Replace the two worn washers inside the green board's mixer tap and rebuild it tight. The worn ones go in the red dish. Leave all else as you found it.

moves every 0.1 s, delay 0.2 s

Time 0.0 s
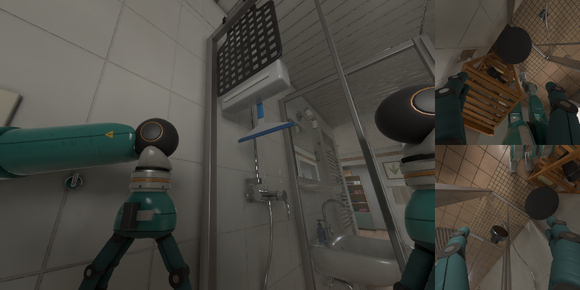C481 R560535291500600500402500519126t500425646i512574647m488574647e620486247 L472535311499600500598501480126t500575645i512426647m488426647e401487296 E512481

hold
E492509
E471531
E441563
E410597
E385623
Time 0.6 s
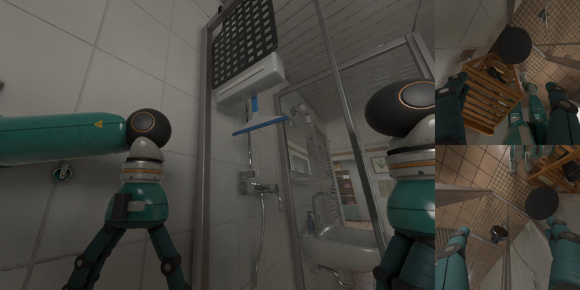C487 R553533295500600500400500509126t500425646i512574647m488574647e618483258 L464532307499600500599501490126t500575645i512426647m488426647e394485285 E506487

E370639
E368642
E377632
E399609
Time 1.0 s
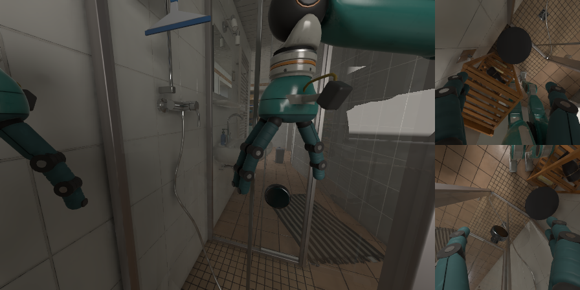C519 R513520311500600500409500459126t500425646i512574647m488574647e587470310 L430519276499600500591501541126t500575645i512426647m488426647e381472222 E476519

E429576
hold
hold
hold
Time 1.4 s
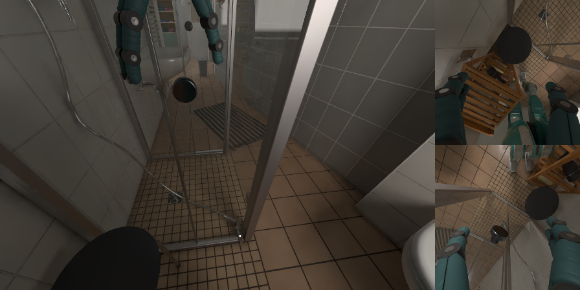C542 R482511312500600500430500429126t500425646i512574647m488574647e552461339 L417510251499600499571501570126t500575645i512426647m488426647e390463183 E455542

hold
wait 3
R500501500
R499504497499500500500
R499510492498500500500
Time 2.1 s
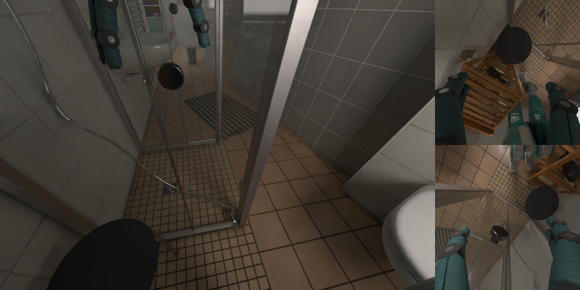C543 R480511312500600500431500428126t500425646i512574647m488574647e550461340 L416510249499600499570501572126t500575645i512426647m488426647e390463181 E454543

R498518486497499500500e495518499
R497525479495499500500e494527498
R497531473492499501500e494533497
R497535466491499501500e495539495
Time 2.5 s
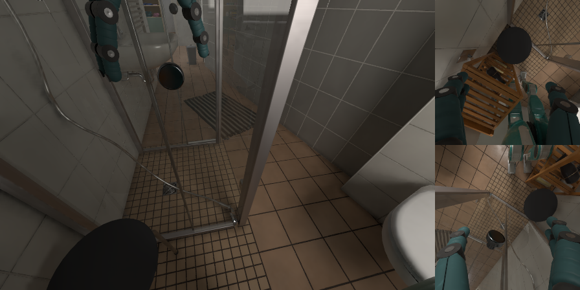C543 R480515309500600497431498427126t500425646i512574647m488574647e549465340 L416510249499600499570501572126t500575645i512426647m488426647e391463181 E454543

R499539458489500501500e495546491
R499537452487501502500e498549487
R501536447485502503500e501554483
R502532442484503504500e504556478
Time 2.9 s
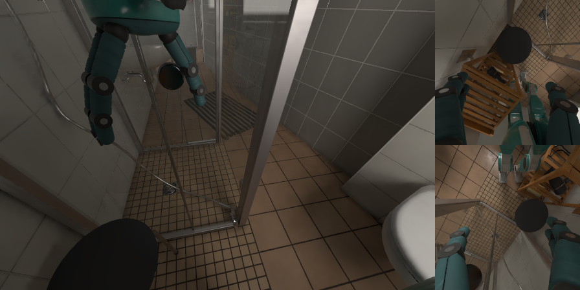C543 R479532291499598481432485428126t500425646i512574647m488574647e546487335 L416510249499600500570501572126t500575645i512426647m488426647e391463181 E454543

R502527440483505504500e508556472
R502520440482506504500e511554467
R502513441481508503500e513551463
R502507445482509503500e515547461
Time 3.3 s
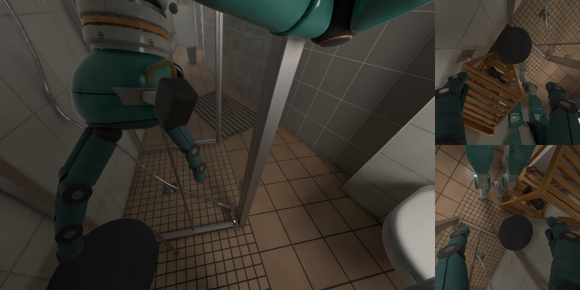C543 R480543269493592461430468437126t500425646i512574647m488574647e547505328 L416510249499600499570501572126t500575645i512426647m488426647e390463181 E454543

R500500451483510503500e516541460
R499497457484510503500e516535460
R498494464485510502500e516529462
R498493472487509502500e514523466
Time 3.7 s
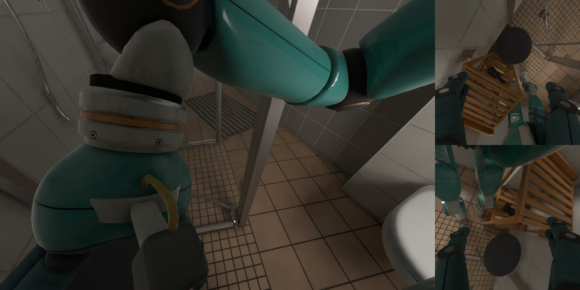C543 R480546242481576437424448461126t500425646i512574647m488574647e555529307 L416510249500600499570501572126t500575645i512426647m488426647e390463181 E454543

R497493479490508501500e512517472
R497494485492506501500e509512478
R498495490495504501500e506507485
R500498495497502500500
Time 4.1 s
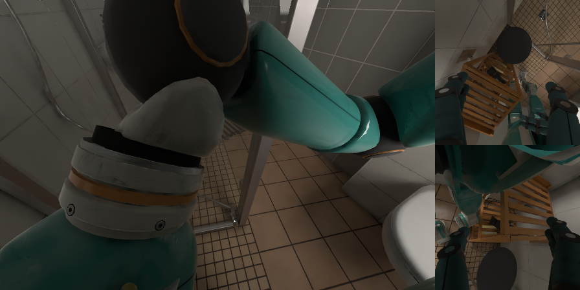C543 R478542230471563428421442481126t500425646i512574647m488574647e560537294 L416510249499600499570501572126t500575645i512426647m488426647e390463181 E454543

R500499499
R500500500500500500500
hold
hold
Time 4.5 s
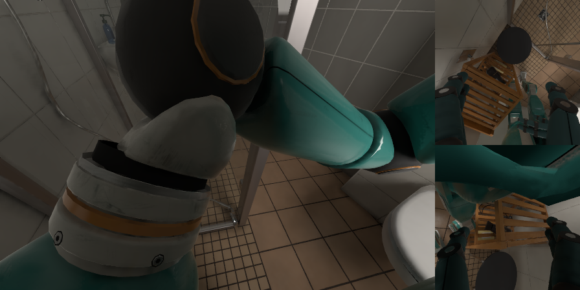C543 R478541229468560427421440485126t500425646i512574647m488574647e561538292 L416510249499600499570501572126t500575645i512426647m488426647e390463181 E454543

R500501501
R497504503500502500500
R491509508501506501500e507504490
R486517514503510502500e512508481
R484526520504514502500e517509474
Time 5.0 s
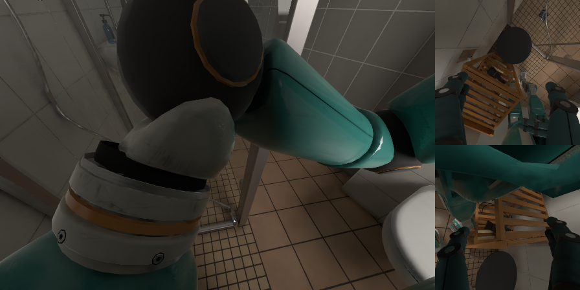C543 R477542230467560428421440487126t500425646i512574647m488574647e562538291 L416510249499600499570501572126t500575645i512426647m488426647e391463181 E454543

R485535528506518501500e522510467
R489545535509521500500e525509461
R498555540511522497500e527506456
R511562543514521494500e528503451
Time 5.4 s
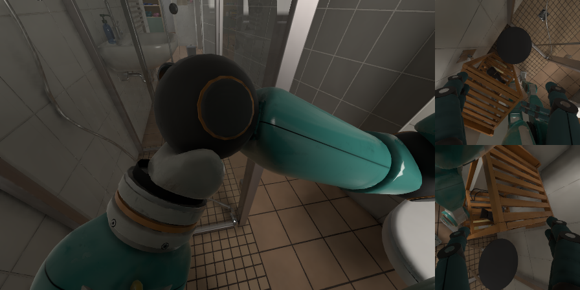C543 R470553238453563439421439498126t500425646i512574647m488574647e568541281 L416510249500600499570501572126t500575645i512426647m488426647e390463181 E454543

R526566543516520491500e528499448
R542569539516518487500e528495448
R554567533516515484500e525492449
R562562525515511483500e521489452
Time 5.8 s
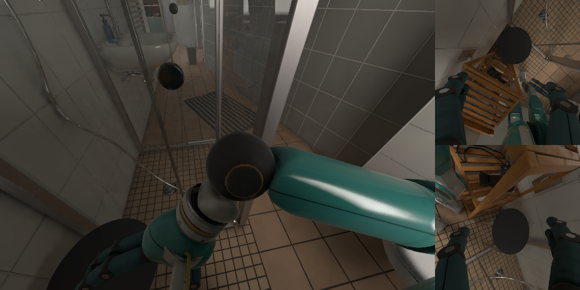C543 R477583259445579472417446514126t500425646i512574647m488574647e583542256 L416510249500600499570501572126t500575645i512426647m488426647e390463181 E454543

R566553516513508482500e518488457
R562541509511505483500e514487463
R553532504508503486500e510489471
R539520502506502490500e507491479
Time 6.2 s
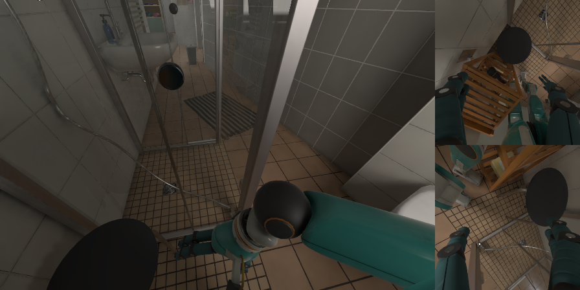C543 R504608269464593497408466518126t500425646i512574647m488574647e591537238 L416510249500600499570501572126t500575645i512426647m488426647e390463181 E454543

R524512499503501493500e504495487
R509504500
hold
hold
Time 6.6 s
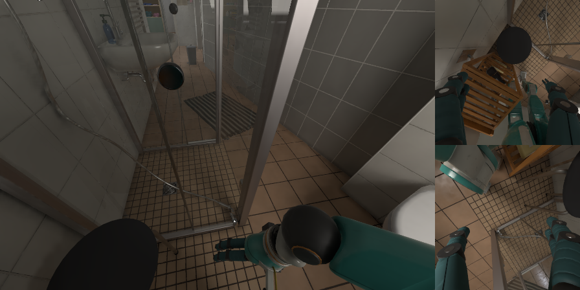C543 R518616270477597504404477518126t500425646i512574647m488574647e593535232 L416510249500600499570501572126t500575645i512426647m488426647e390463181 E454543

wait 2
B498497498
B496491493
B492485488
B489480484
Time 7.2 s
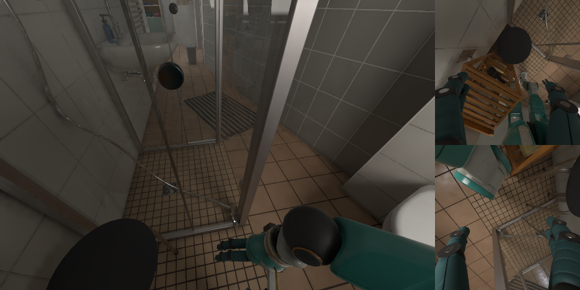C543 R519616270477597504404477518126t500425646i512574647m488574647e594535233 L416510249500600499570501572126t500575645i512426647m488426647e391463182 E454543

B486475480
B484471477
B483468474
B482466473
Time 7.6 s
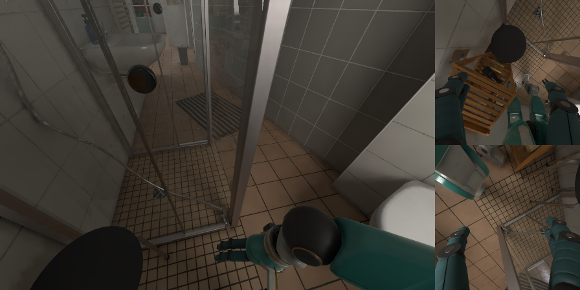C543 R518616270477597504404477518126t500425646i512574647m488574647e595535232 L416510249500600499570501572126t500575645i512426647m488426647e392463183 E454543

B481465472
B481465472
B482467473
B483469475
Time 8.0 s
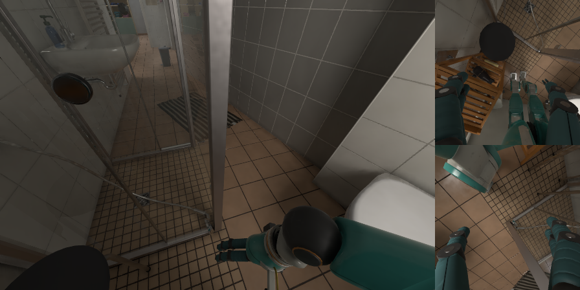C543 R518616270477597504404477518126t500425646i512574647m488574647e595535232 L416510249500600499570501572126t500575645i512426647m488426647e392463183 E454543

B485472478
B488477481
B490482485
B493487490
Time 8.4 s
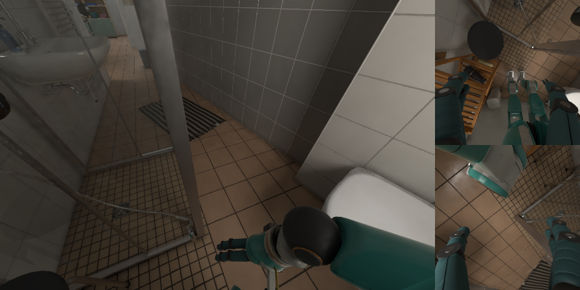C543 R518616270477597504404477518126t500425646i512574647m488574647e593535232 L416510249499600499570501572126t500575645i512426647m488426647e390463181 E454543

B497493495
hold
hold
hold
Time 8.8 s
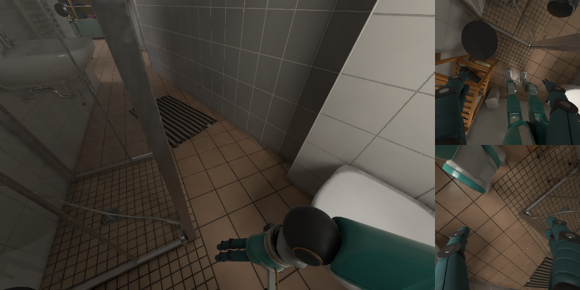C543 R518616270477597504404477518126t500425646i512574647m488574647e592535232 L416510249499600499570501572126t500575645i512426647m488426647e390463181 E454543

hold
hold
hold
hold
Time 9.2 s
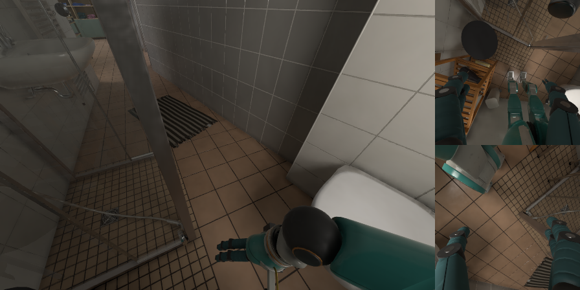C543 R518616270477597504404477518126t500425646i512574647m488574647e593535233 L416510249499600499570501572126t500575645i512426647m488426647e390463181 E454543

L500500500
L503497504501501500500
L511490514504504499500
L522480527508508497500
L534468539512512495500e504488528
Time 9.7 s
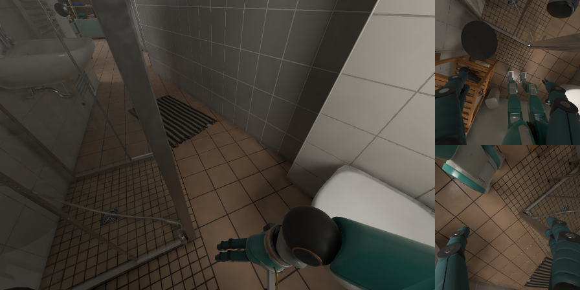C543 R518616270477597504404477518126t500425646i512574647m488574647e593535233 L417509250499600500570500571126t500575645i512426647m488426647e390463182 E454543

L548457547516517494500e508482536
L564446549518521493500e513478543
L579437547520524492500e518473548
L593431539521527492500e525469551
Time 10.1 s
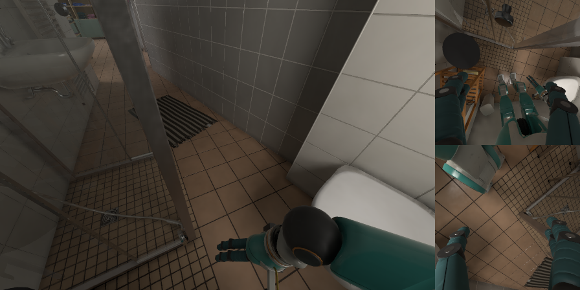C543 R518616270477597504404477518126t500425646i512574647m488574647e593535232 L431496266507598516581485557126t500575645i512426647m488426647e393458193 E454543

L605428527520530492500e532466551
L613427511519532491500e539462548
L616433495517532491500e544462543
L614441480515531492500e549464539
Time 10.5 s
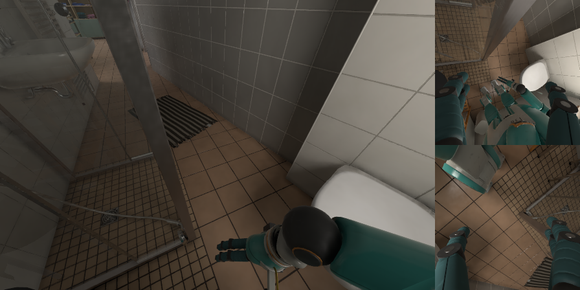C543 R518616270477597504404477518126t500425646i512574647m488574647e593535232 L477463284532587538593463506126t500575645i512426647m488426647e408440220 E454543

L608451467512530493500e552466532
L598463459509528494500e551471525
L584472457507525495500e547476519
L568481459504520496500e540482514
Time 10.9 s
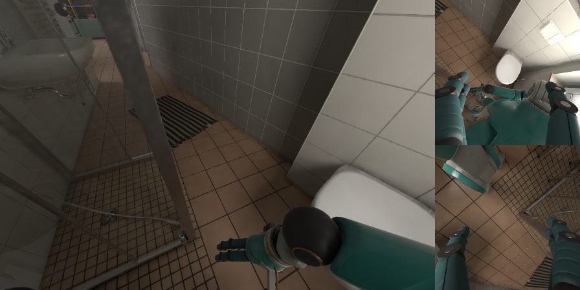C543 R518616270477597504404477518126t500425646i512574647m488574647e593535232 L525439274557575532580457458126t500575645i512426647m488426647e430425235 E454543

L551488465502516496500e532487509
L534493474502511497500
L518497486501506498500
L506499495
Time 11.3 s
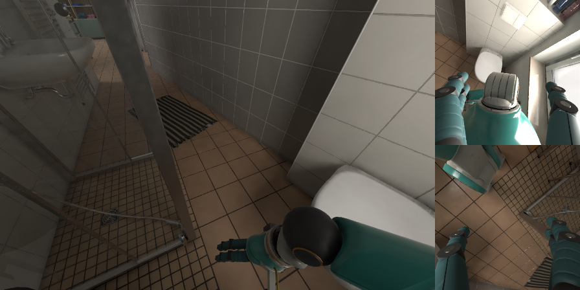C543 R518616270477597504404477518126t500425646i512574647m488574647e593535232 L551432259568571520564457437126t500575645i512426647m488426647e443418239 E454543

hold
L499500500500500500500
hold
hold
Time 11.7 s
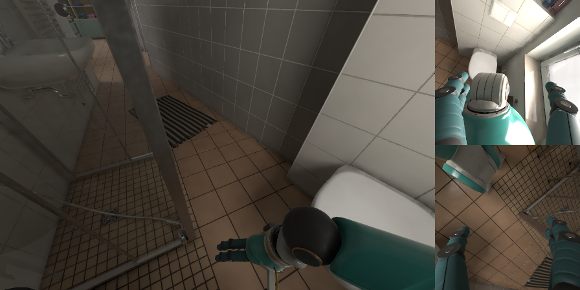C543 R518616270477597504404477518126t500425646i512574647m488574647e593535232 L556431255570570517560456433126t500575645i512426647m488426647e446418239 E454543

hold
E509498
E531492
E563483
E597473
E624466
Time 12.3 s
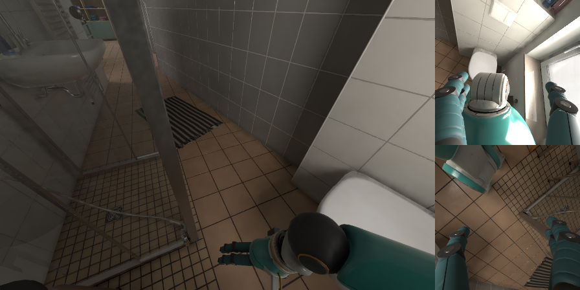C542 R521617268477597506406477524126t500425646i512574647m488574647e593535226 L558432251571570512555456429126t500575645i512426647m488426647e447418243 E458542

E640462
E644461
E634463
E612469
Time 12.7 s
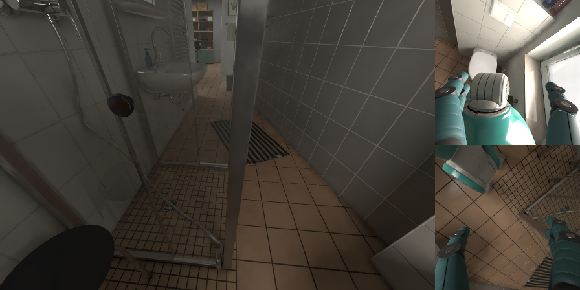C532 R540620248485597517436477573126t500425646i512574647m488574647e575539172 L560436212565570470505456410126t500575645i512426647m488426647e464422269 E493533

E580478
hold
hold
hold
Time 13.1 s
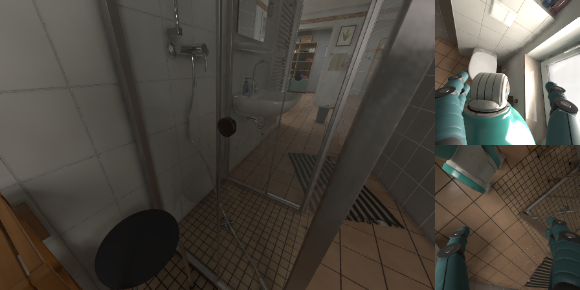C526 R545623229493597522470477593126t500425646i512574647m488574647e547541146 L549438189548570447469456415126t500575645i512426647m488426647e484425279 E516526

hold
hold
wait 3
B500500497
B501500493
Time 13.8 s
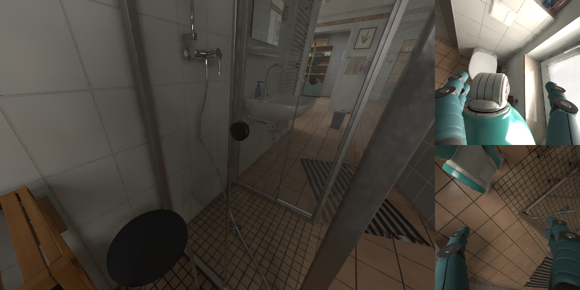C526 R545623228493597522472477593126t500425646i512574647m488574647e545542145 L548438188547570446467456416126t500575645i512426647m488426647e485425279 E517526

B501500488
B502501483
B502501479
B502500475
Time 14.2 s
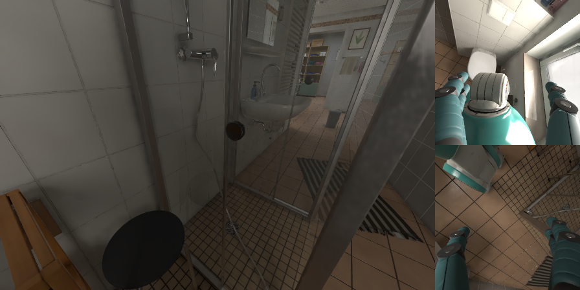C526 R545623228493597522472477593126t500425646i512574647m488574647e546542145 L548438188547570446467456416126t500575645i512426647m488426647e484425279 E517526

B502500471
B503500467
B504501463
L500500501 B504501459
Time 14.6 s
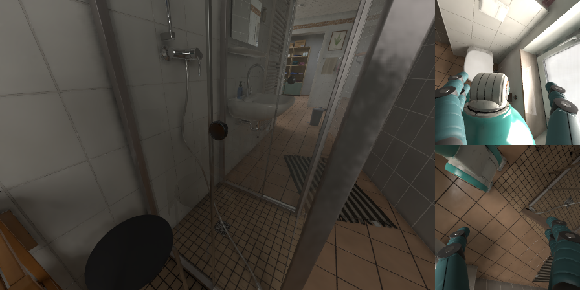C526 R545623228493597522472477593126t500425646i512574647m488574647e545542145 L548438188546570446467456416126t500575645i512426647m488426647e485425279 E517526

B504501455
B504500451
B505500448
B505500445
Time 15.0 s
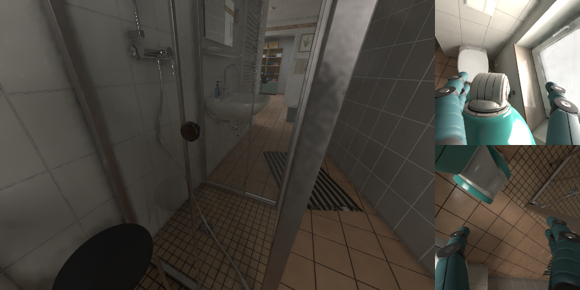C526 R545623228493597522472477593126t500425646i512574647m488574647e545542145 L548438188547570446467456416126t500575645i512426647m488426647e485425279 E517526

B506501441
B506501438
B506501435
B506501432
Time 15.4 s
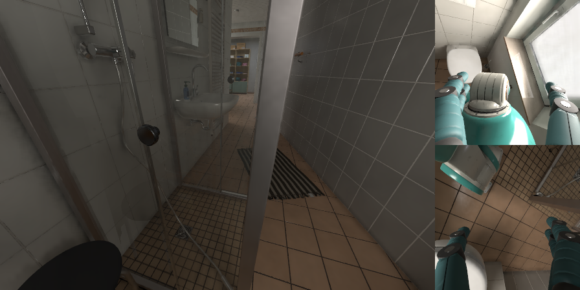C526 R545623228493597522472477593126t500425646i512574647m488574647e545542145 L548438188547570446467456416126t500575645i512426647m488426647e485425279 E517526

B506501429
B507500427
B507500424
B507501422
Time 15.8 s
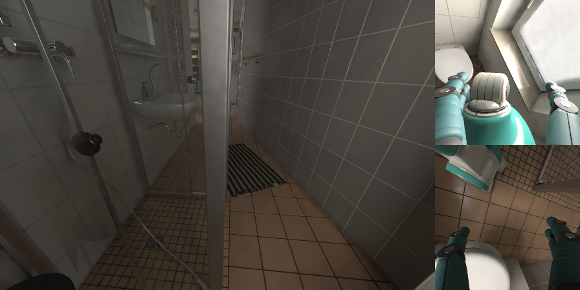C526 R545623228493597522472477593126t500425646i512574647m488574647e545542145 L548438188547570446467456416126t500575645i512426647m488426647e485425279 E517526

B507501420
B508501419
B508501417
B508501416
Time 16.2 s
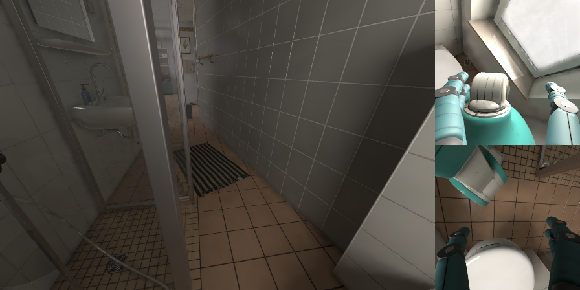C526 R545623228493597522472477593126t500425646i512574647m488574647e545542145 L548438188547570446467457416126t500575645i512426647m488426647e485425279 E517526

B508500415
B508500414
B508501413
B508501413
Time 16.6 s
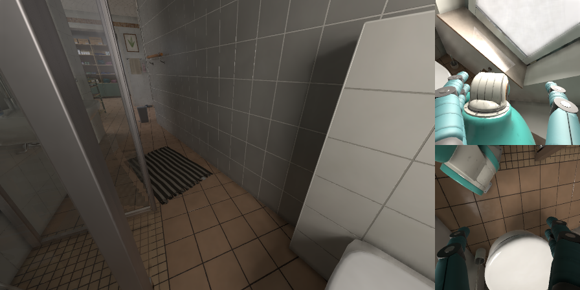C526 R545623228493597522472477593126t500425646i512574647m488574647e547542146 L548438188547570446467456416126t500575645i512426647m488426647e482425278 E517526

B508501413
B508501413
B508501413
B508500413
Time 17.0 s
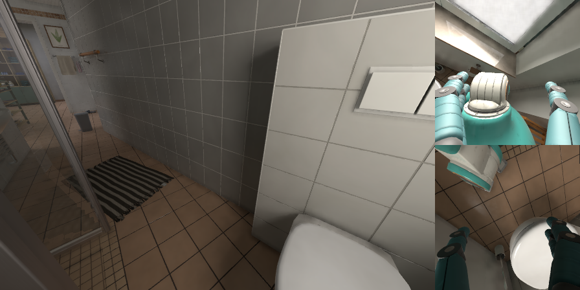C526 R545623228493597522472477593126t500425646i512574647m488574647e545542145 L548438188547570446467456416126t500575645i512426647m488426647e485425279 E517526

B508500414
B508501415
B508501416
B507501417
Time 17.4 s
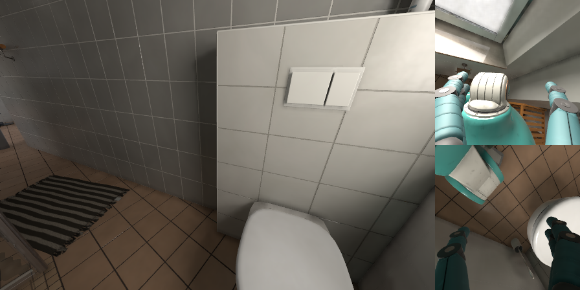C526 R545623228493597522472477593126t500425646i512574647m488574647e545542145 L548438188546570446467456416126t500575645i512426647m488426647e485425279 E517526

B507501419
B507501421
B507500423
B507500425
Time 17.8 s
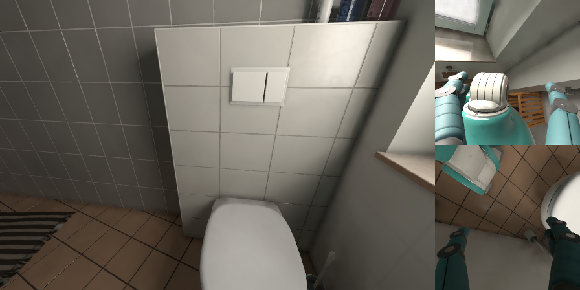C526 R545623228493597522472477593126t500425646i512574647m488574647e545542145 L548438188546570446467456416126t500575645i512426647m488426647e485425279 E517526

B507501427
B507501429
B506501432
B506501435
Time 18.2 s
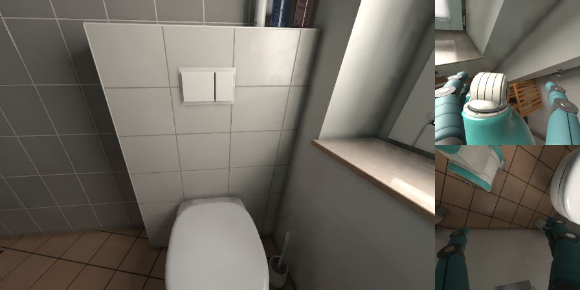C526 R545623228493597522472477593126t500425646i512574647m488574647e547542146 L548438188546570446467456416126t500575645i512426647m488426647e483425278 E517526

B506501438
B506500441
B505500445
B504501449
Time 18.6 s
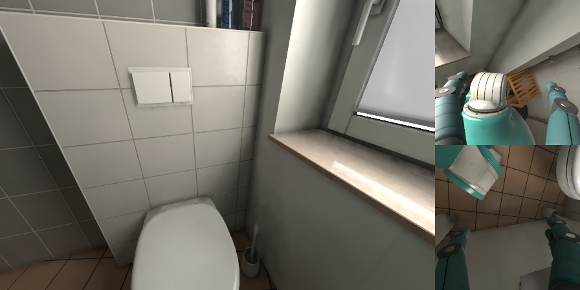C526 R545623228493597522472477593126t500425646i512574647m488574647e545542145 L548438188547570446467456416126t500575645i512426647m488426647e485425279 E517526

B504501452
B504501455
B504500459
B504500463
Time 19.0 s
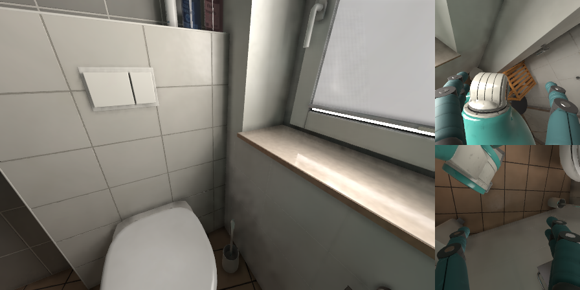C526 R545623228493597522472477593126t500425646i512574647m488574647e545542145 L548438188547570446467456416126t500575645i512426647m488426647e485425279 E517526

B503500468
B502501472
B502501476
B502500480
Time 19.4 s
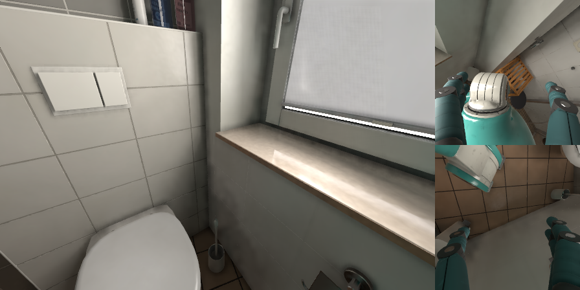C526 R545623228493597522472477593126t500425646i512574647m488574647e545542145 L548438188546570446467456416126t500575645i512426647m488426647e485425279 E517526

B502500484
B501500488
B501500493
hold
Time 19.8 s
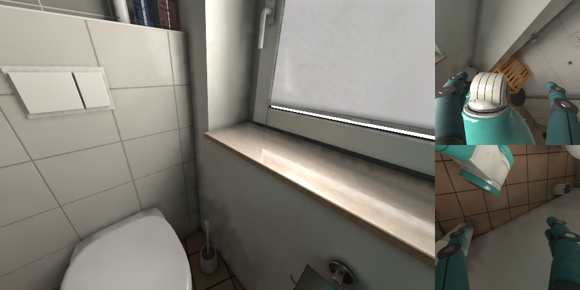C526 R545623228493597522472477593126t500425646i512574647m488574647e545542145 L548438188546570446467456416126t500575645i512426647m488426647e485425279 E517526

B500501500
B500503501
B500505502
B500507504
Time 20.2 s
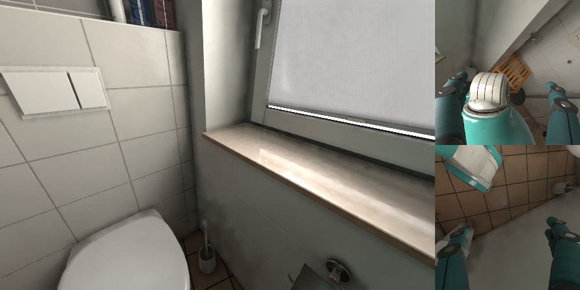C526 R545623228493597522472477593126t500425646i512574647m488574647e545542145 L548438188546570446467456416126t500575645i512426647m488426647e485425279 E517526

B500509505
B500510505
B500512506
B500514508
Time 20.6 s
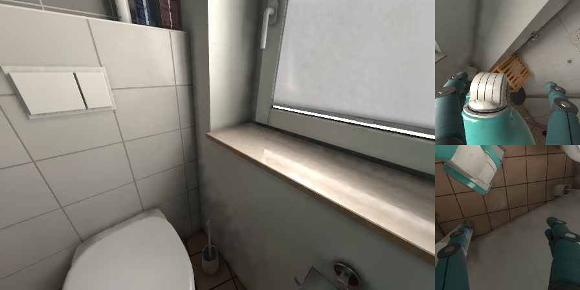C526 R545623228493597522472477593126t500425646i512574647m488574647e546542145 L548438188546570446467456416126t500575645i512426647m488426647e485425279 E517526

B499516509
B499518509
B500520510
B500522511
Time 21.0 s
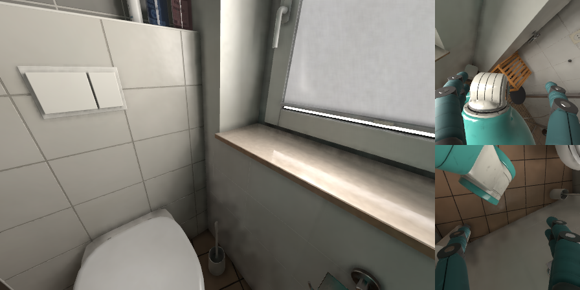C526 R545623228493597522472477593126t500425646i512574647m488574647e545542145 L548438188546570446467456416126t500575645i512426647m488426647e485425279 E517526

B500523512
B500524513
B500526514
B499528514
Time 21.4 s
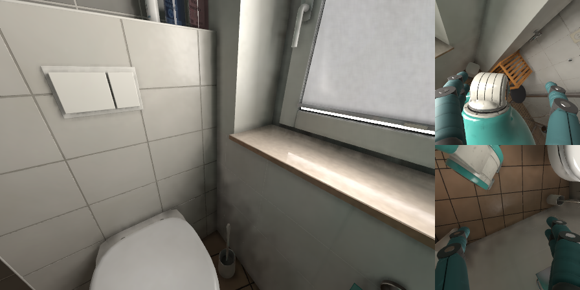C526 R545623228493597522472477593126t500425646i512574647m488574647e545542145 L548438188546570446467456416126t500575645i512426647m488426647e485425279 E517526

B499529515
B500530516
B500532517
B500533517
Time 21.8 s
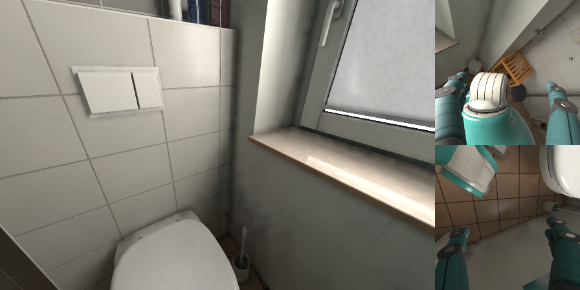C526 R545623228493597522472477593126t500425646i512574647m488574647e547542144 L548438188546570446467456416126t500575645i512426647m488426647e487425278 E517526

B499534518
B499535518
B499536519
B499537519
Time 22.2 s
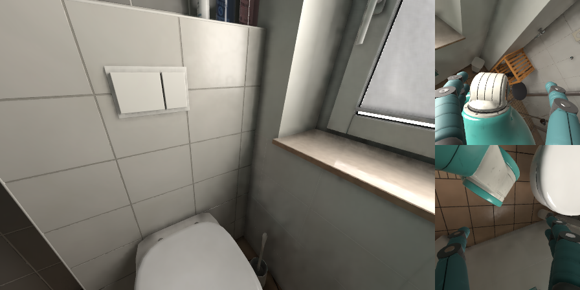C526 R545623228493597522472477593126t500425646i512574647m488574647e545542145 L548438188546570446467456416126t500575645i512426647m488426647e485425279 E517526

B500538520
B500538520
B499539521
B499540521
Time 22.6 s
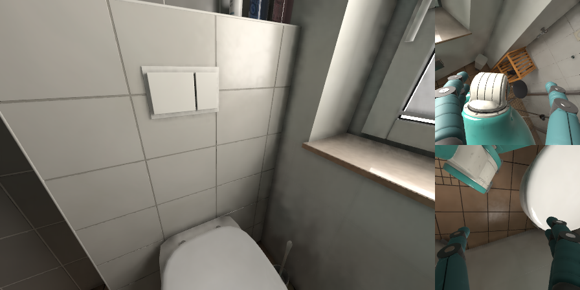C526 R545623228493597522472477593126t500425646i512574647m488574647e545542145 L548438188546570445467456416126t500575645i512426647m488426647e485425279 E517526

B499540521
B499540521
B499540521
B499541521
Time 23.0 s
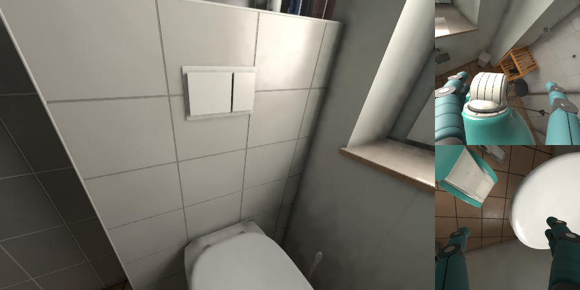C526 R545623228493597522472477593126t500425646i512574647m488574647e547542144 L548438188546570445467456416126t500575645i512426647m488426647e488425278 E517526

B499541521
B500541521
B500541522
B499540522
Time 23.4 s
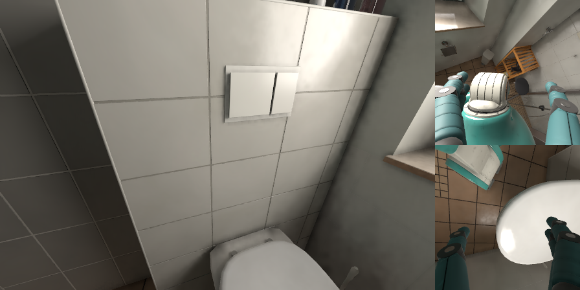C526 R545623228493597522472477593126t500425646i512574647m488574647e547542144 L548438188546570445467456416126t500575645i512426647m488426647e488425278 E517526

B499540521
B499540520
B499539520
B499538520
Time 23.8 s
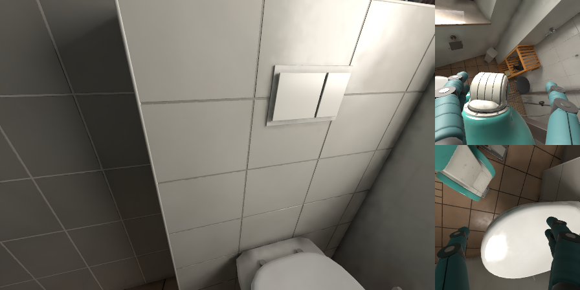C526 R545623228493597522472477593126t500425646i512574647m488574647e547542144 L548438188546570446467456416126t500575645i512426647m488426647e487425278 E517526

B499538520
B500537520
B500536519
B499536518
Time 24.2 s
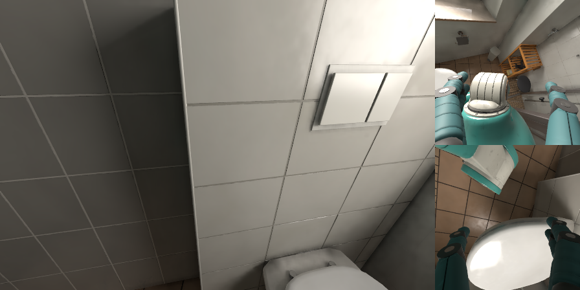C526 R545623228493597522472477593126t500425646i512574647m488574647e545542145 L548438188546570446467456416126t500575645i512426647m488426647e485425279 E517526

B499535518
B500533518
B500532517
B499531516
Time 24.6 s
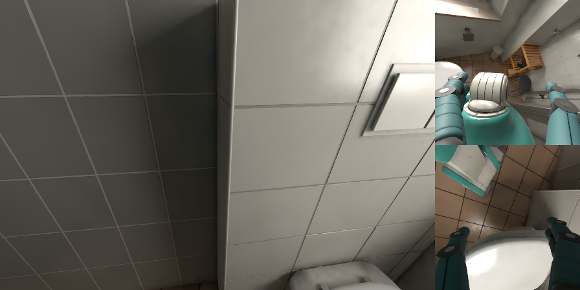C526 R545623228493597522472477593126t500425646i512574647m488574647e546542145 L548438188547570446467456416126t500575645i512426647m488426647e485425279 E517526

B499529515
B500528515
B500527514
B500525513
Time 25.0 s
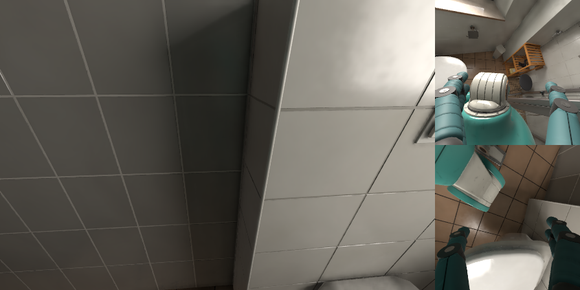C526 R545623228493597522472477593126t500425646i512574647m488574647e545542145 L548438188547570446467456416126t500575645i512426647m488426647e485425279 E517526

B500523512
B500522511
B499520511
B499518510
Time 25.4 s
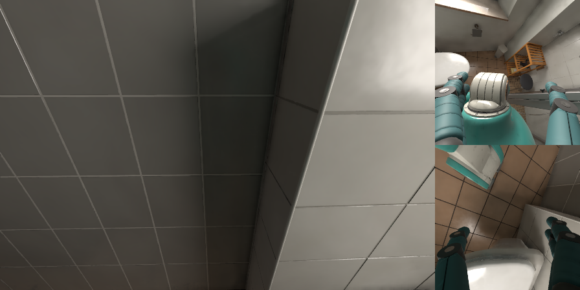C526 R545623228493597522472477593126t500425646i512574647m488574647e546542144 L548438188547570445467456416126t500575645i512426647m488426647e486425279 E517526

B500517509
B500515507
B500513507
B500511506
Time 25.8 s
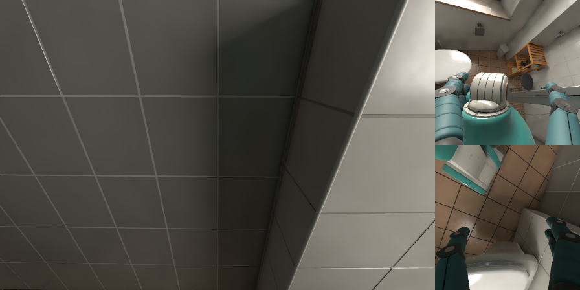C526 R545623228493597522472477593126t500425646i512574647m488574647e545542145 L548438188547570446467456416126t500575645i512426647m488426647e485425279 E517526

B500509505
B500507504
B500505503
B500503501
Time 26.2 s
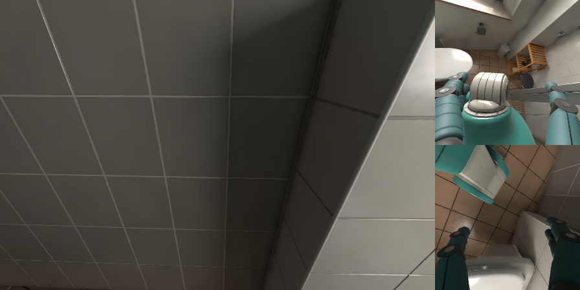C526 R545623228493597522472477593126t500425646i512574647m488574647e545542145 L548438188547570446467456416126t500575645i512426647m488426647e485425279 E517526

hold
B501501503
B502503509
B504505515
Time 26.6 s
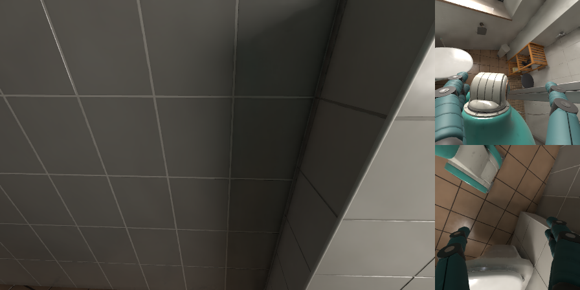C526 R545623228493597522472477593126t500425646i512574647m488574647e545542145 L548438188547570446467456416126t500575645i512426647m488426647e485425279 E517526

B506506521
B508508527
B509510533
B510512539
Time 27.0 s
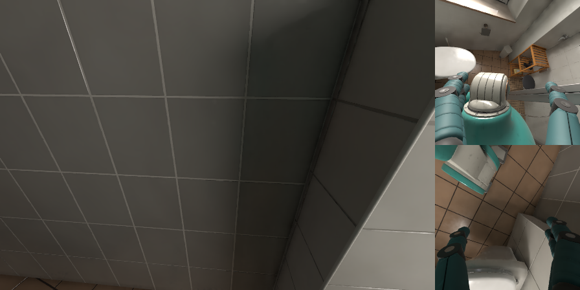C526 R545623228493597522472477593126t500425646i512574647m488574647e545542145 L548438188546570446467456416126t500575645i512426647m488426647e485425279 E517526

B512514545
B513516550
B514517555
B515518559
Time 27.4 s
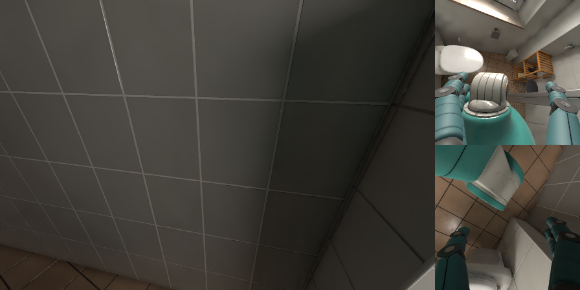C526 R545623228493597522472477593126t500425646i512574647m488574647e545542145 L548438188546570446467456416126t500575645i512426647m488426647e485425279 E517526

B517519564
B518521568
B518522572
B519523575
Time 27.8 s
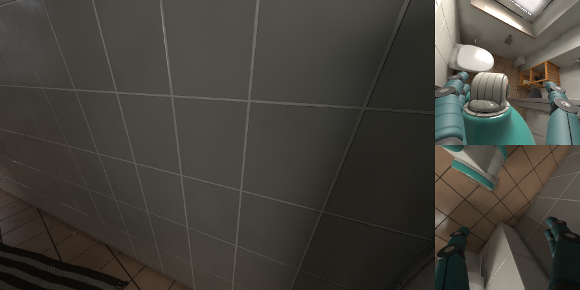C526 R545623228493597522472477593126t500425646i512574647m488574647e544542142 L548438188546570446467456416126t500575645i512426647m488426647e487425278 E517526

B520524578
B520525580
B521526582
B521527583
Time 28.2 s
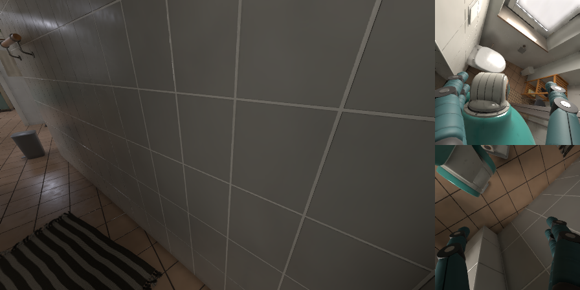C526 R545623228493597522472477593126t500425646i512574647m488574647e544542142 L548438188546570445467456416126t500575645i512426647m488426647e488425278 E517526

B521527584
B521526585
B522526585
B522526585
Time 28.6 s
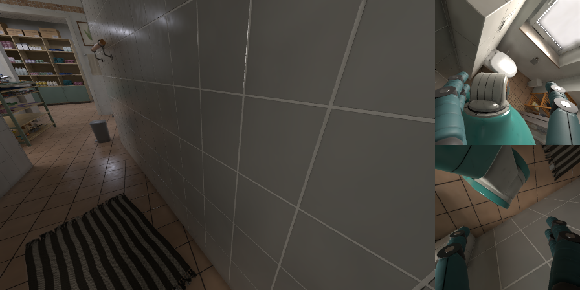C526 R545623228493597522472477593126t500425646i512574647m488574647e545542145 L548438188546570445467456416126t500575645i512426647m488426647e485425279 E517526

B521526584
B520526582
B520526580
B520525578
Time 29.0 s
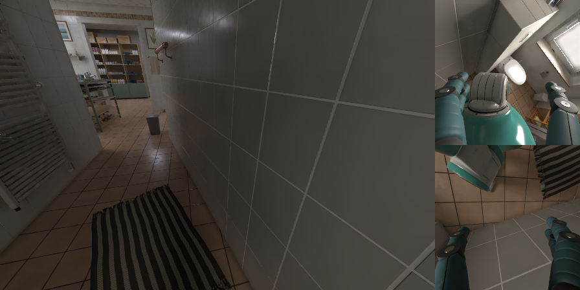C526 R545623228493597522472477593126t500425646i512574647m488574647e544542141 L548438188546570445467456416126t500575645i512426647m488426647e488425277 E517526

B519523576
B519522572
B518521568
B517520564
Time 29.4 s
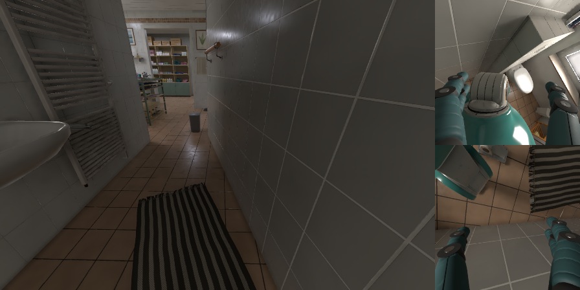C526 R545623228493597522472477593126t500425646i512574647m488574647e545542145 L548438188546570445467456416126t500575645i512426647m488426647e485425279 E517526

B515518560
B514517556
B513515551
B512514545
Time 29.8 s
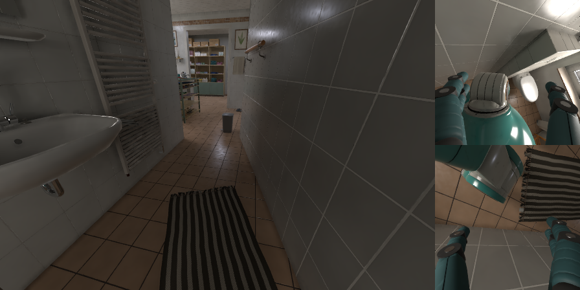C526 R545623228493597522472477593126t500425646i512574647m488574647e545542145 L548438188546570445467456416126t500575645i512426647m488426647e485425279 E517526

B510512539
B509510533
B508508528
B506506522
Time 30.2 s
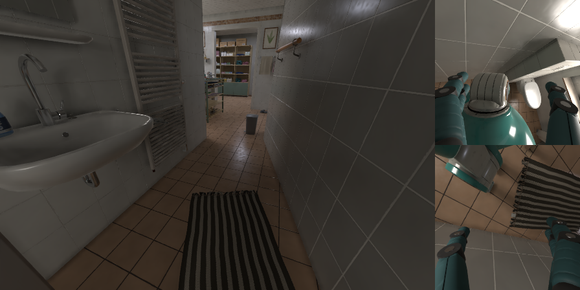C526 R545623228493597522472477593126t500425646i512574647m488574647e545542143 L548438188546570445467456416126t500575645i512426647m488426647e486425278 E517526

B504504515
B502503509
hold
hold
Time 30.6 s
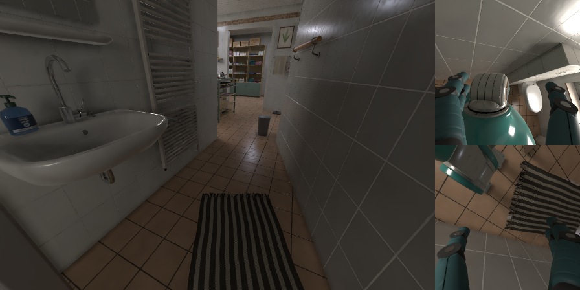C526 R545623228493597522472477593126t500425646i512574647m488574647e545542144 L548438188547570445467456416126t500575645i512426647m488426647e485425279 E517526

hold
hold
hold
hold
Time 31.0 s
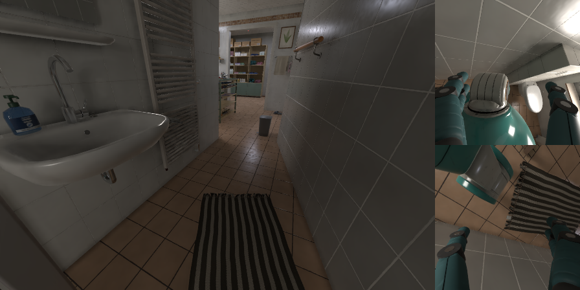C526 R545623228493597522472477593126t500425646i512574647m488574647e545542145 L548438188546570446467456416126t500575645i512426647m488426647e485425279 E517526

B501499500
B508495502
B518488505
B529480508
B539474511
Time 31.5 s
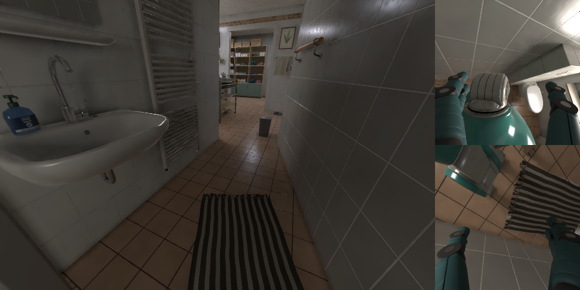C525 R545623229494597523472477593126t500425646i512574647m488574647e546542145 L548438188547570446467457416126t500575645i512426647m488426647e486425280 E517526

B545470513
B548469513
B547469513
B543471512
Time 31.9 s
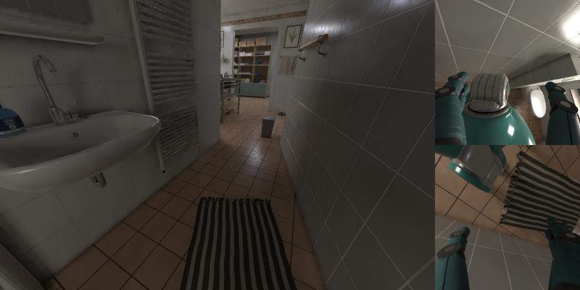C526 R545623228493597522472477593126t500425646i512574647m488574647e545542145 L548438188547570446467456416126t500575645i512426647m488426647e485425279 E517526

B537475510
B528481507
B517488505
B507496502
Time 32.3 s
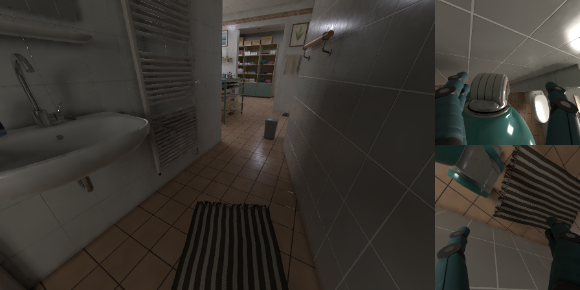C526 R544623228493597522472477593126t500425646i512574647m488574647e545541144 L549438188546570445467456416126t500575645i512426647m488426647e484425278 E517526

B502501500
B503502500
B508501500
B513500500
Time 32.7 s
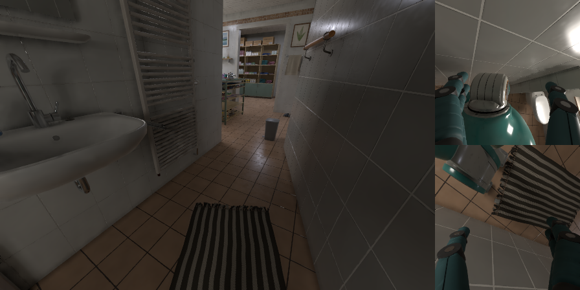C525 R545623228493597522472477593126t500425646i512574647m488574647e546542145 L548438188547570446467457416126t500575645i512426647m488426647e485425279 E517526

B517501501
B520501501
B523502500
B526502500
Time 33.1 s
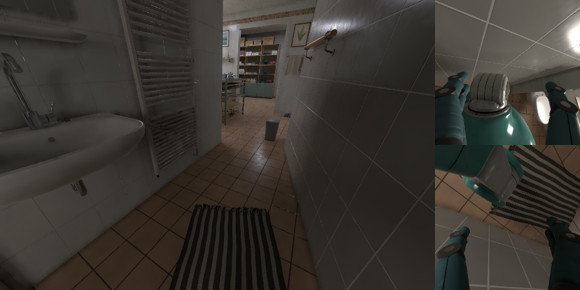C526 R545623228493597522472477593126t500425646i512574647m488574647e545542144 L548438188546570446467456416126t500575645i512426647m488426647e484425278 E517526

B529502501
B532502501
B535503501
B538504501
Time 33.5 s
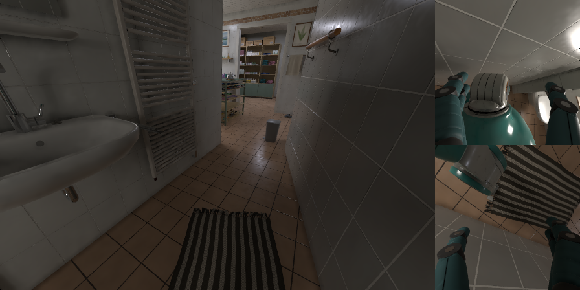C526 R545623228493597522472477593126t500425646i512574647m488574647e545542143 L548438188547570446467456416126t500575645i512426647m488426647e484425277 E517526

B541504501
B544504501
B547504501
B550504501
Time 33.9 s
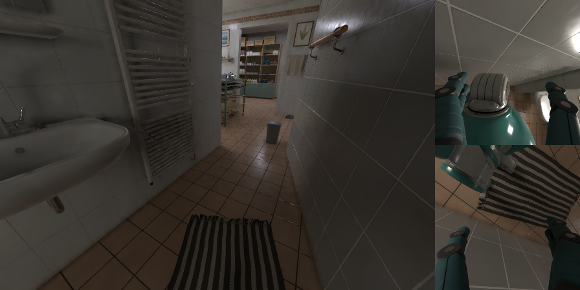C526 R545623228493597522472477593126t500425646i512574647m488574647e545542145 L548438188547570446467456416126t500575645i512426647m488426647e485425279 E517526

B553504501
B555504501
B557505501
B559505501
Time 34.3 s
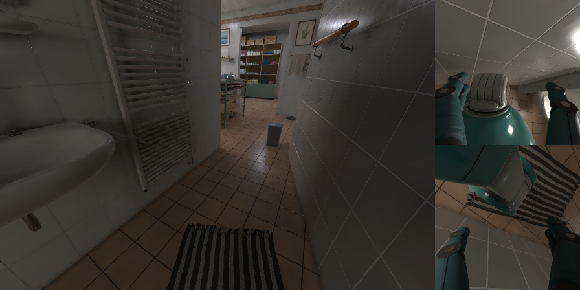C526 R545623228493597522472477593126t500425646i512574647m488574647e545542145 L548438188547570446467456416126t500575645i512426647m488426647e485425279 E517526

B562505502
B564506502
B565506501
B567506501
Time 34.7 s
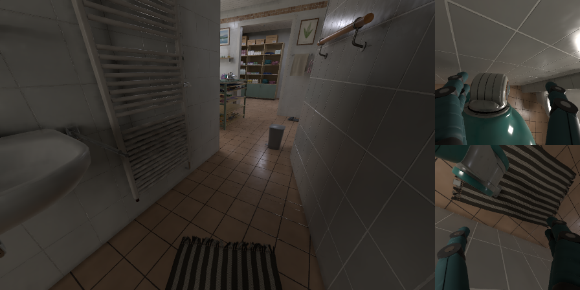C526 R545623228493597522472477593126t500425646i512574647m488574647e545542145 L548438188547570446467456416126t500575645i512426647m488426647e485425279 E517526

B569506502
B570506502
B571506502
B573506501
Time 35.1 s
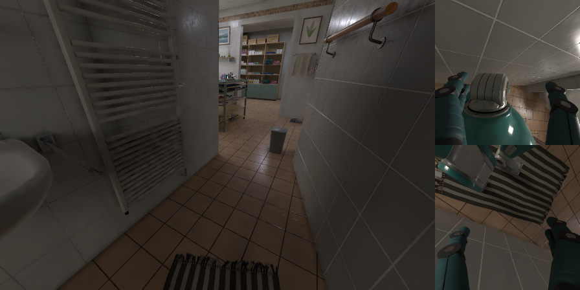C526 R545623228493597522472477593126t500425646i512574647m488574647e545542145 L548438188547570446467456416126t500575645i512426647m488426647e485425279 E517526

B574506501
B575506502
B575506502
B575506502
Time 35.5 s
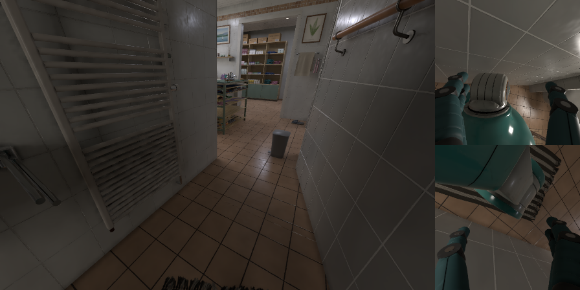C526 R545623228493597522472477593126t500425646i512574647m488574647e545542145 L548438188547570446467456416126t500575645i512426647m488426647e485425279 E517526

B576507502
B576507502
B577507501
B576506501
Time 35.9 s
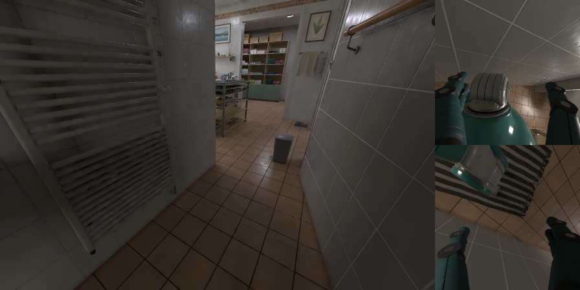C526 R545623228493597522472477593126t500425646i512574647m488574647e544542141 L548438188547570446467457416126t500575645i512426647m488426647e484425275 E517526

B576506502
B576506502
B575507502
B574507501
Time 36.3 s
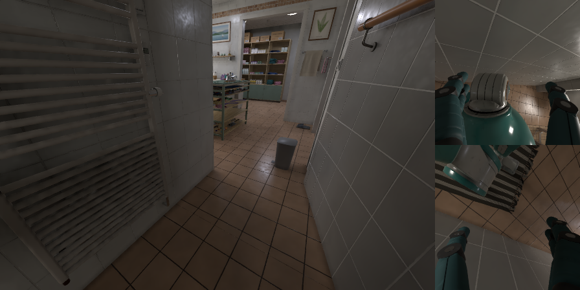C526 R545623228493597522472477593126t500425646i512574647m488574647e544542141 L548438188547570446467456416126t500575645i512426647m488426647e484425275 E517526

B573506501
B572506502
B571506502
B570506502
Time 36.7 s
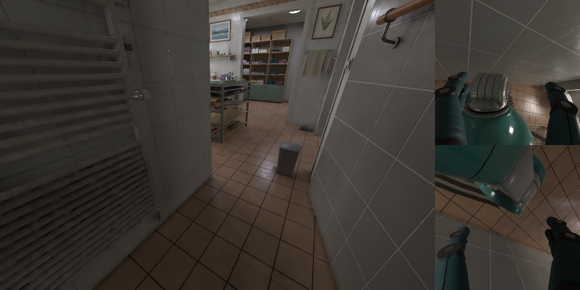C526 R545623228493597522472477593126t500425646i512574647m488574647e545542145 L548438188547570446467456416126t500575645i512426647m488426647e485425279 E517526

B569506501
B567506501
B565505501
B563505502
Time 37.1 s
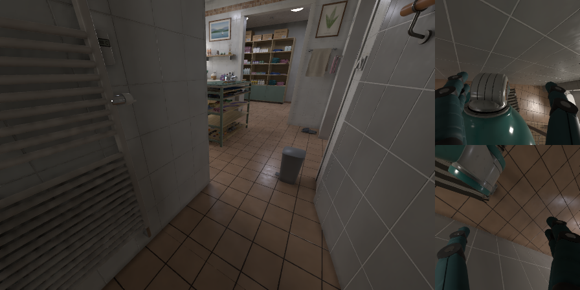C526 R545623228493597522472477593126t500425646i512574647m488574647e545542141 L548438188547570446467456416126t500575645i512426647m488426647e484425275 E517526

B560505502
B558505501
B556505501
B554505501
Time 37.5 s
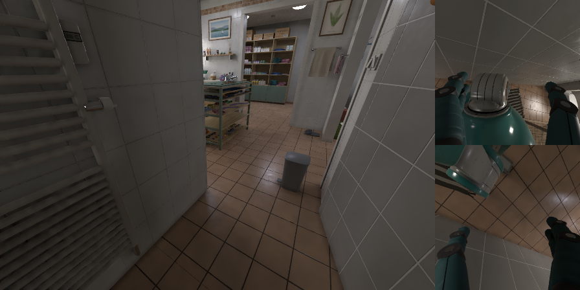C526 R545623228493597522472477593126t500425646i512574647m488574647e545542145 L548438188547570446467456416126t500575645i512426647m488426647e485425279 E517526

B552504501
B549504501
B546504501
B543504501
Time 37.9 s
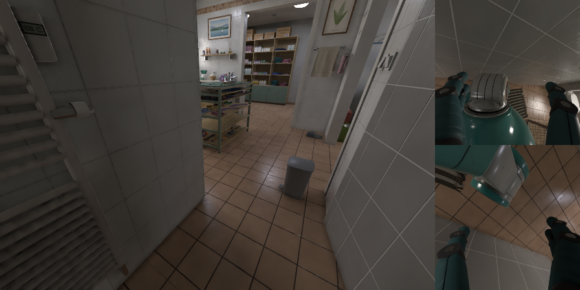C526 R545623228493597522472477593126t500425646i512574647m488574647e545542142 L548438188547570446467456416126t500575645i512426647m488426647e484425276 E517526

B541503501
B538503501
B534503501
B531503501
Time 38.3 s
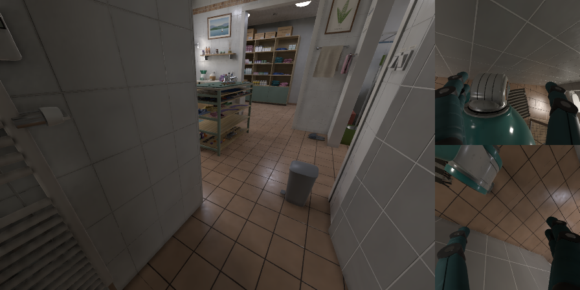C526 R545623228493597522472477593126t500425646i512574647m488574647e545542145 L548438188547570445467456416126t500575645i512426647m488426647e485425279 E517526

B528502501
B525502500
B521502500
B518502500
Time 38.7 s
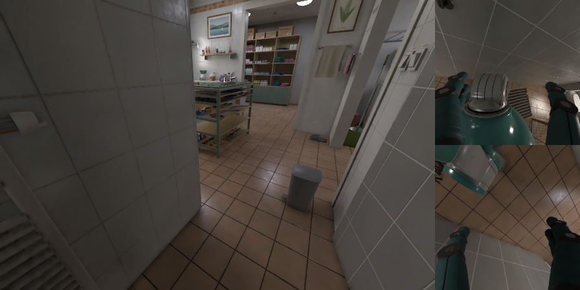C526 R545623228493597522472477593126t500425646i512574647m488574647e545542145 L548438188546570445467456416126t500575645i512426647m488426647e485425279 E517526

B514501501
B511501501
B508501500
B504500500
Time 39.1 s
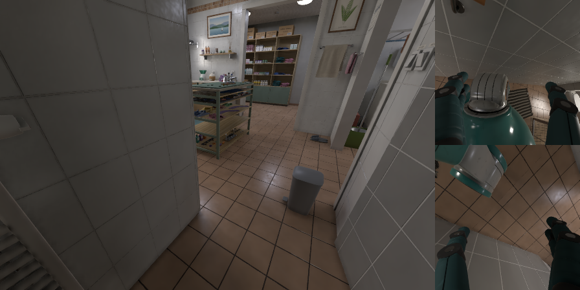C526 R545623228493597522472477593126t500425646i512574647m488574647e545542144 L548438188547570445467456416126t500575645i512426647m488426647e485425278 E517526

hold
hold
hold
hold
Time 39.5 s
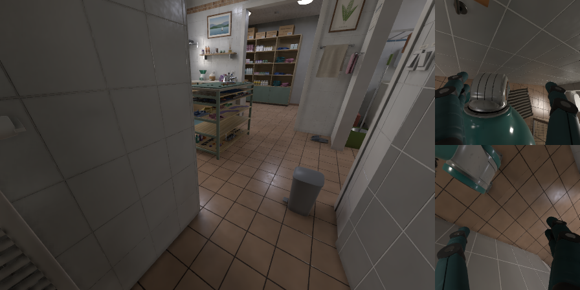C526 R545623228493597522472477593126t500425646i512574647m488574647e545542145 L548438188546570445467456416126t500575645i512426647m488426647e485425279 E517526

hold
hold
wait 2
B503500500
B506500500
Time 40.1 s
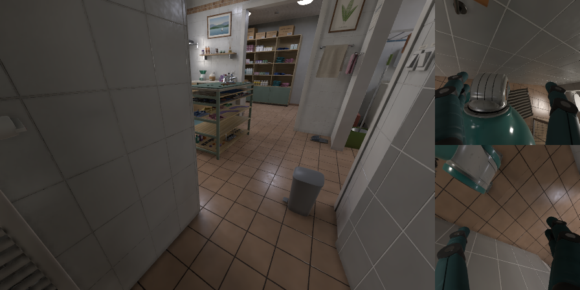C526 R545623228493597522472477593126t500425646i512574647m488574647e545542145 L548438188547570446467456416126t500575645i512426647m488426647e485425279 E517526

B510501500
B513501500
B517501500
B520501500
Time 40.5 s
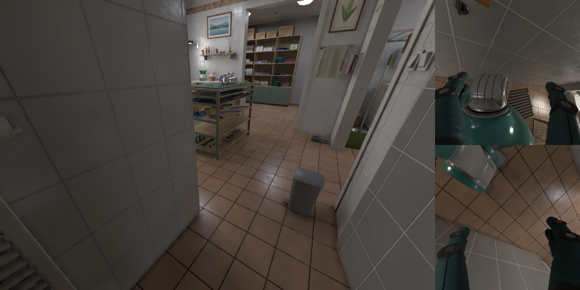C526 R545623228493597522472477593126t500425646i512574647m488574647e545542146 L548438188547570446467456416126t500575645i512426647m488426647e485425280 E517526

B523501501
B526501501
B530501500
B533501500
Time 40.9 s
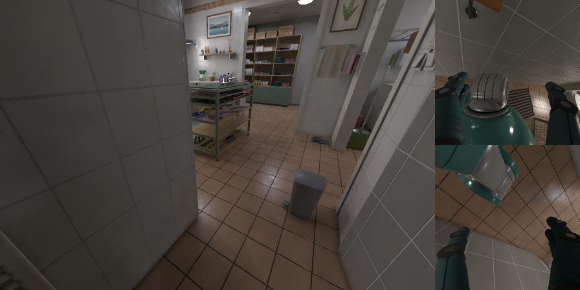C526 R545623228493597522472477593126t500425646i512574647m488574647e546542146 L548438188547570446467456416126t500575645i512426647m488426647e485425280 E517526

B536502500
B539502501
B542502501
B545502501
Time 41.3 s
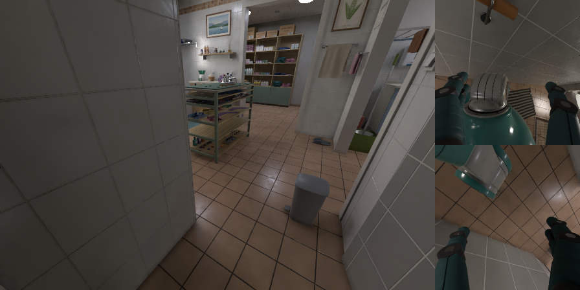C526 R545623228493597522472477593126t500425646i512574647m488574647e546542147 L548438188547570446467456416126t500575645i512426647m488426647e485425281 E517526

B547502500
B550502500
B553503501
B555503501
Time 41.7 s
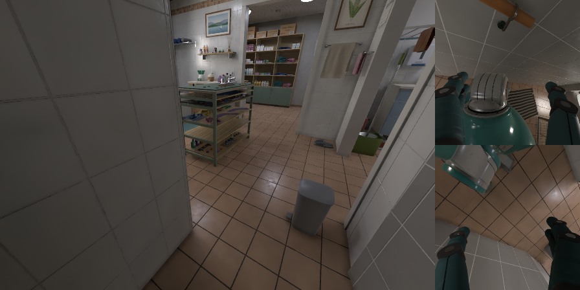C526 R545623228493597522472477593126t500425646i512574647m488574647e546542148 L548438188547570446467456416126t500575645i512426647m488426647e485425282 E517526

B557503501
B560503501
B562503501
B564503500
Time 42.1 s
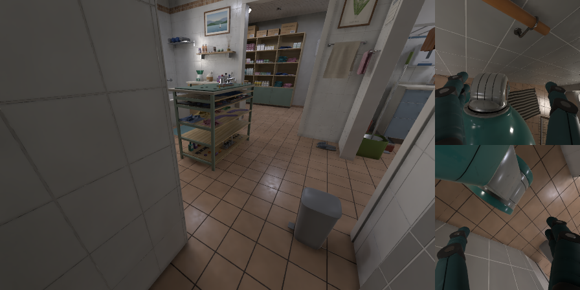C526 R545623228493597522472477593126t500425646i512574647m488574647e546542148 L548438188547570446467456416126t500575645i512426647m488426647e486425282 E517526

B565503500
B567503501
B569503501
B571503501
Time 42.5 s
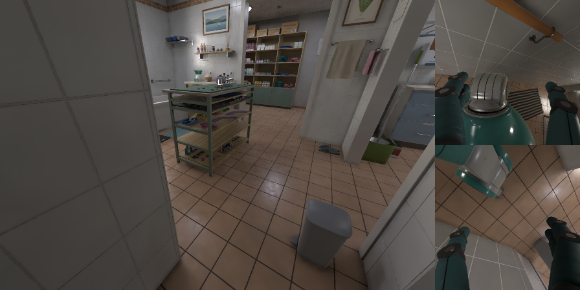C526 R545623228493597522472477593126t500425646i512574647m488574647e546542148 L548438188547570446467456416126t500575645i512426647m488426647e486425282 E517526

B572503501
B573504501
B573504501
B574504501
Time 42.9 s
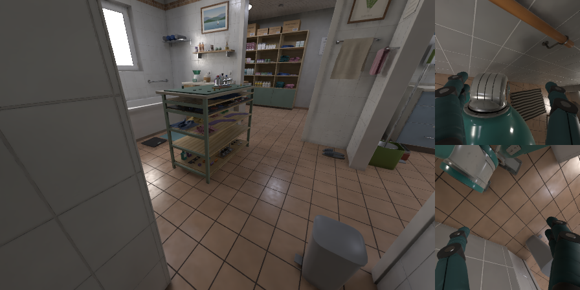C526 R545623228493597522472477593126t500425646i512574647m488574647e546542149 L548438188547570446467456416126t500575645i512426647m488426647e486425283 E517526

B575503501
B576503501
B577504501
B577504501
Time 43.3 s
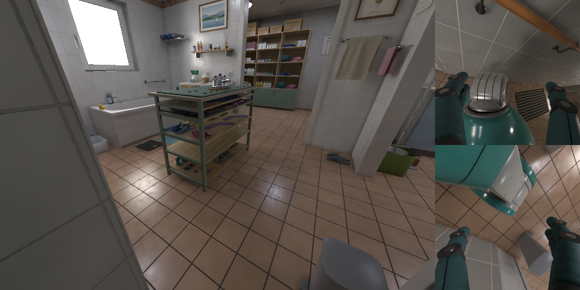C526 R545623228493597522472477593126t500425646i512574647m488574647e545542145 L548438188547570446467456416126t500575645i512426647m488426647e485425279 E517526

B577504501
B576504501
B576503501
B576503501
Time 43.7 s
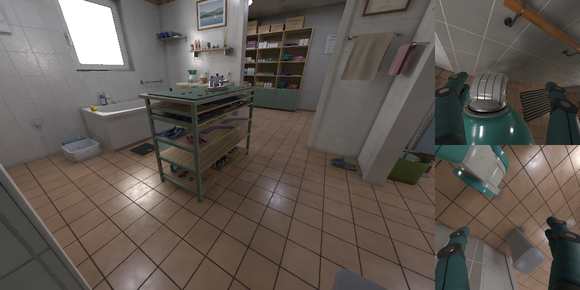C526 R545623228493597522472477593126t500425646i512574647m488574647e545542145 L548438188547570446467456416126t500575645i512426647m488426647e485425279 E517526

B576504501
B575504501
B574503501
B572503501
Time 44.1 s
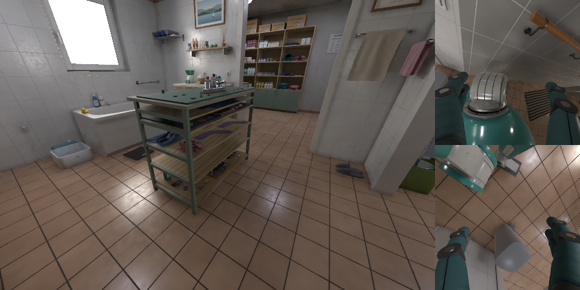C526 R545623228493597522472477593126t500425646i512574647m488574647e546542149 L548438188547570446467456416126t500575645i512426647m488426647e486425283 E517526

B571503501
B571504501
B569504500
B567503500
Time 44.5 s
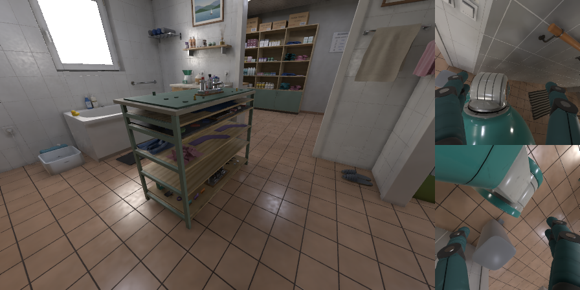C526 R545623228493597522472477593126t500425646i512574647m488574647e546542149 L548438188547570446467456416126t500575645i512426647m488426647e486425283 E517526

B566503501
B564503501
B562503501
B560503501
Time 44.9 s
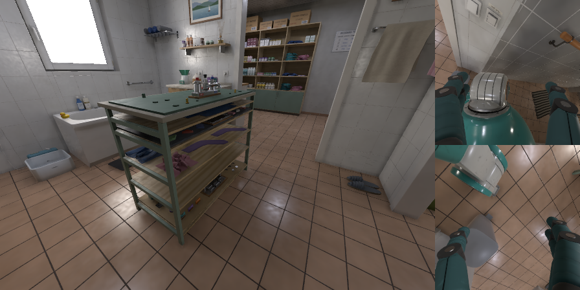C526 R545623228493597522472477593126t500425646i512574647m488574647e545542145 L548438188547570446467456416126t500575645i512426647m488426647e485425279 E517526

B558503501
B555502501
B553502500
B550502500
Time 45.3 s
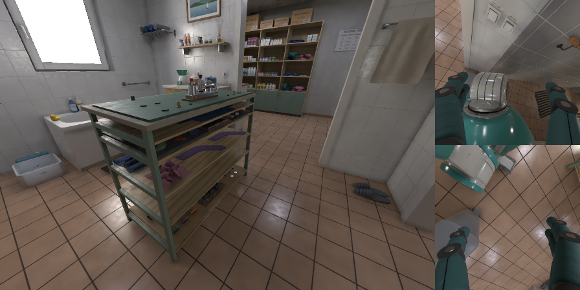C526 R545623228493597522472477593126t500425646i512574647m488574647e546542147 L548438188547570446467456416126t500575645i512426647m488426647e486425281 E517526

B548503501
B545503501
B542502501
B539501500
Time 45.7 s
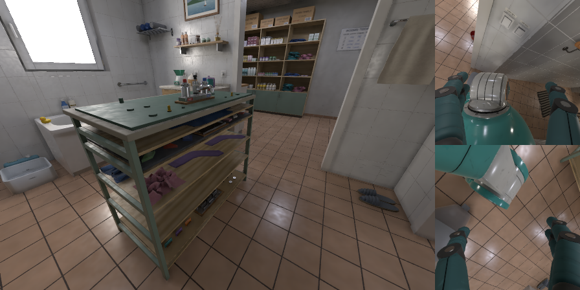C526 R545623228493597522472477593126t500425646i512574647m488574647e546542147 L548438188546570446467456416126t500575645i512426647m488426647e485425281 E517526

B536501500
B533502500
B530502501
B527501501
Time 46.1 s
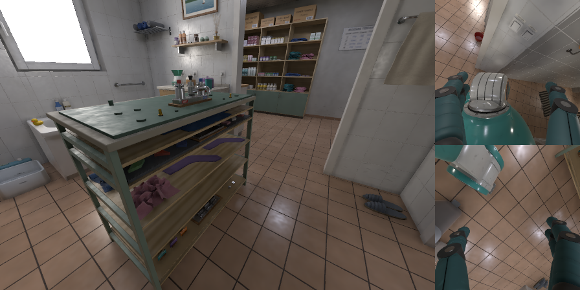C526 R545623228493597522472477593126t500425646i512574647m488574647e545542145 L548438188546570446467456416126t500575645i512426647m488426647e485425279 E517526

B523501500
B520501500
B517501500
B514501500
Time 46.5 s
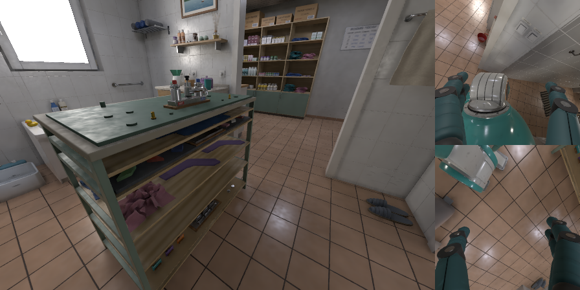C526 R545623228493597522472477593126t500425646i512574647m488574647e545542146 L548438188546570445467456416126t500575645i512426647m488426647e485425280 E517526

B510500500
B506500500
B503500500
B503499501
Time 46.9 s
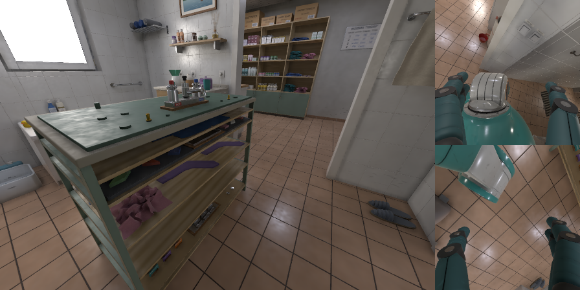C526 R545623228493597522472477593126t500425646i512574647m488574647e545542145 L548438188547570445467456416126t500575645i512426647m488426647e485425279 E517526

B507497504
B513494507
B520490510
B527486513
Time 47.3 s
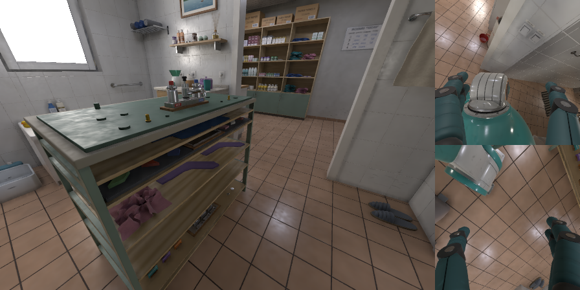C525 R545623228493597522472477593126t500425646i512574647m488574647e547542146 L548438188547570446467457416126t500575645i512426647m488426647e486425280 E517526

B533484516
B539482518
B544480520
B548477523
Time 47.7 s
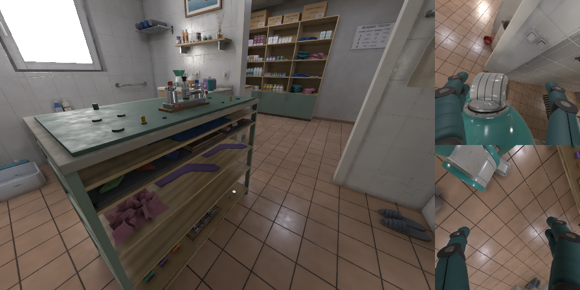C526 R545623228493597522472477593126t500425646i512574647m488574647e547542147 L548438188547570446467457416126t500575645i512426647m488426647e486425281 E517526

B552475526
B556474527
B559472528
B562471530
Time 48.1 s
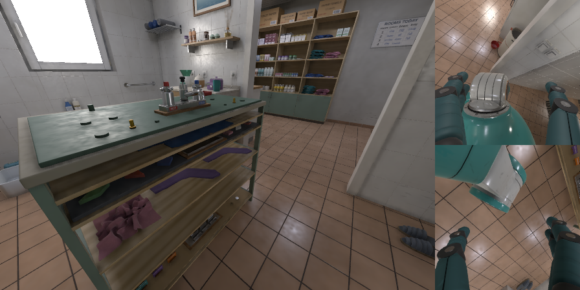C526 R545623228493597522472477593126t500425646i512574647m488574647e545542145 L548438188547570446467457416126t500575645i512426647m488426647e485425279 E517526

B564471531
B565470531
B566470531
B565470532
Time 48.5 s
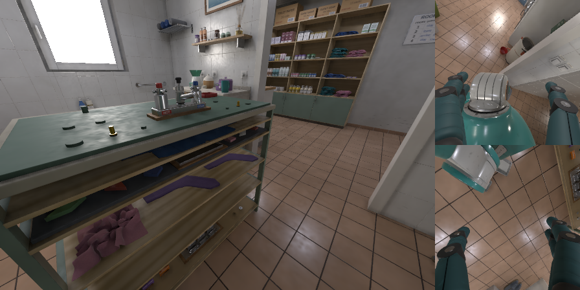C526 R545623228493597522472477593126t500425646i512574647m488574647e549542148 L548438188547570446467456416126t500575645i512426647m488426647e486425282 E517526

B564470532
B563470530
B561472529
B558473528
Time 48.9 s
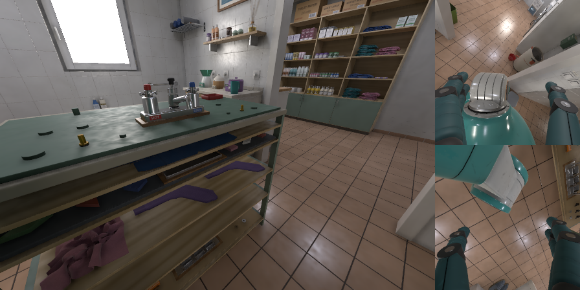C526 R545623228493597522472477593126t500425646i512574647m488574647e548542148 L548438188547570446467456416126t500575645i512426647m488426647e486425282 E517526

B555475527
B551476524
B546478522
B541480520
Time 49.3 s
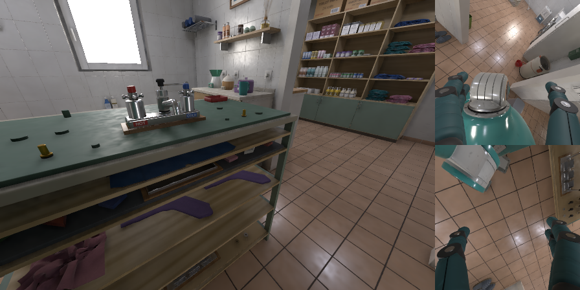C526 R545623228493597522472477593126t500425646i512574647m488574647e548542147 L548438188546570446467456416126t500575645i512426647m488426647e486425281 E517526

B535483518
B530486515
B524489511
B518491508
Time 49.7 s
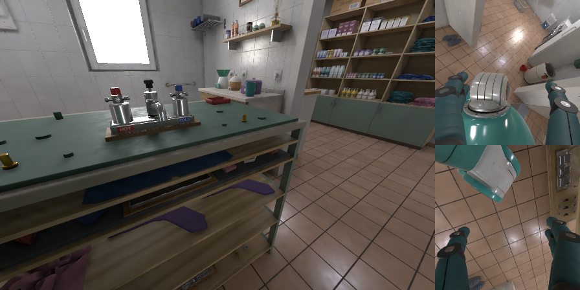C526 R545623228493597522472477593126t500425646i512574647m488574647e546542146 L548438188546570445467456416126t500575645i512426647m488426647e485425280 E517526

B511494505
hold
hold
hold
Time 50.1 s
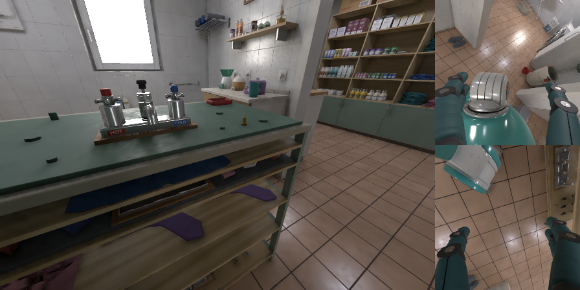C526 R545623228493597522472477593126t500425646i512574647m488574647e545542144 L548438188546570445467456416126t500575645i512426647m488426647e484425278 E517526

hold
hold
hold
L499500499
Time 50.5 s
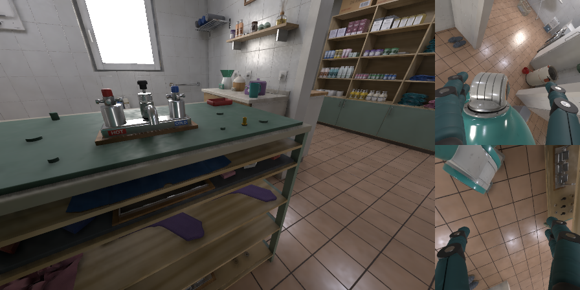C526 R545623228493597522472477593126t500425646i512574647m488574647e545542145 L548438188547570446467456416126t500575645i512426647m488426647e485425279 E517526

L498499498499501500500
L497499496498502501500e499500501
L495498494496503502500e498499501
L493497492495504502500e496498502
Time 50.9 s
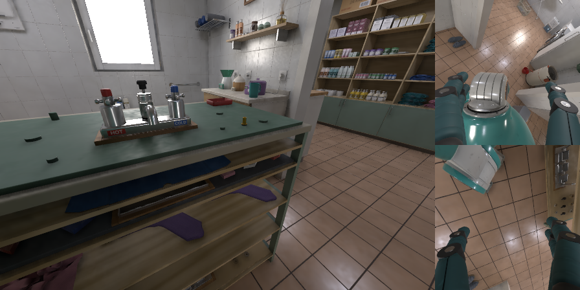C526 R545623228493597522472477593126t500425646i512574647m488574647e545542145 L548438188546570445467456417126t500575645i512426647m488426647e485425279 E517526

L491495491493505502500e496498502
L490494489492505503500e497500503
L489492488490505504500e497501503
L489489487488506504500e495499503
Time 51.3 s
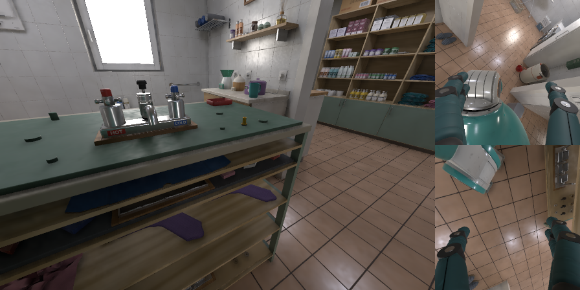C526 R545623228493597522472477593126t500425646i512574647m488574647e545541145 L544436183540565436463447423126t500575645i512426647m488426647e483424280 E517526

L489486487487506503500e494498503
L489483488485505503500e494500505
L490480489484504504500e494499504
L492477491482502504500e493499504
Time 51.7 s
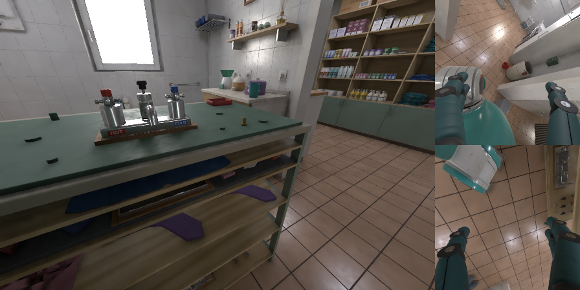C526 R545623228493597522472477593126t500425646i512574647m488574647e545542145 L539431177531555422461433437126t500575645i512426647m488426647e481424281 E517526

L495473492481501504500e492498504
L499471496480499505500e492499505
L504469500479496505500e492499505
L509468504478494505500e491498505
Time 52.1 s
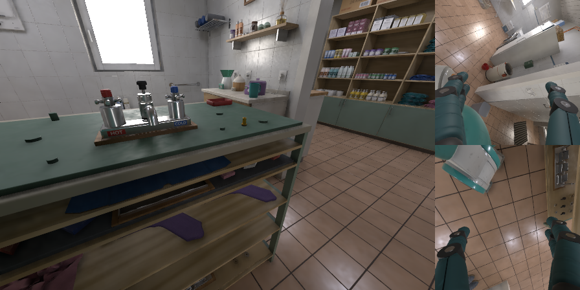C526 R545623228493597522472477593126t500425646i512574647m488574647e545542145 L536420173526533409464416459126t500575645i512426647m488426647e477423283 E517526

L514468509478492505500e491499505
L519470515478489506500e492500505
L524474521479486508500e490499505
L528479528480483509500e488499506
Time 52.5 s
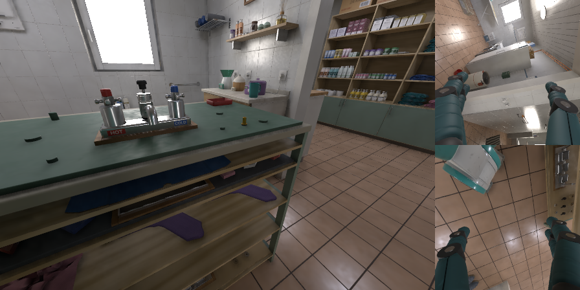C526 R545623228493597522472477593126t500425646i512574647m488574647e545542145 L541405175534505406474405485126t500575645i512426647m488426647e474422285 E517526

L531485533482481510500e488498505
L534493540484479512500
L535501543486478514500
L533509546488477515500e490499504
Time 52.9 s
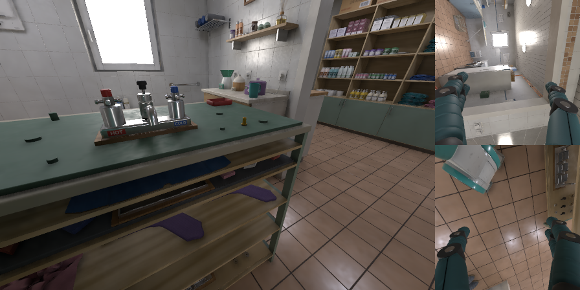C526 R545623228493597522472477593126t500425646i512574647m488574647e545542145 L554397189558486420488401509126t500575645i512426647m488426647e468421287 E517526

L529519549490477517500e490501505
L525530551492477520500e488500505
L519536551493477522500e488499504
L514543554494478525500e488499504
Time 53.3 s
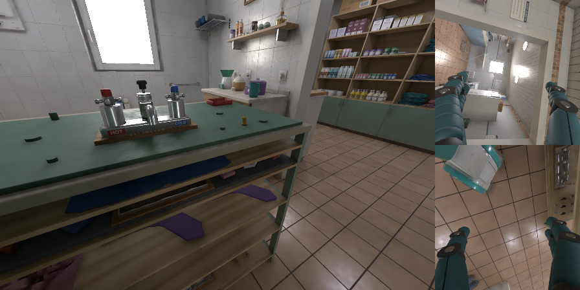C526 R545623228493597522472477593126t500425646i512574647m488574647e545542145 L569402210584492446506403524126t500575645i512426647m488426647e463421289 E517526

L508550562492477528500e486500505
L500555576488473530500e483504508
L491557588484469531500e481508510
L481558594480466531500e481512512
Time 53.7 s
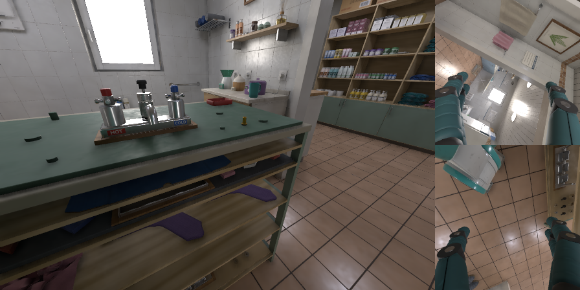C526 R545623228493597522472477593126t500425646i512574647m488574647e545541145 L574422236595522477530414542126t500575645i512426647m488426647e457422292 E517526

L472556593478465529500e481514512
L463555587479465526500e482516512
L456552577480465524500e482515510
L450551568481467523500e483515509
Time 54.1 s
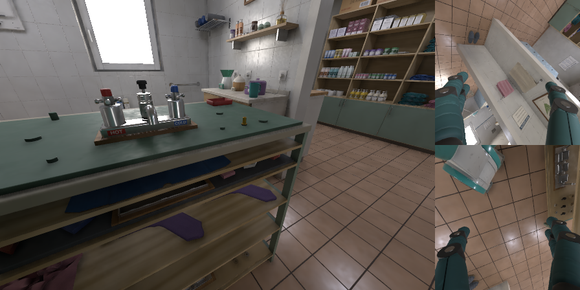C526 R545623228493597522472477593126t500425646i512574647m488574647e545542145 L564448277579560509531448580126t500575645i512426647m488426647e448429298 E517526

L447547557483469522500e484514508
L446543546484472521500e486514507
L448538536485475520500e487512505
L450532528487477518500e488511504
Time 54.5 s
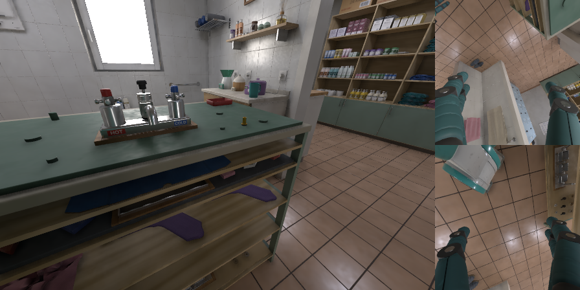C526 R545623228493597522472477593126t500425646i512574647m488574647e545541145 L542470305547586518500479598126t500575645i512426647m488426647e441435302 E517526

L453529522488480516500e489512504
L458524516490483514500e490511504
L463518512492485513500
L469515508492488511500
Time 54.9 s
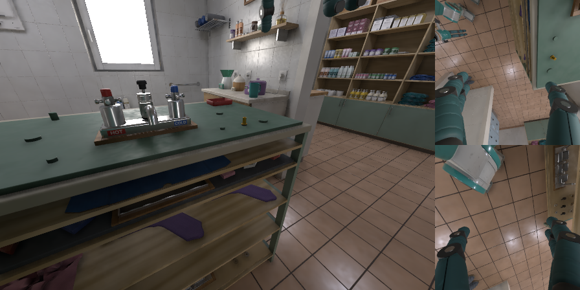C526 R545623228493597522472477593126t500425646i512574647m488574647e545542145 L522483315522597512474494596126t500575645i512426647m488426647e436440303 E517526

L476509505494491509500
L481508504496493507500
L487506503497495504500
L494503501498498502500
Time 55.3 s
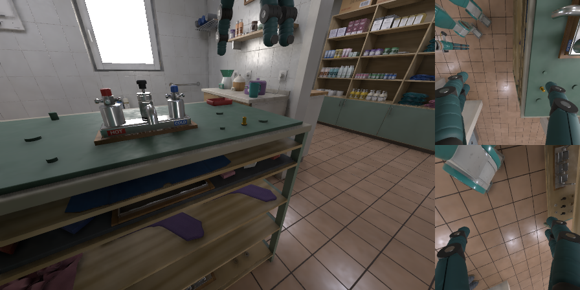C526 R545623228493597522472477593126t500425646i512574647m488574647e545541145 L508490319504600503457499590126t500575645i512426647m488426647e433442304 E517526

hold
hold
hold
hold
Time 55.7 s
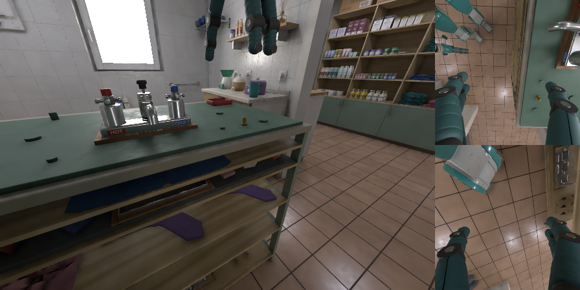C526 R545623228493597522472477593126t500425646i512574647m488574647e545541145 L504491319500600500453500588126t500575645i512426647m488426647e432443304 E517526

R502497503500498500500t500507500i500494500m500494500 Lt500493500i500507500m500507500
R504493507499495499500t500512500i500488500m500488500 Lt500488500i500512500m500512500
R508487513498490498500t500511500 Lt500488500i500512500m500512500
R511482518497486497500t500509499i500490499m500490499 Lt500490500i500511500m500511500
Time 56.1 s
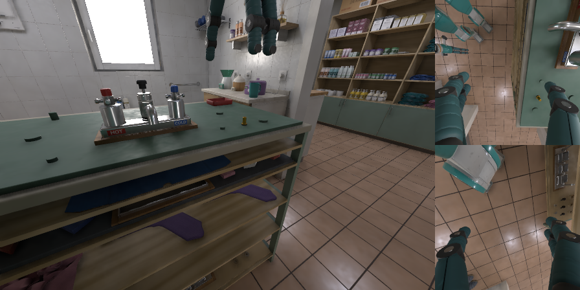C526 R545622229493597522470477593125t500429646i512570647m488570647e546542145 L504491319500600500453500588124t500572646i512430647m488430647e432443304 E517526

R513478522497484497500t500507500i500489500m500489500 Lt500493500i500511500m500511500
R513477524497483497500t500506500i500489500m500489500 Lt500495500i500511500m500511500
R513477524496483497500t500506500i500488500m500488500 Lt500495500i500511500m500511500
R513477523496483497500t500506500i500489500m500489500 Lt500494500i500511500m500511500
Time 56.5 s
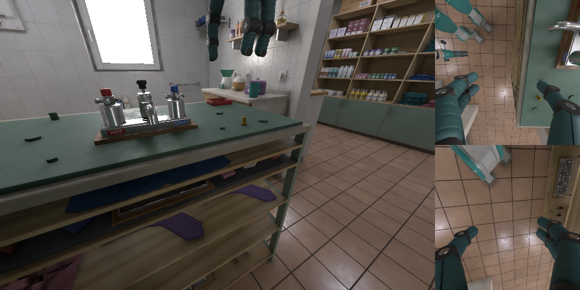C526 R550614237493598517451482585098t500441646i512556647m488556647e555545152 L504491319500600500453500589097t500559646i512444647m488444647e432443304 E517526

R513477523496483497500t500507500i500488500m500488500 Lt500493500i500511500m500511500
R513476523497482497500t500508500i500488500m500488500 Lt500492500i500511500m500511500
R513476523497482497500t500509500i500488500m500488500 Lt500491500i500512500m500512500
R512475521496483497500t500509500i500488500m500488500 Lt500491500i500512500m500512500
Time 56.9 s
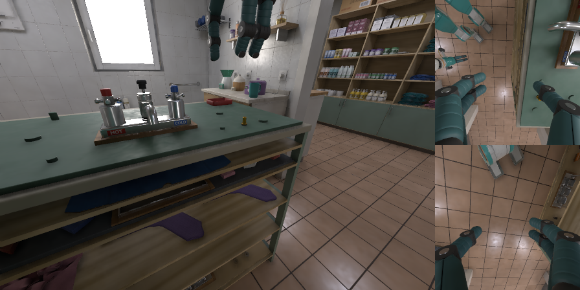C526 R556604247494599510429489570078t500448646i512543647m488543647e567548165 L504491319500600500453500589078t500552646i512457647m488457647e432443304 E517526

R510474520496483497500t500509500i500488500m500488500 Lt500491500i500512500m500512500
R509474519497483497500t500509500i500495500m500495500 Lt500492500i500505500m500505500
R508473518497483497500t500511500i500495500m500495500 Lt500489500i500505500m500505500
R508470517497486497500t500512500e520491533 Lt500488500
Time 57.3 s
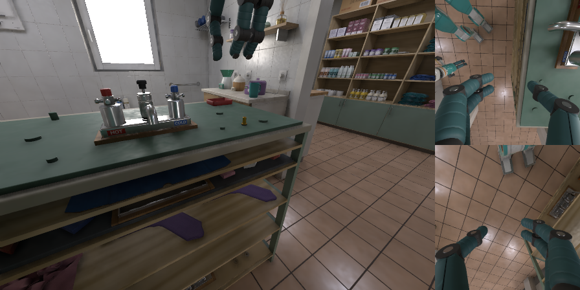C526 R561591257498600503411497546052t500460646i512528647m488528647e580547184 L504491319500600500453500589052t500541646i512471647m488471647e432443304 E517526

R508463518498495499500t500504499i500496499m500496499e526485535 Lt500495499i500502499m500502499
R507456519499504500500t500515496i500487497m500487497e532479537 Lt500490498i500509498m500509498
R506451517500508500500t500504499i500498499m500498499e539470539 Lt500496500i500501500m500501500
R504450515500509500500t500515497i500491498m500491498e544460539 Lt500489498i500507499m500507499
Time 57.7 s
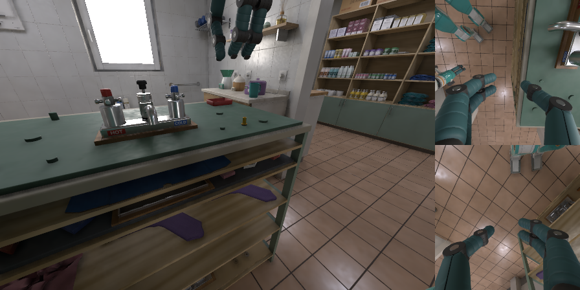C526 R564576265500600500407500538037t500470645i512524646m488524646e591541199 L504491319500600500453500589039t500531645i512474646m488474646e432443304 E517526

R502449512500509500500t500497502i500506502m500506502e541454538 Lt500500501i500497501m500497501
R500448510500509501500e534453536
R499449509499508501500e527453533
R499449510499508501500e521453531
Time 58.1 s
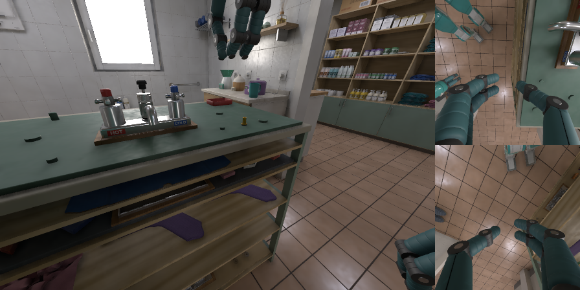C526 R565553270501600501413500550030t500476645i512523646m488523646e608523215 L504491319500600500453500589032t500526645i512476646m488476646e432443304 E517526

R499448510500509501500t500499500e518450528
R499449509500509501500e516448524
R500448509500508500500e513444521
R500448510500508500500e510441518
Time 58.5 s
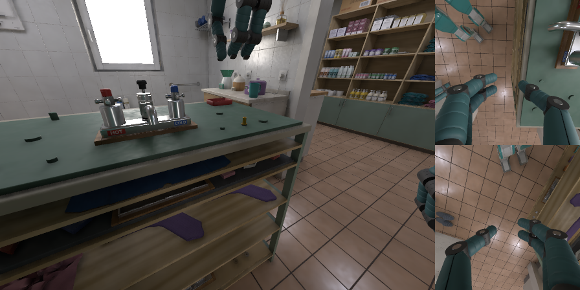C526 R565531274500600500420500560036t500473646i512525647m488525647e616501228 L504492319500600500453500589035t500527646i512475647m488475647e432443304 E517526

R498449511500508501500e506441516
R496450514499509501500e501443515
R490454521500510501500e493446519
R484460529500512500500e485449522
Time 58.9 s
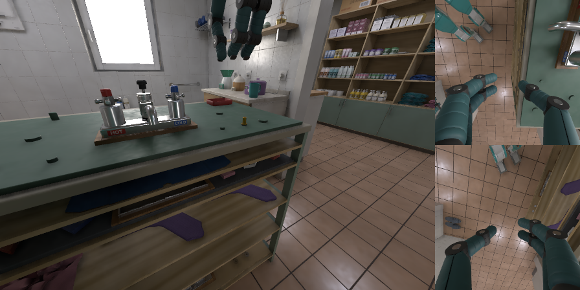C526 R564509279500600500428501570036t500473646i512525647m488525647e619476235 L504492319500600500453500589035t500527646i512475647m488475647e432443304 E517526

R479471535500513500500e478455526
R474478540501512500500e473459526
R473486540501511500500e470466526
R475487537501511500500e470476524
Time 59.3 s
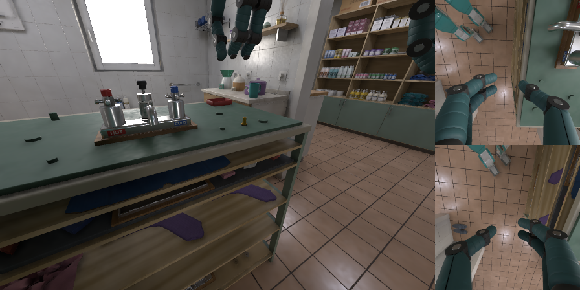C526 R556496293500600499442501582036t500473645i512525647m488525647e610456246 L504492319500600500453500589035t500527646i512475647m488475647e432443304 E517526

R482492528501508501500
R489496517501504501500
R495498507501502500500
R499499502
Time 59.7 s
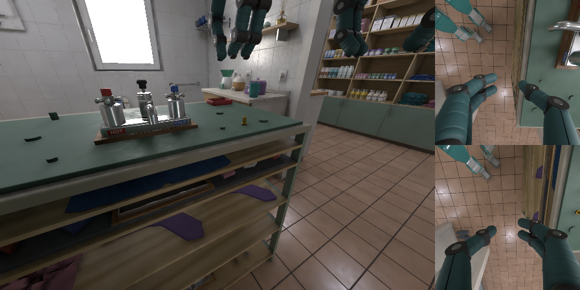C526 R547491306500600500452500588036t500473645i512525647m488525647e600449254 L504491319500600500453500589035t500527646i512475647m488475647e432443304 E517526

hold
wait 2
B502499506
B507497516
B513496527
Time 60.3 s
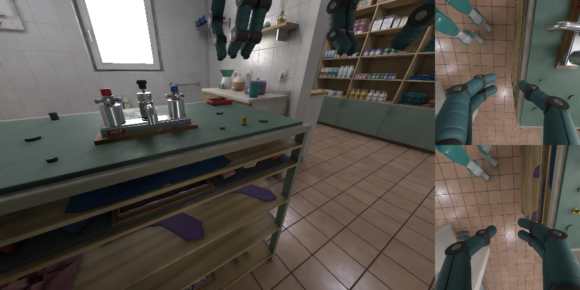C526 R547491306500600500453500588036t500473645i512525647m488525647e599449255 L504491319500600500453500589035t500527646i512475647m488475647e432443304 E517526

B518494538
B522492548
B526491557
B530490564
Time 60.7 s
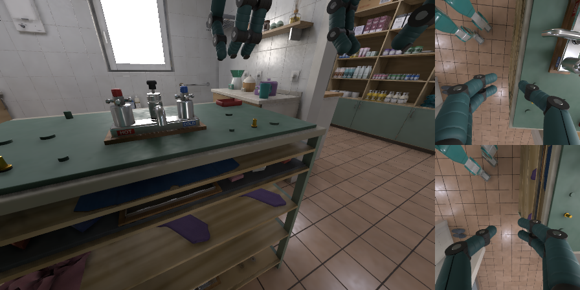C526 R547491306500600500453500588036t500473645i512525647m488525647e599449258 L504491319500600500453500589035t500527646i512475647m488475647e431443304 E517526

B533489570
B535489575
R500501501 B536489578
B537488579
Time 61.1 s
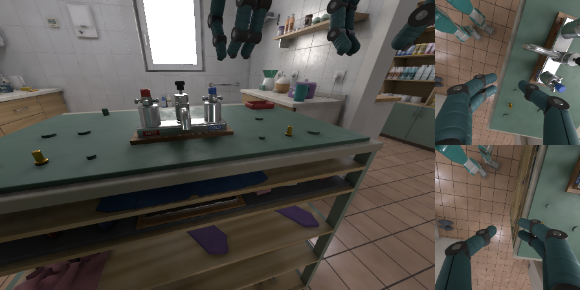C526 R547491306500600500453500588036t500473645i512525647m488525647e599449255 L504491319500600500453500589035t500527646i512475647m488475647e432443304 E517526

B537488578
B536489576
B533489572
B531490566
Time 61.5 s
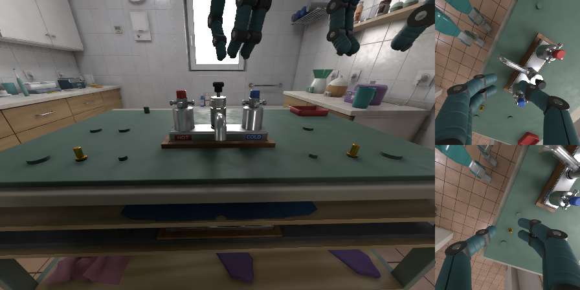C526 R547491306500600500453500588036t500473645i512525647m488525647e598449259 L504491319500600500453500589035t500527646i512475647m488475647e430443304 E517526

B528491559
B524492551
B519493542
B514495532
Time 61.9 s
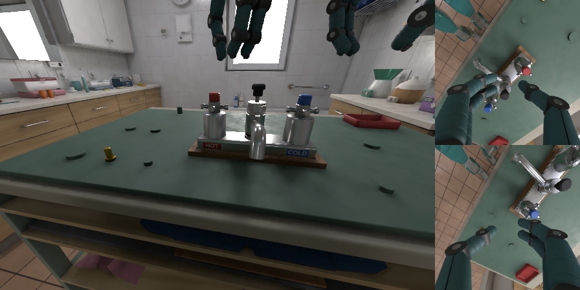C526 R547491306500600500453500588036t500473645i512525647m488525647e599449257 L504491319500600500453500589035t500527646i512475647m488475647e431443304 E517526

B509497521
B504498510
hold
hold
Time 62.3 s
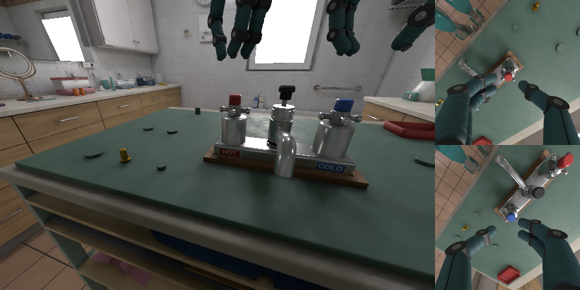C526 R547491306500600500453500588036t500473645i512525647m488525647e599449255 L504491319500600500453500589035t500527646i512475647m488475647e432443304 E517526

hold
hold
hold
hold
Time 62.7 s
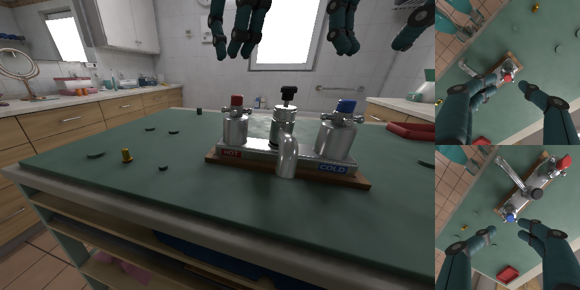C526 R547491306500600500453500588036t500473645i512525647m488525647e599449255 L504491319500600500453500589035t500527646i512475647m488475647e432443304 E517526

hold
E495497
E475484
E450467
E434455
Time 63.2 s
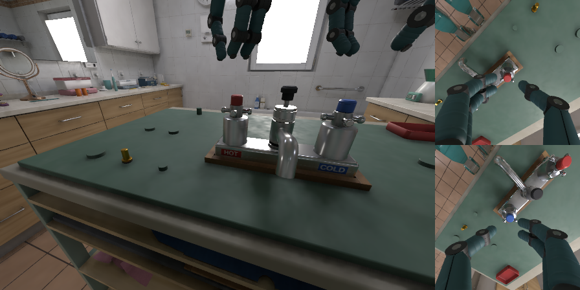C525 R547491307500600500453500588036t500473645i512525647m488525647e599449255 L504491319500600500453500588035t500527646i512475647m488475647e432443304 E517526

E439459
hold
hold
hold
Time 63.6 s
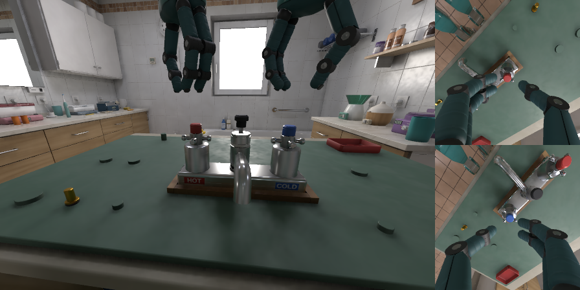C517 R527495315500600500434500575036t500473645i512525647m488525647e590453277 L483495318500600500434500575035t500527646i512475647m488475647e416446286 E504517

hold
hold
hold
hold
R501504501 L502504501
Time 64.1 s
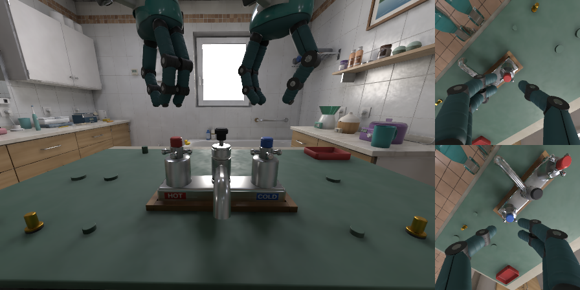C514 R521496316500600500429500571036t500473645i512525647m488525647e586454282 L477496316500600500429500571035t500527646i512475647m488475647e412447280 E500514

R502509502 L505509502
R504517502 L508517503
R504521503 L510521503
R503519502 L507519502
R501512501 L502512501
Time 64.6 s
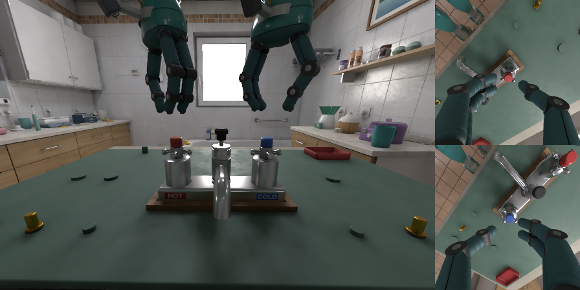C514 R522501317500600500429500571036t500473645i512525647m488525647e588457283 L479501317500600500429500571035t500527646i512475647m488475647e415451282 E500514

R499505500 L500506500
hold
R500500500
hold
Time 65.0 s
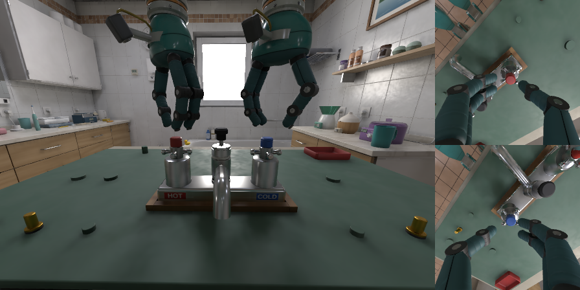C514 R523506318500600500429500571036t500473645i512525647m488525647e588459283 L480506318500600500429500571035t500527646i512475647m488475647e415453283 E500514

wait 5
R499504500t500503500i500498500m500498500 L500503502t500497500i500502500m500502500
R498509501t500506498i500494498m500494498 L499508504t500493498i500505499m500505499
R497516502t500503500i500498500m500498500 L498514505t500497500i500502500m500502500
R497519503t500508498i500493498m500493498 L498517505t500491497i500507498m500507498
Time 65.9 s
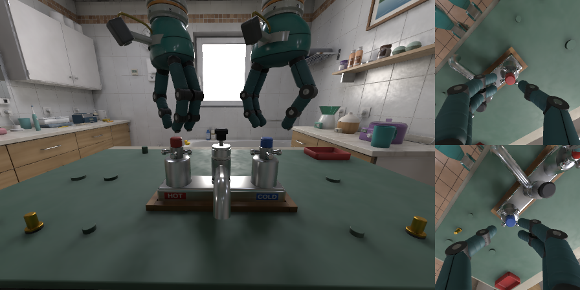C514 R522508318500600500429500571032t500475645i512524647m488524647e588460283 L480507318500600500429500571032t500525646i512476647m488476647e415454283 E500514

R498517501t500499501i500501501m500501501 L499516504t500501500i500499500m500499500
R500512500i500501500m500501500 L500511502i500499500m500499500
R500506500 L500505500
hold
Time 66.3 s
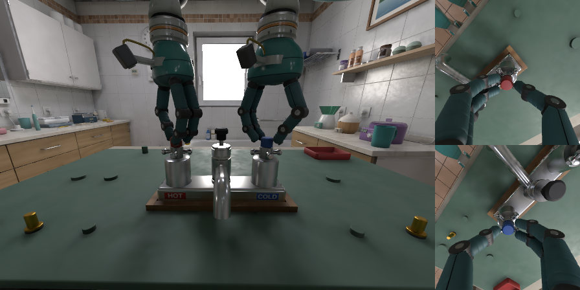C514 R522514318500600500429500571027t500478645i512521646m488521646e588464283 L480514320500600500429500571026t500522644i512478646m488478646e415457284 E500514

Lt500501501
hold
Rt500504500i500496500m500496500 Lt500497500i500503500m500503500
Rt500505500 Lt500495500i500504500m500504500
R500499500t500505500i500496500m500496500 L500499500t500495500
Rt500505500i500496500m500496500 Lt500495500i500504500m500504500
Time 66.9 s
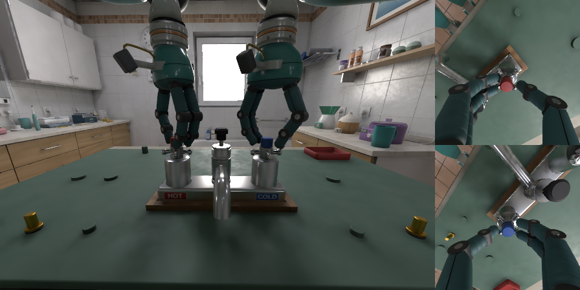C514 R522515318500600500429500571029t500477645i512522646m488522646e588464284 L480514320500600500429500571029t500523646i512478646m488478646e415457284 E500514

R500500500t500505500i500496500m500496500 L500500500t500495500i500504500m500504500
Rt500505500i500496500m500496500 Lt500495500i500504500m500504500
Rt500499500i500496500m500496500 Lt500501500i500504500m500504500
Ri500496500m500495500 Lt500501500i500504501m500504501
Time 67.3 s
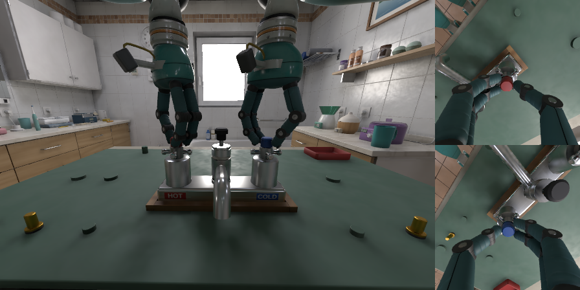C514 R522515318500600500429500571018t500482646i512517646m488517646e588464284 L480514320500600500429500571018t500518645i512482646m488482646e415457284 E500514

Ri500495500m500501500 Lt500498499i500499500m500499500
Rt500508497i500496498m500496498 Lt500483493i500509496m500509496
Rt500523490i500486494m500485494 L500501500t500470485i500519491m500519491
Rt500529485i500480490m500479490 L501502500t500463477i500528486m500528486
Rt500526486 L502504499t500465478i500527486m500527486
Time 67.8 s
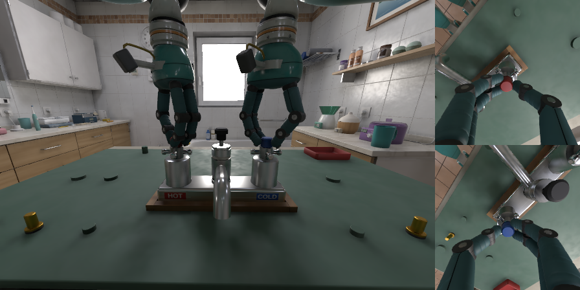C514 R522515318500600500429500571013t500484645i512513646m488514646e588464283 L480514320500600500429500571012t500515645i512486646m488486646e415457284 E500514

R500497501t500528484i500480490m500477489 L503505499500500500500
R500495501t500531482i500479489m500474487 L503507499
R500493501t500534479i500476487m500471485 Lm500525487
R500490501
R500490501t500531481i500479489m500472486
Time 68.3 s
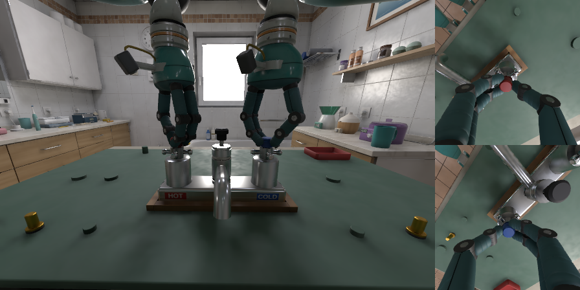C514 R522515318500600500429500571010t500486645i512510645m488514646e588464284 L480515320500600500429500571010t500514645i512486645m488487645e415458284 E500514

R501494501t500528484i500482491m500475488
R501495500t500523488i500486493m500478490 L501502499e500497500
R501495500 L500499499
hold
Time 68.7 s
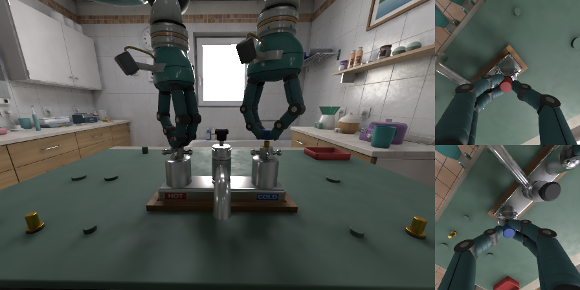C514 R522511318500600500429500571009t500486644i512509645m488515646e588462284 L480515320500600500429500571010t500514645i512486645m488487645e415457284 E500514

R500498500
L501499499
hold
R500499500t500521490i500487495m500481492
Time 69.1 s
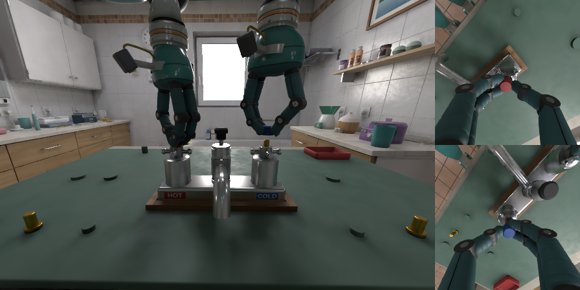C514 R522510318500600500429500571009t500486644i512510645m488515646e587461283 L480514320500600500429500571010t500514645i512486645m488487645e415456284 E500514

R501495499t500517492i500490496m500483493
R503491498t500515494i500493497m500485494
R512493495t500513495i500493497m500486495
R523497492t500511496i500494498e521495490
R535500487i500495498m500487495
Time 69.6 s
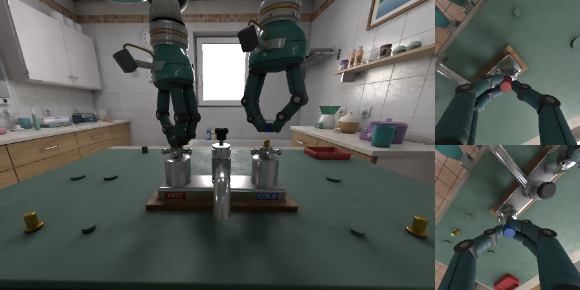C514 R523507318500600500429500571010t500486645i512511645m488515646e589460282 L480514320500600500429500571010t500514645i512486645m488487645e415456283 E500514

R543501484t500510496i500496498m500488495
R542506485
R535513487t500510496
R522527492i500496499m500489496
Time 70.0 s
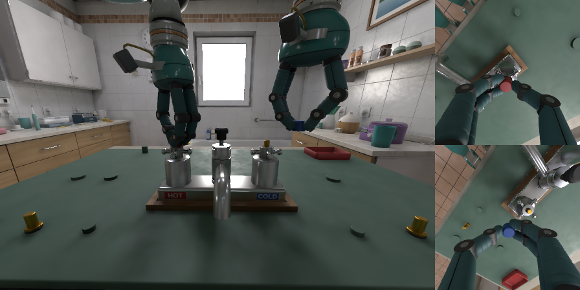C514 R538507312500600501429499571011t500485645i512511646m488515646e605460274 L480514320500600500429500571010t500514645i512486645m488487645e415456283 E500514

R511539496t500509496
R504547499i500497499
R501549500e501520500
R500546500
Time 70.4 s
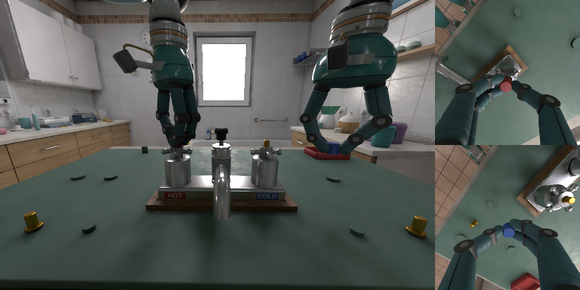C514 R547520310500600500429500571011t500485645i512511646m488515646e611467270 L480514320500600500429500571010t500514645i512486645m488487645e415456284 E500514

R500538500t500510496i500496498
R500527500t500509497i500496499
R500515500
R500509500i500497499
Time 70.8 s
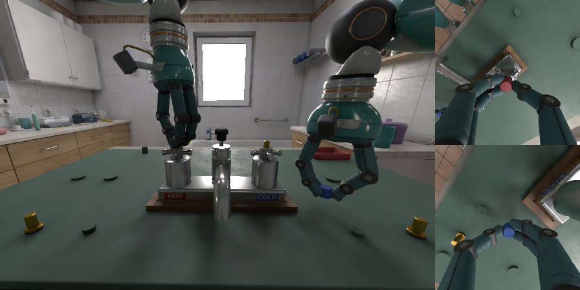C514 R547539310500600500429500571011t500485645i512511646m488515646e610475270 L480515320500600500429500571010t500514645i512486645m488487645e415457283 E500514

R500507499
hold
Rt500510496i500496499
R500502500t500511495i500495498m500488495
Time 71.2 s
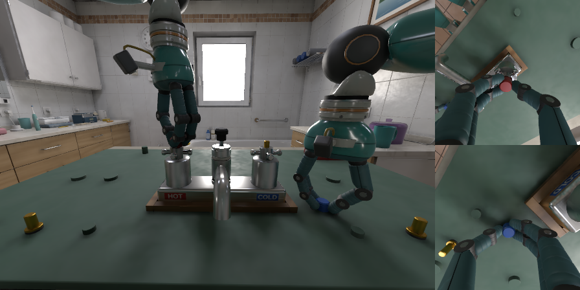C514 R547542310500600500429500571011t500485645i512511646m488515646e610476270 L480515320500600500429500571010t500514645i512486645m488487645e415457283 E500514

Rt500513495i500494498m500487495
Rt500510496i500495498m500489496
R500501499t500504499i500499500m500497499
Rt500499500i500501500m500501500
Rt500498500i500503500m500502500
Rt500496500i500504500m500503500
Rt500495500i500505500m500504500
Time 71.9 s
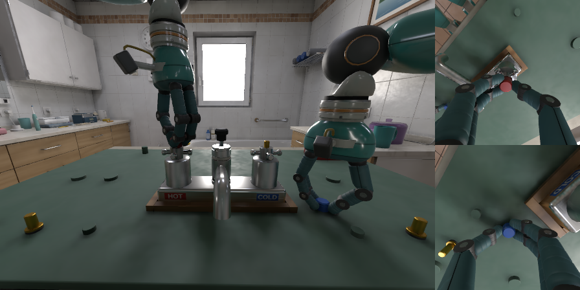C514 R546542310500600500429500571013t500484645i512512646m488516646e610476270 L480515320500600500429500571010t500514645i512487645m488487645e415457283 E500514

R501499500t500486500i500516500m500513500
R501494500t500480500i500519500m500519500
R500485500t500482500i500515501m500517500
R500472499t500494501i500507501m500507500
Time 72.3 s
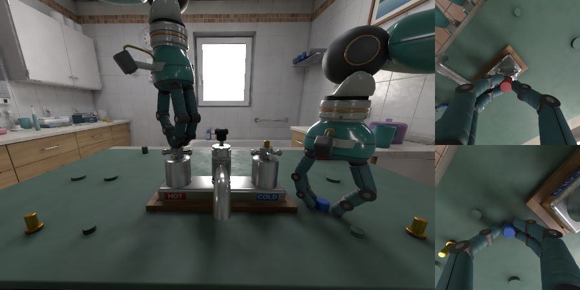C514 R547542310500600500429500571036t500472645i512524646m488526646e610476270 L480514320500600500429500571010t500514645i512487645m488487645e415457283 E500514

R500460500t500501500m500499500
R500453500m500497500
R499451500t500502500e498474500
R496455501
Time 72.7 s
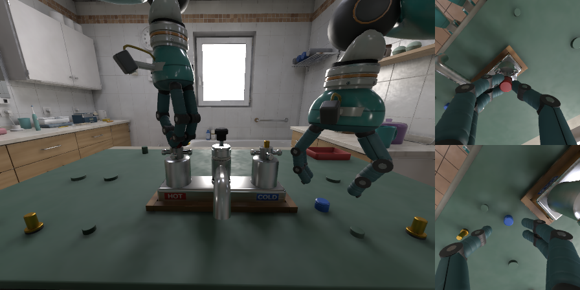C514 R546529310500600500429499571050t500466645i512532647m488533646e611471270 L480514320500600500429500571010t500514645i512487645m488487645e415457283 E500514

R490461503
R479474507t500501500
R469486512
R460494516
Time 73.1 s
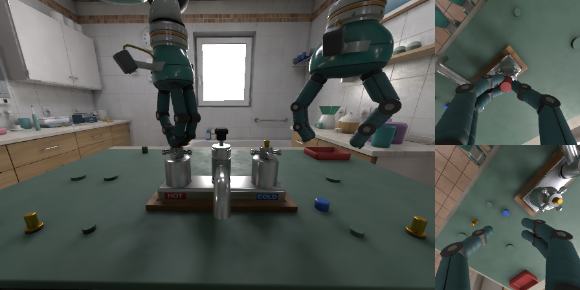C514 R543510311500600501429500571048t500467645i512531647m488532646e608461271 L480514320500600500429500571009t500514645i512487645m488487645e415456283 E500514

R457498517
R463503514
R473508510
R485517506
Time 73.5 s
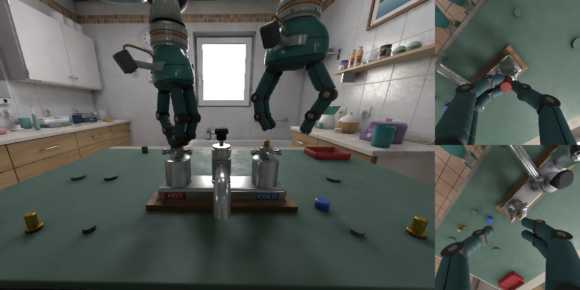C514 R525508318500600500429500571047t500467645i512531647m488532646e590461282 L480514320500600500429500571009t500514645i512487645m488487645e415456283 E500514

R494525503e497509502
R499524501
R500516499
R501508499
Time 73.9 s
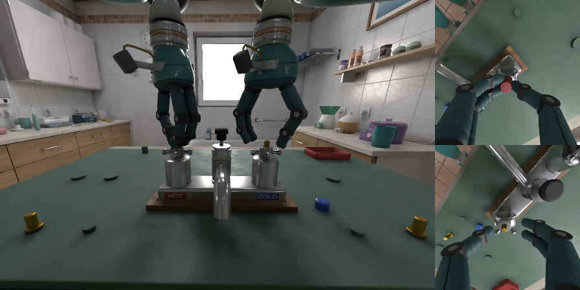C514 R521516320500600500429500571047t500467645i512531647m488532646e586463284 L480514320500600500429500571009t500514645i512487645m488487645e415456283 E500514

hold
R501500500
hold
R500500500t500504500i500496500m500496500 Lt500467480i500525487
Rt500511500i500489500m500488500 Lt500469481i500524488m500524488
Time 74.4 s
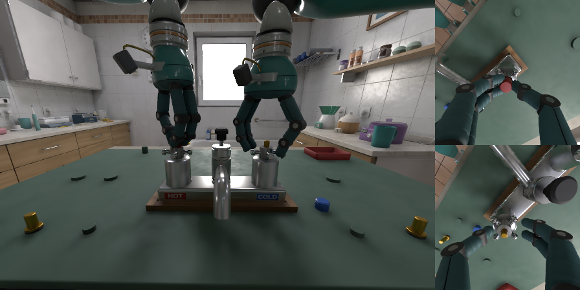C514 R521519319500600500429500571047t500467645i512531647m488532646e587465284 L480514320500600500429500571009t500514645i512487645m488487645e415456283 E500514

R500499500t500507499i500494499m500495499 L501498499t500470482i500523488
Rt500502500i500497500m500498500 Lt500470483i500522489m500523489
R501500500t500499500i500496500m500496500 L501499500t500471483m500522489
Rt500512497i500491498m500491498
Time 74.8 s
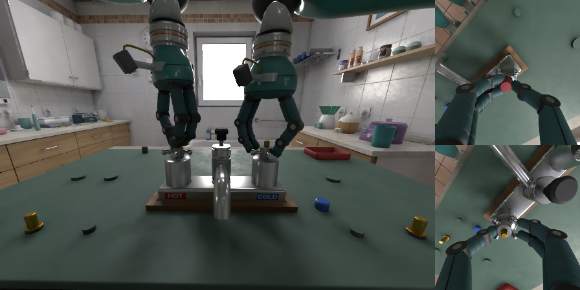C514 R521519320500600500429500571034t500474645i512525646m488525646e587465284 L480514320500600500429500571010t500514645i512487645m488487645e415456283 E500514

Rt500524491i500482494m500482494
Rt500531485i500477490m500477491
R500501500t500529486i500478491m500479492 Lt500472484i500521490m500522490
R499503500t500529486i500478491m500479492
R498504500
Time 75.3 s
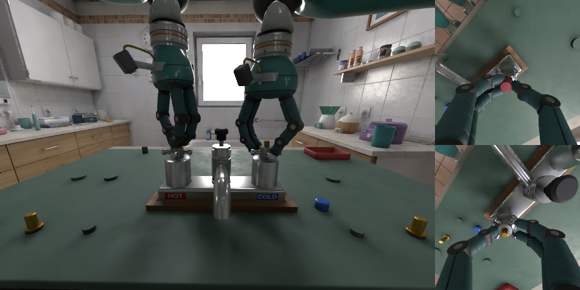C514 R521519320500600500429500571025t500478644i512520645m488520645e587465284 L480514320500600500429500571010t500514645i512487645m488487645e415457283 E500514

R497506500t500528487 L501496499
R497508500 L501493499
R497508500 L501489500
L501486500
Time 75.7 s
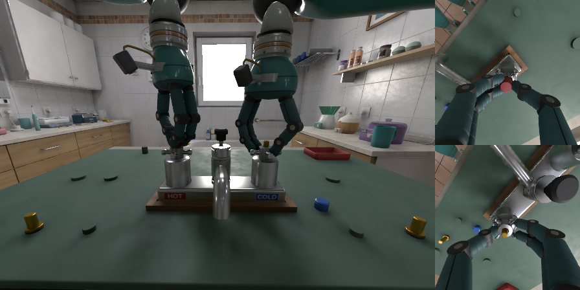C514 R521519320500600501429499571025t500478644i512520645m488520645e587466284 L479514320500600500429500571010t500514645i512487645m488487646e415457284 E500514

R499504500 L500487500
R500501500 L499493501
R500500500 L499496501
L499497501
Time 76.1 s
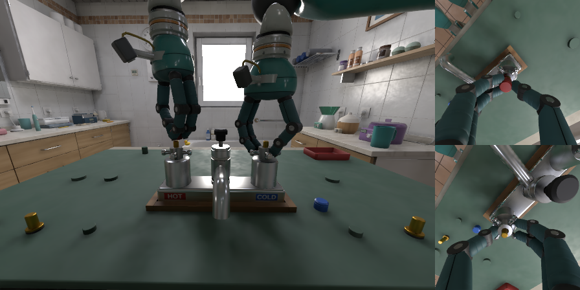C514 R521519320500600501429499571025t500478644i512520645m488520645e587466284 L480510320500600500429500571009t500513644i512487645m488487646e415455283 E500514

hold
hold
L499496500t500475487i500520491m500520490
L496492499t500478490i500517493m500517492
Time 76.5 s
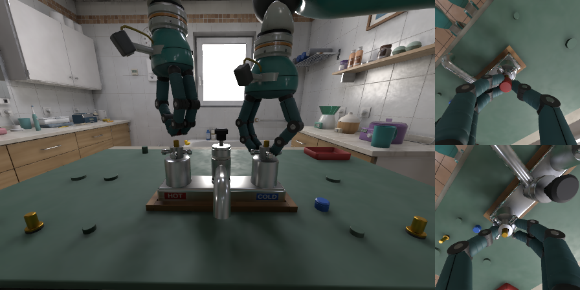C514 R521519320500600500429499571025t500478644i512520646m488520645e587466284 L480509320500600500429500571009t500513644i512487645m488487646e415454283 E500514

L487493495t500481491i500515493m500515493
L477497491t500483493i500513495m500514494
L464500488t500484493i500512495m500513494
L457501486t500485494m500512495
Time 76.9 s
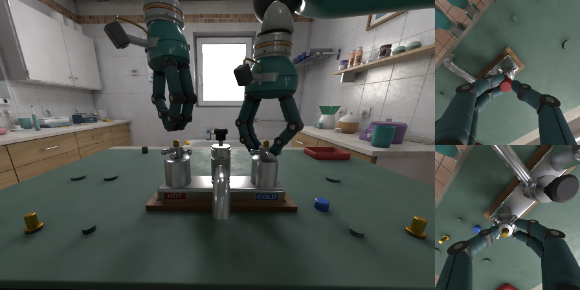C514 R521519320500600500429499570025t500478644i512521646m488520645e587466284 L476506318500600500429500571010t500514645i512487646m488486646e410453281 E500514

L458507486t500485494i500511496e463500479
L466514488t500486494m500511495e471502482
L479528493i500510496e481510489
L490539497m500511496
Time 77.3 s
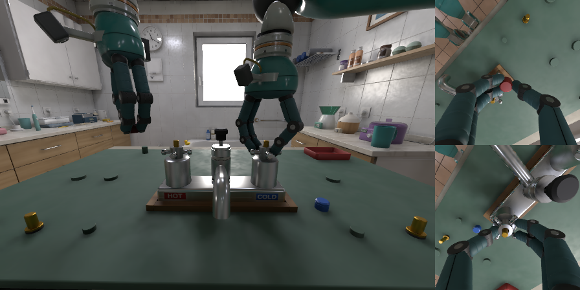C514 R521519320500600500429499571025t500478644i512520646m488520645e587466284 L459508313500600500429500571011t500514645i512487646m488486646e394453272 E500514

L496547499
L499550500m500510496
L500545500t500487495
L500538500
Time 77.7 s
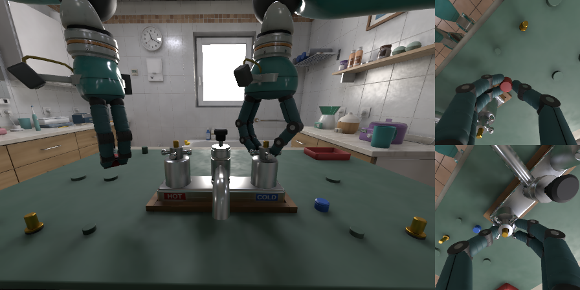C514 R521519320500600501429499571025t500479644i512521646m488520645e587466284 L455526311500600500429500571011t500514645i512486646m488486646e392463272 E500514

L500525500
L500515500
L500509500e501501501
L500507500
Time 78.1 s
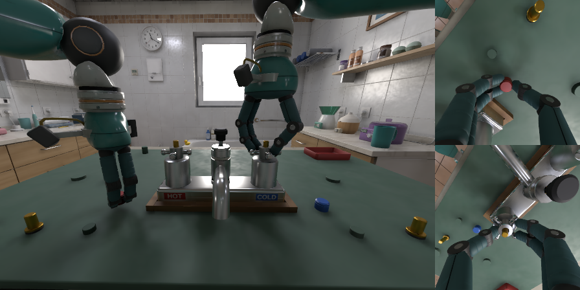C514 R521519320500600500429499571025t500479644i512521646m488520645e587466284 L455539311500600500429500571011t500515645i512486646m488486646e392468273 E500514

hold
hold
R500500500t500520492i500483494m500484494 Lt500491496i500507497m500507497
Rt500506498i500495499m500495499 L500501500t500497499i500502499m500502499
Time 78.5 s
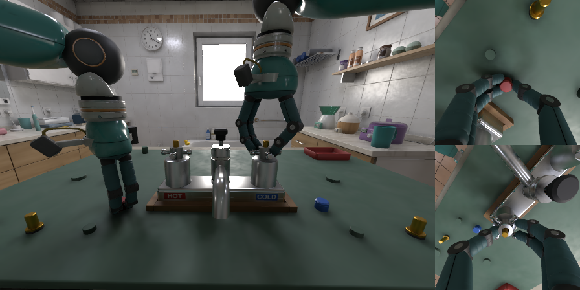C514 R521519320500600501429499571025t500479644i512521646m488520645e587466284 L455542311500600500429500571011t500514645i512486646m488486646e392469273 E500514

Rt500499500i500501500m500501500 Lt500501500i500499500m500499500
Rt500498500i500502500m500503500 Lt500503500i500498500m500498500
R500500500t500497500i500503500m500504500 Lt500504500i500497500m500497500
Rt500496500i500505500m500505500 L500500501t500506500i500496500m500496500
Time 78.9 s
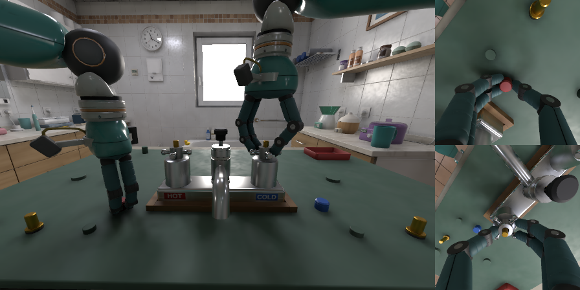C514 R521519320500600500429499571028t500477644i512522646m488521646e587466284 L455542311500600500429500571013t500515645i512485646m488484646e392469273 E500514

R500502500t500492501i500509501m500509501 L500494500t500516500i500486500m500485500
R500504500i500509500 L500485500t500520500i500482500m500481500
R500505500i500505500m500505501 L500471500t500513500i500488500m500488500
R500505500 L501460500t500504500m500495500
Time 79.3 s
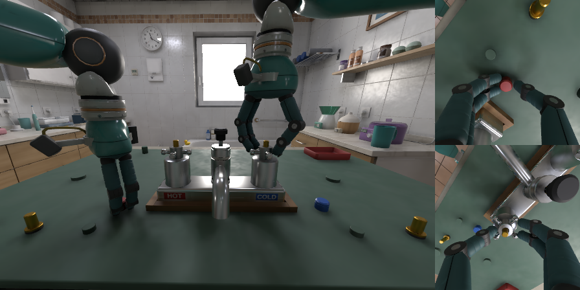C514 R521519319500600500429500571040t500471645i512528646m488528646e587466284 L455540311500600500429500571031t500525645i512477646m488476646e392467273 E500514

L501453500
L501451500m500501501
L504455502e505477499
L510462503
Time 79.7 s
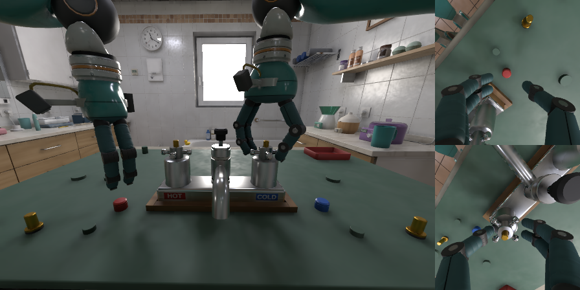C514 R521521319500600500429500571046t500468645i512532646m488531647e587467284 L455522311500600500429500571048t500533645i512468646m488468646e392459271 E500514

L522474507
L534486510
L542495512
L544500513
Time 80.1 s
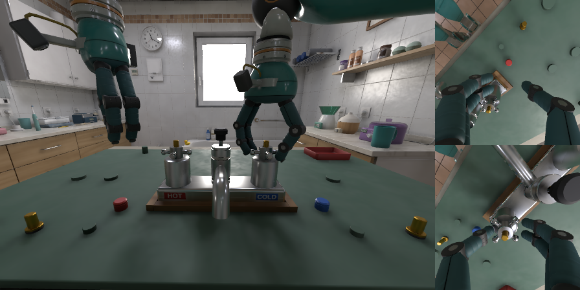C514 R521521319500600500429500571046t500468645i512532646m488531647e587467284 L462508313500600500429500571047t500533645i512468646m488468647e400453276 E500514

L537506511e534501515
L526512508
R499500500 L514520504
L505528501
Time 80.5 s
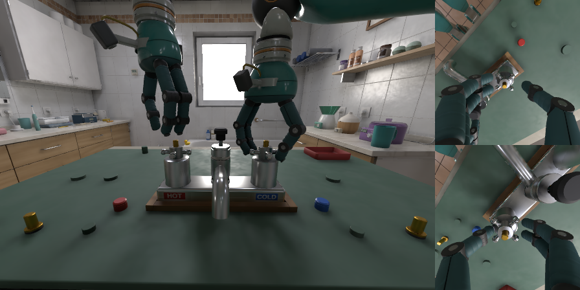C514 R521521319500600500429500571046t500468645i512532646m488531647e587466284 L478509318500600500429500571047t500533645i512468646m488468647e414454283 E500514

L501525500
L500517500
L500509500
hold
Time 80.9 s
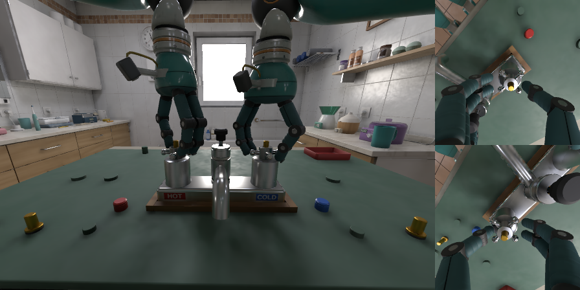C514 R521521320500600500429500571046t500468645i512532646m488531647e587467284 L481518319500600500429500571047t500533645i512468646m488468647e415459284 E500514

hold
hold
R500501500t500508500i500492500m500492500 L499500499t500492501i500508501m500509500
Rt500502500i500498500m500498500 L498500499t500489501i500511501m500512500
Rt500513497i500491498m500490498 Lt500492500i500508500m500507499
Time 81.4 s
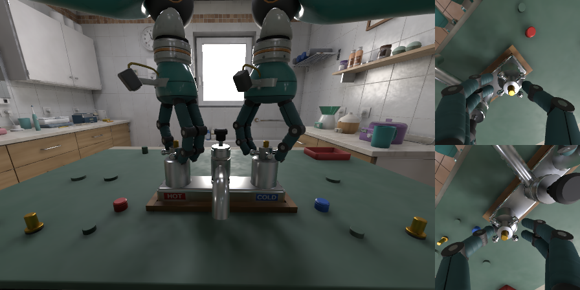C514 R521521320500600500429500571046t500468645i512532646m488531647e587467284 L481520319500600500429500571047t500533645i512468646m488468647e415460284 E500514

Rt500505500i500496500m500495500 Lt500491497i500507498m500508498
Lt500482492i500513495m500514495
Rt500504499i500498500m500497499 Lt500471487i500521492m500522492
Rt500504499m500497499 Lt500469485i500522491m500523491
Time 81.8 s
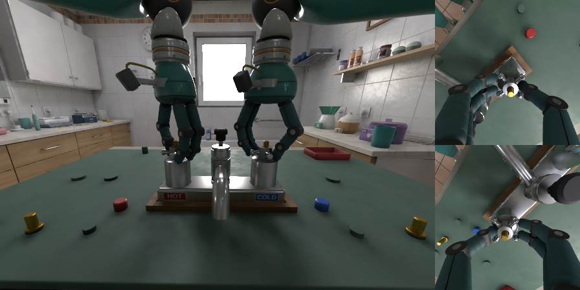C514 R521521319500600500429500571033t500475645i512525646m488525646e587467284 L480520319500600500429500571032t500525646i512476646m488477646e415460284 E500514

Lt500469485i500523491m500523491
Rt500506499i500496499m500495499 Li500522492
Ri500495499m500494499
Rt500507498i500494499
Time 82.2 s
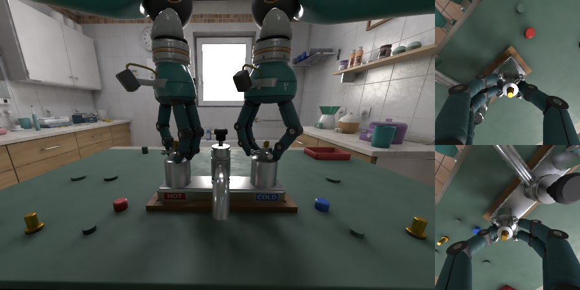C514 R521521319500600500429500571032t500476645i512525646m488524646e587467284 L480520319499600501429499571029t500524645i512478646m488479646e415460284 E500514

Rt500508498m500493499
Rt500509498i500494499m500492498
Rt500510497i500493498
R500498500
R500496500t500512496i500491498m500490497
R500493500 L501497499
R500491499t500514496i500490498m500489497 L501494499
R500490499t500515495i500489497m500488497 L501491499
R500490499 L501489499
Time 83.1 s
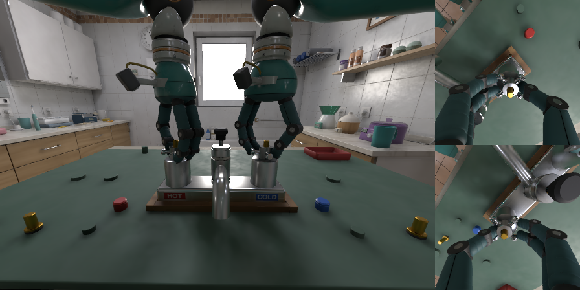C514 R521519319500600500429500571029t500477645i512524646m488523646e587466284 L480520318499600500429499571029t500524645i512478646m488479646e415460284 E500514

Rt500516494i500488496m500487496 L501487499
Rt500517494i500489497m500490497 L500490500
Rt500496502i500505503m500506502 L500493501
Rt500490504
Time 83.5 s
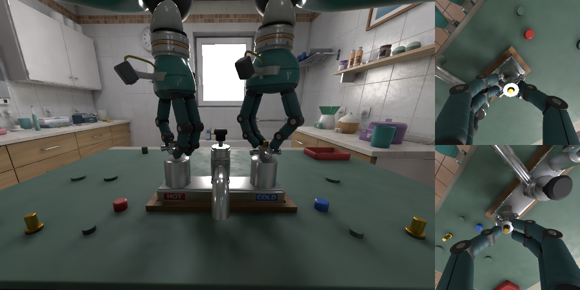C514 R521516319500600501429500571011t500485643i512513643m488512644e587465284 L480518318500600500429500571026t500523644i512478646m488479646e415459284 E500514

Rt500489504i500508503m500509503
Rt500491503
Rt500492503
R500500500500500500500t500493503 L500500500
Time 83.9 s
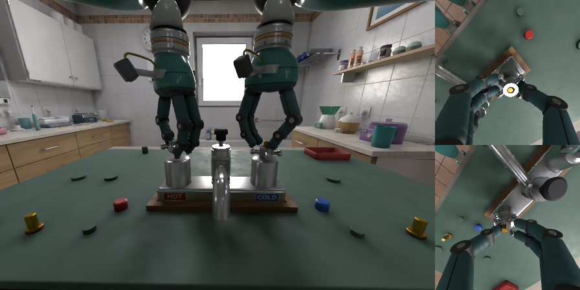C514 R521516320500600501429499571022t500480645i512520647m488519646e587464284 L480517318500600500429500571026t500522644i512478646m488479646e415459284 E500514

hold
R500499500t500501500
Rt500504498
Rt500505498 Lt500472488i500522492m500523491
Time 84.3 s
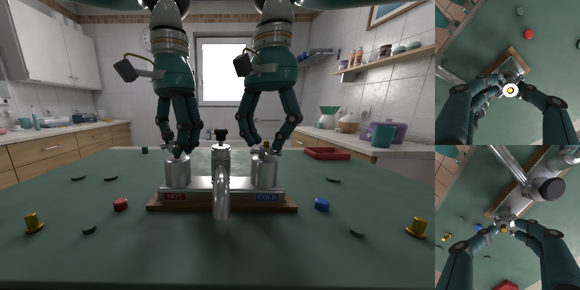C514 R521516320500600501429499571029t500474647i512520647m488520646e587464284 L480517318500600500429500571026t500522644i512478646m488479646e415459284 E500514

Rt500499498i500505500m500505500 L501498499t500475489i500520493m500521492
Rt500488499i500513500m500514500 L501495499t500479492i500516494m500517494
R500499500t500481499i500517500m500518500 L501491499t500482494i500514496m500515495
Rt500486500 L501488500t500484494i500512496m500513495
Rt500493500 L500485500t500485495i500511497m500512496
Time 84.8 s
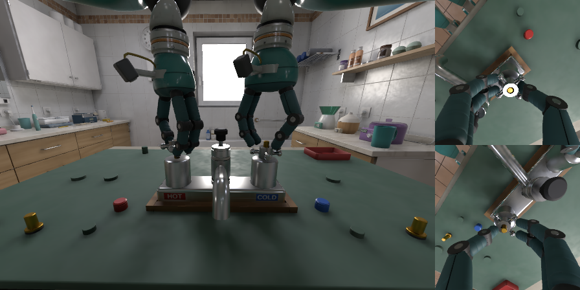C514 R521516320500600500429500571039t500471645i512527647m488527647e587464284 L480517318500600500429500571026t500522644i512478646m488479646e415458284 E500514

L500484500t500486495i500510496m500511496
L500485500i500510497m500510497
L499485500t500487496i500509497
L496486501i500508498
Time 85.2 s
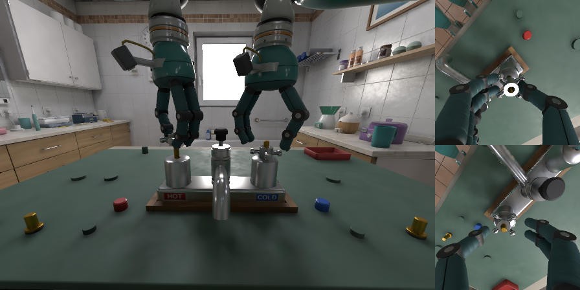C514 R521515320500600501429499571060t500461645i512537647m488538646e586464284 L480512318500600500429500571027t500523645i512478646m488479646e415456283 E500514

L486490505t500488496m500509498
L475495510
L463499515
R500499500 L457501517e477500490
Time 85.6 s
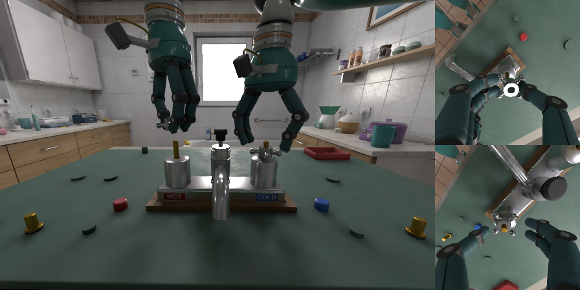C514 R521516320500600500429500571060t500461645i512537647m488538646e586464284 L476507320500600500429500571027t500523645i512478646m488479646e411454282 E500514

L460507516e480502491
L468515513e484507494
L480528508e489514497
L490539504e494518500
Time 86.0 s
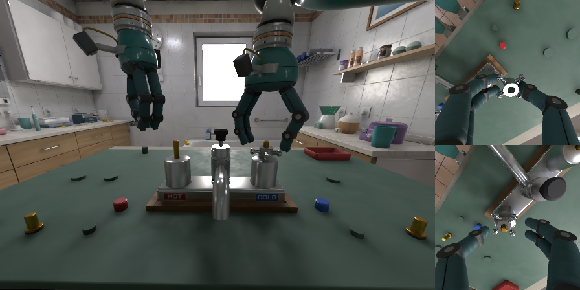C514 R521516320500600501429499571060t500461645i512537647m488538646e587464284 L460509327500600500429500571027t500523645i512478646m488479646e403456278 E500514

L497546501e497521502
L500550499e499524503
L501545499e500521502
R500498500 L500535500
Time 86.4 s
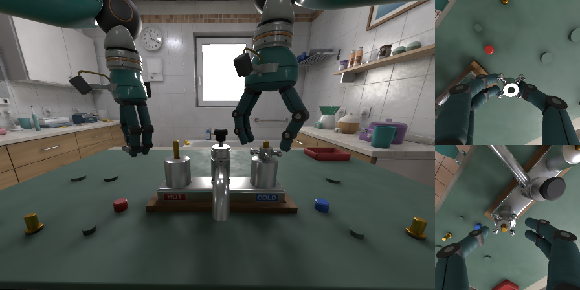C514 R521516320500600500429500571060t500461645i512537647m488538646e586464284 L455526328500600500429500571027t500523645i512478646m488479646e401465279 E500514

L500524500
L500514500
L500508500
L500506500
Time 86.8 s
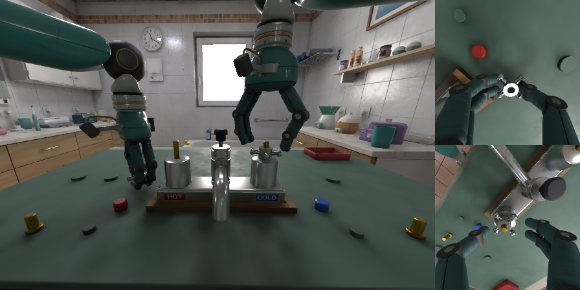C514 R521516320500600501429499571060t500461645i512537647m488538646e587464284 L456540328500600500429500571027t500523645i512478646m488479646e401471279 E500514

L500503500
hold
Li500508498m500508497
Lt500489496
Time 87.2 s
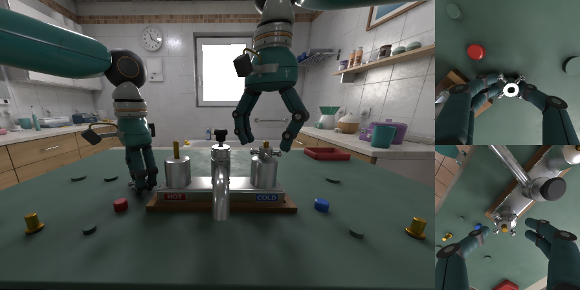C514 R521516320500600501429499571060t500461645i512537647m488538646e586464284 L456542328500600500429500571027t500523645i512478646m488479646e401472279 E500514

R500501500 Lt500492497i500505498m500506498
R500506499 L500501500t500498500i500502500m500502500
R501513499 L500500500t500501500i500499500m500499500
R502519498 Lt500502500i500498500m500498500
R502522498 Lt500503500i500496500m500496500
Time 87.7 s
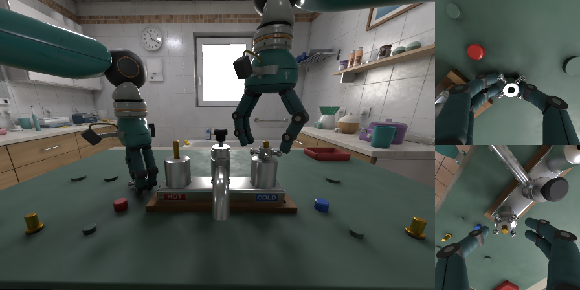C514 R521518319500600500429500571060t500461645i512537647m488538646e587466284 L456542328500600500429500571028t500524645i512478646m488479646e401472279 E500514

R501519499 Lt500505500i500495500m500494500
R500512499 Lt500515500i500485500m500483500
R499506499 Lt500518500i500482500m500481500
R500502500 L500498500t500513500i500483500m500481500
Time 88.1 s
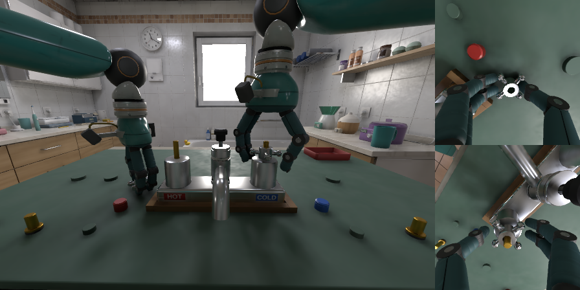C514 R521526319500600500429500571060t500461645i512537647m488538646e588470284 L456542328500600500429500571036t500527645i512474646m488475646e401472279 E500514

L500492500t500504500i500487500m500486500
L500483500t500498500i500498500m500497500
L500469500i500504500m500504500
L500456500i500506500m500507500
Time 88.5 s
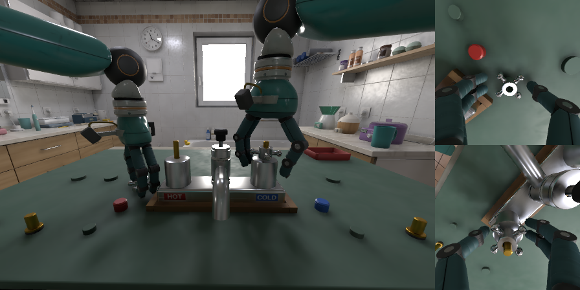C514 R521527318500600500429499571060t500461645i512537647m488538646e588470284 L456539328500600500429500571069t500542645i512456646m488455646e401470279 E500514

L501449500e501474498
L502450500e504474499
L506455498e506478500
L514464495e510483502
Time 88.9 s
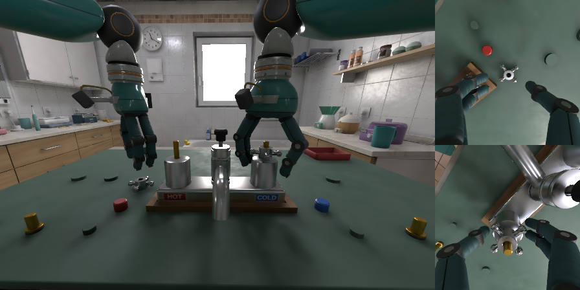C514 R521527319500600501429499571060t500461645i512537647m488538646e588470284 L456521328500600500429500571061t500539645i512461646m488461646e401460278 E500514

L528479489e516489506
L539490485e521494509
L542500484e523498511
L539507486e522501510
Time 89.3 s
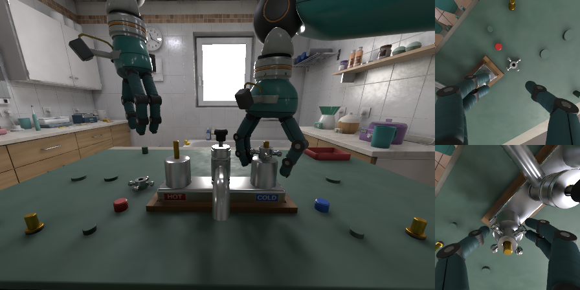C514 R521527319500600501429499571060t500461645i512537647m488538646e588470284 L462508326500600500429500571061t500539645i512461646m488461646e405455279 E500514

L528520489e516508508
L515530494
L505535497
L501532499
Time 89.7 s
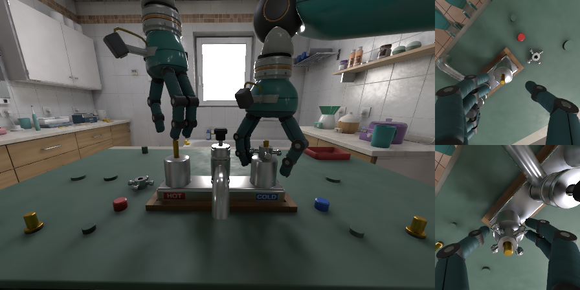C514 R521527319500600501429499571060t500461645i512537647m488538646e588470284 L479513319500600500429500571061t500539645i512461646m488461646e414458283 E500514

L500522500
L500514500
L500507500
hold
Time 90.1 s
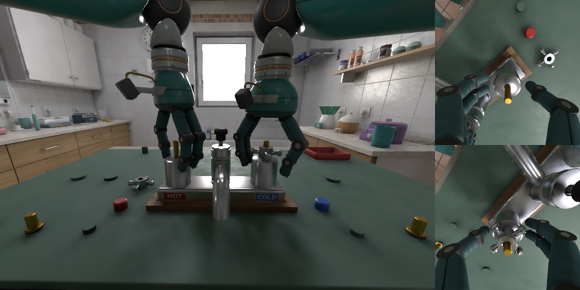C514 R521527318500600500429499571060t500461645i512537647m488538646e588470284 L480524319500600500429500571061t500539645i512461646m488461646e414463284 E500514

hold
R500500500t500501500i500499500m500499500
R500499500t500505500i500495500m500495500 Lt500495500i500505500m500505500
L500499500
Rt500505500i500495500m500495500 Li500505500
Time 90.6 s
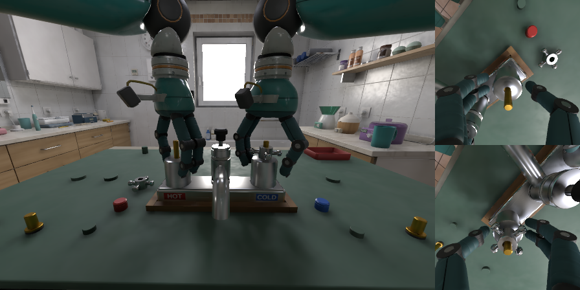C514 R521527318500600500429499571058t500462645i512537647m488537646e588470284 L480526319500600500429500571059t500539645i512462646m488462646e414464284 E500514

R500501500t500505500i500495500m500495500 L500500500t500495500i500505500m500505500
Rt500505500i500495500m500495500 L500501500t500495500i500505500
Rt500505500i500495500m500495500 Li500505500m500504500
Rt500501500i500499500m500495500 Lt500501500i500505500m500504500
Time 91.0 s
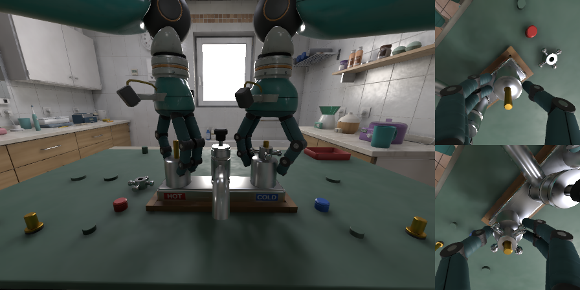C514 R521527319500600501429499571048t500467645i512531647m488532646e588470284 L480526319500600500429500571049t500533645i512467646m488467646e414463284 E500514

Rt500507499i500494499m500495499 Lt500501500i500504500m500504500
R500500500t500522493i500483495m500484496 Li500505500m500499500
Rt500536485i500472490m500474491
Rt500538482i500470489m500471489 L501502500t500493499i500504499m500505499
Rt500538482i500469489m500470489 L501504500t500477494i500515496m500517496
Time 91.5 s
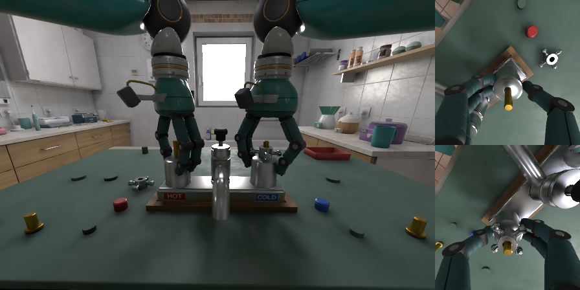C514 R521527319500600500429499571042t500470645i512529646m488529646e588470284 L480526319500600500429500571045t500534645i512472646m488470646e414464284 E500514

R500497500 L501505500t500464486i500525491m500528492
R500495500 L502506500t500462482i500528489m500529490
R499493501 Lt500461482i500529489m500530490
R499491501 Lt500462483
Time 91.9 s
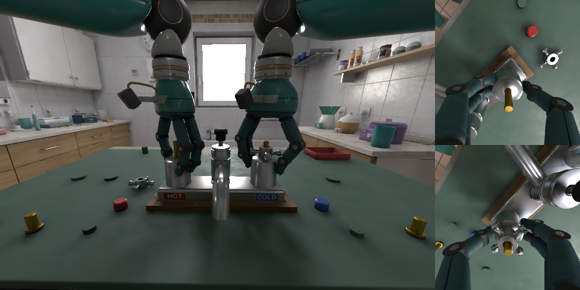C514 R521527318500600500429500571040t500471645i512528646m488528646e588470284 L480526319500600500429500571040t500531645i512474646m488472646e414464284 E500514

R499489501500500500500
R500489501
R500487501
R500488500
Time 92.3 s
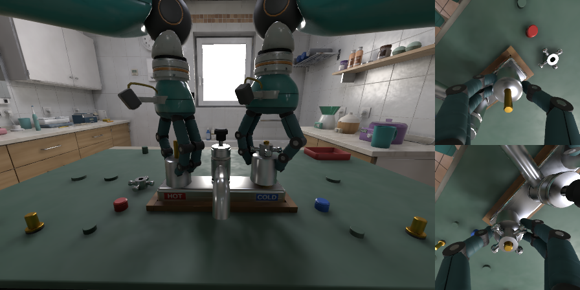C514 R521525318500600500429500571040t500471645i512528646m488528646e588469284 L480527319500600500429500571039t500530645i512474646m488472646e414464284 E500514

hold
hold
R500500501 L501501500
R500504501 L500498500
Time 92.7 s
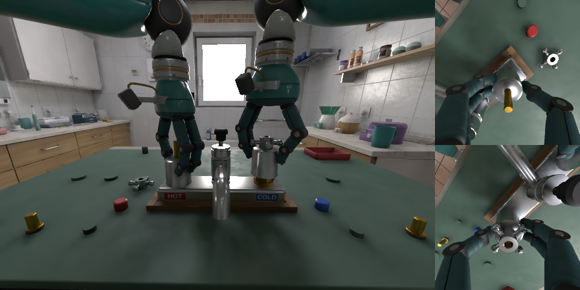C514 R521522318500600500429500571040t500471645i512528646m488528646e588468284 L480527319500600500429500571039t500530645i512474646m488472646e414464284 E500514

R500508500 L500498500
R500511500
R500512500
R500511500
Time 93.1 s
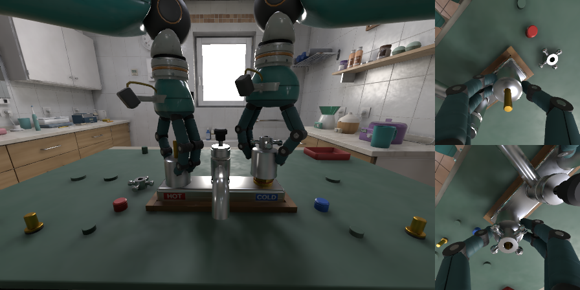C514 R521523319500600501429499571040t500471645i512528646m488528646e588469284 L479526319500600500429500571039t500530645i512474646m488472646e414464284 E500514

hold
R500504500
L500499500
hold
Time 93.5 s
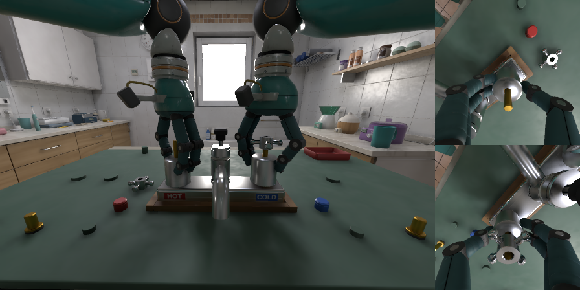C514 R521526319500600500429500571040t500471645i512528646m488528646e588470284 L479526319500600500429500571039t500530645i512474646m488472646e414464284 E500514

R500506500t500529489i500476493m500477493
R500503500t500510497i500492498m500492498
R500500500t500499500i500501500m500501500
R500498500t500498500i500502500m500502500 Lm500531488
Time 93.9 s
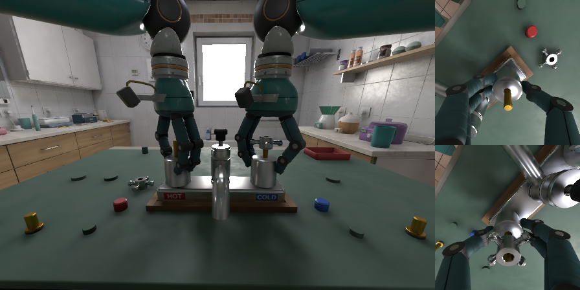C514 R521527319500600501429499571041t500471645i512528646m488528646e588471284 L479526319500600500429500571039t500530645i512474646m488472646e414464284 E500514

Rt500498500i500503500m500503500
hold
R500500500
R500494500
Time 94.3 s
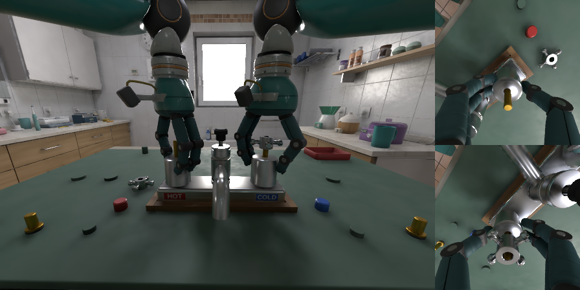C514 R521526319500600500429500571047t500467645i512531647m488531646e588470284 L479526319500600500429500571039t500530645i512474646m488472646e414464284 E500514

R500485500e499489500
R500473500e499483499
R500466500e498481499
R499471501i500501500m500501500
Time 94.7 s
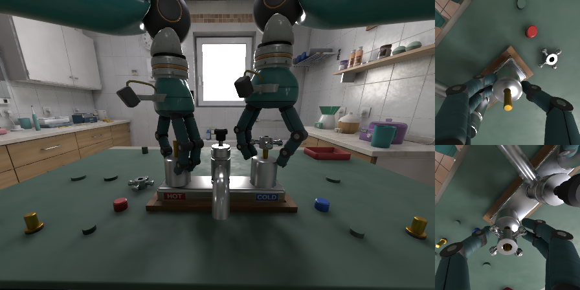C514 R521521319500600500429500571048t500467645i512532647m488532646e588468284 L479526319500600500429500571039t500530645i512474646m488472646e414464284 E500514

R498482503t500499500
R498491502
R499497501
Rt500499501
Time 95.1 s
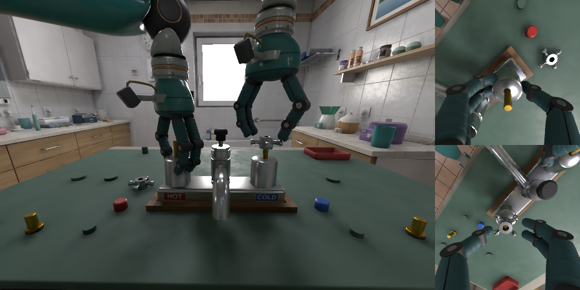C514 R521511319500600500429500571049t500467645i512533647m488532646e586462284 L479526319500600500429500571039t500530645i512474646m488472646e414464284 E500514

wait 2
R500501500500502500500
R500502500500504500500
R500505500500507500500
R500506500500509500500
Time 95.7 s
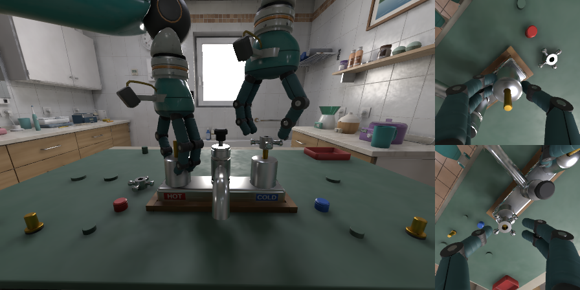C514 R521511320500600500431500572050t500466646i512533647m488532646e586462284 L479526319500600500429500571039t500530645i512474646m488472646e414464284 E500514

R501507500500508500500
R501507500500505500500
R500508500
R499508500
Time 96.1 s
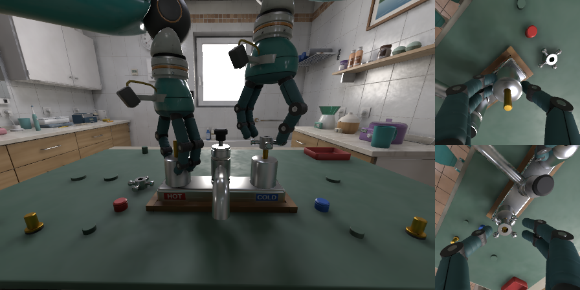C514 R521514320500600500439500579050t500466646i512533647m488532646e586463284 L479526319500600500429500571039t500530645i512474646m488472646e414464284 E500514

R500505500
hold
hold
hold
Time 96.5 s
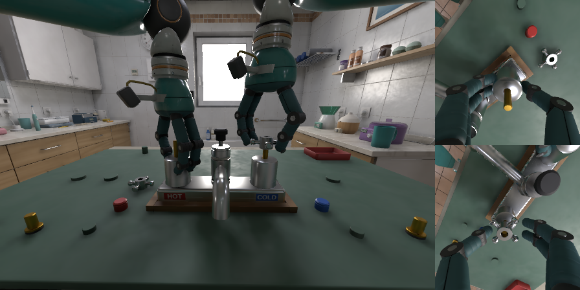C514 R521516320500600500440500580050t500466646i512533647m488532646e586464284 L479526319500600500429500571039t500530645i512474646m488472646e414464284 E500514

R500499500t500509500i500492500m500492500
Rt500512500i500488500m500489500
Rt500512500i500488500m500489500
R500501500t500508498i500494499m500494499
Rt500518493i500487496m500487496
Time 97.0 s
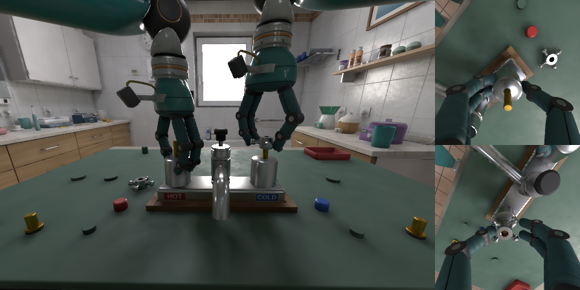C514 R521516320500600500440500580032t500475646i512524647m488524647e586464284 L479526319500600500429500571039t500530645i512474646m488472646e414464284 E500514

Rt500528487i500479492m500478492
Rt500530485i500477491m500477491
Rt500530486i500476491m500475491
Rm500476491
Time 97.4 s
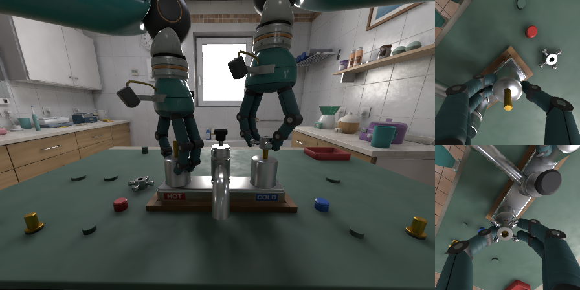C514 R521516319500600500440500580028t500477645i512522646m488523646e586464284 L479526319500600500429500571039t500530645i512474646m488472646e414464284 E500514

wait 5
R500498500
R500497500
hold
R499497500
hold
hold
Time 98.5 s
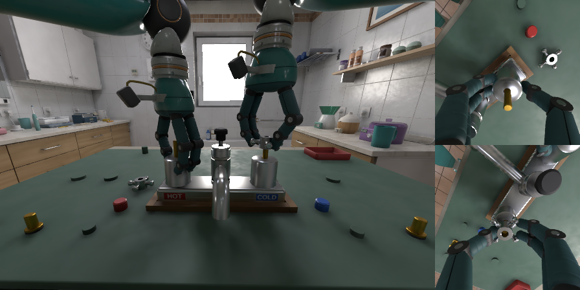C514 R521516319500600500440500580027t500478645i512522646m488522646e586464284 L479526319500600500429500571039t500530645i512474646m488472646e414464284 E500514

R500493500t500525489i500481493m500480493
R500490500t500521492i500483495m500483495
R500487500t500519493i500485495m500485495
R500487500t500517494i500487496m500487496
R503487501t500516495i500488496m500488496
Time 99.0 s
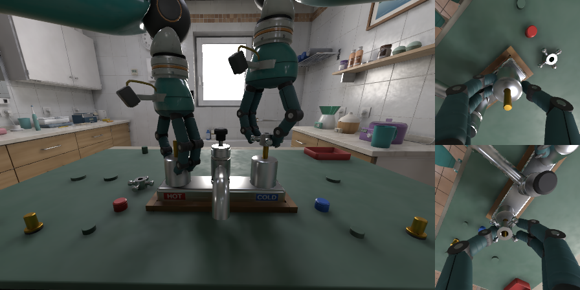C514 R521514320500600500440500580028t500477645i512522646m488522646e586464284 L479526319500600500429500571039t500530645i512474646m488472646e414464284 E500514

R507487503t500515495i500489496
R518491507500499500500t500514496i500489497m500489497
R529497510500497500500i500490497
R539500514500497500500t500514496m500490497
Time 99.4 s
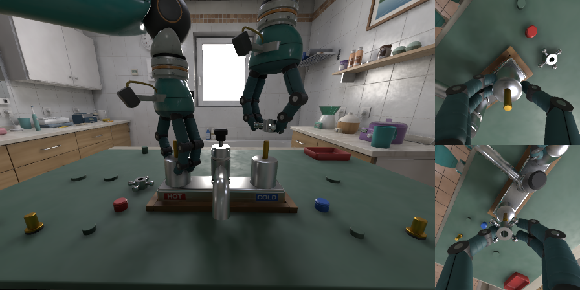C514 R524508321500600500439500579029t500477645i512522646m488522646e588461283 L479526319500600500429500571039t500530645i512474646m488472646e414464284 E500514

R543501516500497500500i500491497e522499489
R538508515500496500500t500513495e519501491
R528517511500496499500
R517531506500497499500
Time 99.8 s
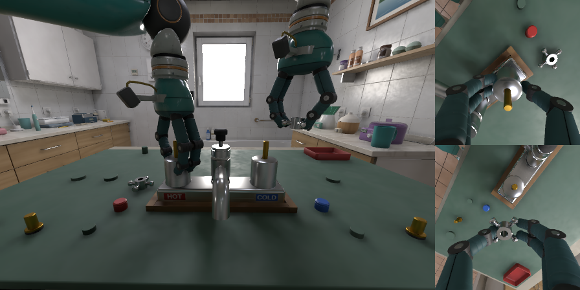C514 R541509328500600500435499576029t500476645i512522646m488522646e597461279 L479526319500600500429500571039t500530645i512474646m488472646e414464284 E500514

R507540503500497500500 Lt500463484m500532487
R502548501500497500500
R500548500500497500500
R500542500500497500500
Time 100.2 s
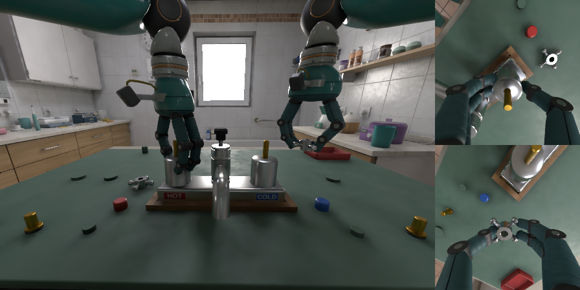C514 R546525330500600500432500573029t500476645i512522646m488522646e600469278 L479526319500600500429500571039t500530645i512474646m488472646e414464284 E500514

R500534500
R500522500e499508500
R500513500e499503500
R500507500
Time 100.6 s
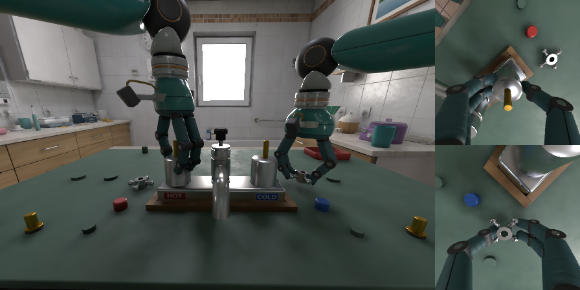C514 R546540329500600500430500571029t500476645i512522646m488522646e600477278 L479526319500600500429500571039t500530645i512474646m488472646e414464284 E500514

R500507500500499500500
hold
hold
hold
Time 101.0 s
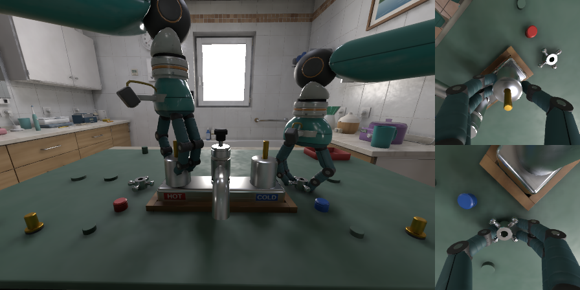C514 R545543330500600500429500571029t500476645i512522646m488522646e600477278 L479526319500600500429500571039t500530645i512474646m488472646e414464284 E500514

Rt500506498i500496499m500495499
R500501500t500501500i500500501m500500501
Rt500499500i500502500m500502500
R501500500t500497500i500503500m500503500
R501494500t500496500i500505500m500505500
R500485500t500492500i500509500m500509500
R500470500t500489500i500513500m500512500
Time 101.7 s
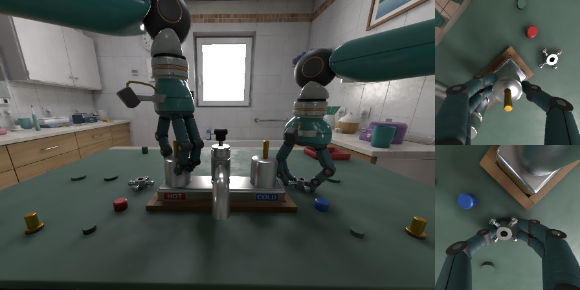C514 R546542330500600500429500571033t500474645i512524646m488524646e600477278 L479526319500600500429500571039t500530645i512474646m488472646e414464284 E500514

R500458499i500510500
R500451500
R499450499
R495454498e495476501
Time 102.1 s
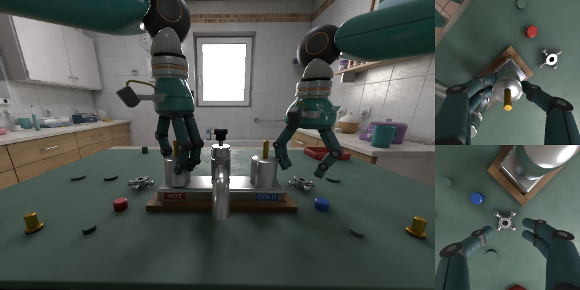C514 R546528329500600500429500571055t500463645i512535646m488535646e600470278 L479526319500600500429500571039t500530645i512474646m488472646e414464284 E500514

R488462495e492478502
R476476490
R465488484
R459497482
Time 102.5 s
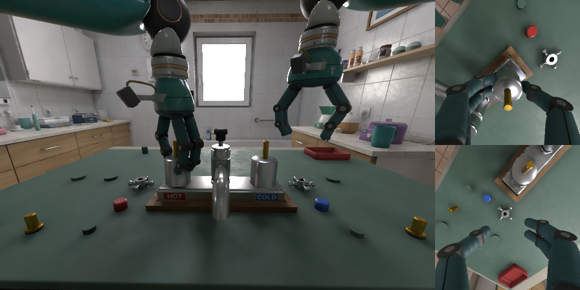C514 R543511329500600500429500571057t500462645i512536646m488537646e598462278 L479526319500600500429500571039t500530645i512474646m488472646e414464284 E500514

R458503482
R468514486
R480524491
R490534496
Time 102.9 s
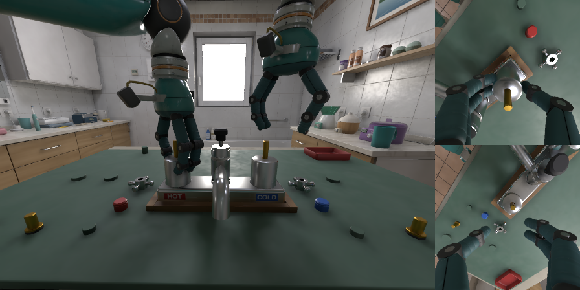C514 R527509321500600500429500571057t500462645i512536646m488537646e590461282 L479526319500600500429500571039t500530645i512474646m488472646e414464284 E500514

R497537499
R500529500e502512500
R501518500
R501508500
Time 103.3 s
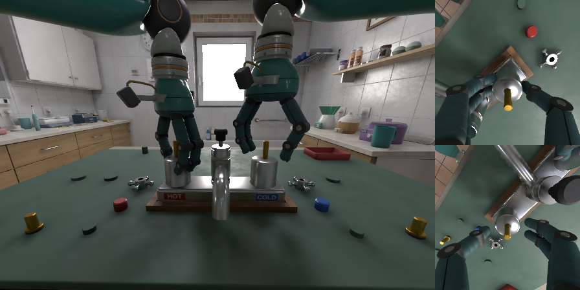C514 R521522319500600500429500571057t500462645i512536646m488537646e587468284 L479526319500600500429500571039t500530645i512474646m488472646e414464284 E500514

R500503500
hold
R500500500
hold
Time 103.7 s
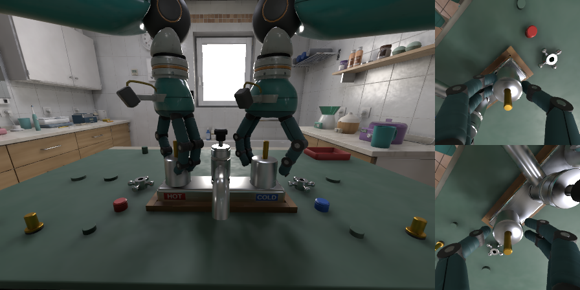C514 R521527319500600500429500571057t500462645i512536646m488537646e588470284 L479526319500600500429500571039t500530645i512474646m488472646e414464284 E500514

hold
R500500500t500505500i500495500m500495500 L500500501t500468488i500524493m500528489
L500501501t500474492i500519495m500524492
Lt500477494i500517496m500521493
Rt500505500i500495500m500495500 Lt500480495i500516496m500520494
Rt500504500i500496500m500496500 Lt500481495i500514496m500518494
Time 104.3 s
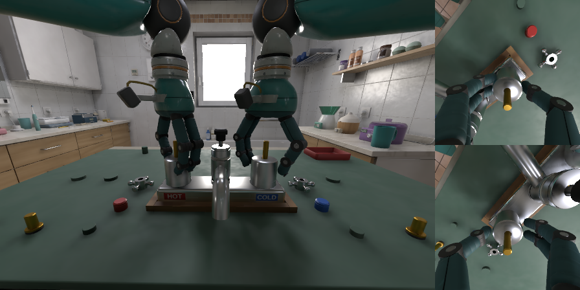C514 R521527319500600500429500571052t500465645i512534646m488534646e588470284 L479526319500600500429500571040t500530645i512474646m488472646e414464284 E500514

Rt500504500i500496500m500496500 Lt500482495i500513496m500517494
Rt500499500i500501500m500496500 Lt500483496i500512497m500516495
R500499500t500503500i500498500m500498500 L500499501i500511497m500515495
R500495500t500509498i500494499m500494499 L500495501t500484496
R500489500t500516496i500489498m500491498 L500489501
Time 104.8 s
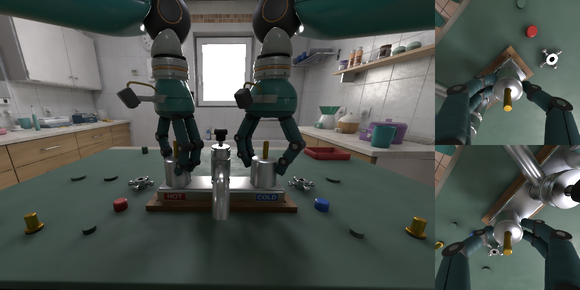C514 R521527319500600500429500571045t500468645i512531646m488529646e588470284 L479526319500600500429500571041t500531645i512474646m488472646e414464284 E500514

R500481500t500516496i500489498m500489498 L500480501
R499476500t500516496i500488497m500488497 L500474501e501484498
R499472500 L500471501i500510498m500514496e501482498
R499471500 L499471501t500485496e502484498
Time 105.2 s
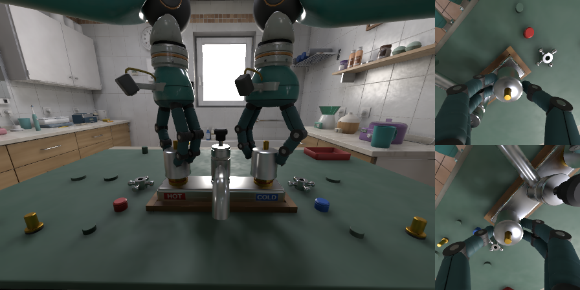C514 R521521318500600500429500571042t500470645i512529646m488529646e588468284 L480520319500600500429500571041t500531645i512474646m488472646e414462284 E500514

R500472500 L500472500
R500473500 L500473500
R500480500 L500480499
R500486500 L500486500
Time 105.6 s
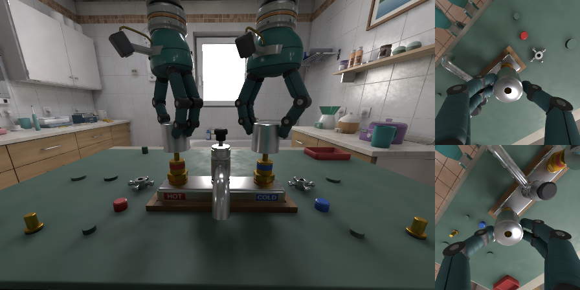C514 R521507319500600500429500571041t500470645i512529646m488529646e586460283 L479507320500600500429500571041t500531645i512474647m488472646e415454283 E500514

R500493500 L500493500
L500498500
hold
hold
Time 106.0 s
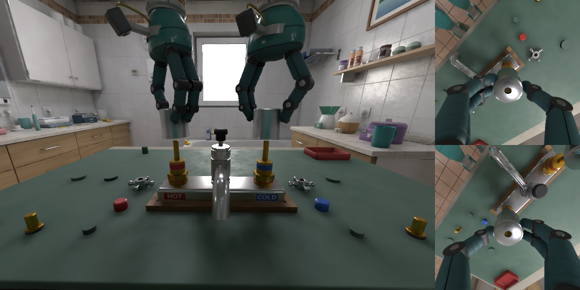C514 R521504318500600500429500571041t500470645i512529646m488529646e586458283 L479503319500600500429500571041t500531645i512474647m488472646e415452282 E500514

R501494500 L500495501
R502489502 L498491503
R508490509 L491492510
R515496517 L483497518
R524499527 L475500528
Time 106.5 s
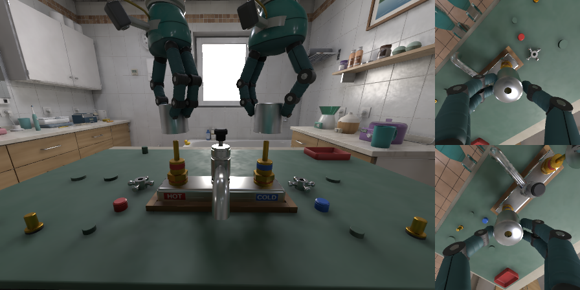C514 R522501319500600500429500570041t500470645i512529646m488529646e586457283 L479500321500600500430500571041t500531645i512474647m488472646e416451282 E500514

R531499535 L470500536
R534500539 L467500539
R534501538e497498501 L467501538e506501502
R530505534e495499502 L471506533
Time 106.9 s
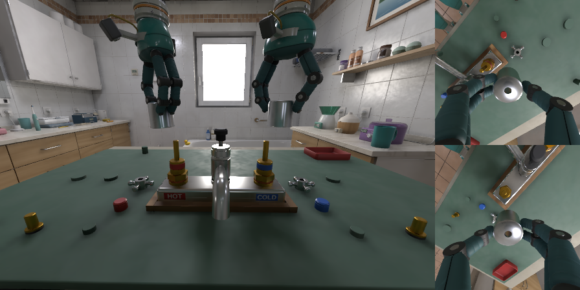C514 R535500334500600500429500571041t500470645i512529646m488529646e587458283 L465500336500600500429500571041t500531645i512474647m488472646e415453283 E500514

R525511528e495504503 L476513527
R516527518e498513503 L485528517
R508538510 L493538509
R503547504 L497547503500500500500
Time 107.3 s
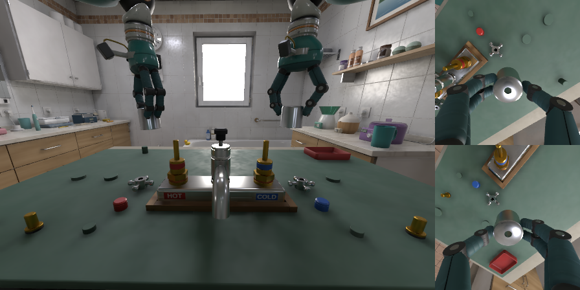C514 R545506346500600499429500571041t500470645i512529646m488529646e585460284 L455506348500600500429500571041t500531645i512474647m488472646e417456284 E500514

R501550501 L499550500
R500546500 L500545499
R500538500 L500537499
R499526499 L501525500e501510501
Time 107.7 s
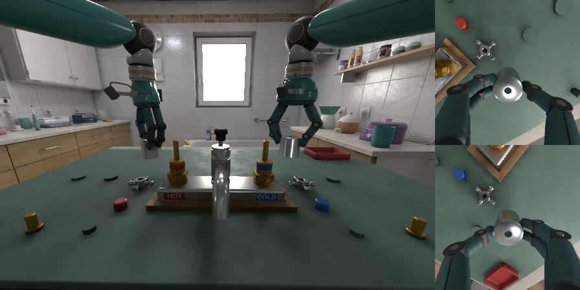C514 R546527347500600500429500571041t500470645i512529646m488529646e587471284 L454527348500600500429500571041t500531645i512474647m488472646e415467285 E500514

R499515499 L501515500e502504501
R500508500 L500508500
R500507500 L499507499
L499505500
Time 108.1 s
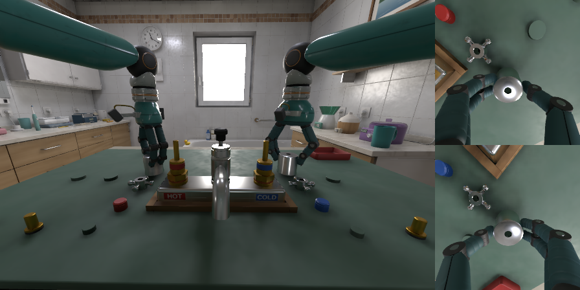C514 R546535347500600500429500571041t500470645i512529646m488529646e587475284 L455535348500600500429500571041t500531645i512474647m488472646e416471285 E500514

R500501500
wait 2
Rt500508498i500494499m500494499 L499502500t500492499i500505499m500507499
R500499501t500501500i500499500m500500501 L499501500t500500501i500501500m500501500
Rt500498500i500502500m500502500 Lt500502500i500499500m500499500
R500498500500501500500t500497500i500503500m500503500 L499501499t500503500i500497500m500497500
R500495500500503500500t500497500i500504500m500504500 L499496499500502500500t500503499i500496500m500496500
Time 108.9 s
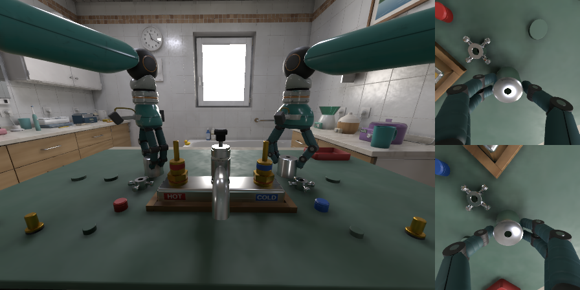C514 R546536347500600500429500571043t500469645i512530646m488530647e587476284 L455535348500600500429500571043t500533646i512474647m488471646e416471285 E500514

R500488500500505500500t500494500i500506500m500506500 L500489500500505500500t500506500i500490500m500493500
R500477500500509500500e500485500 L500477500500510500500t500504500
R500469500500514500500 L501468500500514500500t500502500
R500462500500517500500 L501461500500516500500m500498501
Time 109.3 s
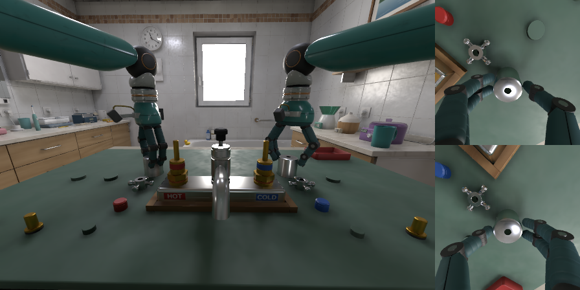C514 R546532347500600500433500575053t500465645i512534646m488534647e587472284 L454532348500600500433500574053t500537646i512468647m488466646e415469285 E500514

R499461499500517500500 L500461500499517500500
R498466497500516500500 L501465499499516500500
R496473495500515500500 L504471496500515500500
R493481492500513500500 L507479493500514500500e500486498
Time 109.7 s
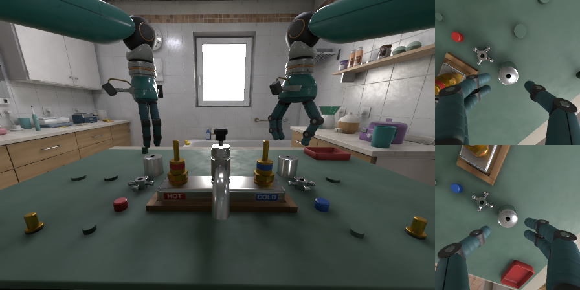C514 R546516347500600500453500588057t500462645i512537646m488536647e586464284 L454516348500600500453500588058t500538645i512463647m488463647e416461285 E500514

R490486488500512500500 L510485489500513500500
R484492482500514500500 L516492482500513500500
R478496476500516500500e505495497 L521496476500515500500
R474500472500517500500 L524498472500517500500
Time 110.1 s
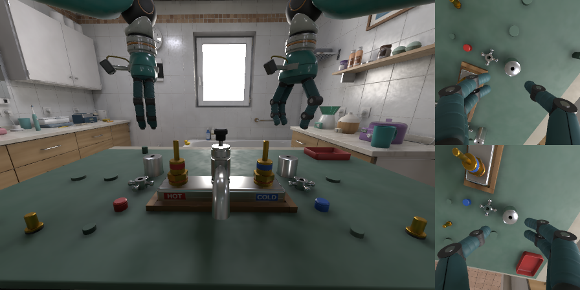C514 R542508343500600500472500596057t500462645i512537646m488536647e587461283 L458508344500600500472500596058t500538645i512463647m488463647e415457284 E500514

R473500470500517501500 L527499470499518499500
R473501469499518501500 L528501469499518499500
R474501470499518500500 L527501470499517500500
R477504475500516500500 L522503475500515500500
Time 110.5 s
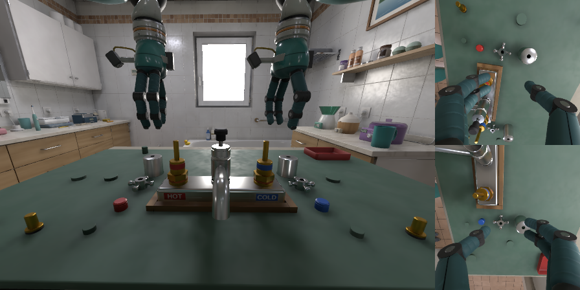C514 R533508332500600501494499600057t500462645i512537646m488536647e588460283 L468507333500600500495500600058t500538645i512463647m488463647e414456283 E500514

R483507481500514501500 L517507481500514500500
R488512487499513501500 L512513487499513500500
R492518492499513500500 L508518491499513500500e501506501
R496527496500515500500 L504526495500514500500e499510501
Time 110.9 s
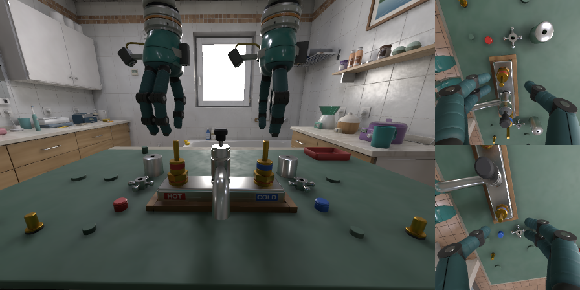C514 R523510320500600500520500598057t500462645i512537646m488536647e587462283 L478509322500600500521500598058t500538645i512463647m488463647e415458284 E500514

R498533498500516500500 L502533498500515499500e498516502
R499535499500515500500e502515501 L501536499499515499500
R500531500500513500500e501512500 L500532500500513500500
R500523501 L500523500501508500500
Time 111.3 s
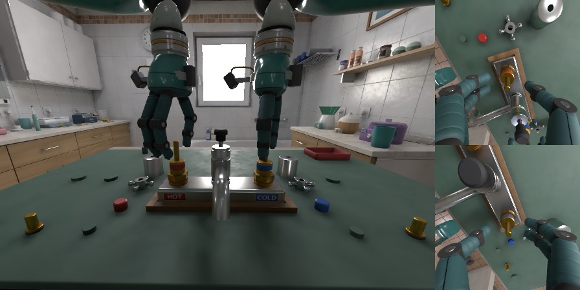C514 R521520318500600500539500592057t500462645i512537646m488536647e587466284 L480519320500600500539500592058t500538645i512463647m488463647e415462284 E500514

R500517500500503501500 L500516499500503500500
R500509500 L499509500
hold
R500500500
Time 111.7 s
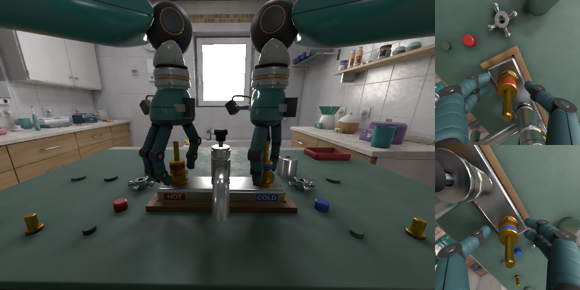C514 R521531318500600500550500586057t500462645i512537646m488536647e587471284 L480530319500600500550500586058t500538645i512463647m488463647e414468285 E500514

hold
hold
hold
R500499500t500505500i500495500m500495500 L500499500500501500500t500495500i500505500m500505500
L500499500500502500500
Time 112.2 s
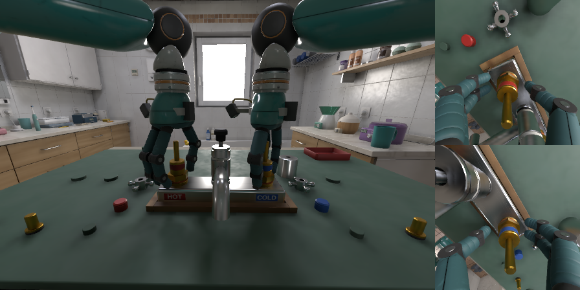C514 R521532318500600500550500586057t500462645i512537646m488536647e588472284 L480531320500600500550500587058t500538645i512463647m488463647e414468285 E500514

Rt500505500m500495500 L501500500t500495500i500505500m500505500
R501501501t500505500i500495500m500495500 Lt500495500i500505500m500505500
Rt500505500i500495500m500495500 Lt500495500i500505500m500505500
Rt500505500i500495500m500495500 Lt500495500i500505500m500506500
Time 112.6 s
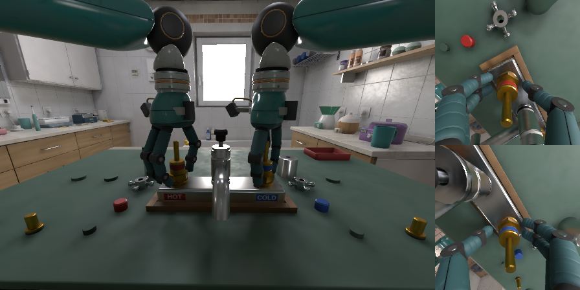C514 R521532318500600500550500586047t500467645i512532646m488531647e588471284 L480531320500600500552500586047t500533646i512468647m488468647e415468285 E500514

Rt500505500i500495500m500495500 Lt500495500i500505500m500506500
Rt500505500i500495500m500495500 Lt500495500i500505500m500506500
Rt500505500i500495500m500495500 Lt500495500i500505500m500506500
Rt500505500i500495500m500498500 Lt500495500i500505500m500502500
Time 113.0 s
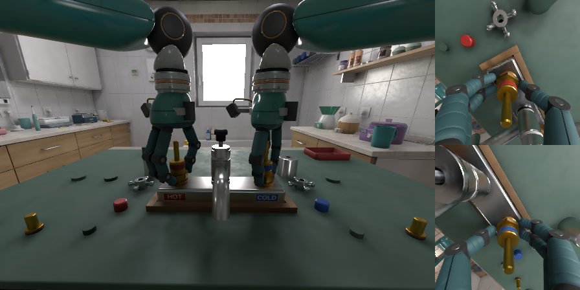C514 R521532318500600500550500586037t500473645i512527646m488526647e588472284 L480531320500600500552500586037t500527646i512473647m488474647e415468285 E500514

Rt500501500i500499500 Lt500499500i500501500
R500500499500499500500t500515495i500489497m500488496 L500500500500499500500t500485495i500511497m500512496
R500500499500493499500t500528487i500478492m500477491 L500500500500493500500t500472487i500522492m500524491
R500500500500486499500t500537479i500470487m500469486 L500500500500487500500t500463479i500530487m500531486
R501499500500481500500t500535480m500470487 L500500500500481500500t500464480
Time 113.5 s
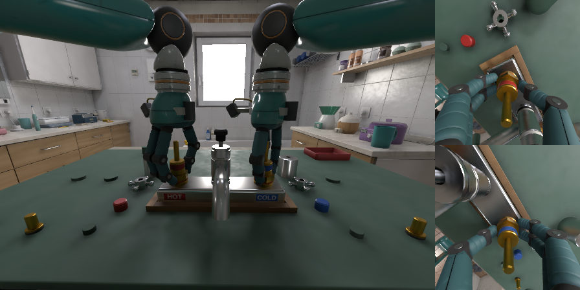C514 R521532318500600500549500587030t500477645i512524647m488524647e588472284 L480531320500600500550500587030t500524646i512476647m488476647e415468285 E500514

R502499500500477500500m500470487 L499499500501477500500t500464480i500529487m500530487
R502499500500471500500t500535481i500474489 L498499500501470501500m500527489
R502499500500464500500 L498499500500463501500
R503499501500455500500e501497500 L497499500500455500500e498496500
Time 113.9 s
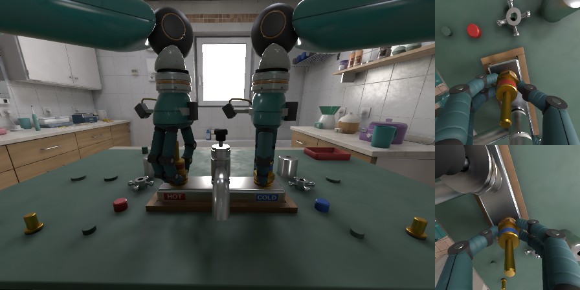C514 R521532318500600500526500597026t500478644i512521645m488523646e588472284 L480531320500600500528500596026t500522644i512478646m488480646e415469285 E500514

R503499501500449499500 L497499499501448500500
R503499501500446499500 L497499499501445501500
R503499502500445499500 L497499498500445501500
R502499503500446500500 L497499498500445501500e499495499
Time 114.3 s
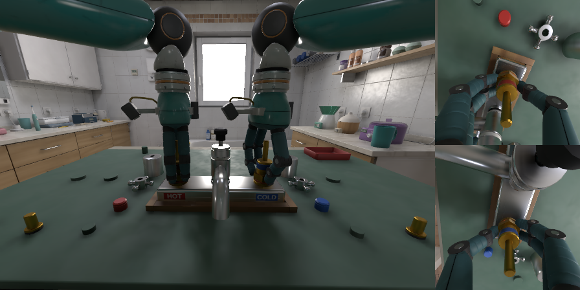C514 R521532318500600500455500589026t500479644i512521645m488523646e588472284 L480531320501600500456500590026t500522644i512478646m488480646e414468285 E500514

R502498503500446500500 L498499497500445501500
R501498503500446500500 L498499497500445501500
R501499503501445499500e499497500 L498499497500445501500
R500499504501445500500 L499499497500445501500
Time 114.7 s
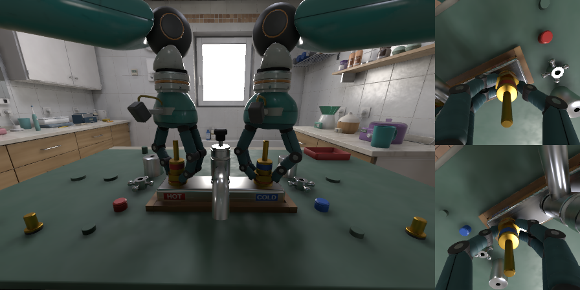C514 R521532318500600499404500529026t500479644i512521645m488523646e588472284 L480531320500600500405500530026t500522644i512478646m488480646e414467284 E500514

R500498504500446500500 L500499497500445501500e500494500
R499498503500446500500 L500499497500445501500
R498498503501445500500 L501499497500445501500
R498498503501445500500e498497500 L501499497500445501500
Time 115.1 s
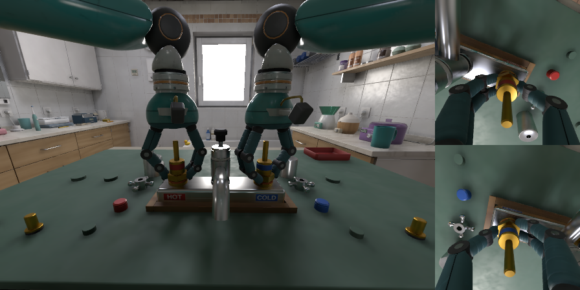C514 R522532318500600499413499451026t500479644i512521645m488523646e588472284 L479531320500600500413500451026t500522644i512478646m488480646e414466284 E500514

R497498502501445500500 L502499497500445500500
R497499502501445500500 L502499498500445500500e502495500
R497499501501445500500 L502499498500445500500
R497498501500446500500 L503499499500446501500
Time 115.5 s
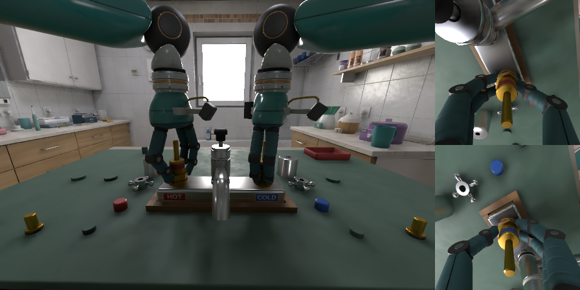C514 R522532319500600499476499403026t500479644i512521645m488523646e588472284 L479531319500600500476500403026t500522644i512478646m488480646e414465284 E500514

R497499500500446500500 L503499499500446500500
R497499500500445500500e499497501 L502499500500445500500e503494500
R497498499501448500500 L502499500500448500500
R498499499500467500500 L502499501500467500500
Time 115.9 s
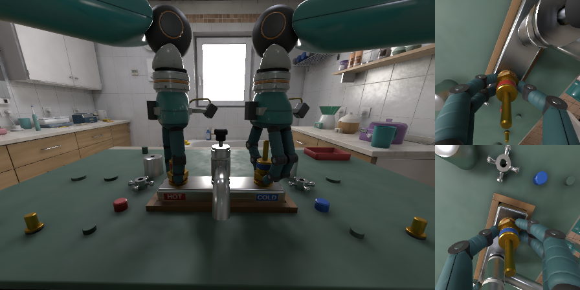C514 R522532319500600500553499415026t500479644i512521645m488523646e587472284 L480531319500600500554500416026t500522644i512478646m488480646e415463284 E500514

R498499499
R498499499500498501500
hold
hold
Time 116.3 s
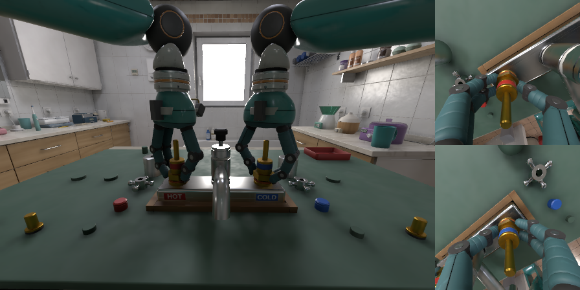C514 R521532319501600500581499441026t500479644i512521645m488523646e587472284 L480531319500600499582500442026t500522644i512478646m488480646e415462284 E500514

R499498499t500527488i500480493m500476492 L501498501t500472487i500523491m500521492
Rt500510497i500493498m500492498 Lt500490497i500508498m500507498
Rt500499500i500501500m500501500 Lt500501500i500499500m500499500
R498499499t500498500i500502500m500502500 L501499501t500502500i500498500m500498500
Rt500497500i500503500m500503500 Lt500503500i500497500m500497500
R499499499t500497500i500503500m500504500 Lt500503500i500496500m500496500
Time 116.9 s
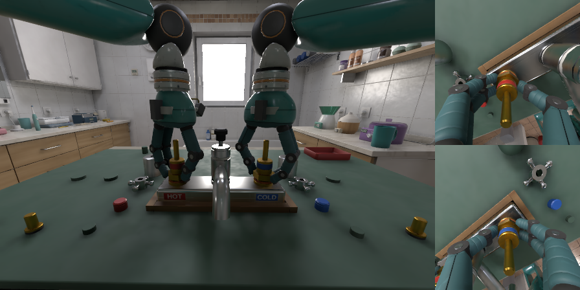C514 R521531319500600500581500441031t500476645i512523646m488525646e587472284 L480531319500600499582500442031t500525645i512476646m488478646e415462284 E500514

R499495499500500500500t500494500i500506500m500505500 L501495500t500506500i500495500m500492500
R499491499i500506500m500503500 L501491500m500492500
R499489500i500506500 L501489500t500503500
R500490500500504500500i500502500 L500490500500504500500m500498500
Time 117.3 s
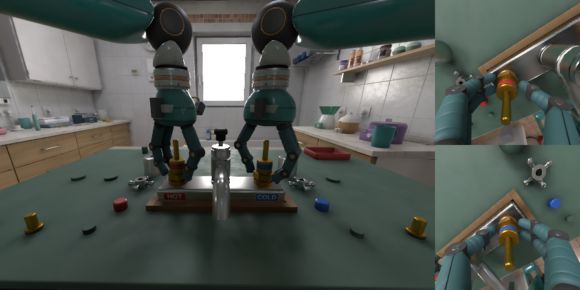C514 R521529319500600500581500442041t500471645i512528646m488530646e587471284 L480529319500600500582500442042t500530645i512471646m488471646e415462284 E500514

R501494501500523500500 L500494500500523500500m500501500
R501498501500543500500 L500498500500543500500
R501500500500553500500e501497500 L499500499499553500500e499502500
R501500500500555500500 L499500499499556500500
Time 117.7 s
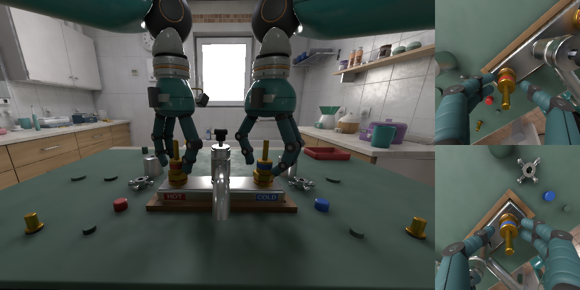C514 R521527319500600500558500418044t500470645i512531646m488530646e587470284 L480526319500600500559500419044t500531645i512470646m488469646e415461284 E500514

R501499500500555500500 L499499500499556499500
R500500500500555500500 L499500500499555499500
R500500500501555500500e501497499 L499500500500555500500e500501500
R501500500501555500500 L500501500500556500500
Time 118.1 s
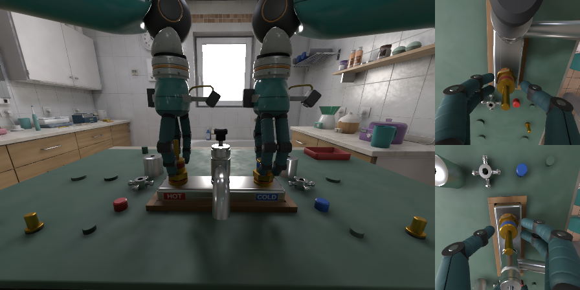C514 R521526319500600500480500402044t500470645i512531646m488530646e587469284 L480526319500600499480499402043t500531645i512470646m488470646e414463284 E500514

R501499500500555501500 L500500501500556500500
R500500499500555501500e501498500 L500501501499556500500
R500500499500555500500 L500500501499556500500e500501500
R500500500500555500500 L500499500499556499500
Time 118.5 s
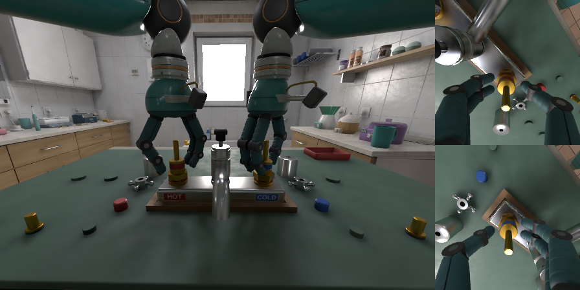C514 R522527319500600500415500448044t500470645i512531646m488530646e588468284 L479526319500600500414500449043t500531645i512470646m488470646e414464284 E500514

R500500500500556501500 L500499500499555499500
R500501499500556501500 L499501501500555500500
R500500499500555500500e500497500 L500500501500556500500e501500500
R500499499500555500500 L501499501500556500500
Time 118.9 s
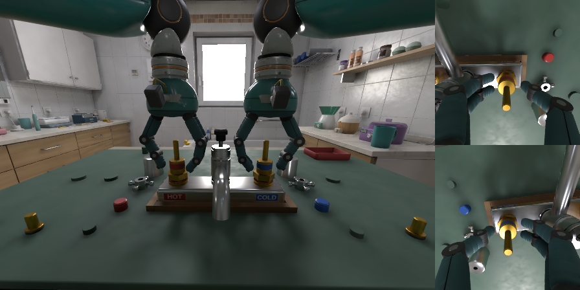C514 R522527319500600500404500528044t500470645i512531646m488530646e588468284 L479526319500600500404500529043t500531645i512470646m488470646e414466284 E500514

R500499500501555500500 L501499501499556500500
R499501499500555500500 L500501500499555500500
R499500500500555500500e499497500 L500500500500555499500e500500500
R499500500500555501500 L500500500500556499500
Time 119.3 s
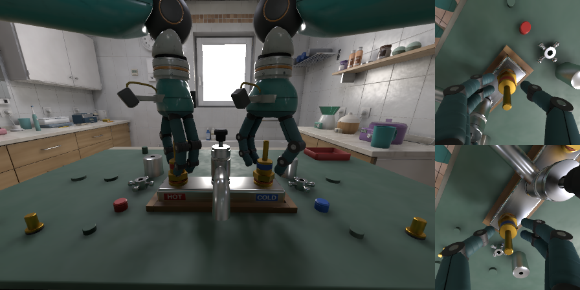C514 R521527318500600500455500589044t500470645i512531646m488530646e588468284 L480526320500600500457500590043t500531645i512470646m488470646e414467284 E500514

R499499500500555501500 L501500500499556500500
R500501500500555500500e500497501 L501501500499556500500
R500500500500555500500 L501500500500555500500
R499500500500555500500 L500500499500552500500e500499500
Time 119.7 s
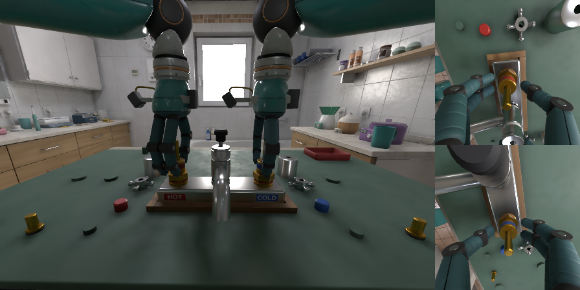C514 R521527318500600500525500597044t500470645i512531646m488530646e588467284 L480526320500600499528501596043t500531645i512470646m488470646e414467285 E500514

R499498501501555500500 L500499500500533500500
R499499501501555500500 L500499500
R500501500500555501500
R500500501500552501500e500496500
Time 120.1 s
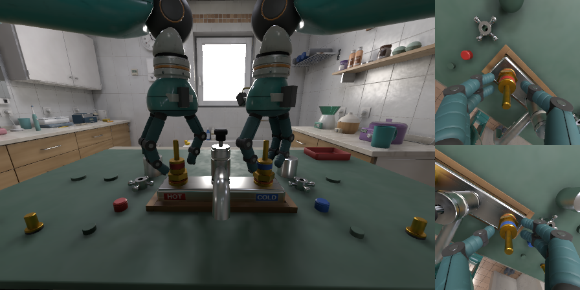C514 R521527319500600500592500539044t500470645i512531646m488530646e587465284 L480526320500600500577500564043t500531645i512470646m488470646e415467285 E500514

R500500501500533500500 L500500500500500500500
L500500500
hold
R500500500500500500500
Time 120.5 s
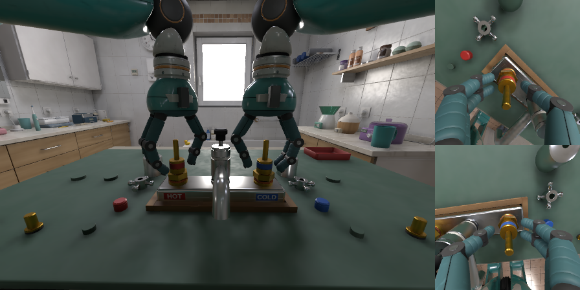C514 R521527319500600500599500490044t500470645i512531646m488530646e587464284 L480526319500600500577500564043t500531645i512470646m488470646e415467285 E500514

hold
Rt500503500i500497500m500496500 Lt500497500i500504500m500504500
Rt500504500i500496500m500495500 L500499500t500496500i500505500m500505500
R500499500i500496500
Rt500504500i500496500m500495500 Lt500496500i500505500m500504500
R500500500t500504500i500496500m500495500 L500501500t500496500i500505500m500504500
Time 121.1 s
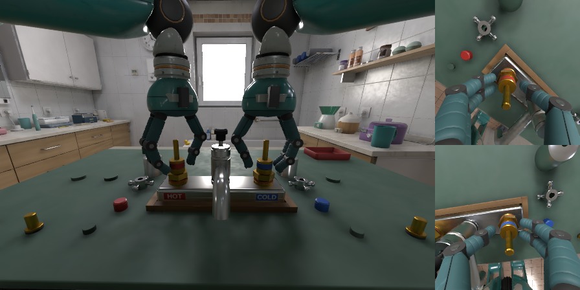C514 R521526319500600500599500490037t500473645i512527646m488526646e587464284 L480526320500600500577500564036t500528645i512474646m488474646e415467285 E500514

Ri500496500 Lm500504500
Rt500503500i500496500m500496500 Lt500496500i500505500m500504500
Rt500503500i500496500m500496500 Lt500496500i500504500m500504500
Rt500503500i500496500m500496500 Li500504500m500504500
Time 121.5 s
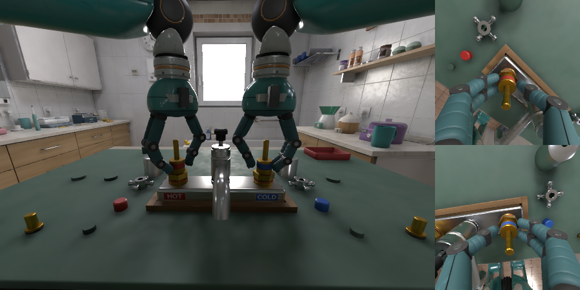C514 R521526319500600500599500490028t500477645i512523646m488521646e587464284 L480526320500600500577500564028t500524645i512479646m488478646e415467285 E500514

Rt500503500i500496500m500495500 Lt500496500i500505500m500504500
R500500500500496500500t500503501i500496501m500501500 L500500500500496500500t500501500i500500501m500504500
R500500500500478500500t500499501i500496501m500501500 L500500500500478500500t500498499i500502499m500502499
R500501499500458500500t500504499i500497499m500495499 L499500500500458500500t500492497i500506497m500506498
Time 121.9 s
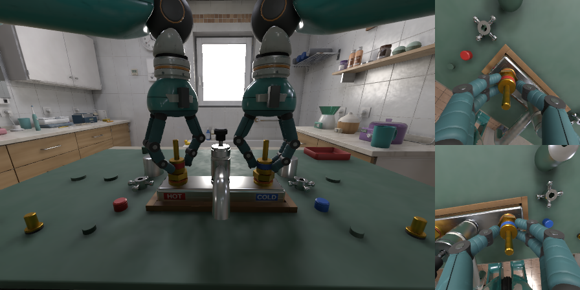C514 R521526319500600500600500492023t500479645i512520647m488519647e587464284 L480526320500600500576500565023t500521645i512482647m488481647e415467285 E500514

R500501499500448500500t500509496i500494497m500490497 L499500501501449500500t500487496i500510496m500509497e499497499
R500500500500447500500t500510496i500493497 L500500500501447500500t500490497i500507498m500506498
R500499500500447500500i500494498 L499499500501446500500i500507498
R500499500500446500500t500508497e500499500 L499499500500446500500m500506498
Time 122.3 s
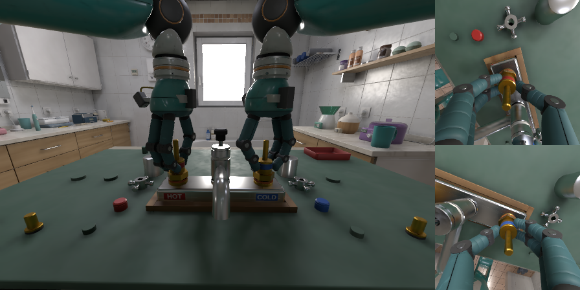C514 R521527318500600500582500558020t500481645i512518646m488518647e587466284 L480526320500600500517500599019t500519645i512483646m488483646e414467284 E500514

R500499500500446500500t500510496i500494498m500491497 L499499500500446500500e500495500
R500499500500446499500t500508497i500495498m500492497 L499500500500446501500
R501499500500446499500 L499499499500447501500
R501499500500446500500 L499499499501447500500
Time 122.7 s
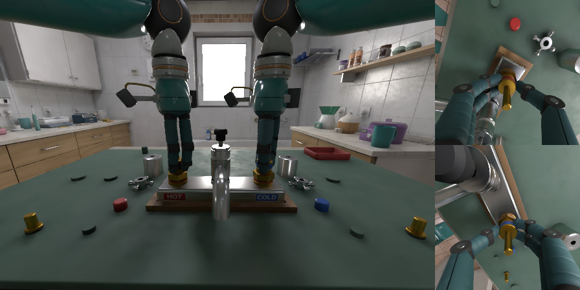C514 R521527318500600500515500599020t500481645i512517646m488518646e588466284 L480526320500600500440500580019t500519645i512483646m488483646e414466284 E500514

R501499500500446500500 L499500499501446500500e499496499
R501499500500446500500 L499500499500446501500t500490496i500509497m500507497
R501499500500447499500e500499500 L500500499500446501500t500488496i500510497m500509497
R500499501500447499500 L500500499501446500500t500487495i500511496m500510497
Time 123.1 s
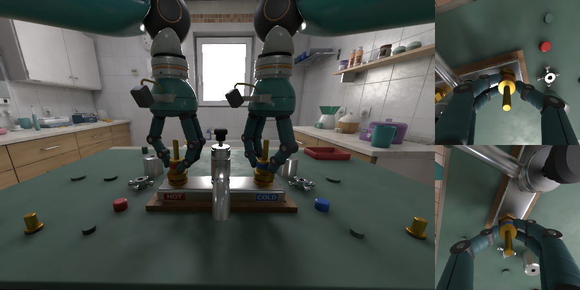C514 R521527318500600500439500579020t500480645i512517646m488518646e588468283 L479526319500600500401500514019t500519645i512483646m488483646e414465284 E500514

R500499501500446499500 L500499499501447500500t500489496i500509497m500508498e499496499
R501499501500446500500 L500499499500447500500t500492497i500507497m500506498
R501499501500446500500i500496499m500493498 L500500499500446501500t500491497i500508497m500507498
R500499501500446499500t500509497i500495499m500492498e499499501 L500500499500446501500i500509497e501495500
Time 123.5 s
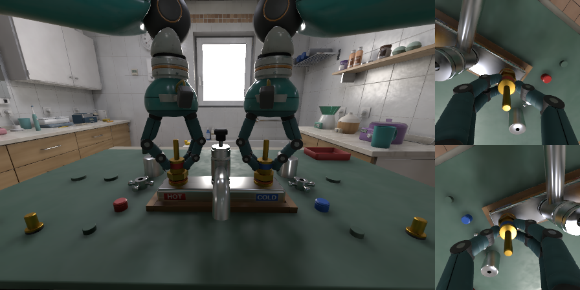C514 R522527319500600500401500512020t500480645i512517646m488518646e588468283 L480526319500600500421500439019t500519645i512483646m488483646e414464284 E500514

R500499501500446499500t500510496i500493498m500490497 L500499499501447500500t500490496i500510497m500508497
R500499501500446500500t500512495i500492497m500489496 L501500499501447500500t500488496i500511497m500510497
R500499501500447500500i500491497m500488496 L501500499500446500500t500488495i500511496
R500499500500447499500e498499500 L501499499500446500500e502495500
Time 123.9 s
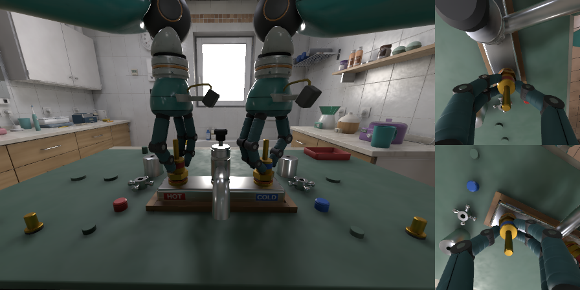C514 R522526319500600500416500445020t500481645i512518646m488518646e588468284 L480526319500600500479500402019t500519645i512483646m488483646e414462284 E500514

R500499500500446499500 L501500499500446500500
R499499500500446499500 L500500500500446501500
R500499500500446500500 L501500500500446501500e502495500
R500499500500446500500t500509497i500493498m500490497 L501499500501447500500
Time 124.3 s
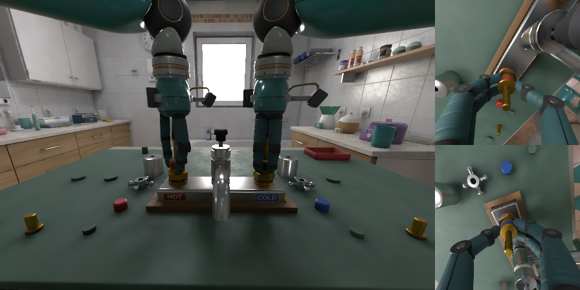C514 R521527319500600500491500400019t500481644i512518646m488518646e588469284 L480526319500600500564500423019t500519645i512483646m488483646e415461284 E500514

R500499500500446499500t500507497i500495498m500492497e500498500 L500499500501447500500
R500499500500450499500t500509497i500494498m500490497 L500500500500450500500
R500500500500469500500t500508497i500495498m500491497 L500500500500468500500
R500500500500488500500t500510497i500494498m500490497
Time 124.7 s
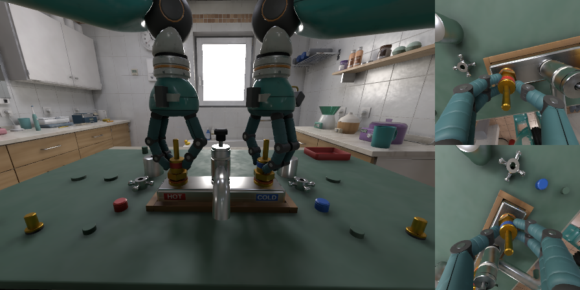C514 R521526319500600500564500423020t500481645i512518646m488518646e587469284 L480526319500600500599500489019t500519645i512483646m488483646e415459284 E500514

Rt500511496i500493498m500489496 L500500499500498500500
Rt500512495i500492497m500488495
Rt500511496i500493498m500489496
Rt500508497i500495498m500491497 Lt500491497i500508498m500507498
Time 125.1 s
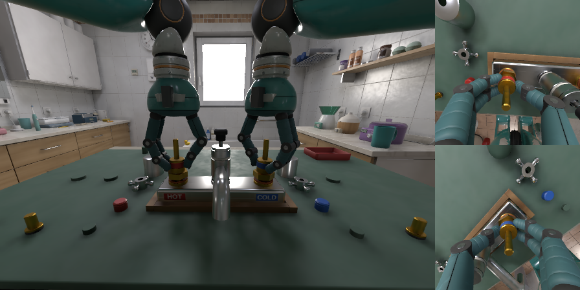C514 R521526319500600500572500430020t500481645i512517646m488518646e587469284 L480526319500600500600500500019t500519645i512483646m488483646e415459284 E500514

R501499500t500503499i500498499m500497499 L500499500t500497499i500503499m500502499
R501498500t500499500i500501500m500501500 Lt500501500i500499500m500499500
R500499500t500498500i500502500m500502500 Lt500502500i500498500m500498500
R500500501500504500500t500497500i500504500m500503500 L501500499500504500500t500503500i500497500m500497500
R500500501500522500500t500497500m500503500 L500500499500522500500t500503500i500497500m500497500
R501500500500542501500t500498500 L500500499500542500500t500502500i500497500m500497500e500501500
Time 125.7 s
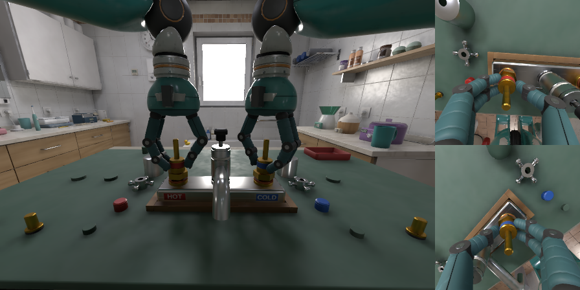C514 R521526319500600500570500428024t500479645i512519646m488521646e587469284 L480526319500600500600500498024t500521645i512480647m488481646e415459284 E500514

R501500500501552501500 L500500500500552500500
R501500500500554500500t500499500i500502500m500502500e501496500 L500500500499553500500i500498500m500498500
R500501499500554500500 L499501499499553500500t500501500i500498500m500498500
R500500500500554500500 L499500500499554499500e498502500
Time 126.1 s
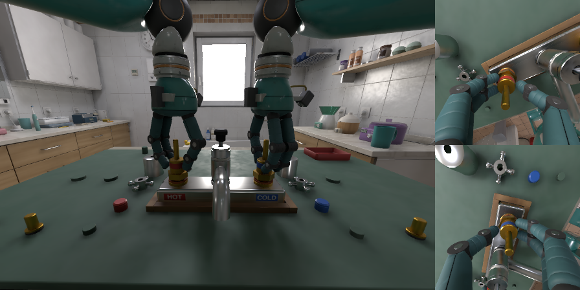C514 R521526319500600500507500400029t500477645i512522646m488523646e588469284 L480526319500600500575500434028t500523645i512478647m488478646e415461284 E500514

R500499500500553500500t500499500 L499499500500554499500
R501499499500553500500 L500499500500553500500m500499500
R500500499500554500500e501498499 L499500500499553500500t500501500
R500500500501554501500 L499500500499554500500
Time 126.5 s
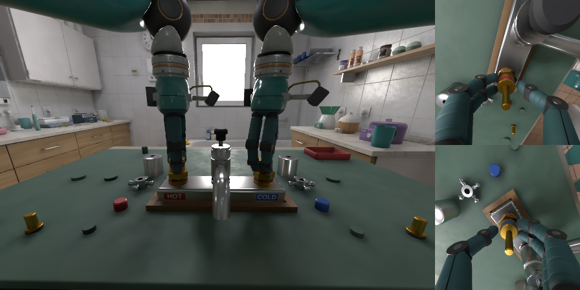C514 R522526319500600500441500419031t500476645i512523646m488524647e588468284 L480525319500600500515500401030t500524645i512476647m488477646e414461284 E500514

R500500500501554501500 L500500500500554499500
R500500499500554500500e500498500 L500501500500554499500e500501500
R500500499500554500500 L499500501499553500500
R500500500500553501500 L499499501499553500500
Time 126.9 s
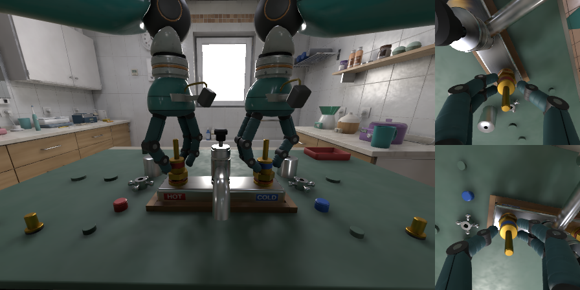C514 R522526319500600500401500486031t500475645i512523646m488524647e588468283 L480526319500600500440500420032t500525645i512476647m488476647e414464284 E500514

R500501499500553501500e501498500 L500501500500554500500
R500499500500554500500 L500500501500554500500
R499499500500554500500 L500499501499553500500
R499500499500554501500 L501500501499553500500e501500500
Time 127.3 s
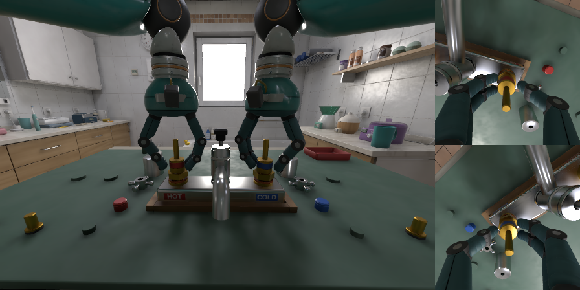C514 R522526318500600500421500561031t500475645i512523646m488524647e588467283 L479526319500600500401500488032t500525645i512476647m488476647e414464284 E500514

R500500499500554501500 L501500500500554499500
R500500500500554500500e499496500 L500499500500554499500
R499500500500554500500 L500500500499553500500
R499500500500553500500 L500500501499553500500
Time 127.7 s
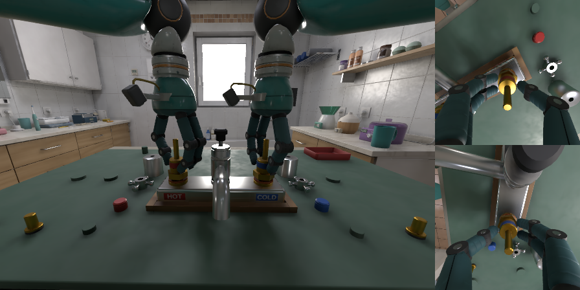C514 R522526318500600500500500600031t500475645i512523646m488524647e588466284 L479525319500600500429500570032t500525645i512476647m488476647e414466284 E500514

R499500500500553501500 L501501501500554500500e501500500
R499500501500554501500 L501500500500554500500
R500500501500554500500e499495500 L501499500500553500500
R500501500500554500500 L500500500499553499500
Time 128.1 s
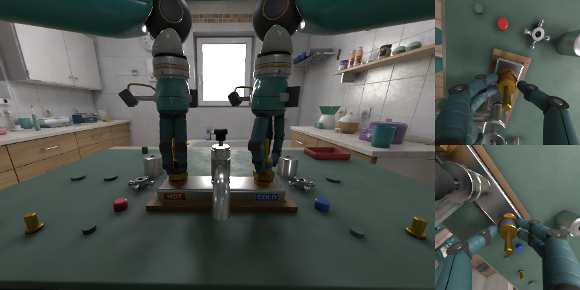C514 R521526318500600500564500577031t500475645i512523646m488524647e588466283 L480526320500600500491500600032t500525645i512476647m488476647e414467284 E500514

R500499501501554500500 L500500500499554499500
R500499501500550500500 L501500500500550500500
R500500500500531500500 L501500499500531500500e501498500
R500501500500511500500 L500500499500511500500
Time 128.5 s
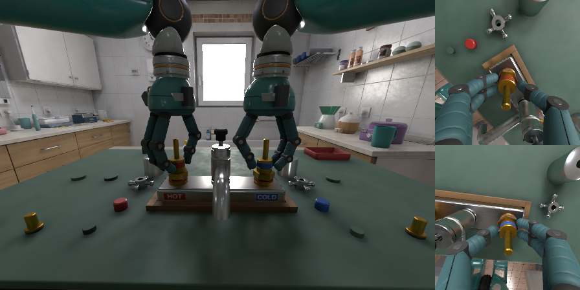C514 R521526319500600500600500508031t500475645i512523646m488524647e588465284 L480525320500600500564500577032t500525645i512476647m488476647e414468285 E500514

R500500500500502500500 L499500500500502500500
hold
hold
R500499500t500503500i500497500m500496500 L501499500t500497500i500504500m500504500
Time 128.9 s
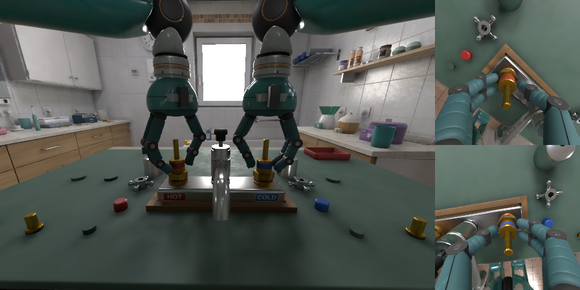C514 R521526319500600500599500489031t500475645i512523646m488524647e587465284 L480526319500600500577500563032t500525645i512476647m488476647e414467285 E500514

Rt500504500i500496500m500495500 Lt500496500i500505500m500505500
Li500505500
R500501500t500504500i500496500m500495500 Lt500496501i500505500m500505500
Rt500504500i500496500m500495500 Lt500496501i500505500m500505500
R500501500500496500500t500499501m500499500 L500501500500496500500t500499500i500500499m500505500
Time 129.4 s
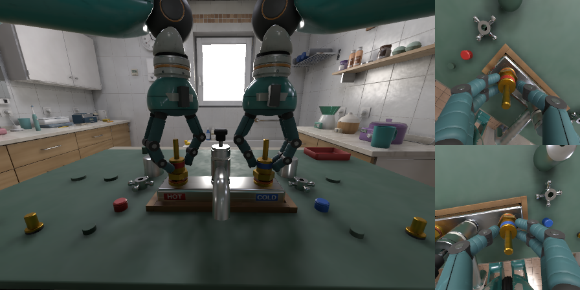C514 R521526319500600500599500489025t500478645i512520646m488520647e587465284 L480525319500600500577500563025t500522645i512480647m488480647e415467285 E500514

R500500500500477500500t500499500i500501500 L499501500500477500500t500497499i500503499m500502499
R500500499500457500500t500506498i500497499m500495498e500499500 L499501501500457500500t500492497i500507498m500505498
R500500499500447500500t500512496i500493498m500491497 L499500501501448500500t500486495i500511497m500508497
R500499500500446499500t500514495i500491497m500490497 L499499500501446501500t500484494i500512496m500510496
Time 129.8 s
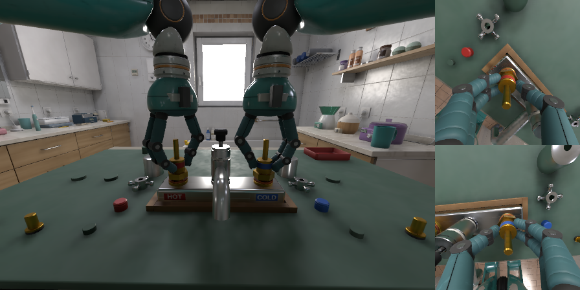C514 R521526319500600500599500512023t500478646i512518646m488519647e587465284 L480526319500600500561500580021t500521646i512481646m488483647e414467285 E500514

R501500500500445499500t500511496i500492498m500493498 L499500500500445501500t500489496i500509497m500507498e500496500
R501500500500445500500m500493498 L499500500500445500500t500488496i500509497
R501499500500445500500t500511496m500492498e502500499 L499499500501446500500t500487495i500510497m500508498
R501500500500445500500t500513495i500491497m500491497 L499500499501446501500t500488495i500509497m500507497
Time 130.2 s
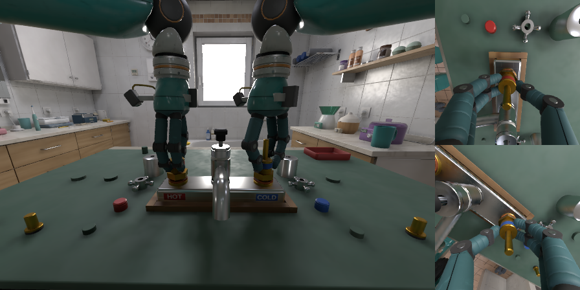C514 R521526318500600500559500580021t500480645i512518646m488518646e588466284 L480525320500600499485501599019t500520645i512482646m488484646e414466284 E500514

R501500500500445500500t500512496i500492497m500492498 L499500499500445501500t500487495i500510497m500508497
R501500500500445499500i500491497m500492497 L499500499500445500500t500485494i500511496m500509496e499496500
R501500500500445499500t500514495i500490497m500491497 L499500499500446500500i500512496m500510497
R501500500500445499500t500515494i500489496m500490496e500499500 L499499498500446501500
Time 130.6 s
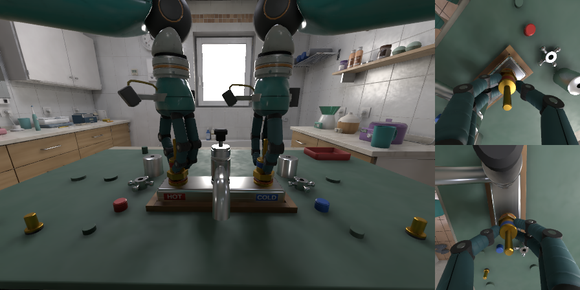C514 R521526318500600500482500598020t500480645i512518646m488517647e588467283 L480526320500600500418500557019t500519645i512482646m488484646e414465284 E500514

R501500501499445500500 L500499498500445501500
R501500501499445500500 L500500498501445501500
R501500501500445500500 L500500498501446500500e500495499
R501499501500445499500 L500500498500446500500
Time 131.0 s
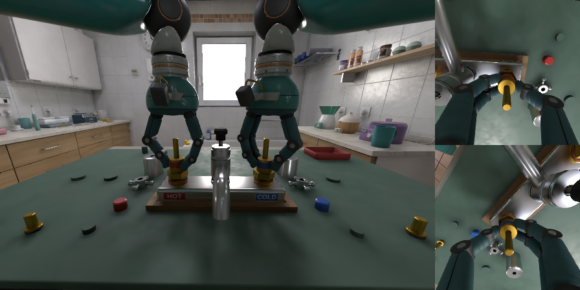C514 R522526318500600500416500554020t500480645i512518646m488517646e588467283 L479525319500600500402500479019t500519645i512482646m488484646e414464284 E500514

R500499501500445499500 L500500498500445500500
R500500501500445500500e500499500 L501500498500445501500
R500500501500445500500 L501500498500446501500
R500499501500445499500 L501500499500446500500e501494500
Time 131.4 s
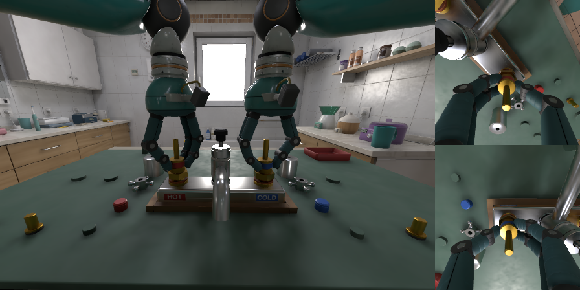C514 R522526319500600500403500475020t500481645i512518646m488518646e588468283 L479526319500600500448500415019t500519645i512482647m488484646e414463284 E500514

R500500500500445499500 L501500499500446500500
R500500500500445500500 L501500499500445501500
R500500500500445500500 L501500499500445501500t500490496i500509497m500507497
R500500500500445500500e500498500 L501500500501446500500t500489496i500510497m500508497e501495500
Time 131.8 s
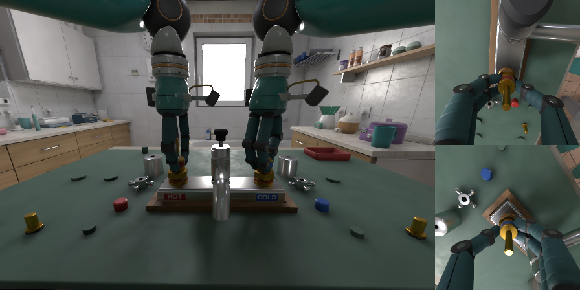C514 R522526319500600500452500412020t500481645i512518646m488518646e588469284 L480525319500600500526500403018t500519645i512482647m488484646e415461284 E500514

R500500500500445500500 L501500500501446500500
R500500500500445500500 L501499500500445500500t500490496i500509497m500507497
R500500500500445499500 L501499500500445500500
R500500500501449499500 L500500500500449500500e502494499
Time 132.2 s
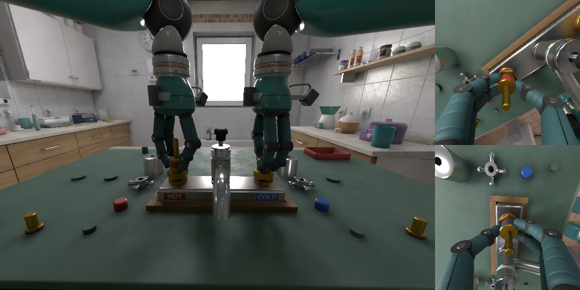C514 R521526319500600500531500405020t500481645i512518646m488518646e588469284 L480525319500600500588500452019t500519645i512482647m488484646e415460284 E500514

R500500500500468500500 L500500500500468500500
hold
R501500500500498500500 L500500500500498500500t500488496i500510497m500508498
Lt500487495
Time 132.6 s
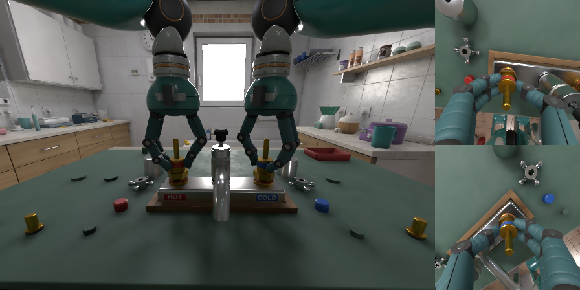C514 R521526319500600500579500438020t500481645i512518646m488518646e587470284 L480526319500600499600500509019t500519645i512482647m488484646e415458284 E500514

hold
Rt500511496i500491497m500492498 Lt500490497i500508498m500506498
R501499500t500504499i500497499m500497499 L500499500t500497499i500503499m500502499
Rt500499500i500501500m500501500 Lt500501500i500499500m500499500
Rt500498500i500502500m500502500 Lt500502500i500498500m500498500
R500500500500504501500t500497500i500504500m500504500 L501500500500504500500t500503500i500497500m500496500
R500500500500523501500 L501500500500523500500t500504500i500496500m500496500
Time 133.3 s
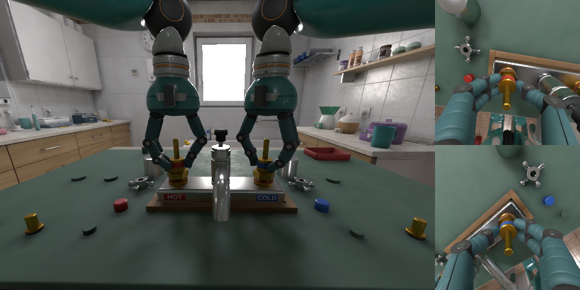C514 R521526319500600500579500439022t500479645i512518646m488518646e587470284 L480525319500600499600500510021t500520646i512481647m488483646e415458284 E500514

R500500500500544500500e501497500 L500500499500543500500t500503500i500496500m500496500
R500500501500553500500i500502500m500502500 L499500499500552500500t500501500
R500500501500554500500t500499500m500502500 L499500499499554500500m500498500
R501500500500555500500 L500500500499554500500m500498500e499502500
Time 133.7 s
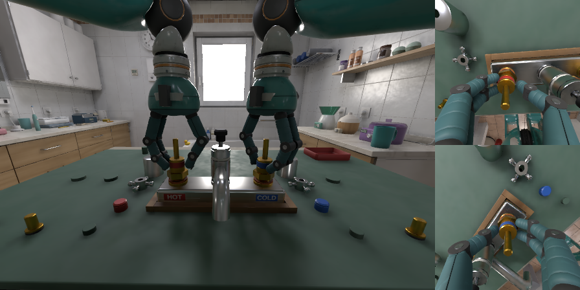C514 R521526319500600500546500411029t500476646i512522646m488522646e587469284 L480525319500600500594500467029t500525646i512477647m488479647e415460284 E500514

R501500499500555500500t500499500i500501500 L500501500499554500500t500501500
R501500500500555500500e501497499 L500500500499555499500
R501500500501555500500 L499500500499555499500
R500500500501555500500 L499500500500554500500
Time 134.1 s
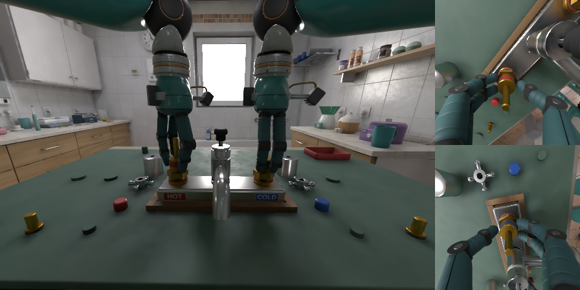C514 R522526319500600500477500403031t500476646i512523646m488523646e588469284 L480525319500600500551500414031t500524646i512476647m488477647e415461284 E500514

R500501499500555501500 L499501499500554500500e499502500
R500500499500555501500 L500500500499555499500
R501500499500555500500e501496500 L500499501499555500500
R500500499500555500500 L500500500500554500500
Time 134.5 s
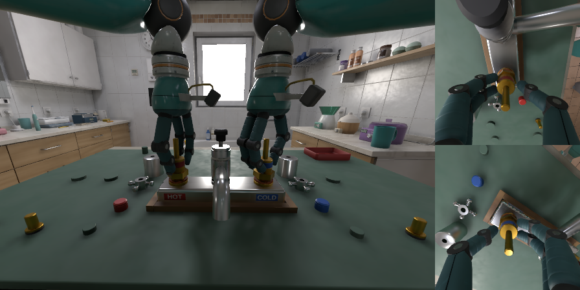C514 R522526319500600500413500451031t500475646i512524646m488523646e588469284 L480525319500600500472500404032t500525646i512476647m488476647e414463284 E500514

R499499500500555501500 L499500500500554500500e499501500
R499499500500555501500 L499500501499555500500
R500500499500555500500 L500500501499555500500
R500501499500555500500e500497500 L500501500499554499500
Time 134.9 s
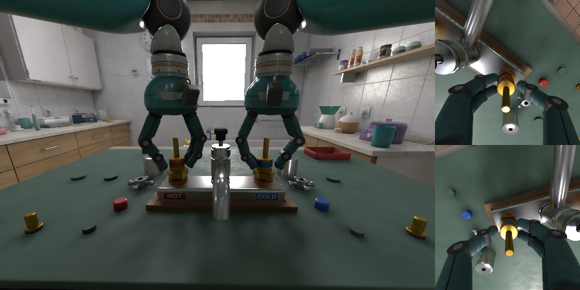C514 R522526319500600500408500540031t500475646i512524646m488523646e588467283 L479525319500600500407500464032t500525646i512476647m488476647e414464284 E500514

R499500500500555500500 L500500501499554499500
R499500500500555500500 L500500501500555500500e501500500
R499500500500554501500 L501500500500555500500
R500500500501554501500 L501499500500554500500
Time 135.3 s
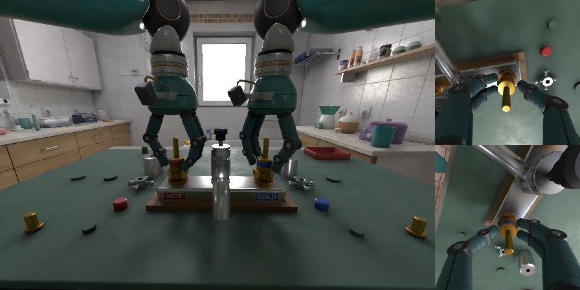C514 R522526318500600500457500590031t500475646i512524646m488524646e588466284 L479525319500600499406500533032t500525646i512476647m488476647e414466284 E500514

R500501500500555500500e500496500 L501501500499554500500
R499500500500555500500 L500500501499555500500
R499499500500555500500 L500500501499555499500e500500500
R500499500500555500500 L501500500500554499500
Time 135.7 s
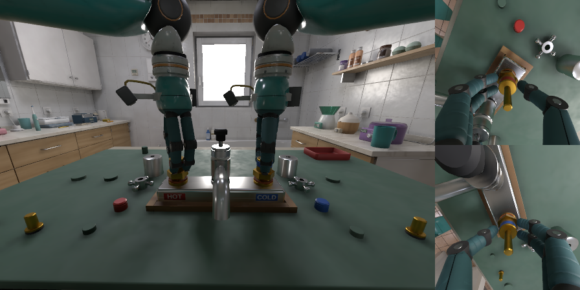C514 R521526318500600500536500593031t500475646i512524646m488524646e588466284 L480525319500600500459500591032t500525646i512476647m488476647e414466285 E500514

R500500501501555500500 L501499500500554500500
R499501501501555500500 L501500499499554500500
R499500501500551501500e500496500 L500500500499551500500e500500500
R500500501500532501500 L500501500500532500500
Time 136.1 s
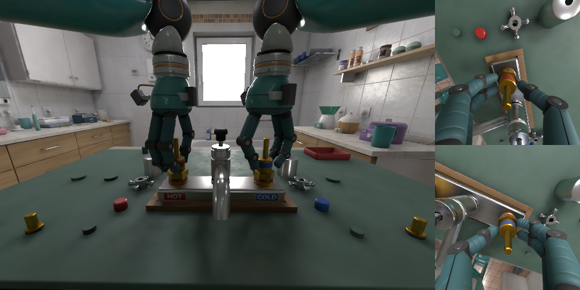C514 R521526319500600500593500537031t500475646i512524646m488524646e587465284 L480525320500600500538500592032t500525646i512476647m488476647e414467285 E500514

R501500500500512500500 L500500500500512500500
hold
hold
R500499500t500504500i500497500m500496500 L500499500t500495500i500505500m500504500
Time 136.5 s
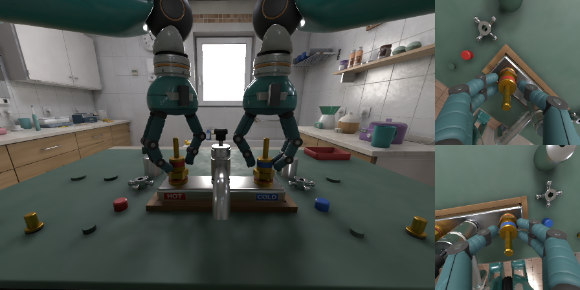C514 R521526319500600500599500488031t500475646i512524646m488524646e587464284 L480525320500600500578501563032t500525646i512476647m488476647e415467285 E500514

Rt500505500i500496500m500495500 Li500506500m500505500
Rt500505500i500496500 Lt500495500m500505500
Rt500505500i500496500m500495500 L500501500t500495500i500506500m500505500
Rt500500499i500496500m500499500 Lt500499500i500506500m500505500
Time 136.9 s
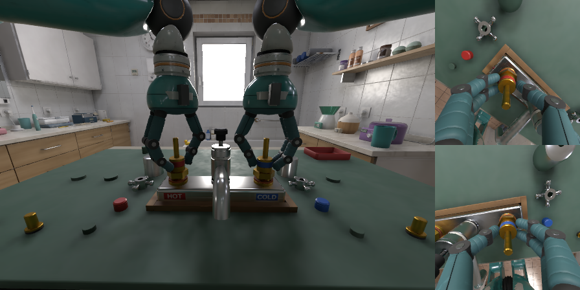C514 R521526319500600500599500488024t500479646i512521646m488520647e587464284 L480525319500600500578501563024t500521646i512481647m488480647e415467285 E500514

R500501500500496500500i500496501 L500501500500496500500t500497499i500503499m500502499
R500501500500477500500t500499499i500496500 L500501500500477500500t500491497i500506498m500506498
R500500499500457500500t500501500i500500499 L500501500501457500500t500485494i500510495m500509496
R500500499500447499500t500507498i500496498m500495498 L499500500501447500500t500489496i500508497m500507498e499497499
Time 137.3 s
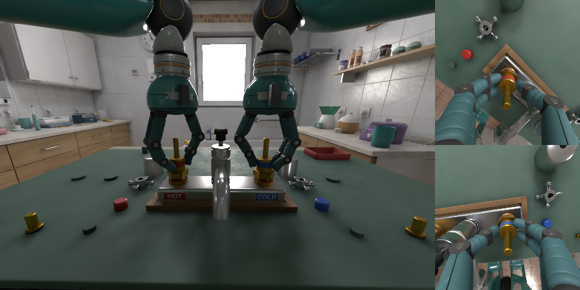C514 R521526319500600500600500503023t500478645i512518647m488519647e588464284 L480525320500600499568501574021t500520646i512483647m488482646e415467285 E500514

R500500499500445499500t500513496i500491496m500490497 L499500500501445500500
R500500499500444500500t500516494i500488496m500488496 L499499500500444500500
R501500499500444500500t500512496i500491497m500491497e501500500 L499500500500445500500t500489496m500507498e500497500
R501499500500445500500t500509497i500493498m500493498 L499500499500445501500t500488495i500508497
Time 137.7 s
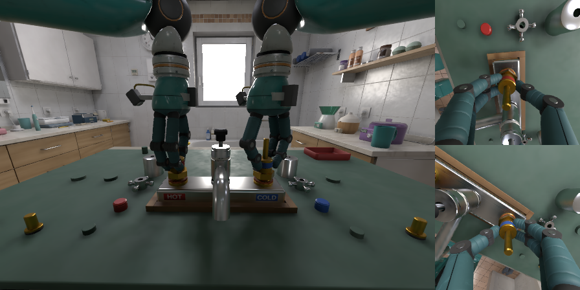C514 R521526318500600500575500567020t500480645i512517646m488517646e587465283 L480525320500600500504500600019t500519645i512483646m488483646e414467284 E500514

R501499500500445499500 L499499499501445501500t500487495i500509497m500508497
R501500500500445499500 L499500499501444501500i500510497m500509497
R501500500500444499500t500510497i500492498 L499500499501444500500t500485494i500511496m500510496e499496499
R502500500499444500500t500511496i500491497m500491497 L499500498500445500500
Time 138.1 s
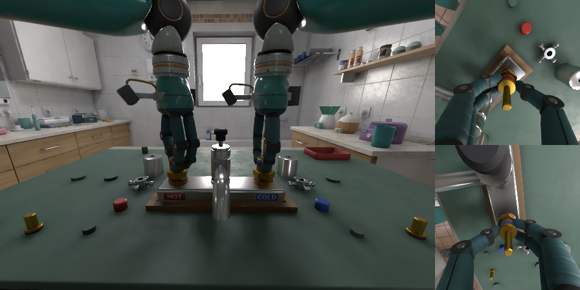C514 R521526318500600500502500600019t500481645i512517646m488517646e588466283 L480525320500600500430500571019t500519645i512483646m488483646e414466284 E500514

R502500500499445500500t500509497i500493498m500493498e501499500 L499499498500445500500
R501500500500445499500t500510496i500491497m500492497 L500500498500445501500
R501500500500444499500t500512496i500490497m500491497 L500500498500445501500e501495500
R501500501500444500500t500513495i500489496m500489496 L500499498500445501500
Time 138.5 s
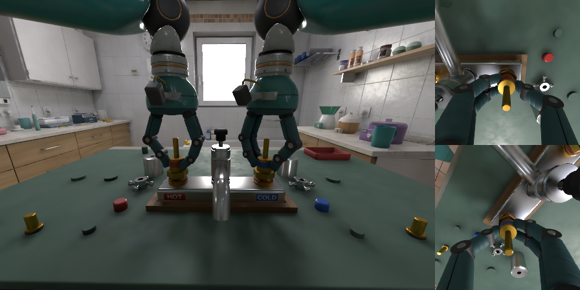C514 R522526318500600500421500561019t500481645i512517646m488517646e588467283 L479525319500600500401500486018t500518645i512483646m488483646e414465284 E500514

R501500501500445500500t500512496i500490497m500490497 L500499498501445500500
R501500501500445499500t500513495i500489496m500489496 L501500498501445500500
R501500501500445499500e499499500 L501499499500445500500e501495500
R501500501500444499500 L501499499500445501500
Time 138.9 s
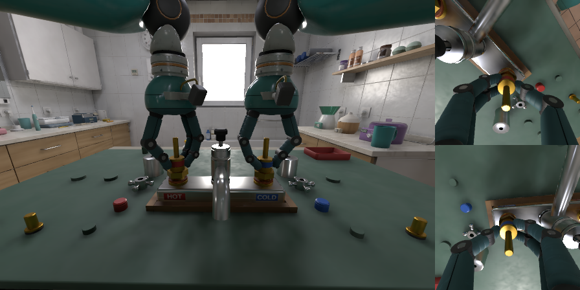C514 R522526319500600500401500483019t500481645i512517646m488517646e588468283 L479525319500600500442500418018t500518645i512483646m488483646e414463284 E500514

R501500501500444500500 L501499499500444501500
R500500501500445500500 L501499499500444500500e501495500
R500500501500445499500 L501499499501445500500
R500500500501444499500 L501499500501445501500
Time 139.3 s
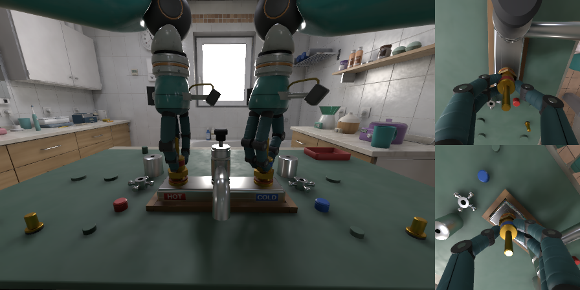C514 R522526319499600500445499416019t500481645i512517646m488517646e588469284 L480525319500600500521500402018t500518645i512482646m488483646e414461284 E500514

R500500500500444500500e500498500 L501499500500445500500
R500500500500445500500 L501499500500445500500
R500500500500445499500 L500499500500445500500e502493499
R500500500500444499500 L500499500501445501500
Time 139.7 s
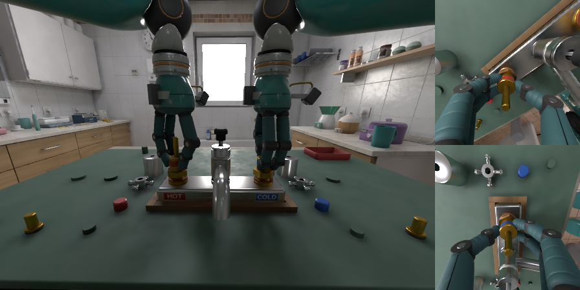C514 R521525319500600500525500403019t500481645i512517646m488517646e588468284 L480525319500600500586500449018t500518645i512482646m488483646e415460284 E500514

R500500500500448500500 L500499500501448501500
R501500500500468500500 L500500500500467500500
R501500500500488500500
L500499500500498500500
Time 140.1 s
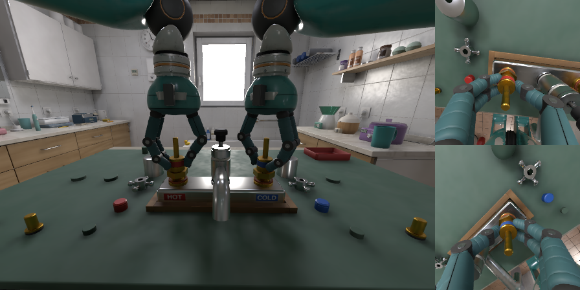C514 R521526319500600500580500441019t500481645i512516646m488517646e587469284 L480525319500600500599500515018t500518645i512482646m488483646e416458284 E500514

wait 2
R500499500t500510496i500492497m500492497 Lt500490496i500509497m500508498
Rt500503499i500497499m500497499 Lt500497499i500503499m500503499
Rt500499500i500501500m500501500 Lt500501500i500499500m500499500
R500500500500504500500t500498500i500502500m500502500 L500500499500504500500t500502500i500498500m500498500
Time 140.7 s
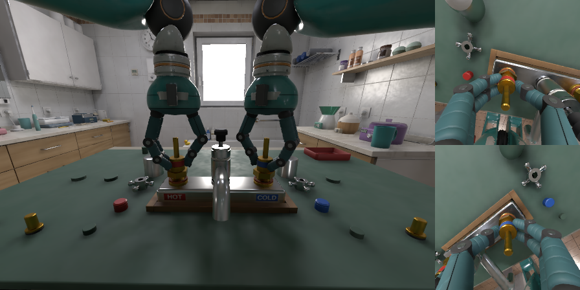C514 R521526319500600500582500443019t500480645i512517646m488517646e587469284 L480525319500600500599500517019t500519645i512482646m488483646e416458284 E500514

R501500501500523501500t500497500i500503500m500503500 L500500499500523500500t500503500i500497500m500497500
R501500501501544501500t500497500i500504500m500504500e501497500 L500500499499543500500t500504500i500496500m500496500e499502500
R500500500500554500500 L500500499499553500500m500496500
R500500500500555500500 L500500500499555499500i500497500
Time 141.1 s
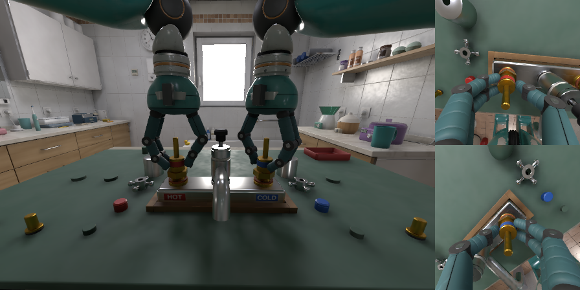C514 R522526319500600500566500425025t500478645i512519646m488520646e588470284 L480525319500600500600500493025t500522645i512480647m488480646e415459284 E500514

R501501500500556500500i500502500m500502500 L499500500499556499500
R501500500500556500500t500499500i500502500e501497500 L499500500500556500500e499502500
R501500499500556501500 L500500499500556500500
R501500499500555500500 L500500499499556500500t500501500
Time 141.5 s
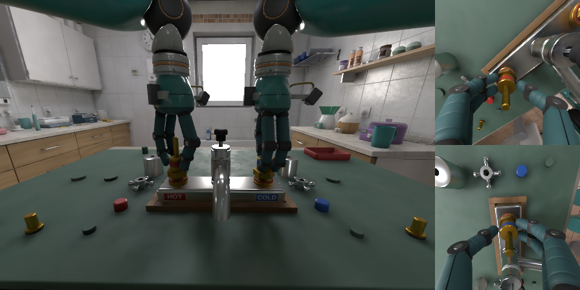C514 R522526319500600500479500402030t500476645i512522646m488523646e588468284 L480525319500600500555500416030t500524645i512476647m488477646e415461284 E500514

R500500500500555500500 L499500500499555500500e499503500
R499499500500556500500 L499500501499555499500
R500499499500556500500i500501500e501496499 L499500500499556499500
R500500499500556500500 L500500500500556500500
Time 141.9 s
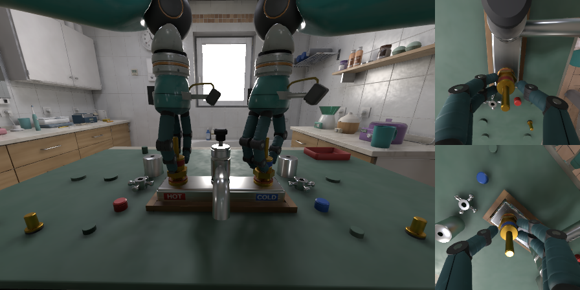C514 R522525319500600500414500449031t500475645i512523646m488523646e588468284 L480525319500600500475500403031t500525645i512476647m488477646e414462284 E500514

R500500500501556500500 L500500500500555500500
R500501499501555501500 L500501500499555500500e500501500
R500500499500555501500 L500500501499556499500
R500499500500556501500e500496500 L500499501500556499500
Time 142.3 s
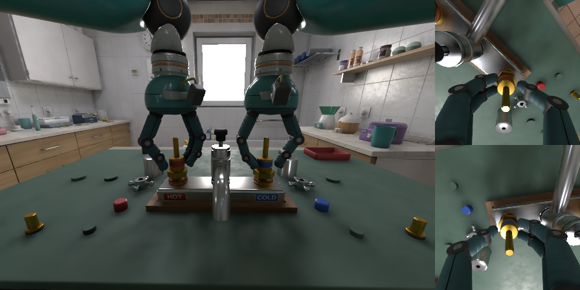C514 R522526318500600500404500529031t500475645i512524646m488523646e588468283 L479525319500600500412500453031t500525645i512476647m488477646e414464284 E500514

R499500500500556500500 L499500501500555500500
R499500499500556500500 L500500501499555500500
R500500499500556500500 L501500501499556500500e501501500
R500500500500555501500 L500500500500556500500
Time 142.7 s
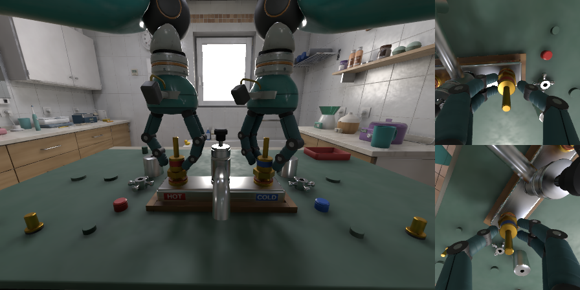C514 R522525318500600500448500585031t500475645i512524646m488523646e588467283 L479525319500600500403500523031t500525645i512476647m488477646e414465284 E500514

R499500500500555501500e500495500 L500500500500555500500
R499501500500556500500 L500501500499555500500
R499499501500556500500 L501500501499556500500
R500499501501556500500 L501499501500556499500e501499500
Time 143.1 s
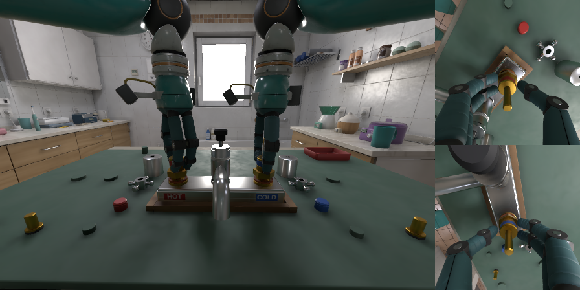C514 R521526318500600500538500593031t500475645i512524646m488523646e588465284 L480525319500600500460500592031t500525645i512476647m488477646e414466285 E500514

R500500500500556500500 L501500500500555499500
R499500500500555501500 L500500499499555500500
R499501501500555501500e499496500 L501501499499556500500
R500500501500552500500 L501500500500552499500
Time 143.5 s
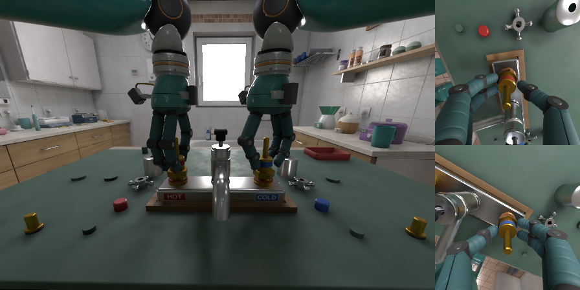C514 R521526318500600500594500535031t500475645i512524646m488523646e588465284 L480525319500600500541500591031t500525645i512476647m488477646e414467285 E500514

R501499500500533500500 L500500500500533500500
R500500500500512500500
R500500500
hold
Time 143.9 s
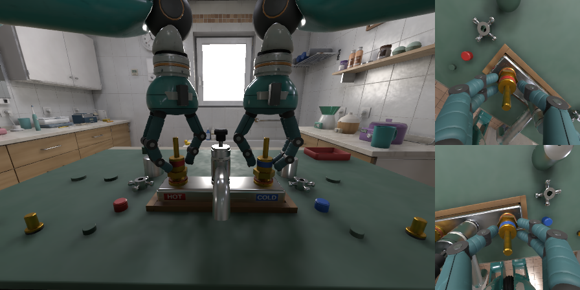C514 R521526319500600500599500486031t500475645i512524646m488523646e588464283 L480525319500600500580500560031t500525645i512476647m488477646e414468285 E500514

Rt500504500i500496500m500496500 L500499500t500496500i500504500m500504500
R500499500 Lt500495500i500505500
Rt500504500i500496500m500496500 L500499500t500495500i500505500m500504500
Rt500499500i500496500m500496500 Lt500495500i500505500m500505500
R500501500t500499500i500496500m500496500 L500501500t500501500i500505500
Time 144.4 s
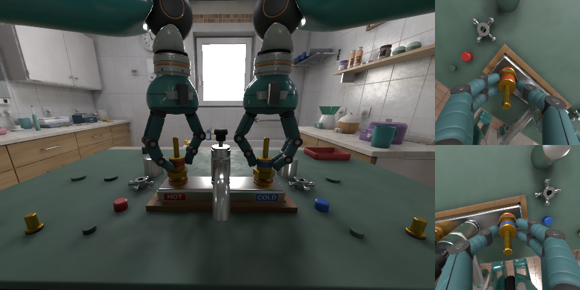C514 R521525319500600500599500485025t500478645i512521646m488520646e588464283 L480525319500600500580500561024t500522646i512480647m488480646e415468285 E500514

Ri500496500m500496500 Lt500501500i500501500m500505500
R500501500500496500500i500496500m500501500 L500501500500497500500t500495498i500503498m500502499
R500500500500477500500t500504499i500498499m500498499 L500501500500478500500t500488496i500507497m500505498e499497500
R500500500500457500500t500510497i500494498m500494498 L500500501500456500500t500483494i500511496m500509496
R500500499500447500500t500514496i500491497m500490497 L499500500500446500500t500484494m500511496
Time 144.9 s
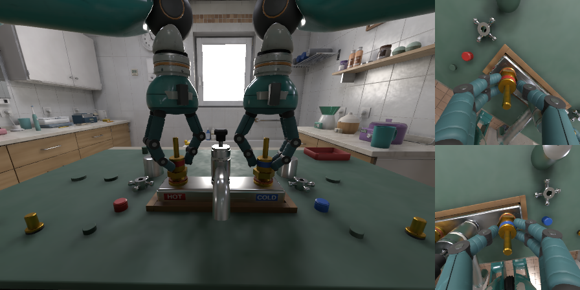C514 R521526319500600500600500492024t500477646i512518647m488518646e588464283 L480525319500600500576500565022t500522646i512482646m488482647e415467285 E500514

R500499499500444499500t500509497i500493498m500493498e500500500 L499499500501445500500
R500500499500444499500t500509497i500493498m500493498 L499499500501445501500t500490497i500507498m500507498e499495499
R501500499500444500500t500509497i500492498m500492498 L499500499501444501500
R501500499500444500500t500510497 L499500499500444500500t500489496m500508497
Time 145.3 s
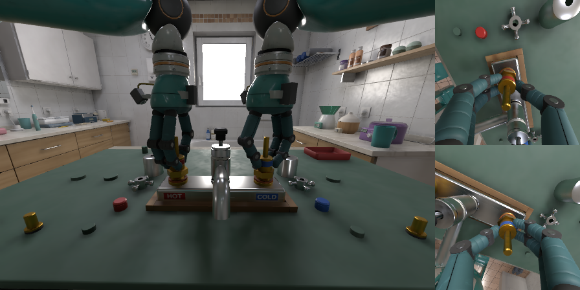C514 R521525318500600500576500565020t500480645i512517646m488516646e588465283 L480524320500600500508500600020t500520645i512483646m488482646e414466285 E500514

R501500499500444500500i500491497m500491497 L499500499500444500500t500487495i500508497m500509497
R501500499500445499500t500512495i500490496m500490496e500500500 L499500499500444500500t500485494i500509497m500510496e499495499
R501500500500445499500t500513495i500489496m500489496 L499500499501445501500t500485494i500510497m500511496
R501500500499444499500 L499500498501445501500
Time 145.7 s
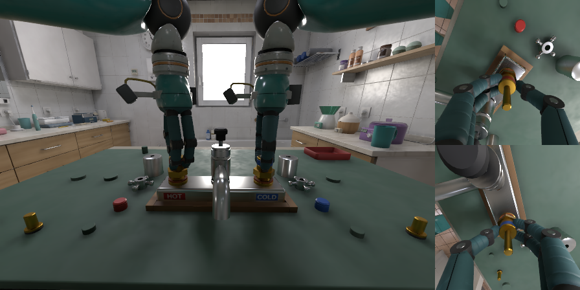C514 R521525318500600500504500600019t500480645i512517646m488516646e588466283 L480525320500600500432500573020t500520645i512483646m488482646e414465284 E500514

R502500500499444500500 L499500498500444500500
R502500500500444500500e501500499 L499500498500444500500e499496499
R502500500500444499500 L500500498500444501500
R502500500500444499500 L500500498500445501500
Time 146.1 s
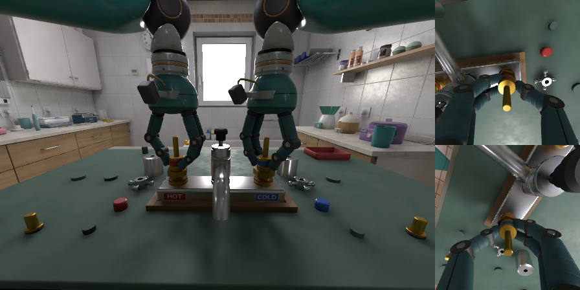C514 R522525318500600500437500577019t500481645i512517646m488516646e588467283 L479525319500600500400500509019t500519645i512483646m488482646e414465284 E500514

R502500500500445499500 L500500498500445500500
R501500501500445499500 L501500498501444501500e500495500
R501500501500444499500e500499500 L501500498500444501500
R501500501500444500500 L501500499500445500500
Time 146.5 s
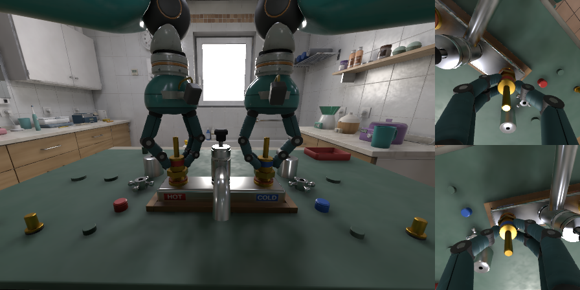C514 R522525318500600500400500495019t500481645i512517646m488516646e588468283 L479525319501600500433500426019t500519645i512483646m488482646e414463284 E500514

R501500501500444499500 L501500499500445500500
R501500501500444499500 L501500499500444501500
R501500501500444499500 L501500499500444501500e502494500
R501500501500445500500 L501500500501445501500
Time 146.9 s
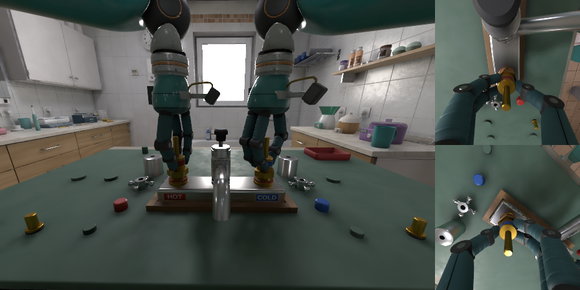C514 R522525319500600500437500423019t500481645i512517646m488516646e588469284 L480525319500600500509500400019t500519645i512483646m488482646e414462284 E500514

R501500501500445500500e501498500 L501500500501445500500
R501500501501444500500 L501500500500444500500
R500500500501444499500 L500500501500444500500e502494499
R500500500500444499500 L501500501501445501500
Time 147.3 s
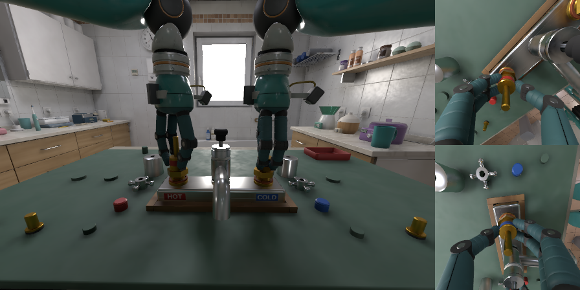C514 R521525319500600499503499400019t500481645i512517646m488516646e588469284 L480524319500600500573500431019t500519645i512483646m488482646e415460284 E500514

R500500500500448500500 L501500500501448500500
R500500500500468500500 L500500500500467500500
R500500500500488500500
R500499501 L500499500
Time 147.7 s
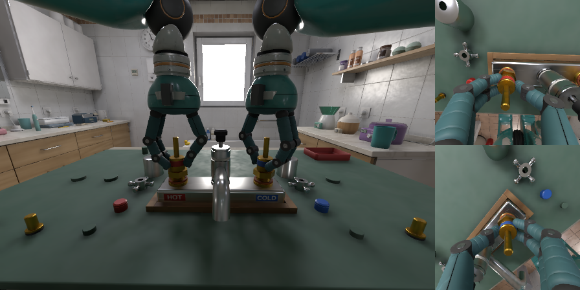C514 R521525319500600500579500438019t500481645i512517646m488516646e588470284 L480525319500600500599500512019t500519645i512483646m488482646e415458284 E500514

R500497500 L500497500500500500500
R500496500 L500496500
R500495500 L500495500
R500496500 L500496500
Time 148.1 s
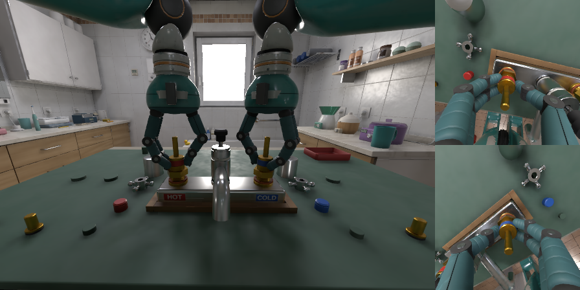C514 R521525319500600500582500442019t500481645i512517646m488516646e588469284 L480524319500600500599500516019t500519645i512483646m488482646e415458284 E500514

R500496500 L500496500
hold
hold
hold
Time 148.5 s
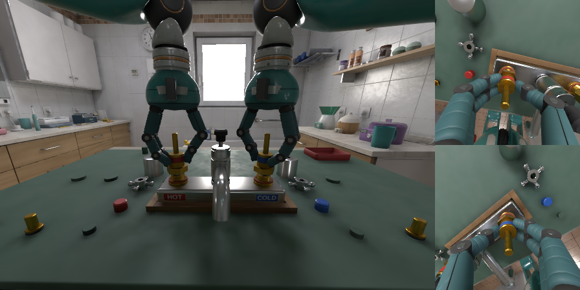C514 R521523319500600500582500442019t500481645i512517646m488516646e587469284 L480523319500600500599500516019t500519645i512483647m488482646e415457283 E500514

R500493500 L500492500
R500486500 L500485500
R501481498501501500500 L499481498500501500500
R502482495500502500500 L498483494500502500500
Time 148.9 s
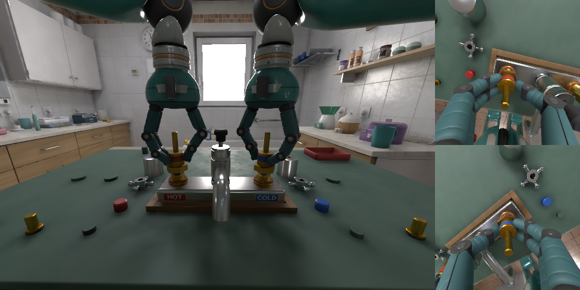C514 R521521319500600500581500442019t500481645i512517646m488516646e587467283 L480520319500600500599500516019t500519645i512483647m488482646e415456283 E500514

R504488488500505500500 L495489485500506500500
R506496481500509500500e513494494 L491495475500510500500e483492492
R510500472500513500500e519495491 L487499466500514500500e476493489
R512499466500516500500m500488495e522496489 L485500461500517500500e474496487
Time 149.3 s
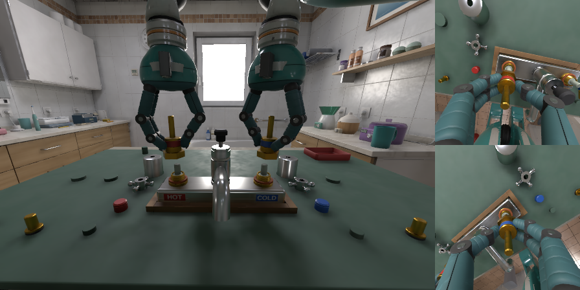C514 R522515316500600500579500439019t500481645i512517646m488516646e589465283 L479515316500600500599500512019t500519645i512483647m488482646e413454282 E500514

R513501466500517500500e521498489 L487504465499516500500e478500489
R511504470499516500500e518499490 L490508473499514500500
R508508478499514500500 L494513483499513500500
R505511486499512500500 L496518490499513500500
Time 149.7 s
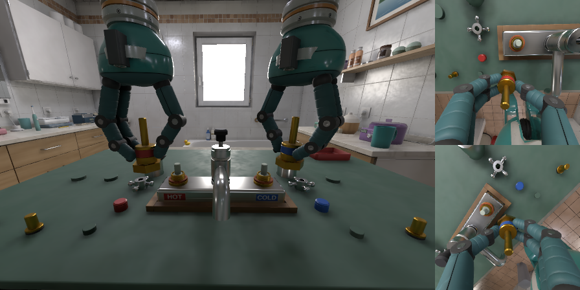C514 R527515303500600501564501423019t500481645i512517646m488516646e598463278 L473515301500600501599500489019t500519645i512483647m488482646e403451277 E500514

R504516491499513500500 L498527494499515500500
R502521494500514500500 L499534497500517500500
R501527498500515500500 L500534499500516500500
R500531500500516500500 L500529500500513500500
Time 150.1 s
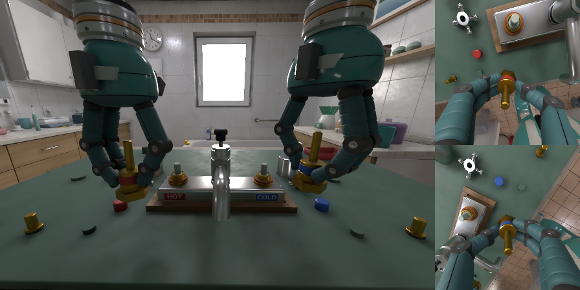C514 R530521295500600500544500410019t500481645i512517646m488516646e603466276 L471525295500600500594500465019t500519645i512483647m488482646e400458277 E500514

R500530500500516500500 L500520501500508500500
R500525500500513500500 L500513500500504500500
R500517500500508500500 L500508500t500487496i500511496m500512496
R500510500 L500506499
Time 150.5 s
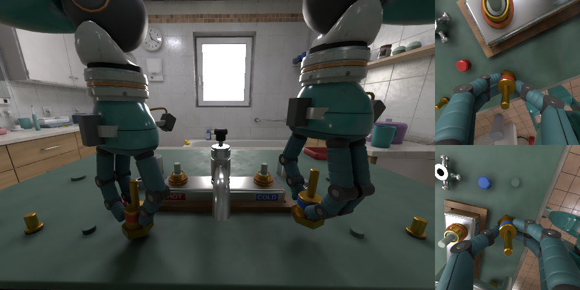C514 R530534295500600500522500403019t500481645i512517646m488516646e603472276 L471536295500600500587500450019t500519645i512483647m488482646e401464278 E500514

R500507500500501500500 L500503500
R500507500 L500502500
hold
hold
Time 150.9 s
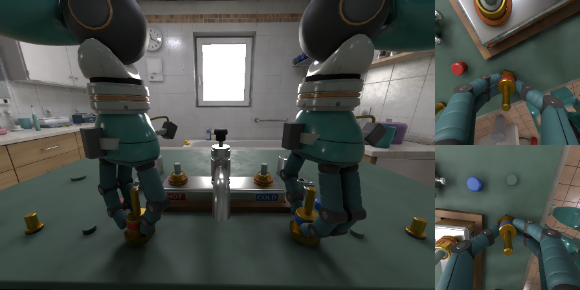C514 R530539295500600500517500401018t500481645i512516646m488516646e602475276 L471538295500600500586500450019t500519645i512483646m488482646e401465278 E500514

Rt500510497i500493498m500492498 Lt500489496i500508497m500509497
R501501500t500503499i500498499m500497499 L499500500t500496499i500503499m500503499
Rt500499500i500501500m500501500 Lt500501500i500499500m500499500
R500500500500500500500t500498500i500502500m500502500 Lt500502500i500498500m500498500
R500496500500501500500t500497500i500503500m500503500 L500494500t500503500i500497500m500497500
R500489500500502500500t500496500i500504500m500504500 L500486500t500504500i500496500m500496500
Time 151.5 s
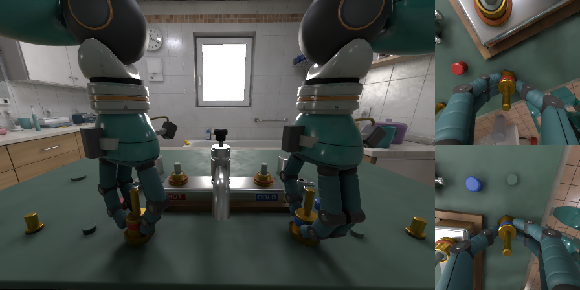C514 R530539295500600500517500401020t500479645i512517646m488516646e602475276 L471538295500600500586500450021t500520646i512482646m488481646e400465278 E500514

R500474500501503500500t500495500i500507500m500507500e501482499 L500473500t500505500i500494500m500495500e499482497
R500464501500505500500t500497500 L498464500500501500500t500503500e498477495
R498464505500506500500t500499500 L492462501e492479491
R496472510500507500500 L483469502499502500500e486484487
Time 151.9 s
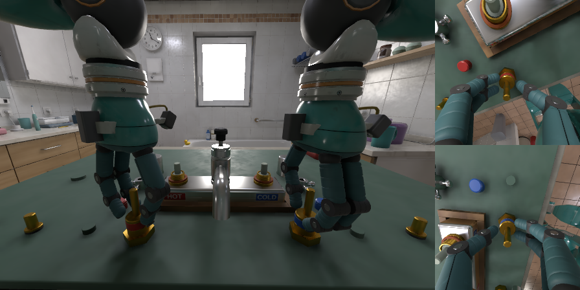C514 R530531295500600501513501401031t500474645i512522646m488522646e603468276 L471530295500600500586500450031t500525646i512477646m488477646e400458277 E500514

R495481512500510500500 L470480504499503500500
R495490512499512500500m500500501 L460490505500504500500
R495495515500514500500 L453497505500504500500
R494497518500515500500 L451499505500504500500
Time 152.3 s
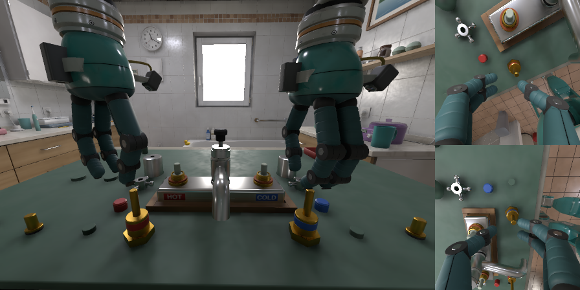C514 R529521299500600500500500400034t500474645i512525646m488525646e600464277 L462519296500600500584500446034t500526646i512475646m488475646e390454269 E500514

R493499521500516500500 L452500505500504500500
R492500523500516500500 L454502505500504500500
R492500523501516500500 L462509504499504501500
R493500521501515500500 L472517503499503501500
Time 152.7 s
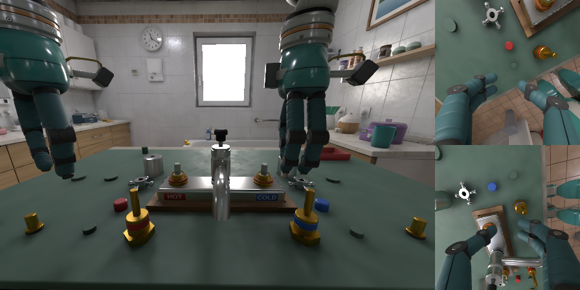C514 R526519308500600500477500403034t500474645i512525646m488525647e594464280 L441518298501600500581500441034t500526646i512475646m488475646e378454256 E500514

R495501517500512500500 L484527502500503500500
R496502511500508500500 L494533501501503500500e498509500
R498503506501506500500 L499528500500503500500
R499504503501505500500 L500518500
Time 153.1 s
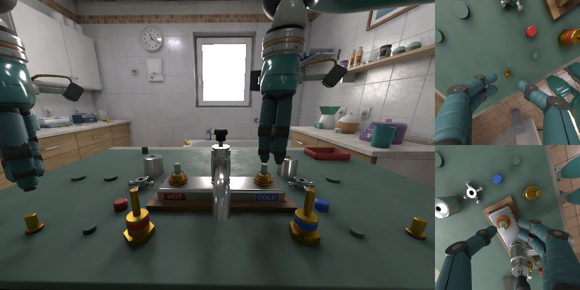C514 R523520316500600499458500409034t500474645i512525646m488525647e590465283 L430527300500600500578499437034t500526646i512475646m488475646e374458252 E500514

R500506501500505500500 L500509500
R500507500500505501500
R500505500
hold
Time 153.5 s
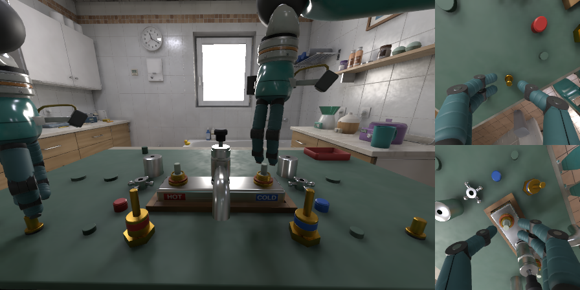C514 R523521317500600500452500412034t500474645i512525646m488525647e589466283 L430534300500600499577499436034t500526646i512475646m488475646e375459253 E500514

hold
hold
R500504499t500504501i500496501m500495500
R500509499
R500512499t500505500i500496500m500495500
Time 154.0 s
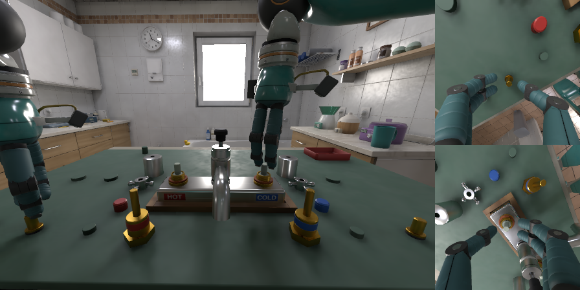C514 R522523317500600500450500413034t500474645i512525646m488525647e590467283 L430534300500600499577499436034t500526646i512475646m488475646e375459253 E500514

R500510500t500502499i500498499m500498499
R500506500t500506498i500496499m500496499
Rt500502500i500499500m500498500
Rt500505499i500496499m500496499
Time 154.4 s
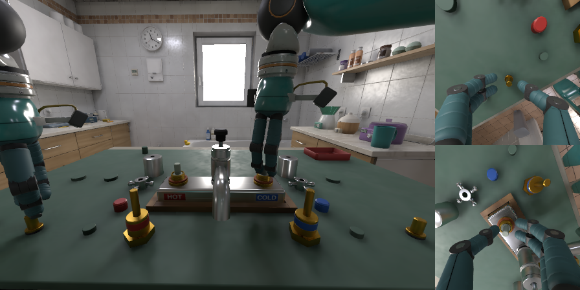C514 R523527317500600500450500413025t500479645i512521646m488519646e590469283 L430534300500600499577499436034t500526646i512475646m488475646e375459253 E500514

Rt500507498i500494499m500494499
Rt500504501i500500501m500497501
Rt500503501i500501501m500497501
Rm500497501
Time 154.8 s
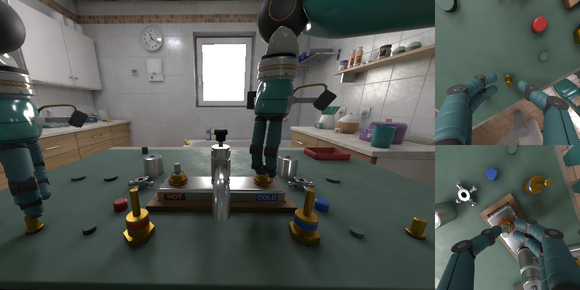C514 R522527317500600500450500413014t500485644i512517646m488515646e590469283 L430534300500600499577499436034t500526646i512475646m488475646e375459253 E500514

hold
Rm500496500
Rm500496500
hold
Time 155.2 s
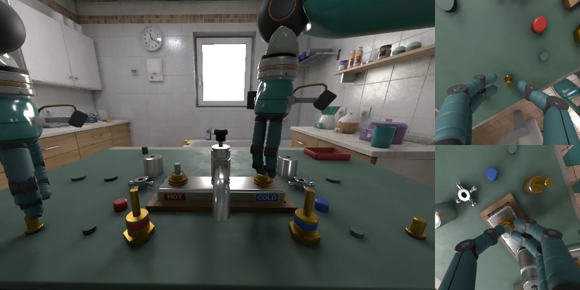C514 R523527317500600500450500413012t500486645i512518647m488512647e590469283 L430534300500600499577499436034t500526646i512475646m488475646e375459253 E500514

Rm500497499
Rm500495499
Rm500494498
hold
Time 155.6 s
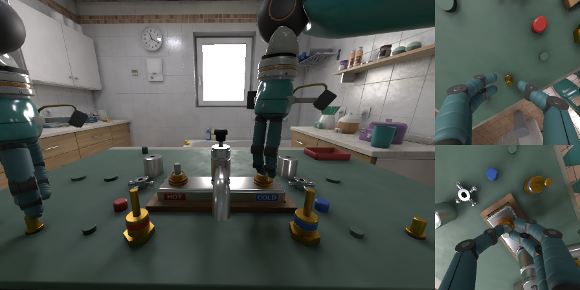C514 R523527317500600500450500413011t500486646i512518647m488510647e590469283 L430534300500600499577499436034t500526646i512475646m488475646e375459253 E500514

hold
R500494500t500502499
R501486501500501500500t500503499
R503478502501502500500e501485499
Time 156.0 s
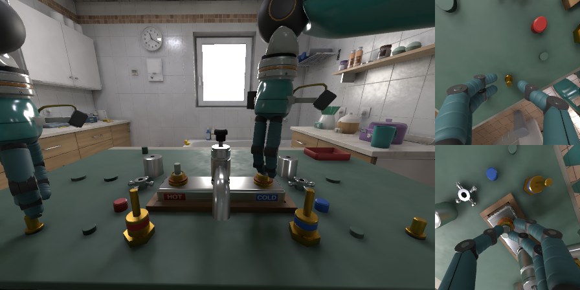C514 R523527317500600500450500413011t500485646i512518647m488508647e590469283 L430534300500600499577499436034t500526646i512475646m488475646e375459253 E500514

R506476504501503500500
R512482510503506501500
R520491517504510502500
R528499523505513502500
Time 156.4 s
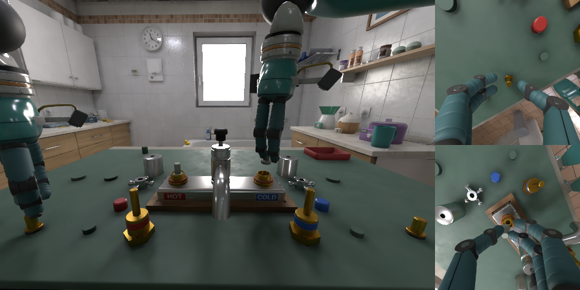C514 R524519318500600501448501415011t500485646i512518647m488508647e591464282 L430534300500600499577499436034t500526646i512475646m488475646e375459253 E500514

R535501529506515503500
R537501531507516503500
R538502531507517503500
R537501531507516503500
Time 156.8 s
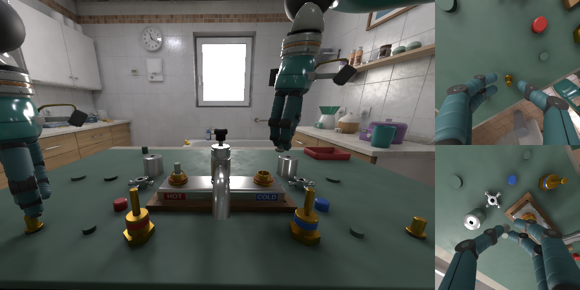C514 R535517328497600509433504426011t500485646i512518647m488508647e598463279 L430534300500600499577499436034t500526646i512475646m488475646e374459253 E500514

R537502531507516503500e512500492
R537501531507516502500
R537501531507516502500
R537502531507516503500
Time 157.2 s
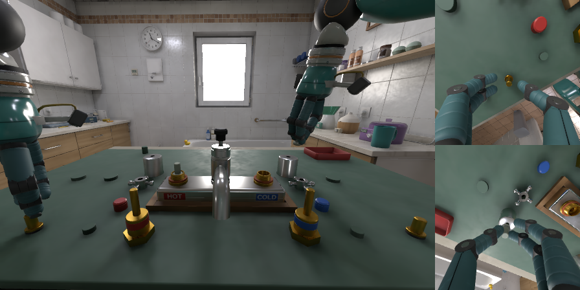C514 R553518343496598521415508448011t500485646i512518647m488508647e605464274 L430534300500600500577499436034t500526646i512475646m488475646e374459253 E500514

R537502531508516503500
R537501531508516503500
R536502530507517503500
R536504530507517502500
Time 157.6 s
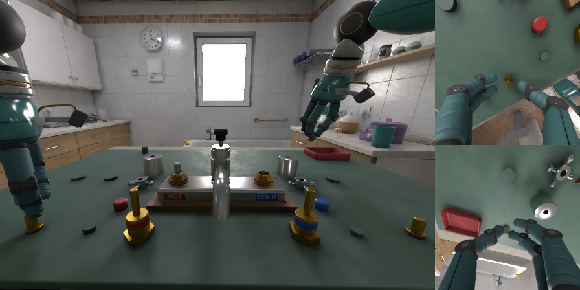C514 R569519357498595532405508471011t500485646i512518647m488508647e607467273 L430534300500600499577499436034t500526646i512475646m488475646e374459253 E500514

R535506531507516502500
R534511530507516503500
R533516528507516503500
R531518527507515502500
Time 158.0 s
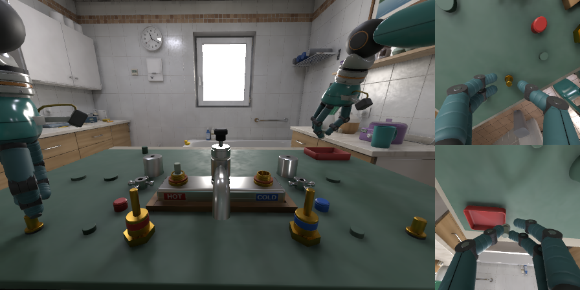C514 R583520369503592539400506493011t500485646i512518647m488508647e604469275 L430534300500600499577499436034t500526646i512475646m488475646e374459253 E500514

R528518525507514502500
R520515518505510501500
R513510511503506500500
R506503505502503500500
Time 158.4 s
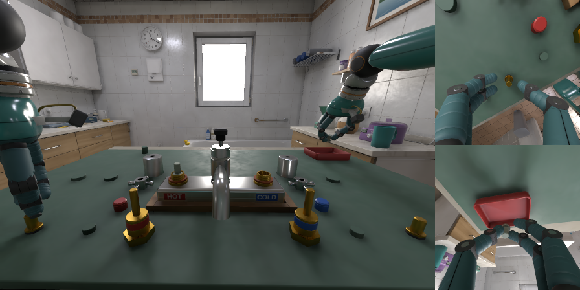C514 R597527381509588547401501516011t500485646i512518647m488508647e597475279 L430534300500600499577499436034t500526646i512475646m488475646e374459253 E500514

hold
hold
hold
hold
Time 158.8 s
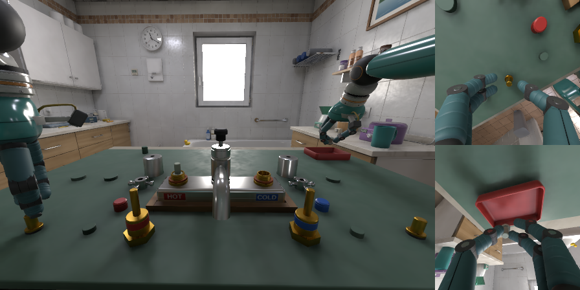C514 R601530384511587549402500522011t500485646i512518647m488508647e594477281 L430534300500600499577499436034t500526646i512475646m488475646e374459253 E500514

R500506501
R500512501
R499516501
R500515501
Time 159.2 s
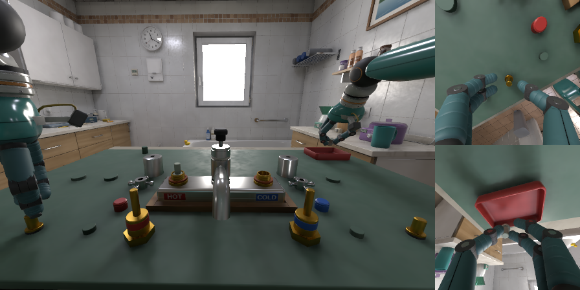C514 R601532384511587549402500522011t500485646i512518647m488508647e594477281 L430534300500600499577499436034t500526646i512475646m488475646e374459253 E500514

R500512500
R500508500
R500504500
hold
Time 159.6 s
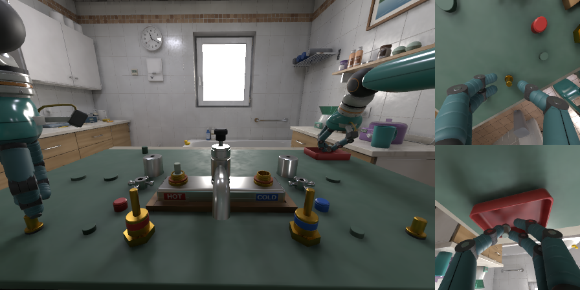C514 R600538385511587549402500522011t500485646i512518647m488508647e592481281 L430534300500600499577499436034t500526646i512475646m488475646e374459253 E500514

hold
hold
R500502500
R500503500
R499504500
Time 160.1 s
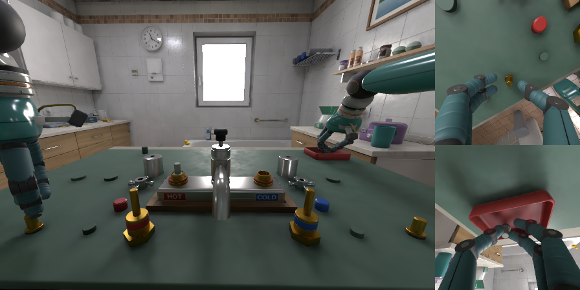C514 R600538385511587549402500522011t500485646i512518647m488508647e592481281 L430534300500600499577499436034t500526646i512475646m488475646e374459253 E500514

R500503501
R500502500
hold
hold
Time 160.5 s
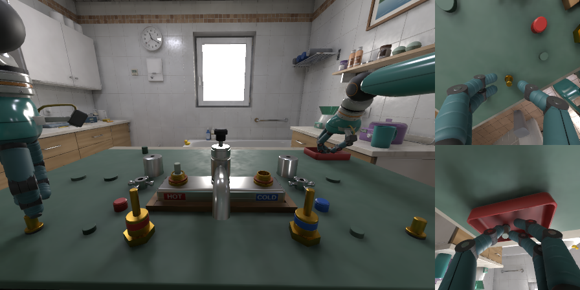C514 R600540385511587549402500522011t500485646i512518647m488508647e591482282 L430534300500600499577499436034t500526646i512475646m488475646e375459253 E500514

hold
Rt500501500m500501500
R500500500t500499500m500500501
Rt500498500i500502500m500501500
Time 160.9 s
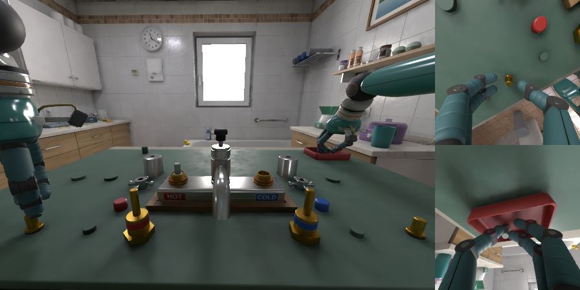C514 R600540385511587549402500522011t500485646i512518647m488508647e592482282 L430534300500600499577499436034t500526646i512475646m488475646e375459253 E500514

R500498501t500497500i500503500m500502500
R500493501t500496500i500505500m500504499
R499486500t500496500m500506500
R498474499499499500500i500501500m500509500e505483499
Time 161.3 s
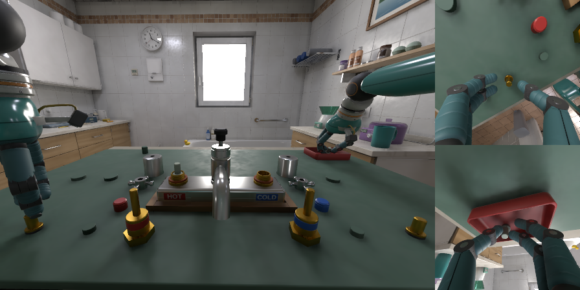C514 R600539385511587549402500522016t500483646i512521647m488510647e592481282 L430534300500600499577499436034t500526646i512475646m488475646e374459253 E500514

R495466497499498500500i500497500e506478498
R484471493498496499500i500496500e509482496
R473481488496494499500
R462492484494492499500
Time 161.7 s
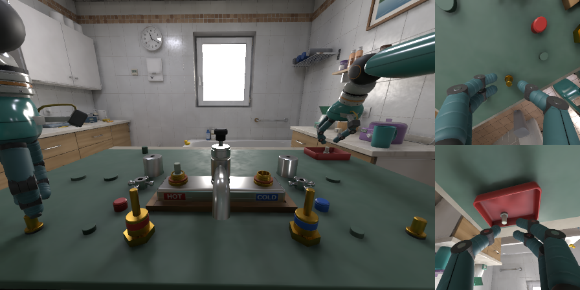C514 R599528384510587548402501520023t500480646i512521647m488518647e594476281 L430534300500600500577500436034t500526646i512475646m488475646e374460253 E500514

R455493482495491499500
R452495480495491499500
R451496479494491499500
R451496480494491499500e494492503
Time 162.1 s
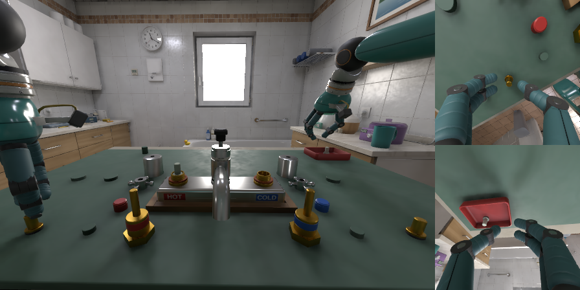C514 R581524376507590543400504508022t500480646i512519647m488519647e597472279 L430534300500600499577499436034t500526646i512475646m488475646e375459253 E500514

R451497480494491499500
R452497480494491499500
R452496480494491499500
R452496480494490499500
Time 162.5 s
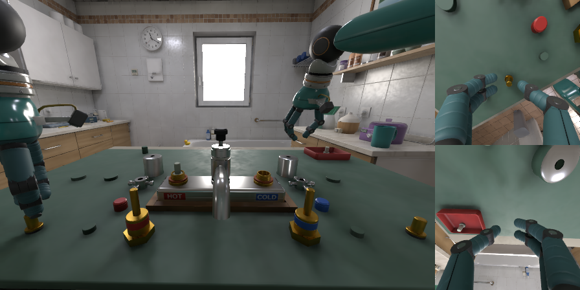C514 R557522366503594535400506492022t500480646i512519647m488519647e594468281 L430534300500600499577499436034t500526646i512475646m488475646e374459253 E500514

R451496480494490499500
R451497480494491499500e478494508
R452496480495491499500
R452496480495491499500
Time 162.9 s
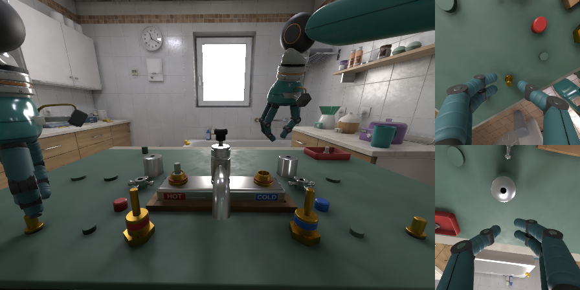C514 R536520357500596527403507477022t500480646i512519647m488519647e585467285 L430534300500600499577499436034t500526646i512475646m488475646e374459253 E500514

R452496480494491499500
R451497480494491499500
R451496480494491499500
R452497479494491499500
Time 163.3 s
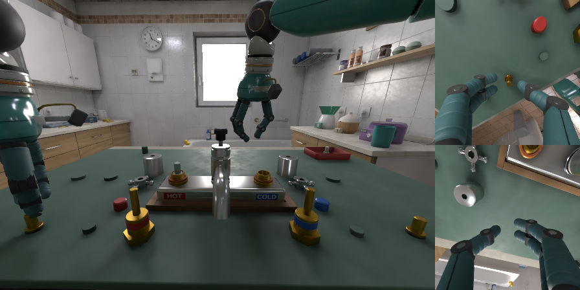C514 R515518348499598519407506464022t500480646i512519647m488519647e573465288 L430533300500600499577499436034t500526646i512475646m488475646e374459253 E500514

R453497478495491499500e464495502
R455499474495490499500e468495500
R459500469494490499500
R465504463494491499500
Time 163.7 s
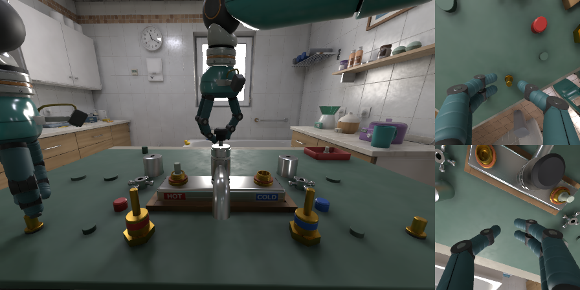C514 R495517337499599511413504450022t500480646i512519647m488519647e558464289 L430533300500600500577500436034t500526646i512475646m488475646e375459253 E500514

R470504461495491499500
R477505465496492499500
R484506473496494499500
R491508485497496500500
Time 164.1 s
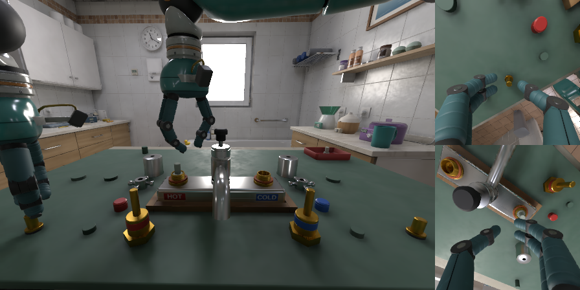C514 R483519323499600504420502440022t500480646i512519647m488519647e551465289 L430534300500600499577499436034t500526646i512475646m488475646e375459253 E500514

R497510495498498500500
R500508499499499500500
hold
hold
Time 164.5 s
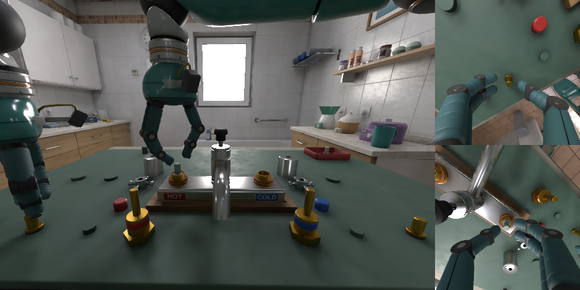C514 R479522317500600500423500436022t500480646i512519647m488519647e549467289 L430534300500600499577499436034t500526646i512475646m488475646e375459253 E500514

hold
R500505500
R499510499
R499512499
R500511500
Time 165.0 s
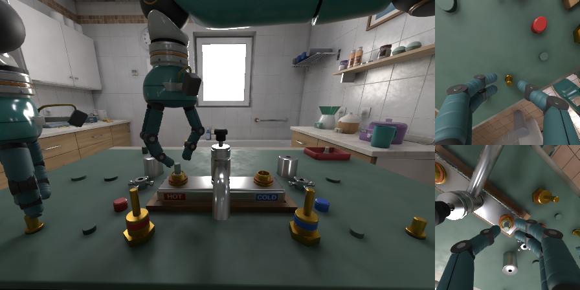C514 R480524317500600500423500436022t500480646i512519647m488519647e549469289 L430534300500600499577499436034t500526646i512475646m488475646e374459253 E500514

R500507500
hold
hold
Rt500506500m500497501
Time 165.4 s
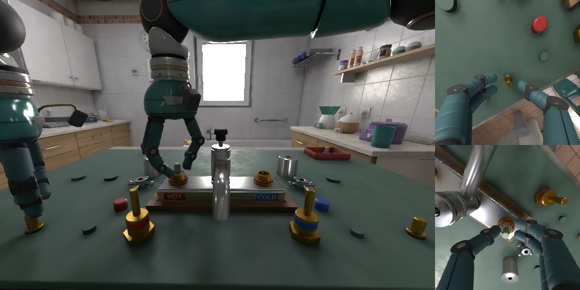C514 R479528317500600500423500436022t500480646i512519647m488519647e549471289 L430534300500600499577499436034t500526646i512475646m488475646e374459253 E500514

hold
hold
Rm500496500
Rm500495500
hold
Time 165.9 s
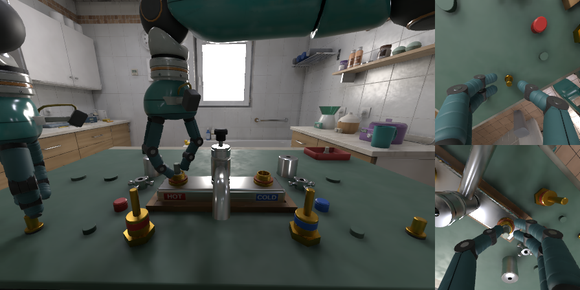C514 R479528317500600500423500436016t500485646i512519647m488517648e549471289 L430534300500600499577499436034t500526646i512475646m488475646e374459253 E500514

Rm500495499
Rm500495499
hold
hold
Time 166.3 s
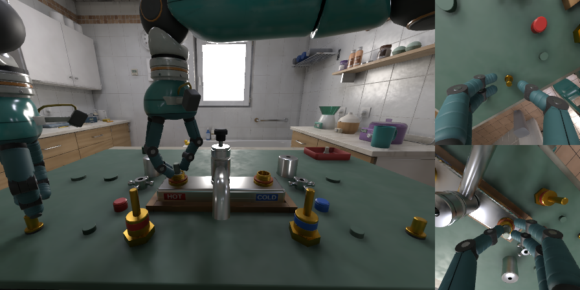C514 R479528317500600500423500436013t500485646i512519647m488511647e549471289 L430534300500600499577499436034t500526646i512475646m488475646e374459253 E500514

Rt500501499m500497499
Rt500502499m500496498
R500496500t500503499m500495498
R500490500m500494498
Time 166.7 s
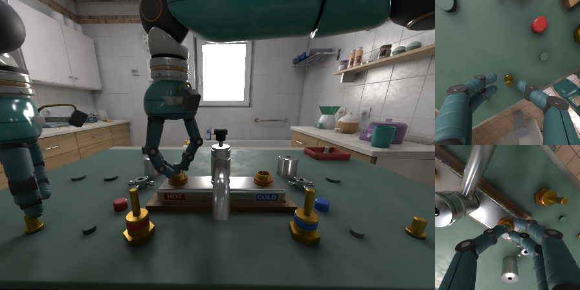C514 R479528317500600500423500436012t500485646i512519647m488509647e549471289 L430534300500600499577499436034t500526646i512475646m488475646e374459253 E500514

R501482501t500504499
R503475504501501500500m500494498e501483499
R508477512502504500500m500495498e503483499
R514486523503506501500
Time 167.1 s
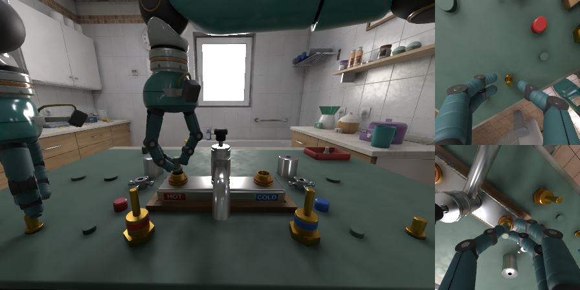C514 R480522317500600500423500436011t500486646i512519647m488508647e549466289 L430534300500600499577499436034t500526646i512475646m488475646e374459253 E500514

R521495532503508501500
R527499538504509501500
R533500538505509501500
R539501533505510501500
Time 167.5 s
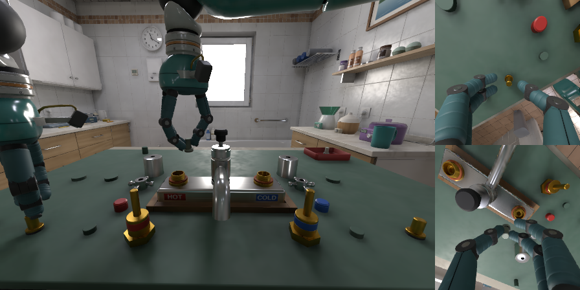C514 R485517326499600504418502443010t500486646i512519647m488508647e552464289 L430534300500600499577499436034t500526646i512475646m488475646e375459253 E500514

R543501527505510501500
R546502522505509501500e536499498
R548501519506509501500
R549501518505509501500
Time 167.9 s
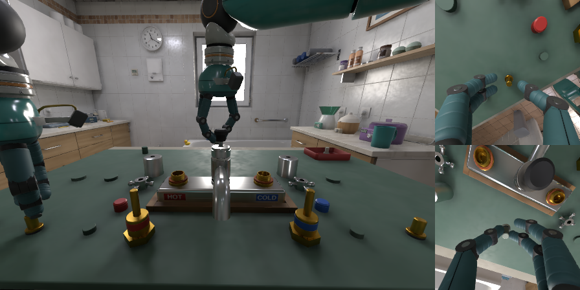C514 R504517342499599512410504457010t500486646i512519647m488508647e565465289 L430534300500600499577499436034t500526646i512475646m488475646e375459253 E500514

R548501518505509501500
R548501518505509501500
R548502518504510501500
R548502518504510501500e525500491
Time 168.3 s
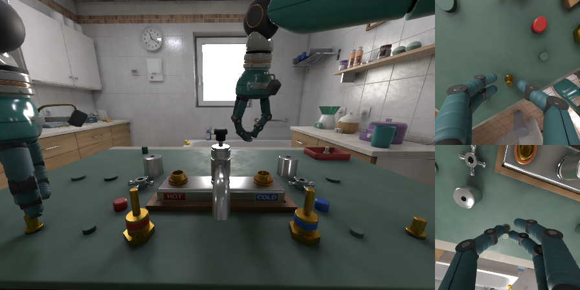C514 R525518350499598520405505470010t500486646i512519647m488508647e580466286 L430534300500600500577499436034t500526646i512475646m488475646e374459253 E500514

R548502518505509501500e524499491
R548501518505509501500
R548502518505509501500
R548501519505509501500
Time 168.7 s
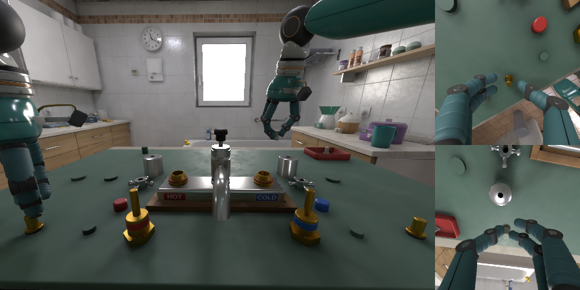C514 R546518359501596527401505484010t500486646i512519647m488508647e591466282 L430534300500600499577499436034t500526646i512475646m488475646e375459253 E500514

R548503519505510501500
R546507519505510501500
R545510521505509501500
R544514522505509501500
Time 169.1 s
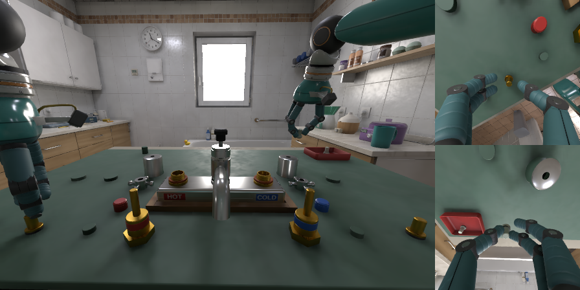C514 R567520367503594533400504499010t500486646i512519647m488508647e597469280 L430534300500600499577499436034t500526646i512475646m488475646e375459253 E500514

R541517522505509501500
R538518521505509501500
R531514517504507501500
R521510512503505500500
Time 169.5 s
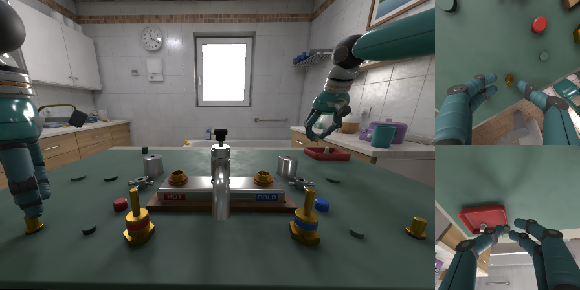C514 R583525376506592538401501511010t500486646i512519647m488508647e596472280 L430534300500600499577499436034t500526646i512475646m488475646e374459253 E500514

R511505507
R504502503
hold
hold
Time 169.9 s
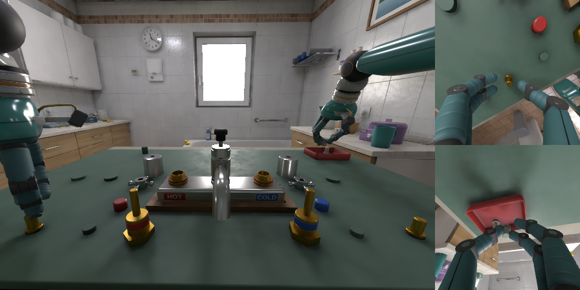C514 R593530381508591541402500519010t500486646i512519647m488508647e591475282 L430534300500600499577499436034t500526646i512475646m488475646e375459253 E500514

R501507501500501500500
R502513502
R501518502
R501517501
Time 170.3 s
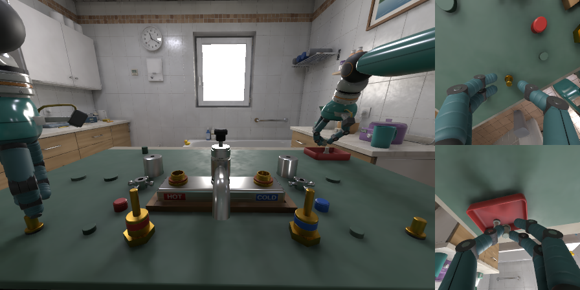C514 R594531382508591542402500519010t500486646i512519647m488508647e590476283 L430534300500600499577499436034t500526646i512475646m488475646e374459253 E500514

R500514500
R500509500
R500504500
hold
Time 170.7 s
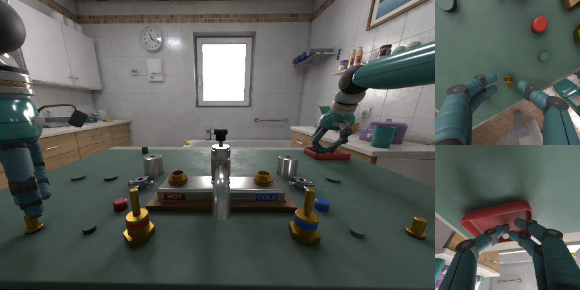C514 R594539382508591541402500520010t500486646i512519647m488508647e588480283 L430534300500600499577499436034t500526646i512475646m488475646e374459253 E500514

Rt500499500m500500499
hold
hold
Rt500501500m500499500
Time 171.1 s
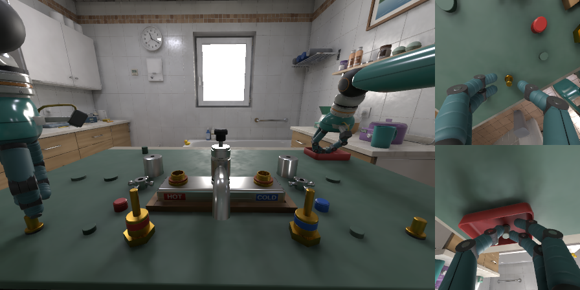C514 R594539382508591542402500520011t500485646i512519647m488509647e588480283 L430534300500600499577499436034t500526646i512475646m488475646e375459253 E500514

Rt500501500i500501500m500500501
R500499500t500499500i500503500m500502501
R500498500t500497500i500504500m500503500
R500493500t500495500i500505500m500504500
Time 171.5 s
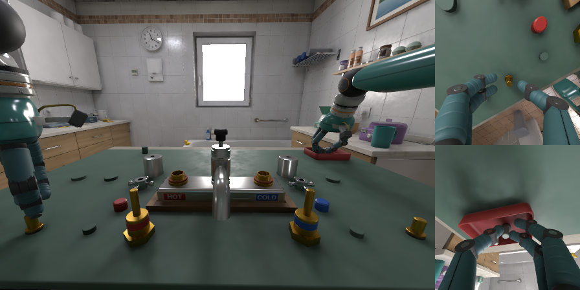C514 R594539382508591541402500520012t500485646i512519647m488509647e588480283 L430534300500600499577499436034t500526646i512475646m488475646e375459253 E500514

R500486500500499500500i500502500m500509500
R499475499499499500500i500499500m500508500e504483500
R499467496499499500500i500496500e507479498
R497470488498497500500i500496500e518482492
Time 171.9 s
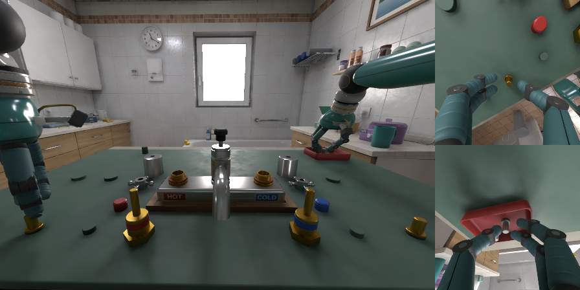C514 R594535382508591541402500519022t500481646i512523647m488515647e589476283 L430534300500600499577499436034t500526646i512475646m488475646e374459253 E500514

R494478478497496500500e529487486
R491492466495495500500e537492480
R489497457494493500500
R487499452493492500500
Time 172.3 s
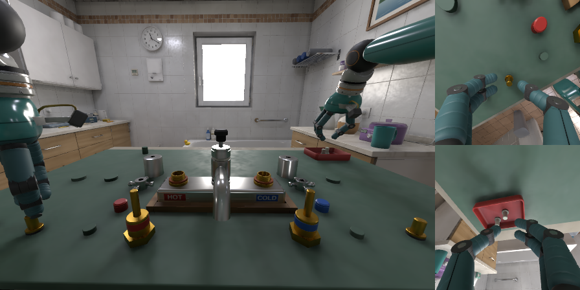C514 R592524377507592539401501515022t500480646i512520647m488519647e597471280 L430534300500600499577499436034t500526646i512475646m488475646e375459253 E500514

R487500452493493500500
R487500452494493500500
R486501452493493500500
R486500452493492500500e519490479
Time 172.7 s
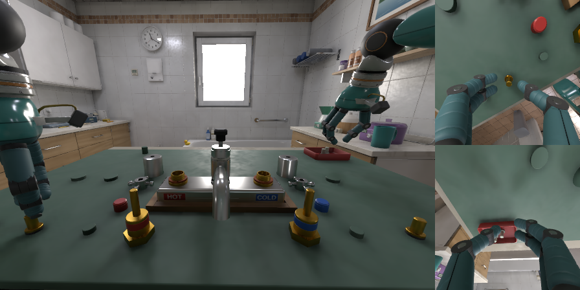C514 R587523355504595531400503504022t500480646i512519647m488519647e615468266 L430534300500600499577499436034t500526646i512475646m488475646e375459253 E500514

R487501452493492500500
R487500452493493500500
R486500453493493500500
R486500453493492500500
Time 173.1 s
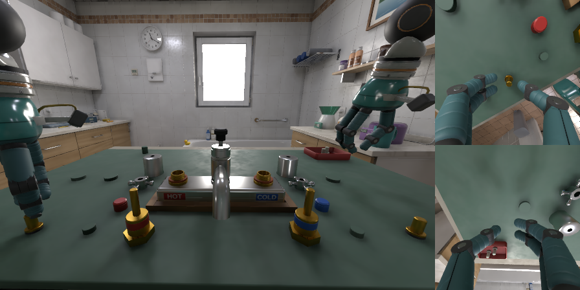C514 R582523336502597523400504493022t500480646i512519647m488519647e621465259 L430534300500600499577499436034t500526646i512475646m488475646e374459253 E500514

R486501452493493500500
R487501453493493500500
R487501454493493500500
R488502459494493500500e505494489
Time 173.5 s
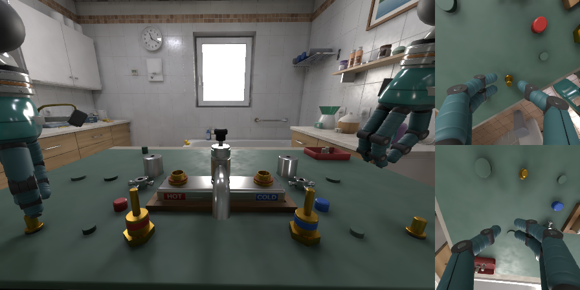C514 R575523312500599513402503481022t500480646i512519647m488519647e627462250 L430534300500600499577499436034t500526646i512475646m488475646e374459253 E500514

R490507467495494500500e503494492
R494516479495494500500e500501499
R497525490495495500500e500511504
R499525497496496500500e498512507
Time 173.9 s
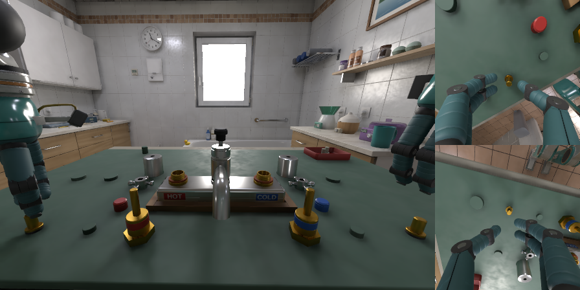C514 R571525296500600505404502471022t500480646i512519647m488519647e629460246 L430534300500600500577499436034t500526646i512475646m488475646e375459253 E500514

R500517500497497500500
R500508500
hold
hold
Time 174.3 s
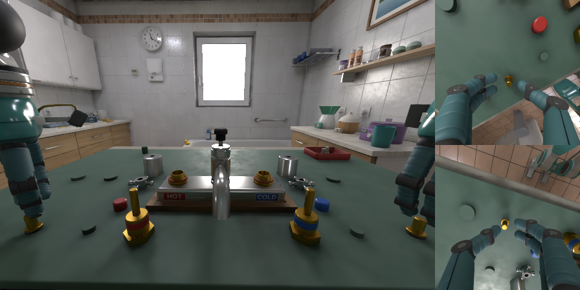C514 R570534294500600500406500466022t500480646i512519647m488519647e629464248 L430533300500600500577499436034t500526646i512475646m488475646e374459253 E500514

hold
R501504499 L499505499t500495500i500504500m500504500
R502509498 L499509498
R502511498 L499511498t500495500i500504500m500504500
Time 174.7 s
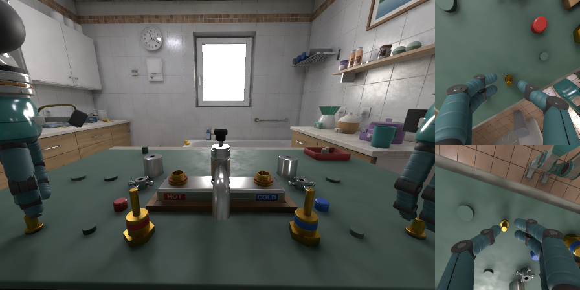C514 R570535294500600500406500466022t500480646i512519647m488519647e629464248 L430534300500600499577499436034t500526646i512475646m488475646e374459253 E500514

R501510499 L500510499t500499499i500501500m500501500
R500507500 L500506500t500495498i500503499m500503499
Lt500499500i500502500m500502500
Lt500497500
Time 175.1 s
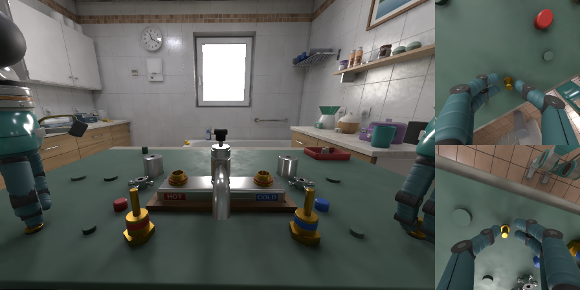C514 R571539293500600500406500466022t500480646i512519647m488519647e629466248 L430538299500600499577499436025t500521645i512479646m488479646e374461253 E500514

Lt500495499i500503499m500503499
Lt500496501i500505499m500503501
Lt500496501m500503501
Lm500503501
Lm500503500
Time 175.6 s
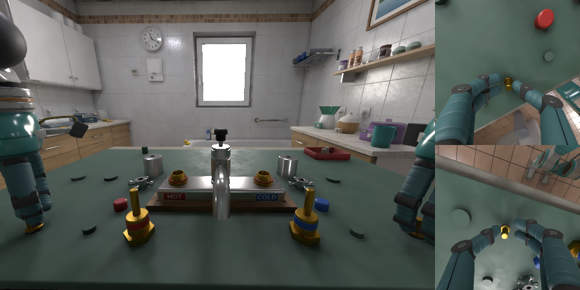C514 R571539293500600500406500466022t500480646i512519647m488519647e629466248 L430538299500600499577499436016t500516645i512483645m488482646e374461254 E500514

Lm500503501
Lm500503501
Lm500503501
Lm500505500
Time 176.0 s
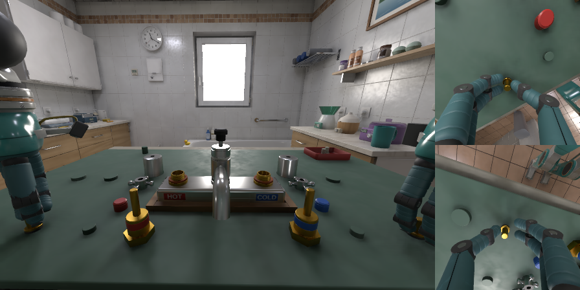C514 R571539293500600500406500466022t500480646i512519647m488519647e629466248 L430538299500600499577499436012t500514646i512485645m488485647e374461254 E500514

Lm500505499
hold
Lm500505498
Lt500500499m500506497
Lm500507497
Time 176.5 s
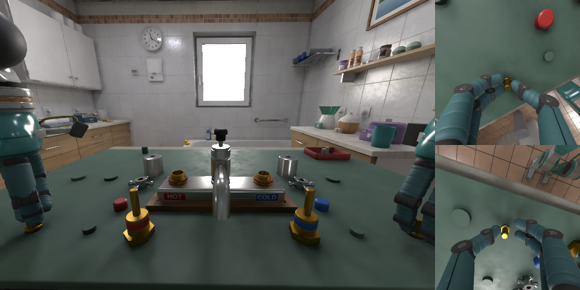C514 R571539293500600500406500466022t500480646i512519647m488519647e629466248 L430538299500600499577499436010t500514646i512485645m488490648e374461254 E500514

Rt500506500m500496500 Lt500499498m500507497
Rm500497501 Lt500497498
Rm500497501 Lt500495499m500505499
Rm500496500
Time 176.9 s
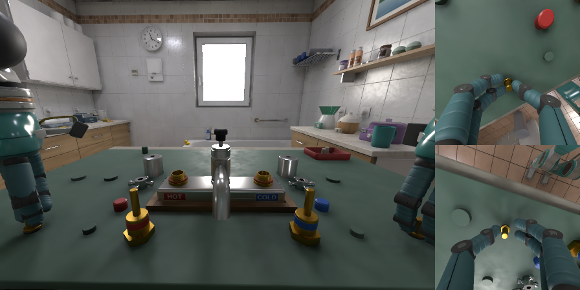C514 R571539293500600500406500466021t500481646i512519647m488519647e629466248 L430538299500600499577499436010t500516645i512485645m488492646e374461254 E500514

Rm500495500
Rm500495499
Rm500495499
Rm500495499
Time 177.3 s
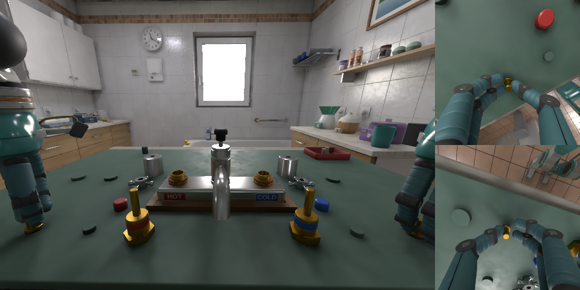C514 R571539293500600500406500466014t500486646i512519647m488515648e629466248 L430538299500600499577499436009t500514645i512485645m488492647e374461254 E500514

hold
hold
R500494500t500500499m500498499 L500494500
R500486500500499500500t500501499m500497499 L500486500
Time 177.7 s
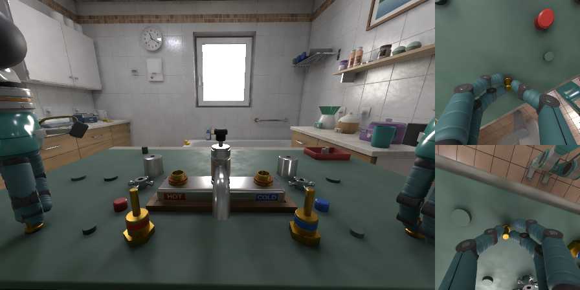C514 R571539293500600500406500466012t500486646i512519647m488509647e629466248 L430538299500600499577499436009t500514646i512485645m488492647e374461254 E500514

R500472500500498500500t500501498m500496498 L500473500
R499462500500498500500m500495499 L501464500
R494459502500497500500t500502499 L505460502
R488463505500495500500 L512462505
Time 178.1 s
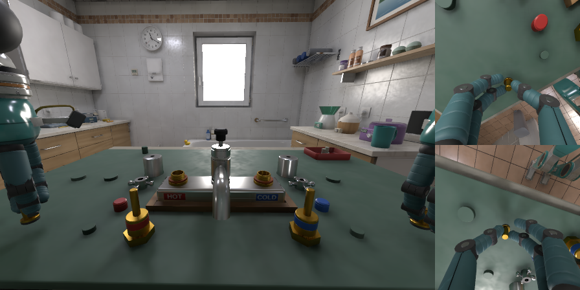C514 R571531293500600500407500464011t500485645i512519647m488508646e629461247 L430530299500600500577500436009t500514646i512485645m488492647e374457252 E500514

R479473511500492500500t500503501m500497499 L523473510e516489518
R470484516500488500500m500498499 L533484515
R462494521499485500500m500500499e474503537 L540493518
R457498523500485500500 L544497519
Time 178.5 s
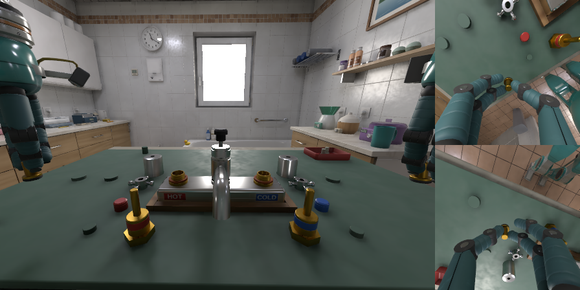C514 R566517296500600500409500457011t500485645i512519647m488507647e626459251 L435517302500600500577500436009t500514646i512485645m488492647e377453255 E500514

R455499523500485500500 L546500519
R455500522500485500500 L546501519
R455500522501485500500t500499499m500499500 L546500520501500500500
R456501522501485500500t500498499m500498500 L545500519
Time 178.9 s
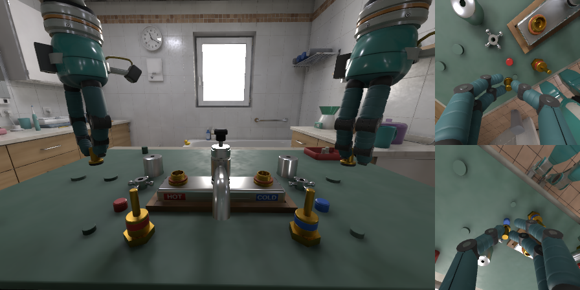C514 R545516306500600499423500436010t500487646i512519647m488509647e608462271 L456515310500600499577499436009t500514646i512485645m488492647e396454273 E500514

R460501520500486500500t500497498 L541501517
R467503517500488500500t500499499e468501517 L535503515e534501515
R478510511501490500500t500500501m500501500 L524510511
R488516506501491501500t500501501m500501500 L513517506
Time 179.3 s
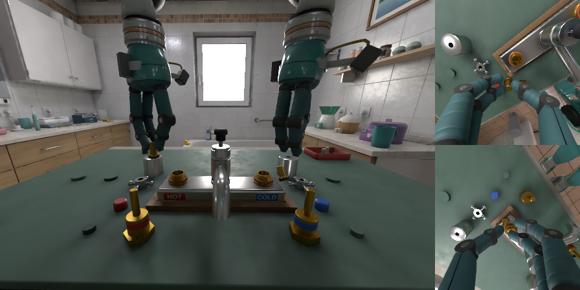C514 R529516314500600499437500422011t500485645i512519647m488507647e595464280 L473515318500600499577500436009t500514646i512485645m488492647e409456281 E500514

R495518502500493501500 L505520502
R499515501500495500500t500501500 L501515500
R501509500 L500508500
hold
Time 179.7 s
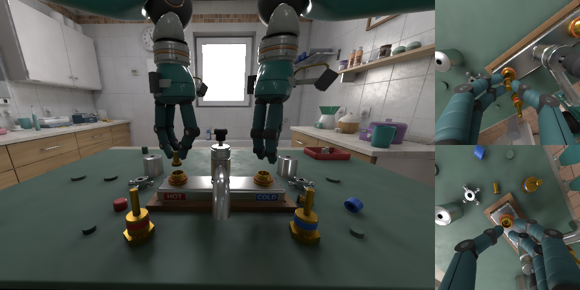C514 R522522317500600500449500414011t500485645i512519647m488508647e589467283 L480522321500600500577500436009t500514646i512485645m488492647e416459284 E500514

hold
R500500500 L500500499
hold
hold
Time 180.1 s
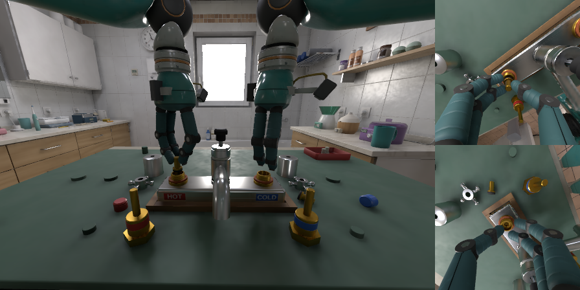C514 R523524317500600500450500414011t500486645i512519647m488508647e589468283 L480523321500600500577500436009t500514646i512485645m488492647e416460284 E500514

hold
hold
hold
hold
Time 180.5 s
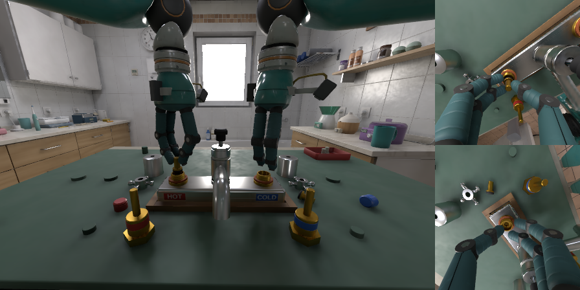C514 R523524317500600500450500414011t500486645i512519647m488508647e589468283 L480523321500600500577500436009t500514646i512485645m488492647e416460284 E500514

hold
R504500499501502501500t500495500i500499500m500510500 L500501500
R510501498502504502500t500493500i500501500m500512500 L500502500
R519501498503509503500t500494500 L500503499
R527501497503513504500i500501500 L500504499
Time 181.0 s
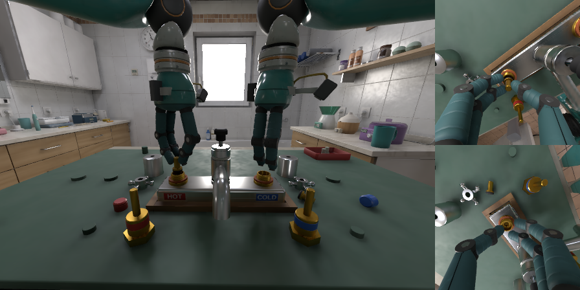C514 R524524317499600501448500415014t500484645i512519647m488511647e592468282 L480523321500600500577500436009t500514646i512485645m488492647e416460284 E500514

R531501496504515505500m500502500 L500505500
R532503495504515505500 L500506500
R526504496504513505500 L500505500
R519506497503510504500 L500504500
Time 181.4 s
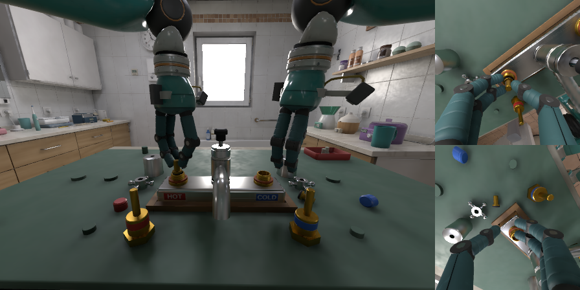C514 R533524316494600506435501424023t500479645i512520647m488519647e602468276 L480525321500600500577500436009t500514646i512485645m488492647e415461284 E500514

R512514498502506502500e513502489 L500503500
R508522500501503501500
R504523500
R502518500
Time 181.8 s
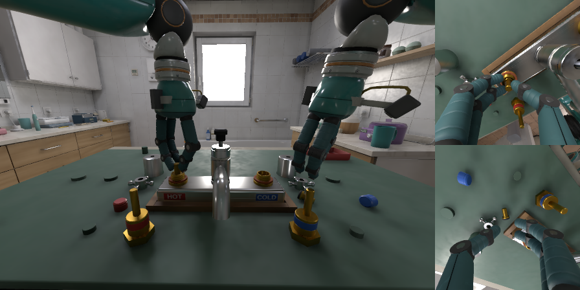C514 R543529315490599512424500436023t500479645i512520647m488519647e613470269 L480527321500600500577500436008t500514645i512485645m488492647e415461284 E500514

R500509500
hold
hold
hold
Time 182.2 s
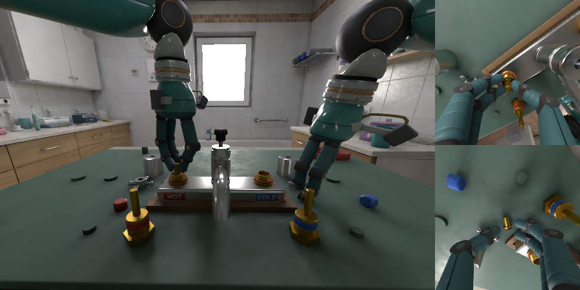C514 R543535315490599512423500436023t500479645i512520647m488519647e613473268 L480527321500600500577500436008t500514646i512485645m488492647e415462284 E500514

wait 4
R498504501500501500500 Lt500499500m500500499
R497509502500503500500 L500500500t500499500m500500499
R497510501 Lt500501500i500499500m500499500
R498508501500501500500 Lt500502500i500498500m500499500
R499508501 Lt500504500i500496500m500497500
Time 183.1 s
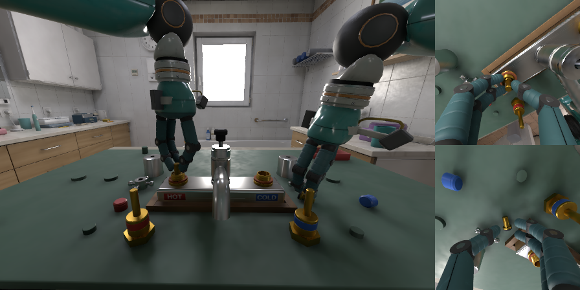C514 R542538315490599512422500438023t500479645i512520647m488519647e612474269 L480527321500600500577500436009t500515646i512485645m488491647e416461284 E500514

R500508500 Lt500504500i500495500m500496500
R500507499 Lt500511500i500487501m500484500
R500506500 Li500490501m500485500
R500504500 Li500494501
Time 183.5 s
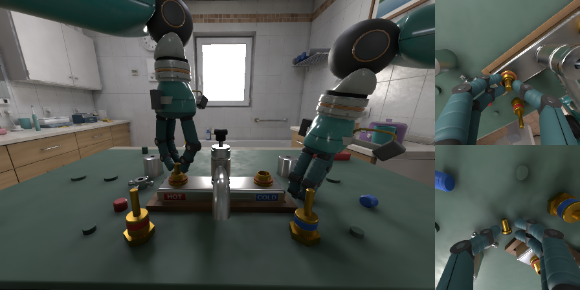C514 R542541315490599512421500438023t500479645i512520647m488519647e612476269 L480527321500600500577500436015t500518646i512482645m488489647e416461284 E500514

Li500500501
Li500501501
Ri500500501
Rt500504500i500497501m500496500 L500499500t500504500i500496500m500496500
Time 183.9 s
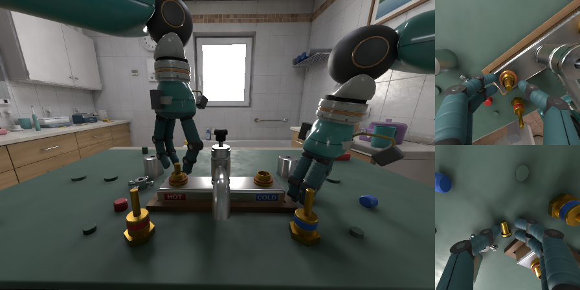C514 R542542315490599512421500438023t500479645i512519646m488519647e612476269 L480527321500600500577500436036t500527646i512474647m488474647e416462284 E500514

Rt500505500i500496501m500495500 L500493500t500505500i500495500m500495500
Rt500505500m500495500 L500486500
R501502501t500505500i500495500m500495500 L499482497500499500500
Rt500505500i500494500m500495500 L497481491500498500500
Rt500499500m500499500 L493486479500496500500
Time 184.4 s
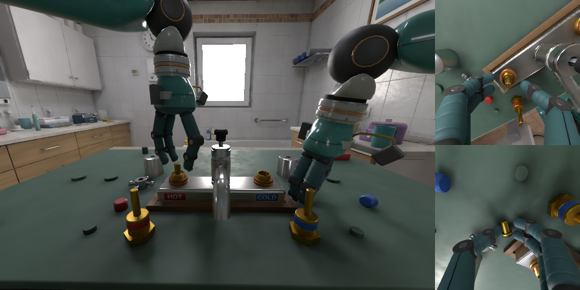C514 R542542315490599512421499438016t500484645i512518647m488515647e612476269 L480523320500600500577500436045t500532646i512470647m488470647e415459284 E500514

Rt500499500i500494500 L488494467500494500500e478489489
Ri500493499m500500499 L485499460500493500500
Ri500492499 L485500459500493500500
L488502466499494500500
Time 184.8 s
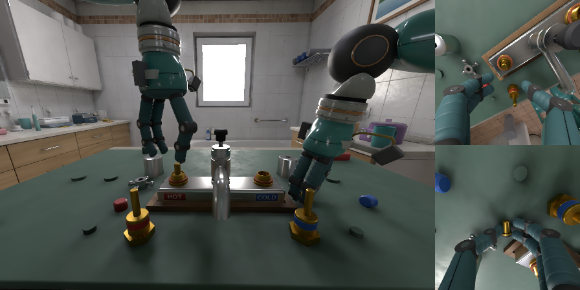C514 R542542315490599512421499438015t500484646i512517648m488514647e612476269 L476518309500600500581500441046t500532646i512469647m488469647e406455279 E500514

R502502502i500492499 L492504476499495500500
R502499502i500493499 L496508488499496500500
R502496501i500493499 L499511496
R501492501i500494500
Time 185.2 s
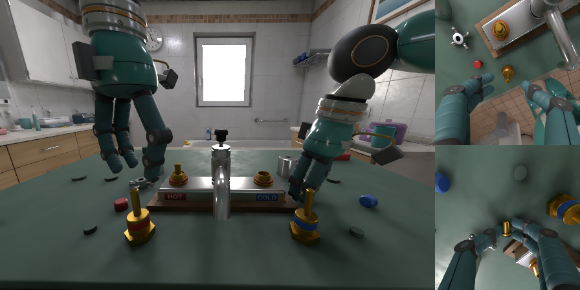C514 R542542315490599512421499438012t500484646i512513647m488514647e612476269 L472519296501600500586500449046t500532646i512469647m488469647e400455276 E500514

R500490500t500502499i500499499 L500502500
R499489499t500506498i500497499m500496499
R500488500t500506500i500497500m500495500
R500486500
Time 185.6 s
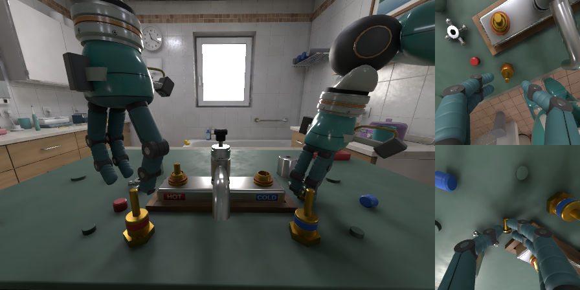C514 R542539315490599512421500438009t500484646i512507647m488514647e612475269 L471522295500600500586500449046t500532646i512469647m488469647e400455276 E500514

R500486500t500503501m500496501
R500491500t500505500m500495500
Rt500505500m500495500
Rt500502499i500499499m500498499
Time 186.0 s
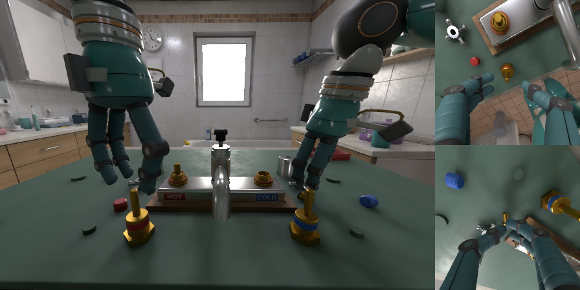C514 R542533315490599512421500438000t500490646i512504647m488509647e612472269 L471522295500600500586500449046t500532646i512469647m488469647e400455276 E500514

Rt500504498i500496498m500496498
R500500500t500506497i500495498m500495498
Ri500495498
Ri500496498m500497499
R500502500499500499500t500500499i500501499m500502500
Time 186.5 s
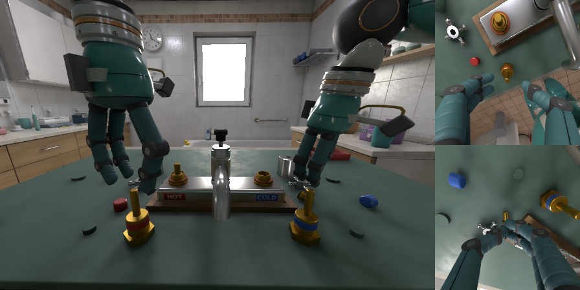C514 R542532315490599512421500438000t500495645i512503646m488504646e612472269 L471522295500600500586499449046t500532646i512469647m488469647e400455276 E500514

R500505500498499498500t500491500i500510500m500509500
R499509500497497497500t500486501i500515501m500514501
R499511501496495497500t500486501i500514501m500513501
R500509501496496497500
R501506500497498498500
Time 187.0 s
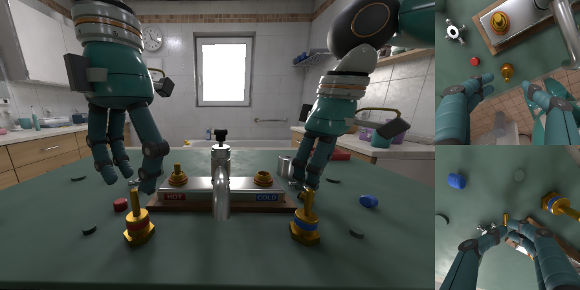C514 R542535315493599509423500436010t500486645i512512646m488513646e609473271 L471522295500600500586500449046t500532646i512469647m488469647e400455276 E500514

R500503500499499499500t500499500
hold
hold
hold
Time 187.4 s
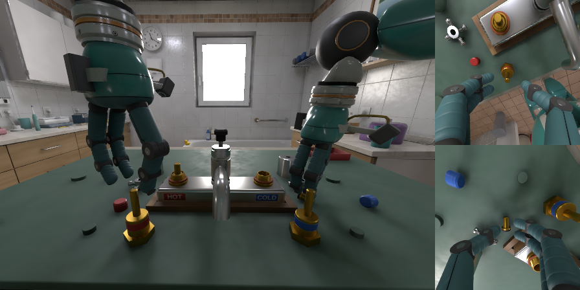C514 R542537315495600505425500433022t500480645i512519647m488519647e608474272 L471522295500600500586500449046t500532646i512469647m488469647e400455276 E500514

hold
R499503501500501500500t500502499i500498499m500498499
R499507501499502500500t500508497i500493498m500494498
R499510501499503499500t500503499i500497499m500498499
R500510501499503499500t500509497i500493498m500493498
R500508501t500496502i500502501m500502501
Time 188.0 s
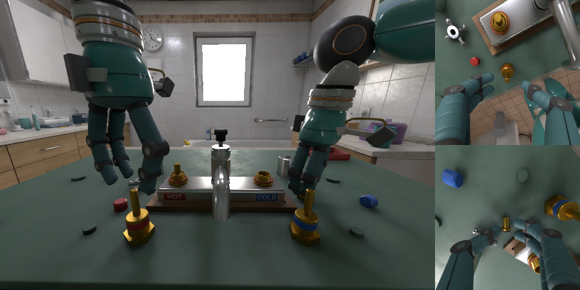C514 R542539316496600505424500435015t500484644i512515646m488516645e607475273 L471522295500600500586499449046t500532646i512469647m488469647e400456276 E500514

R501506500t500497502i500503501
R502505500t500494503m500504502
R502505500
hold
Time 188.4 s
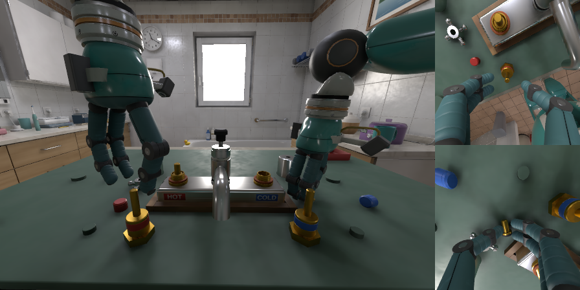C514 R542542316497600504423500436016t500483645i512516646m488516646e607477273 L471522295500600500586499449046t500532646i512469647m488469647e400456276 E500514

Ri500502501
hold
R501503500
Rt500503500i500498501m500495500
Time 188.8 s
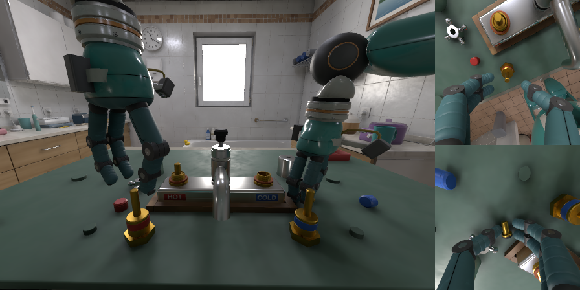C514 R542543316496600504423500436018t500482645i512516646m488518647e607477273 L471522295500600500586499449046t500532646i512469647m488469647e400456276 E500514

R501502500t500505500i500497501
Rm500494500
Rt500505500i500496500m500494500
Rt500499500i500495500m500499499
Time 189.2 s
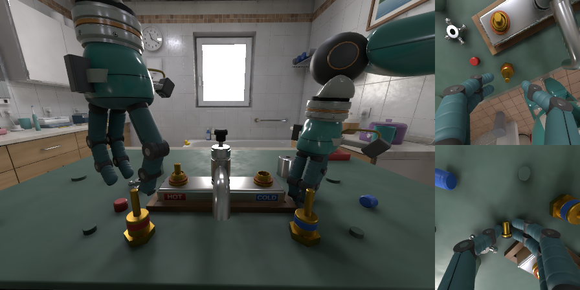C514 R542542316496600504423500436013t500485646i512515646m488514647e607477273 L471522295500600500586499449046t500532646i512469647m488469647e400456276 E500514

Rt500500499
Ri500494500m500500499
hold
Ri500494500
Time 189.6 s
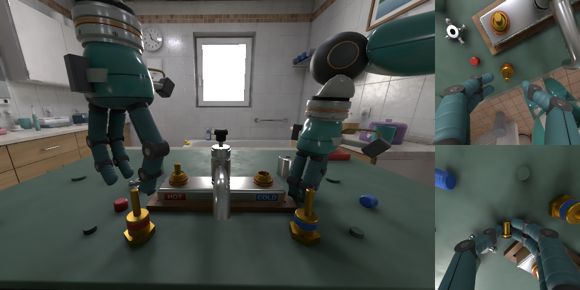C514 R542542316496600504423499436013t500484646i512514647m488514647e607477273 L471522295500600500586499449046t500532646i512469647m488469647e400456276 E500514

Ri500493499
hold
R503504501500500499500i500492499
R502503502497500499500
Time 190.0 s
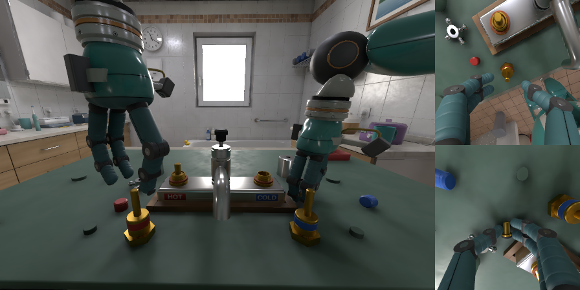C514 R542542316496600503423499436012t500484645i512513648m488515647e607477273 L471522295500600500586499449046t500532646i512469647m488469647e400456276 E500514

R502502502494500499500e494497505
R502502501495500500500i500496498m500498499
Rt500504499i500496498m500496499
R501501500t500508497i500495497m500493497
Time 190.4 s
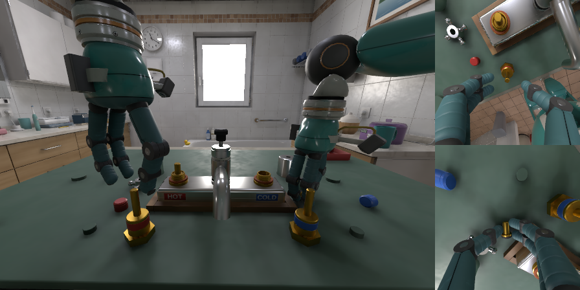C514 R542542316496600497423495437011t500484645i512510648m488514647e605476274 L471522295500600500586499449046t500532646i512469647m488469647e400455276 E500514

Rt500509496i500494497m500492497
R500501500t500508497
Rt500508497m500494498
hold
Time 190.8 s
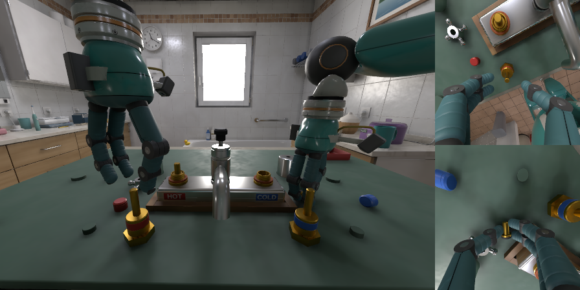C514 R542542316496600497423495437009t500485645i512509647m488513646e605476274 L471522295500600500586500449046t500532646i512469647m488469647e400455276 E500514

hold
R500499500
R500498500
R500496500
R500495500
R500494500
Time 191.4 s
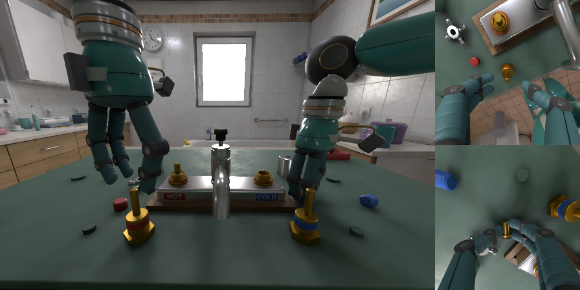C514 R542542316496600497423495437009t500485645i512509647m488513646e605476274 L471522295500600500586499449046t500532646i512469647m488469647e400455276 E500514

R500493500
R500492500
R500491500
R500490500
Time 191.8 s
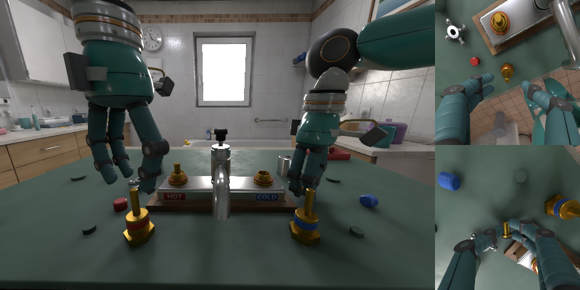C514 R542539316496600497423495437009t500485645i512509647m488513646e605474274 L471522295500600500586500449046t500532646i512469647m488469647e400455276 E500514

R500489500
R500490500
R500490500
R500493500
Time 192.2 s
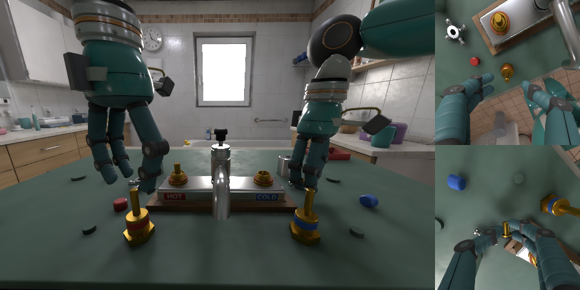C514 R542534316496600497423495437009t500485645i512509647m488513646e606472274 L471522295500600500586500449046t500532646i512469647m488469647e400455276 E500514

R500496500
R500498500
hold
hold
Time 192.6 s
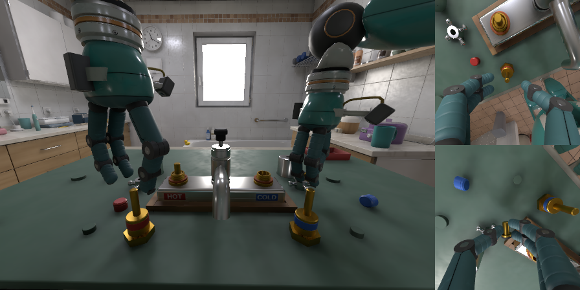C514 R542532316496600497423495437009t500485645i512509647m488513646e606471274 L471522295500600500586499449046t500532646i512469647m488469647e400455276 E500514

hold
R503500501500502500500
R508501503500505500500
R516501506500509499500
R523500508501512499500t500508497i500495499m500493498
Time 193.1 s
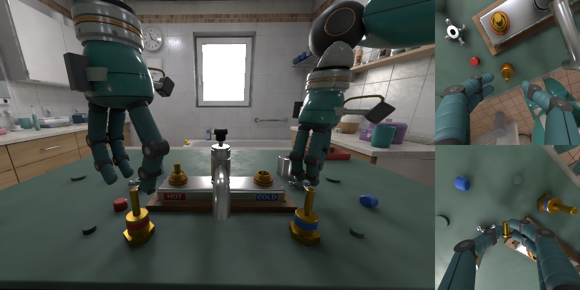C514 R543532316496600497421495438009t500485645i512509647m488513646e606471274 L471522295500600500586499449046t500532646i512469647m488469647e400455276 E500514

R528500510501514499500
R529500511500516499500
R530500512500517499500
R531501511501517499500
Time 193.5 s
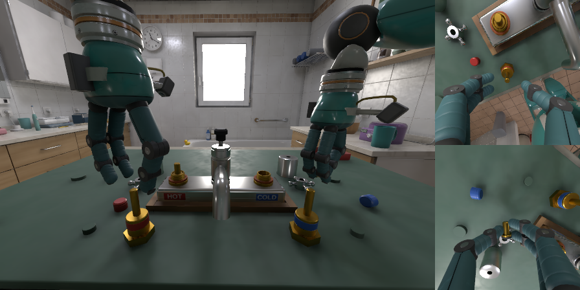C514 R552532319497600498413497451009t500486645i512510647m488513646e610471271 L471522295500600500586499449046t500532646i512469647m488469647e400455276 E500514

R531501511501516499500e509495492
R530500511501516499500
R527499511501515499500
R525500509500514499500 L500500500
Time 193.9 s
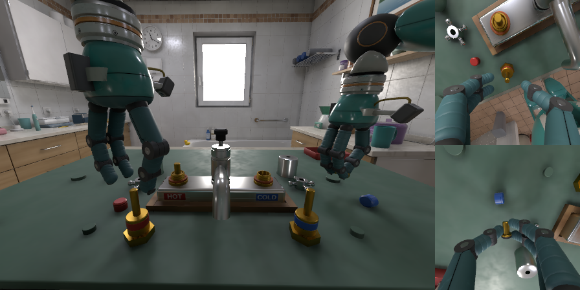C514 R565532324498600499403498475009t500486645i512510647m488513647e614470267 L471522295500600500586499449046t500532646i512469647m488469647e400455276 E500514

R518501507500510499500
R511501504500509499500
R505500502500522499500
R502499501501538500500
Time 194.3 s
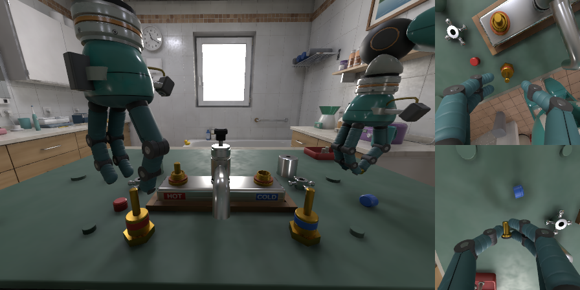C514 R576532329500600500400500496009t500486645i512510647m488513647e616469265 L471522295500600500586500449046t500532646i512469647m488469647e400455276 E500514

R500500500501546500500
R500500500500547500500e499497500
R499500500500547501500
R499499500501548501500
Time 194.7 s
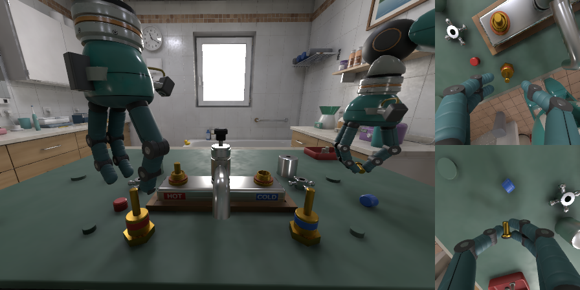C514 R577532329500600500413500549009t500486645i512510647m488513647e616469265 L471522295500600500586499449046t500532646i512469647m488469647e400455276 E500514

R500501499500548500500
R501500500500547500500
R500500501500547500500e499497501
R500500500500548500500
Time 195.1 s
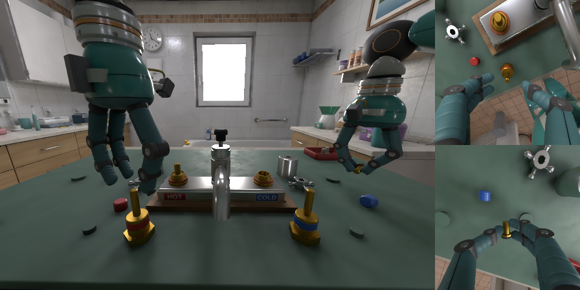C514 R577532329500600500466500594009t500486645i512510647m488513647e616469265 L471522295500600500586499449046t500532646i512469647m488469647e400456276 E500514

R500499500500548501500
R500500500500544501500
R500500500501528502500
R500501499503510505500
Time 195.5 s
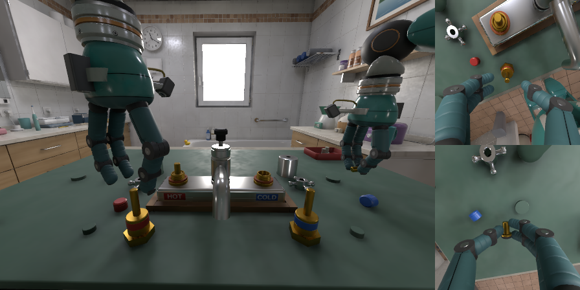C514 R577532329500600500527500596009t500486645i512510647m488513647e616468265 L471522295500600500586499449046t500532646i512469647m488469647e400455276 E500514

R501501499505501509500
R502502499507499513500
R502502499509500515500e519500476
R502502499510500516500
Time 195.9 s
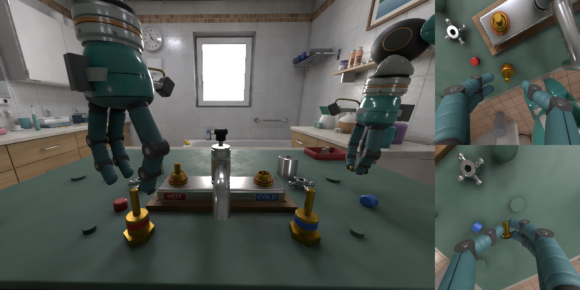C514 R577532329490599505550500587009t500486645i512510647m488513647e621470260 L471522295500600500586499449046t500532646i512469647m488469647e400455276 E500514

R502501499510500516500
R502503499509499516500
R501502499509499516500
R501502499509500516500
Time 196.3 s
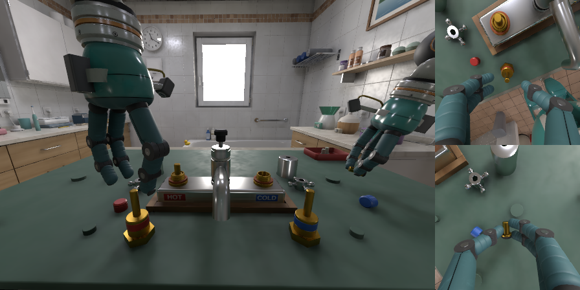C514 R577533329467593519550500586009t500486645i512510647m488513647e629471249 L471522295500600500586499449046t500532646i512469647m488469647e400456276 E500514

R501502499510500516500
R501503499510500516500
R501503499509500516500
R502503499509500516500
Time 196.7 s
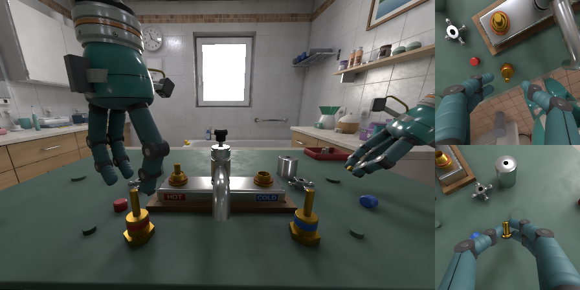C514 R577534329446579531550500587009t500486645i512510647m488513647e633474240 L471522295500600500586499449046t500532646i512469647m488469647e400456276 E500514

R502503500509500516500
R501503500510499516500
R499503499510499516500
R500504499509500516500
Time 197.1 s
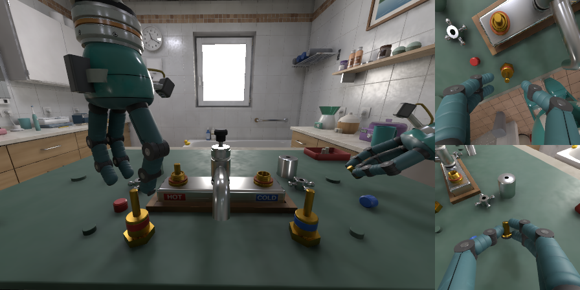C514 R577535329432562539550500586009t500486645i512510647m488513647e635480235 L471522295500600500586499449046t500532646i512469647m488469647e400456276 E500514

R500504500509500516500e496542488
R500503500508500514500e493545488
R501504499506500510500
R500502500504500506500
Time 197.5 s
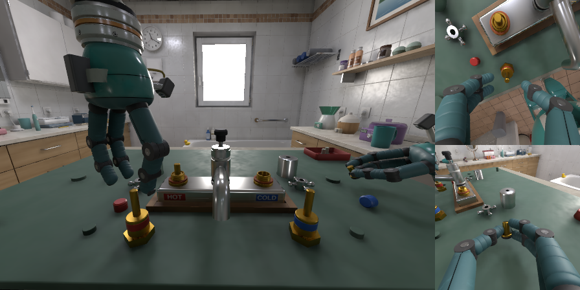C514 R577536329419535547550500587009t500486645i512510647m488513647e634499229 L471522295500600500586499449046t500532646i512469647m488469647e400456276 E500514

R500502500502500503500
hold
hold
hold
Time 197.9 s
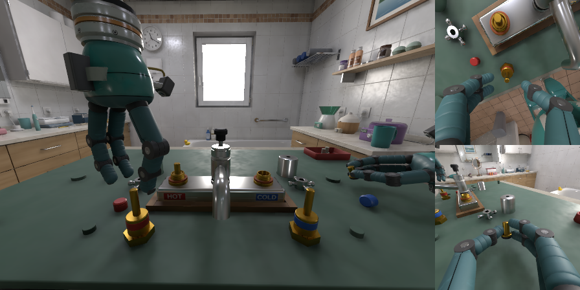C514 R577536329416526549550500586009t500486645i512510647m488513647e633504228 L471522295500600500586499449046t500532646i512469647m488469647e400455276 E500514

hold
R499499500
hold
R499500500
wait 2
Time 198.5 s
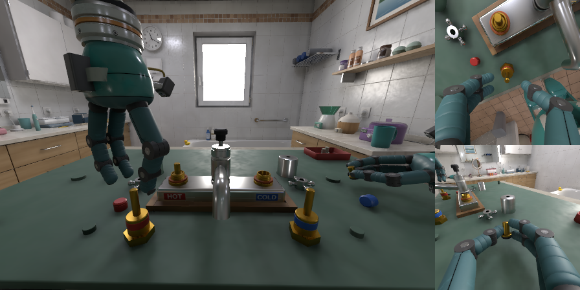C514 R577536329416526549550500586009t500486645i512510647m488513647e633504228 L471522295500600500586499449046t500532646i512469647m488469647e400455276 E500514

hold
R500503500e497507500
R500507500e496511499
R500509500e496511499
R500508501e496510500
R500506501e496509500
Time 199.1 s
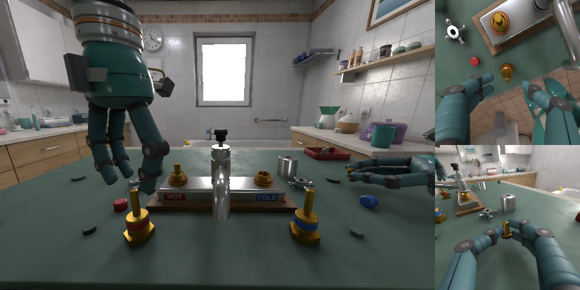C514 R577538329416526548550500587009t500486645i512510647m488513647e632506228 L471522295500600500586500449046t500532646i512469647m488469647e400455276 E500514

R500507500e496509499
R500505499
hold
hold
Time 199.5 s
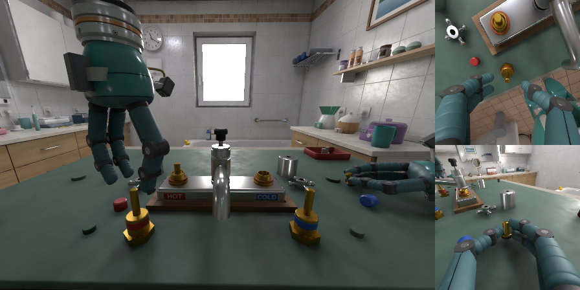C514 R577541329416526548550500587009t500486645i512510647m488513647e630511227 L471522295500600500586499449046t500532646i512469647m488469647e400455276 E500514

hold
R500501500
R500502500e497505500
R500502500e497506500
hold
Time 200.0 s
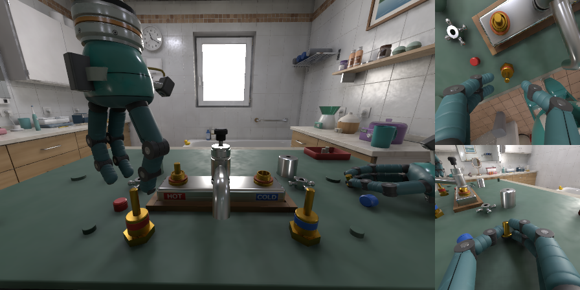C514 R577541329416526548550500587009t500486645i512510647m488513647e629512227 L471522295500600500586499449046t500532646i512469647m488469647e400455276 E500514

hold
R500501500t500507497i500496498m500493497
Rt500506498m500494498
R500500500t500502499i500499499m500498499
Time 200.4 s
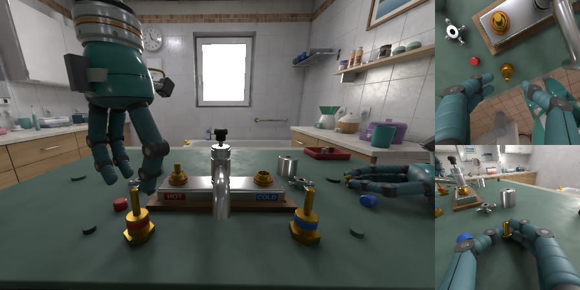C514 R577542329416526549550500586009t500486645i512510647m488513647e629512227 L471522295500600500586499449046t500532646i512469647m488469647e400455276 E500514

Rt500499500i500501500m500501500
Rt500498500i500502500m500502500
Rt500497500i500503500m500504500
Rt500496500i500505500m500505500
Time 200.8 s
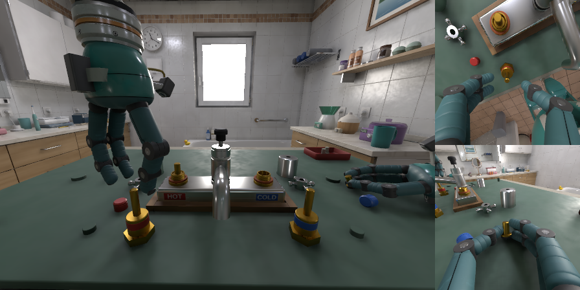C514 R577541329416526548550500587011t500484645i512511647m488514646e629512227 L471522295500600500586499449046t500532646i512469647m488469647e400455276 E500514

Rt500491500i500513500m500511500
Rt500494500i500511499m500512500
R500499500m500511500
R503494499i500503500m500508501
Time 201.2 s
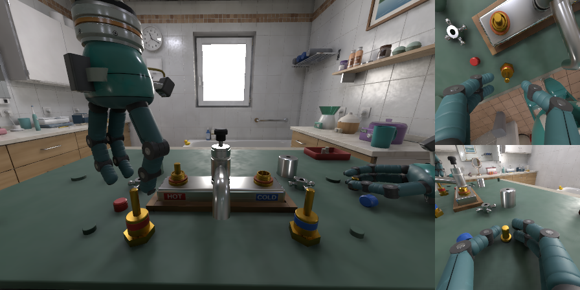C514 R577542329416526549550500586027t500477645i512520647m488521646e629512227 L471522295500600500586499449046t500532646i512469647m488469647e400455276 E500514

R505488497i500501500m500504501e503496496
R506483496m500498500e503497494
R505483496500499499500m500495500e504495495
R503489497500498498500
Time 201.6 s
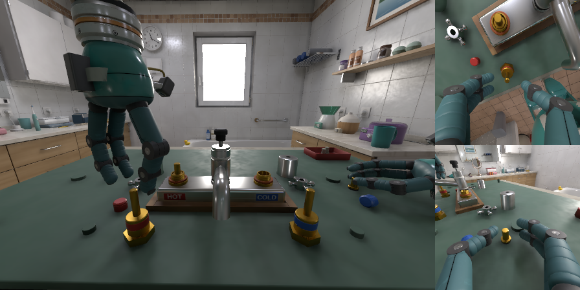C514 R578538328416526549550500586033t500476645i512523647m488528647e630511226 L471522295500600500586500449046t500532646i512469647m488469647e400456276 E500514

R501495499500497497500
R500498501501497496500
R500500501501497495500
R500500500500497496500
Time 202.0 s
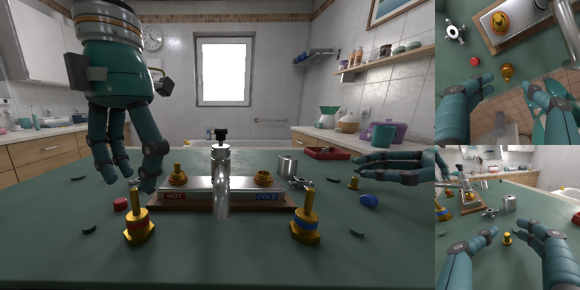C514 R580534327416529546547498588030t500476645i512523647m488523647e631509226 L471522295500600500586499449046t500532646i512469647m488469647e400455276 E500514

R500499500500497496500
R500500500500497496500
R500500501500497496500
R500499501500497496500
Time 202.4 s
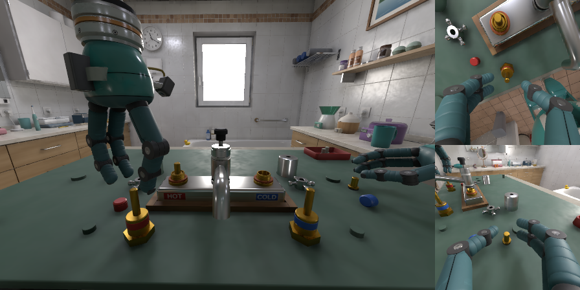C514 R580534327416534542543494590030t500476645i512523647m488523647e632506228 L471522295500600500586500449046t500532646i512469647m488469647e400455276 E500514

R500499500501497495500
R499499500501497495500
R499499500500496496500
R500500500500496495500
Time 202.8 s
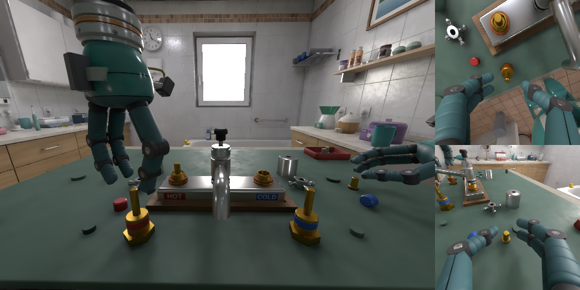C514 R579534327417539539539491592030t500476645i512523647m488523647e632504230 L471522295500600500586499449046t500532646i512469647m488469647e400455276 E500514

R500499501500497495500
R499499500500497495500
R499499500501496495500
R499499501501496495500
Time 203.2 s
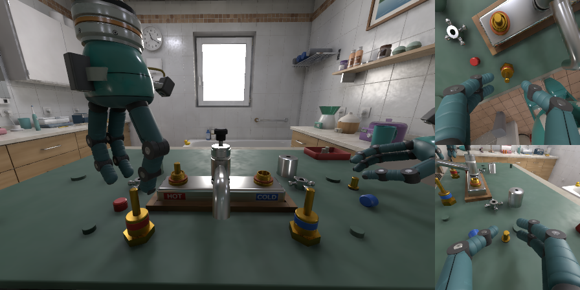C514 R579534327418546534532488594030t500476645i512523647m488523647e632501233 L471522295500600500586499449046t500532646i512469647m488469647e400455276 E500514

R500500501500496495500
R500499501500496495500
R500499500500496495500
R499499500500496494500
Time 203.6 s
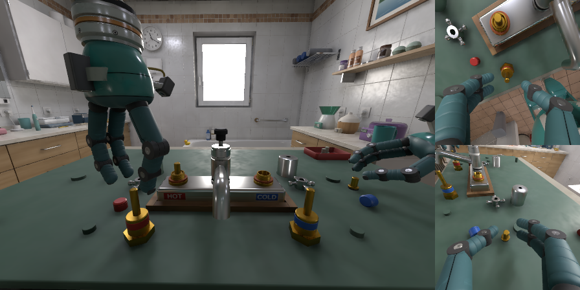C514 R579533327419551530526485595030t500476645i512523647m488523647e632500235 L471522295500600500586500449046t500532646i512469647m488469647e400455276 E500514

R499500500501496494500
R499499501501496494500
R499499501500495494500
R499499501500495493500
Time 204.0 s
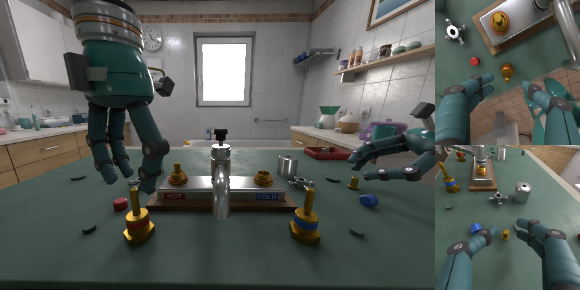C514 R579533327422558525518482597030t500476645i512523647m488523647e631497238 L471522295500600500586500449046t500532646i512469647m488469647e400455276 E500514

R499499500501495493500
R499499500501495493500
R499499501500495493500
R498499501500494492500
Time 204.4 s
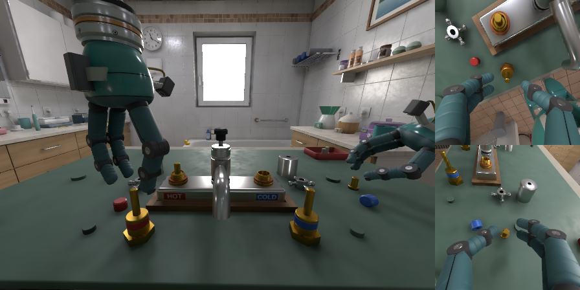C514 R578533327427566520508480598030t500476645i512523647m488523647e630495241 L471522295500600500586500449046t500532646i512469647m488469647e400455276 E500514

R498500501501494492500
R498499501501494492500
R498499500500493491500
R498498501501492489500
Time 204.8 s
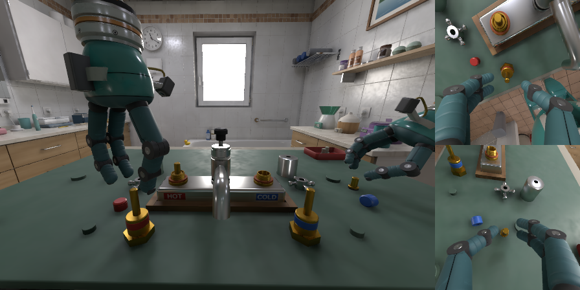C514 R578533328434574514497479598030t500476645i512523647m488523647e629492245 L471522295500600500586500449046t500532646i512469647m488469647e400455276 E500514

R498499501501491488500
R497499501501490487500
R496499501501490487500
R497499501500494491500
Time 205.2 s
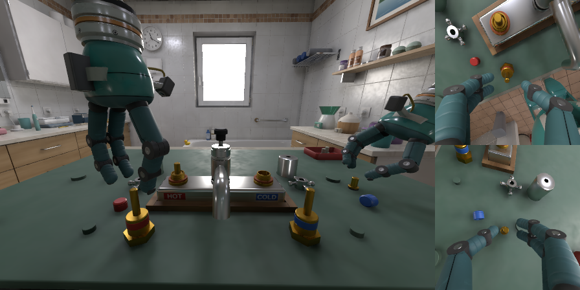C514 R577533328444583508483479596030t500476645i512523647m488523647e627490249 L471522295500600500586500449046t500532646i512469647m488469647e400455276 E500514

hold
R501500500500500500500
Re501496498
hold
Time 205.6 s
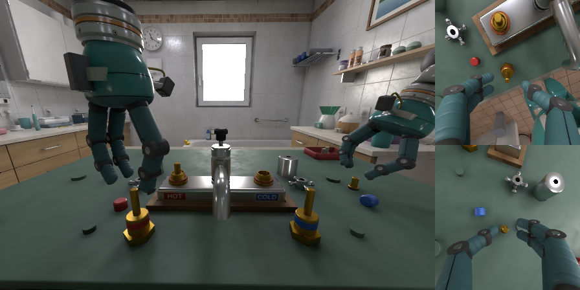C514 R576533328453588505474481595030t500476645i512523647m488523647e625488254 L471522295500600500586499449046t500532646i512469647m488469647e400455276 E500514

hold
hold
hold
R498500500501496494500
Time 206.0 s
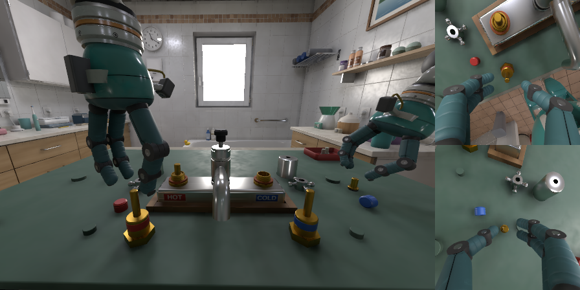C514 R577533328453588505474481595030t500476645i512523647m488523647e625487253 L471522295500600500586499449046t500532646i512469647m488469647e400456276 E500514

R497499500501491488500
R496498501501489485500
R496499502501489485500
R496500501501491488500
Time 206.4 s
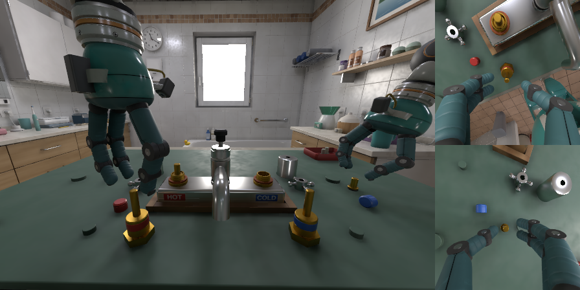C514 R576533328465594502461484591030t500476645i512523647m488523647e622485257 L471522295500600500586500449046t500532646i512469647m488469647e400456276 E500514

R498500501501493490500
R499499500501494492500
R498499500500496494500
R498500500500497496500
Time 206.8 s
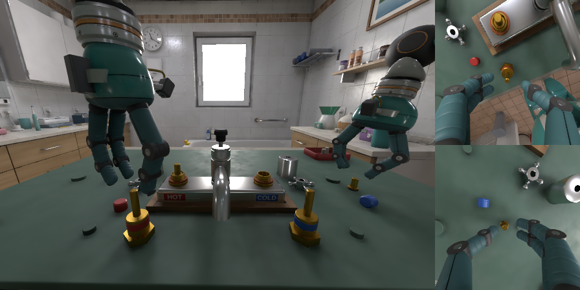C514 R575533328480598500449490585030t500476645i512523647m488523647e619483261 L471522295500600500586500449046t500532646i512469647m488469647e400456276 E500514

R499500501500497496500
R500500500500497496500
R499500500500497496500
R499500500501497496500
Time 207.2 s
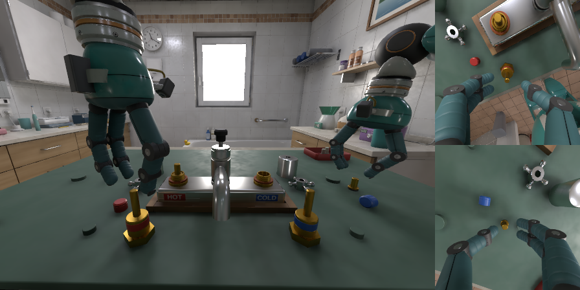C514 R575533328487599499444493583030t500476645i512523647m488523647e618482263 L471522295500600500586499449046t500532646i512469647m488469647e400456276 E500514

R499500500501497497500
R499500500500498497500
R499500500500498497500
R499500500500498497500
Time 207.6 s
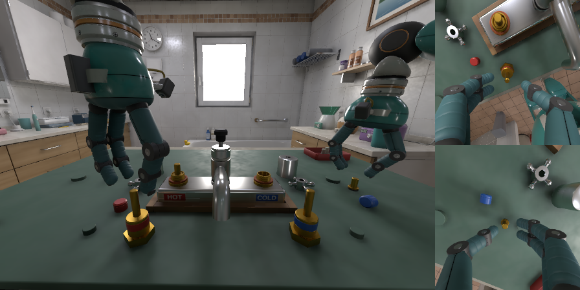C514 R575533328492600500441495580030t500476645i512523647m488523647e617482264 L471522295500600500586500449046t500532646i512469647m488469647e400456276 E500514

R500500500500498497500
R500500500500498497500
R499500500500498497500
R499501500500498497500
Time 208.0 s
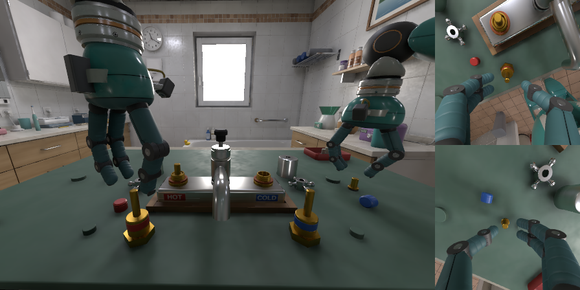C514 R575533328497600500438498578030t500476645i512523647m488523647e616482265 L471522295500600500586499449046t500532646i512469647m488469647e400456276 E500514

R499501500500498498500
R499503500
R500506500
R500505500
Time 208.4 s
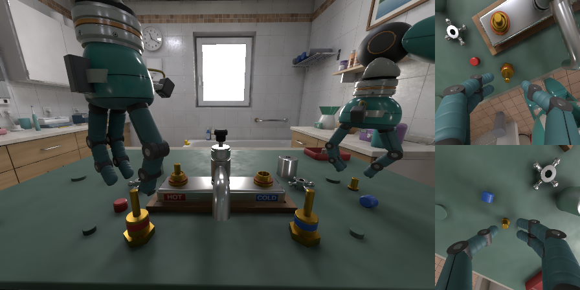C514 R574533328499600500436500577030t500476645i512523647m488523647e615481266 L471522295500600500586499449046t500532646i512469647m488469647e400456276 E500514

hold
hold
R499505499t500503500i500496500m500496500
R498509497t500502500i500498500m500498500
R498512497500500499500t500505499i500496499m500496499
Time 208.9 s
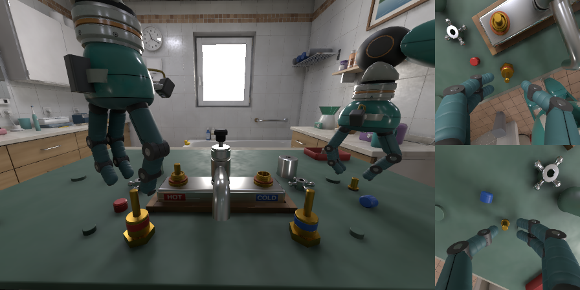C514 R574535328499600500436500577030t500476645i512523647m488523647e615483266 L471522295500600500586499449046t500532646i512469647m488469647e400456276 E500514

R499510499t500500501i500499500m500499500
R500507500t500503499i500497499m500496499
Rt500500501i500499501m500499501
Rt500503500i500498500m500498500
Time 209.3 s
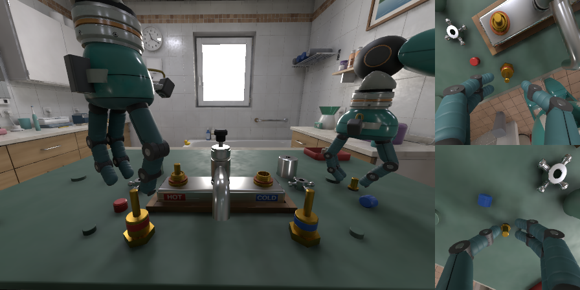C514 R573539327500600500436500577024t500479645i512520646m488520646e615484265 L471522295500600500586499449046t500532646i512469647m488469647e400456276 E500514

Rt500499501i500501501m500501501
Rt500505501i500499500m500497501
hold
Rt500505500
Rm500496500
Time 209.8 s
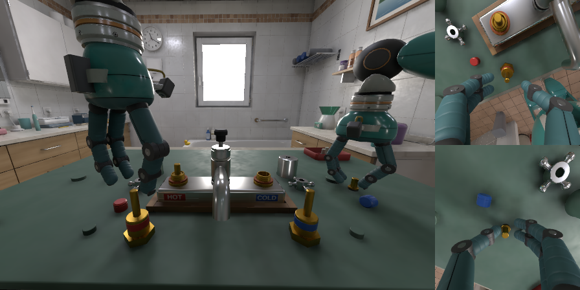C514 R574540328500600500436500577018t500483646i512519647m488517647e615484265 L471522295500600500586499449046t500532646i512469647m488469647e400456276 E500514

Rm500496500
Rm500496500
Rm500495500
Rm500495499
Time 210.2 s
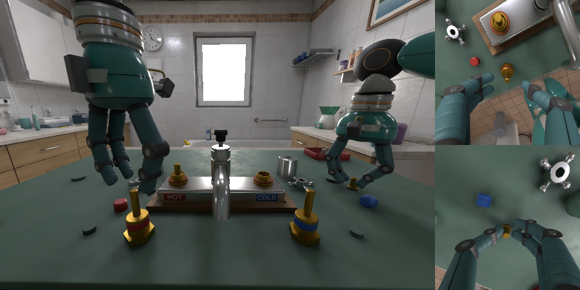C514 R574540328500600500436500577013t500485646i512518647m488513648e615484265 L471522295500600500586499449046t500532646i512469647m488469647e400456276 E500514

hold
hold
R500493500500499500500t500501500m500497499
R500484500500498500500t500502499m500496498
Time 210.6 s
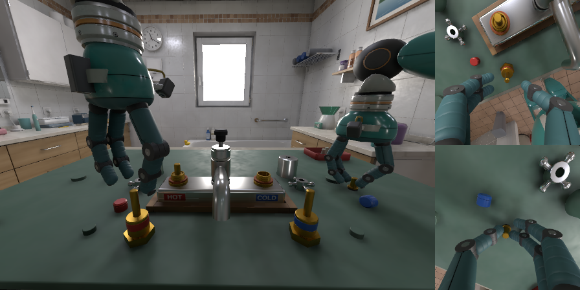C514 R574540328500600500436500577012t500485646i512518647m488510647e615484265 L471522295500600500586499449046t500532646i512469647m488469647e400456276 E500514

R499469500500497500500m500495498
R498458499500495500500t500503499m500495498
R493458498500494500500
R487466497500492500500t500503499
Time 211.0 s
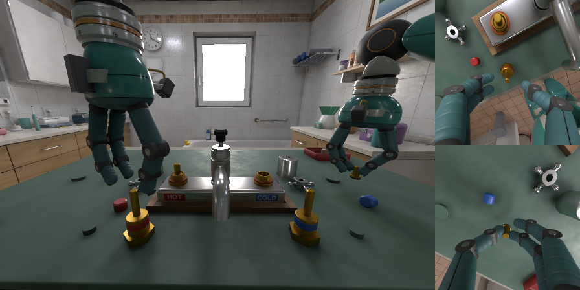C514 R573527328500600500432500574010t500486646i512518647m488508646e615479266 L471522295500600500586500449046t500532646i512469647m488469647e400456276 E500514

R483477497500489500500
R481487497500486500500t500504498
R475494495499484500500e492492508
R470497494499483500500e490488509
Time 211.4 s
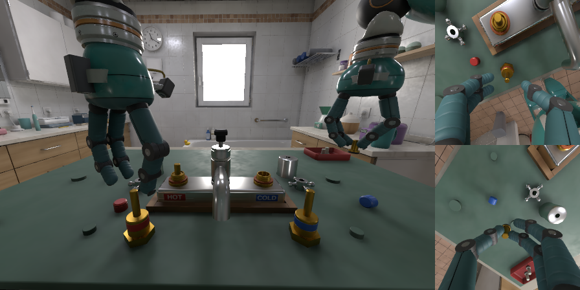C514 R567517326500600500422500562010t500486645i512518647m488508646e612475269 L471522295500600500586499449046t500532646i512469647m488469647e400456276 E500514

R467499494500482500500e488492510
R466499494500481500500e486498511
R466501493500481500500e483502512
R466500493500482501500e483502512
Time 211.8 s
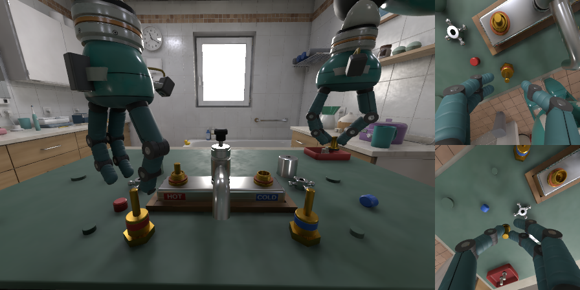C514 R553516323500600500408500539009t500487645i512518647m488508647e607472274 L471522295500600500586499449046t500532646i512469647m488469647e400455276 E500514

R466499494500482501500
R466502493499482500500
R466499494500482500500
R466500494500482500500e479494510
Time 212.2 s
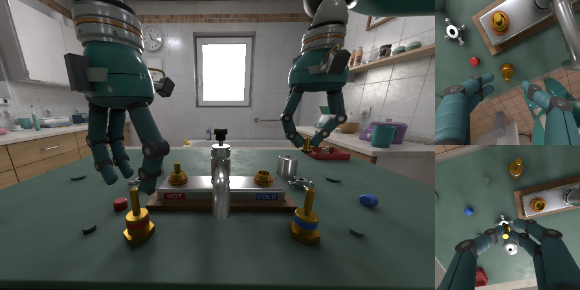C514 R538516320500600500401500512009t500487645i512518647m488508647e598472279 L471522295500600500586499449046t500532646i512469647m488469647e400455276 E500514

R469501494500483500500e481489508
R474501495500485500500e483492507
R482504496500488500500
R489507498500491501500
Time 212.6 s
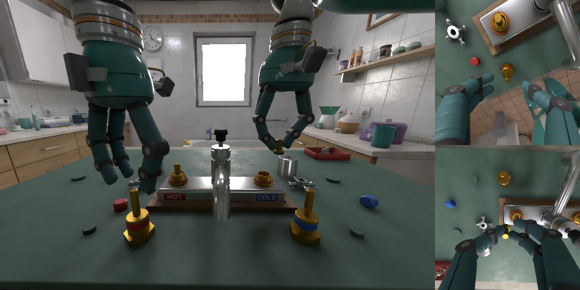C514 R525516318500600500401500486009t500487645i512518647m488508647e590470283 L471522295500600500586500449046t500532646i512469647m488469647e400456276 E500514

R494512499500491501500
R497516499500490500500
R499515500500491500500
R499511500500493500500
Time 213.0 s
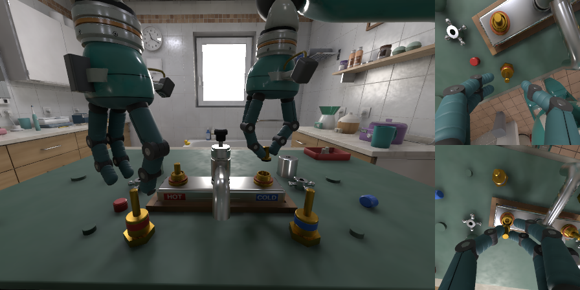C514 R521521317500600500404500472009t500487645i512518647m488508647e588473284 L471522295500600500586499449046t500532646i512469647m488469647e400456276 E500514

R500506500
R500502500
hold
hold
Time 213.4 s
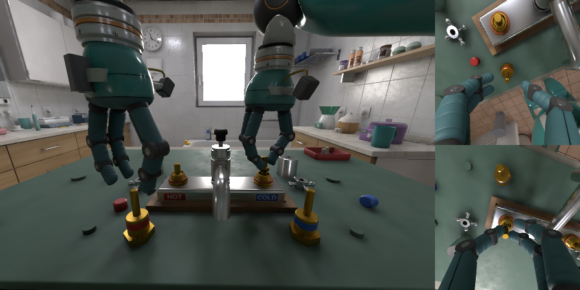C514 R521524317500600500406500466009t500487645i512518647m488508647e588474284 L471522295500600500586500449046t500532646i512469647m488469647e400456276 E500514

R500501499
R501502498
R501503498
R500504499
R500505500
R500505500
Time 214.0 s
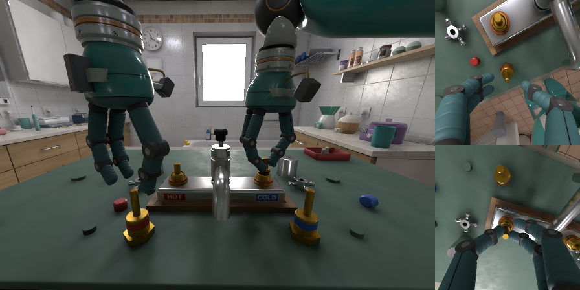C514 R521525316500600500406500466009t500487645i512518647m488508647e588475283 L471522295500600500586499449046t500532646i512469647m488469647e400456276 E500514

R500505500
R500505500
hold
hold
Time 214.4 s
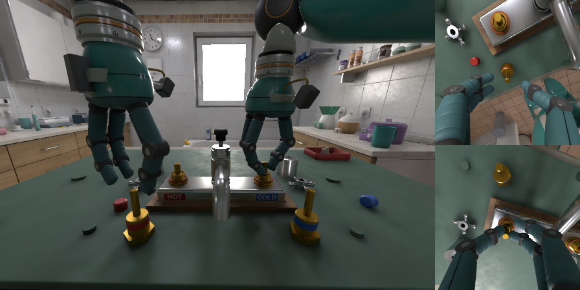C514 R521527316500600500406500466009t500487645i512518647m488508647e588476283 L471522295500600500586499449046t500532646i512469647m488469647e400456276 E500514

hold
hold
hold
R501501500
hold
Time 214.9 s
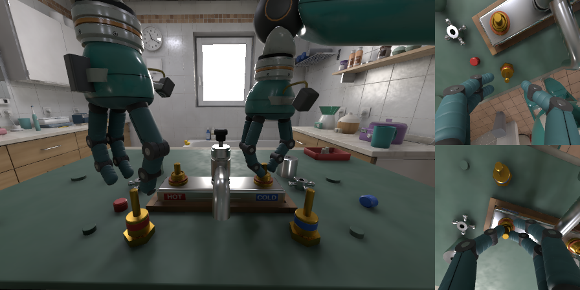C514 R521527316500600500406500466009t500487645i512518647m488508647e588476283 L471522295500600500586499449046t500532646i512469647m488469647e400456276 E500514

hold
hold
R501500500t500499500m500499500
R501499500t500499500m500499500
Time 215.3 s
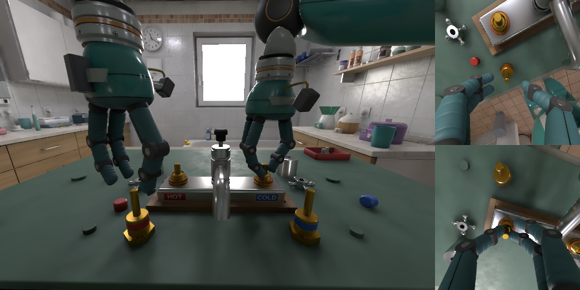C514 R521528316500600500406500466009t500487645i512518647m488508646e589476283 L471522295500600500586499449046t500532646i512469647m488469647e400456276 E500514

Rt500499500i500502500m500501500
R500498500t500498500i500503500m500503500
R500493500500498500500t500496500i500505500m500504500
R500486500500495500500t500492500i500508500m500512500
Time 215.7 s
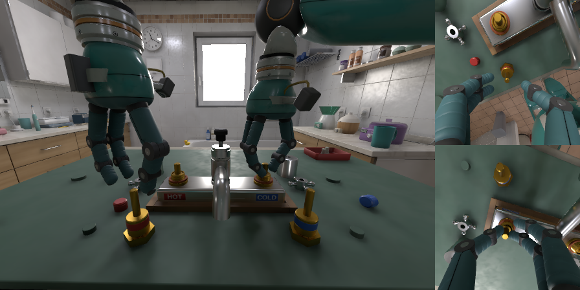C514 R522527316500600500406500466012t500485645i512519647m488510647e589476283 L471522295500600500586499449046t500532646i512469647m488469647e400456276 E500514

R501483498500493500500t500485500i500515500m500520500
R501483496500492500500t500486501i500511500
R501488496500492500500i500505500
R502495496500491500500t500496500
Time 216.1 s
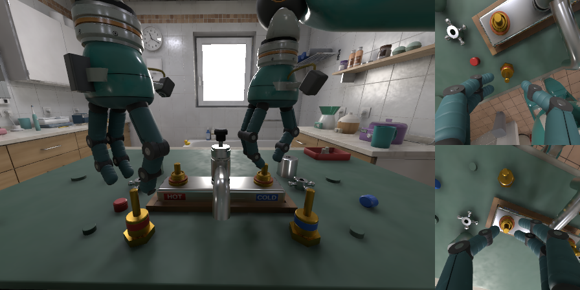C514 R522521315500600500409500457039t500472645i512531647m488526647e589473283 L471522295500600500586499449046t500532646i512469647m488469647e400456276 E500514

R502498495500490500500
R502499495500490500500
R503499493500489500500i500499500
R503500491500486500500
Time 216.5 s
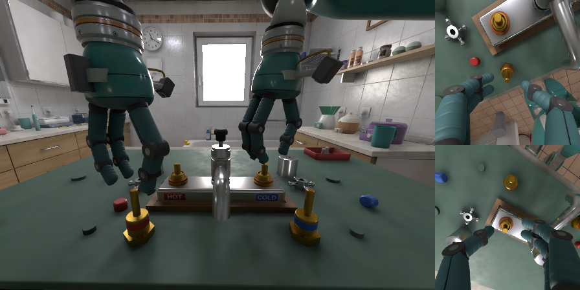C514 R523519314500600500415500447046t500468645i512532647m488531647e590472283 L471522295500600500586499449046t500532646i512469647m488469647e400456276 E500514

R504500490500484499500
R505500489500482499500
R505500488500482500500
R504500488500482500500
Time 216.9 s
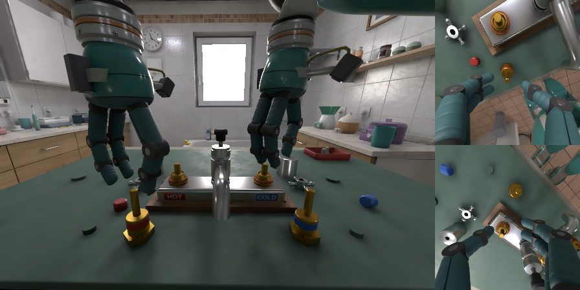C514 R525519309500600500432501427045t500468645i512531647m488531647e593472281 L471522295500600500586499449046t500532646i512469647m488469647e400456276 E500514

R505500488499482500500e508497496
R505500488499482500500
R505500488500482500500
R505500488500482500500
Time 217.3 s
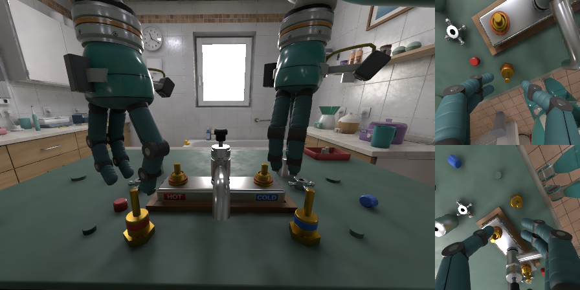C514 R527519305500600500451500413045t500468645i512531647m488531647e596472280 L471522295500600500586499449046t500532646i512469647m488469647e400456276 E500514

R504500488500482500500
R504500489500482500500
R504500490500484500500
R503501492499487500500
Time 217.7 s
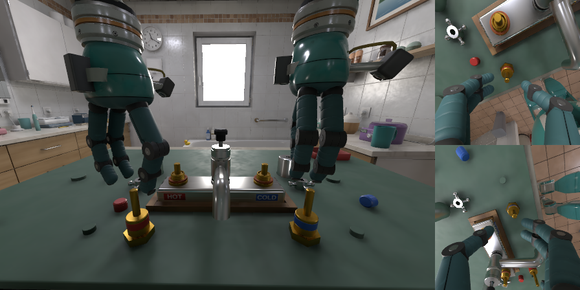C514 R529519299500600501480500402045t500468645i512531647m488531647e600472278 L471522295500600500586499449046t500532646i512469647m488469647e400455276 E500514

R502501494499491499500
R502501497500493499500
R501501498500494500500
R501502498500495500500
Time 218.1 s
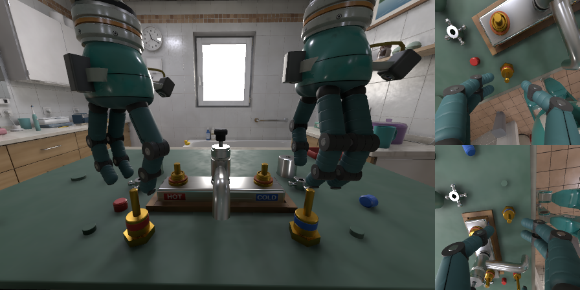C514 R530519296500600500495500400045t500468645i512531647m488531647e601472277 L471522295500600500586499449046t500532646i512469647m488469647e400455276 E500514

R501503498500494500500
R501504499500493500500
R500505499500492500500
R500506500500491500500
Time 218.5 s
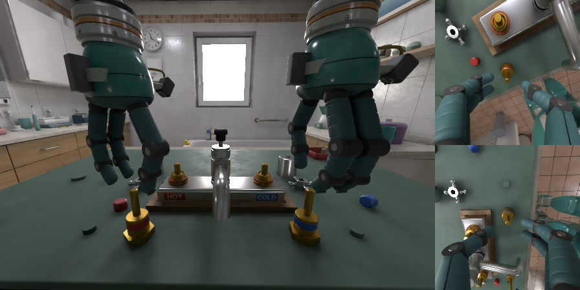C514 R530520295500600500505500400045t500468645i512531647m488531647e602473277 L471522295500600500586499449046t500532646i512469647m488469647e400455276 E500514

R500506500500492500500
R500504500500494500500
R500502500
R500501500500499500500
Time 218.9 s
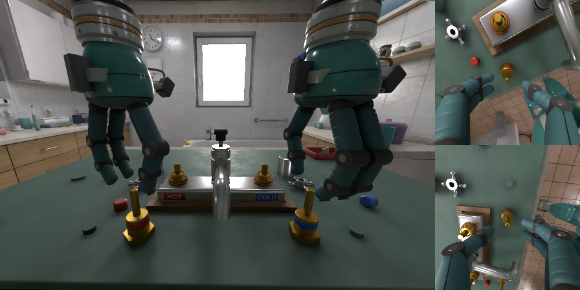C514 R530522295500600500515500401045t500468645i512531647m488531647e602474276 L471522295500600500586499449046t500532646i512469647m488469647e400456276 E500514

hold
hold
R500507500t500504500i500496500m500495500 L500507499t500495500i500505500m500505500
R501515501t500505500i500495500m500494500 L500516498t500494500m500506500
R501527501i500495500 L500528498i500505500
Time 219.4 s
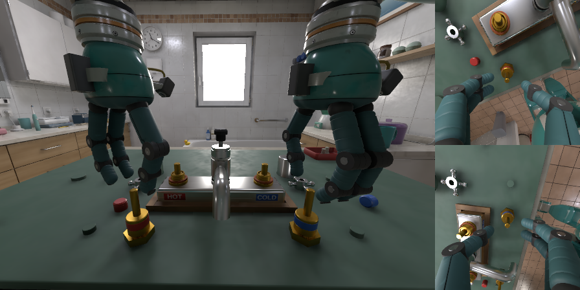C514 R530523295500600500517500401045t500468645i512531647m488531647e602475276 L471522295500600500586500449046t500532646i512469647m488469647e400456276 E500514

R500534501t500505500i500495500m500494500 L500534500t500494500i500505500m500506500e503515505
R500531500t500505500i500495500m500494500 L500530500t500494500i500505500m500506500
R500520500i500495500m500494500 L500520500t500494500i500505500m500506500
R500509500t500505500i500495500m500494500 L500509500t500494500i500505500m500506500
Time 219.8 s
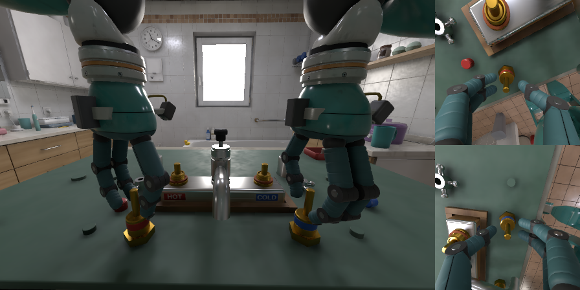C514 R530535296500600500517500401033t500474645i512525647m488524647e603482276 L471534295500600499586499449032t500525646i512475647m488476647e400462278 E500514

Rt500505500i500495500m500494500 Lt500494500i500505500m500506500
Ri500495500m500494500 Lt500499500i500505500m500503500
Rt500499500i500495500m500499499 Lt500496499i500502499m500503499
Ri500495500 Lt500491496i500506498m500507497
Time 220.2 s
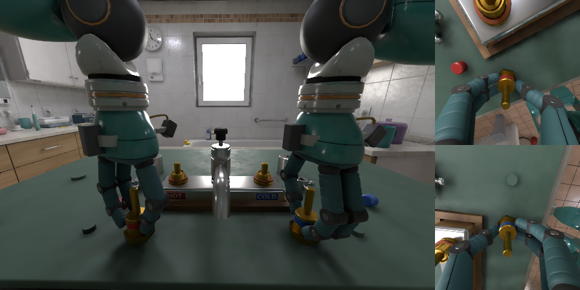C514 R530538296500600500517500401023t500479646i512520647m488518647e603483276 L471537295500600500586499449022t500520646i512480647m488481647e400463278 E500514

Rt500502500i500499500m500497499 Lt500484494i500510497m500511496
Rt500509497i500497498m500493498 Lt500483493i500511496m500512495
R500499500t500514495i500494497m500490497 L500499500500499501500i500512496m500512496
R500493500500499500500i500493497 L500494500
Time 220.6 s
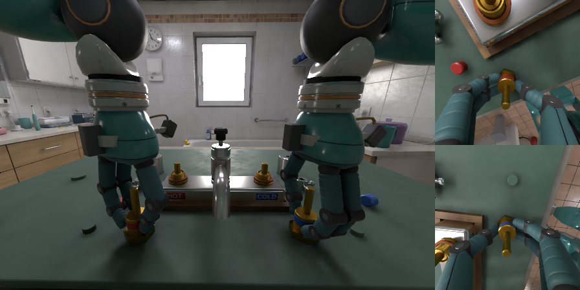C514 R530538296500600500517500401022t500478646i512517647m488518647e603483276 L471538295500600500586499449019t500518645i512481647m488482647e400463278 E500514

R500484500500498500500t500511496m500490497 L500486500500499500500
R500469500500496500500t500510497i500492498e499480502 L500472500500497500500
R499459500500495500500t500511497m500489497e498474502 L501461501500496500500
R497458506500494500500t500513496i500491497m500488496 L502458506500495500500
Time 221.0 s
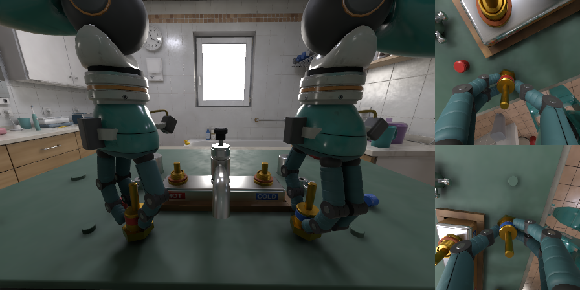C514 R530534295500600500519500402019t500481645i512517646m488517647e603479276 L471533295500600499587500451019t500518645i512481647m488482647e400460278 E500514

R496466512499492500500t500515495i500490496m500487496 L504463511500493500500
R494478515499489500500t500515494i500489496m500487495 L505475514500491500500
R494487516500487500500 L506486516500488500500
R492494520500484500500 L508494521500485500500
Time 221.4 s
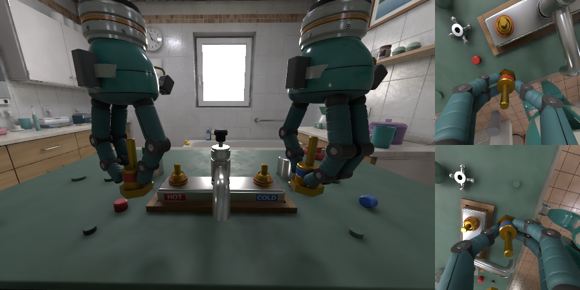C514 R529518299500600500530500405019t500481645i512516646m488517647e599472278 L473517298500600500591500459019t500518645i512481647m488482647e402453277 E500514

R491496525501483500500 L509496525500484500500
R489498527500482500500 L510498529500483500500
R489499528500482500500 L511500530501483500500
R491500524501485500500 L510500526501486500500
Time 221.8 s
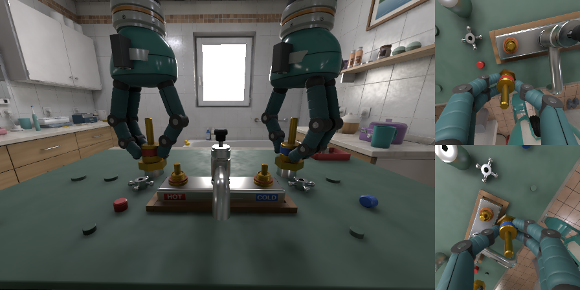C514 R526516307500600500549500413019t500481645i512516646m488517647e595471281 L475515306500600499597500478019t500518645i512481647m488482647e406452279 E500514

R493501518501488500500 L508500520501489500500
R495502511501491500500 L505502512501491500500
R497504506500494500500 L502505506500493500500
R499506502500495500500 L500507502500495500500
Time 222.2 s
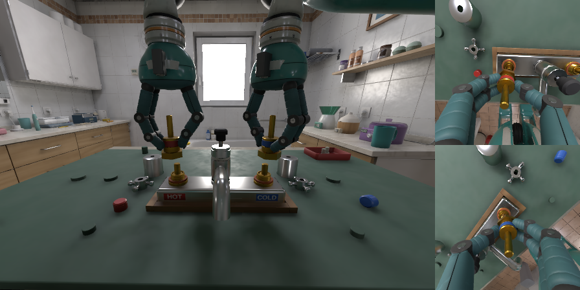C514 R522516318500600500569500427019t500481645i512516646m488517647e587471284 L480515318500600500600500501019t500518645i512481647m488482647e415454283 E500514

R500508501501495500500 L500507501501496500500e501500500
L500505500e501498500
L501501500500499500500
hold
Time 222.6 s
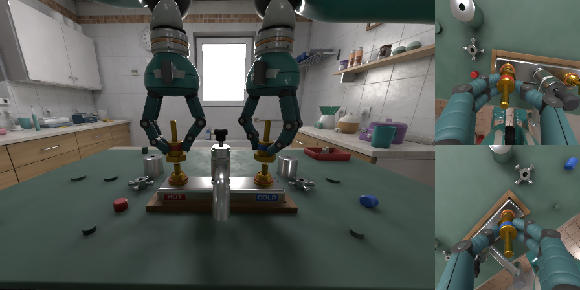C514 R521519319500600500574500433019t500481645i512516646m488517647e587473284 L480518319500600500600500508019t500518645i512481647m488482647e415454283 E500514

R500500500 L500499500
hold
R500501499 L500501499
R500502499 L500502499
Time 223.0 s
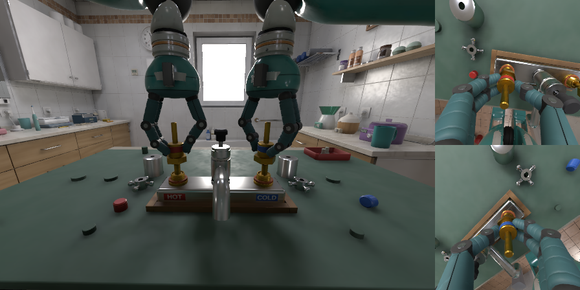C514 R521519319500600501574501433019t500481645i512516646m488517647e587473284 L480518319500600500600500509019t500518645i512481647m488482647e416454283 E500514

R500504499499500500500 L500504500
R500506500 L500506500
R500507500 L500507500
R500508500 L500508500
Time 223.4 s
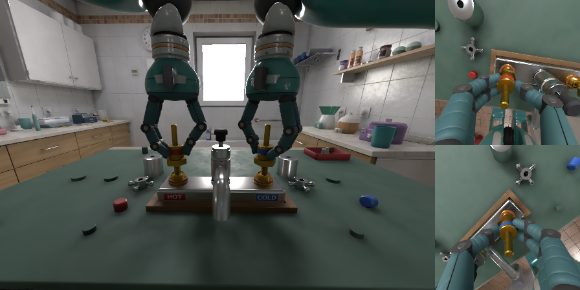C514 R521521319500600500574500433019t500481645i512516646m488517647e587474284 L480520319500600500600500509019t500518645i512481647m488482647e415455283 E500514

R500508500 L500508500
R500508500 L500508500
R500508500 L500507500
R500507499 L500506499
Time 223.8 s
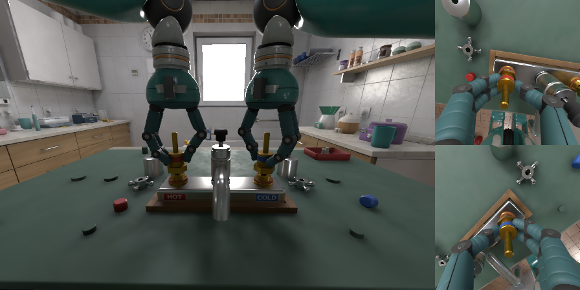C514 R521524319500600500574500433019t500481645i512516646m488517647e587475284 L480523319500600500600500509019t500518645i512481647m488482647e415457283 E500514

R500504499 Li500513495
L499502500
hold
hold
R500501500500522500500 L499501500500522500500
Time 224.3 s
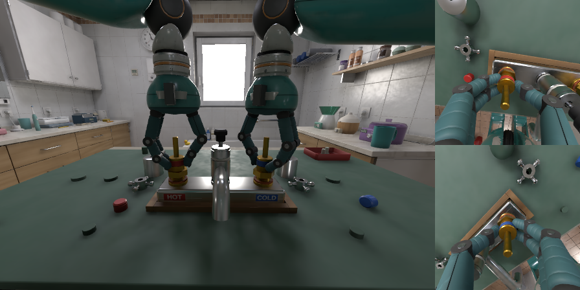C514 R521526319500600500574500433018t500481645i512516646m488516647e587477284 L480525319500600500600500509018t500518645i512482646m488483646e415458284 E500514

R500501500500544500500 L499501499500544500500
R500501500500552500500e501499500 L499501499499552500500e499503501
R501501500500553500500 L499501500499553500500
R501501500500554500500 L499501500499554500500
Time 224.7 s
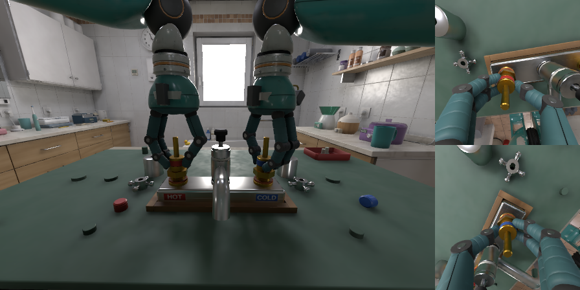C514 R521526319500600500541500409018t500481645i512516646m488516647e587477284 L480525319500600500595500469019t500518645i512481646m488483646e415459284 E500514

R501501500500554500500 L499501500500554499500
R501501500500554500500 L500501500500553499500e499503500
R501501500500554500500 L500501500499553500500
R501501500500554500500 L500501500499554500500
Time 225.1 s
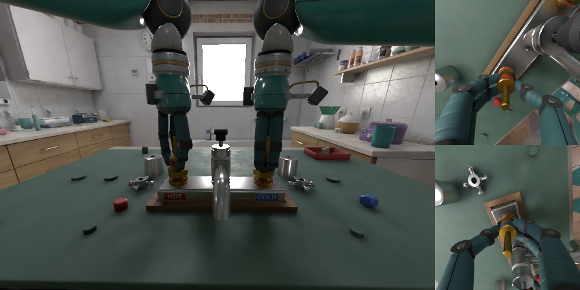C514 R522526319500600500456500410018t500481645i512516646m488516647e587477284 L480525319500600500536500407019t500518645i512481646m488483646e414461284 E500514

R501501500500553500500 L500501500499554500500
R501500500501553500500e502500500 L500501500499553500500e500502500
R501500499501553500500 L501501500499553500500
R501500499500553500500 L501501499499553499500
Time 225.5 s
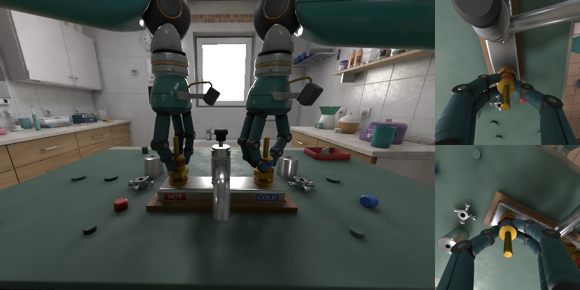C514 R522526319500600500409500460018t500481645i512516646m488516647e587478284 L479525319500600500468500405019t500518645i512481646m488483646e414462284 E500514

R501500499500553500500 L501501499499553499500
R501500499500553500500 L501501499499553500500e500501500
R501500499500553501500 L501500499499553500500
R501500499500553501500e501500499 L501500499499554500500
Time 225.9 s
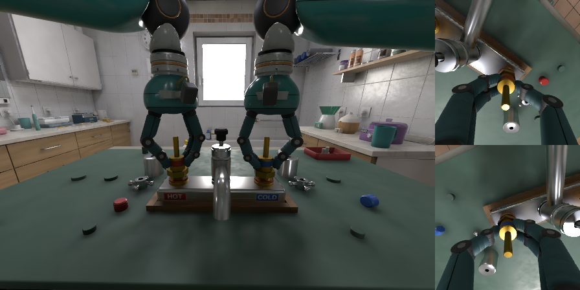C514 R522526318500600500411500545018t500481645i512516646m488517647e587479284 L479525319500600500407500464019t500518645i512482646m488483646e414464284 E500514

R501500499500553500500 L501501498499554500500
R501500499500553500500 L501501498500553500500
R501500499500553500500 L501500498499553500500
R500500499500553500500 L501500498499553500500e501501501
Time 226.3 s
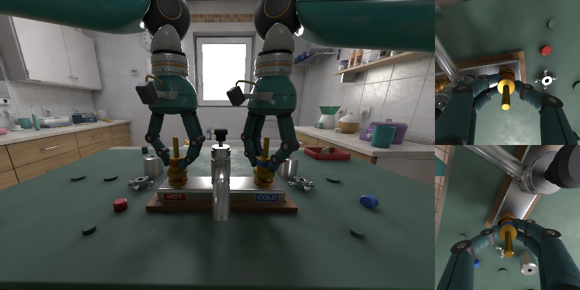C514 R521526318500600500469500595018t500481645i512516646m488517647e587480283 L479525320500600500409500541019t500518645i512482646m488483646e414465284 E500514

R500500499500553500500e501492501 L500500498499553500500
R500499499500553500500 L500500498499553500500
R500499499500553500500e501494500 L500500498499553500500
R500499500500553501500 L500500498500553500500
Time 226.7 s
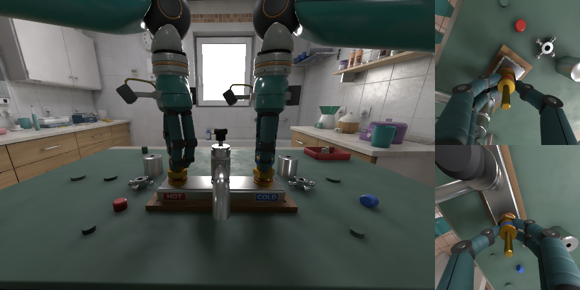C514 R521526318500600500546500589018t500481645i512516646m488517647e587479284 L480525320500600500464500593019t500518645i512482646m488483646e414466284 E500514

R500499500500553501500m500488496 L500500498500553500500
R500499500500553500500 L499500498500553500500e500500500
R500499500500550500500 L499500499499550500500
R500499500500531500500 L499500499499532500500
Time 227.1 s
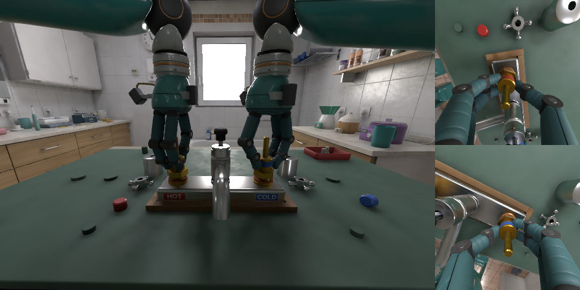C514 R521526318500600500595500530019t500481645i512516646m488517647e586479284 L480525320500600500541500591019t500518645i512482646m488483646e414467284 E500514

R500499499500511500500
hold
hold
R500499500500500500500t500511496i500492497m500491497 Lt500488496i500509497m500508497
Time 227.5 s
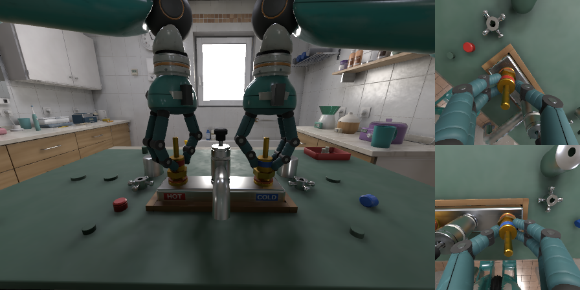C514 R521526318500600500600500503019t500481645i512516646m488517647e586480284 L480525319500600499565500576019t500518645i512482646m488483646e414467284 E500514

Rt500504499i500497499m500497499 L499499499t500496499i500503499m500503499
Rt500499500i500501500m500501500 Lt500501500i500499500m500499500
R500500499500496500500t500498500i500502500m500502500 L499500500500497500500t500502500i500498500m500498500
R500500499500478500500t500497500i500503500m500503500 L499501500500479501500t500503500i500496500m500496500
R500500499500459500500t500496500i500504500m500504500 L499501500501459501500t500503500i500496500m500495500e500497500
R500500499500449500500t500496500i500506500m500506500 L499500500501449500500t500504499i500496500m500495500
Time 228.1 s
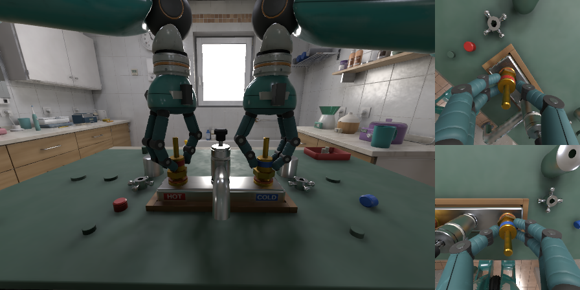C514 R521526318500600500600500509023t500478646i512518647m488519647e586480284 L480525319500600500560500580023t500521646i512480646m488481647e414467285 E500514

R500500499500447500500t500498500i500504500e502495500 L499499500500448500500i500498500
R500500500500447500500m500503500 L500500500500448500500
R501500500500447500500m500501500 L500500500501448501500e500496499
R501501500500447499500 L500500500501448500500
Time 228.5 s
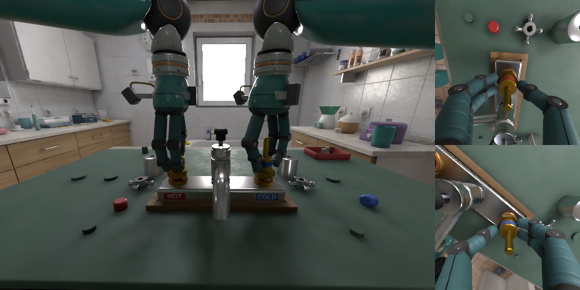C514 R521525318500600500567500574032t500475646i512523647m488524647e587479284 L480525319500600499491501600031t500525645i512476646m488477647e414466284 E500514

R501500500500447499500 L499499500501448500500
R500500500499448500500 L499501499500448500500e500497500
R500500500499448500500 L500500500500448500500
R501500500500447500500 L500500500500448500500
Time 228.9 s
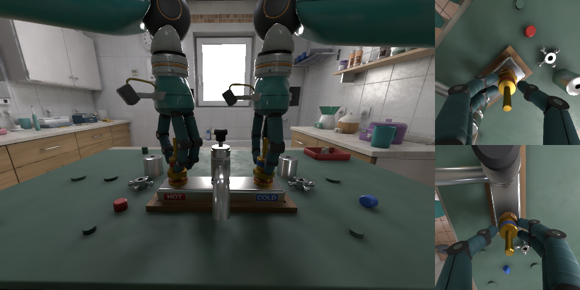C514 R522526318500600500485500599032t500475646i512524647m488524647e587478284 L479525319500600500418500557032t500525645i512476646m488476647e414465284 E500514

R501500500500447500500 L500501499500448500500
R501500501500447500500 L500500499500448501500e500495500
R500500501500447499500e500495500 L500499499501448501500
R500500501500447499500 L500499499501447500500
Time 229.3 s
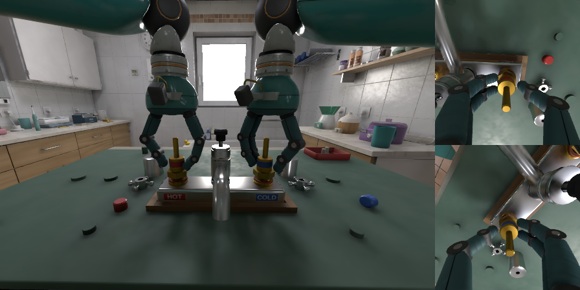C514 R522526318500600500419500559032t500475646i512524647m488524647e588477284 L479525319500600499401500483032t500525645i512476646m488476647e414464284 E500514

R500498501500447500500 L500499500501447500500
R500501500499447500500 L500502500500448500500
R500500501500447500500 L501501500500448500500
R500500501500447500500 L501500500500448500500e501494500
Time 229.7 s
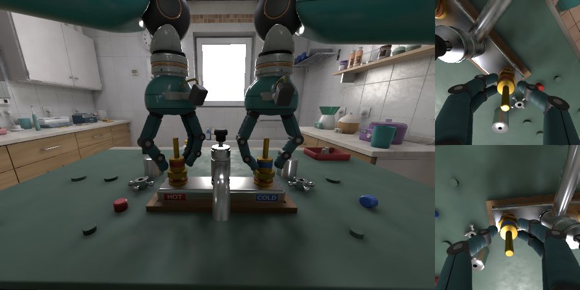C514 R522526319500600500401500484032t500475646i512524647m488524647e588476284 L479525319500600500442500418032t500525645i512476646m488476647e414463284 E500514

R500500500500447500500 L501499499501448501500
R500500500500447499500 L501499500501448501500
R499500501500447500500e499495500 L501500500501448500500
R499500501500448500500 L500500500500448500500
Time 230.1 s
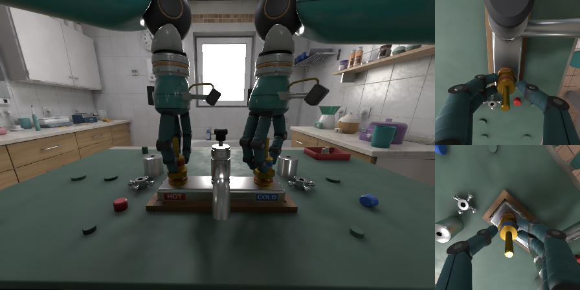C514 R522526319500600500442500419032t500475646i512524647m488524647e587476284 L480525319499600500516500401032t500525645i512476646m488476647e415461284 E500514

R499499500500448500500 L500500500500448500500
R500501499500447499500 L500501500501448500500e501495500
R500500500500447500500 L500500501501448500500
R500499500500447500500 L500499501501448500500
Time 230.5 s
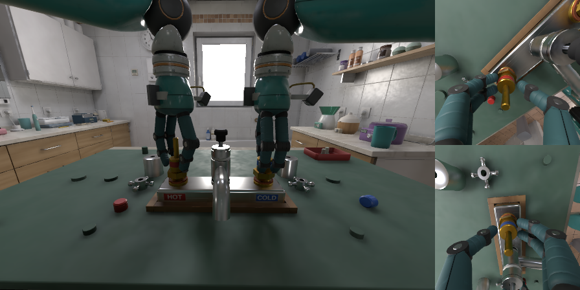C514 R521526319500600500516500401032t500475646i512524647m488524647e587475284 L480525319500600500581500441032t500525645i512476646m488476647e415460284 E500514

R499500500500451500500 L500500501500451500500
R499501499500469500500 L500500500500469500500
R500500500500488500500
hold
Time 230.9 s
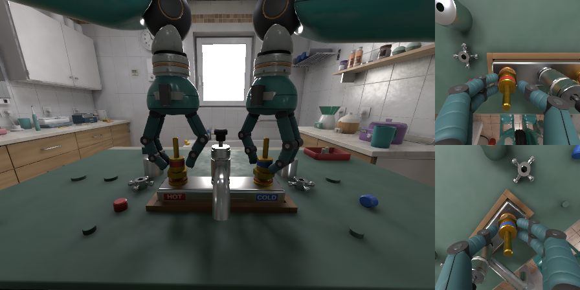C514 R521526319500600500573500432032t500475646i512524647m488524647e587475284 L480525319500600500600500502032t500525645i512476646m488476647e415459284 E500514

L500500500500500500500
hold
Rt500505500i500495500m500495500 Lt500497500i500504500m500504500
Rm500494500 Lt500496500m500505500
R500499500t500505500i500495500m500494500 L500499500i500504500m500505500
Rt500505500i500495500m500494500 Lt500496500i500504500m500505500
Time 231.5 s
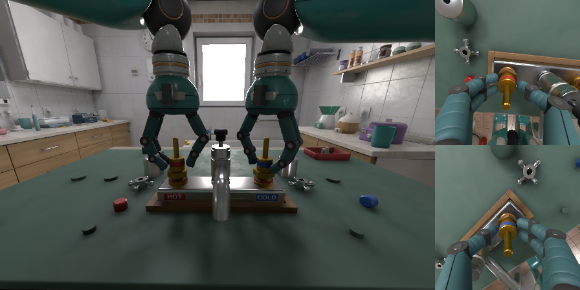C514 R521526319500600500575500433031t500475646i512523647m488524647e587475284 L480525319500600500600500504031t500525645i512477646m488477647e415459284 E500514

R500500500t500501500i500495500m500494500 L500500500t500496500i500504500m500505500
Ri500494500m500499500 Lt500501500i500505500m500505500
R500501500500504500500t500505498i500497499m500496498 L500501500500504500500t500498499i500502499m500502499e502497500
R500501500500522500500t500512496i500494497m500492496 L500501500500522500500t500492497i500506498m500506497e501498500
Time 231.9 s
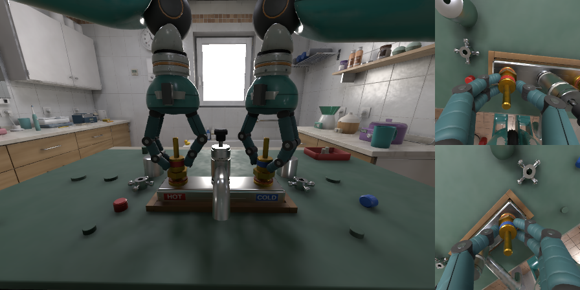C514 R521526319500600500574500433022t500479646i512517647m488518648e587475284 L480525319500600500600500503022t500521645i512481647m488482647e415459284 E500514

R500501500500542500500t500516494i500491496m500488495 L501501500500541500500t500485495i500509496m500509496
R500501500500551500500t500512496i500493497m500491497e500498501 L501500500499550500500t500485495i500510496m500511496
R501500500500553500500 L500500499499553500500i500511496
R501500500500553500500 L500500499500553499500
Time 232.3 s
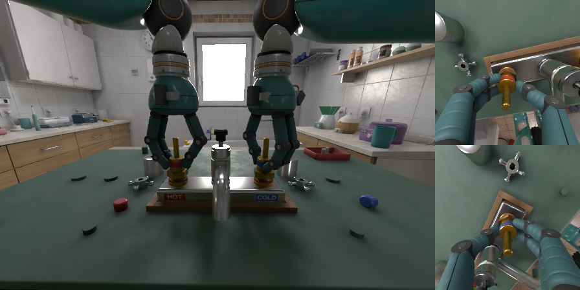C514 R521526319500600500532500405019t500481645i512516646m488517646e587475284 L480525319500600500589500454020t500520645i512482646m488483646e415459284 E500514

R501500500500553500500 L500500499500553499500e499502500
R501500500501553500500 L500500499499553500500m500512496
R501500500501553500500 L500500500499553500500
R501500500500553501500 L500500499499553500500
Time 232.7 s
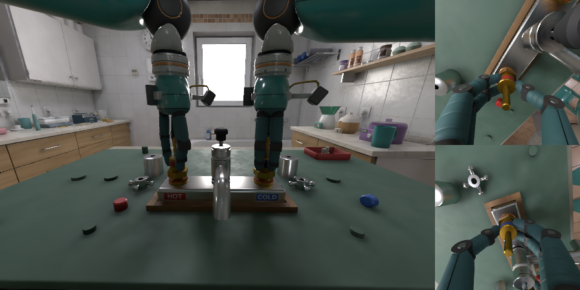C514 R522526319500600500455500411019t500481645i512517646m488518647e588475284 L480525319500600500530500405019t500519645i512482646m488483646e414461284 E500514

R501500500500553501500 L500500499499553500500e499502500
R501500500500553500500e501499500 L500500499499553500500
R501500500500553500500t500512496i500490497m500489497 L500500499499553499500
R501500500500554500500t500513495i500489496m500488496 L500500499499553499500
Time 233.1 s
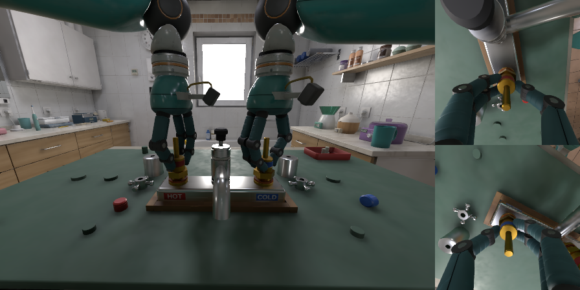C514 R522526318500600500405500469019t500481645i512517646m488518647e588476284 L479525319500600500454500411019t500519645i512482646m488483646e414462284 E500514

R501500500501554500500t500515494i500488496m500487496 L500500499499552500500
R500500500501553500500m500487495 L500500499499552500500e501500500
R500500500500553500500 L500500499499553500500
R501500500500553500500e500499500 L500500499499553500500
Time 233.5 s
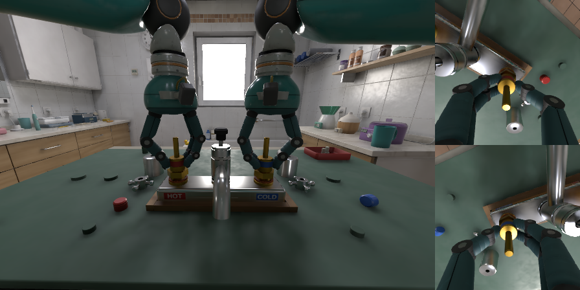C514 R522526318500600500407500537019t500482645i512517646m488518647e588477284 L479525319500600500408500460019t500519645i512482646m488482646e414464284 E500514

R501500500500553500500 L500500499499553500500
R501500500500553500500 L500500499500553500500
R501500500500553500500 L500500499500553500500e500501500
R501500500500554500500 L500500499499553500500
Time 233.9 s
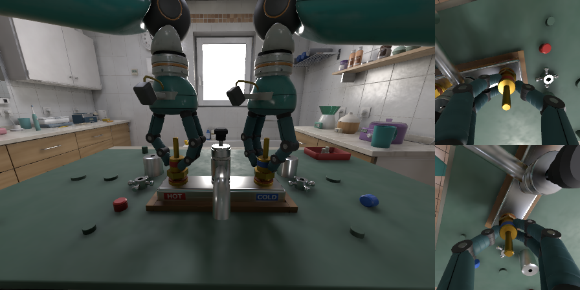C514 R521526318500600500460500592018t500482645i512517646m488517647e588477284 L480525320500600500407501537019t500519645i512482646m488483646e414465284 E500514

R501500500500554500500 L500500499499553501500
R501500500500553500500 L500500499500553500500
R501500500501553500500e500499500 L500500499500553500500e500500500
R500500500500553500500 L499500499499552500500
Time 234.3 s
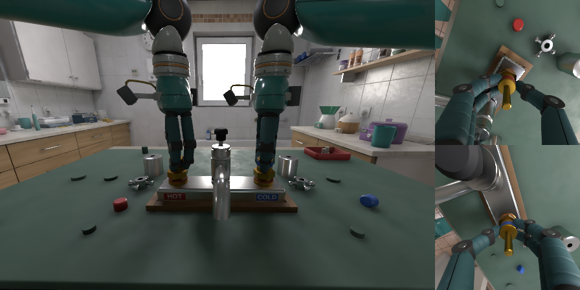C514 R521526318500600500547500589018t500481645i512517646m488517647e587479284 L480525320500600500470500595019t500520645i512483646m488483646e414467284 E500514

R501500500500553500500 L500500499499552500500
R501500500500553500500 L500500499499553500500
R501500500500550500500 L500500499500549500500e500500500
R501500500500531500500 L500500499500531500500
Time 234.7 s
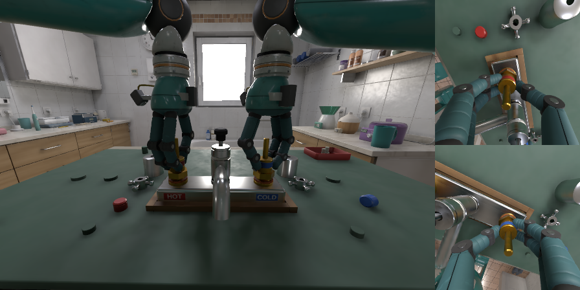C514 R521526318500600500592500539018t500481645i512516646m488517647e587479284 L480525319500600500537500593019t500520645i512483646m488483646e414467284 E500514

R500500499500511500500
L499500500500502500500
hold
hold
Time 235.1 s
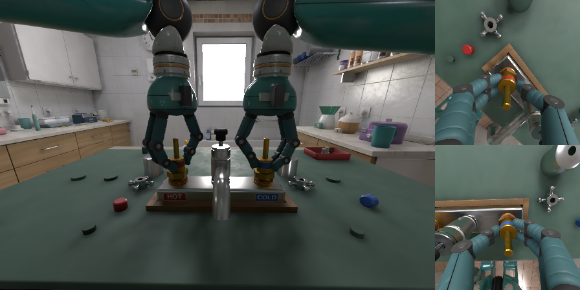C514 R521526319500600500600500502018t500481645i512516646m488517647e587480284 L480525319500600500569500573019t500520645i512483646m488483646e414467284 E500514

R501499500t500512496i500492497m500491497 L500499500t500490496i500507497m500508497
Rt500504499i500497499m500497499 Lt500496499i500502499m500503499
Rt500499500i500501500m500501500 Lt500501500i500499500m500499500
R500500499500497500500t500498500i500502500m500502500 L500500500500496500500t500502500i500498500m500498500
R500500499500478500500t500497500i500504500m500503500 L499500500500478500500t500503500i500497500m500497500
R500500499500458499500t500496500i500504500m500504500 L499500500500459501500t500503500i500497500m500497500
R500500499500449499500t500496499i500506500m500506500e501495500 L499500500500450501500e501497500
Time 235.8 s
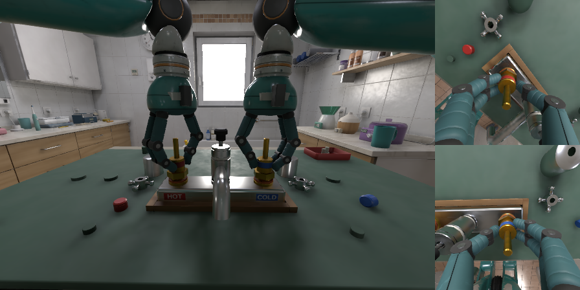C514 R521526319500600500600500503022t500479646i512518647m488518647e587480284 L480525319500600500567500574023t500522645i512481646m488481647e414467285 E500514

R500500499500447500500i500504500m500504500 L500500500501448500500t500501500i500497500m500497500
R500500500500447500500t500499500 L500500500501447500500m500497500
R500501500500447500500 L500501500500447500500e500497500
R500500500500447500500 L499500500500447500500t500501500
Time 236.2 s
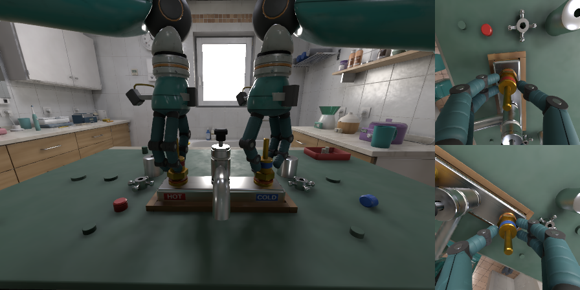C514 R521526318500600500568500574032t500474645i512523647m488524647e587479284 L480525319500600500496500600029t500524645i512478646m488478647e414467284 E500514

R501499500500447500500 L499499500501447501500i500499500
R501500500500447499500 L500500499501448501500
R501500500500447499500e500495500 L500500499500448500500e500497500
R501500500499447499500 L500500500500447500500
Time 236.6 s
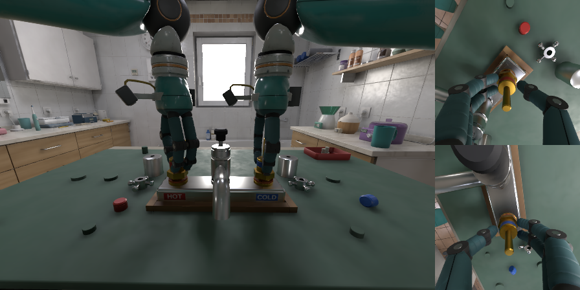C514 R522526318500600500495500600032t500474646i512524647m488524647e588478284 L479525319500600500426500567031t500525645i512477646m488476647e414466284 E500514

R501499501499448500500 L500499500501447500500
R500500501500448500500 L500501499501447500500
R500500500500447500500 L500500499500447500500e500495500
R500500500500447500500 L500500499500448500500
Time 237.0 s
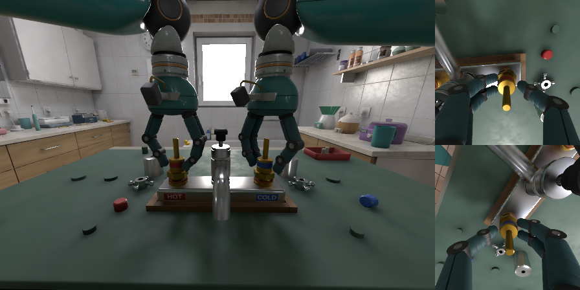C514 R522526318500600500433500574032t500474646i512524647m488524647e588477284 L479525319500600500400500505032t500525645i512476646m488476647e414465284 E500514

R501500501500447500500 L500500500500448501500
R500500501500447499500e500495500 L500500500501447501500
R500500501500447499500 L501500499501447500500
R500500501500447500500 L500500499501447500500e500495499
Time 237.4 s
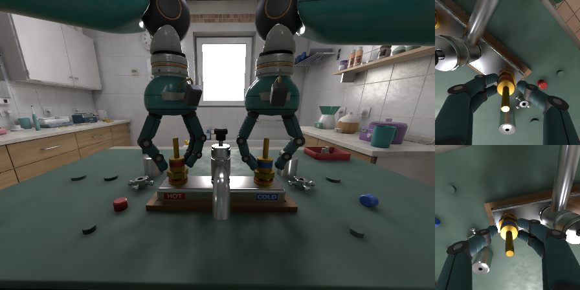C514 R522526319500600500400500495032t500474646i512524647m488524647e588476284 L479525319500600499433499426032t500525645i512476646m488476647e414463284 E500514

R500500500500447500500 L500500500500447500500
R499500500500447499500 L501499501500448500500
R499500500500447499500 L501500500500448500500
R499500501500447500500 L501500500501447500500e501494500
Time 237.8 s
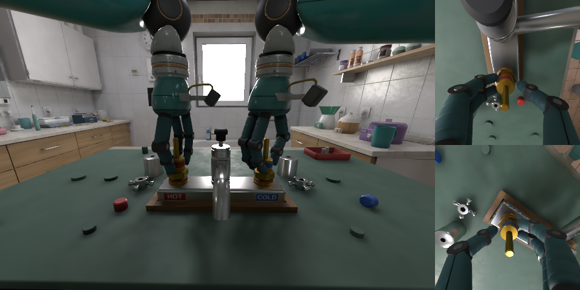C514 R522526319500600500426500432032t500474646i512524647m488524647e588476284 L480525319500600500496500400032t500525645i512476646m488476647e414462284 E500514

R500500501500447500500 L501500500501447501500
R500500500500447499500 L500500500501447501500
R499500500500447499500 L500500501501447500500
R499500499500447500500e500496500 L500500501501448500500e501494499
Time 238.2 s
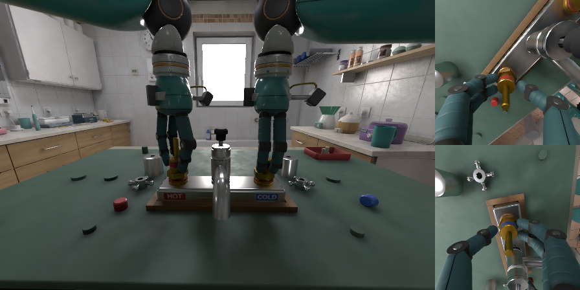C514 R522526319500600500506500400032t500474646i512524647m488524647e587475284 L480525319500600500574500433032t500525645i512476646m488476647e415460284 E500514

R499500499499451500500 L500500501500451500500
R500499500500469500500 L501499500500469500500
R500500500500488500500 L500501500500489500500
R500500500
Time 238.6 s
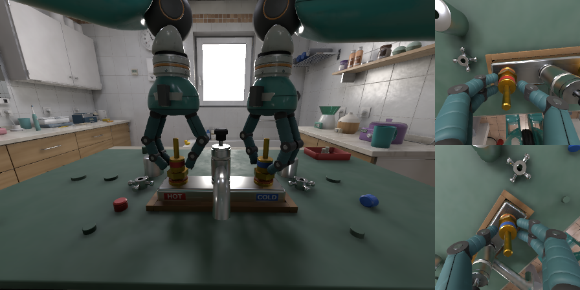C514 R521526319500600500571500430032t500474646i512524647m488524647e587475284 L480525319500600500600500499032t500525645i512476646m488476647e415459284 E500514

hold
Rt500505500i500496500m500495500 Lt500496500i500503500m500504500
R500499500t500506500i500495500 L500499500i500504500m500505500
Rt500506500i500495500m500495500 Lt500495500m500505500
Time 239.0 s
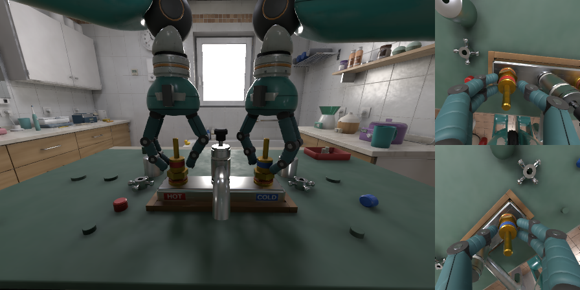C514 R521526319500600500574500433031t500475646i512523647m488524647e587475284 L480525319500600500600500503031t500525645i512477646m488477647e415459284 E500514

Rt500506500i500495500m500494500 Lt500496500i500504500m500505500
R500501500t500501500i500495500m500494500 Lt500498500i500504500m500505500
Ri500495500m500499500 L500501500t500501500m500501500
R500501500500504500500t500506498i500497499m500497499 L500501500500503500500t500499500i500499501m500501500
R500501500500522500500t500512496i500494498m500493497 L500501500500522500500t500493498i500503499m500505498
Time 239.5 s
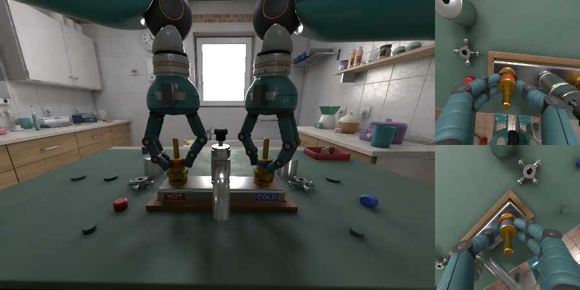C514 R521526319500600500574500433022t500479646i512518647m488518647e587475284 L480525319500600500600500503023t500521646i512481646m488482647e415458284 E500514

R500501501500542500500t500516494i500491496m500489496 L500501499499542500500t500487496i500507498m500509497
R501501500500552500500t500513495i500493497m500491497 L500500499499551500500t500483494i500511496m500513496e499502500
R501500500500553500500 L500500499500553500500t500485494i500511496m500511496
R501500500500553500500e501499499 L500500500500553499500t500490496i500509497m500507498
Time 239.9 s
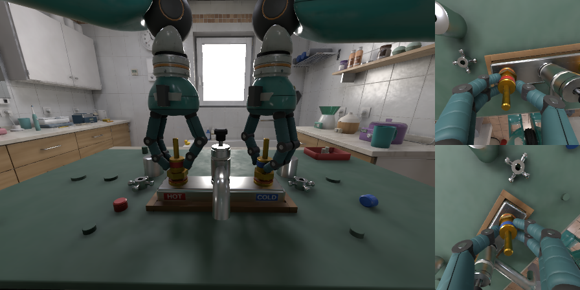C514 R521526319500600500541500409019t500481646i512517647m488518647e587475284 L480525319500600499593500463020t500519645i512481647m488483646e415460284 E500514

R501500500500554500500 L500500500499553499500
R501500500501554501500 L500500500499553500500t500490496m500508497
R501500500501553501500t500511496 L500500500499553500500m500507498
R501500499500553500500i500492497 L500500499499554500500t500488496i500510496m500508497e499501500
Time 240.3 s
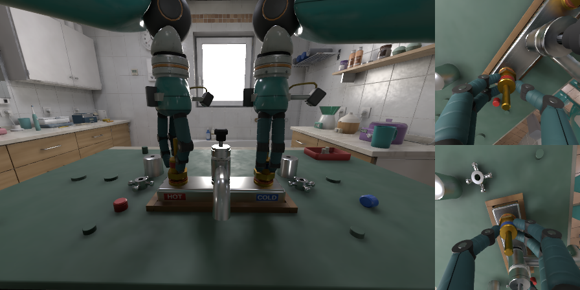C514 R522526319500600500463500407019t500482646i512517646m488518647e588476284 L480526319500600500539500408020t500519645i512481646m488483646e414462284 E500514

R501500499500554500500 L501500499499554499500t500487495i500512496m500510497
R501500500500554500500e501499500 L501500499499553499500t500486494i500513495m500511496
R501500500500553500500 L501500499499553500500
R501500500500553500500 L501500499499554500500
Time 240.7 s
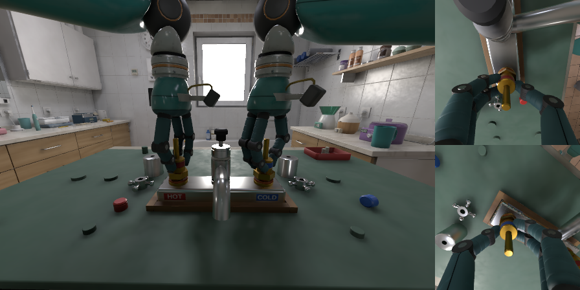C514 R522526319500600500408500461019t500482646i512517646m488518647e588476284 L479525319500600500462500408019t500519645i512481646m488483646e414463284 E500514

R501500499501554500500t500512495i500491497m500490496 L501500499499554500500t500486495e500501500
R500500499501554500500t500514495i500490497m500489496 L500500498499553500500
R500500500500554501500t500515494i500488496m500488495 L500500498499553500500
R500500500500554501500e500499500 L500500498499554500500
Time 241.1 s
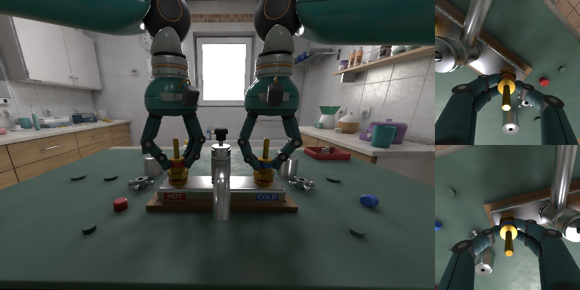C514 R522526318500600500404500529019t500482645i512518646m488518647e588477284 L479525319500600500411500454019t500519645i512481646m488484646e414464284 E500514

R500500500500554500500 L500500498499554500500
R501500500500553500500 L500500498499553500500e501500500
R501500500500553500500 L500500498499553500500
R500500500501554500500 L500500498499553500500
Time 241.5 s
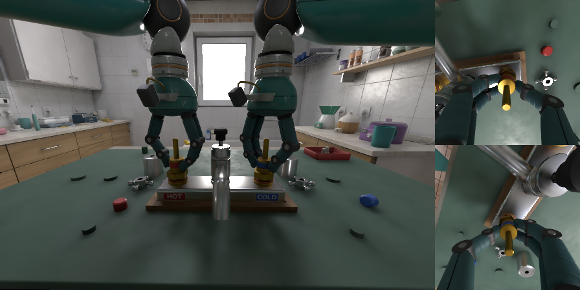C514 R521526318500600500463500593018t500482645i512517646m488517646e588477284 L480526320500600500408500540019t500519645i512481646m488484646e414465284 E500514

R500500500501554500500 L499500498499553500500
R501500500500554500500 L499500498499554501500e501500500
R501500500500554500500 L499500499499554501500
R501500500500553500500 L499500499499553500500
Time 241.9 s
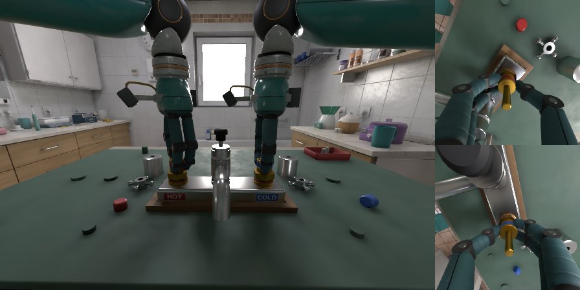C514 R521526318500600500541500591018t500482645i512517646m488517646e587479284 L480526320501600500464500593019t500519645i512482646m488484646e414467284 E500514

R501500500500553500500e500500501 L499500499500553500500
R501500500500554500500 L499500499500553500500
R501500500500550500500 L499500499499549500500e500499500
R501500500500531500500 L499500500500531500500
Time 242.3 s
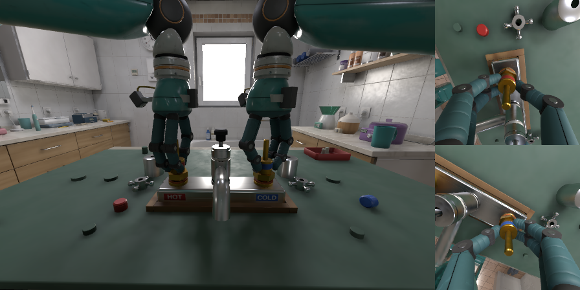C514 R521526318500600500594500535018t500482645i512517646m488517646e587479284 L480526319500600500542500591019t500519645i512482646m488484646e414468285 E500514

R501500500500512500500 L499500500500512500500
Lt500487495i500511496m500508497
Lt500486494i500512496m500509497
Rt500512495i500492497m500492497 Lt500489496i500509497m500507498
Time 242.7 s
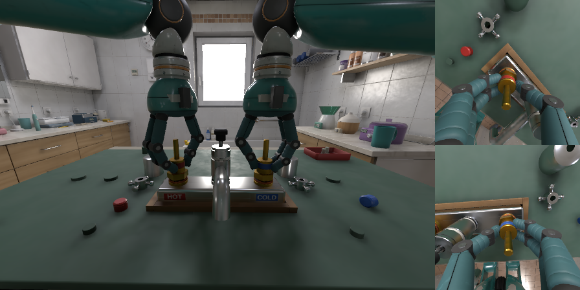C514 R521527319499600500600501497018t500481645i512517646m488517646e587480284 L480526319501600500572500569019t500519645i512482646m488484646e414468285 E500514

Rt500504499i500497499m500497499 L499499500t500496499i500503499m500502499
R501499500t500499500i500501500m500501500 Lt500501500i500499500m500499500
Rt500498500i500502500m500502500 Lt500502500i500498500m500498500
R500500500500496500500t500497500i500504500m500504500 L499500500500496501500t500503500i500497500m500497500
R500501499500477499500t500497500i500505500m500505500 L499500500500478501500t500503500i500496500m500496500
R500501499500458499500t500496499i500505500m500505500 L500501500501458500500t500503500i500498500
R500500499500449500500t500498499m500503500 L500500501501449500500i500499500
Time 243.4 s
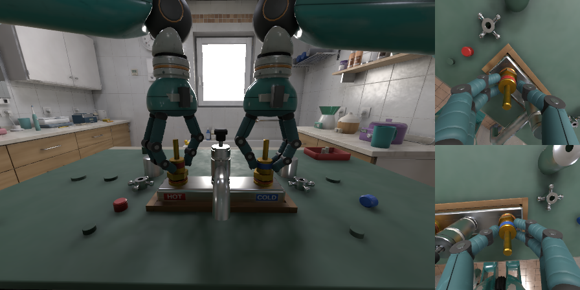C514 R521526319500600500600500503025t500478646i512519646m488520646e587480284 L480526319500600500568500573025t500523646i512479646m488482646e414467285 E500514

R500499499500447500500 L499500500500447500500i500499500m500497500e500496500
R500499499500446500500 L500500500500447500500
R500500500499446500500 L500500500501447500500
R500500500499447500500e501495500 L499500500501447501500
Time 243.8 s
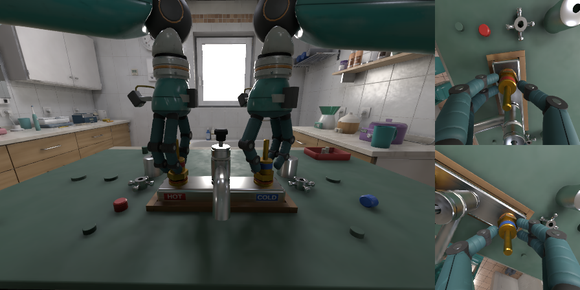C514 R521527318500600500577500563031t500475645i512523646m488524646e587479284 L480526319500600500509500600030t500525646i512477646m488479647e414467284 E500514

R500500500500447500500 L499500500500447501500m500499500
R501500500500447500500 L500499499500447500500e500495499
R501501500500446499500 L500500499501447500500
R501500500500446499500 L499499500501447500500
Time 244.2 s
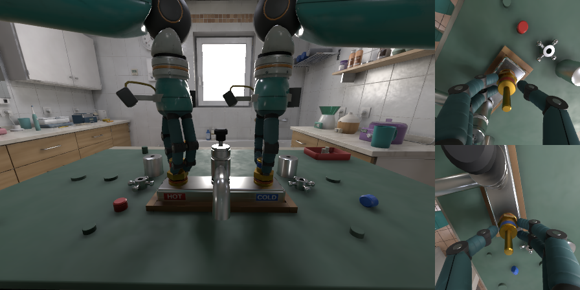C514 R521526318500600500509500600031t500475645i512524646m488524646e587478284 L479526319500600500436500577031t500525646i512477646m488477647e414466284 E500514

R500500500500447500500 L500501499500447500500
R500500501500447500500 L500500499500447500500e500496500
R501500501500447500500 L501500499500447500500
R501500501500447500500 L500500499501446500500
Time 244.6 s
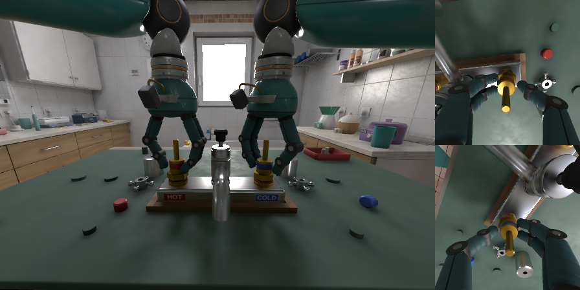C514 R522527318500600500428500569031t500475645i512524646m488524646e588478284 L479526319500600500400500498032t500525646i512477646m488476647e414465284 E500514

R500499501500446500500 L500500499501446501500
R500500500500446499500e500495501 L500500500500447501500e501495500
R500500500500447499500 L501500500500447500500
R500500501500447499500 L501499500501447500500
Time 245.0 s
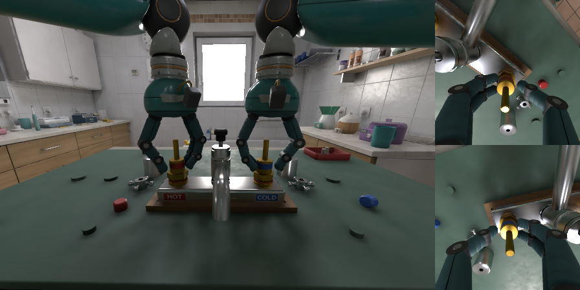C514 R522527319500600500400500496031t500475645i512524646m488524646e588477284 L479526319500600500432500427032t500525646i512477646m488476647e414464284 E500514

R500500501500447500500 L501500500501447500500
R499500500499446500500 L500500500501447500500e501495499
R499500500500446499500 L500500500500447500500
R499499501500447499500 L501499501500447500500
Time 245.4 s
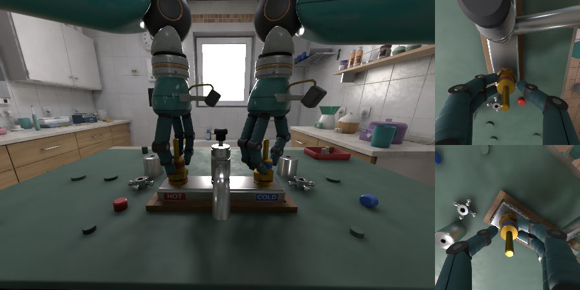C514 R522526319500600500426500433031t500475645i512524646m488524646e588476284 L480526319500600500494500400032t500525646i512477646m488476647e414463284 E500514

R500501500500447500500 L501502500500447500500e502496501
R500500500500447500500 L501500500501447501500
R500500500500447500500 L500499501501447501500
R499499500500446500500e499495500 L500499500501447500500
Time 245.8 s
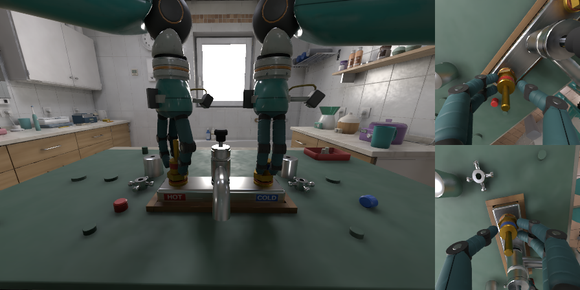C514 R522527319500600500496500400031t500475645i512524646m488524646e587476284 L480526319500600499567499425032t500525646i512477646m488476647e415461284 E500514

R499500500500450499500 L500500501501450500500
R500500500500469499500 L500500501500469500500
R500501499500489500500 L500501500500489500500
R500500500 L500500500500498500500
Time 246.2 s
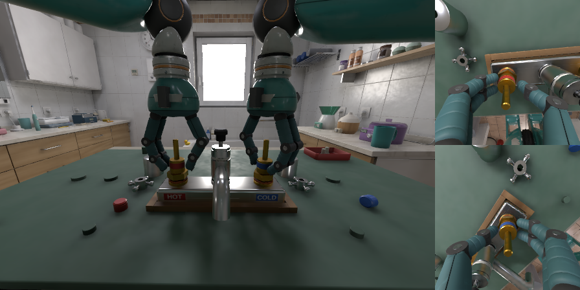C514 R521526319500600500567500426031t500475645i512524646m488524646e587475284 L480526319500600500600500493032t500525646i512477646m488476647e415460284 E500514

hold
R499500500500500500500
hold
R500499500t500504500i500496500m500496500 Lt500494500i500504500m500505500
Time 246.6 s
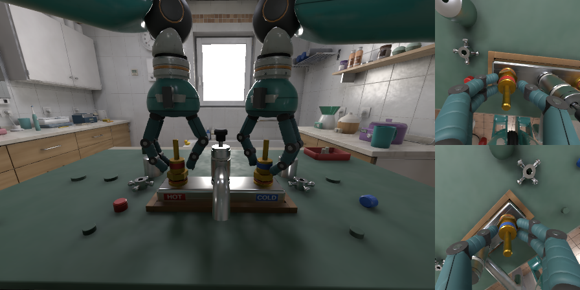C514 R521527319500600500574500433031t500475645i512524646m488524646e587475284 L480526319500600500600500504032t500525646i512477646m488476647e415460284 E500514

L500499500
Ri500496500m500496500 Lt500494500i500504500m500505500
Rt500504500i500496500m500496500 L500500500t500499499i500504500m500505500
R500501500i500496500m500496500 Lt500500499i500504500m500505500
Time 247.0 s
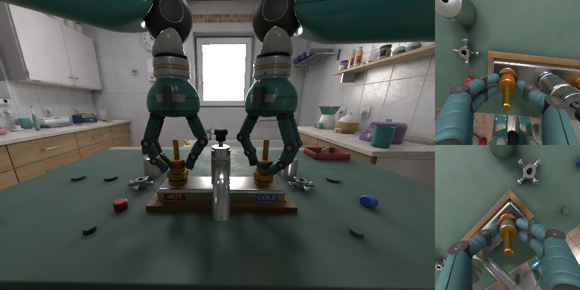C514 R521526319500600500574500433027t500478645i512521646m488521646e587475284 L480526319500600500600500503026t500522646i512479646m488479647e415460284 E500514

Rt500499500i500496500m500499500 Li500499500m500502500
R500501500500512500500i500496500m500501500 L500501500500512500500t500492498i500503499m500503499
R501501500500533500500t500504499i500498499m500497499 L500501499499534500500t500486495i500507497m500506497e500500500
R500500501500547501500t500510497i500495498m500493498 L500500499499549500500t500482494i500511496m500510496
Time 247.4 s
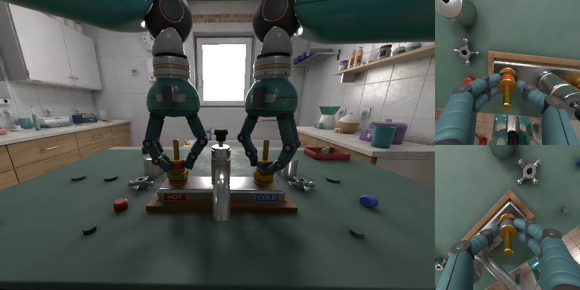C514 R521527319500600500569500428023t500478645i512517647m488520647e587475284 L480526319500600500600500497023t500521645i512481646m488483647e415460284 E500514

R500500500500552501500t500513496i500493497m500490497 L500500500500554499500t500487495m500508497
R500500500500553500500t500510497 L500500500500554499500
R500500500500553500500e500499500 L500500500499554500500t500487495i500512496m500509497
R500500500500553500500t500510496 L500500500499555500500t500486495
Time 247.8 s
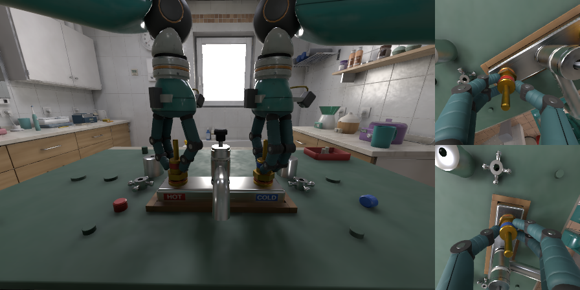C514 R522527319500600500503500400020t500481645i512516646m488518646e587476284 L480526319500600500570500429019t500518645i512481646m488484646e414461284 E500514

R500500500500554500500t500512496i500491497m500490497 L500500500499555499500i500513496e499501500
R500500500501554500500t500513495i500490496m500489496 L500500499499555499500
R501500500501553501500t500514495m500488496 L500500499500555499500
R501500500500553501500 L500500499499555500500
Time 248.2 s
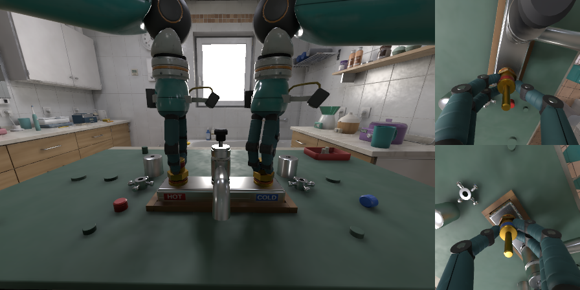C514 R522527319500600500430500428019t500481645i512516646m488518646e588476284 L479526319500600500496500400019t500518645i512481646m488483646e414462284 E500514

R501500501500554500500e500499500 L500500499499555500500e501501500
R500500501500554500500 L501500499499555500500
R501499501501553500500 L501500499499555500500
R501500501501553500500 L501500499499554500500
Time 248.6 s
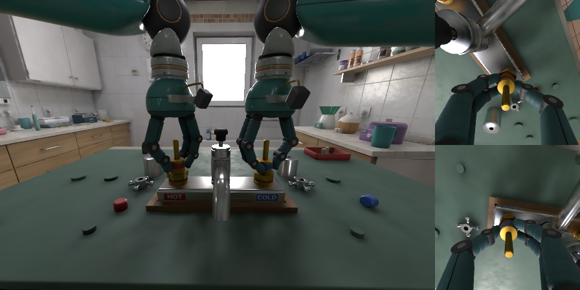C514 R522527318500600500400500499019t500481645i512516646m488518646e588477284 L479526319500600500425500434019t500518645i512480646m488483646e414464284 E500514

R501500501501553500500 L501500499499554500500
R501499501500554500500e501499500 L501500499499555500500e500500500
R501500501500554500500 L500500498499555500500
R501500501501554500500 L500500498499555500500
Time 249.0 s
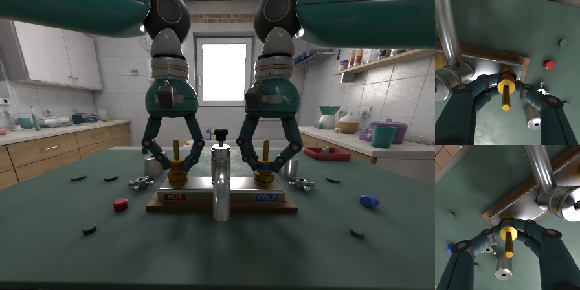C514 R522527318500600500422500563019t500481645i512516646m488518646e588478284 L479526320500600500400500499019t500518645i512481646m488483646e414466284 E500514

R501499500501553500500 L500500498499555500500
R502500500500553500500 L500500498499555500500e501501500
R502500500500554500500 L500500498499555501500
R502500500500554500500 L500500498499555501500
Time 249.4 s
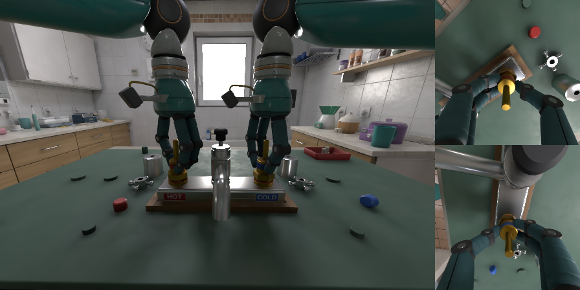C514 R521527318500600500500500600019t500481645i512516646m488518646e587478284 L480526320501600500439500579019t500518645i512481646m488483646e414466284 E500514

R502500500500553500500e501500500 L499500498499554500500
R502500500500553500500 L499500498499554500500
R502500500500554500500 L499500499500555500500e499499500
R501500500500554500500 L499500499500555500500
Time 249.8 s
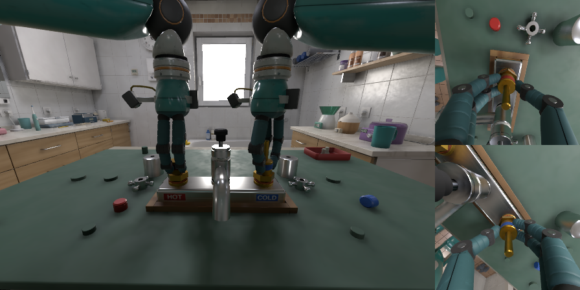C514 R521527318499600500564501577019t500481645i512516646m488518646e587479284 L480526320500600500505500600019t500519645i512481646m488484646e414467284 E500514

R501500499500553499500 L499500499499554500500
R501500499500541499500 L499500499499542500500
R501500499500521500500 L499500499500521500500
hold
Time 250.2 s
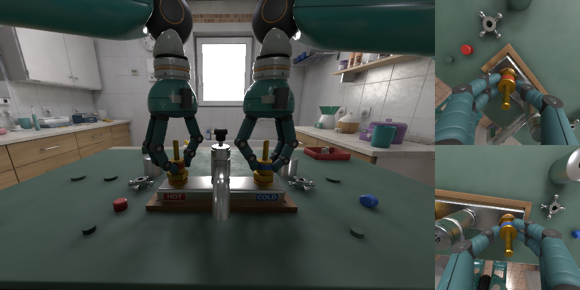C514 R521527319500600500600500505019t500481645i512516646m488518646e586481284 L480526319500600499578500562019t500519645i512481646m488484646e414468284 E500514

hold
R501499499t500510496i500493498m500491497 L499499500t500489496i500510496m500507497
Rt500504499i500498499m500497499 Lt500496499i500503499m500502499
Rt500499500i500501500m500501500 Lt500501500i500499500m500499500
R501500499500496499500t500498500i500502500m500502500 L499500500500496500500t500502500i500498500m500498500
R501500498500478499500t500497500i500503500m500503500 L499500500500477500500t500503500i500497500m500497500
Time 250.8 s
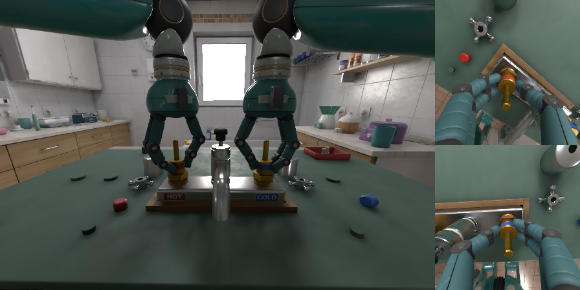C514 R521527319500600500600500499020t500480645i512517646m488518646e586481284 L480526319500600500581500558020t500519646i512481646m488483646e414468284 E500514

R500500498500458500500t500496500i500504500m500504500e502495500 L499500500500457501500t500504500i500496500m500496500e500496500
R500500499500449500500t500490500i500512500m500510500 L499500501500447501500t500510499i500490500m500489500
R501499500500448500500t500492500 L500500501501445500500t500511499i500492500
R500500500500447500500i500508501 L500500500501444500500t500507499m500492500e499497499
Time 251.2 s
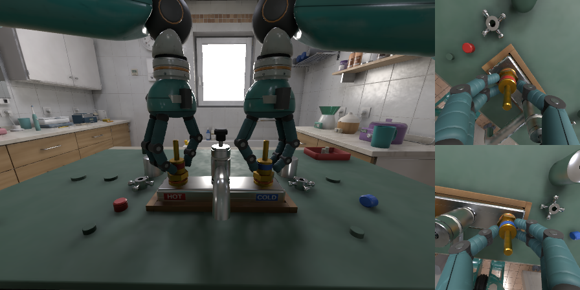C514 R521527318500600500592500540028t500476646i512520646m488522647e587479284 L480526319500600499549501587028t500524646i512477647m488480646e414467285 E500514

R500500500500447499500 L499500499501445500500t500502500
R501500500500448499500 L499499499500445500500
R501501500499448499500 L500501499500445500500m500499500
R501500500499448500500 L500500500500445501500t500499500e501496500
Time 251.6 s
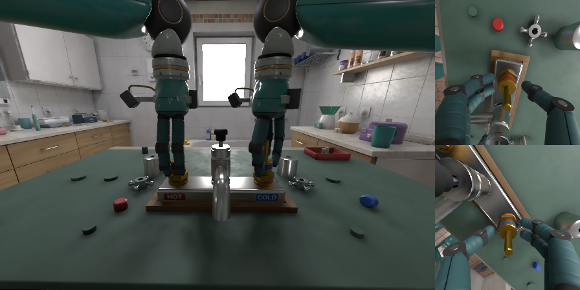C514 R521527318500600501546500589043t500469646i512530647m488529647e587479284 L480526319500600500480500598044t500532645i512470647m488471646e414467284 E500514

R500499500500447500500 L500500500500445501500
R501499500500447500500 L500499500501444500500
R501500500500448500500e501496500 L500500499501444500500
R501500500500448500500 L499500499501445500500e500495500
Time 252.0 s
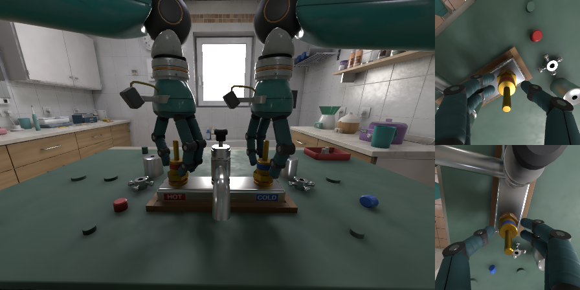C514 R522527318500600500470500595044t500469646i512530647m488530647e587478284 L479526319500600499414500552044t500531645i512470647m488470646e414466284 E500514

R500500501500448500500 L500500499500445500500
R500500501500448499500 L500500499500445500500
R500500501500447499500 L501500500500445501500
R500500500500447500500 L501499500501445501500e501495500
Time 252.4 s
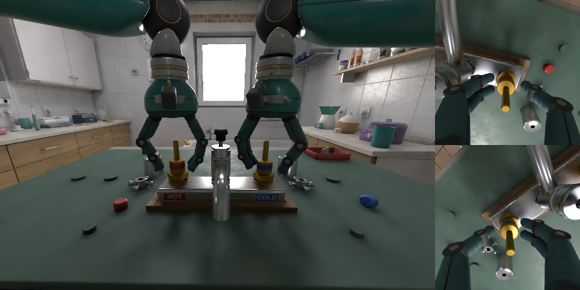C514 R522527319500600500407500538044t500469646i512530647m488530647e588477284 L479526319500600500407500462044t500531645i512470647m488470646e414465284 E500514

R500500500500448500500 L501500499501445500500
R500499501500448499500 L500500499501445500500
R499499501500447499500e499495500 L500501500500448500500e501496500
R499500501499447500500 L500504501500467500500
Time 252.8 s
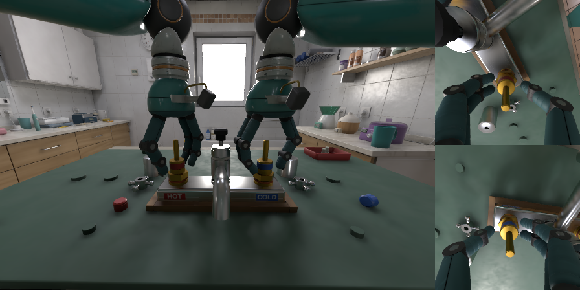C514 R522527319500600500408500462044t500469646i512530647m488530647e588477284 L480526319500600500465500406044t500531645i512470647m488470646e414464284 E500514

R500500500500448500500 L500508500
R500501500500448500500 L500511499
R500501500500451499500 L500510500
R499504500500469499500 L500506500
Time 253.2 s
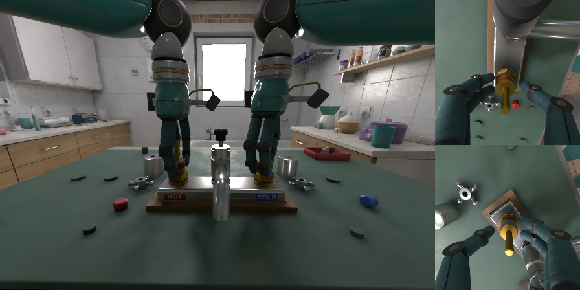C514 R522527319500600500462500408044t500469646i512530647m488530647e588476284 L480529319500600499503499400044t500531645i512470647m488470646e414464284 E500514

R500509500500489500500
R500511500
R500510500
R500506500
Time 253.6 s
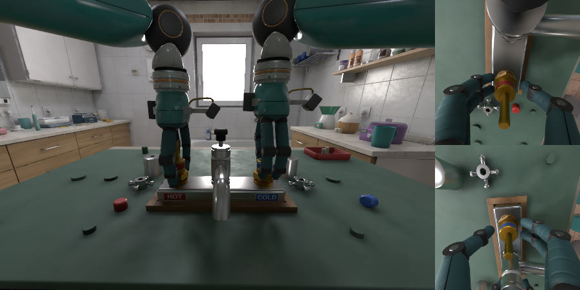C514 R522529319500600500498500400044t500469646i512530647m488530647e588477284 L480531319500600500503500400044t500531645i512470647m488470646e414465284 E500514

R500502500
hold
hold
R500499500t500505500i500494500m500495500 Lt500495500i500505500m500504500
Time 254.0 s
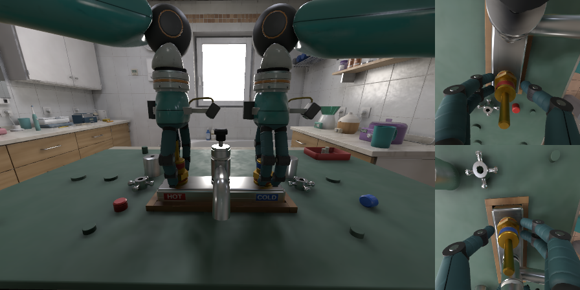C514 R522532319500600500498500400044t500469646i512530647m488530647e588478284 L480531319500600500503500400044t500531645i512470647m488470646e414465284 E500514

L500499500
Rt500505500m500495500 Li500505500m500504500
Rt500505500i500494500m500495500 L500500500t500496500i500499500m500499500
Rt500505500i500499500m500501500 L501501500t500496500i500499500m500499500
R500501501t500505500m500501500 Lt500496500
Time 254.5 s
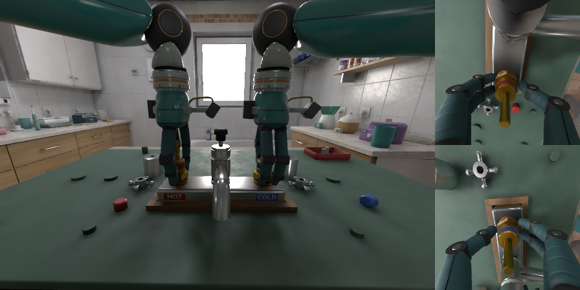C514 R522531319500600500498500400035t500474645i512526647m488526647e588478284 L480530319500600500503500400037t500527645i512473647m488473646e414465284 E500514

R500501501t500513495i500488496m500489497 Lt500496500
R500501500500503500500t500526488i500476491m500476492 L499500500500503500500t500496500
R500500500500521500500t500535480i500467486m500467487 L499500500500522500500t500494498i500506498m500505499
R500500500500540500500m500469487e501498500 L499500501500542500500t500480492i500518495m500517496
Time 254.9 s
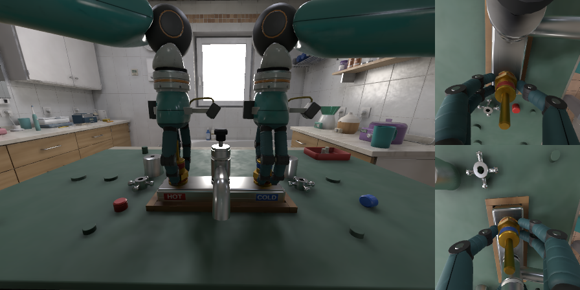C514 R522531319500600500497500400030t500478645i512525647m488526647e588478284 L480531319500600500502500400034t500523645i512472647m488472647e414465284 E500514

R500500500500549500500t500535481m500469487 L499500501500552500500t500468483i500528490m500527491
R500500500501551500500 L499500501499554500500t500468483m500525491e500501500
R500500500501551500500 L499500501499554500500t500469483i500523492
R500499500500551501500 L499500502499554499500t500474487i500518494m500520493
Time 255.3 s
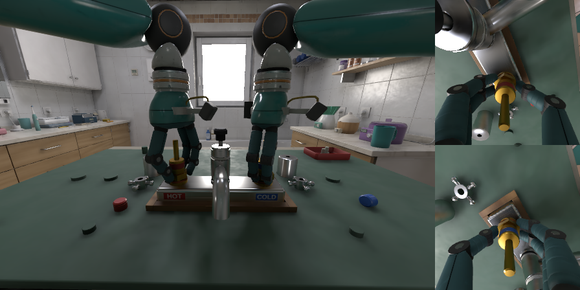C514 R522532319500600500435500424028t500479645i512523646m488524646e588478284 L479531319500600500436500423027t500520644i512476646m488475646e414466285 E500514

R500500501500551501500 L500500502499554499500t500471485i500521493m500523492e500501500
R500500501501551500500 L500500501500554500500t500468482i500524491m500526490
R500500501501552500500 L501500501500554500500t500466480i500525490m500527489
R500500501500552500500 L501500501499555500500
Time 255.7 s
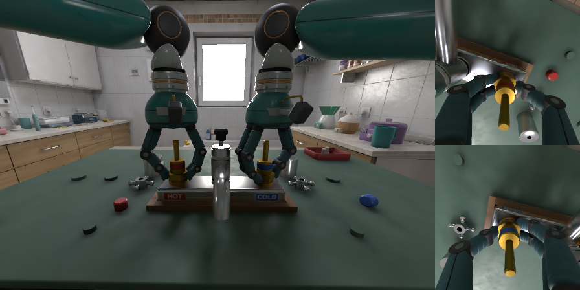C514 R522532318500600500401500489027t500479645i512523646m488524646e588480283 L479531319500600500400500492027t500520644i512476646m488475646e413467284 E500514

R501500501500551500500e499499500 L502500501499555500500t500467481e502500501
R501500502500551500500 L502499500499554500500
R501500502500552500500 L503499499499554500500
R501500501500551500500 L503500499499554500500
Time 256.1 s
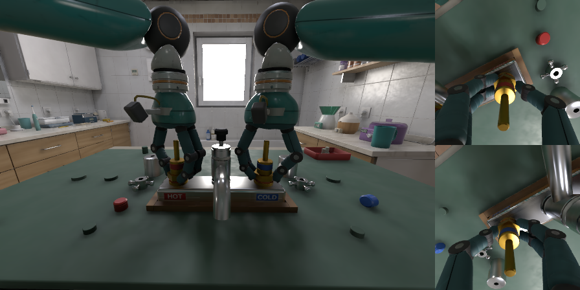C514 R522532318500600500420500561027t500479645i512523646m488524646e588481283 L479531320500600500425500567026t500520644i512477646m488475646e414468284 E500514

R502500501501547500500 L503500498500549500500e501499500
R502500501501542500500 L502499498500542500500
R502500501500536499500 L502499498499536500500
R503499501500530499500 L502500497499530500500
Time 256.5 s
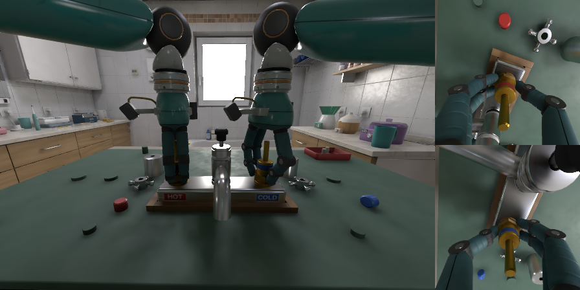C514 R521532318499600500478499597028t500479645i512523646m488524646e588482283 L479531320500600500488500599026t500520644i512477646m488475646e414468284 E500514

R503499501500525500500 L502499497499525500500
R503500500500521500500 L501499497499521500500
R503500500500517500500 L501499496500517500500
R503500500500514499500 L501499496500513500500
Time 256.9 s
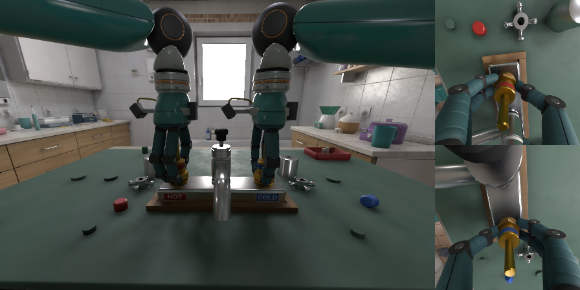C514 R521532318499600500515500599028t500478645i512523646m488524646e587483283 L480531320500600500526500597026t500520644i512477646m488476646e415469284 E500514

R502500500500512500500e501497500 L501499496499510500500
R500500500500509500500 L501499496499508500500
L501499496499506500500
R500499501t500535481m500473488
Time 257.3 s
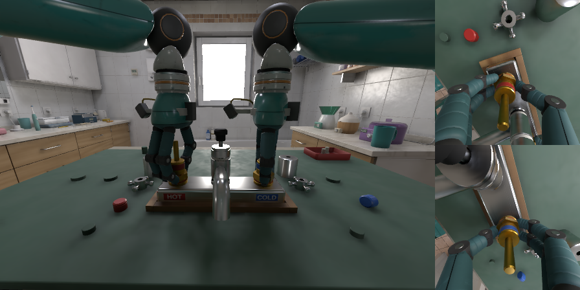C514 R521532318500600500530500595026t500478645i512523646m488521646e587483283 L480531320500600500540500592026t500520644i512477645m488476646e414470284 E500514

R500499501500502500500
hold
hold
Rt500527487i500476491m500480492 Lt500474487i500518494m500521493
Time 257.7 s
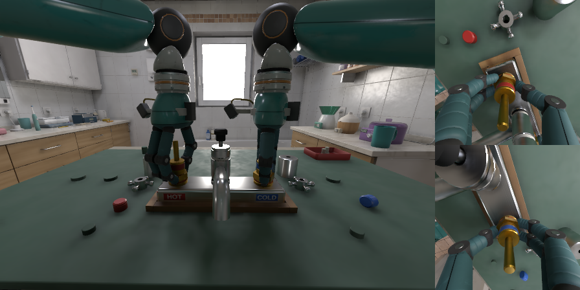C514 R522532318500600500532500595026t500478645i512523646m488521646e587483283 L480531320500600500541500591026t500520644i512478645m488476646e414470284 E500514

R499498501t500510497i500492498m500493498 L501498496t500491496i500506498m500507498
Rt500499500i500501500m500501500 Lt500501500i500499500m500499500
Rt500498500i500502500m500502500 L501498497500501500500t500502500i500498500m500498500
Rt500498500i500503500m500503500 Lt500502500i500496500m500496500
R499498500t500497500i500504500m500504500 L501498498t500502500i500495500m500495500
R500493500500499500500t500488500i500512500m500514500 L501494498500499500500t500514500i500487500m500487500
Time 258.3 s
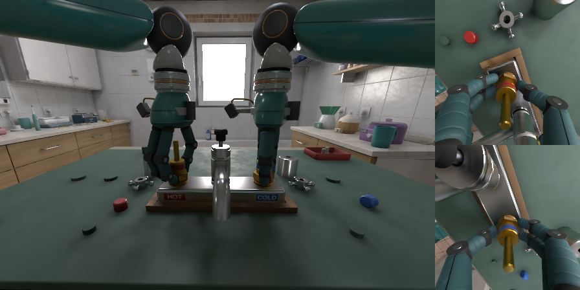C514 R522532318500600500533500595032t500475645i512525647m488523646e587483283 L480531320500600500542500591033t500525645i512476646m488474646e414469285 E500514

R500485500500498500500t500480500i500516500m500521500 L500486499500498500500t500521500i500485501m500485501
R500472500500497500500t500485500m500516500 L500473500500497500500m500489501e501483499
R501462500500495500500t500492500m500508500e500469502 L499463501500495500500t500508500e501477499
R504459504500494500500e501465501 L496459504500494500500i500497500
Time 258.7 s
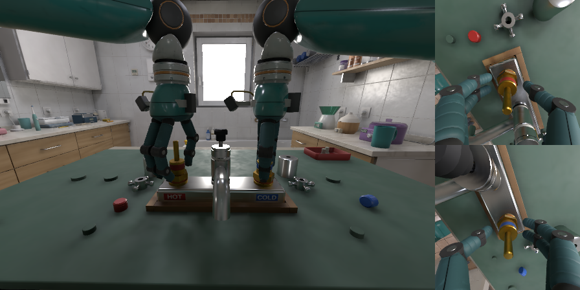C514 R521525318500600500530500595063t500459645i512538647m488540646e587479284 L480524319500600500540500592064t500542645i512462646m488460647e414466284 E500514

R507463508500493500500e501469500 L493463508499493500500
R509474511500491500500e502475498 L492474510500491500500i500499500
R510486512500488500500e502485498 L491486511500488500500t500499500
R513493516500485500500 L488492514500486500500
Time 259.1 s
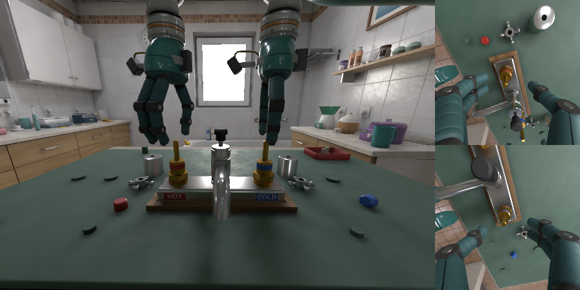C514 R524510321500600500521500598067t500457645i512541647m488542646e587468284 L478510322500600500532500595067t500544645i512459647m488459647e414459284 E500514

R517497519500484500500 L486496516500484500500
R519498522500483500500 L484498519500483501500
R520499523500483499500 L483499521500483501500
R520501524500483499500 L482500522500483500500
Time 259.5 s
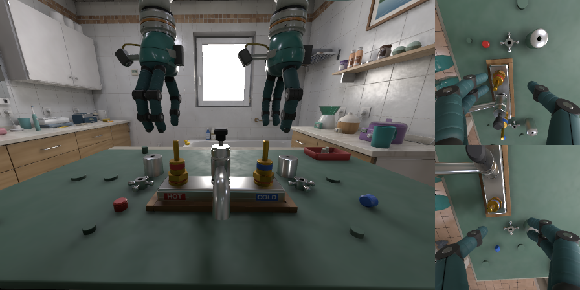C514 R531508329499600500496500600067t500457645i512541647m488542646e588464283 L471507329500600499507501600067t500543645i512459647m488459647e414457283 E500514

R520502523500482500500 L481501521500483500500
R517506520500483500500 L482503520501483500500
R515510517501484500500 L485505518501484500500
R513515515501484500500 L487509516500484501500
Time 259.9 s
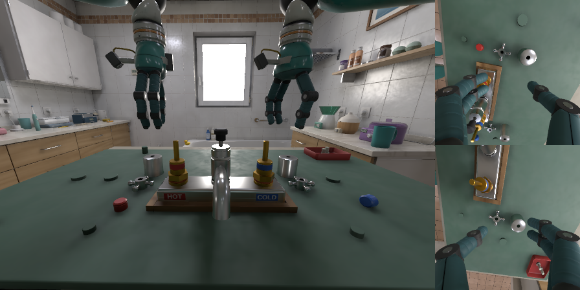C514 R538508338500600499473501596067t500457645i512541647m488542646e587464283 L464507337500600499484501599067t500543645i512459647m488459647e414457283 E500514

R512520513500483500500 L488512514500485501500
R510525512500483499500 L490517512501484500500
R508526511501483499500 L491521511501483500500
R506526507500484500500 L491523510500483500500e502508502
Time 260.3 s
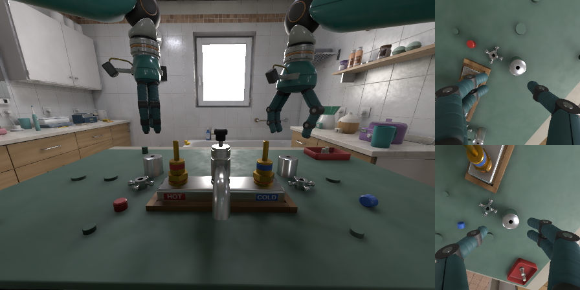C514 R544517345500600500448500585067t500457645i512541647m488542646e586469284 L458513345500600500458500591067t500543645i512459647m488459647e415461284 E500514

R504524505500486500500 L492524509500484500500
R502518502500489500500 L494523506501485501500
R500511501501493500500 L497521504501487501500
R500505500 L499515502500490500500
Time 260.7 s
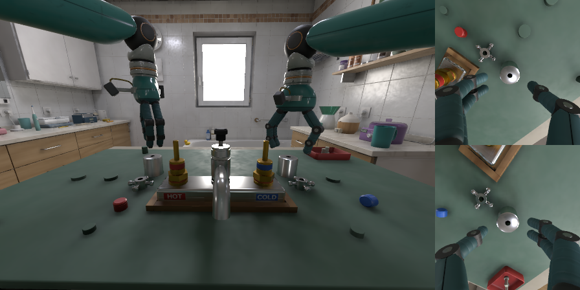C514 R546527347500600499431500573067t500457645i512541647m488542646e586474284 L455523348500600500437500578067t500543645i512459647m488459647e416465285 E500514

L500511500500494500500
L500506500500497500500
R500500500
hold
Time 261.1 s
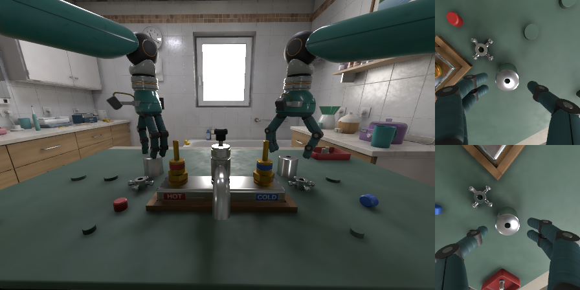C514 R546529347500600500429500571067t500457645i512541647m488542646e586474284 L455528349500600500429500571067t500543645i512459647m488459647e416468285 E500514

hold
R500507500t500505500i500495500m500495500 L500507500t500495500i500505500m500505500
R500514500e499503500 L500514500
R499518500t500505500i500495500m500495500 L500518500t500495500i500505500
R499515500t500505500i500495500m500495500 L499515501t500495500i500505500m500505500
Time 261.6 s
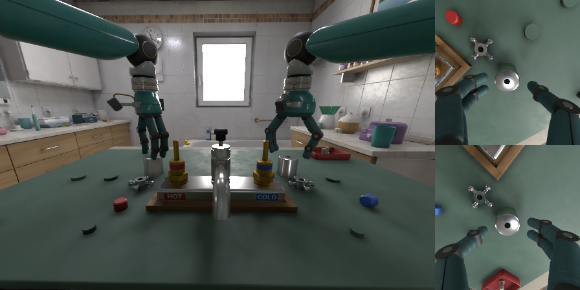C514 R546531347500600500430500571064t500459645i512540647m488540646e586476284 L455530349500600500429500571063t500541645i512461647m488461647e417469285 E500514

R500511499t500505500i500495500m500495500 L500511500t500495500i500505500m500505500
Rt500505500i500495500m500495500 Lt500495500i500505500m500505500
Rt500505500i500495500m500495500 Lt500495500i500505500m500506500
Rt500505500i500495500m500495500 Lt500495500i500505500m500506500
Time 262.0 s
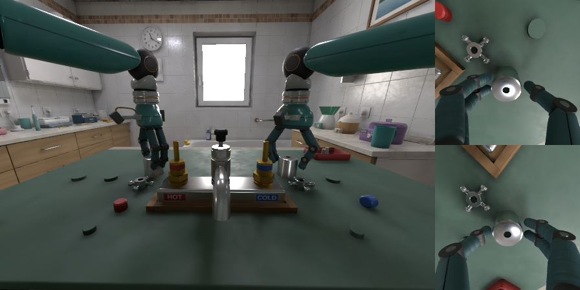C514 R546536347500600500430500571052t500465645i512534647m488534646e587478284 L455536349500600500429500571052t500535645i512466647m488466647e417472285 E500514

Rt500505500i500495500m500495500 Lt500495500i500505500m500506500
Rt500500501i500495500m500495500 Lt500501500i500505500m500501499
Rt500502500i500498500m500499500 Lt500495499i500504499m500505499
Rt500509498i500494499m500495499 Lt500489497i500508498m500509497
Rt500516496i500491498m500491498 Lt500482495i500510497m500512497
R500499500t500517495i500489497m500489497 L500499500t500484496m500512497
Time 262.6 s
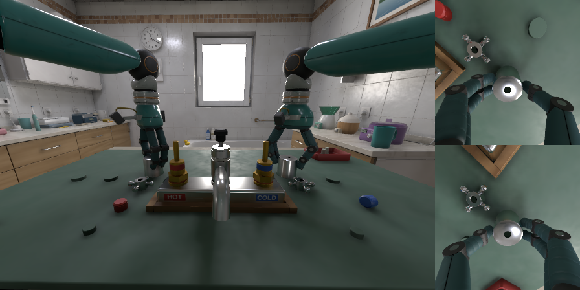C514 R546536347500600500430500571044t500469646i512529647m488529647e586478284 L455536349500600500429500571043t500532645i512472647m488471647e417472285 E500514

R500493500t500517495i500487496m500488497 L500494500t500484496i500511497m500512497
R500484500m500487497 L500486500
R500469500 L500473500
R500457500i500487497 L500463500
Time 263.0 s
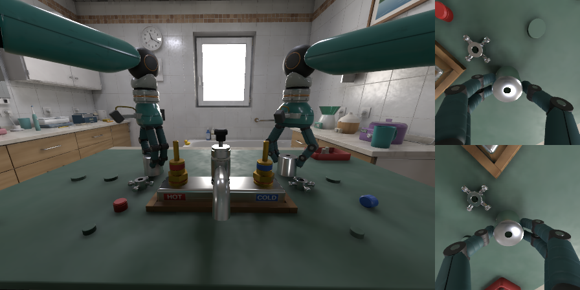C514 R546534347500600500430500571041t500471645i512529647m488529646e587477284 L455534349500600500429500571042t500531645i512472646m488471646e417471285 E500514

R500449500 L500455500e502475499
R498449498 L500453500
R493455492 L503455496
R486465484 L508461491
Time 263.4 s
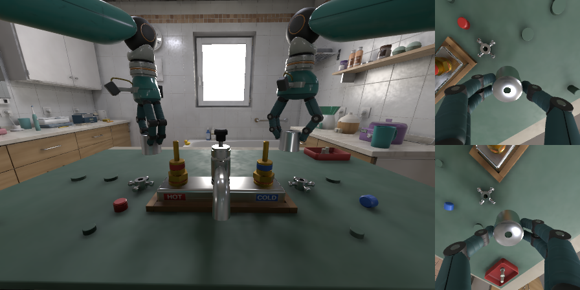C514 R546513347500600501430500571041t500471645i512529646m488529646e585466284 L455515349500600500429500571042t500531645i512472646m488471646e417461285 E500514

R477479473e505488497 L516472482
R470490465 L522483473
R467496461e505493497 L527492467
R466500461e502491498 L530497464e494493496
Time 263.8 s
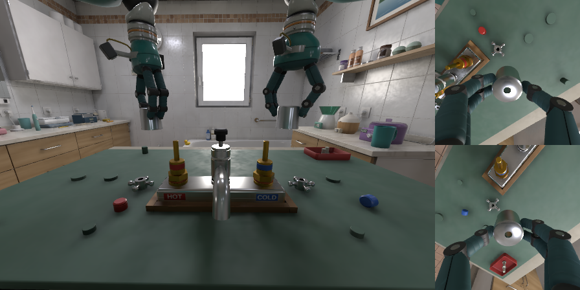C514 R538502339500600501430500571041t500471645i512529646m488529646e586461284 L460503343500600500429500571042t500531645i512472646m488471646e417455284 E500514

R469504465e499495499 L531499463e497493497
R475511471e498502501 L530501464
R484522482 L525506471
R493531491 L519514479
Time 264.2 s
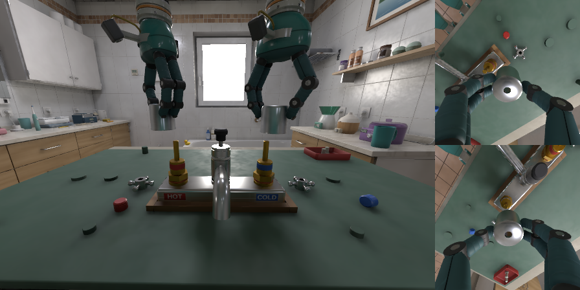C514 R525503323501600501430500571041t500471645i512529646m488529646e587459283 L473501328500600500429500571042t500531645i512472646m488471646e415453282 E500514

R497528497 L512524488
R499520500 L505530494
R500510501 L501526498
R500503500 L500517500
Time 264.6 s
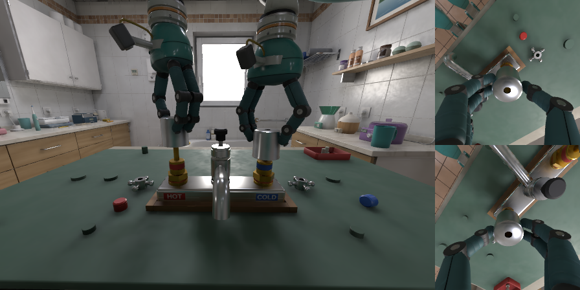C514 R522515319500600500430500571041t500471645i512529646m488529646e587465284 L480511319500600499429500571042t500531645i512472646m488471646e415456283 E500514

L500508500
hold
L500500500
hold
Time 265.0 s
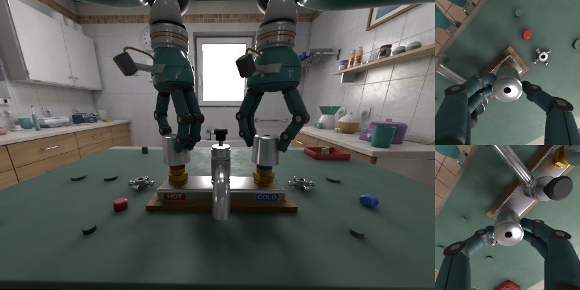C514 R522516319500600500430500571041t500471645i512529646m488529646e588465284 L480515319500600499429500571042t500531645i512472646m488471646e415459284 E500514

hold
R500501499 L499501500
R501502499 L499502499
R501504499 L499504499
R500505499 L500506500
R500506500 L500507500
R500505500 L500507500
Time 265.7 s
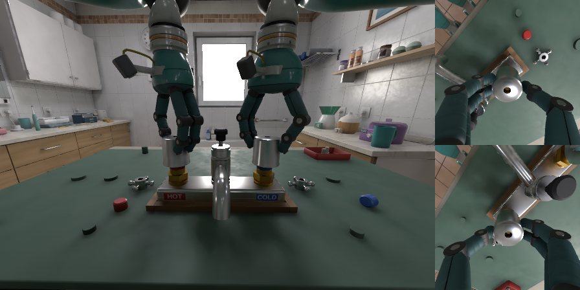C514 R522517318500600500430500571041t500471645i512529646m488529646e588466283 L479517319500600499429500571042t500531645i512472646m488471646e414460284 E500514

R500503500
R500501500 L500501500
hold
hold
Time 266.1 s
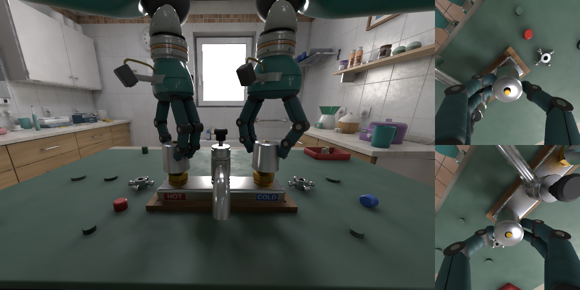C514 R522519318500600500430500571041t500471645i512529646m488529646e588467283 L479519319500600499429501571042t500531645i512472646m488471646e414461284 E500514

R500504500 L500504500
R500509500 L500509500
R500513500 L500512500e499503500
R500513500 L500513500e499503500
R500512500 L500512499
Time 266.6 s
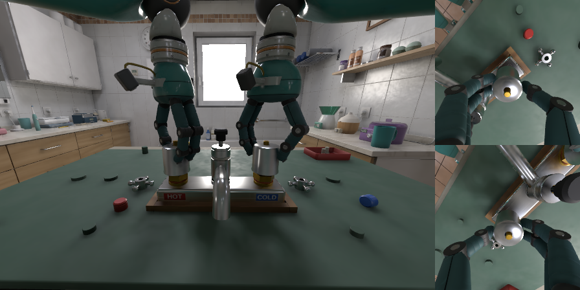C514 R522522318500600500430500571041t500471645i512529646m488529646e588469284 L479522319500600499429501571042t500531645i512472646m488471646e414462284 E500514

R500510500 L500511499
R500506500 L500506500
hold
hold
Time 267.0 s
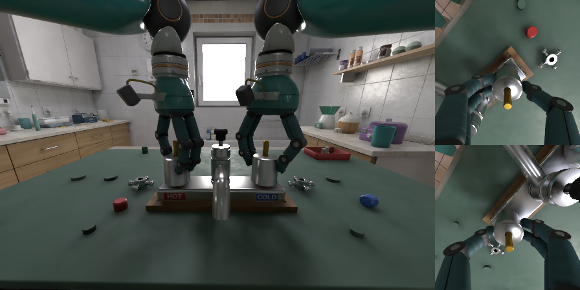C514 R522526318500600500430500571041t500471645i512529646m488529646e588471284 L479526319500600499429501571042t500531645i512472646m488471646e414464284 E500514

R500501500 L500501500
R500503500
hold
hold
Rt500512497i500490498m500490498 Lt500488497i500508498m500509498
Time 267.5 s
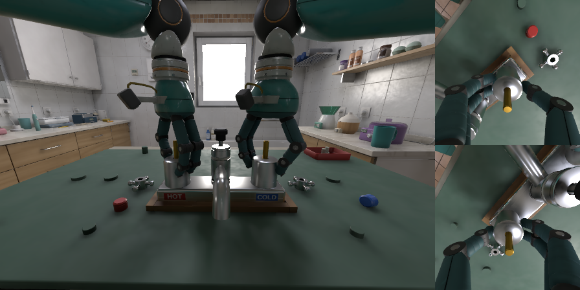C514 R522527318500600500430500571042t500470645i512529646m488529646e588471284 L480527319500600499429501571042t500531645i512472646m488471646e414464284 E500514

R501501500t500504499i500497499m500497499 Lt500496499i500503499m500503499
Rt500499500i500501500m500501500 L500500500t500501500i500499500m500499500
R500500500t500498500i500502500m500502500 L500499500t500502500i500498500m500498500
R500494500t500497500i500503500m500503500 L500494500t500503500i500497500m500497500
R500486500t500496500i500504500m500504500 L500486500t500504500i500496500m500496500
R501472500t500494500i500505500m500505500 L500472500501500500500t500505500i500494500m500495500
R502463501t500496500 L498463501t500503500
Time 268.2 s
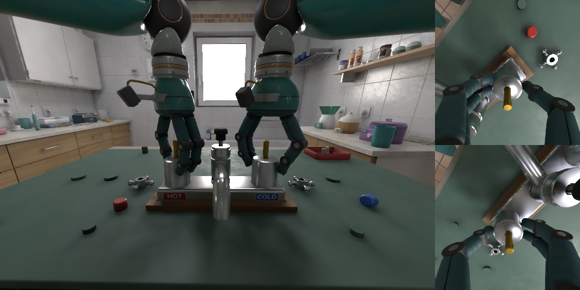C514 R522524318500600500430500571048t500467645i512532646m488532646e588470284 L479524319500600499429501571049t500534645i512469646m488468646e414463284 E500514

R508463504i500502500e502478497 L491463504
R517470508 L483471507
R529482514 L472482512
R537494517 L463494516e480496491
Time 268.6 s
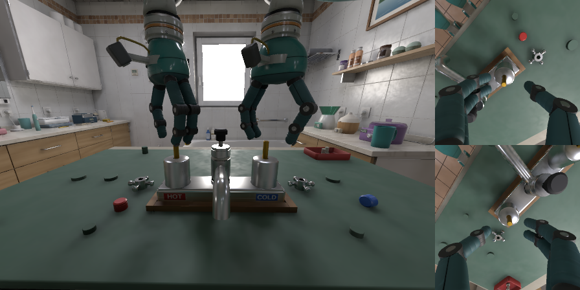C514 R524511320500600500430500571055t500463645i512536646m488536646e589464283 L477510320500600500429500571055t500537645i512464646m488465646e413457283 E500514

R537508517 L463508516
R531520515 L469519513
R523533512 L476534510
R516542508 L483542507
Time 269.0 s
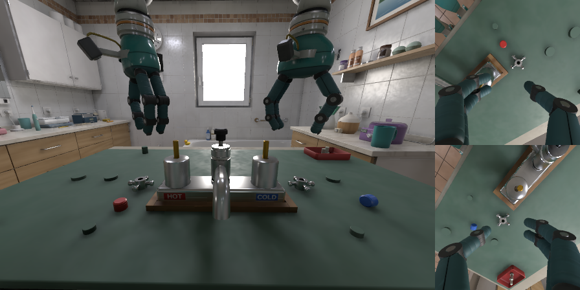C514 R540512327500600500430500571055t500463645i512536646m488536646e597464279 L461511327500600500429500571055t500537645i512464646m488465646e404457279 E500514

R510546505 L491545504
R505542503e503517498 L496542502500500500500e498518501
R501531501 L499532500
R500519499 L500519500
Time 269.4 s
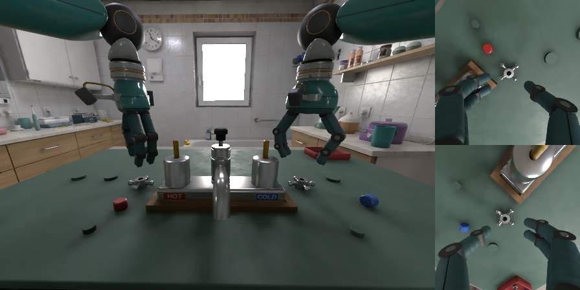C514 R545530330500600500430500571055t500463645i512536646m488536646e600472278 L456530329500600500429500571055t500537645i512464646m488464646e401466279 E500514

R500510499 L500509499
hold
L500500500
hold
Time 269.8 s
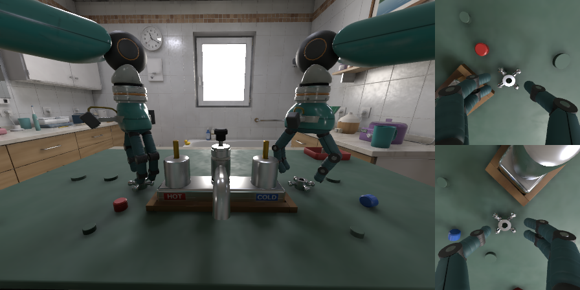C514 R545536330500600500430500571055t500463645i512536646m488536646e600475278 L456535329500600500429500571055t500537645i512464646m488464646e401469279 E500514

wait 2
R500506500t500505500i500495500m500495500 L501506500500501500500t500495500i500505500m500505500
R500512500 L501512499500502500500
R500516499t500505500i500495500 L500516499
R500513500t500505500i500495500m500495500 L500513500t500496500i500504500m500505500
R500508500t500505500i500495500m500495500 L500508500t500496500i500504500m500505500
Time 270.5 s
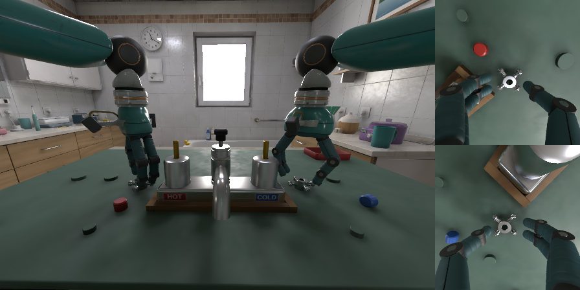C514 R545539330500600500430500571048t500467645i512532647m488532646e600477278 L456538329500600500430500572048t500533645i512468646m488468646e402471279 E500514

R500503500t500505500i500495500m500495500 L500503500t500496500i500504500m500505500
Rt500505500i500495500m500495500 Lt500496500i500504500m500505500
Rt500505500i500495500m500495500 Lt500496500i500504500m500505500
Rt500505500i500495500m500495500 Lt500496500i500504500m500505500
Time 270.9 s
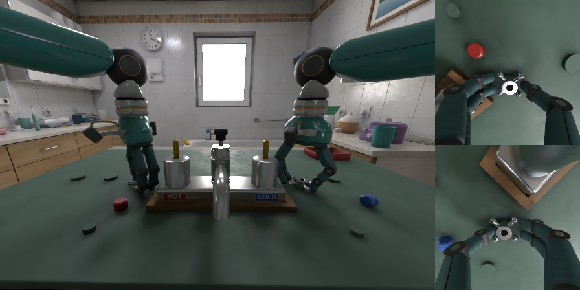C514 R545542330500600500430500571039t500472645i512528647m488528646e600478278 L456541329500600500430500572041t500530645i512471646m488473646e402472279 E500514

Rt500500499i500495500m500495500 Lt500496500i500504500m500505500
Rt500503499i500498499m500499499 Lt500496500i500504500m500505500
Rt500508497i500495498m500495498 Lt500498500i500501500m500502500
Rt500514496i500493498m500493498 Lt500493498i500504499m500504498
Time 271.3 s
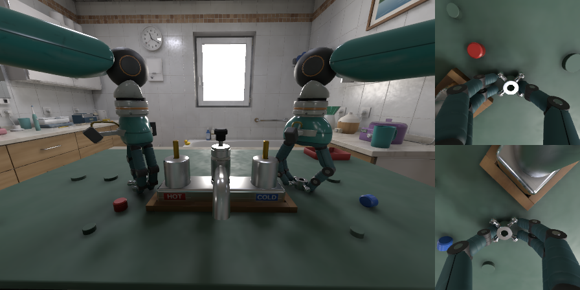C514 R545542329500600500430500571032t500474646i512523647m488523647e600478278 L456541329500600500431500572032t500526645i512475646m488477647e402472279 E500514

R500499500t500514496i500491498m500491498 L500499500t500488496i500508497m500508497
R500494500 L500493500t500487496i500509497m500509497
R500486500i500490497m500490497 L500483500t500487496i500510497m500510497
R500475500 L500469500
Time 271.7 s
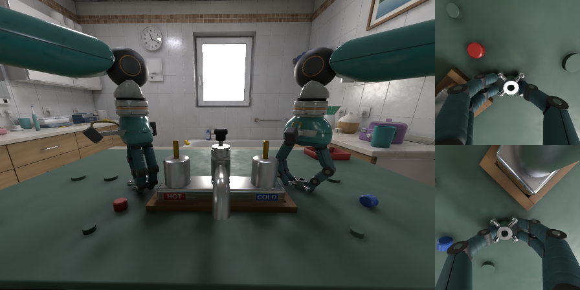C514 R545542329500600500430500571030t500477645i512523647m488524646e600478278 L456541329500600500431500572030t500524645i512476646m488479646e402472279 E500514

R500465500 L500457500e500477498
R500457500 L501449500m500509498e502473498
R499454499 L503448499e504474499
R496457498 L511456496e507479501
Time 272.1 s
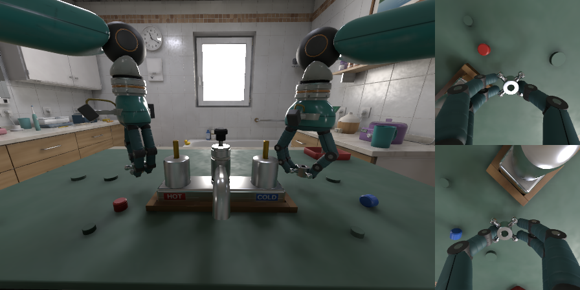C514 R545530330500600501430500571029t500477645i512523646m488523646e600471278 L456526329500600500431500572029t500524645i512476646m488479646e402463278 E500514

R490461496 L521467492e512484504
R480470492 L534480486500499500500e518489507
R471480488 L543491482e523494509
R463491486 L542497482e524497509
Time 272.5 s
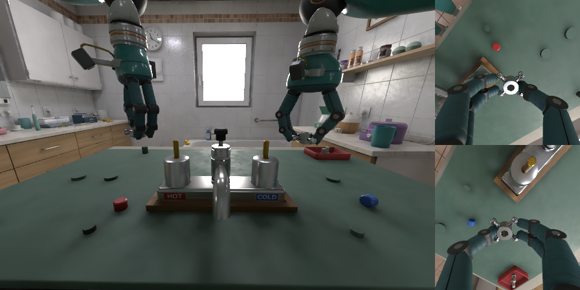C514 R543513329500600500430500571029t500477645i512523646m488523646e598465278 L461510327500600500431500572029t500524645i512476646m488479646e404456279 E500514

R459497485 L535500485e521498507
R464500486 L521503491500499500500
R473501489 L509505496
R484503494 L503504499
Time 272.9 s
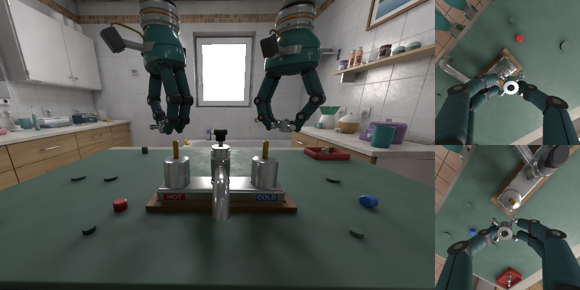C514 R526508322500600500430500571029t500477645i512523646m488523646e588462283 L479508319500600500430500571029t500524645i512476646m488479646e415455283 E500514

R493505497
R498504499
hold
hold
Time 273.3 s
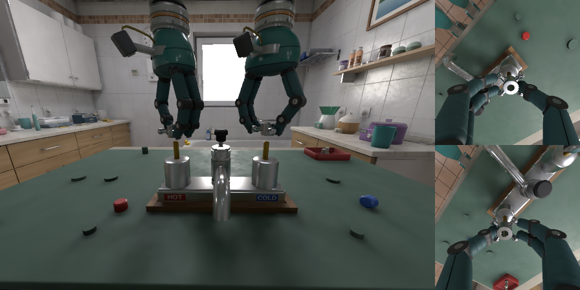C514 R521510319500600500430500571029t500477645i512523646m488523646e585463284 L481509319500600500429500571029t500524645i512476646m488479646e416455283 E500514

R501501500 L501501500
R501502499 L501502500
R501504499 L501504499
R500505500 L501505499
R500506500 L500506500
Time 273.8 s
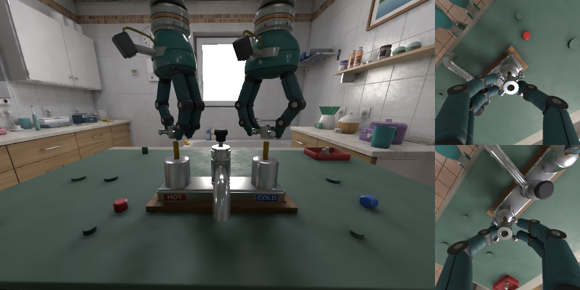C514 R521511319500600500430500571029t500477645i512523646m488523646e586463284 L481510319500600500429500571029t500524645i512476646m488479646e416456283 E500514

R500506500 L500506500
R500506500 L500506500
R500505500 L500506500
R500503500 L500504500
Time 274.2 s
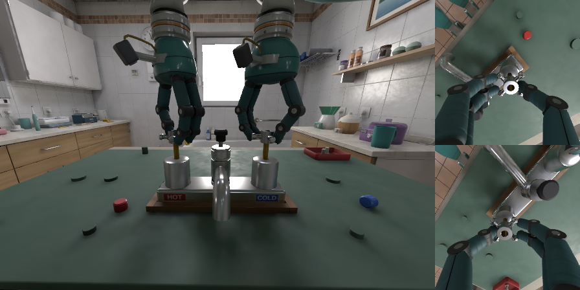C514 R521513319500600500430500571029t500477645i512523646m488523646e586465284 L481513318500600500429500571029t500524645i512476646m488479646e416457283 E500514

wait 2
Rt500509497i500493498m500493498 Lt500491497i500508498m500507498
Rt500503499i500497499m500498499 L500500500t500497499i500503499m500502499
R500499500t500499500i500501500m500501500 Lt500501500i500499500m500499500
Rt500498500i500502500m500502500 Lt500502500i500498500m500498500
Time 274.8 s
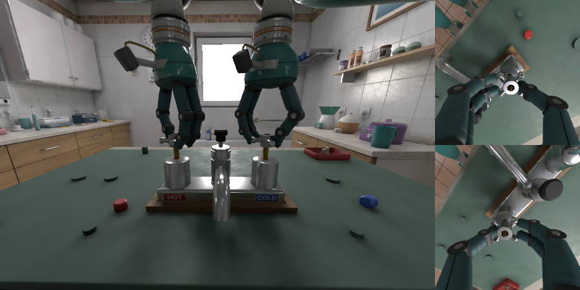C514 R521515319500600500430500571030t500476645i512523646m488524646e586465284 L481514319500600500429500571030t500524645i512476646m488479646e415458284 E500514

hold
L500499500
R500496500 L500496500
R500493500 L500492500
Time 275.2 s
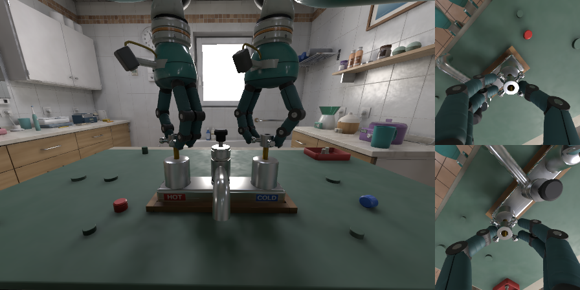C514 R521514319500600500430500571034t500474645i512525646m488526646e586465284 L481514318500600500429500571034t500526645i512474646m488477647e415458284 E500514

R500489500 L499488501
R501487499m500499500 L498487501i500501500
R503489498 L496489502m500497500
R503494497t500499500m500500501e504494498 L495494504
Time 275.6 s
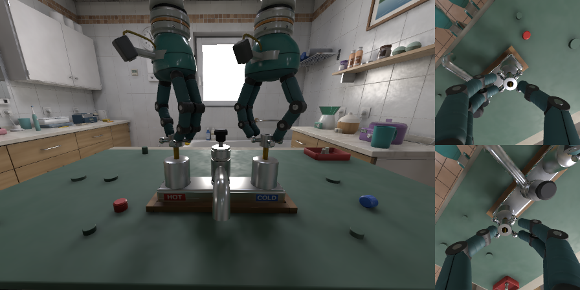C514 R521510319500600500430500571034t500474645i512525646m488526646e586463284 L480509319500600500429500571034t500527645i512474646m488477646e415456283 E500514

R502498497m500501500 L497498503
Ri500501500 Li500499500
R500500500 L500499500t500501500
hold
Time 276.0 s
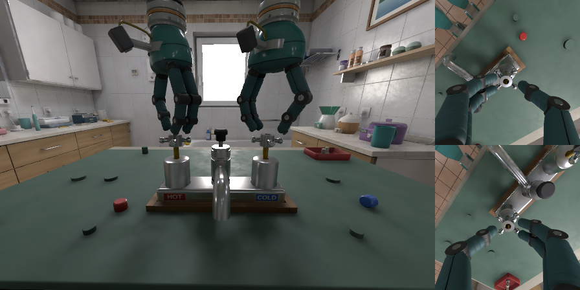C514 R522508318500600500430500571035t500473645i512525646m488526646e587461283 L479508320500600500429500571035t500526645i512475646m488474647e415455283 E500514

Rt500503500i500496500m500496500 Lt500497500i500503500m500504500
R500499500t500511500i500488500m500489500 L500500500t500489500i500511500m500512500
Rt500511500m500489500
Rt500506500i500496500m500496500 Lt500490500i500511500m500510500
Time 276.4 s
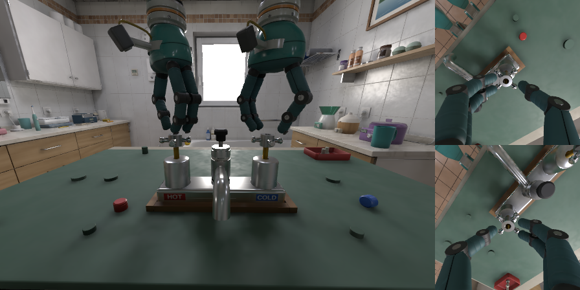C514 R522508318500600500430500571029t500476645i512523647m488523646e587461283 L479507320500600500429500571030t500524645i512477646m488477647e415455283 E500514

R500501500t500504499i500497499m500497499 Lt500497499i500502500m500503499
Rt500502500i500497500m500497500 Lt500498500i500502500m500503500
Rt500502499i500497499m500498499 Lt500498500i500501500m500502500
Rt500506498i500495499m500495499 Lt500493498i500505498m500506498
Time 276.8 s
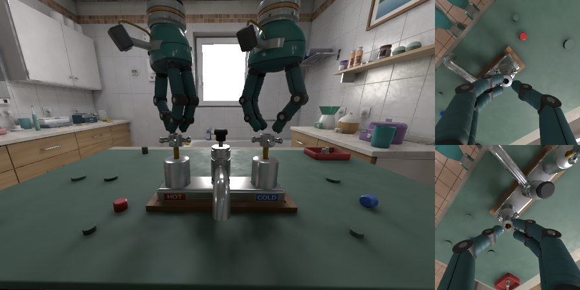C514 R522508318500600500430500571014t500484645i512515646m488515646e587461283 L479507320500600500429500571012t500515645i512485646m488486646e415455283 E500514

R500501500t500502501i500498501m500498501 L500501500t500500501i500501500m500501500
R500504500t500501500i500499500m500499500 L500504500t500496499i500504499m500504499
R500508500t500505499i500495499m500496499 L500508500t500502501i500500501m500498501
R500510500t500501500i500499500m500499500 L500511500t500497499i500501500m500502500
R500512500t500505499i500496499m500496499 L499513500t500502501i500499501m500497501
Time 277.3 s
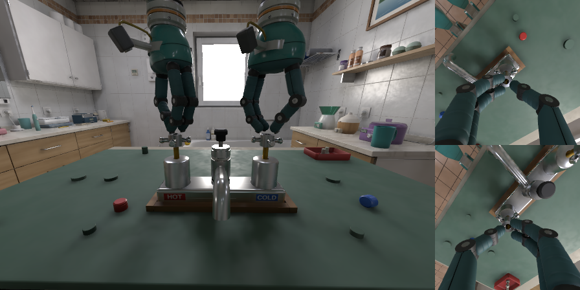C514 R522509318500600500430500571009t500487645i512512646m488513646e587462283 L479509320500600500429500571006t500512645i512488645m488490646e415456283 E500514

R501516500t500508497i500493498m500493498 L499517501
R501518500t500509496i500492497m500492497 L499519501t500503501i500498502m500496502
R501518500t500507497i500493498m500493498 L499519501t500502501m500495502
R501516500t500506497i500494498m500494498 L499517501t500502501e498504501
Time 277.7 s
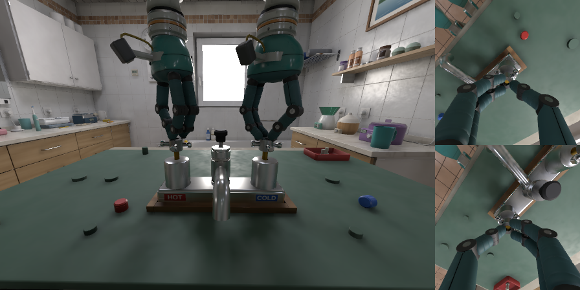C514 R521513318500600501430499571006t500489644i512511646m488512646e588465284 L479513320500600500429500571005t500512645i512489645m488490645e415459284 E500514

R501515500t500505498i500495498m500495498 L499515501i500497502m500495502
R501516500 L499517501i500496503m500493503
R501515501t500506498i500493498m500493498 L499517501t500499500i500494504m500492504
R501515501t500508497i500491497m500491497 Lm500490505
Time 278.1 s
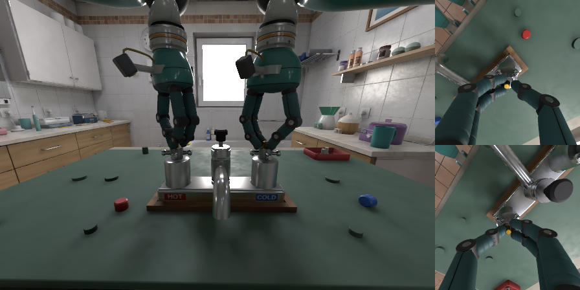C514 R521516319500600501430499571006t500490643i512512646m488513646e588466284 L479515320501600500429500571006t500515646i512491644m488491644e414459284 E500514

Rm500490497 Li500492505
Ri500490497 Lt500498499i500491506m500488506
R501514501i500491497m500491497 L498515502t500503499i500485506m500481506
R501508501t500502499i500496498m500496498 L498511502t500513499i500473505m500470505
R501500501t500491502i500506500m500505500 L498504502t500516499i500468504m500465504
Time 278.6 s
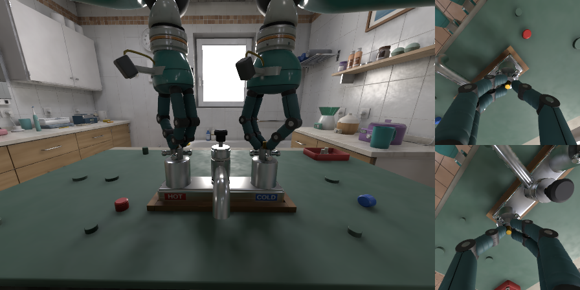C514 R521517319500600502430499571006t500490643i512512646m488513646e588467285 L480515320501600500429500571006t500515646i512491644m488492644e414459285 E500514

R504486500t500484503i500513501m500512501 L498491500t500512500i500467504m500463504
R509474499t500482503i500515501m500514502e505482495 L496479497t500504501i500477502m500476502
R520473497t500488501i500510501m500510501 L487472494t500500501i500502499m500504499
R533487495t500495500 L477485490i500512498m500514498
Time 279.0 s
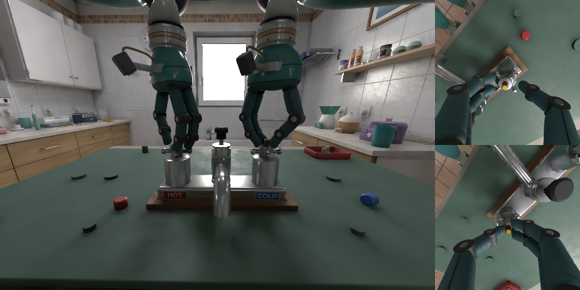C514 R522514318500600499430501571016t500484644i512516646m488517645e588465284 L479514320500600499429501571046t500529645i512466648m488465648e414458284 E500514

R544499496t500499500m500501500 L466498489t500499500m500514499
R550501497 L461504488i500508499m500508499
R553502495 L465515488
R552504494 L472527489e475509486
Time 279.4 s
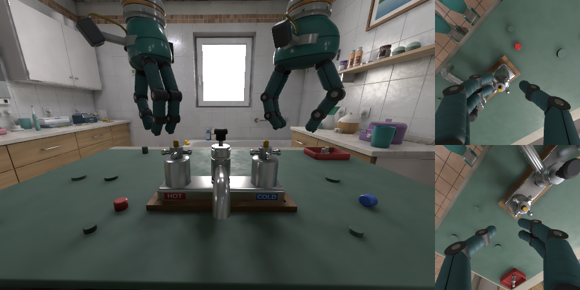C514 R538507317500600501430500571037t500472645i512526647m488526646e603461275 L467507316500600500429500571041t500529646i512471647m488470647e401455277 E500514

R549513495 L480539493m500501500e482514490
R545524496 L487545496e488519495
R537536497 L493547498e494521499
R528545498 L497543499e497520501
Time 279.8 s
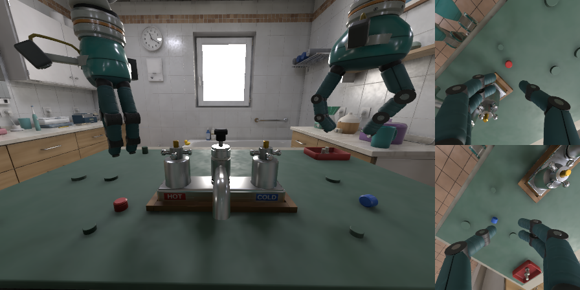C514 R560511315500600501430499571036t500472645i512526647m488526646e617463264 L456520312500600500429500571038t500528646i512473647m488472647e393461272 E500514

R517546499 L499530500
R508546499 L500520500
R503535500 L500510500
R501523500
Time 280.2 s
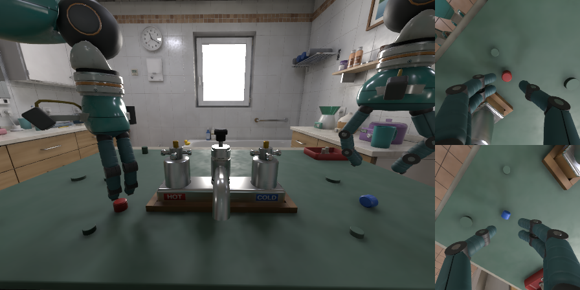C514 R570529314500600500430500571036t500472645i512526647m488526646e622470259 L455535311500600500429500571038t500528646i512473647m488473647e392467273 E500514

R500511500
hold
hold
R499501500
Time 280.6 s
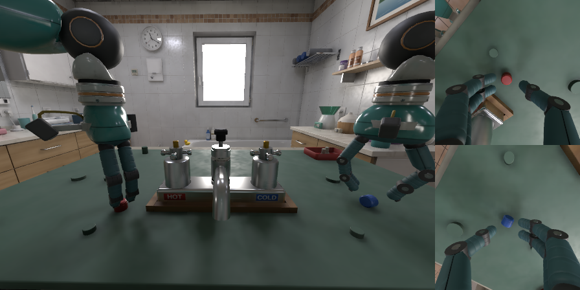C514 R571537314500600500430500571036t500472645i512526647m488526646e622473259 L455536311500600500429500571038t500528646i512473647m488473647e392467273 E500514

hold
R500501500
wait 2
R500501500500502500500
R500501500500505500500
R499502499500509500500e499497501
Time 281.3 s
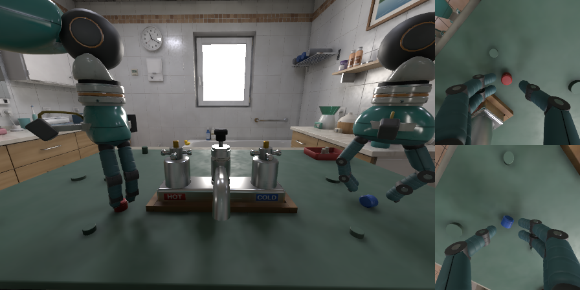C514 R571537314500600500430500571036t500472645i512526647m488526646e622473259 L455536311500600500429500571038t500528646i512473647m488473647e392467273 E500514

R498502499499513500500
R498502500500516500500
R498503500500517500500
R498502499500515500500
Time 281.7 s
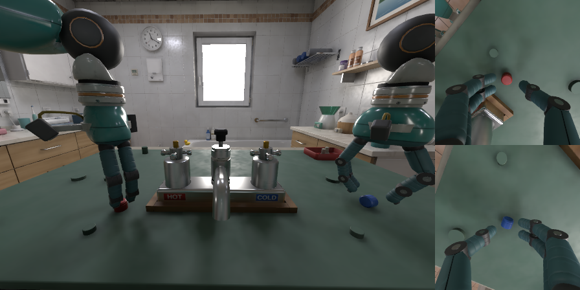C514 R570538313500600500442500581036t500472645i512526647m488526646e622472259 L455536311500600500429500571038t500528646i512473647m488473647e392468273 E500514

R499501499500513500500
R499501500500509500500
R499501500500506500500
R500501500500505500500
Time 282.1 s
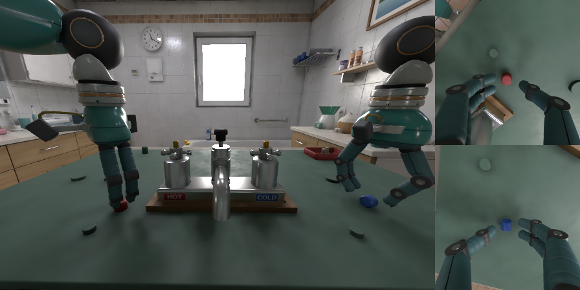C514 R570538313500600500461500592036t500472645i512526647m488526646e621473260 L455536311500600500429500571038t500528646i512473647m488473647e392468273 E500514

R500501500500505500500
R500501500500505501500
R499502500500504501500
R500504500500502500500
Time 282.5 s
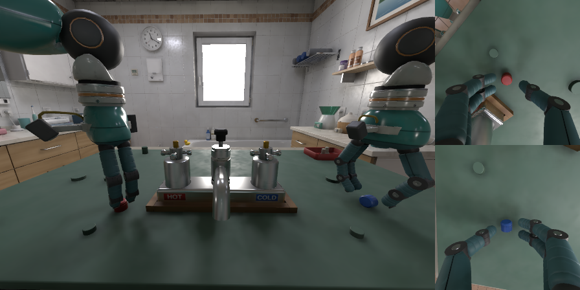C514 R569539313500600500468500595036t500472645i512526647m488526646e621473259 L455536311500600500429500571038t500528646i512473647m488473647e392468273 E500514

R500507500
R500508500
R500508500
hold
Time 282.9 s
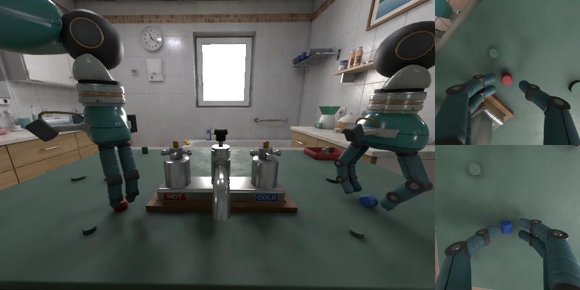C514 R569541313500600500471500596036t500472645i512526647m488526646e621474260 L455536311500600500429500571038t500528646i512473647m488473647e392468273 E500514

hold
hold
Rt500505500i500495500m500495500
hold
Rt500505500i500495500m500495500
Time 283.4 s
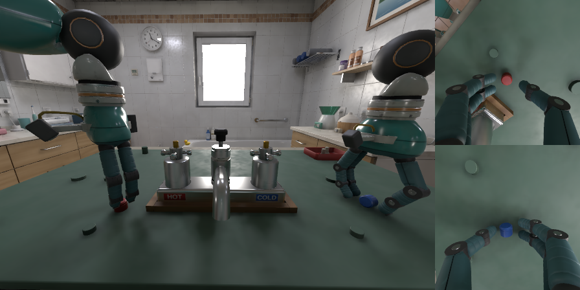C514 R569542313500600500470500596036t500473645i512526647m488526646e621475260 L455536311500600500429500571038t500528646i512473647m488473647e392468273 E500514

Rt500505500i500495500m500495500
Rt500505500i500495500m500495500
Rt500505500i500495500m500495500
Rt500505500i500495500m500495500
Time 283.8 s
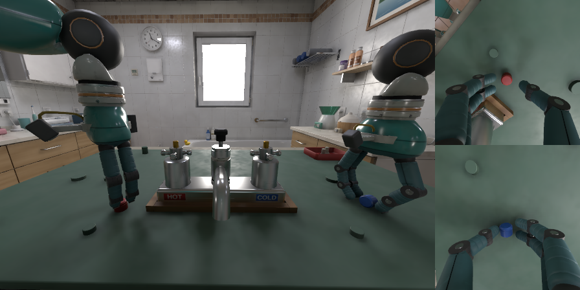C514 R569542313500600500470500596024t500479645i512520647m488520647e621475260 L455536311500600500429500571038t500528646i512473647m488473647e392468273 E500514

Rt500505500i500495500m500495500
Rt500501500i500499500m500499500
Rt500504498i500497499m500498499
R500499500t500507497i500495498m500495498
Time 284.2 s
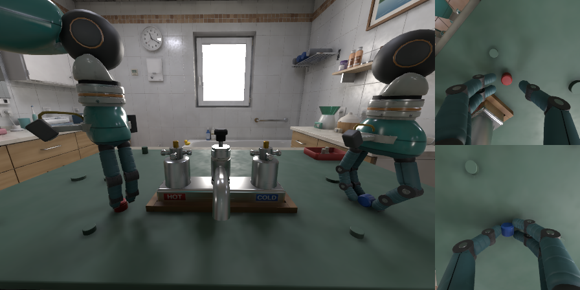C514 R569542313500600500470500596017t500482646i512516647m488516647e621475260 L455536311500600500429500571038t500528646i512473647m488473647e392468273 E500514

R500496500t500509496i500493497m500493497
R500492500
R500492499t500509497m500493498
R500495500
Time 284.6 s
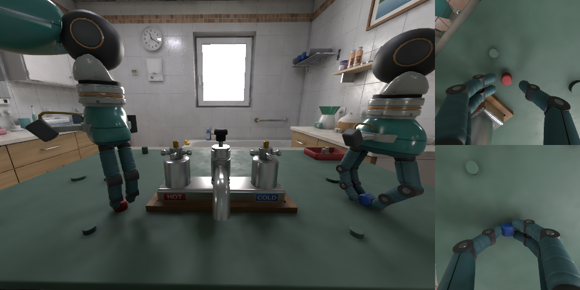C514 R569541313500600500470500596015t500483645i512515647m488516646e621474260 L455536311500600500429500571038t500528646i512473647m488473647e392468273 E500514

hold
hold
hold
R500499500498500507500
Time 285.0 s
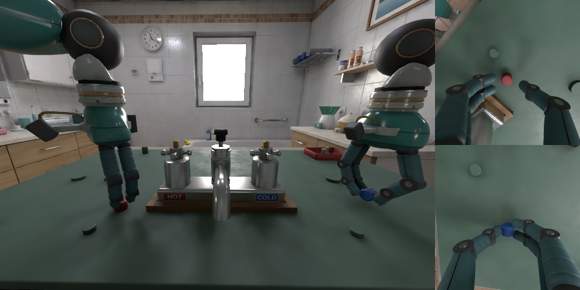C514 R569539313500600500470500596015t500483645i512515646m488516646e621473259 L455536311500600500429500571038t500528646i512473647m488473647e392468273 E500514

R501499500496500514500
R503499500495501517500
R502500500495500518500
R502501501495500518500
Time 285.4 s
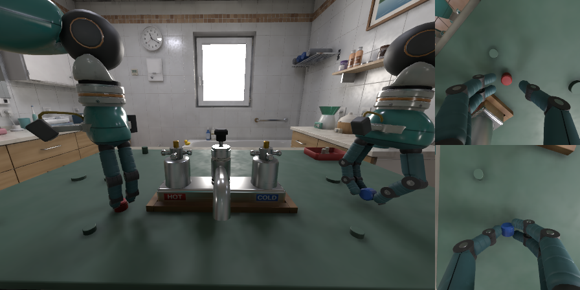C514 R569539313484599495471500596015t500483645i512515646m488516646e624474256 L455536311500600500429500571038t500528646i512473647m488473647e392468273 E500514

R502501500494500517500
R502501500495500517500
R501501501495500517500e502508497
R501501501495500517500
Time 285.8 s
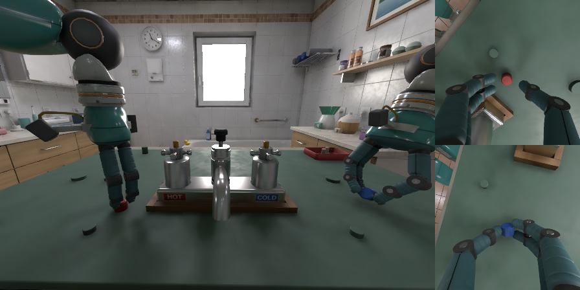C514 R569539313462592488471500596015t500483645i512515646m488516646e626477254 L455536311500600500429500571038t500528646i512473647m488473647e392468273 E500514

R501501501495500517500
R502501500495500517500
R502501500495500517500
R501502500495500517500
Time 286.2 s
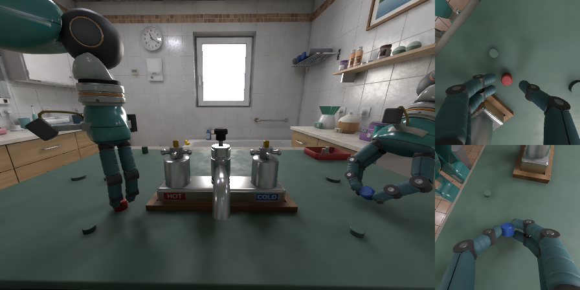C514 R570538313437575481471500596015t500483645i512515646m488516646e626483253 L455536311500600500429500571038t500528646i512473647m488473647e392467273 E500514

R501502500495500517500
R501502500495500517500
R501502500495500516500
R500504500497500510500
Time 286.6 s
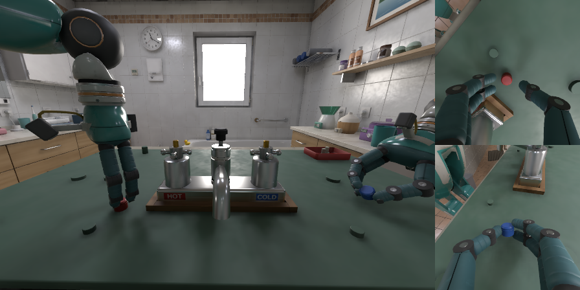C514 R570538313420555476471500596015t500483645i512515646m488516646e623491254 L455536311500600500429500571038t500528646i512473647m488473647e392467273 E500514

R499506500
R500505500
R500504500
R500503500
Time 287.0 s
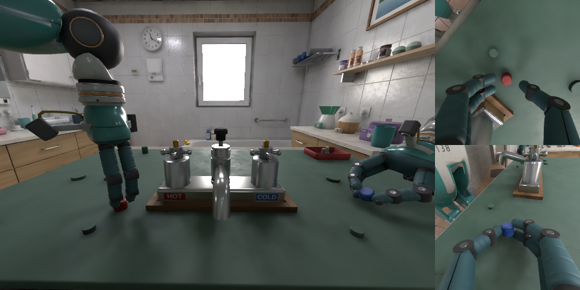C514 R570540313415547475471500596015t500483645i512515646m488516646e621495255 L455536311500600500429500571038t500528646i512473647m488473647e392467273 E500514

hold
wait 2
R500499500t500504498i500497499m500497499
Rt500501500i500499500m500499500
R500499500t500498500i500502500m500502500
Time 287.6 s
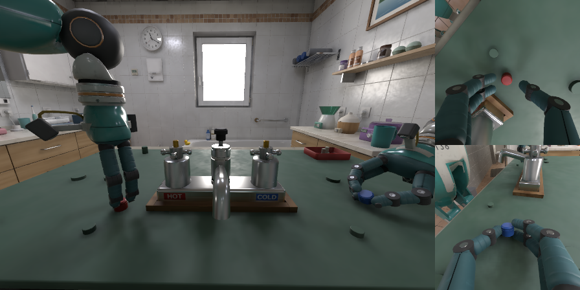C514 R570541313416547475471500596015t500483645i512515646m488516646e621496255 L455536311500600500429500571038t500528646i512473647m488473647e392467273 E500514

Rt500497500i500503500m500503500
Rt500496500i500504500m500504500
Rt500493500i500508500m500508500
Rt500492500i500509500m500509500
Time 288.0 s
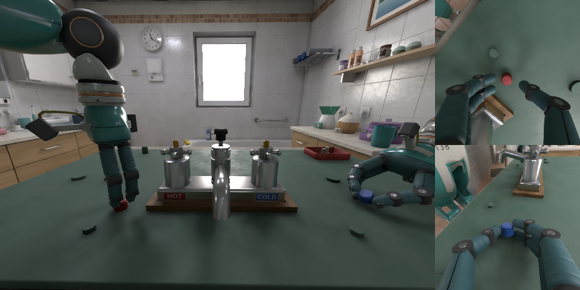C514 R570540313416547475471500596019t500481646i512517647m488517647e621495255 L455536311500600500429500571038t500528646i512473647m488473647e392467273 E500514

R500499500m500507500
R500496500
R500493500500499499500
R500490500503497495500
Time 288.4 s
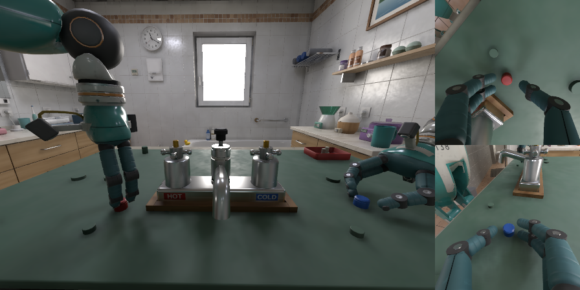C514 R570540313416547475471500596036t500473646i512526647m488526647e621495255 L455536311500600500429500571038t500528646i512473647m488473647e392467273 E500514

R499489500507495489500
R499490500508494486500e505478500
R499493499508493486500e503479501
R499495500508493486500
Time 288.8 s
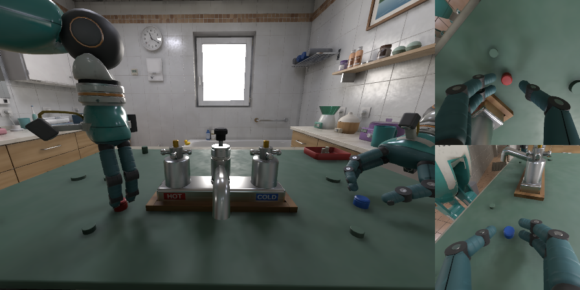C514 R570537313421555474467498594038t500472646i512527647m488527647e623491255 L455536311500600500429500571038t500528646i512473647m488473647e392467273 E500514

R499497500508494486500
R498499500508494486500
R498500499508493486500
R499500499508493487500
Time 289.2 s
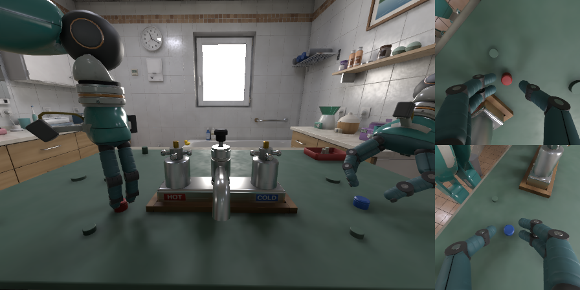C514 R570535313439575475456494590038t500472646i512527647m488527647e624482255 L455537311500600500429500571038t500528646i512473647m488473647e392468273 E500514

R499501499508494487500
R498501499508494486500
R498501499509494486500
R498501500509494486500
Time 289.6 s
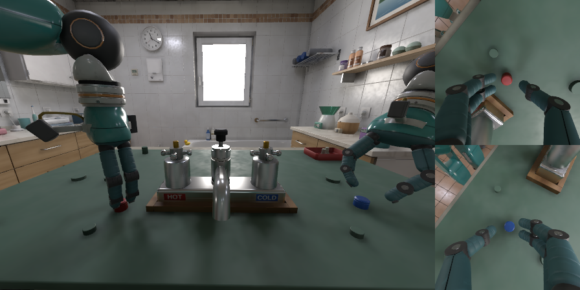C514 R569536313458589480446493584038t500472646i512527647m488527647e624478256 L455537311500600500429500571038t500528646i512473647m488473647e392468273 E500514

R499502499508493486500
R498502499507493486500
R498501499508494486500
R498501498508494486500
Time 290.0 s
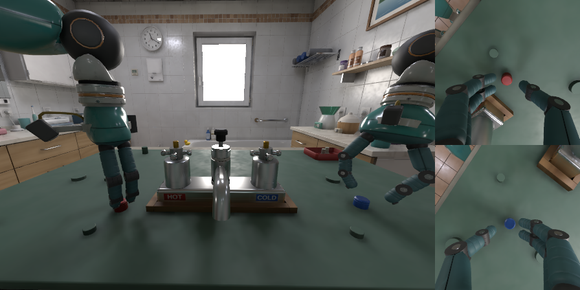C514 R569537313480597489437495577038t500472646i512527647m488527647e623475257 L455536311500600500429500571038t500528646i512473647m488473647e392468273 E500514

R499500498507494487500
R499501499504496492500
hold
hold
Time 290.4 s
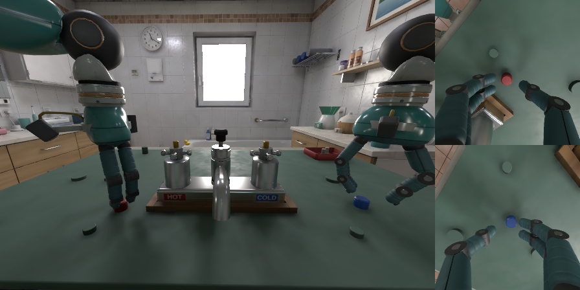C514 R569537312499600499430500571038t500472646i512527647m488527647e622474259 L455536311500600500429500571038t500528646i512473647m488473647e392468273 E500514

hold
R495499500e498497502
R491500501e496497505
R493500501e497499504
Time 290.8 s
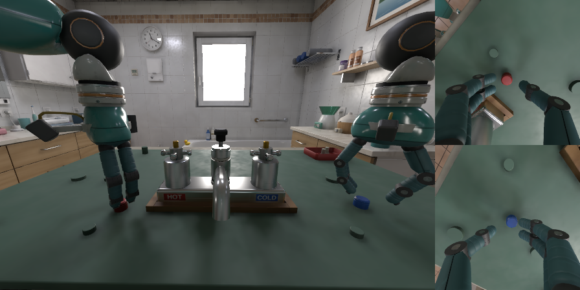C514 R568537312500600500429500571038t500472646i512527647m488527647e621474260 L455536311500600500429500571038t500528646i512473647m488473647e392468273 E500514

hold
hold
hold
hold
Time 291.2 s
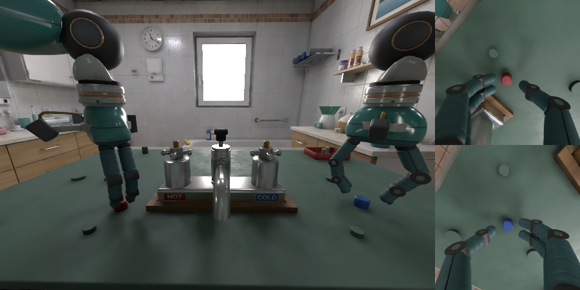C514 R566537312500600500429500571038t500472646i512527647m488527647e620473261 L455536311500600500429500571038t500528646i512473647m488473647e392468273 E500514

R500504500t500504500i500496500m500495500 L500504500t500495500i500504500m500505500
R501508500t500505500i500495500 L500508501t500494500i500505500
R501511500t500505500i500495500m500495500 L500510501i500505500m500505500
R500510501t500505500i500495500m500495500 L500509500t500494500i500505500m500506500
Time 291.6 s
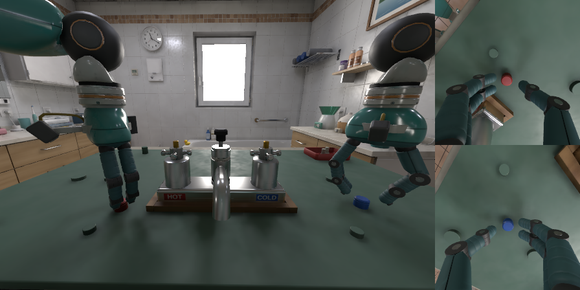C514 R567539312500600500429500571032t500475646i512524647m488524647e620474261 L455538311500600500429500571032t500525646i512476647m488476647e392468273 E500514

R500506500t500505500i500495500m500495500 Lt500494500i500505500m500505500
Rt500505500i500495500m500495500 L500502500t500494500i500505500m500506500
Rt500505500i500495500m500495500 Lt500494500i500505500m500506500
Rt500505500i500495500m500495500 Lt500494500i500505500m500506500
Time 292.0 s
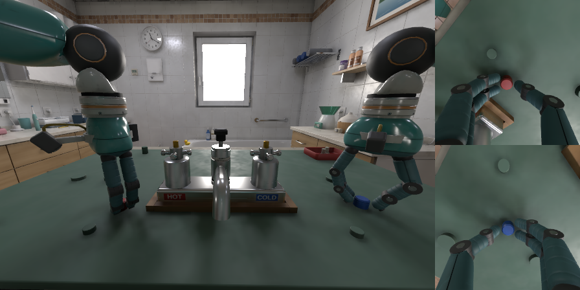C514 R567541312500600499429500571022t500480646i512519647m488519647e620475261 L455540311500600500429500571021t500519646i512480647m488481647e392470273 E500514

Rt500505500i500495500m500495500 Lt500497500i500502500m500506500
Rt500500499i500499500m500494500 Lt500498499m500501499
Rt500504499i500497499m500497499 Lt500494497i500505498m500504498
Rt500509496i500494497m500494497 Lt500488495i500509497m500507497
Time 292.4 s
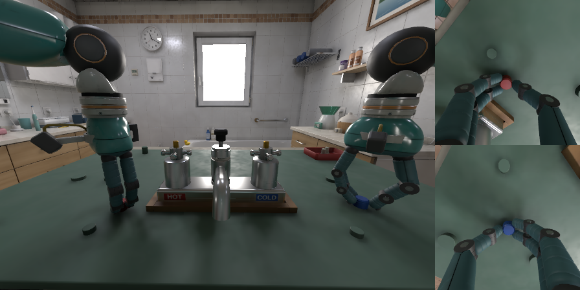C514 R567541312500600500429500571015t500483646i512516647m488515647e620475261 L455540311500600500429500571014t500516646i512483647m488485647e392470273 E500514

Rt500513495i500492496m500493496 Lt500488495m500509497
R500499500t500510496i500494497m500494497 L500499500i500509497
R500493500i500493498 L500494500i500510497m500509497
R500484500m500493498 L500487500t500489495i500510496
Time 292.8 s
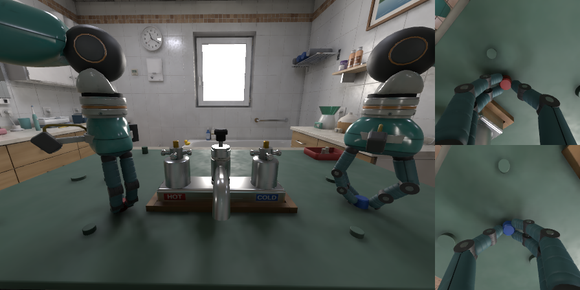C514 R567541312500600500429500571013t500485645i512515646m488514646e620475261 L455540311500600500429500571012t500514645i512484647m488486647e392470273 E500514

R500471500 L500475500
R500459500 L500465500t500488495
R499451500t500510496i500492497m500492497 L501457500m500510496
R497450500500500500500 L501455500i500510496e502476498
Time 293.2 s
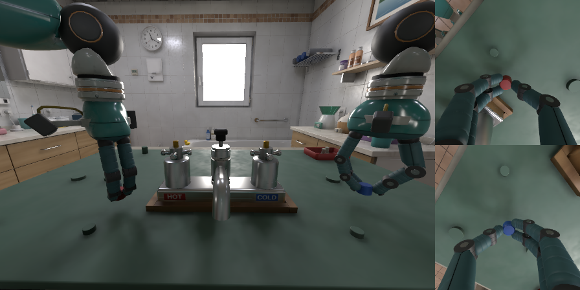C514 R567529313500600500429500571013t500485645i512515646m488514647e621470260 L455530311500600500429500571012t500514645i512484646m488486647e392465272 E500514

R490456501 L504456502
R481465502t500511496 L511461504
R468478505i500491497m500492497 L521472507
R456489507e472495526 L531483511
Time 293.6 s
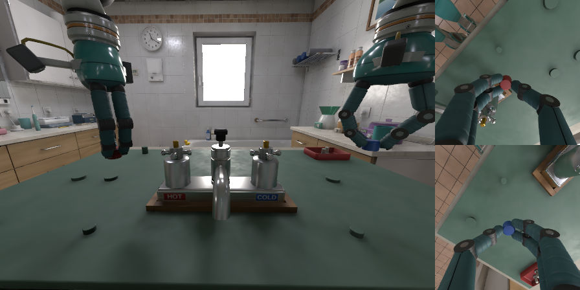C514 R562510313500600500429500571012t500485645i512515646m488514646e617463263 L457512312500600500429500571012t500514645i512484646m488486646e394456273 E500514

R450497507m500491497e467497528 L538492514
R448499507 L540497514
R448500507t500512496 L534500511
R450500507 L525502508
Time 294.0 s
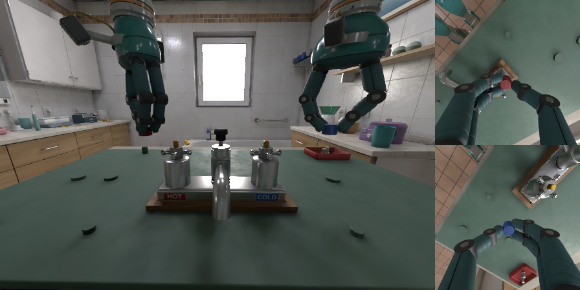C514 R542507316500600500429501571012t500485645i512515646m488514646e603462275 L472507317500600499429500571012t500514645i512484646m488486646e408455280 E500514

R457500506t500512495 L513505505
R467501504i500490496m500490496 L505507502
R481505502 L501505500
R493508501
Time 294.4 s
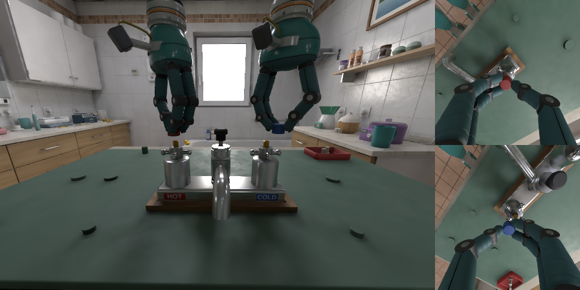C514 R523508318501600500429501571012t500485645i512515646m488514647e588462283 L479509320500600500429500571012t500514645i512484646m488486646e415456283 E500514

R499506500
hold
hold
hold
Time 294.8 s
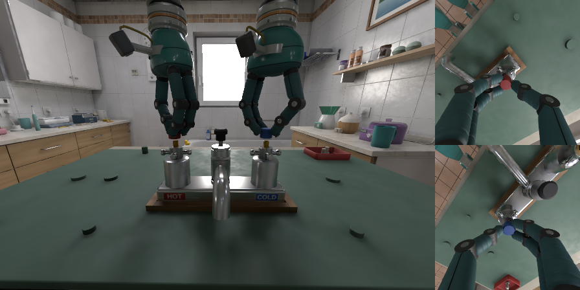C514 R521510318500600500429500571012t500485645i512515646m488514646e587464284 L479509320500600500429500571012t500514645i512484646m488486646e415456283 E500514

R500501500 L500502501
R501502500 L501503501
R501504500 L501504501
R500505500 L500505501e500499499
R500506500 L499506500
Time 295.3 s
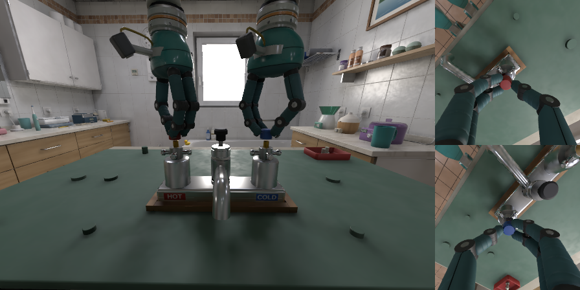C514 R522510318500600500429500571012t500485645i512515646m488514646e587464284 L479510320500600500429500571012t500514645i512484646m488486646e415456283 E500514

R500506500 L500506500
R500507500 L500508500
R500505500 L500506500
R500503500
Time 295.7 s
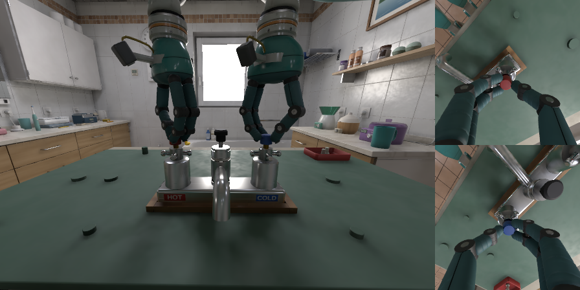C514 R522513318500600500429500571012t500485645i512515646m488514646e587466284 L479513320500600500429500571012t500514645i512484646m488486646e415458283 E500514

hold
hold
R500500500t500506498i500495499m500495499 Lt500494498i500505499m500505499
Rt500501500i500500501m500500501 L500501500t500501500i500501500m500501500
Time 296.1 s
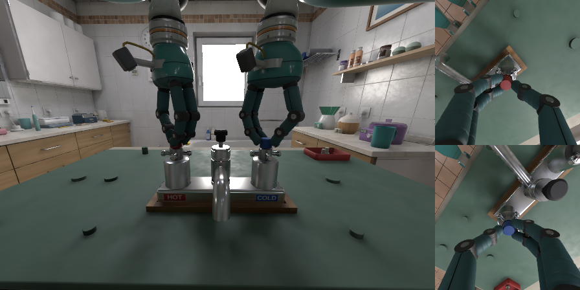C514 R522514318500600500429500571012t500485645i512514646m488514646e587466284 L479514320500600500429500571012t500514645i512484646m488486646e415458283 E500514

Rt500499500i500502500m500502500 Lt500501500i500498500m500498500
Rt500497500i500503500m500503500 Lt500502500i500497500m500497500
Rt500496499i500504499m500504499 Lt500503500i500496500m500496500
R500499500 L500500500
R500493500t500497500i500502500 L500494500t500503500m500497500
R499488501m500502500 L500488499t500503500i500501500
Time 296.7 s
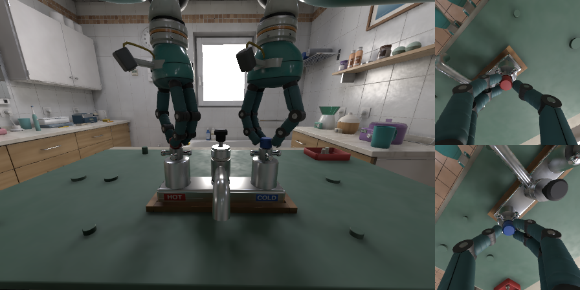C514 R522514318500600500429500571018t500482645i512518647m488517647e587466284 L479514320500600500429500571017t500517646i512481646m488484646e415458283 E500514

R497487503 L502486497i500501500
R494490506 L505489494m500499500
R490495510 L510495490
R488501512 L512501488i500499500
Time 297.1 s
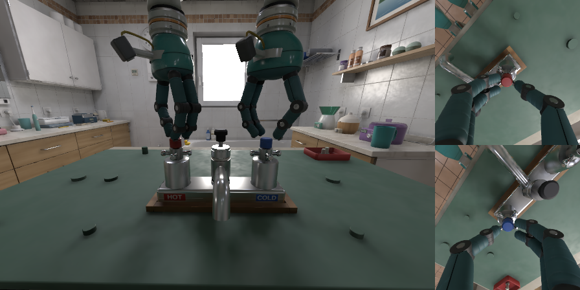C514 R521510319500600500429500571023t500479645i512520646m488520646e585464284 L480509319500600500429500571023t500521646i512481646m488481647e415456283 E500514

R492506508 L508506491
R497509503 L503509496
R500511501 L501511499
R500512500 L501512499
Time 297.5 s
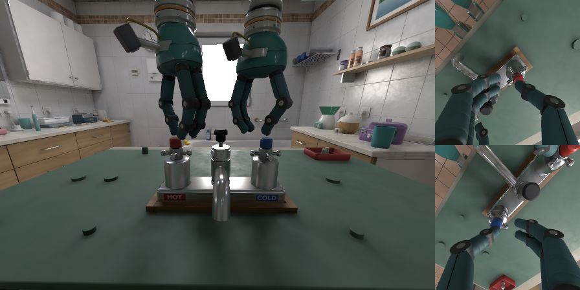C514 R517511323500600500429501571023t500479645i512520646m488520646e581465286 L484510315500600500429500571024t500521646i512480646m488480647e417456284 E500514

R500515501 L500516500
R499517501t500498501e503506501 L500519500
Rt500497502
Rt500496503
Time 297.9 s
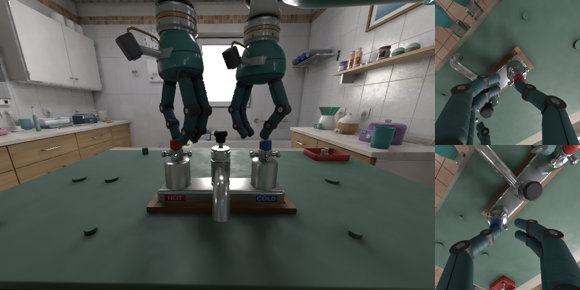C514 R517512323501600500429500571021t500481644i512520646m488520646e580466286 L484511316499600502429498570024t500521644i512480646m488480647e417457284 E500514

R498510502t500495504 L500511500t500500503
R498503502t500494505 L500504500e498500500
R498491502t500494505 L500492500e498493499
R499479501t500494504 L500480500e499489497
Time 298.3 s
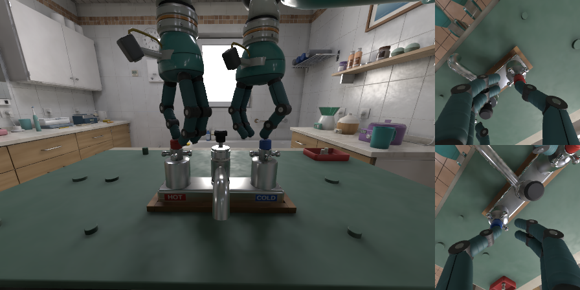C514 R517512323501600499429502571021t500482643i512520646m488520646e580464287 L484511316498600502429497570024t500521644i512480646m488480647e417457285 E500514

R500474499t500497501 L500475499
R500478498t500502499 L500479499t500500499
R500494499t500503498 L500493499
hold
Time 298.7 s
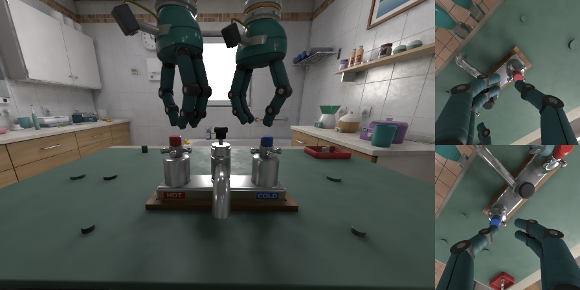C514 R517503323500600500429500571027t500475647i512520646m488520646e580459285 L484503315500600500429499571024t500521647i512480646m488480647e417451283 E500514

hold
hold
hold
hold
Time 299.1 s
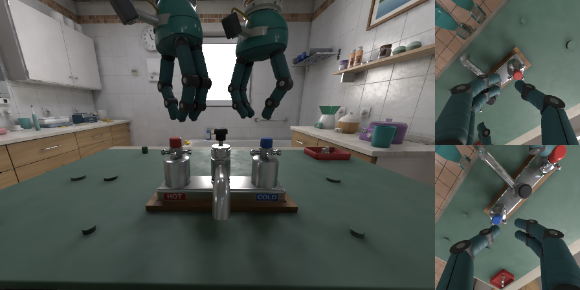C514 R517502323500600500429500571024t500479646i512520646m488520646e580459285 L484502315500600500429500571024t500521646i512480646m488480647e417451283 E500514

R500503500 L500503501
hold
hold
L500502500
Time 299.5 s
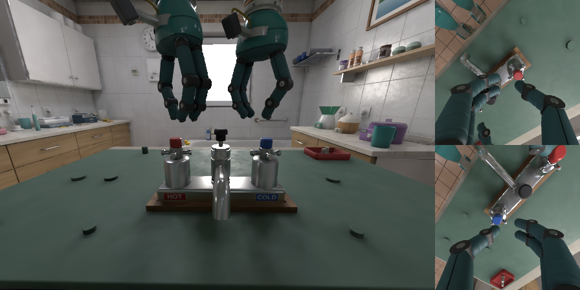C514 R517503323500600500429500571024t500479646i512520646m488520646e580460285 L484502315500600500429500571024t500521646i512480646m488480647e417451283 E500514

hold
hold
R500496501t500492500i500509500m500509500 L500494500t500508500i500492500m500491500
R501489500t500483500i500517500m500517500 L499486499t500517500i500484500m500483500
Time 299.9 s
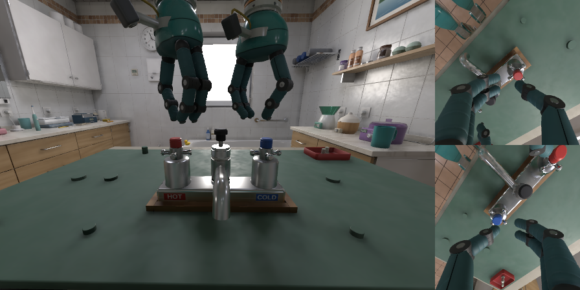C514 R517503323500600500429500571024t500479646i512520646m488520646e580460285 L484502315500600500429500571024t500521646i512480646m488480647e417452283 E500514

R503484496t500483500i500517500m500517500e504485496 L494483495t500517500i500483500m500483500
R507485490e511481493 L487486489
R515490480e522487490 L476490481
R523495472 L467493473
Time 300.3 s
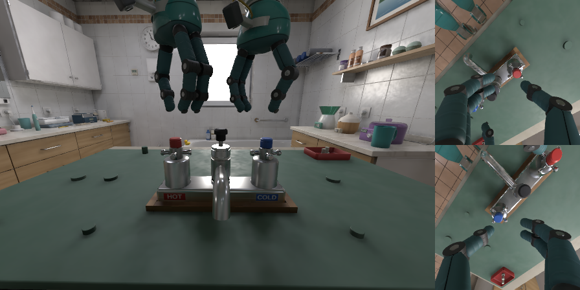C514 R517499322500600500429500571050t500466646i512532647m488533647e580456285 L483497314500600500429500571049t500534646i512468647m488468647e417449282 E500514

R527497466 L463496470
R529497463 L465497471e463496477
R529497464 L474498478e473495481
R526497468 L484498486
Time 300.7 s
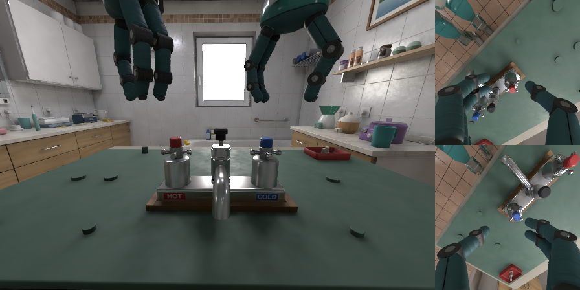C514 R526495311500600500429500571060t500461646i512537647m488538646e592452279 L470494304500600500429500571059t500539646i512462646m488463647e402447275 E500514

R519500477 L493500494
R511499487
R505500494
L500501500
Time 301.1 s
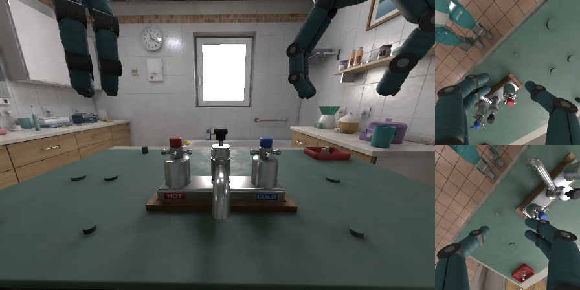C514 R538494297500600500429500571060t500461646i512537646m488538646e606451270 L462493297500600500429500571059t500539646i512462646m488463647e394446269 E500514

hold
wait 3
L500500500
R500499500 L500499500
hold
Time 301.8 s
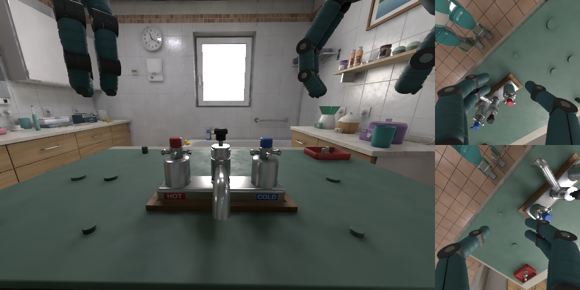C514 R539494296500600500429500571060t500461646i512537646m488538646e607451270 L462493297500600500429500571059t500539646i512462646m488463647e394446269 E500514

hold
hold
hold
hold
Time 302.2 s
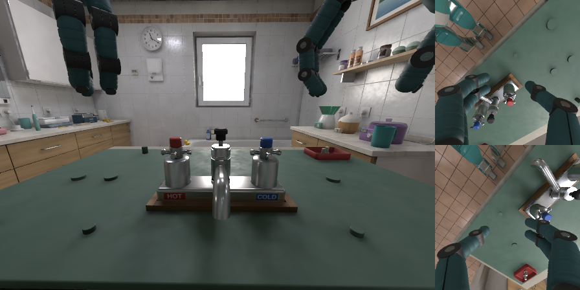C514 R539493296500600500429500571060t500461646i512537646m488538646e607451270 L462493297500600500429500571059t500539646i512462646m488463647e394446269 E500514

hold
hold
hold
hold
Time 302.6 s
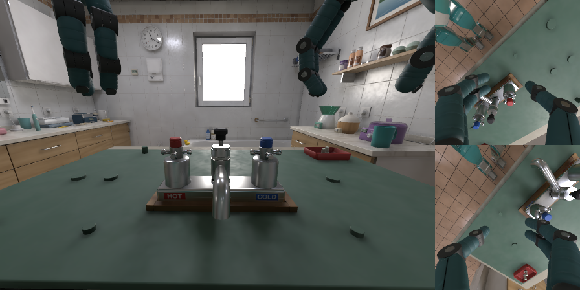C514 R539493296500600500429500571060t500461646i512537646m488538646e607451270 L462493297500600500429500571059t500539646i512462646m488463647e394446269 E500514

hold
hold
hold
hold
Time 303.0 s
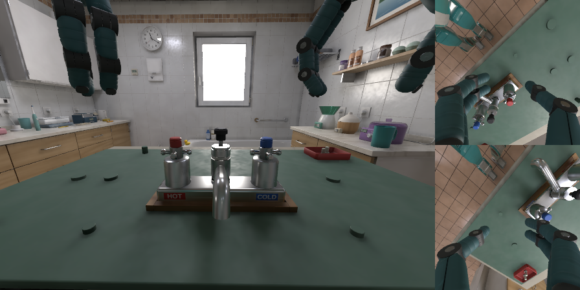C514 R539493296500600500429500571060t500461646i512537646m488538646e607451270 L462493297500600500429500571059t500539646i512462646m488463647e394446269 E500514

done
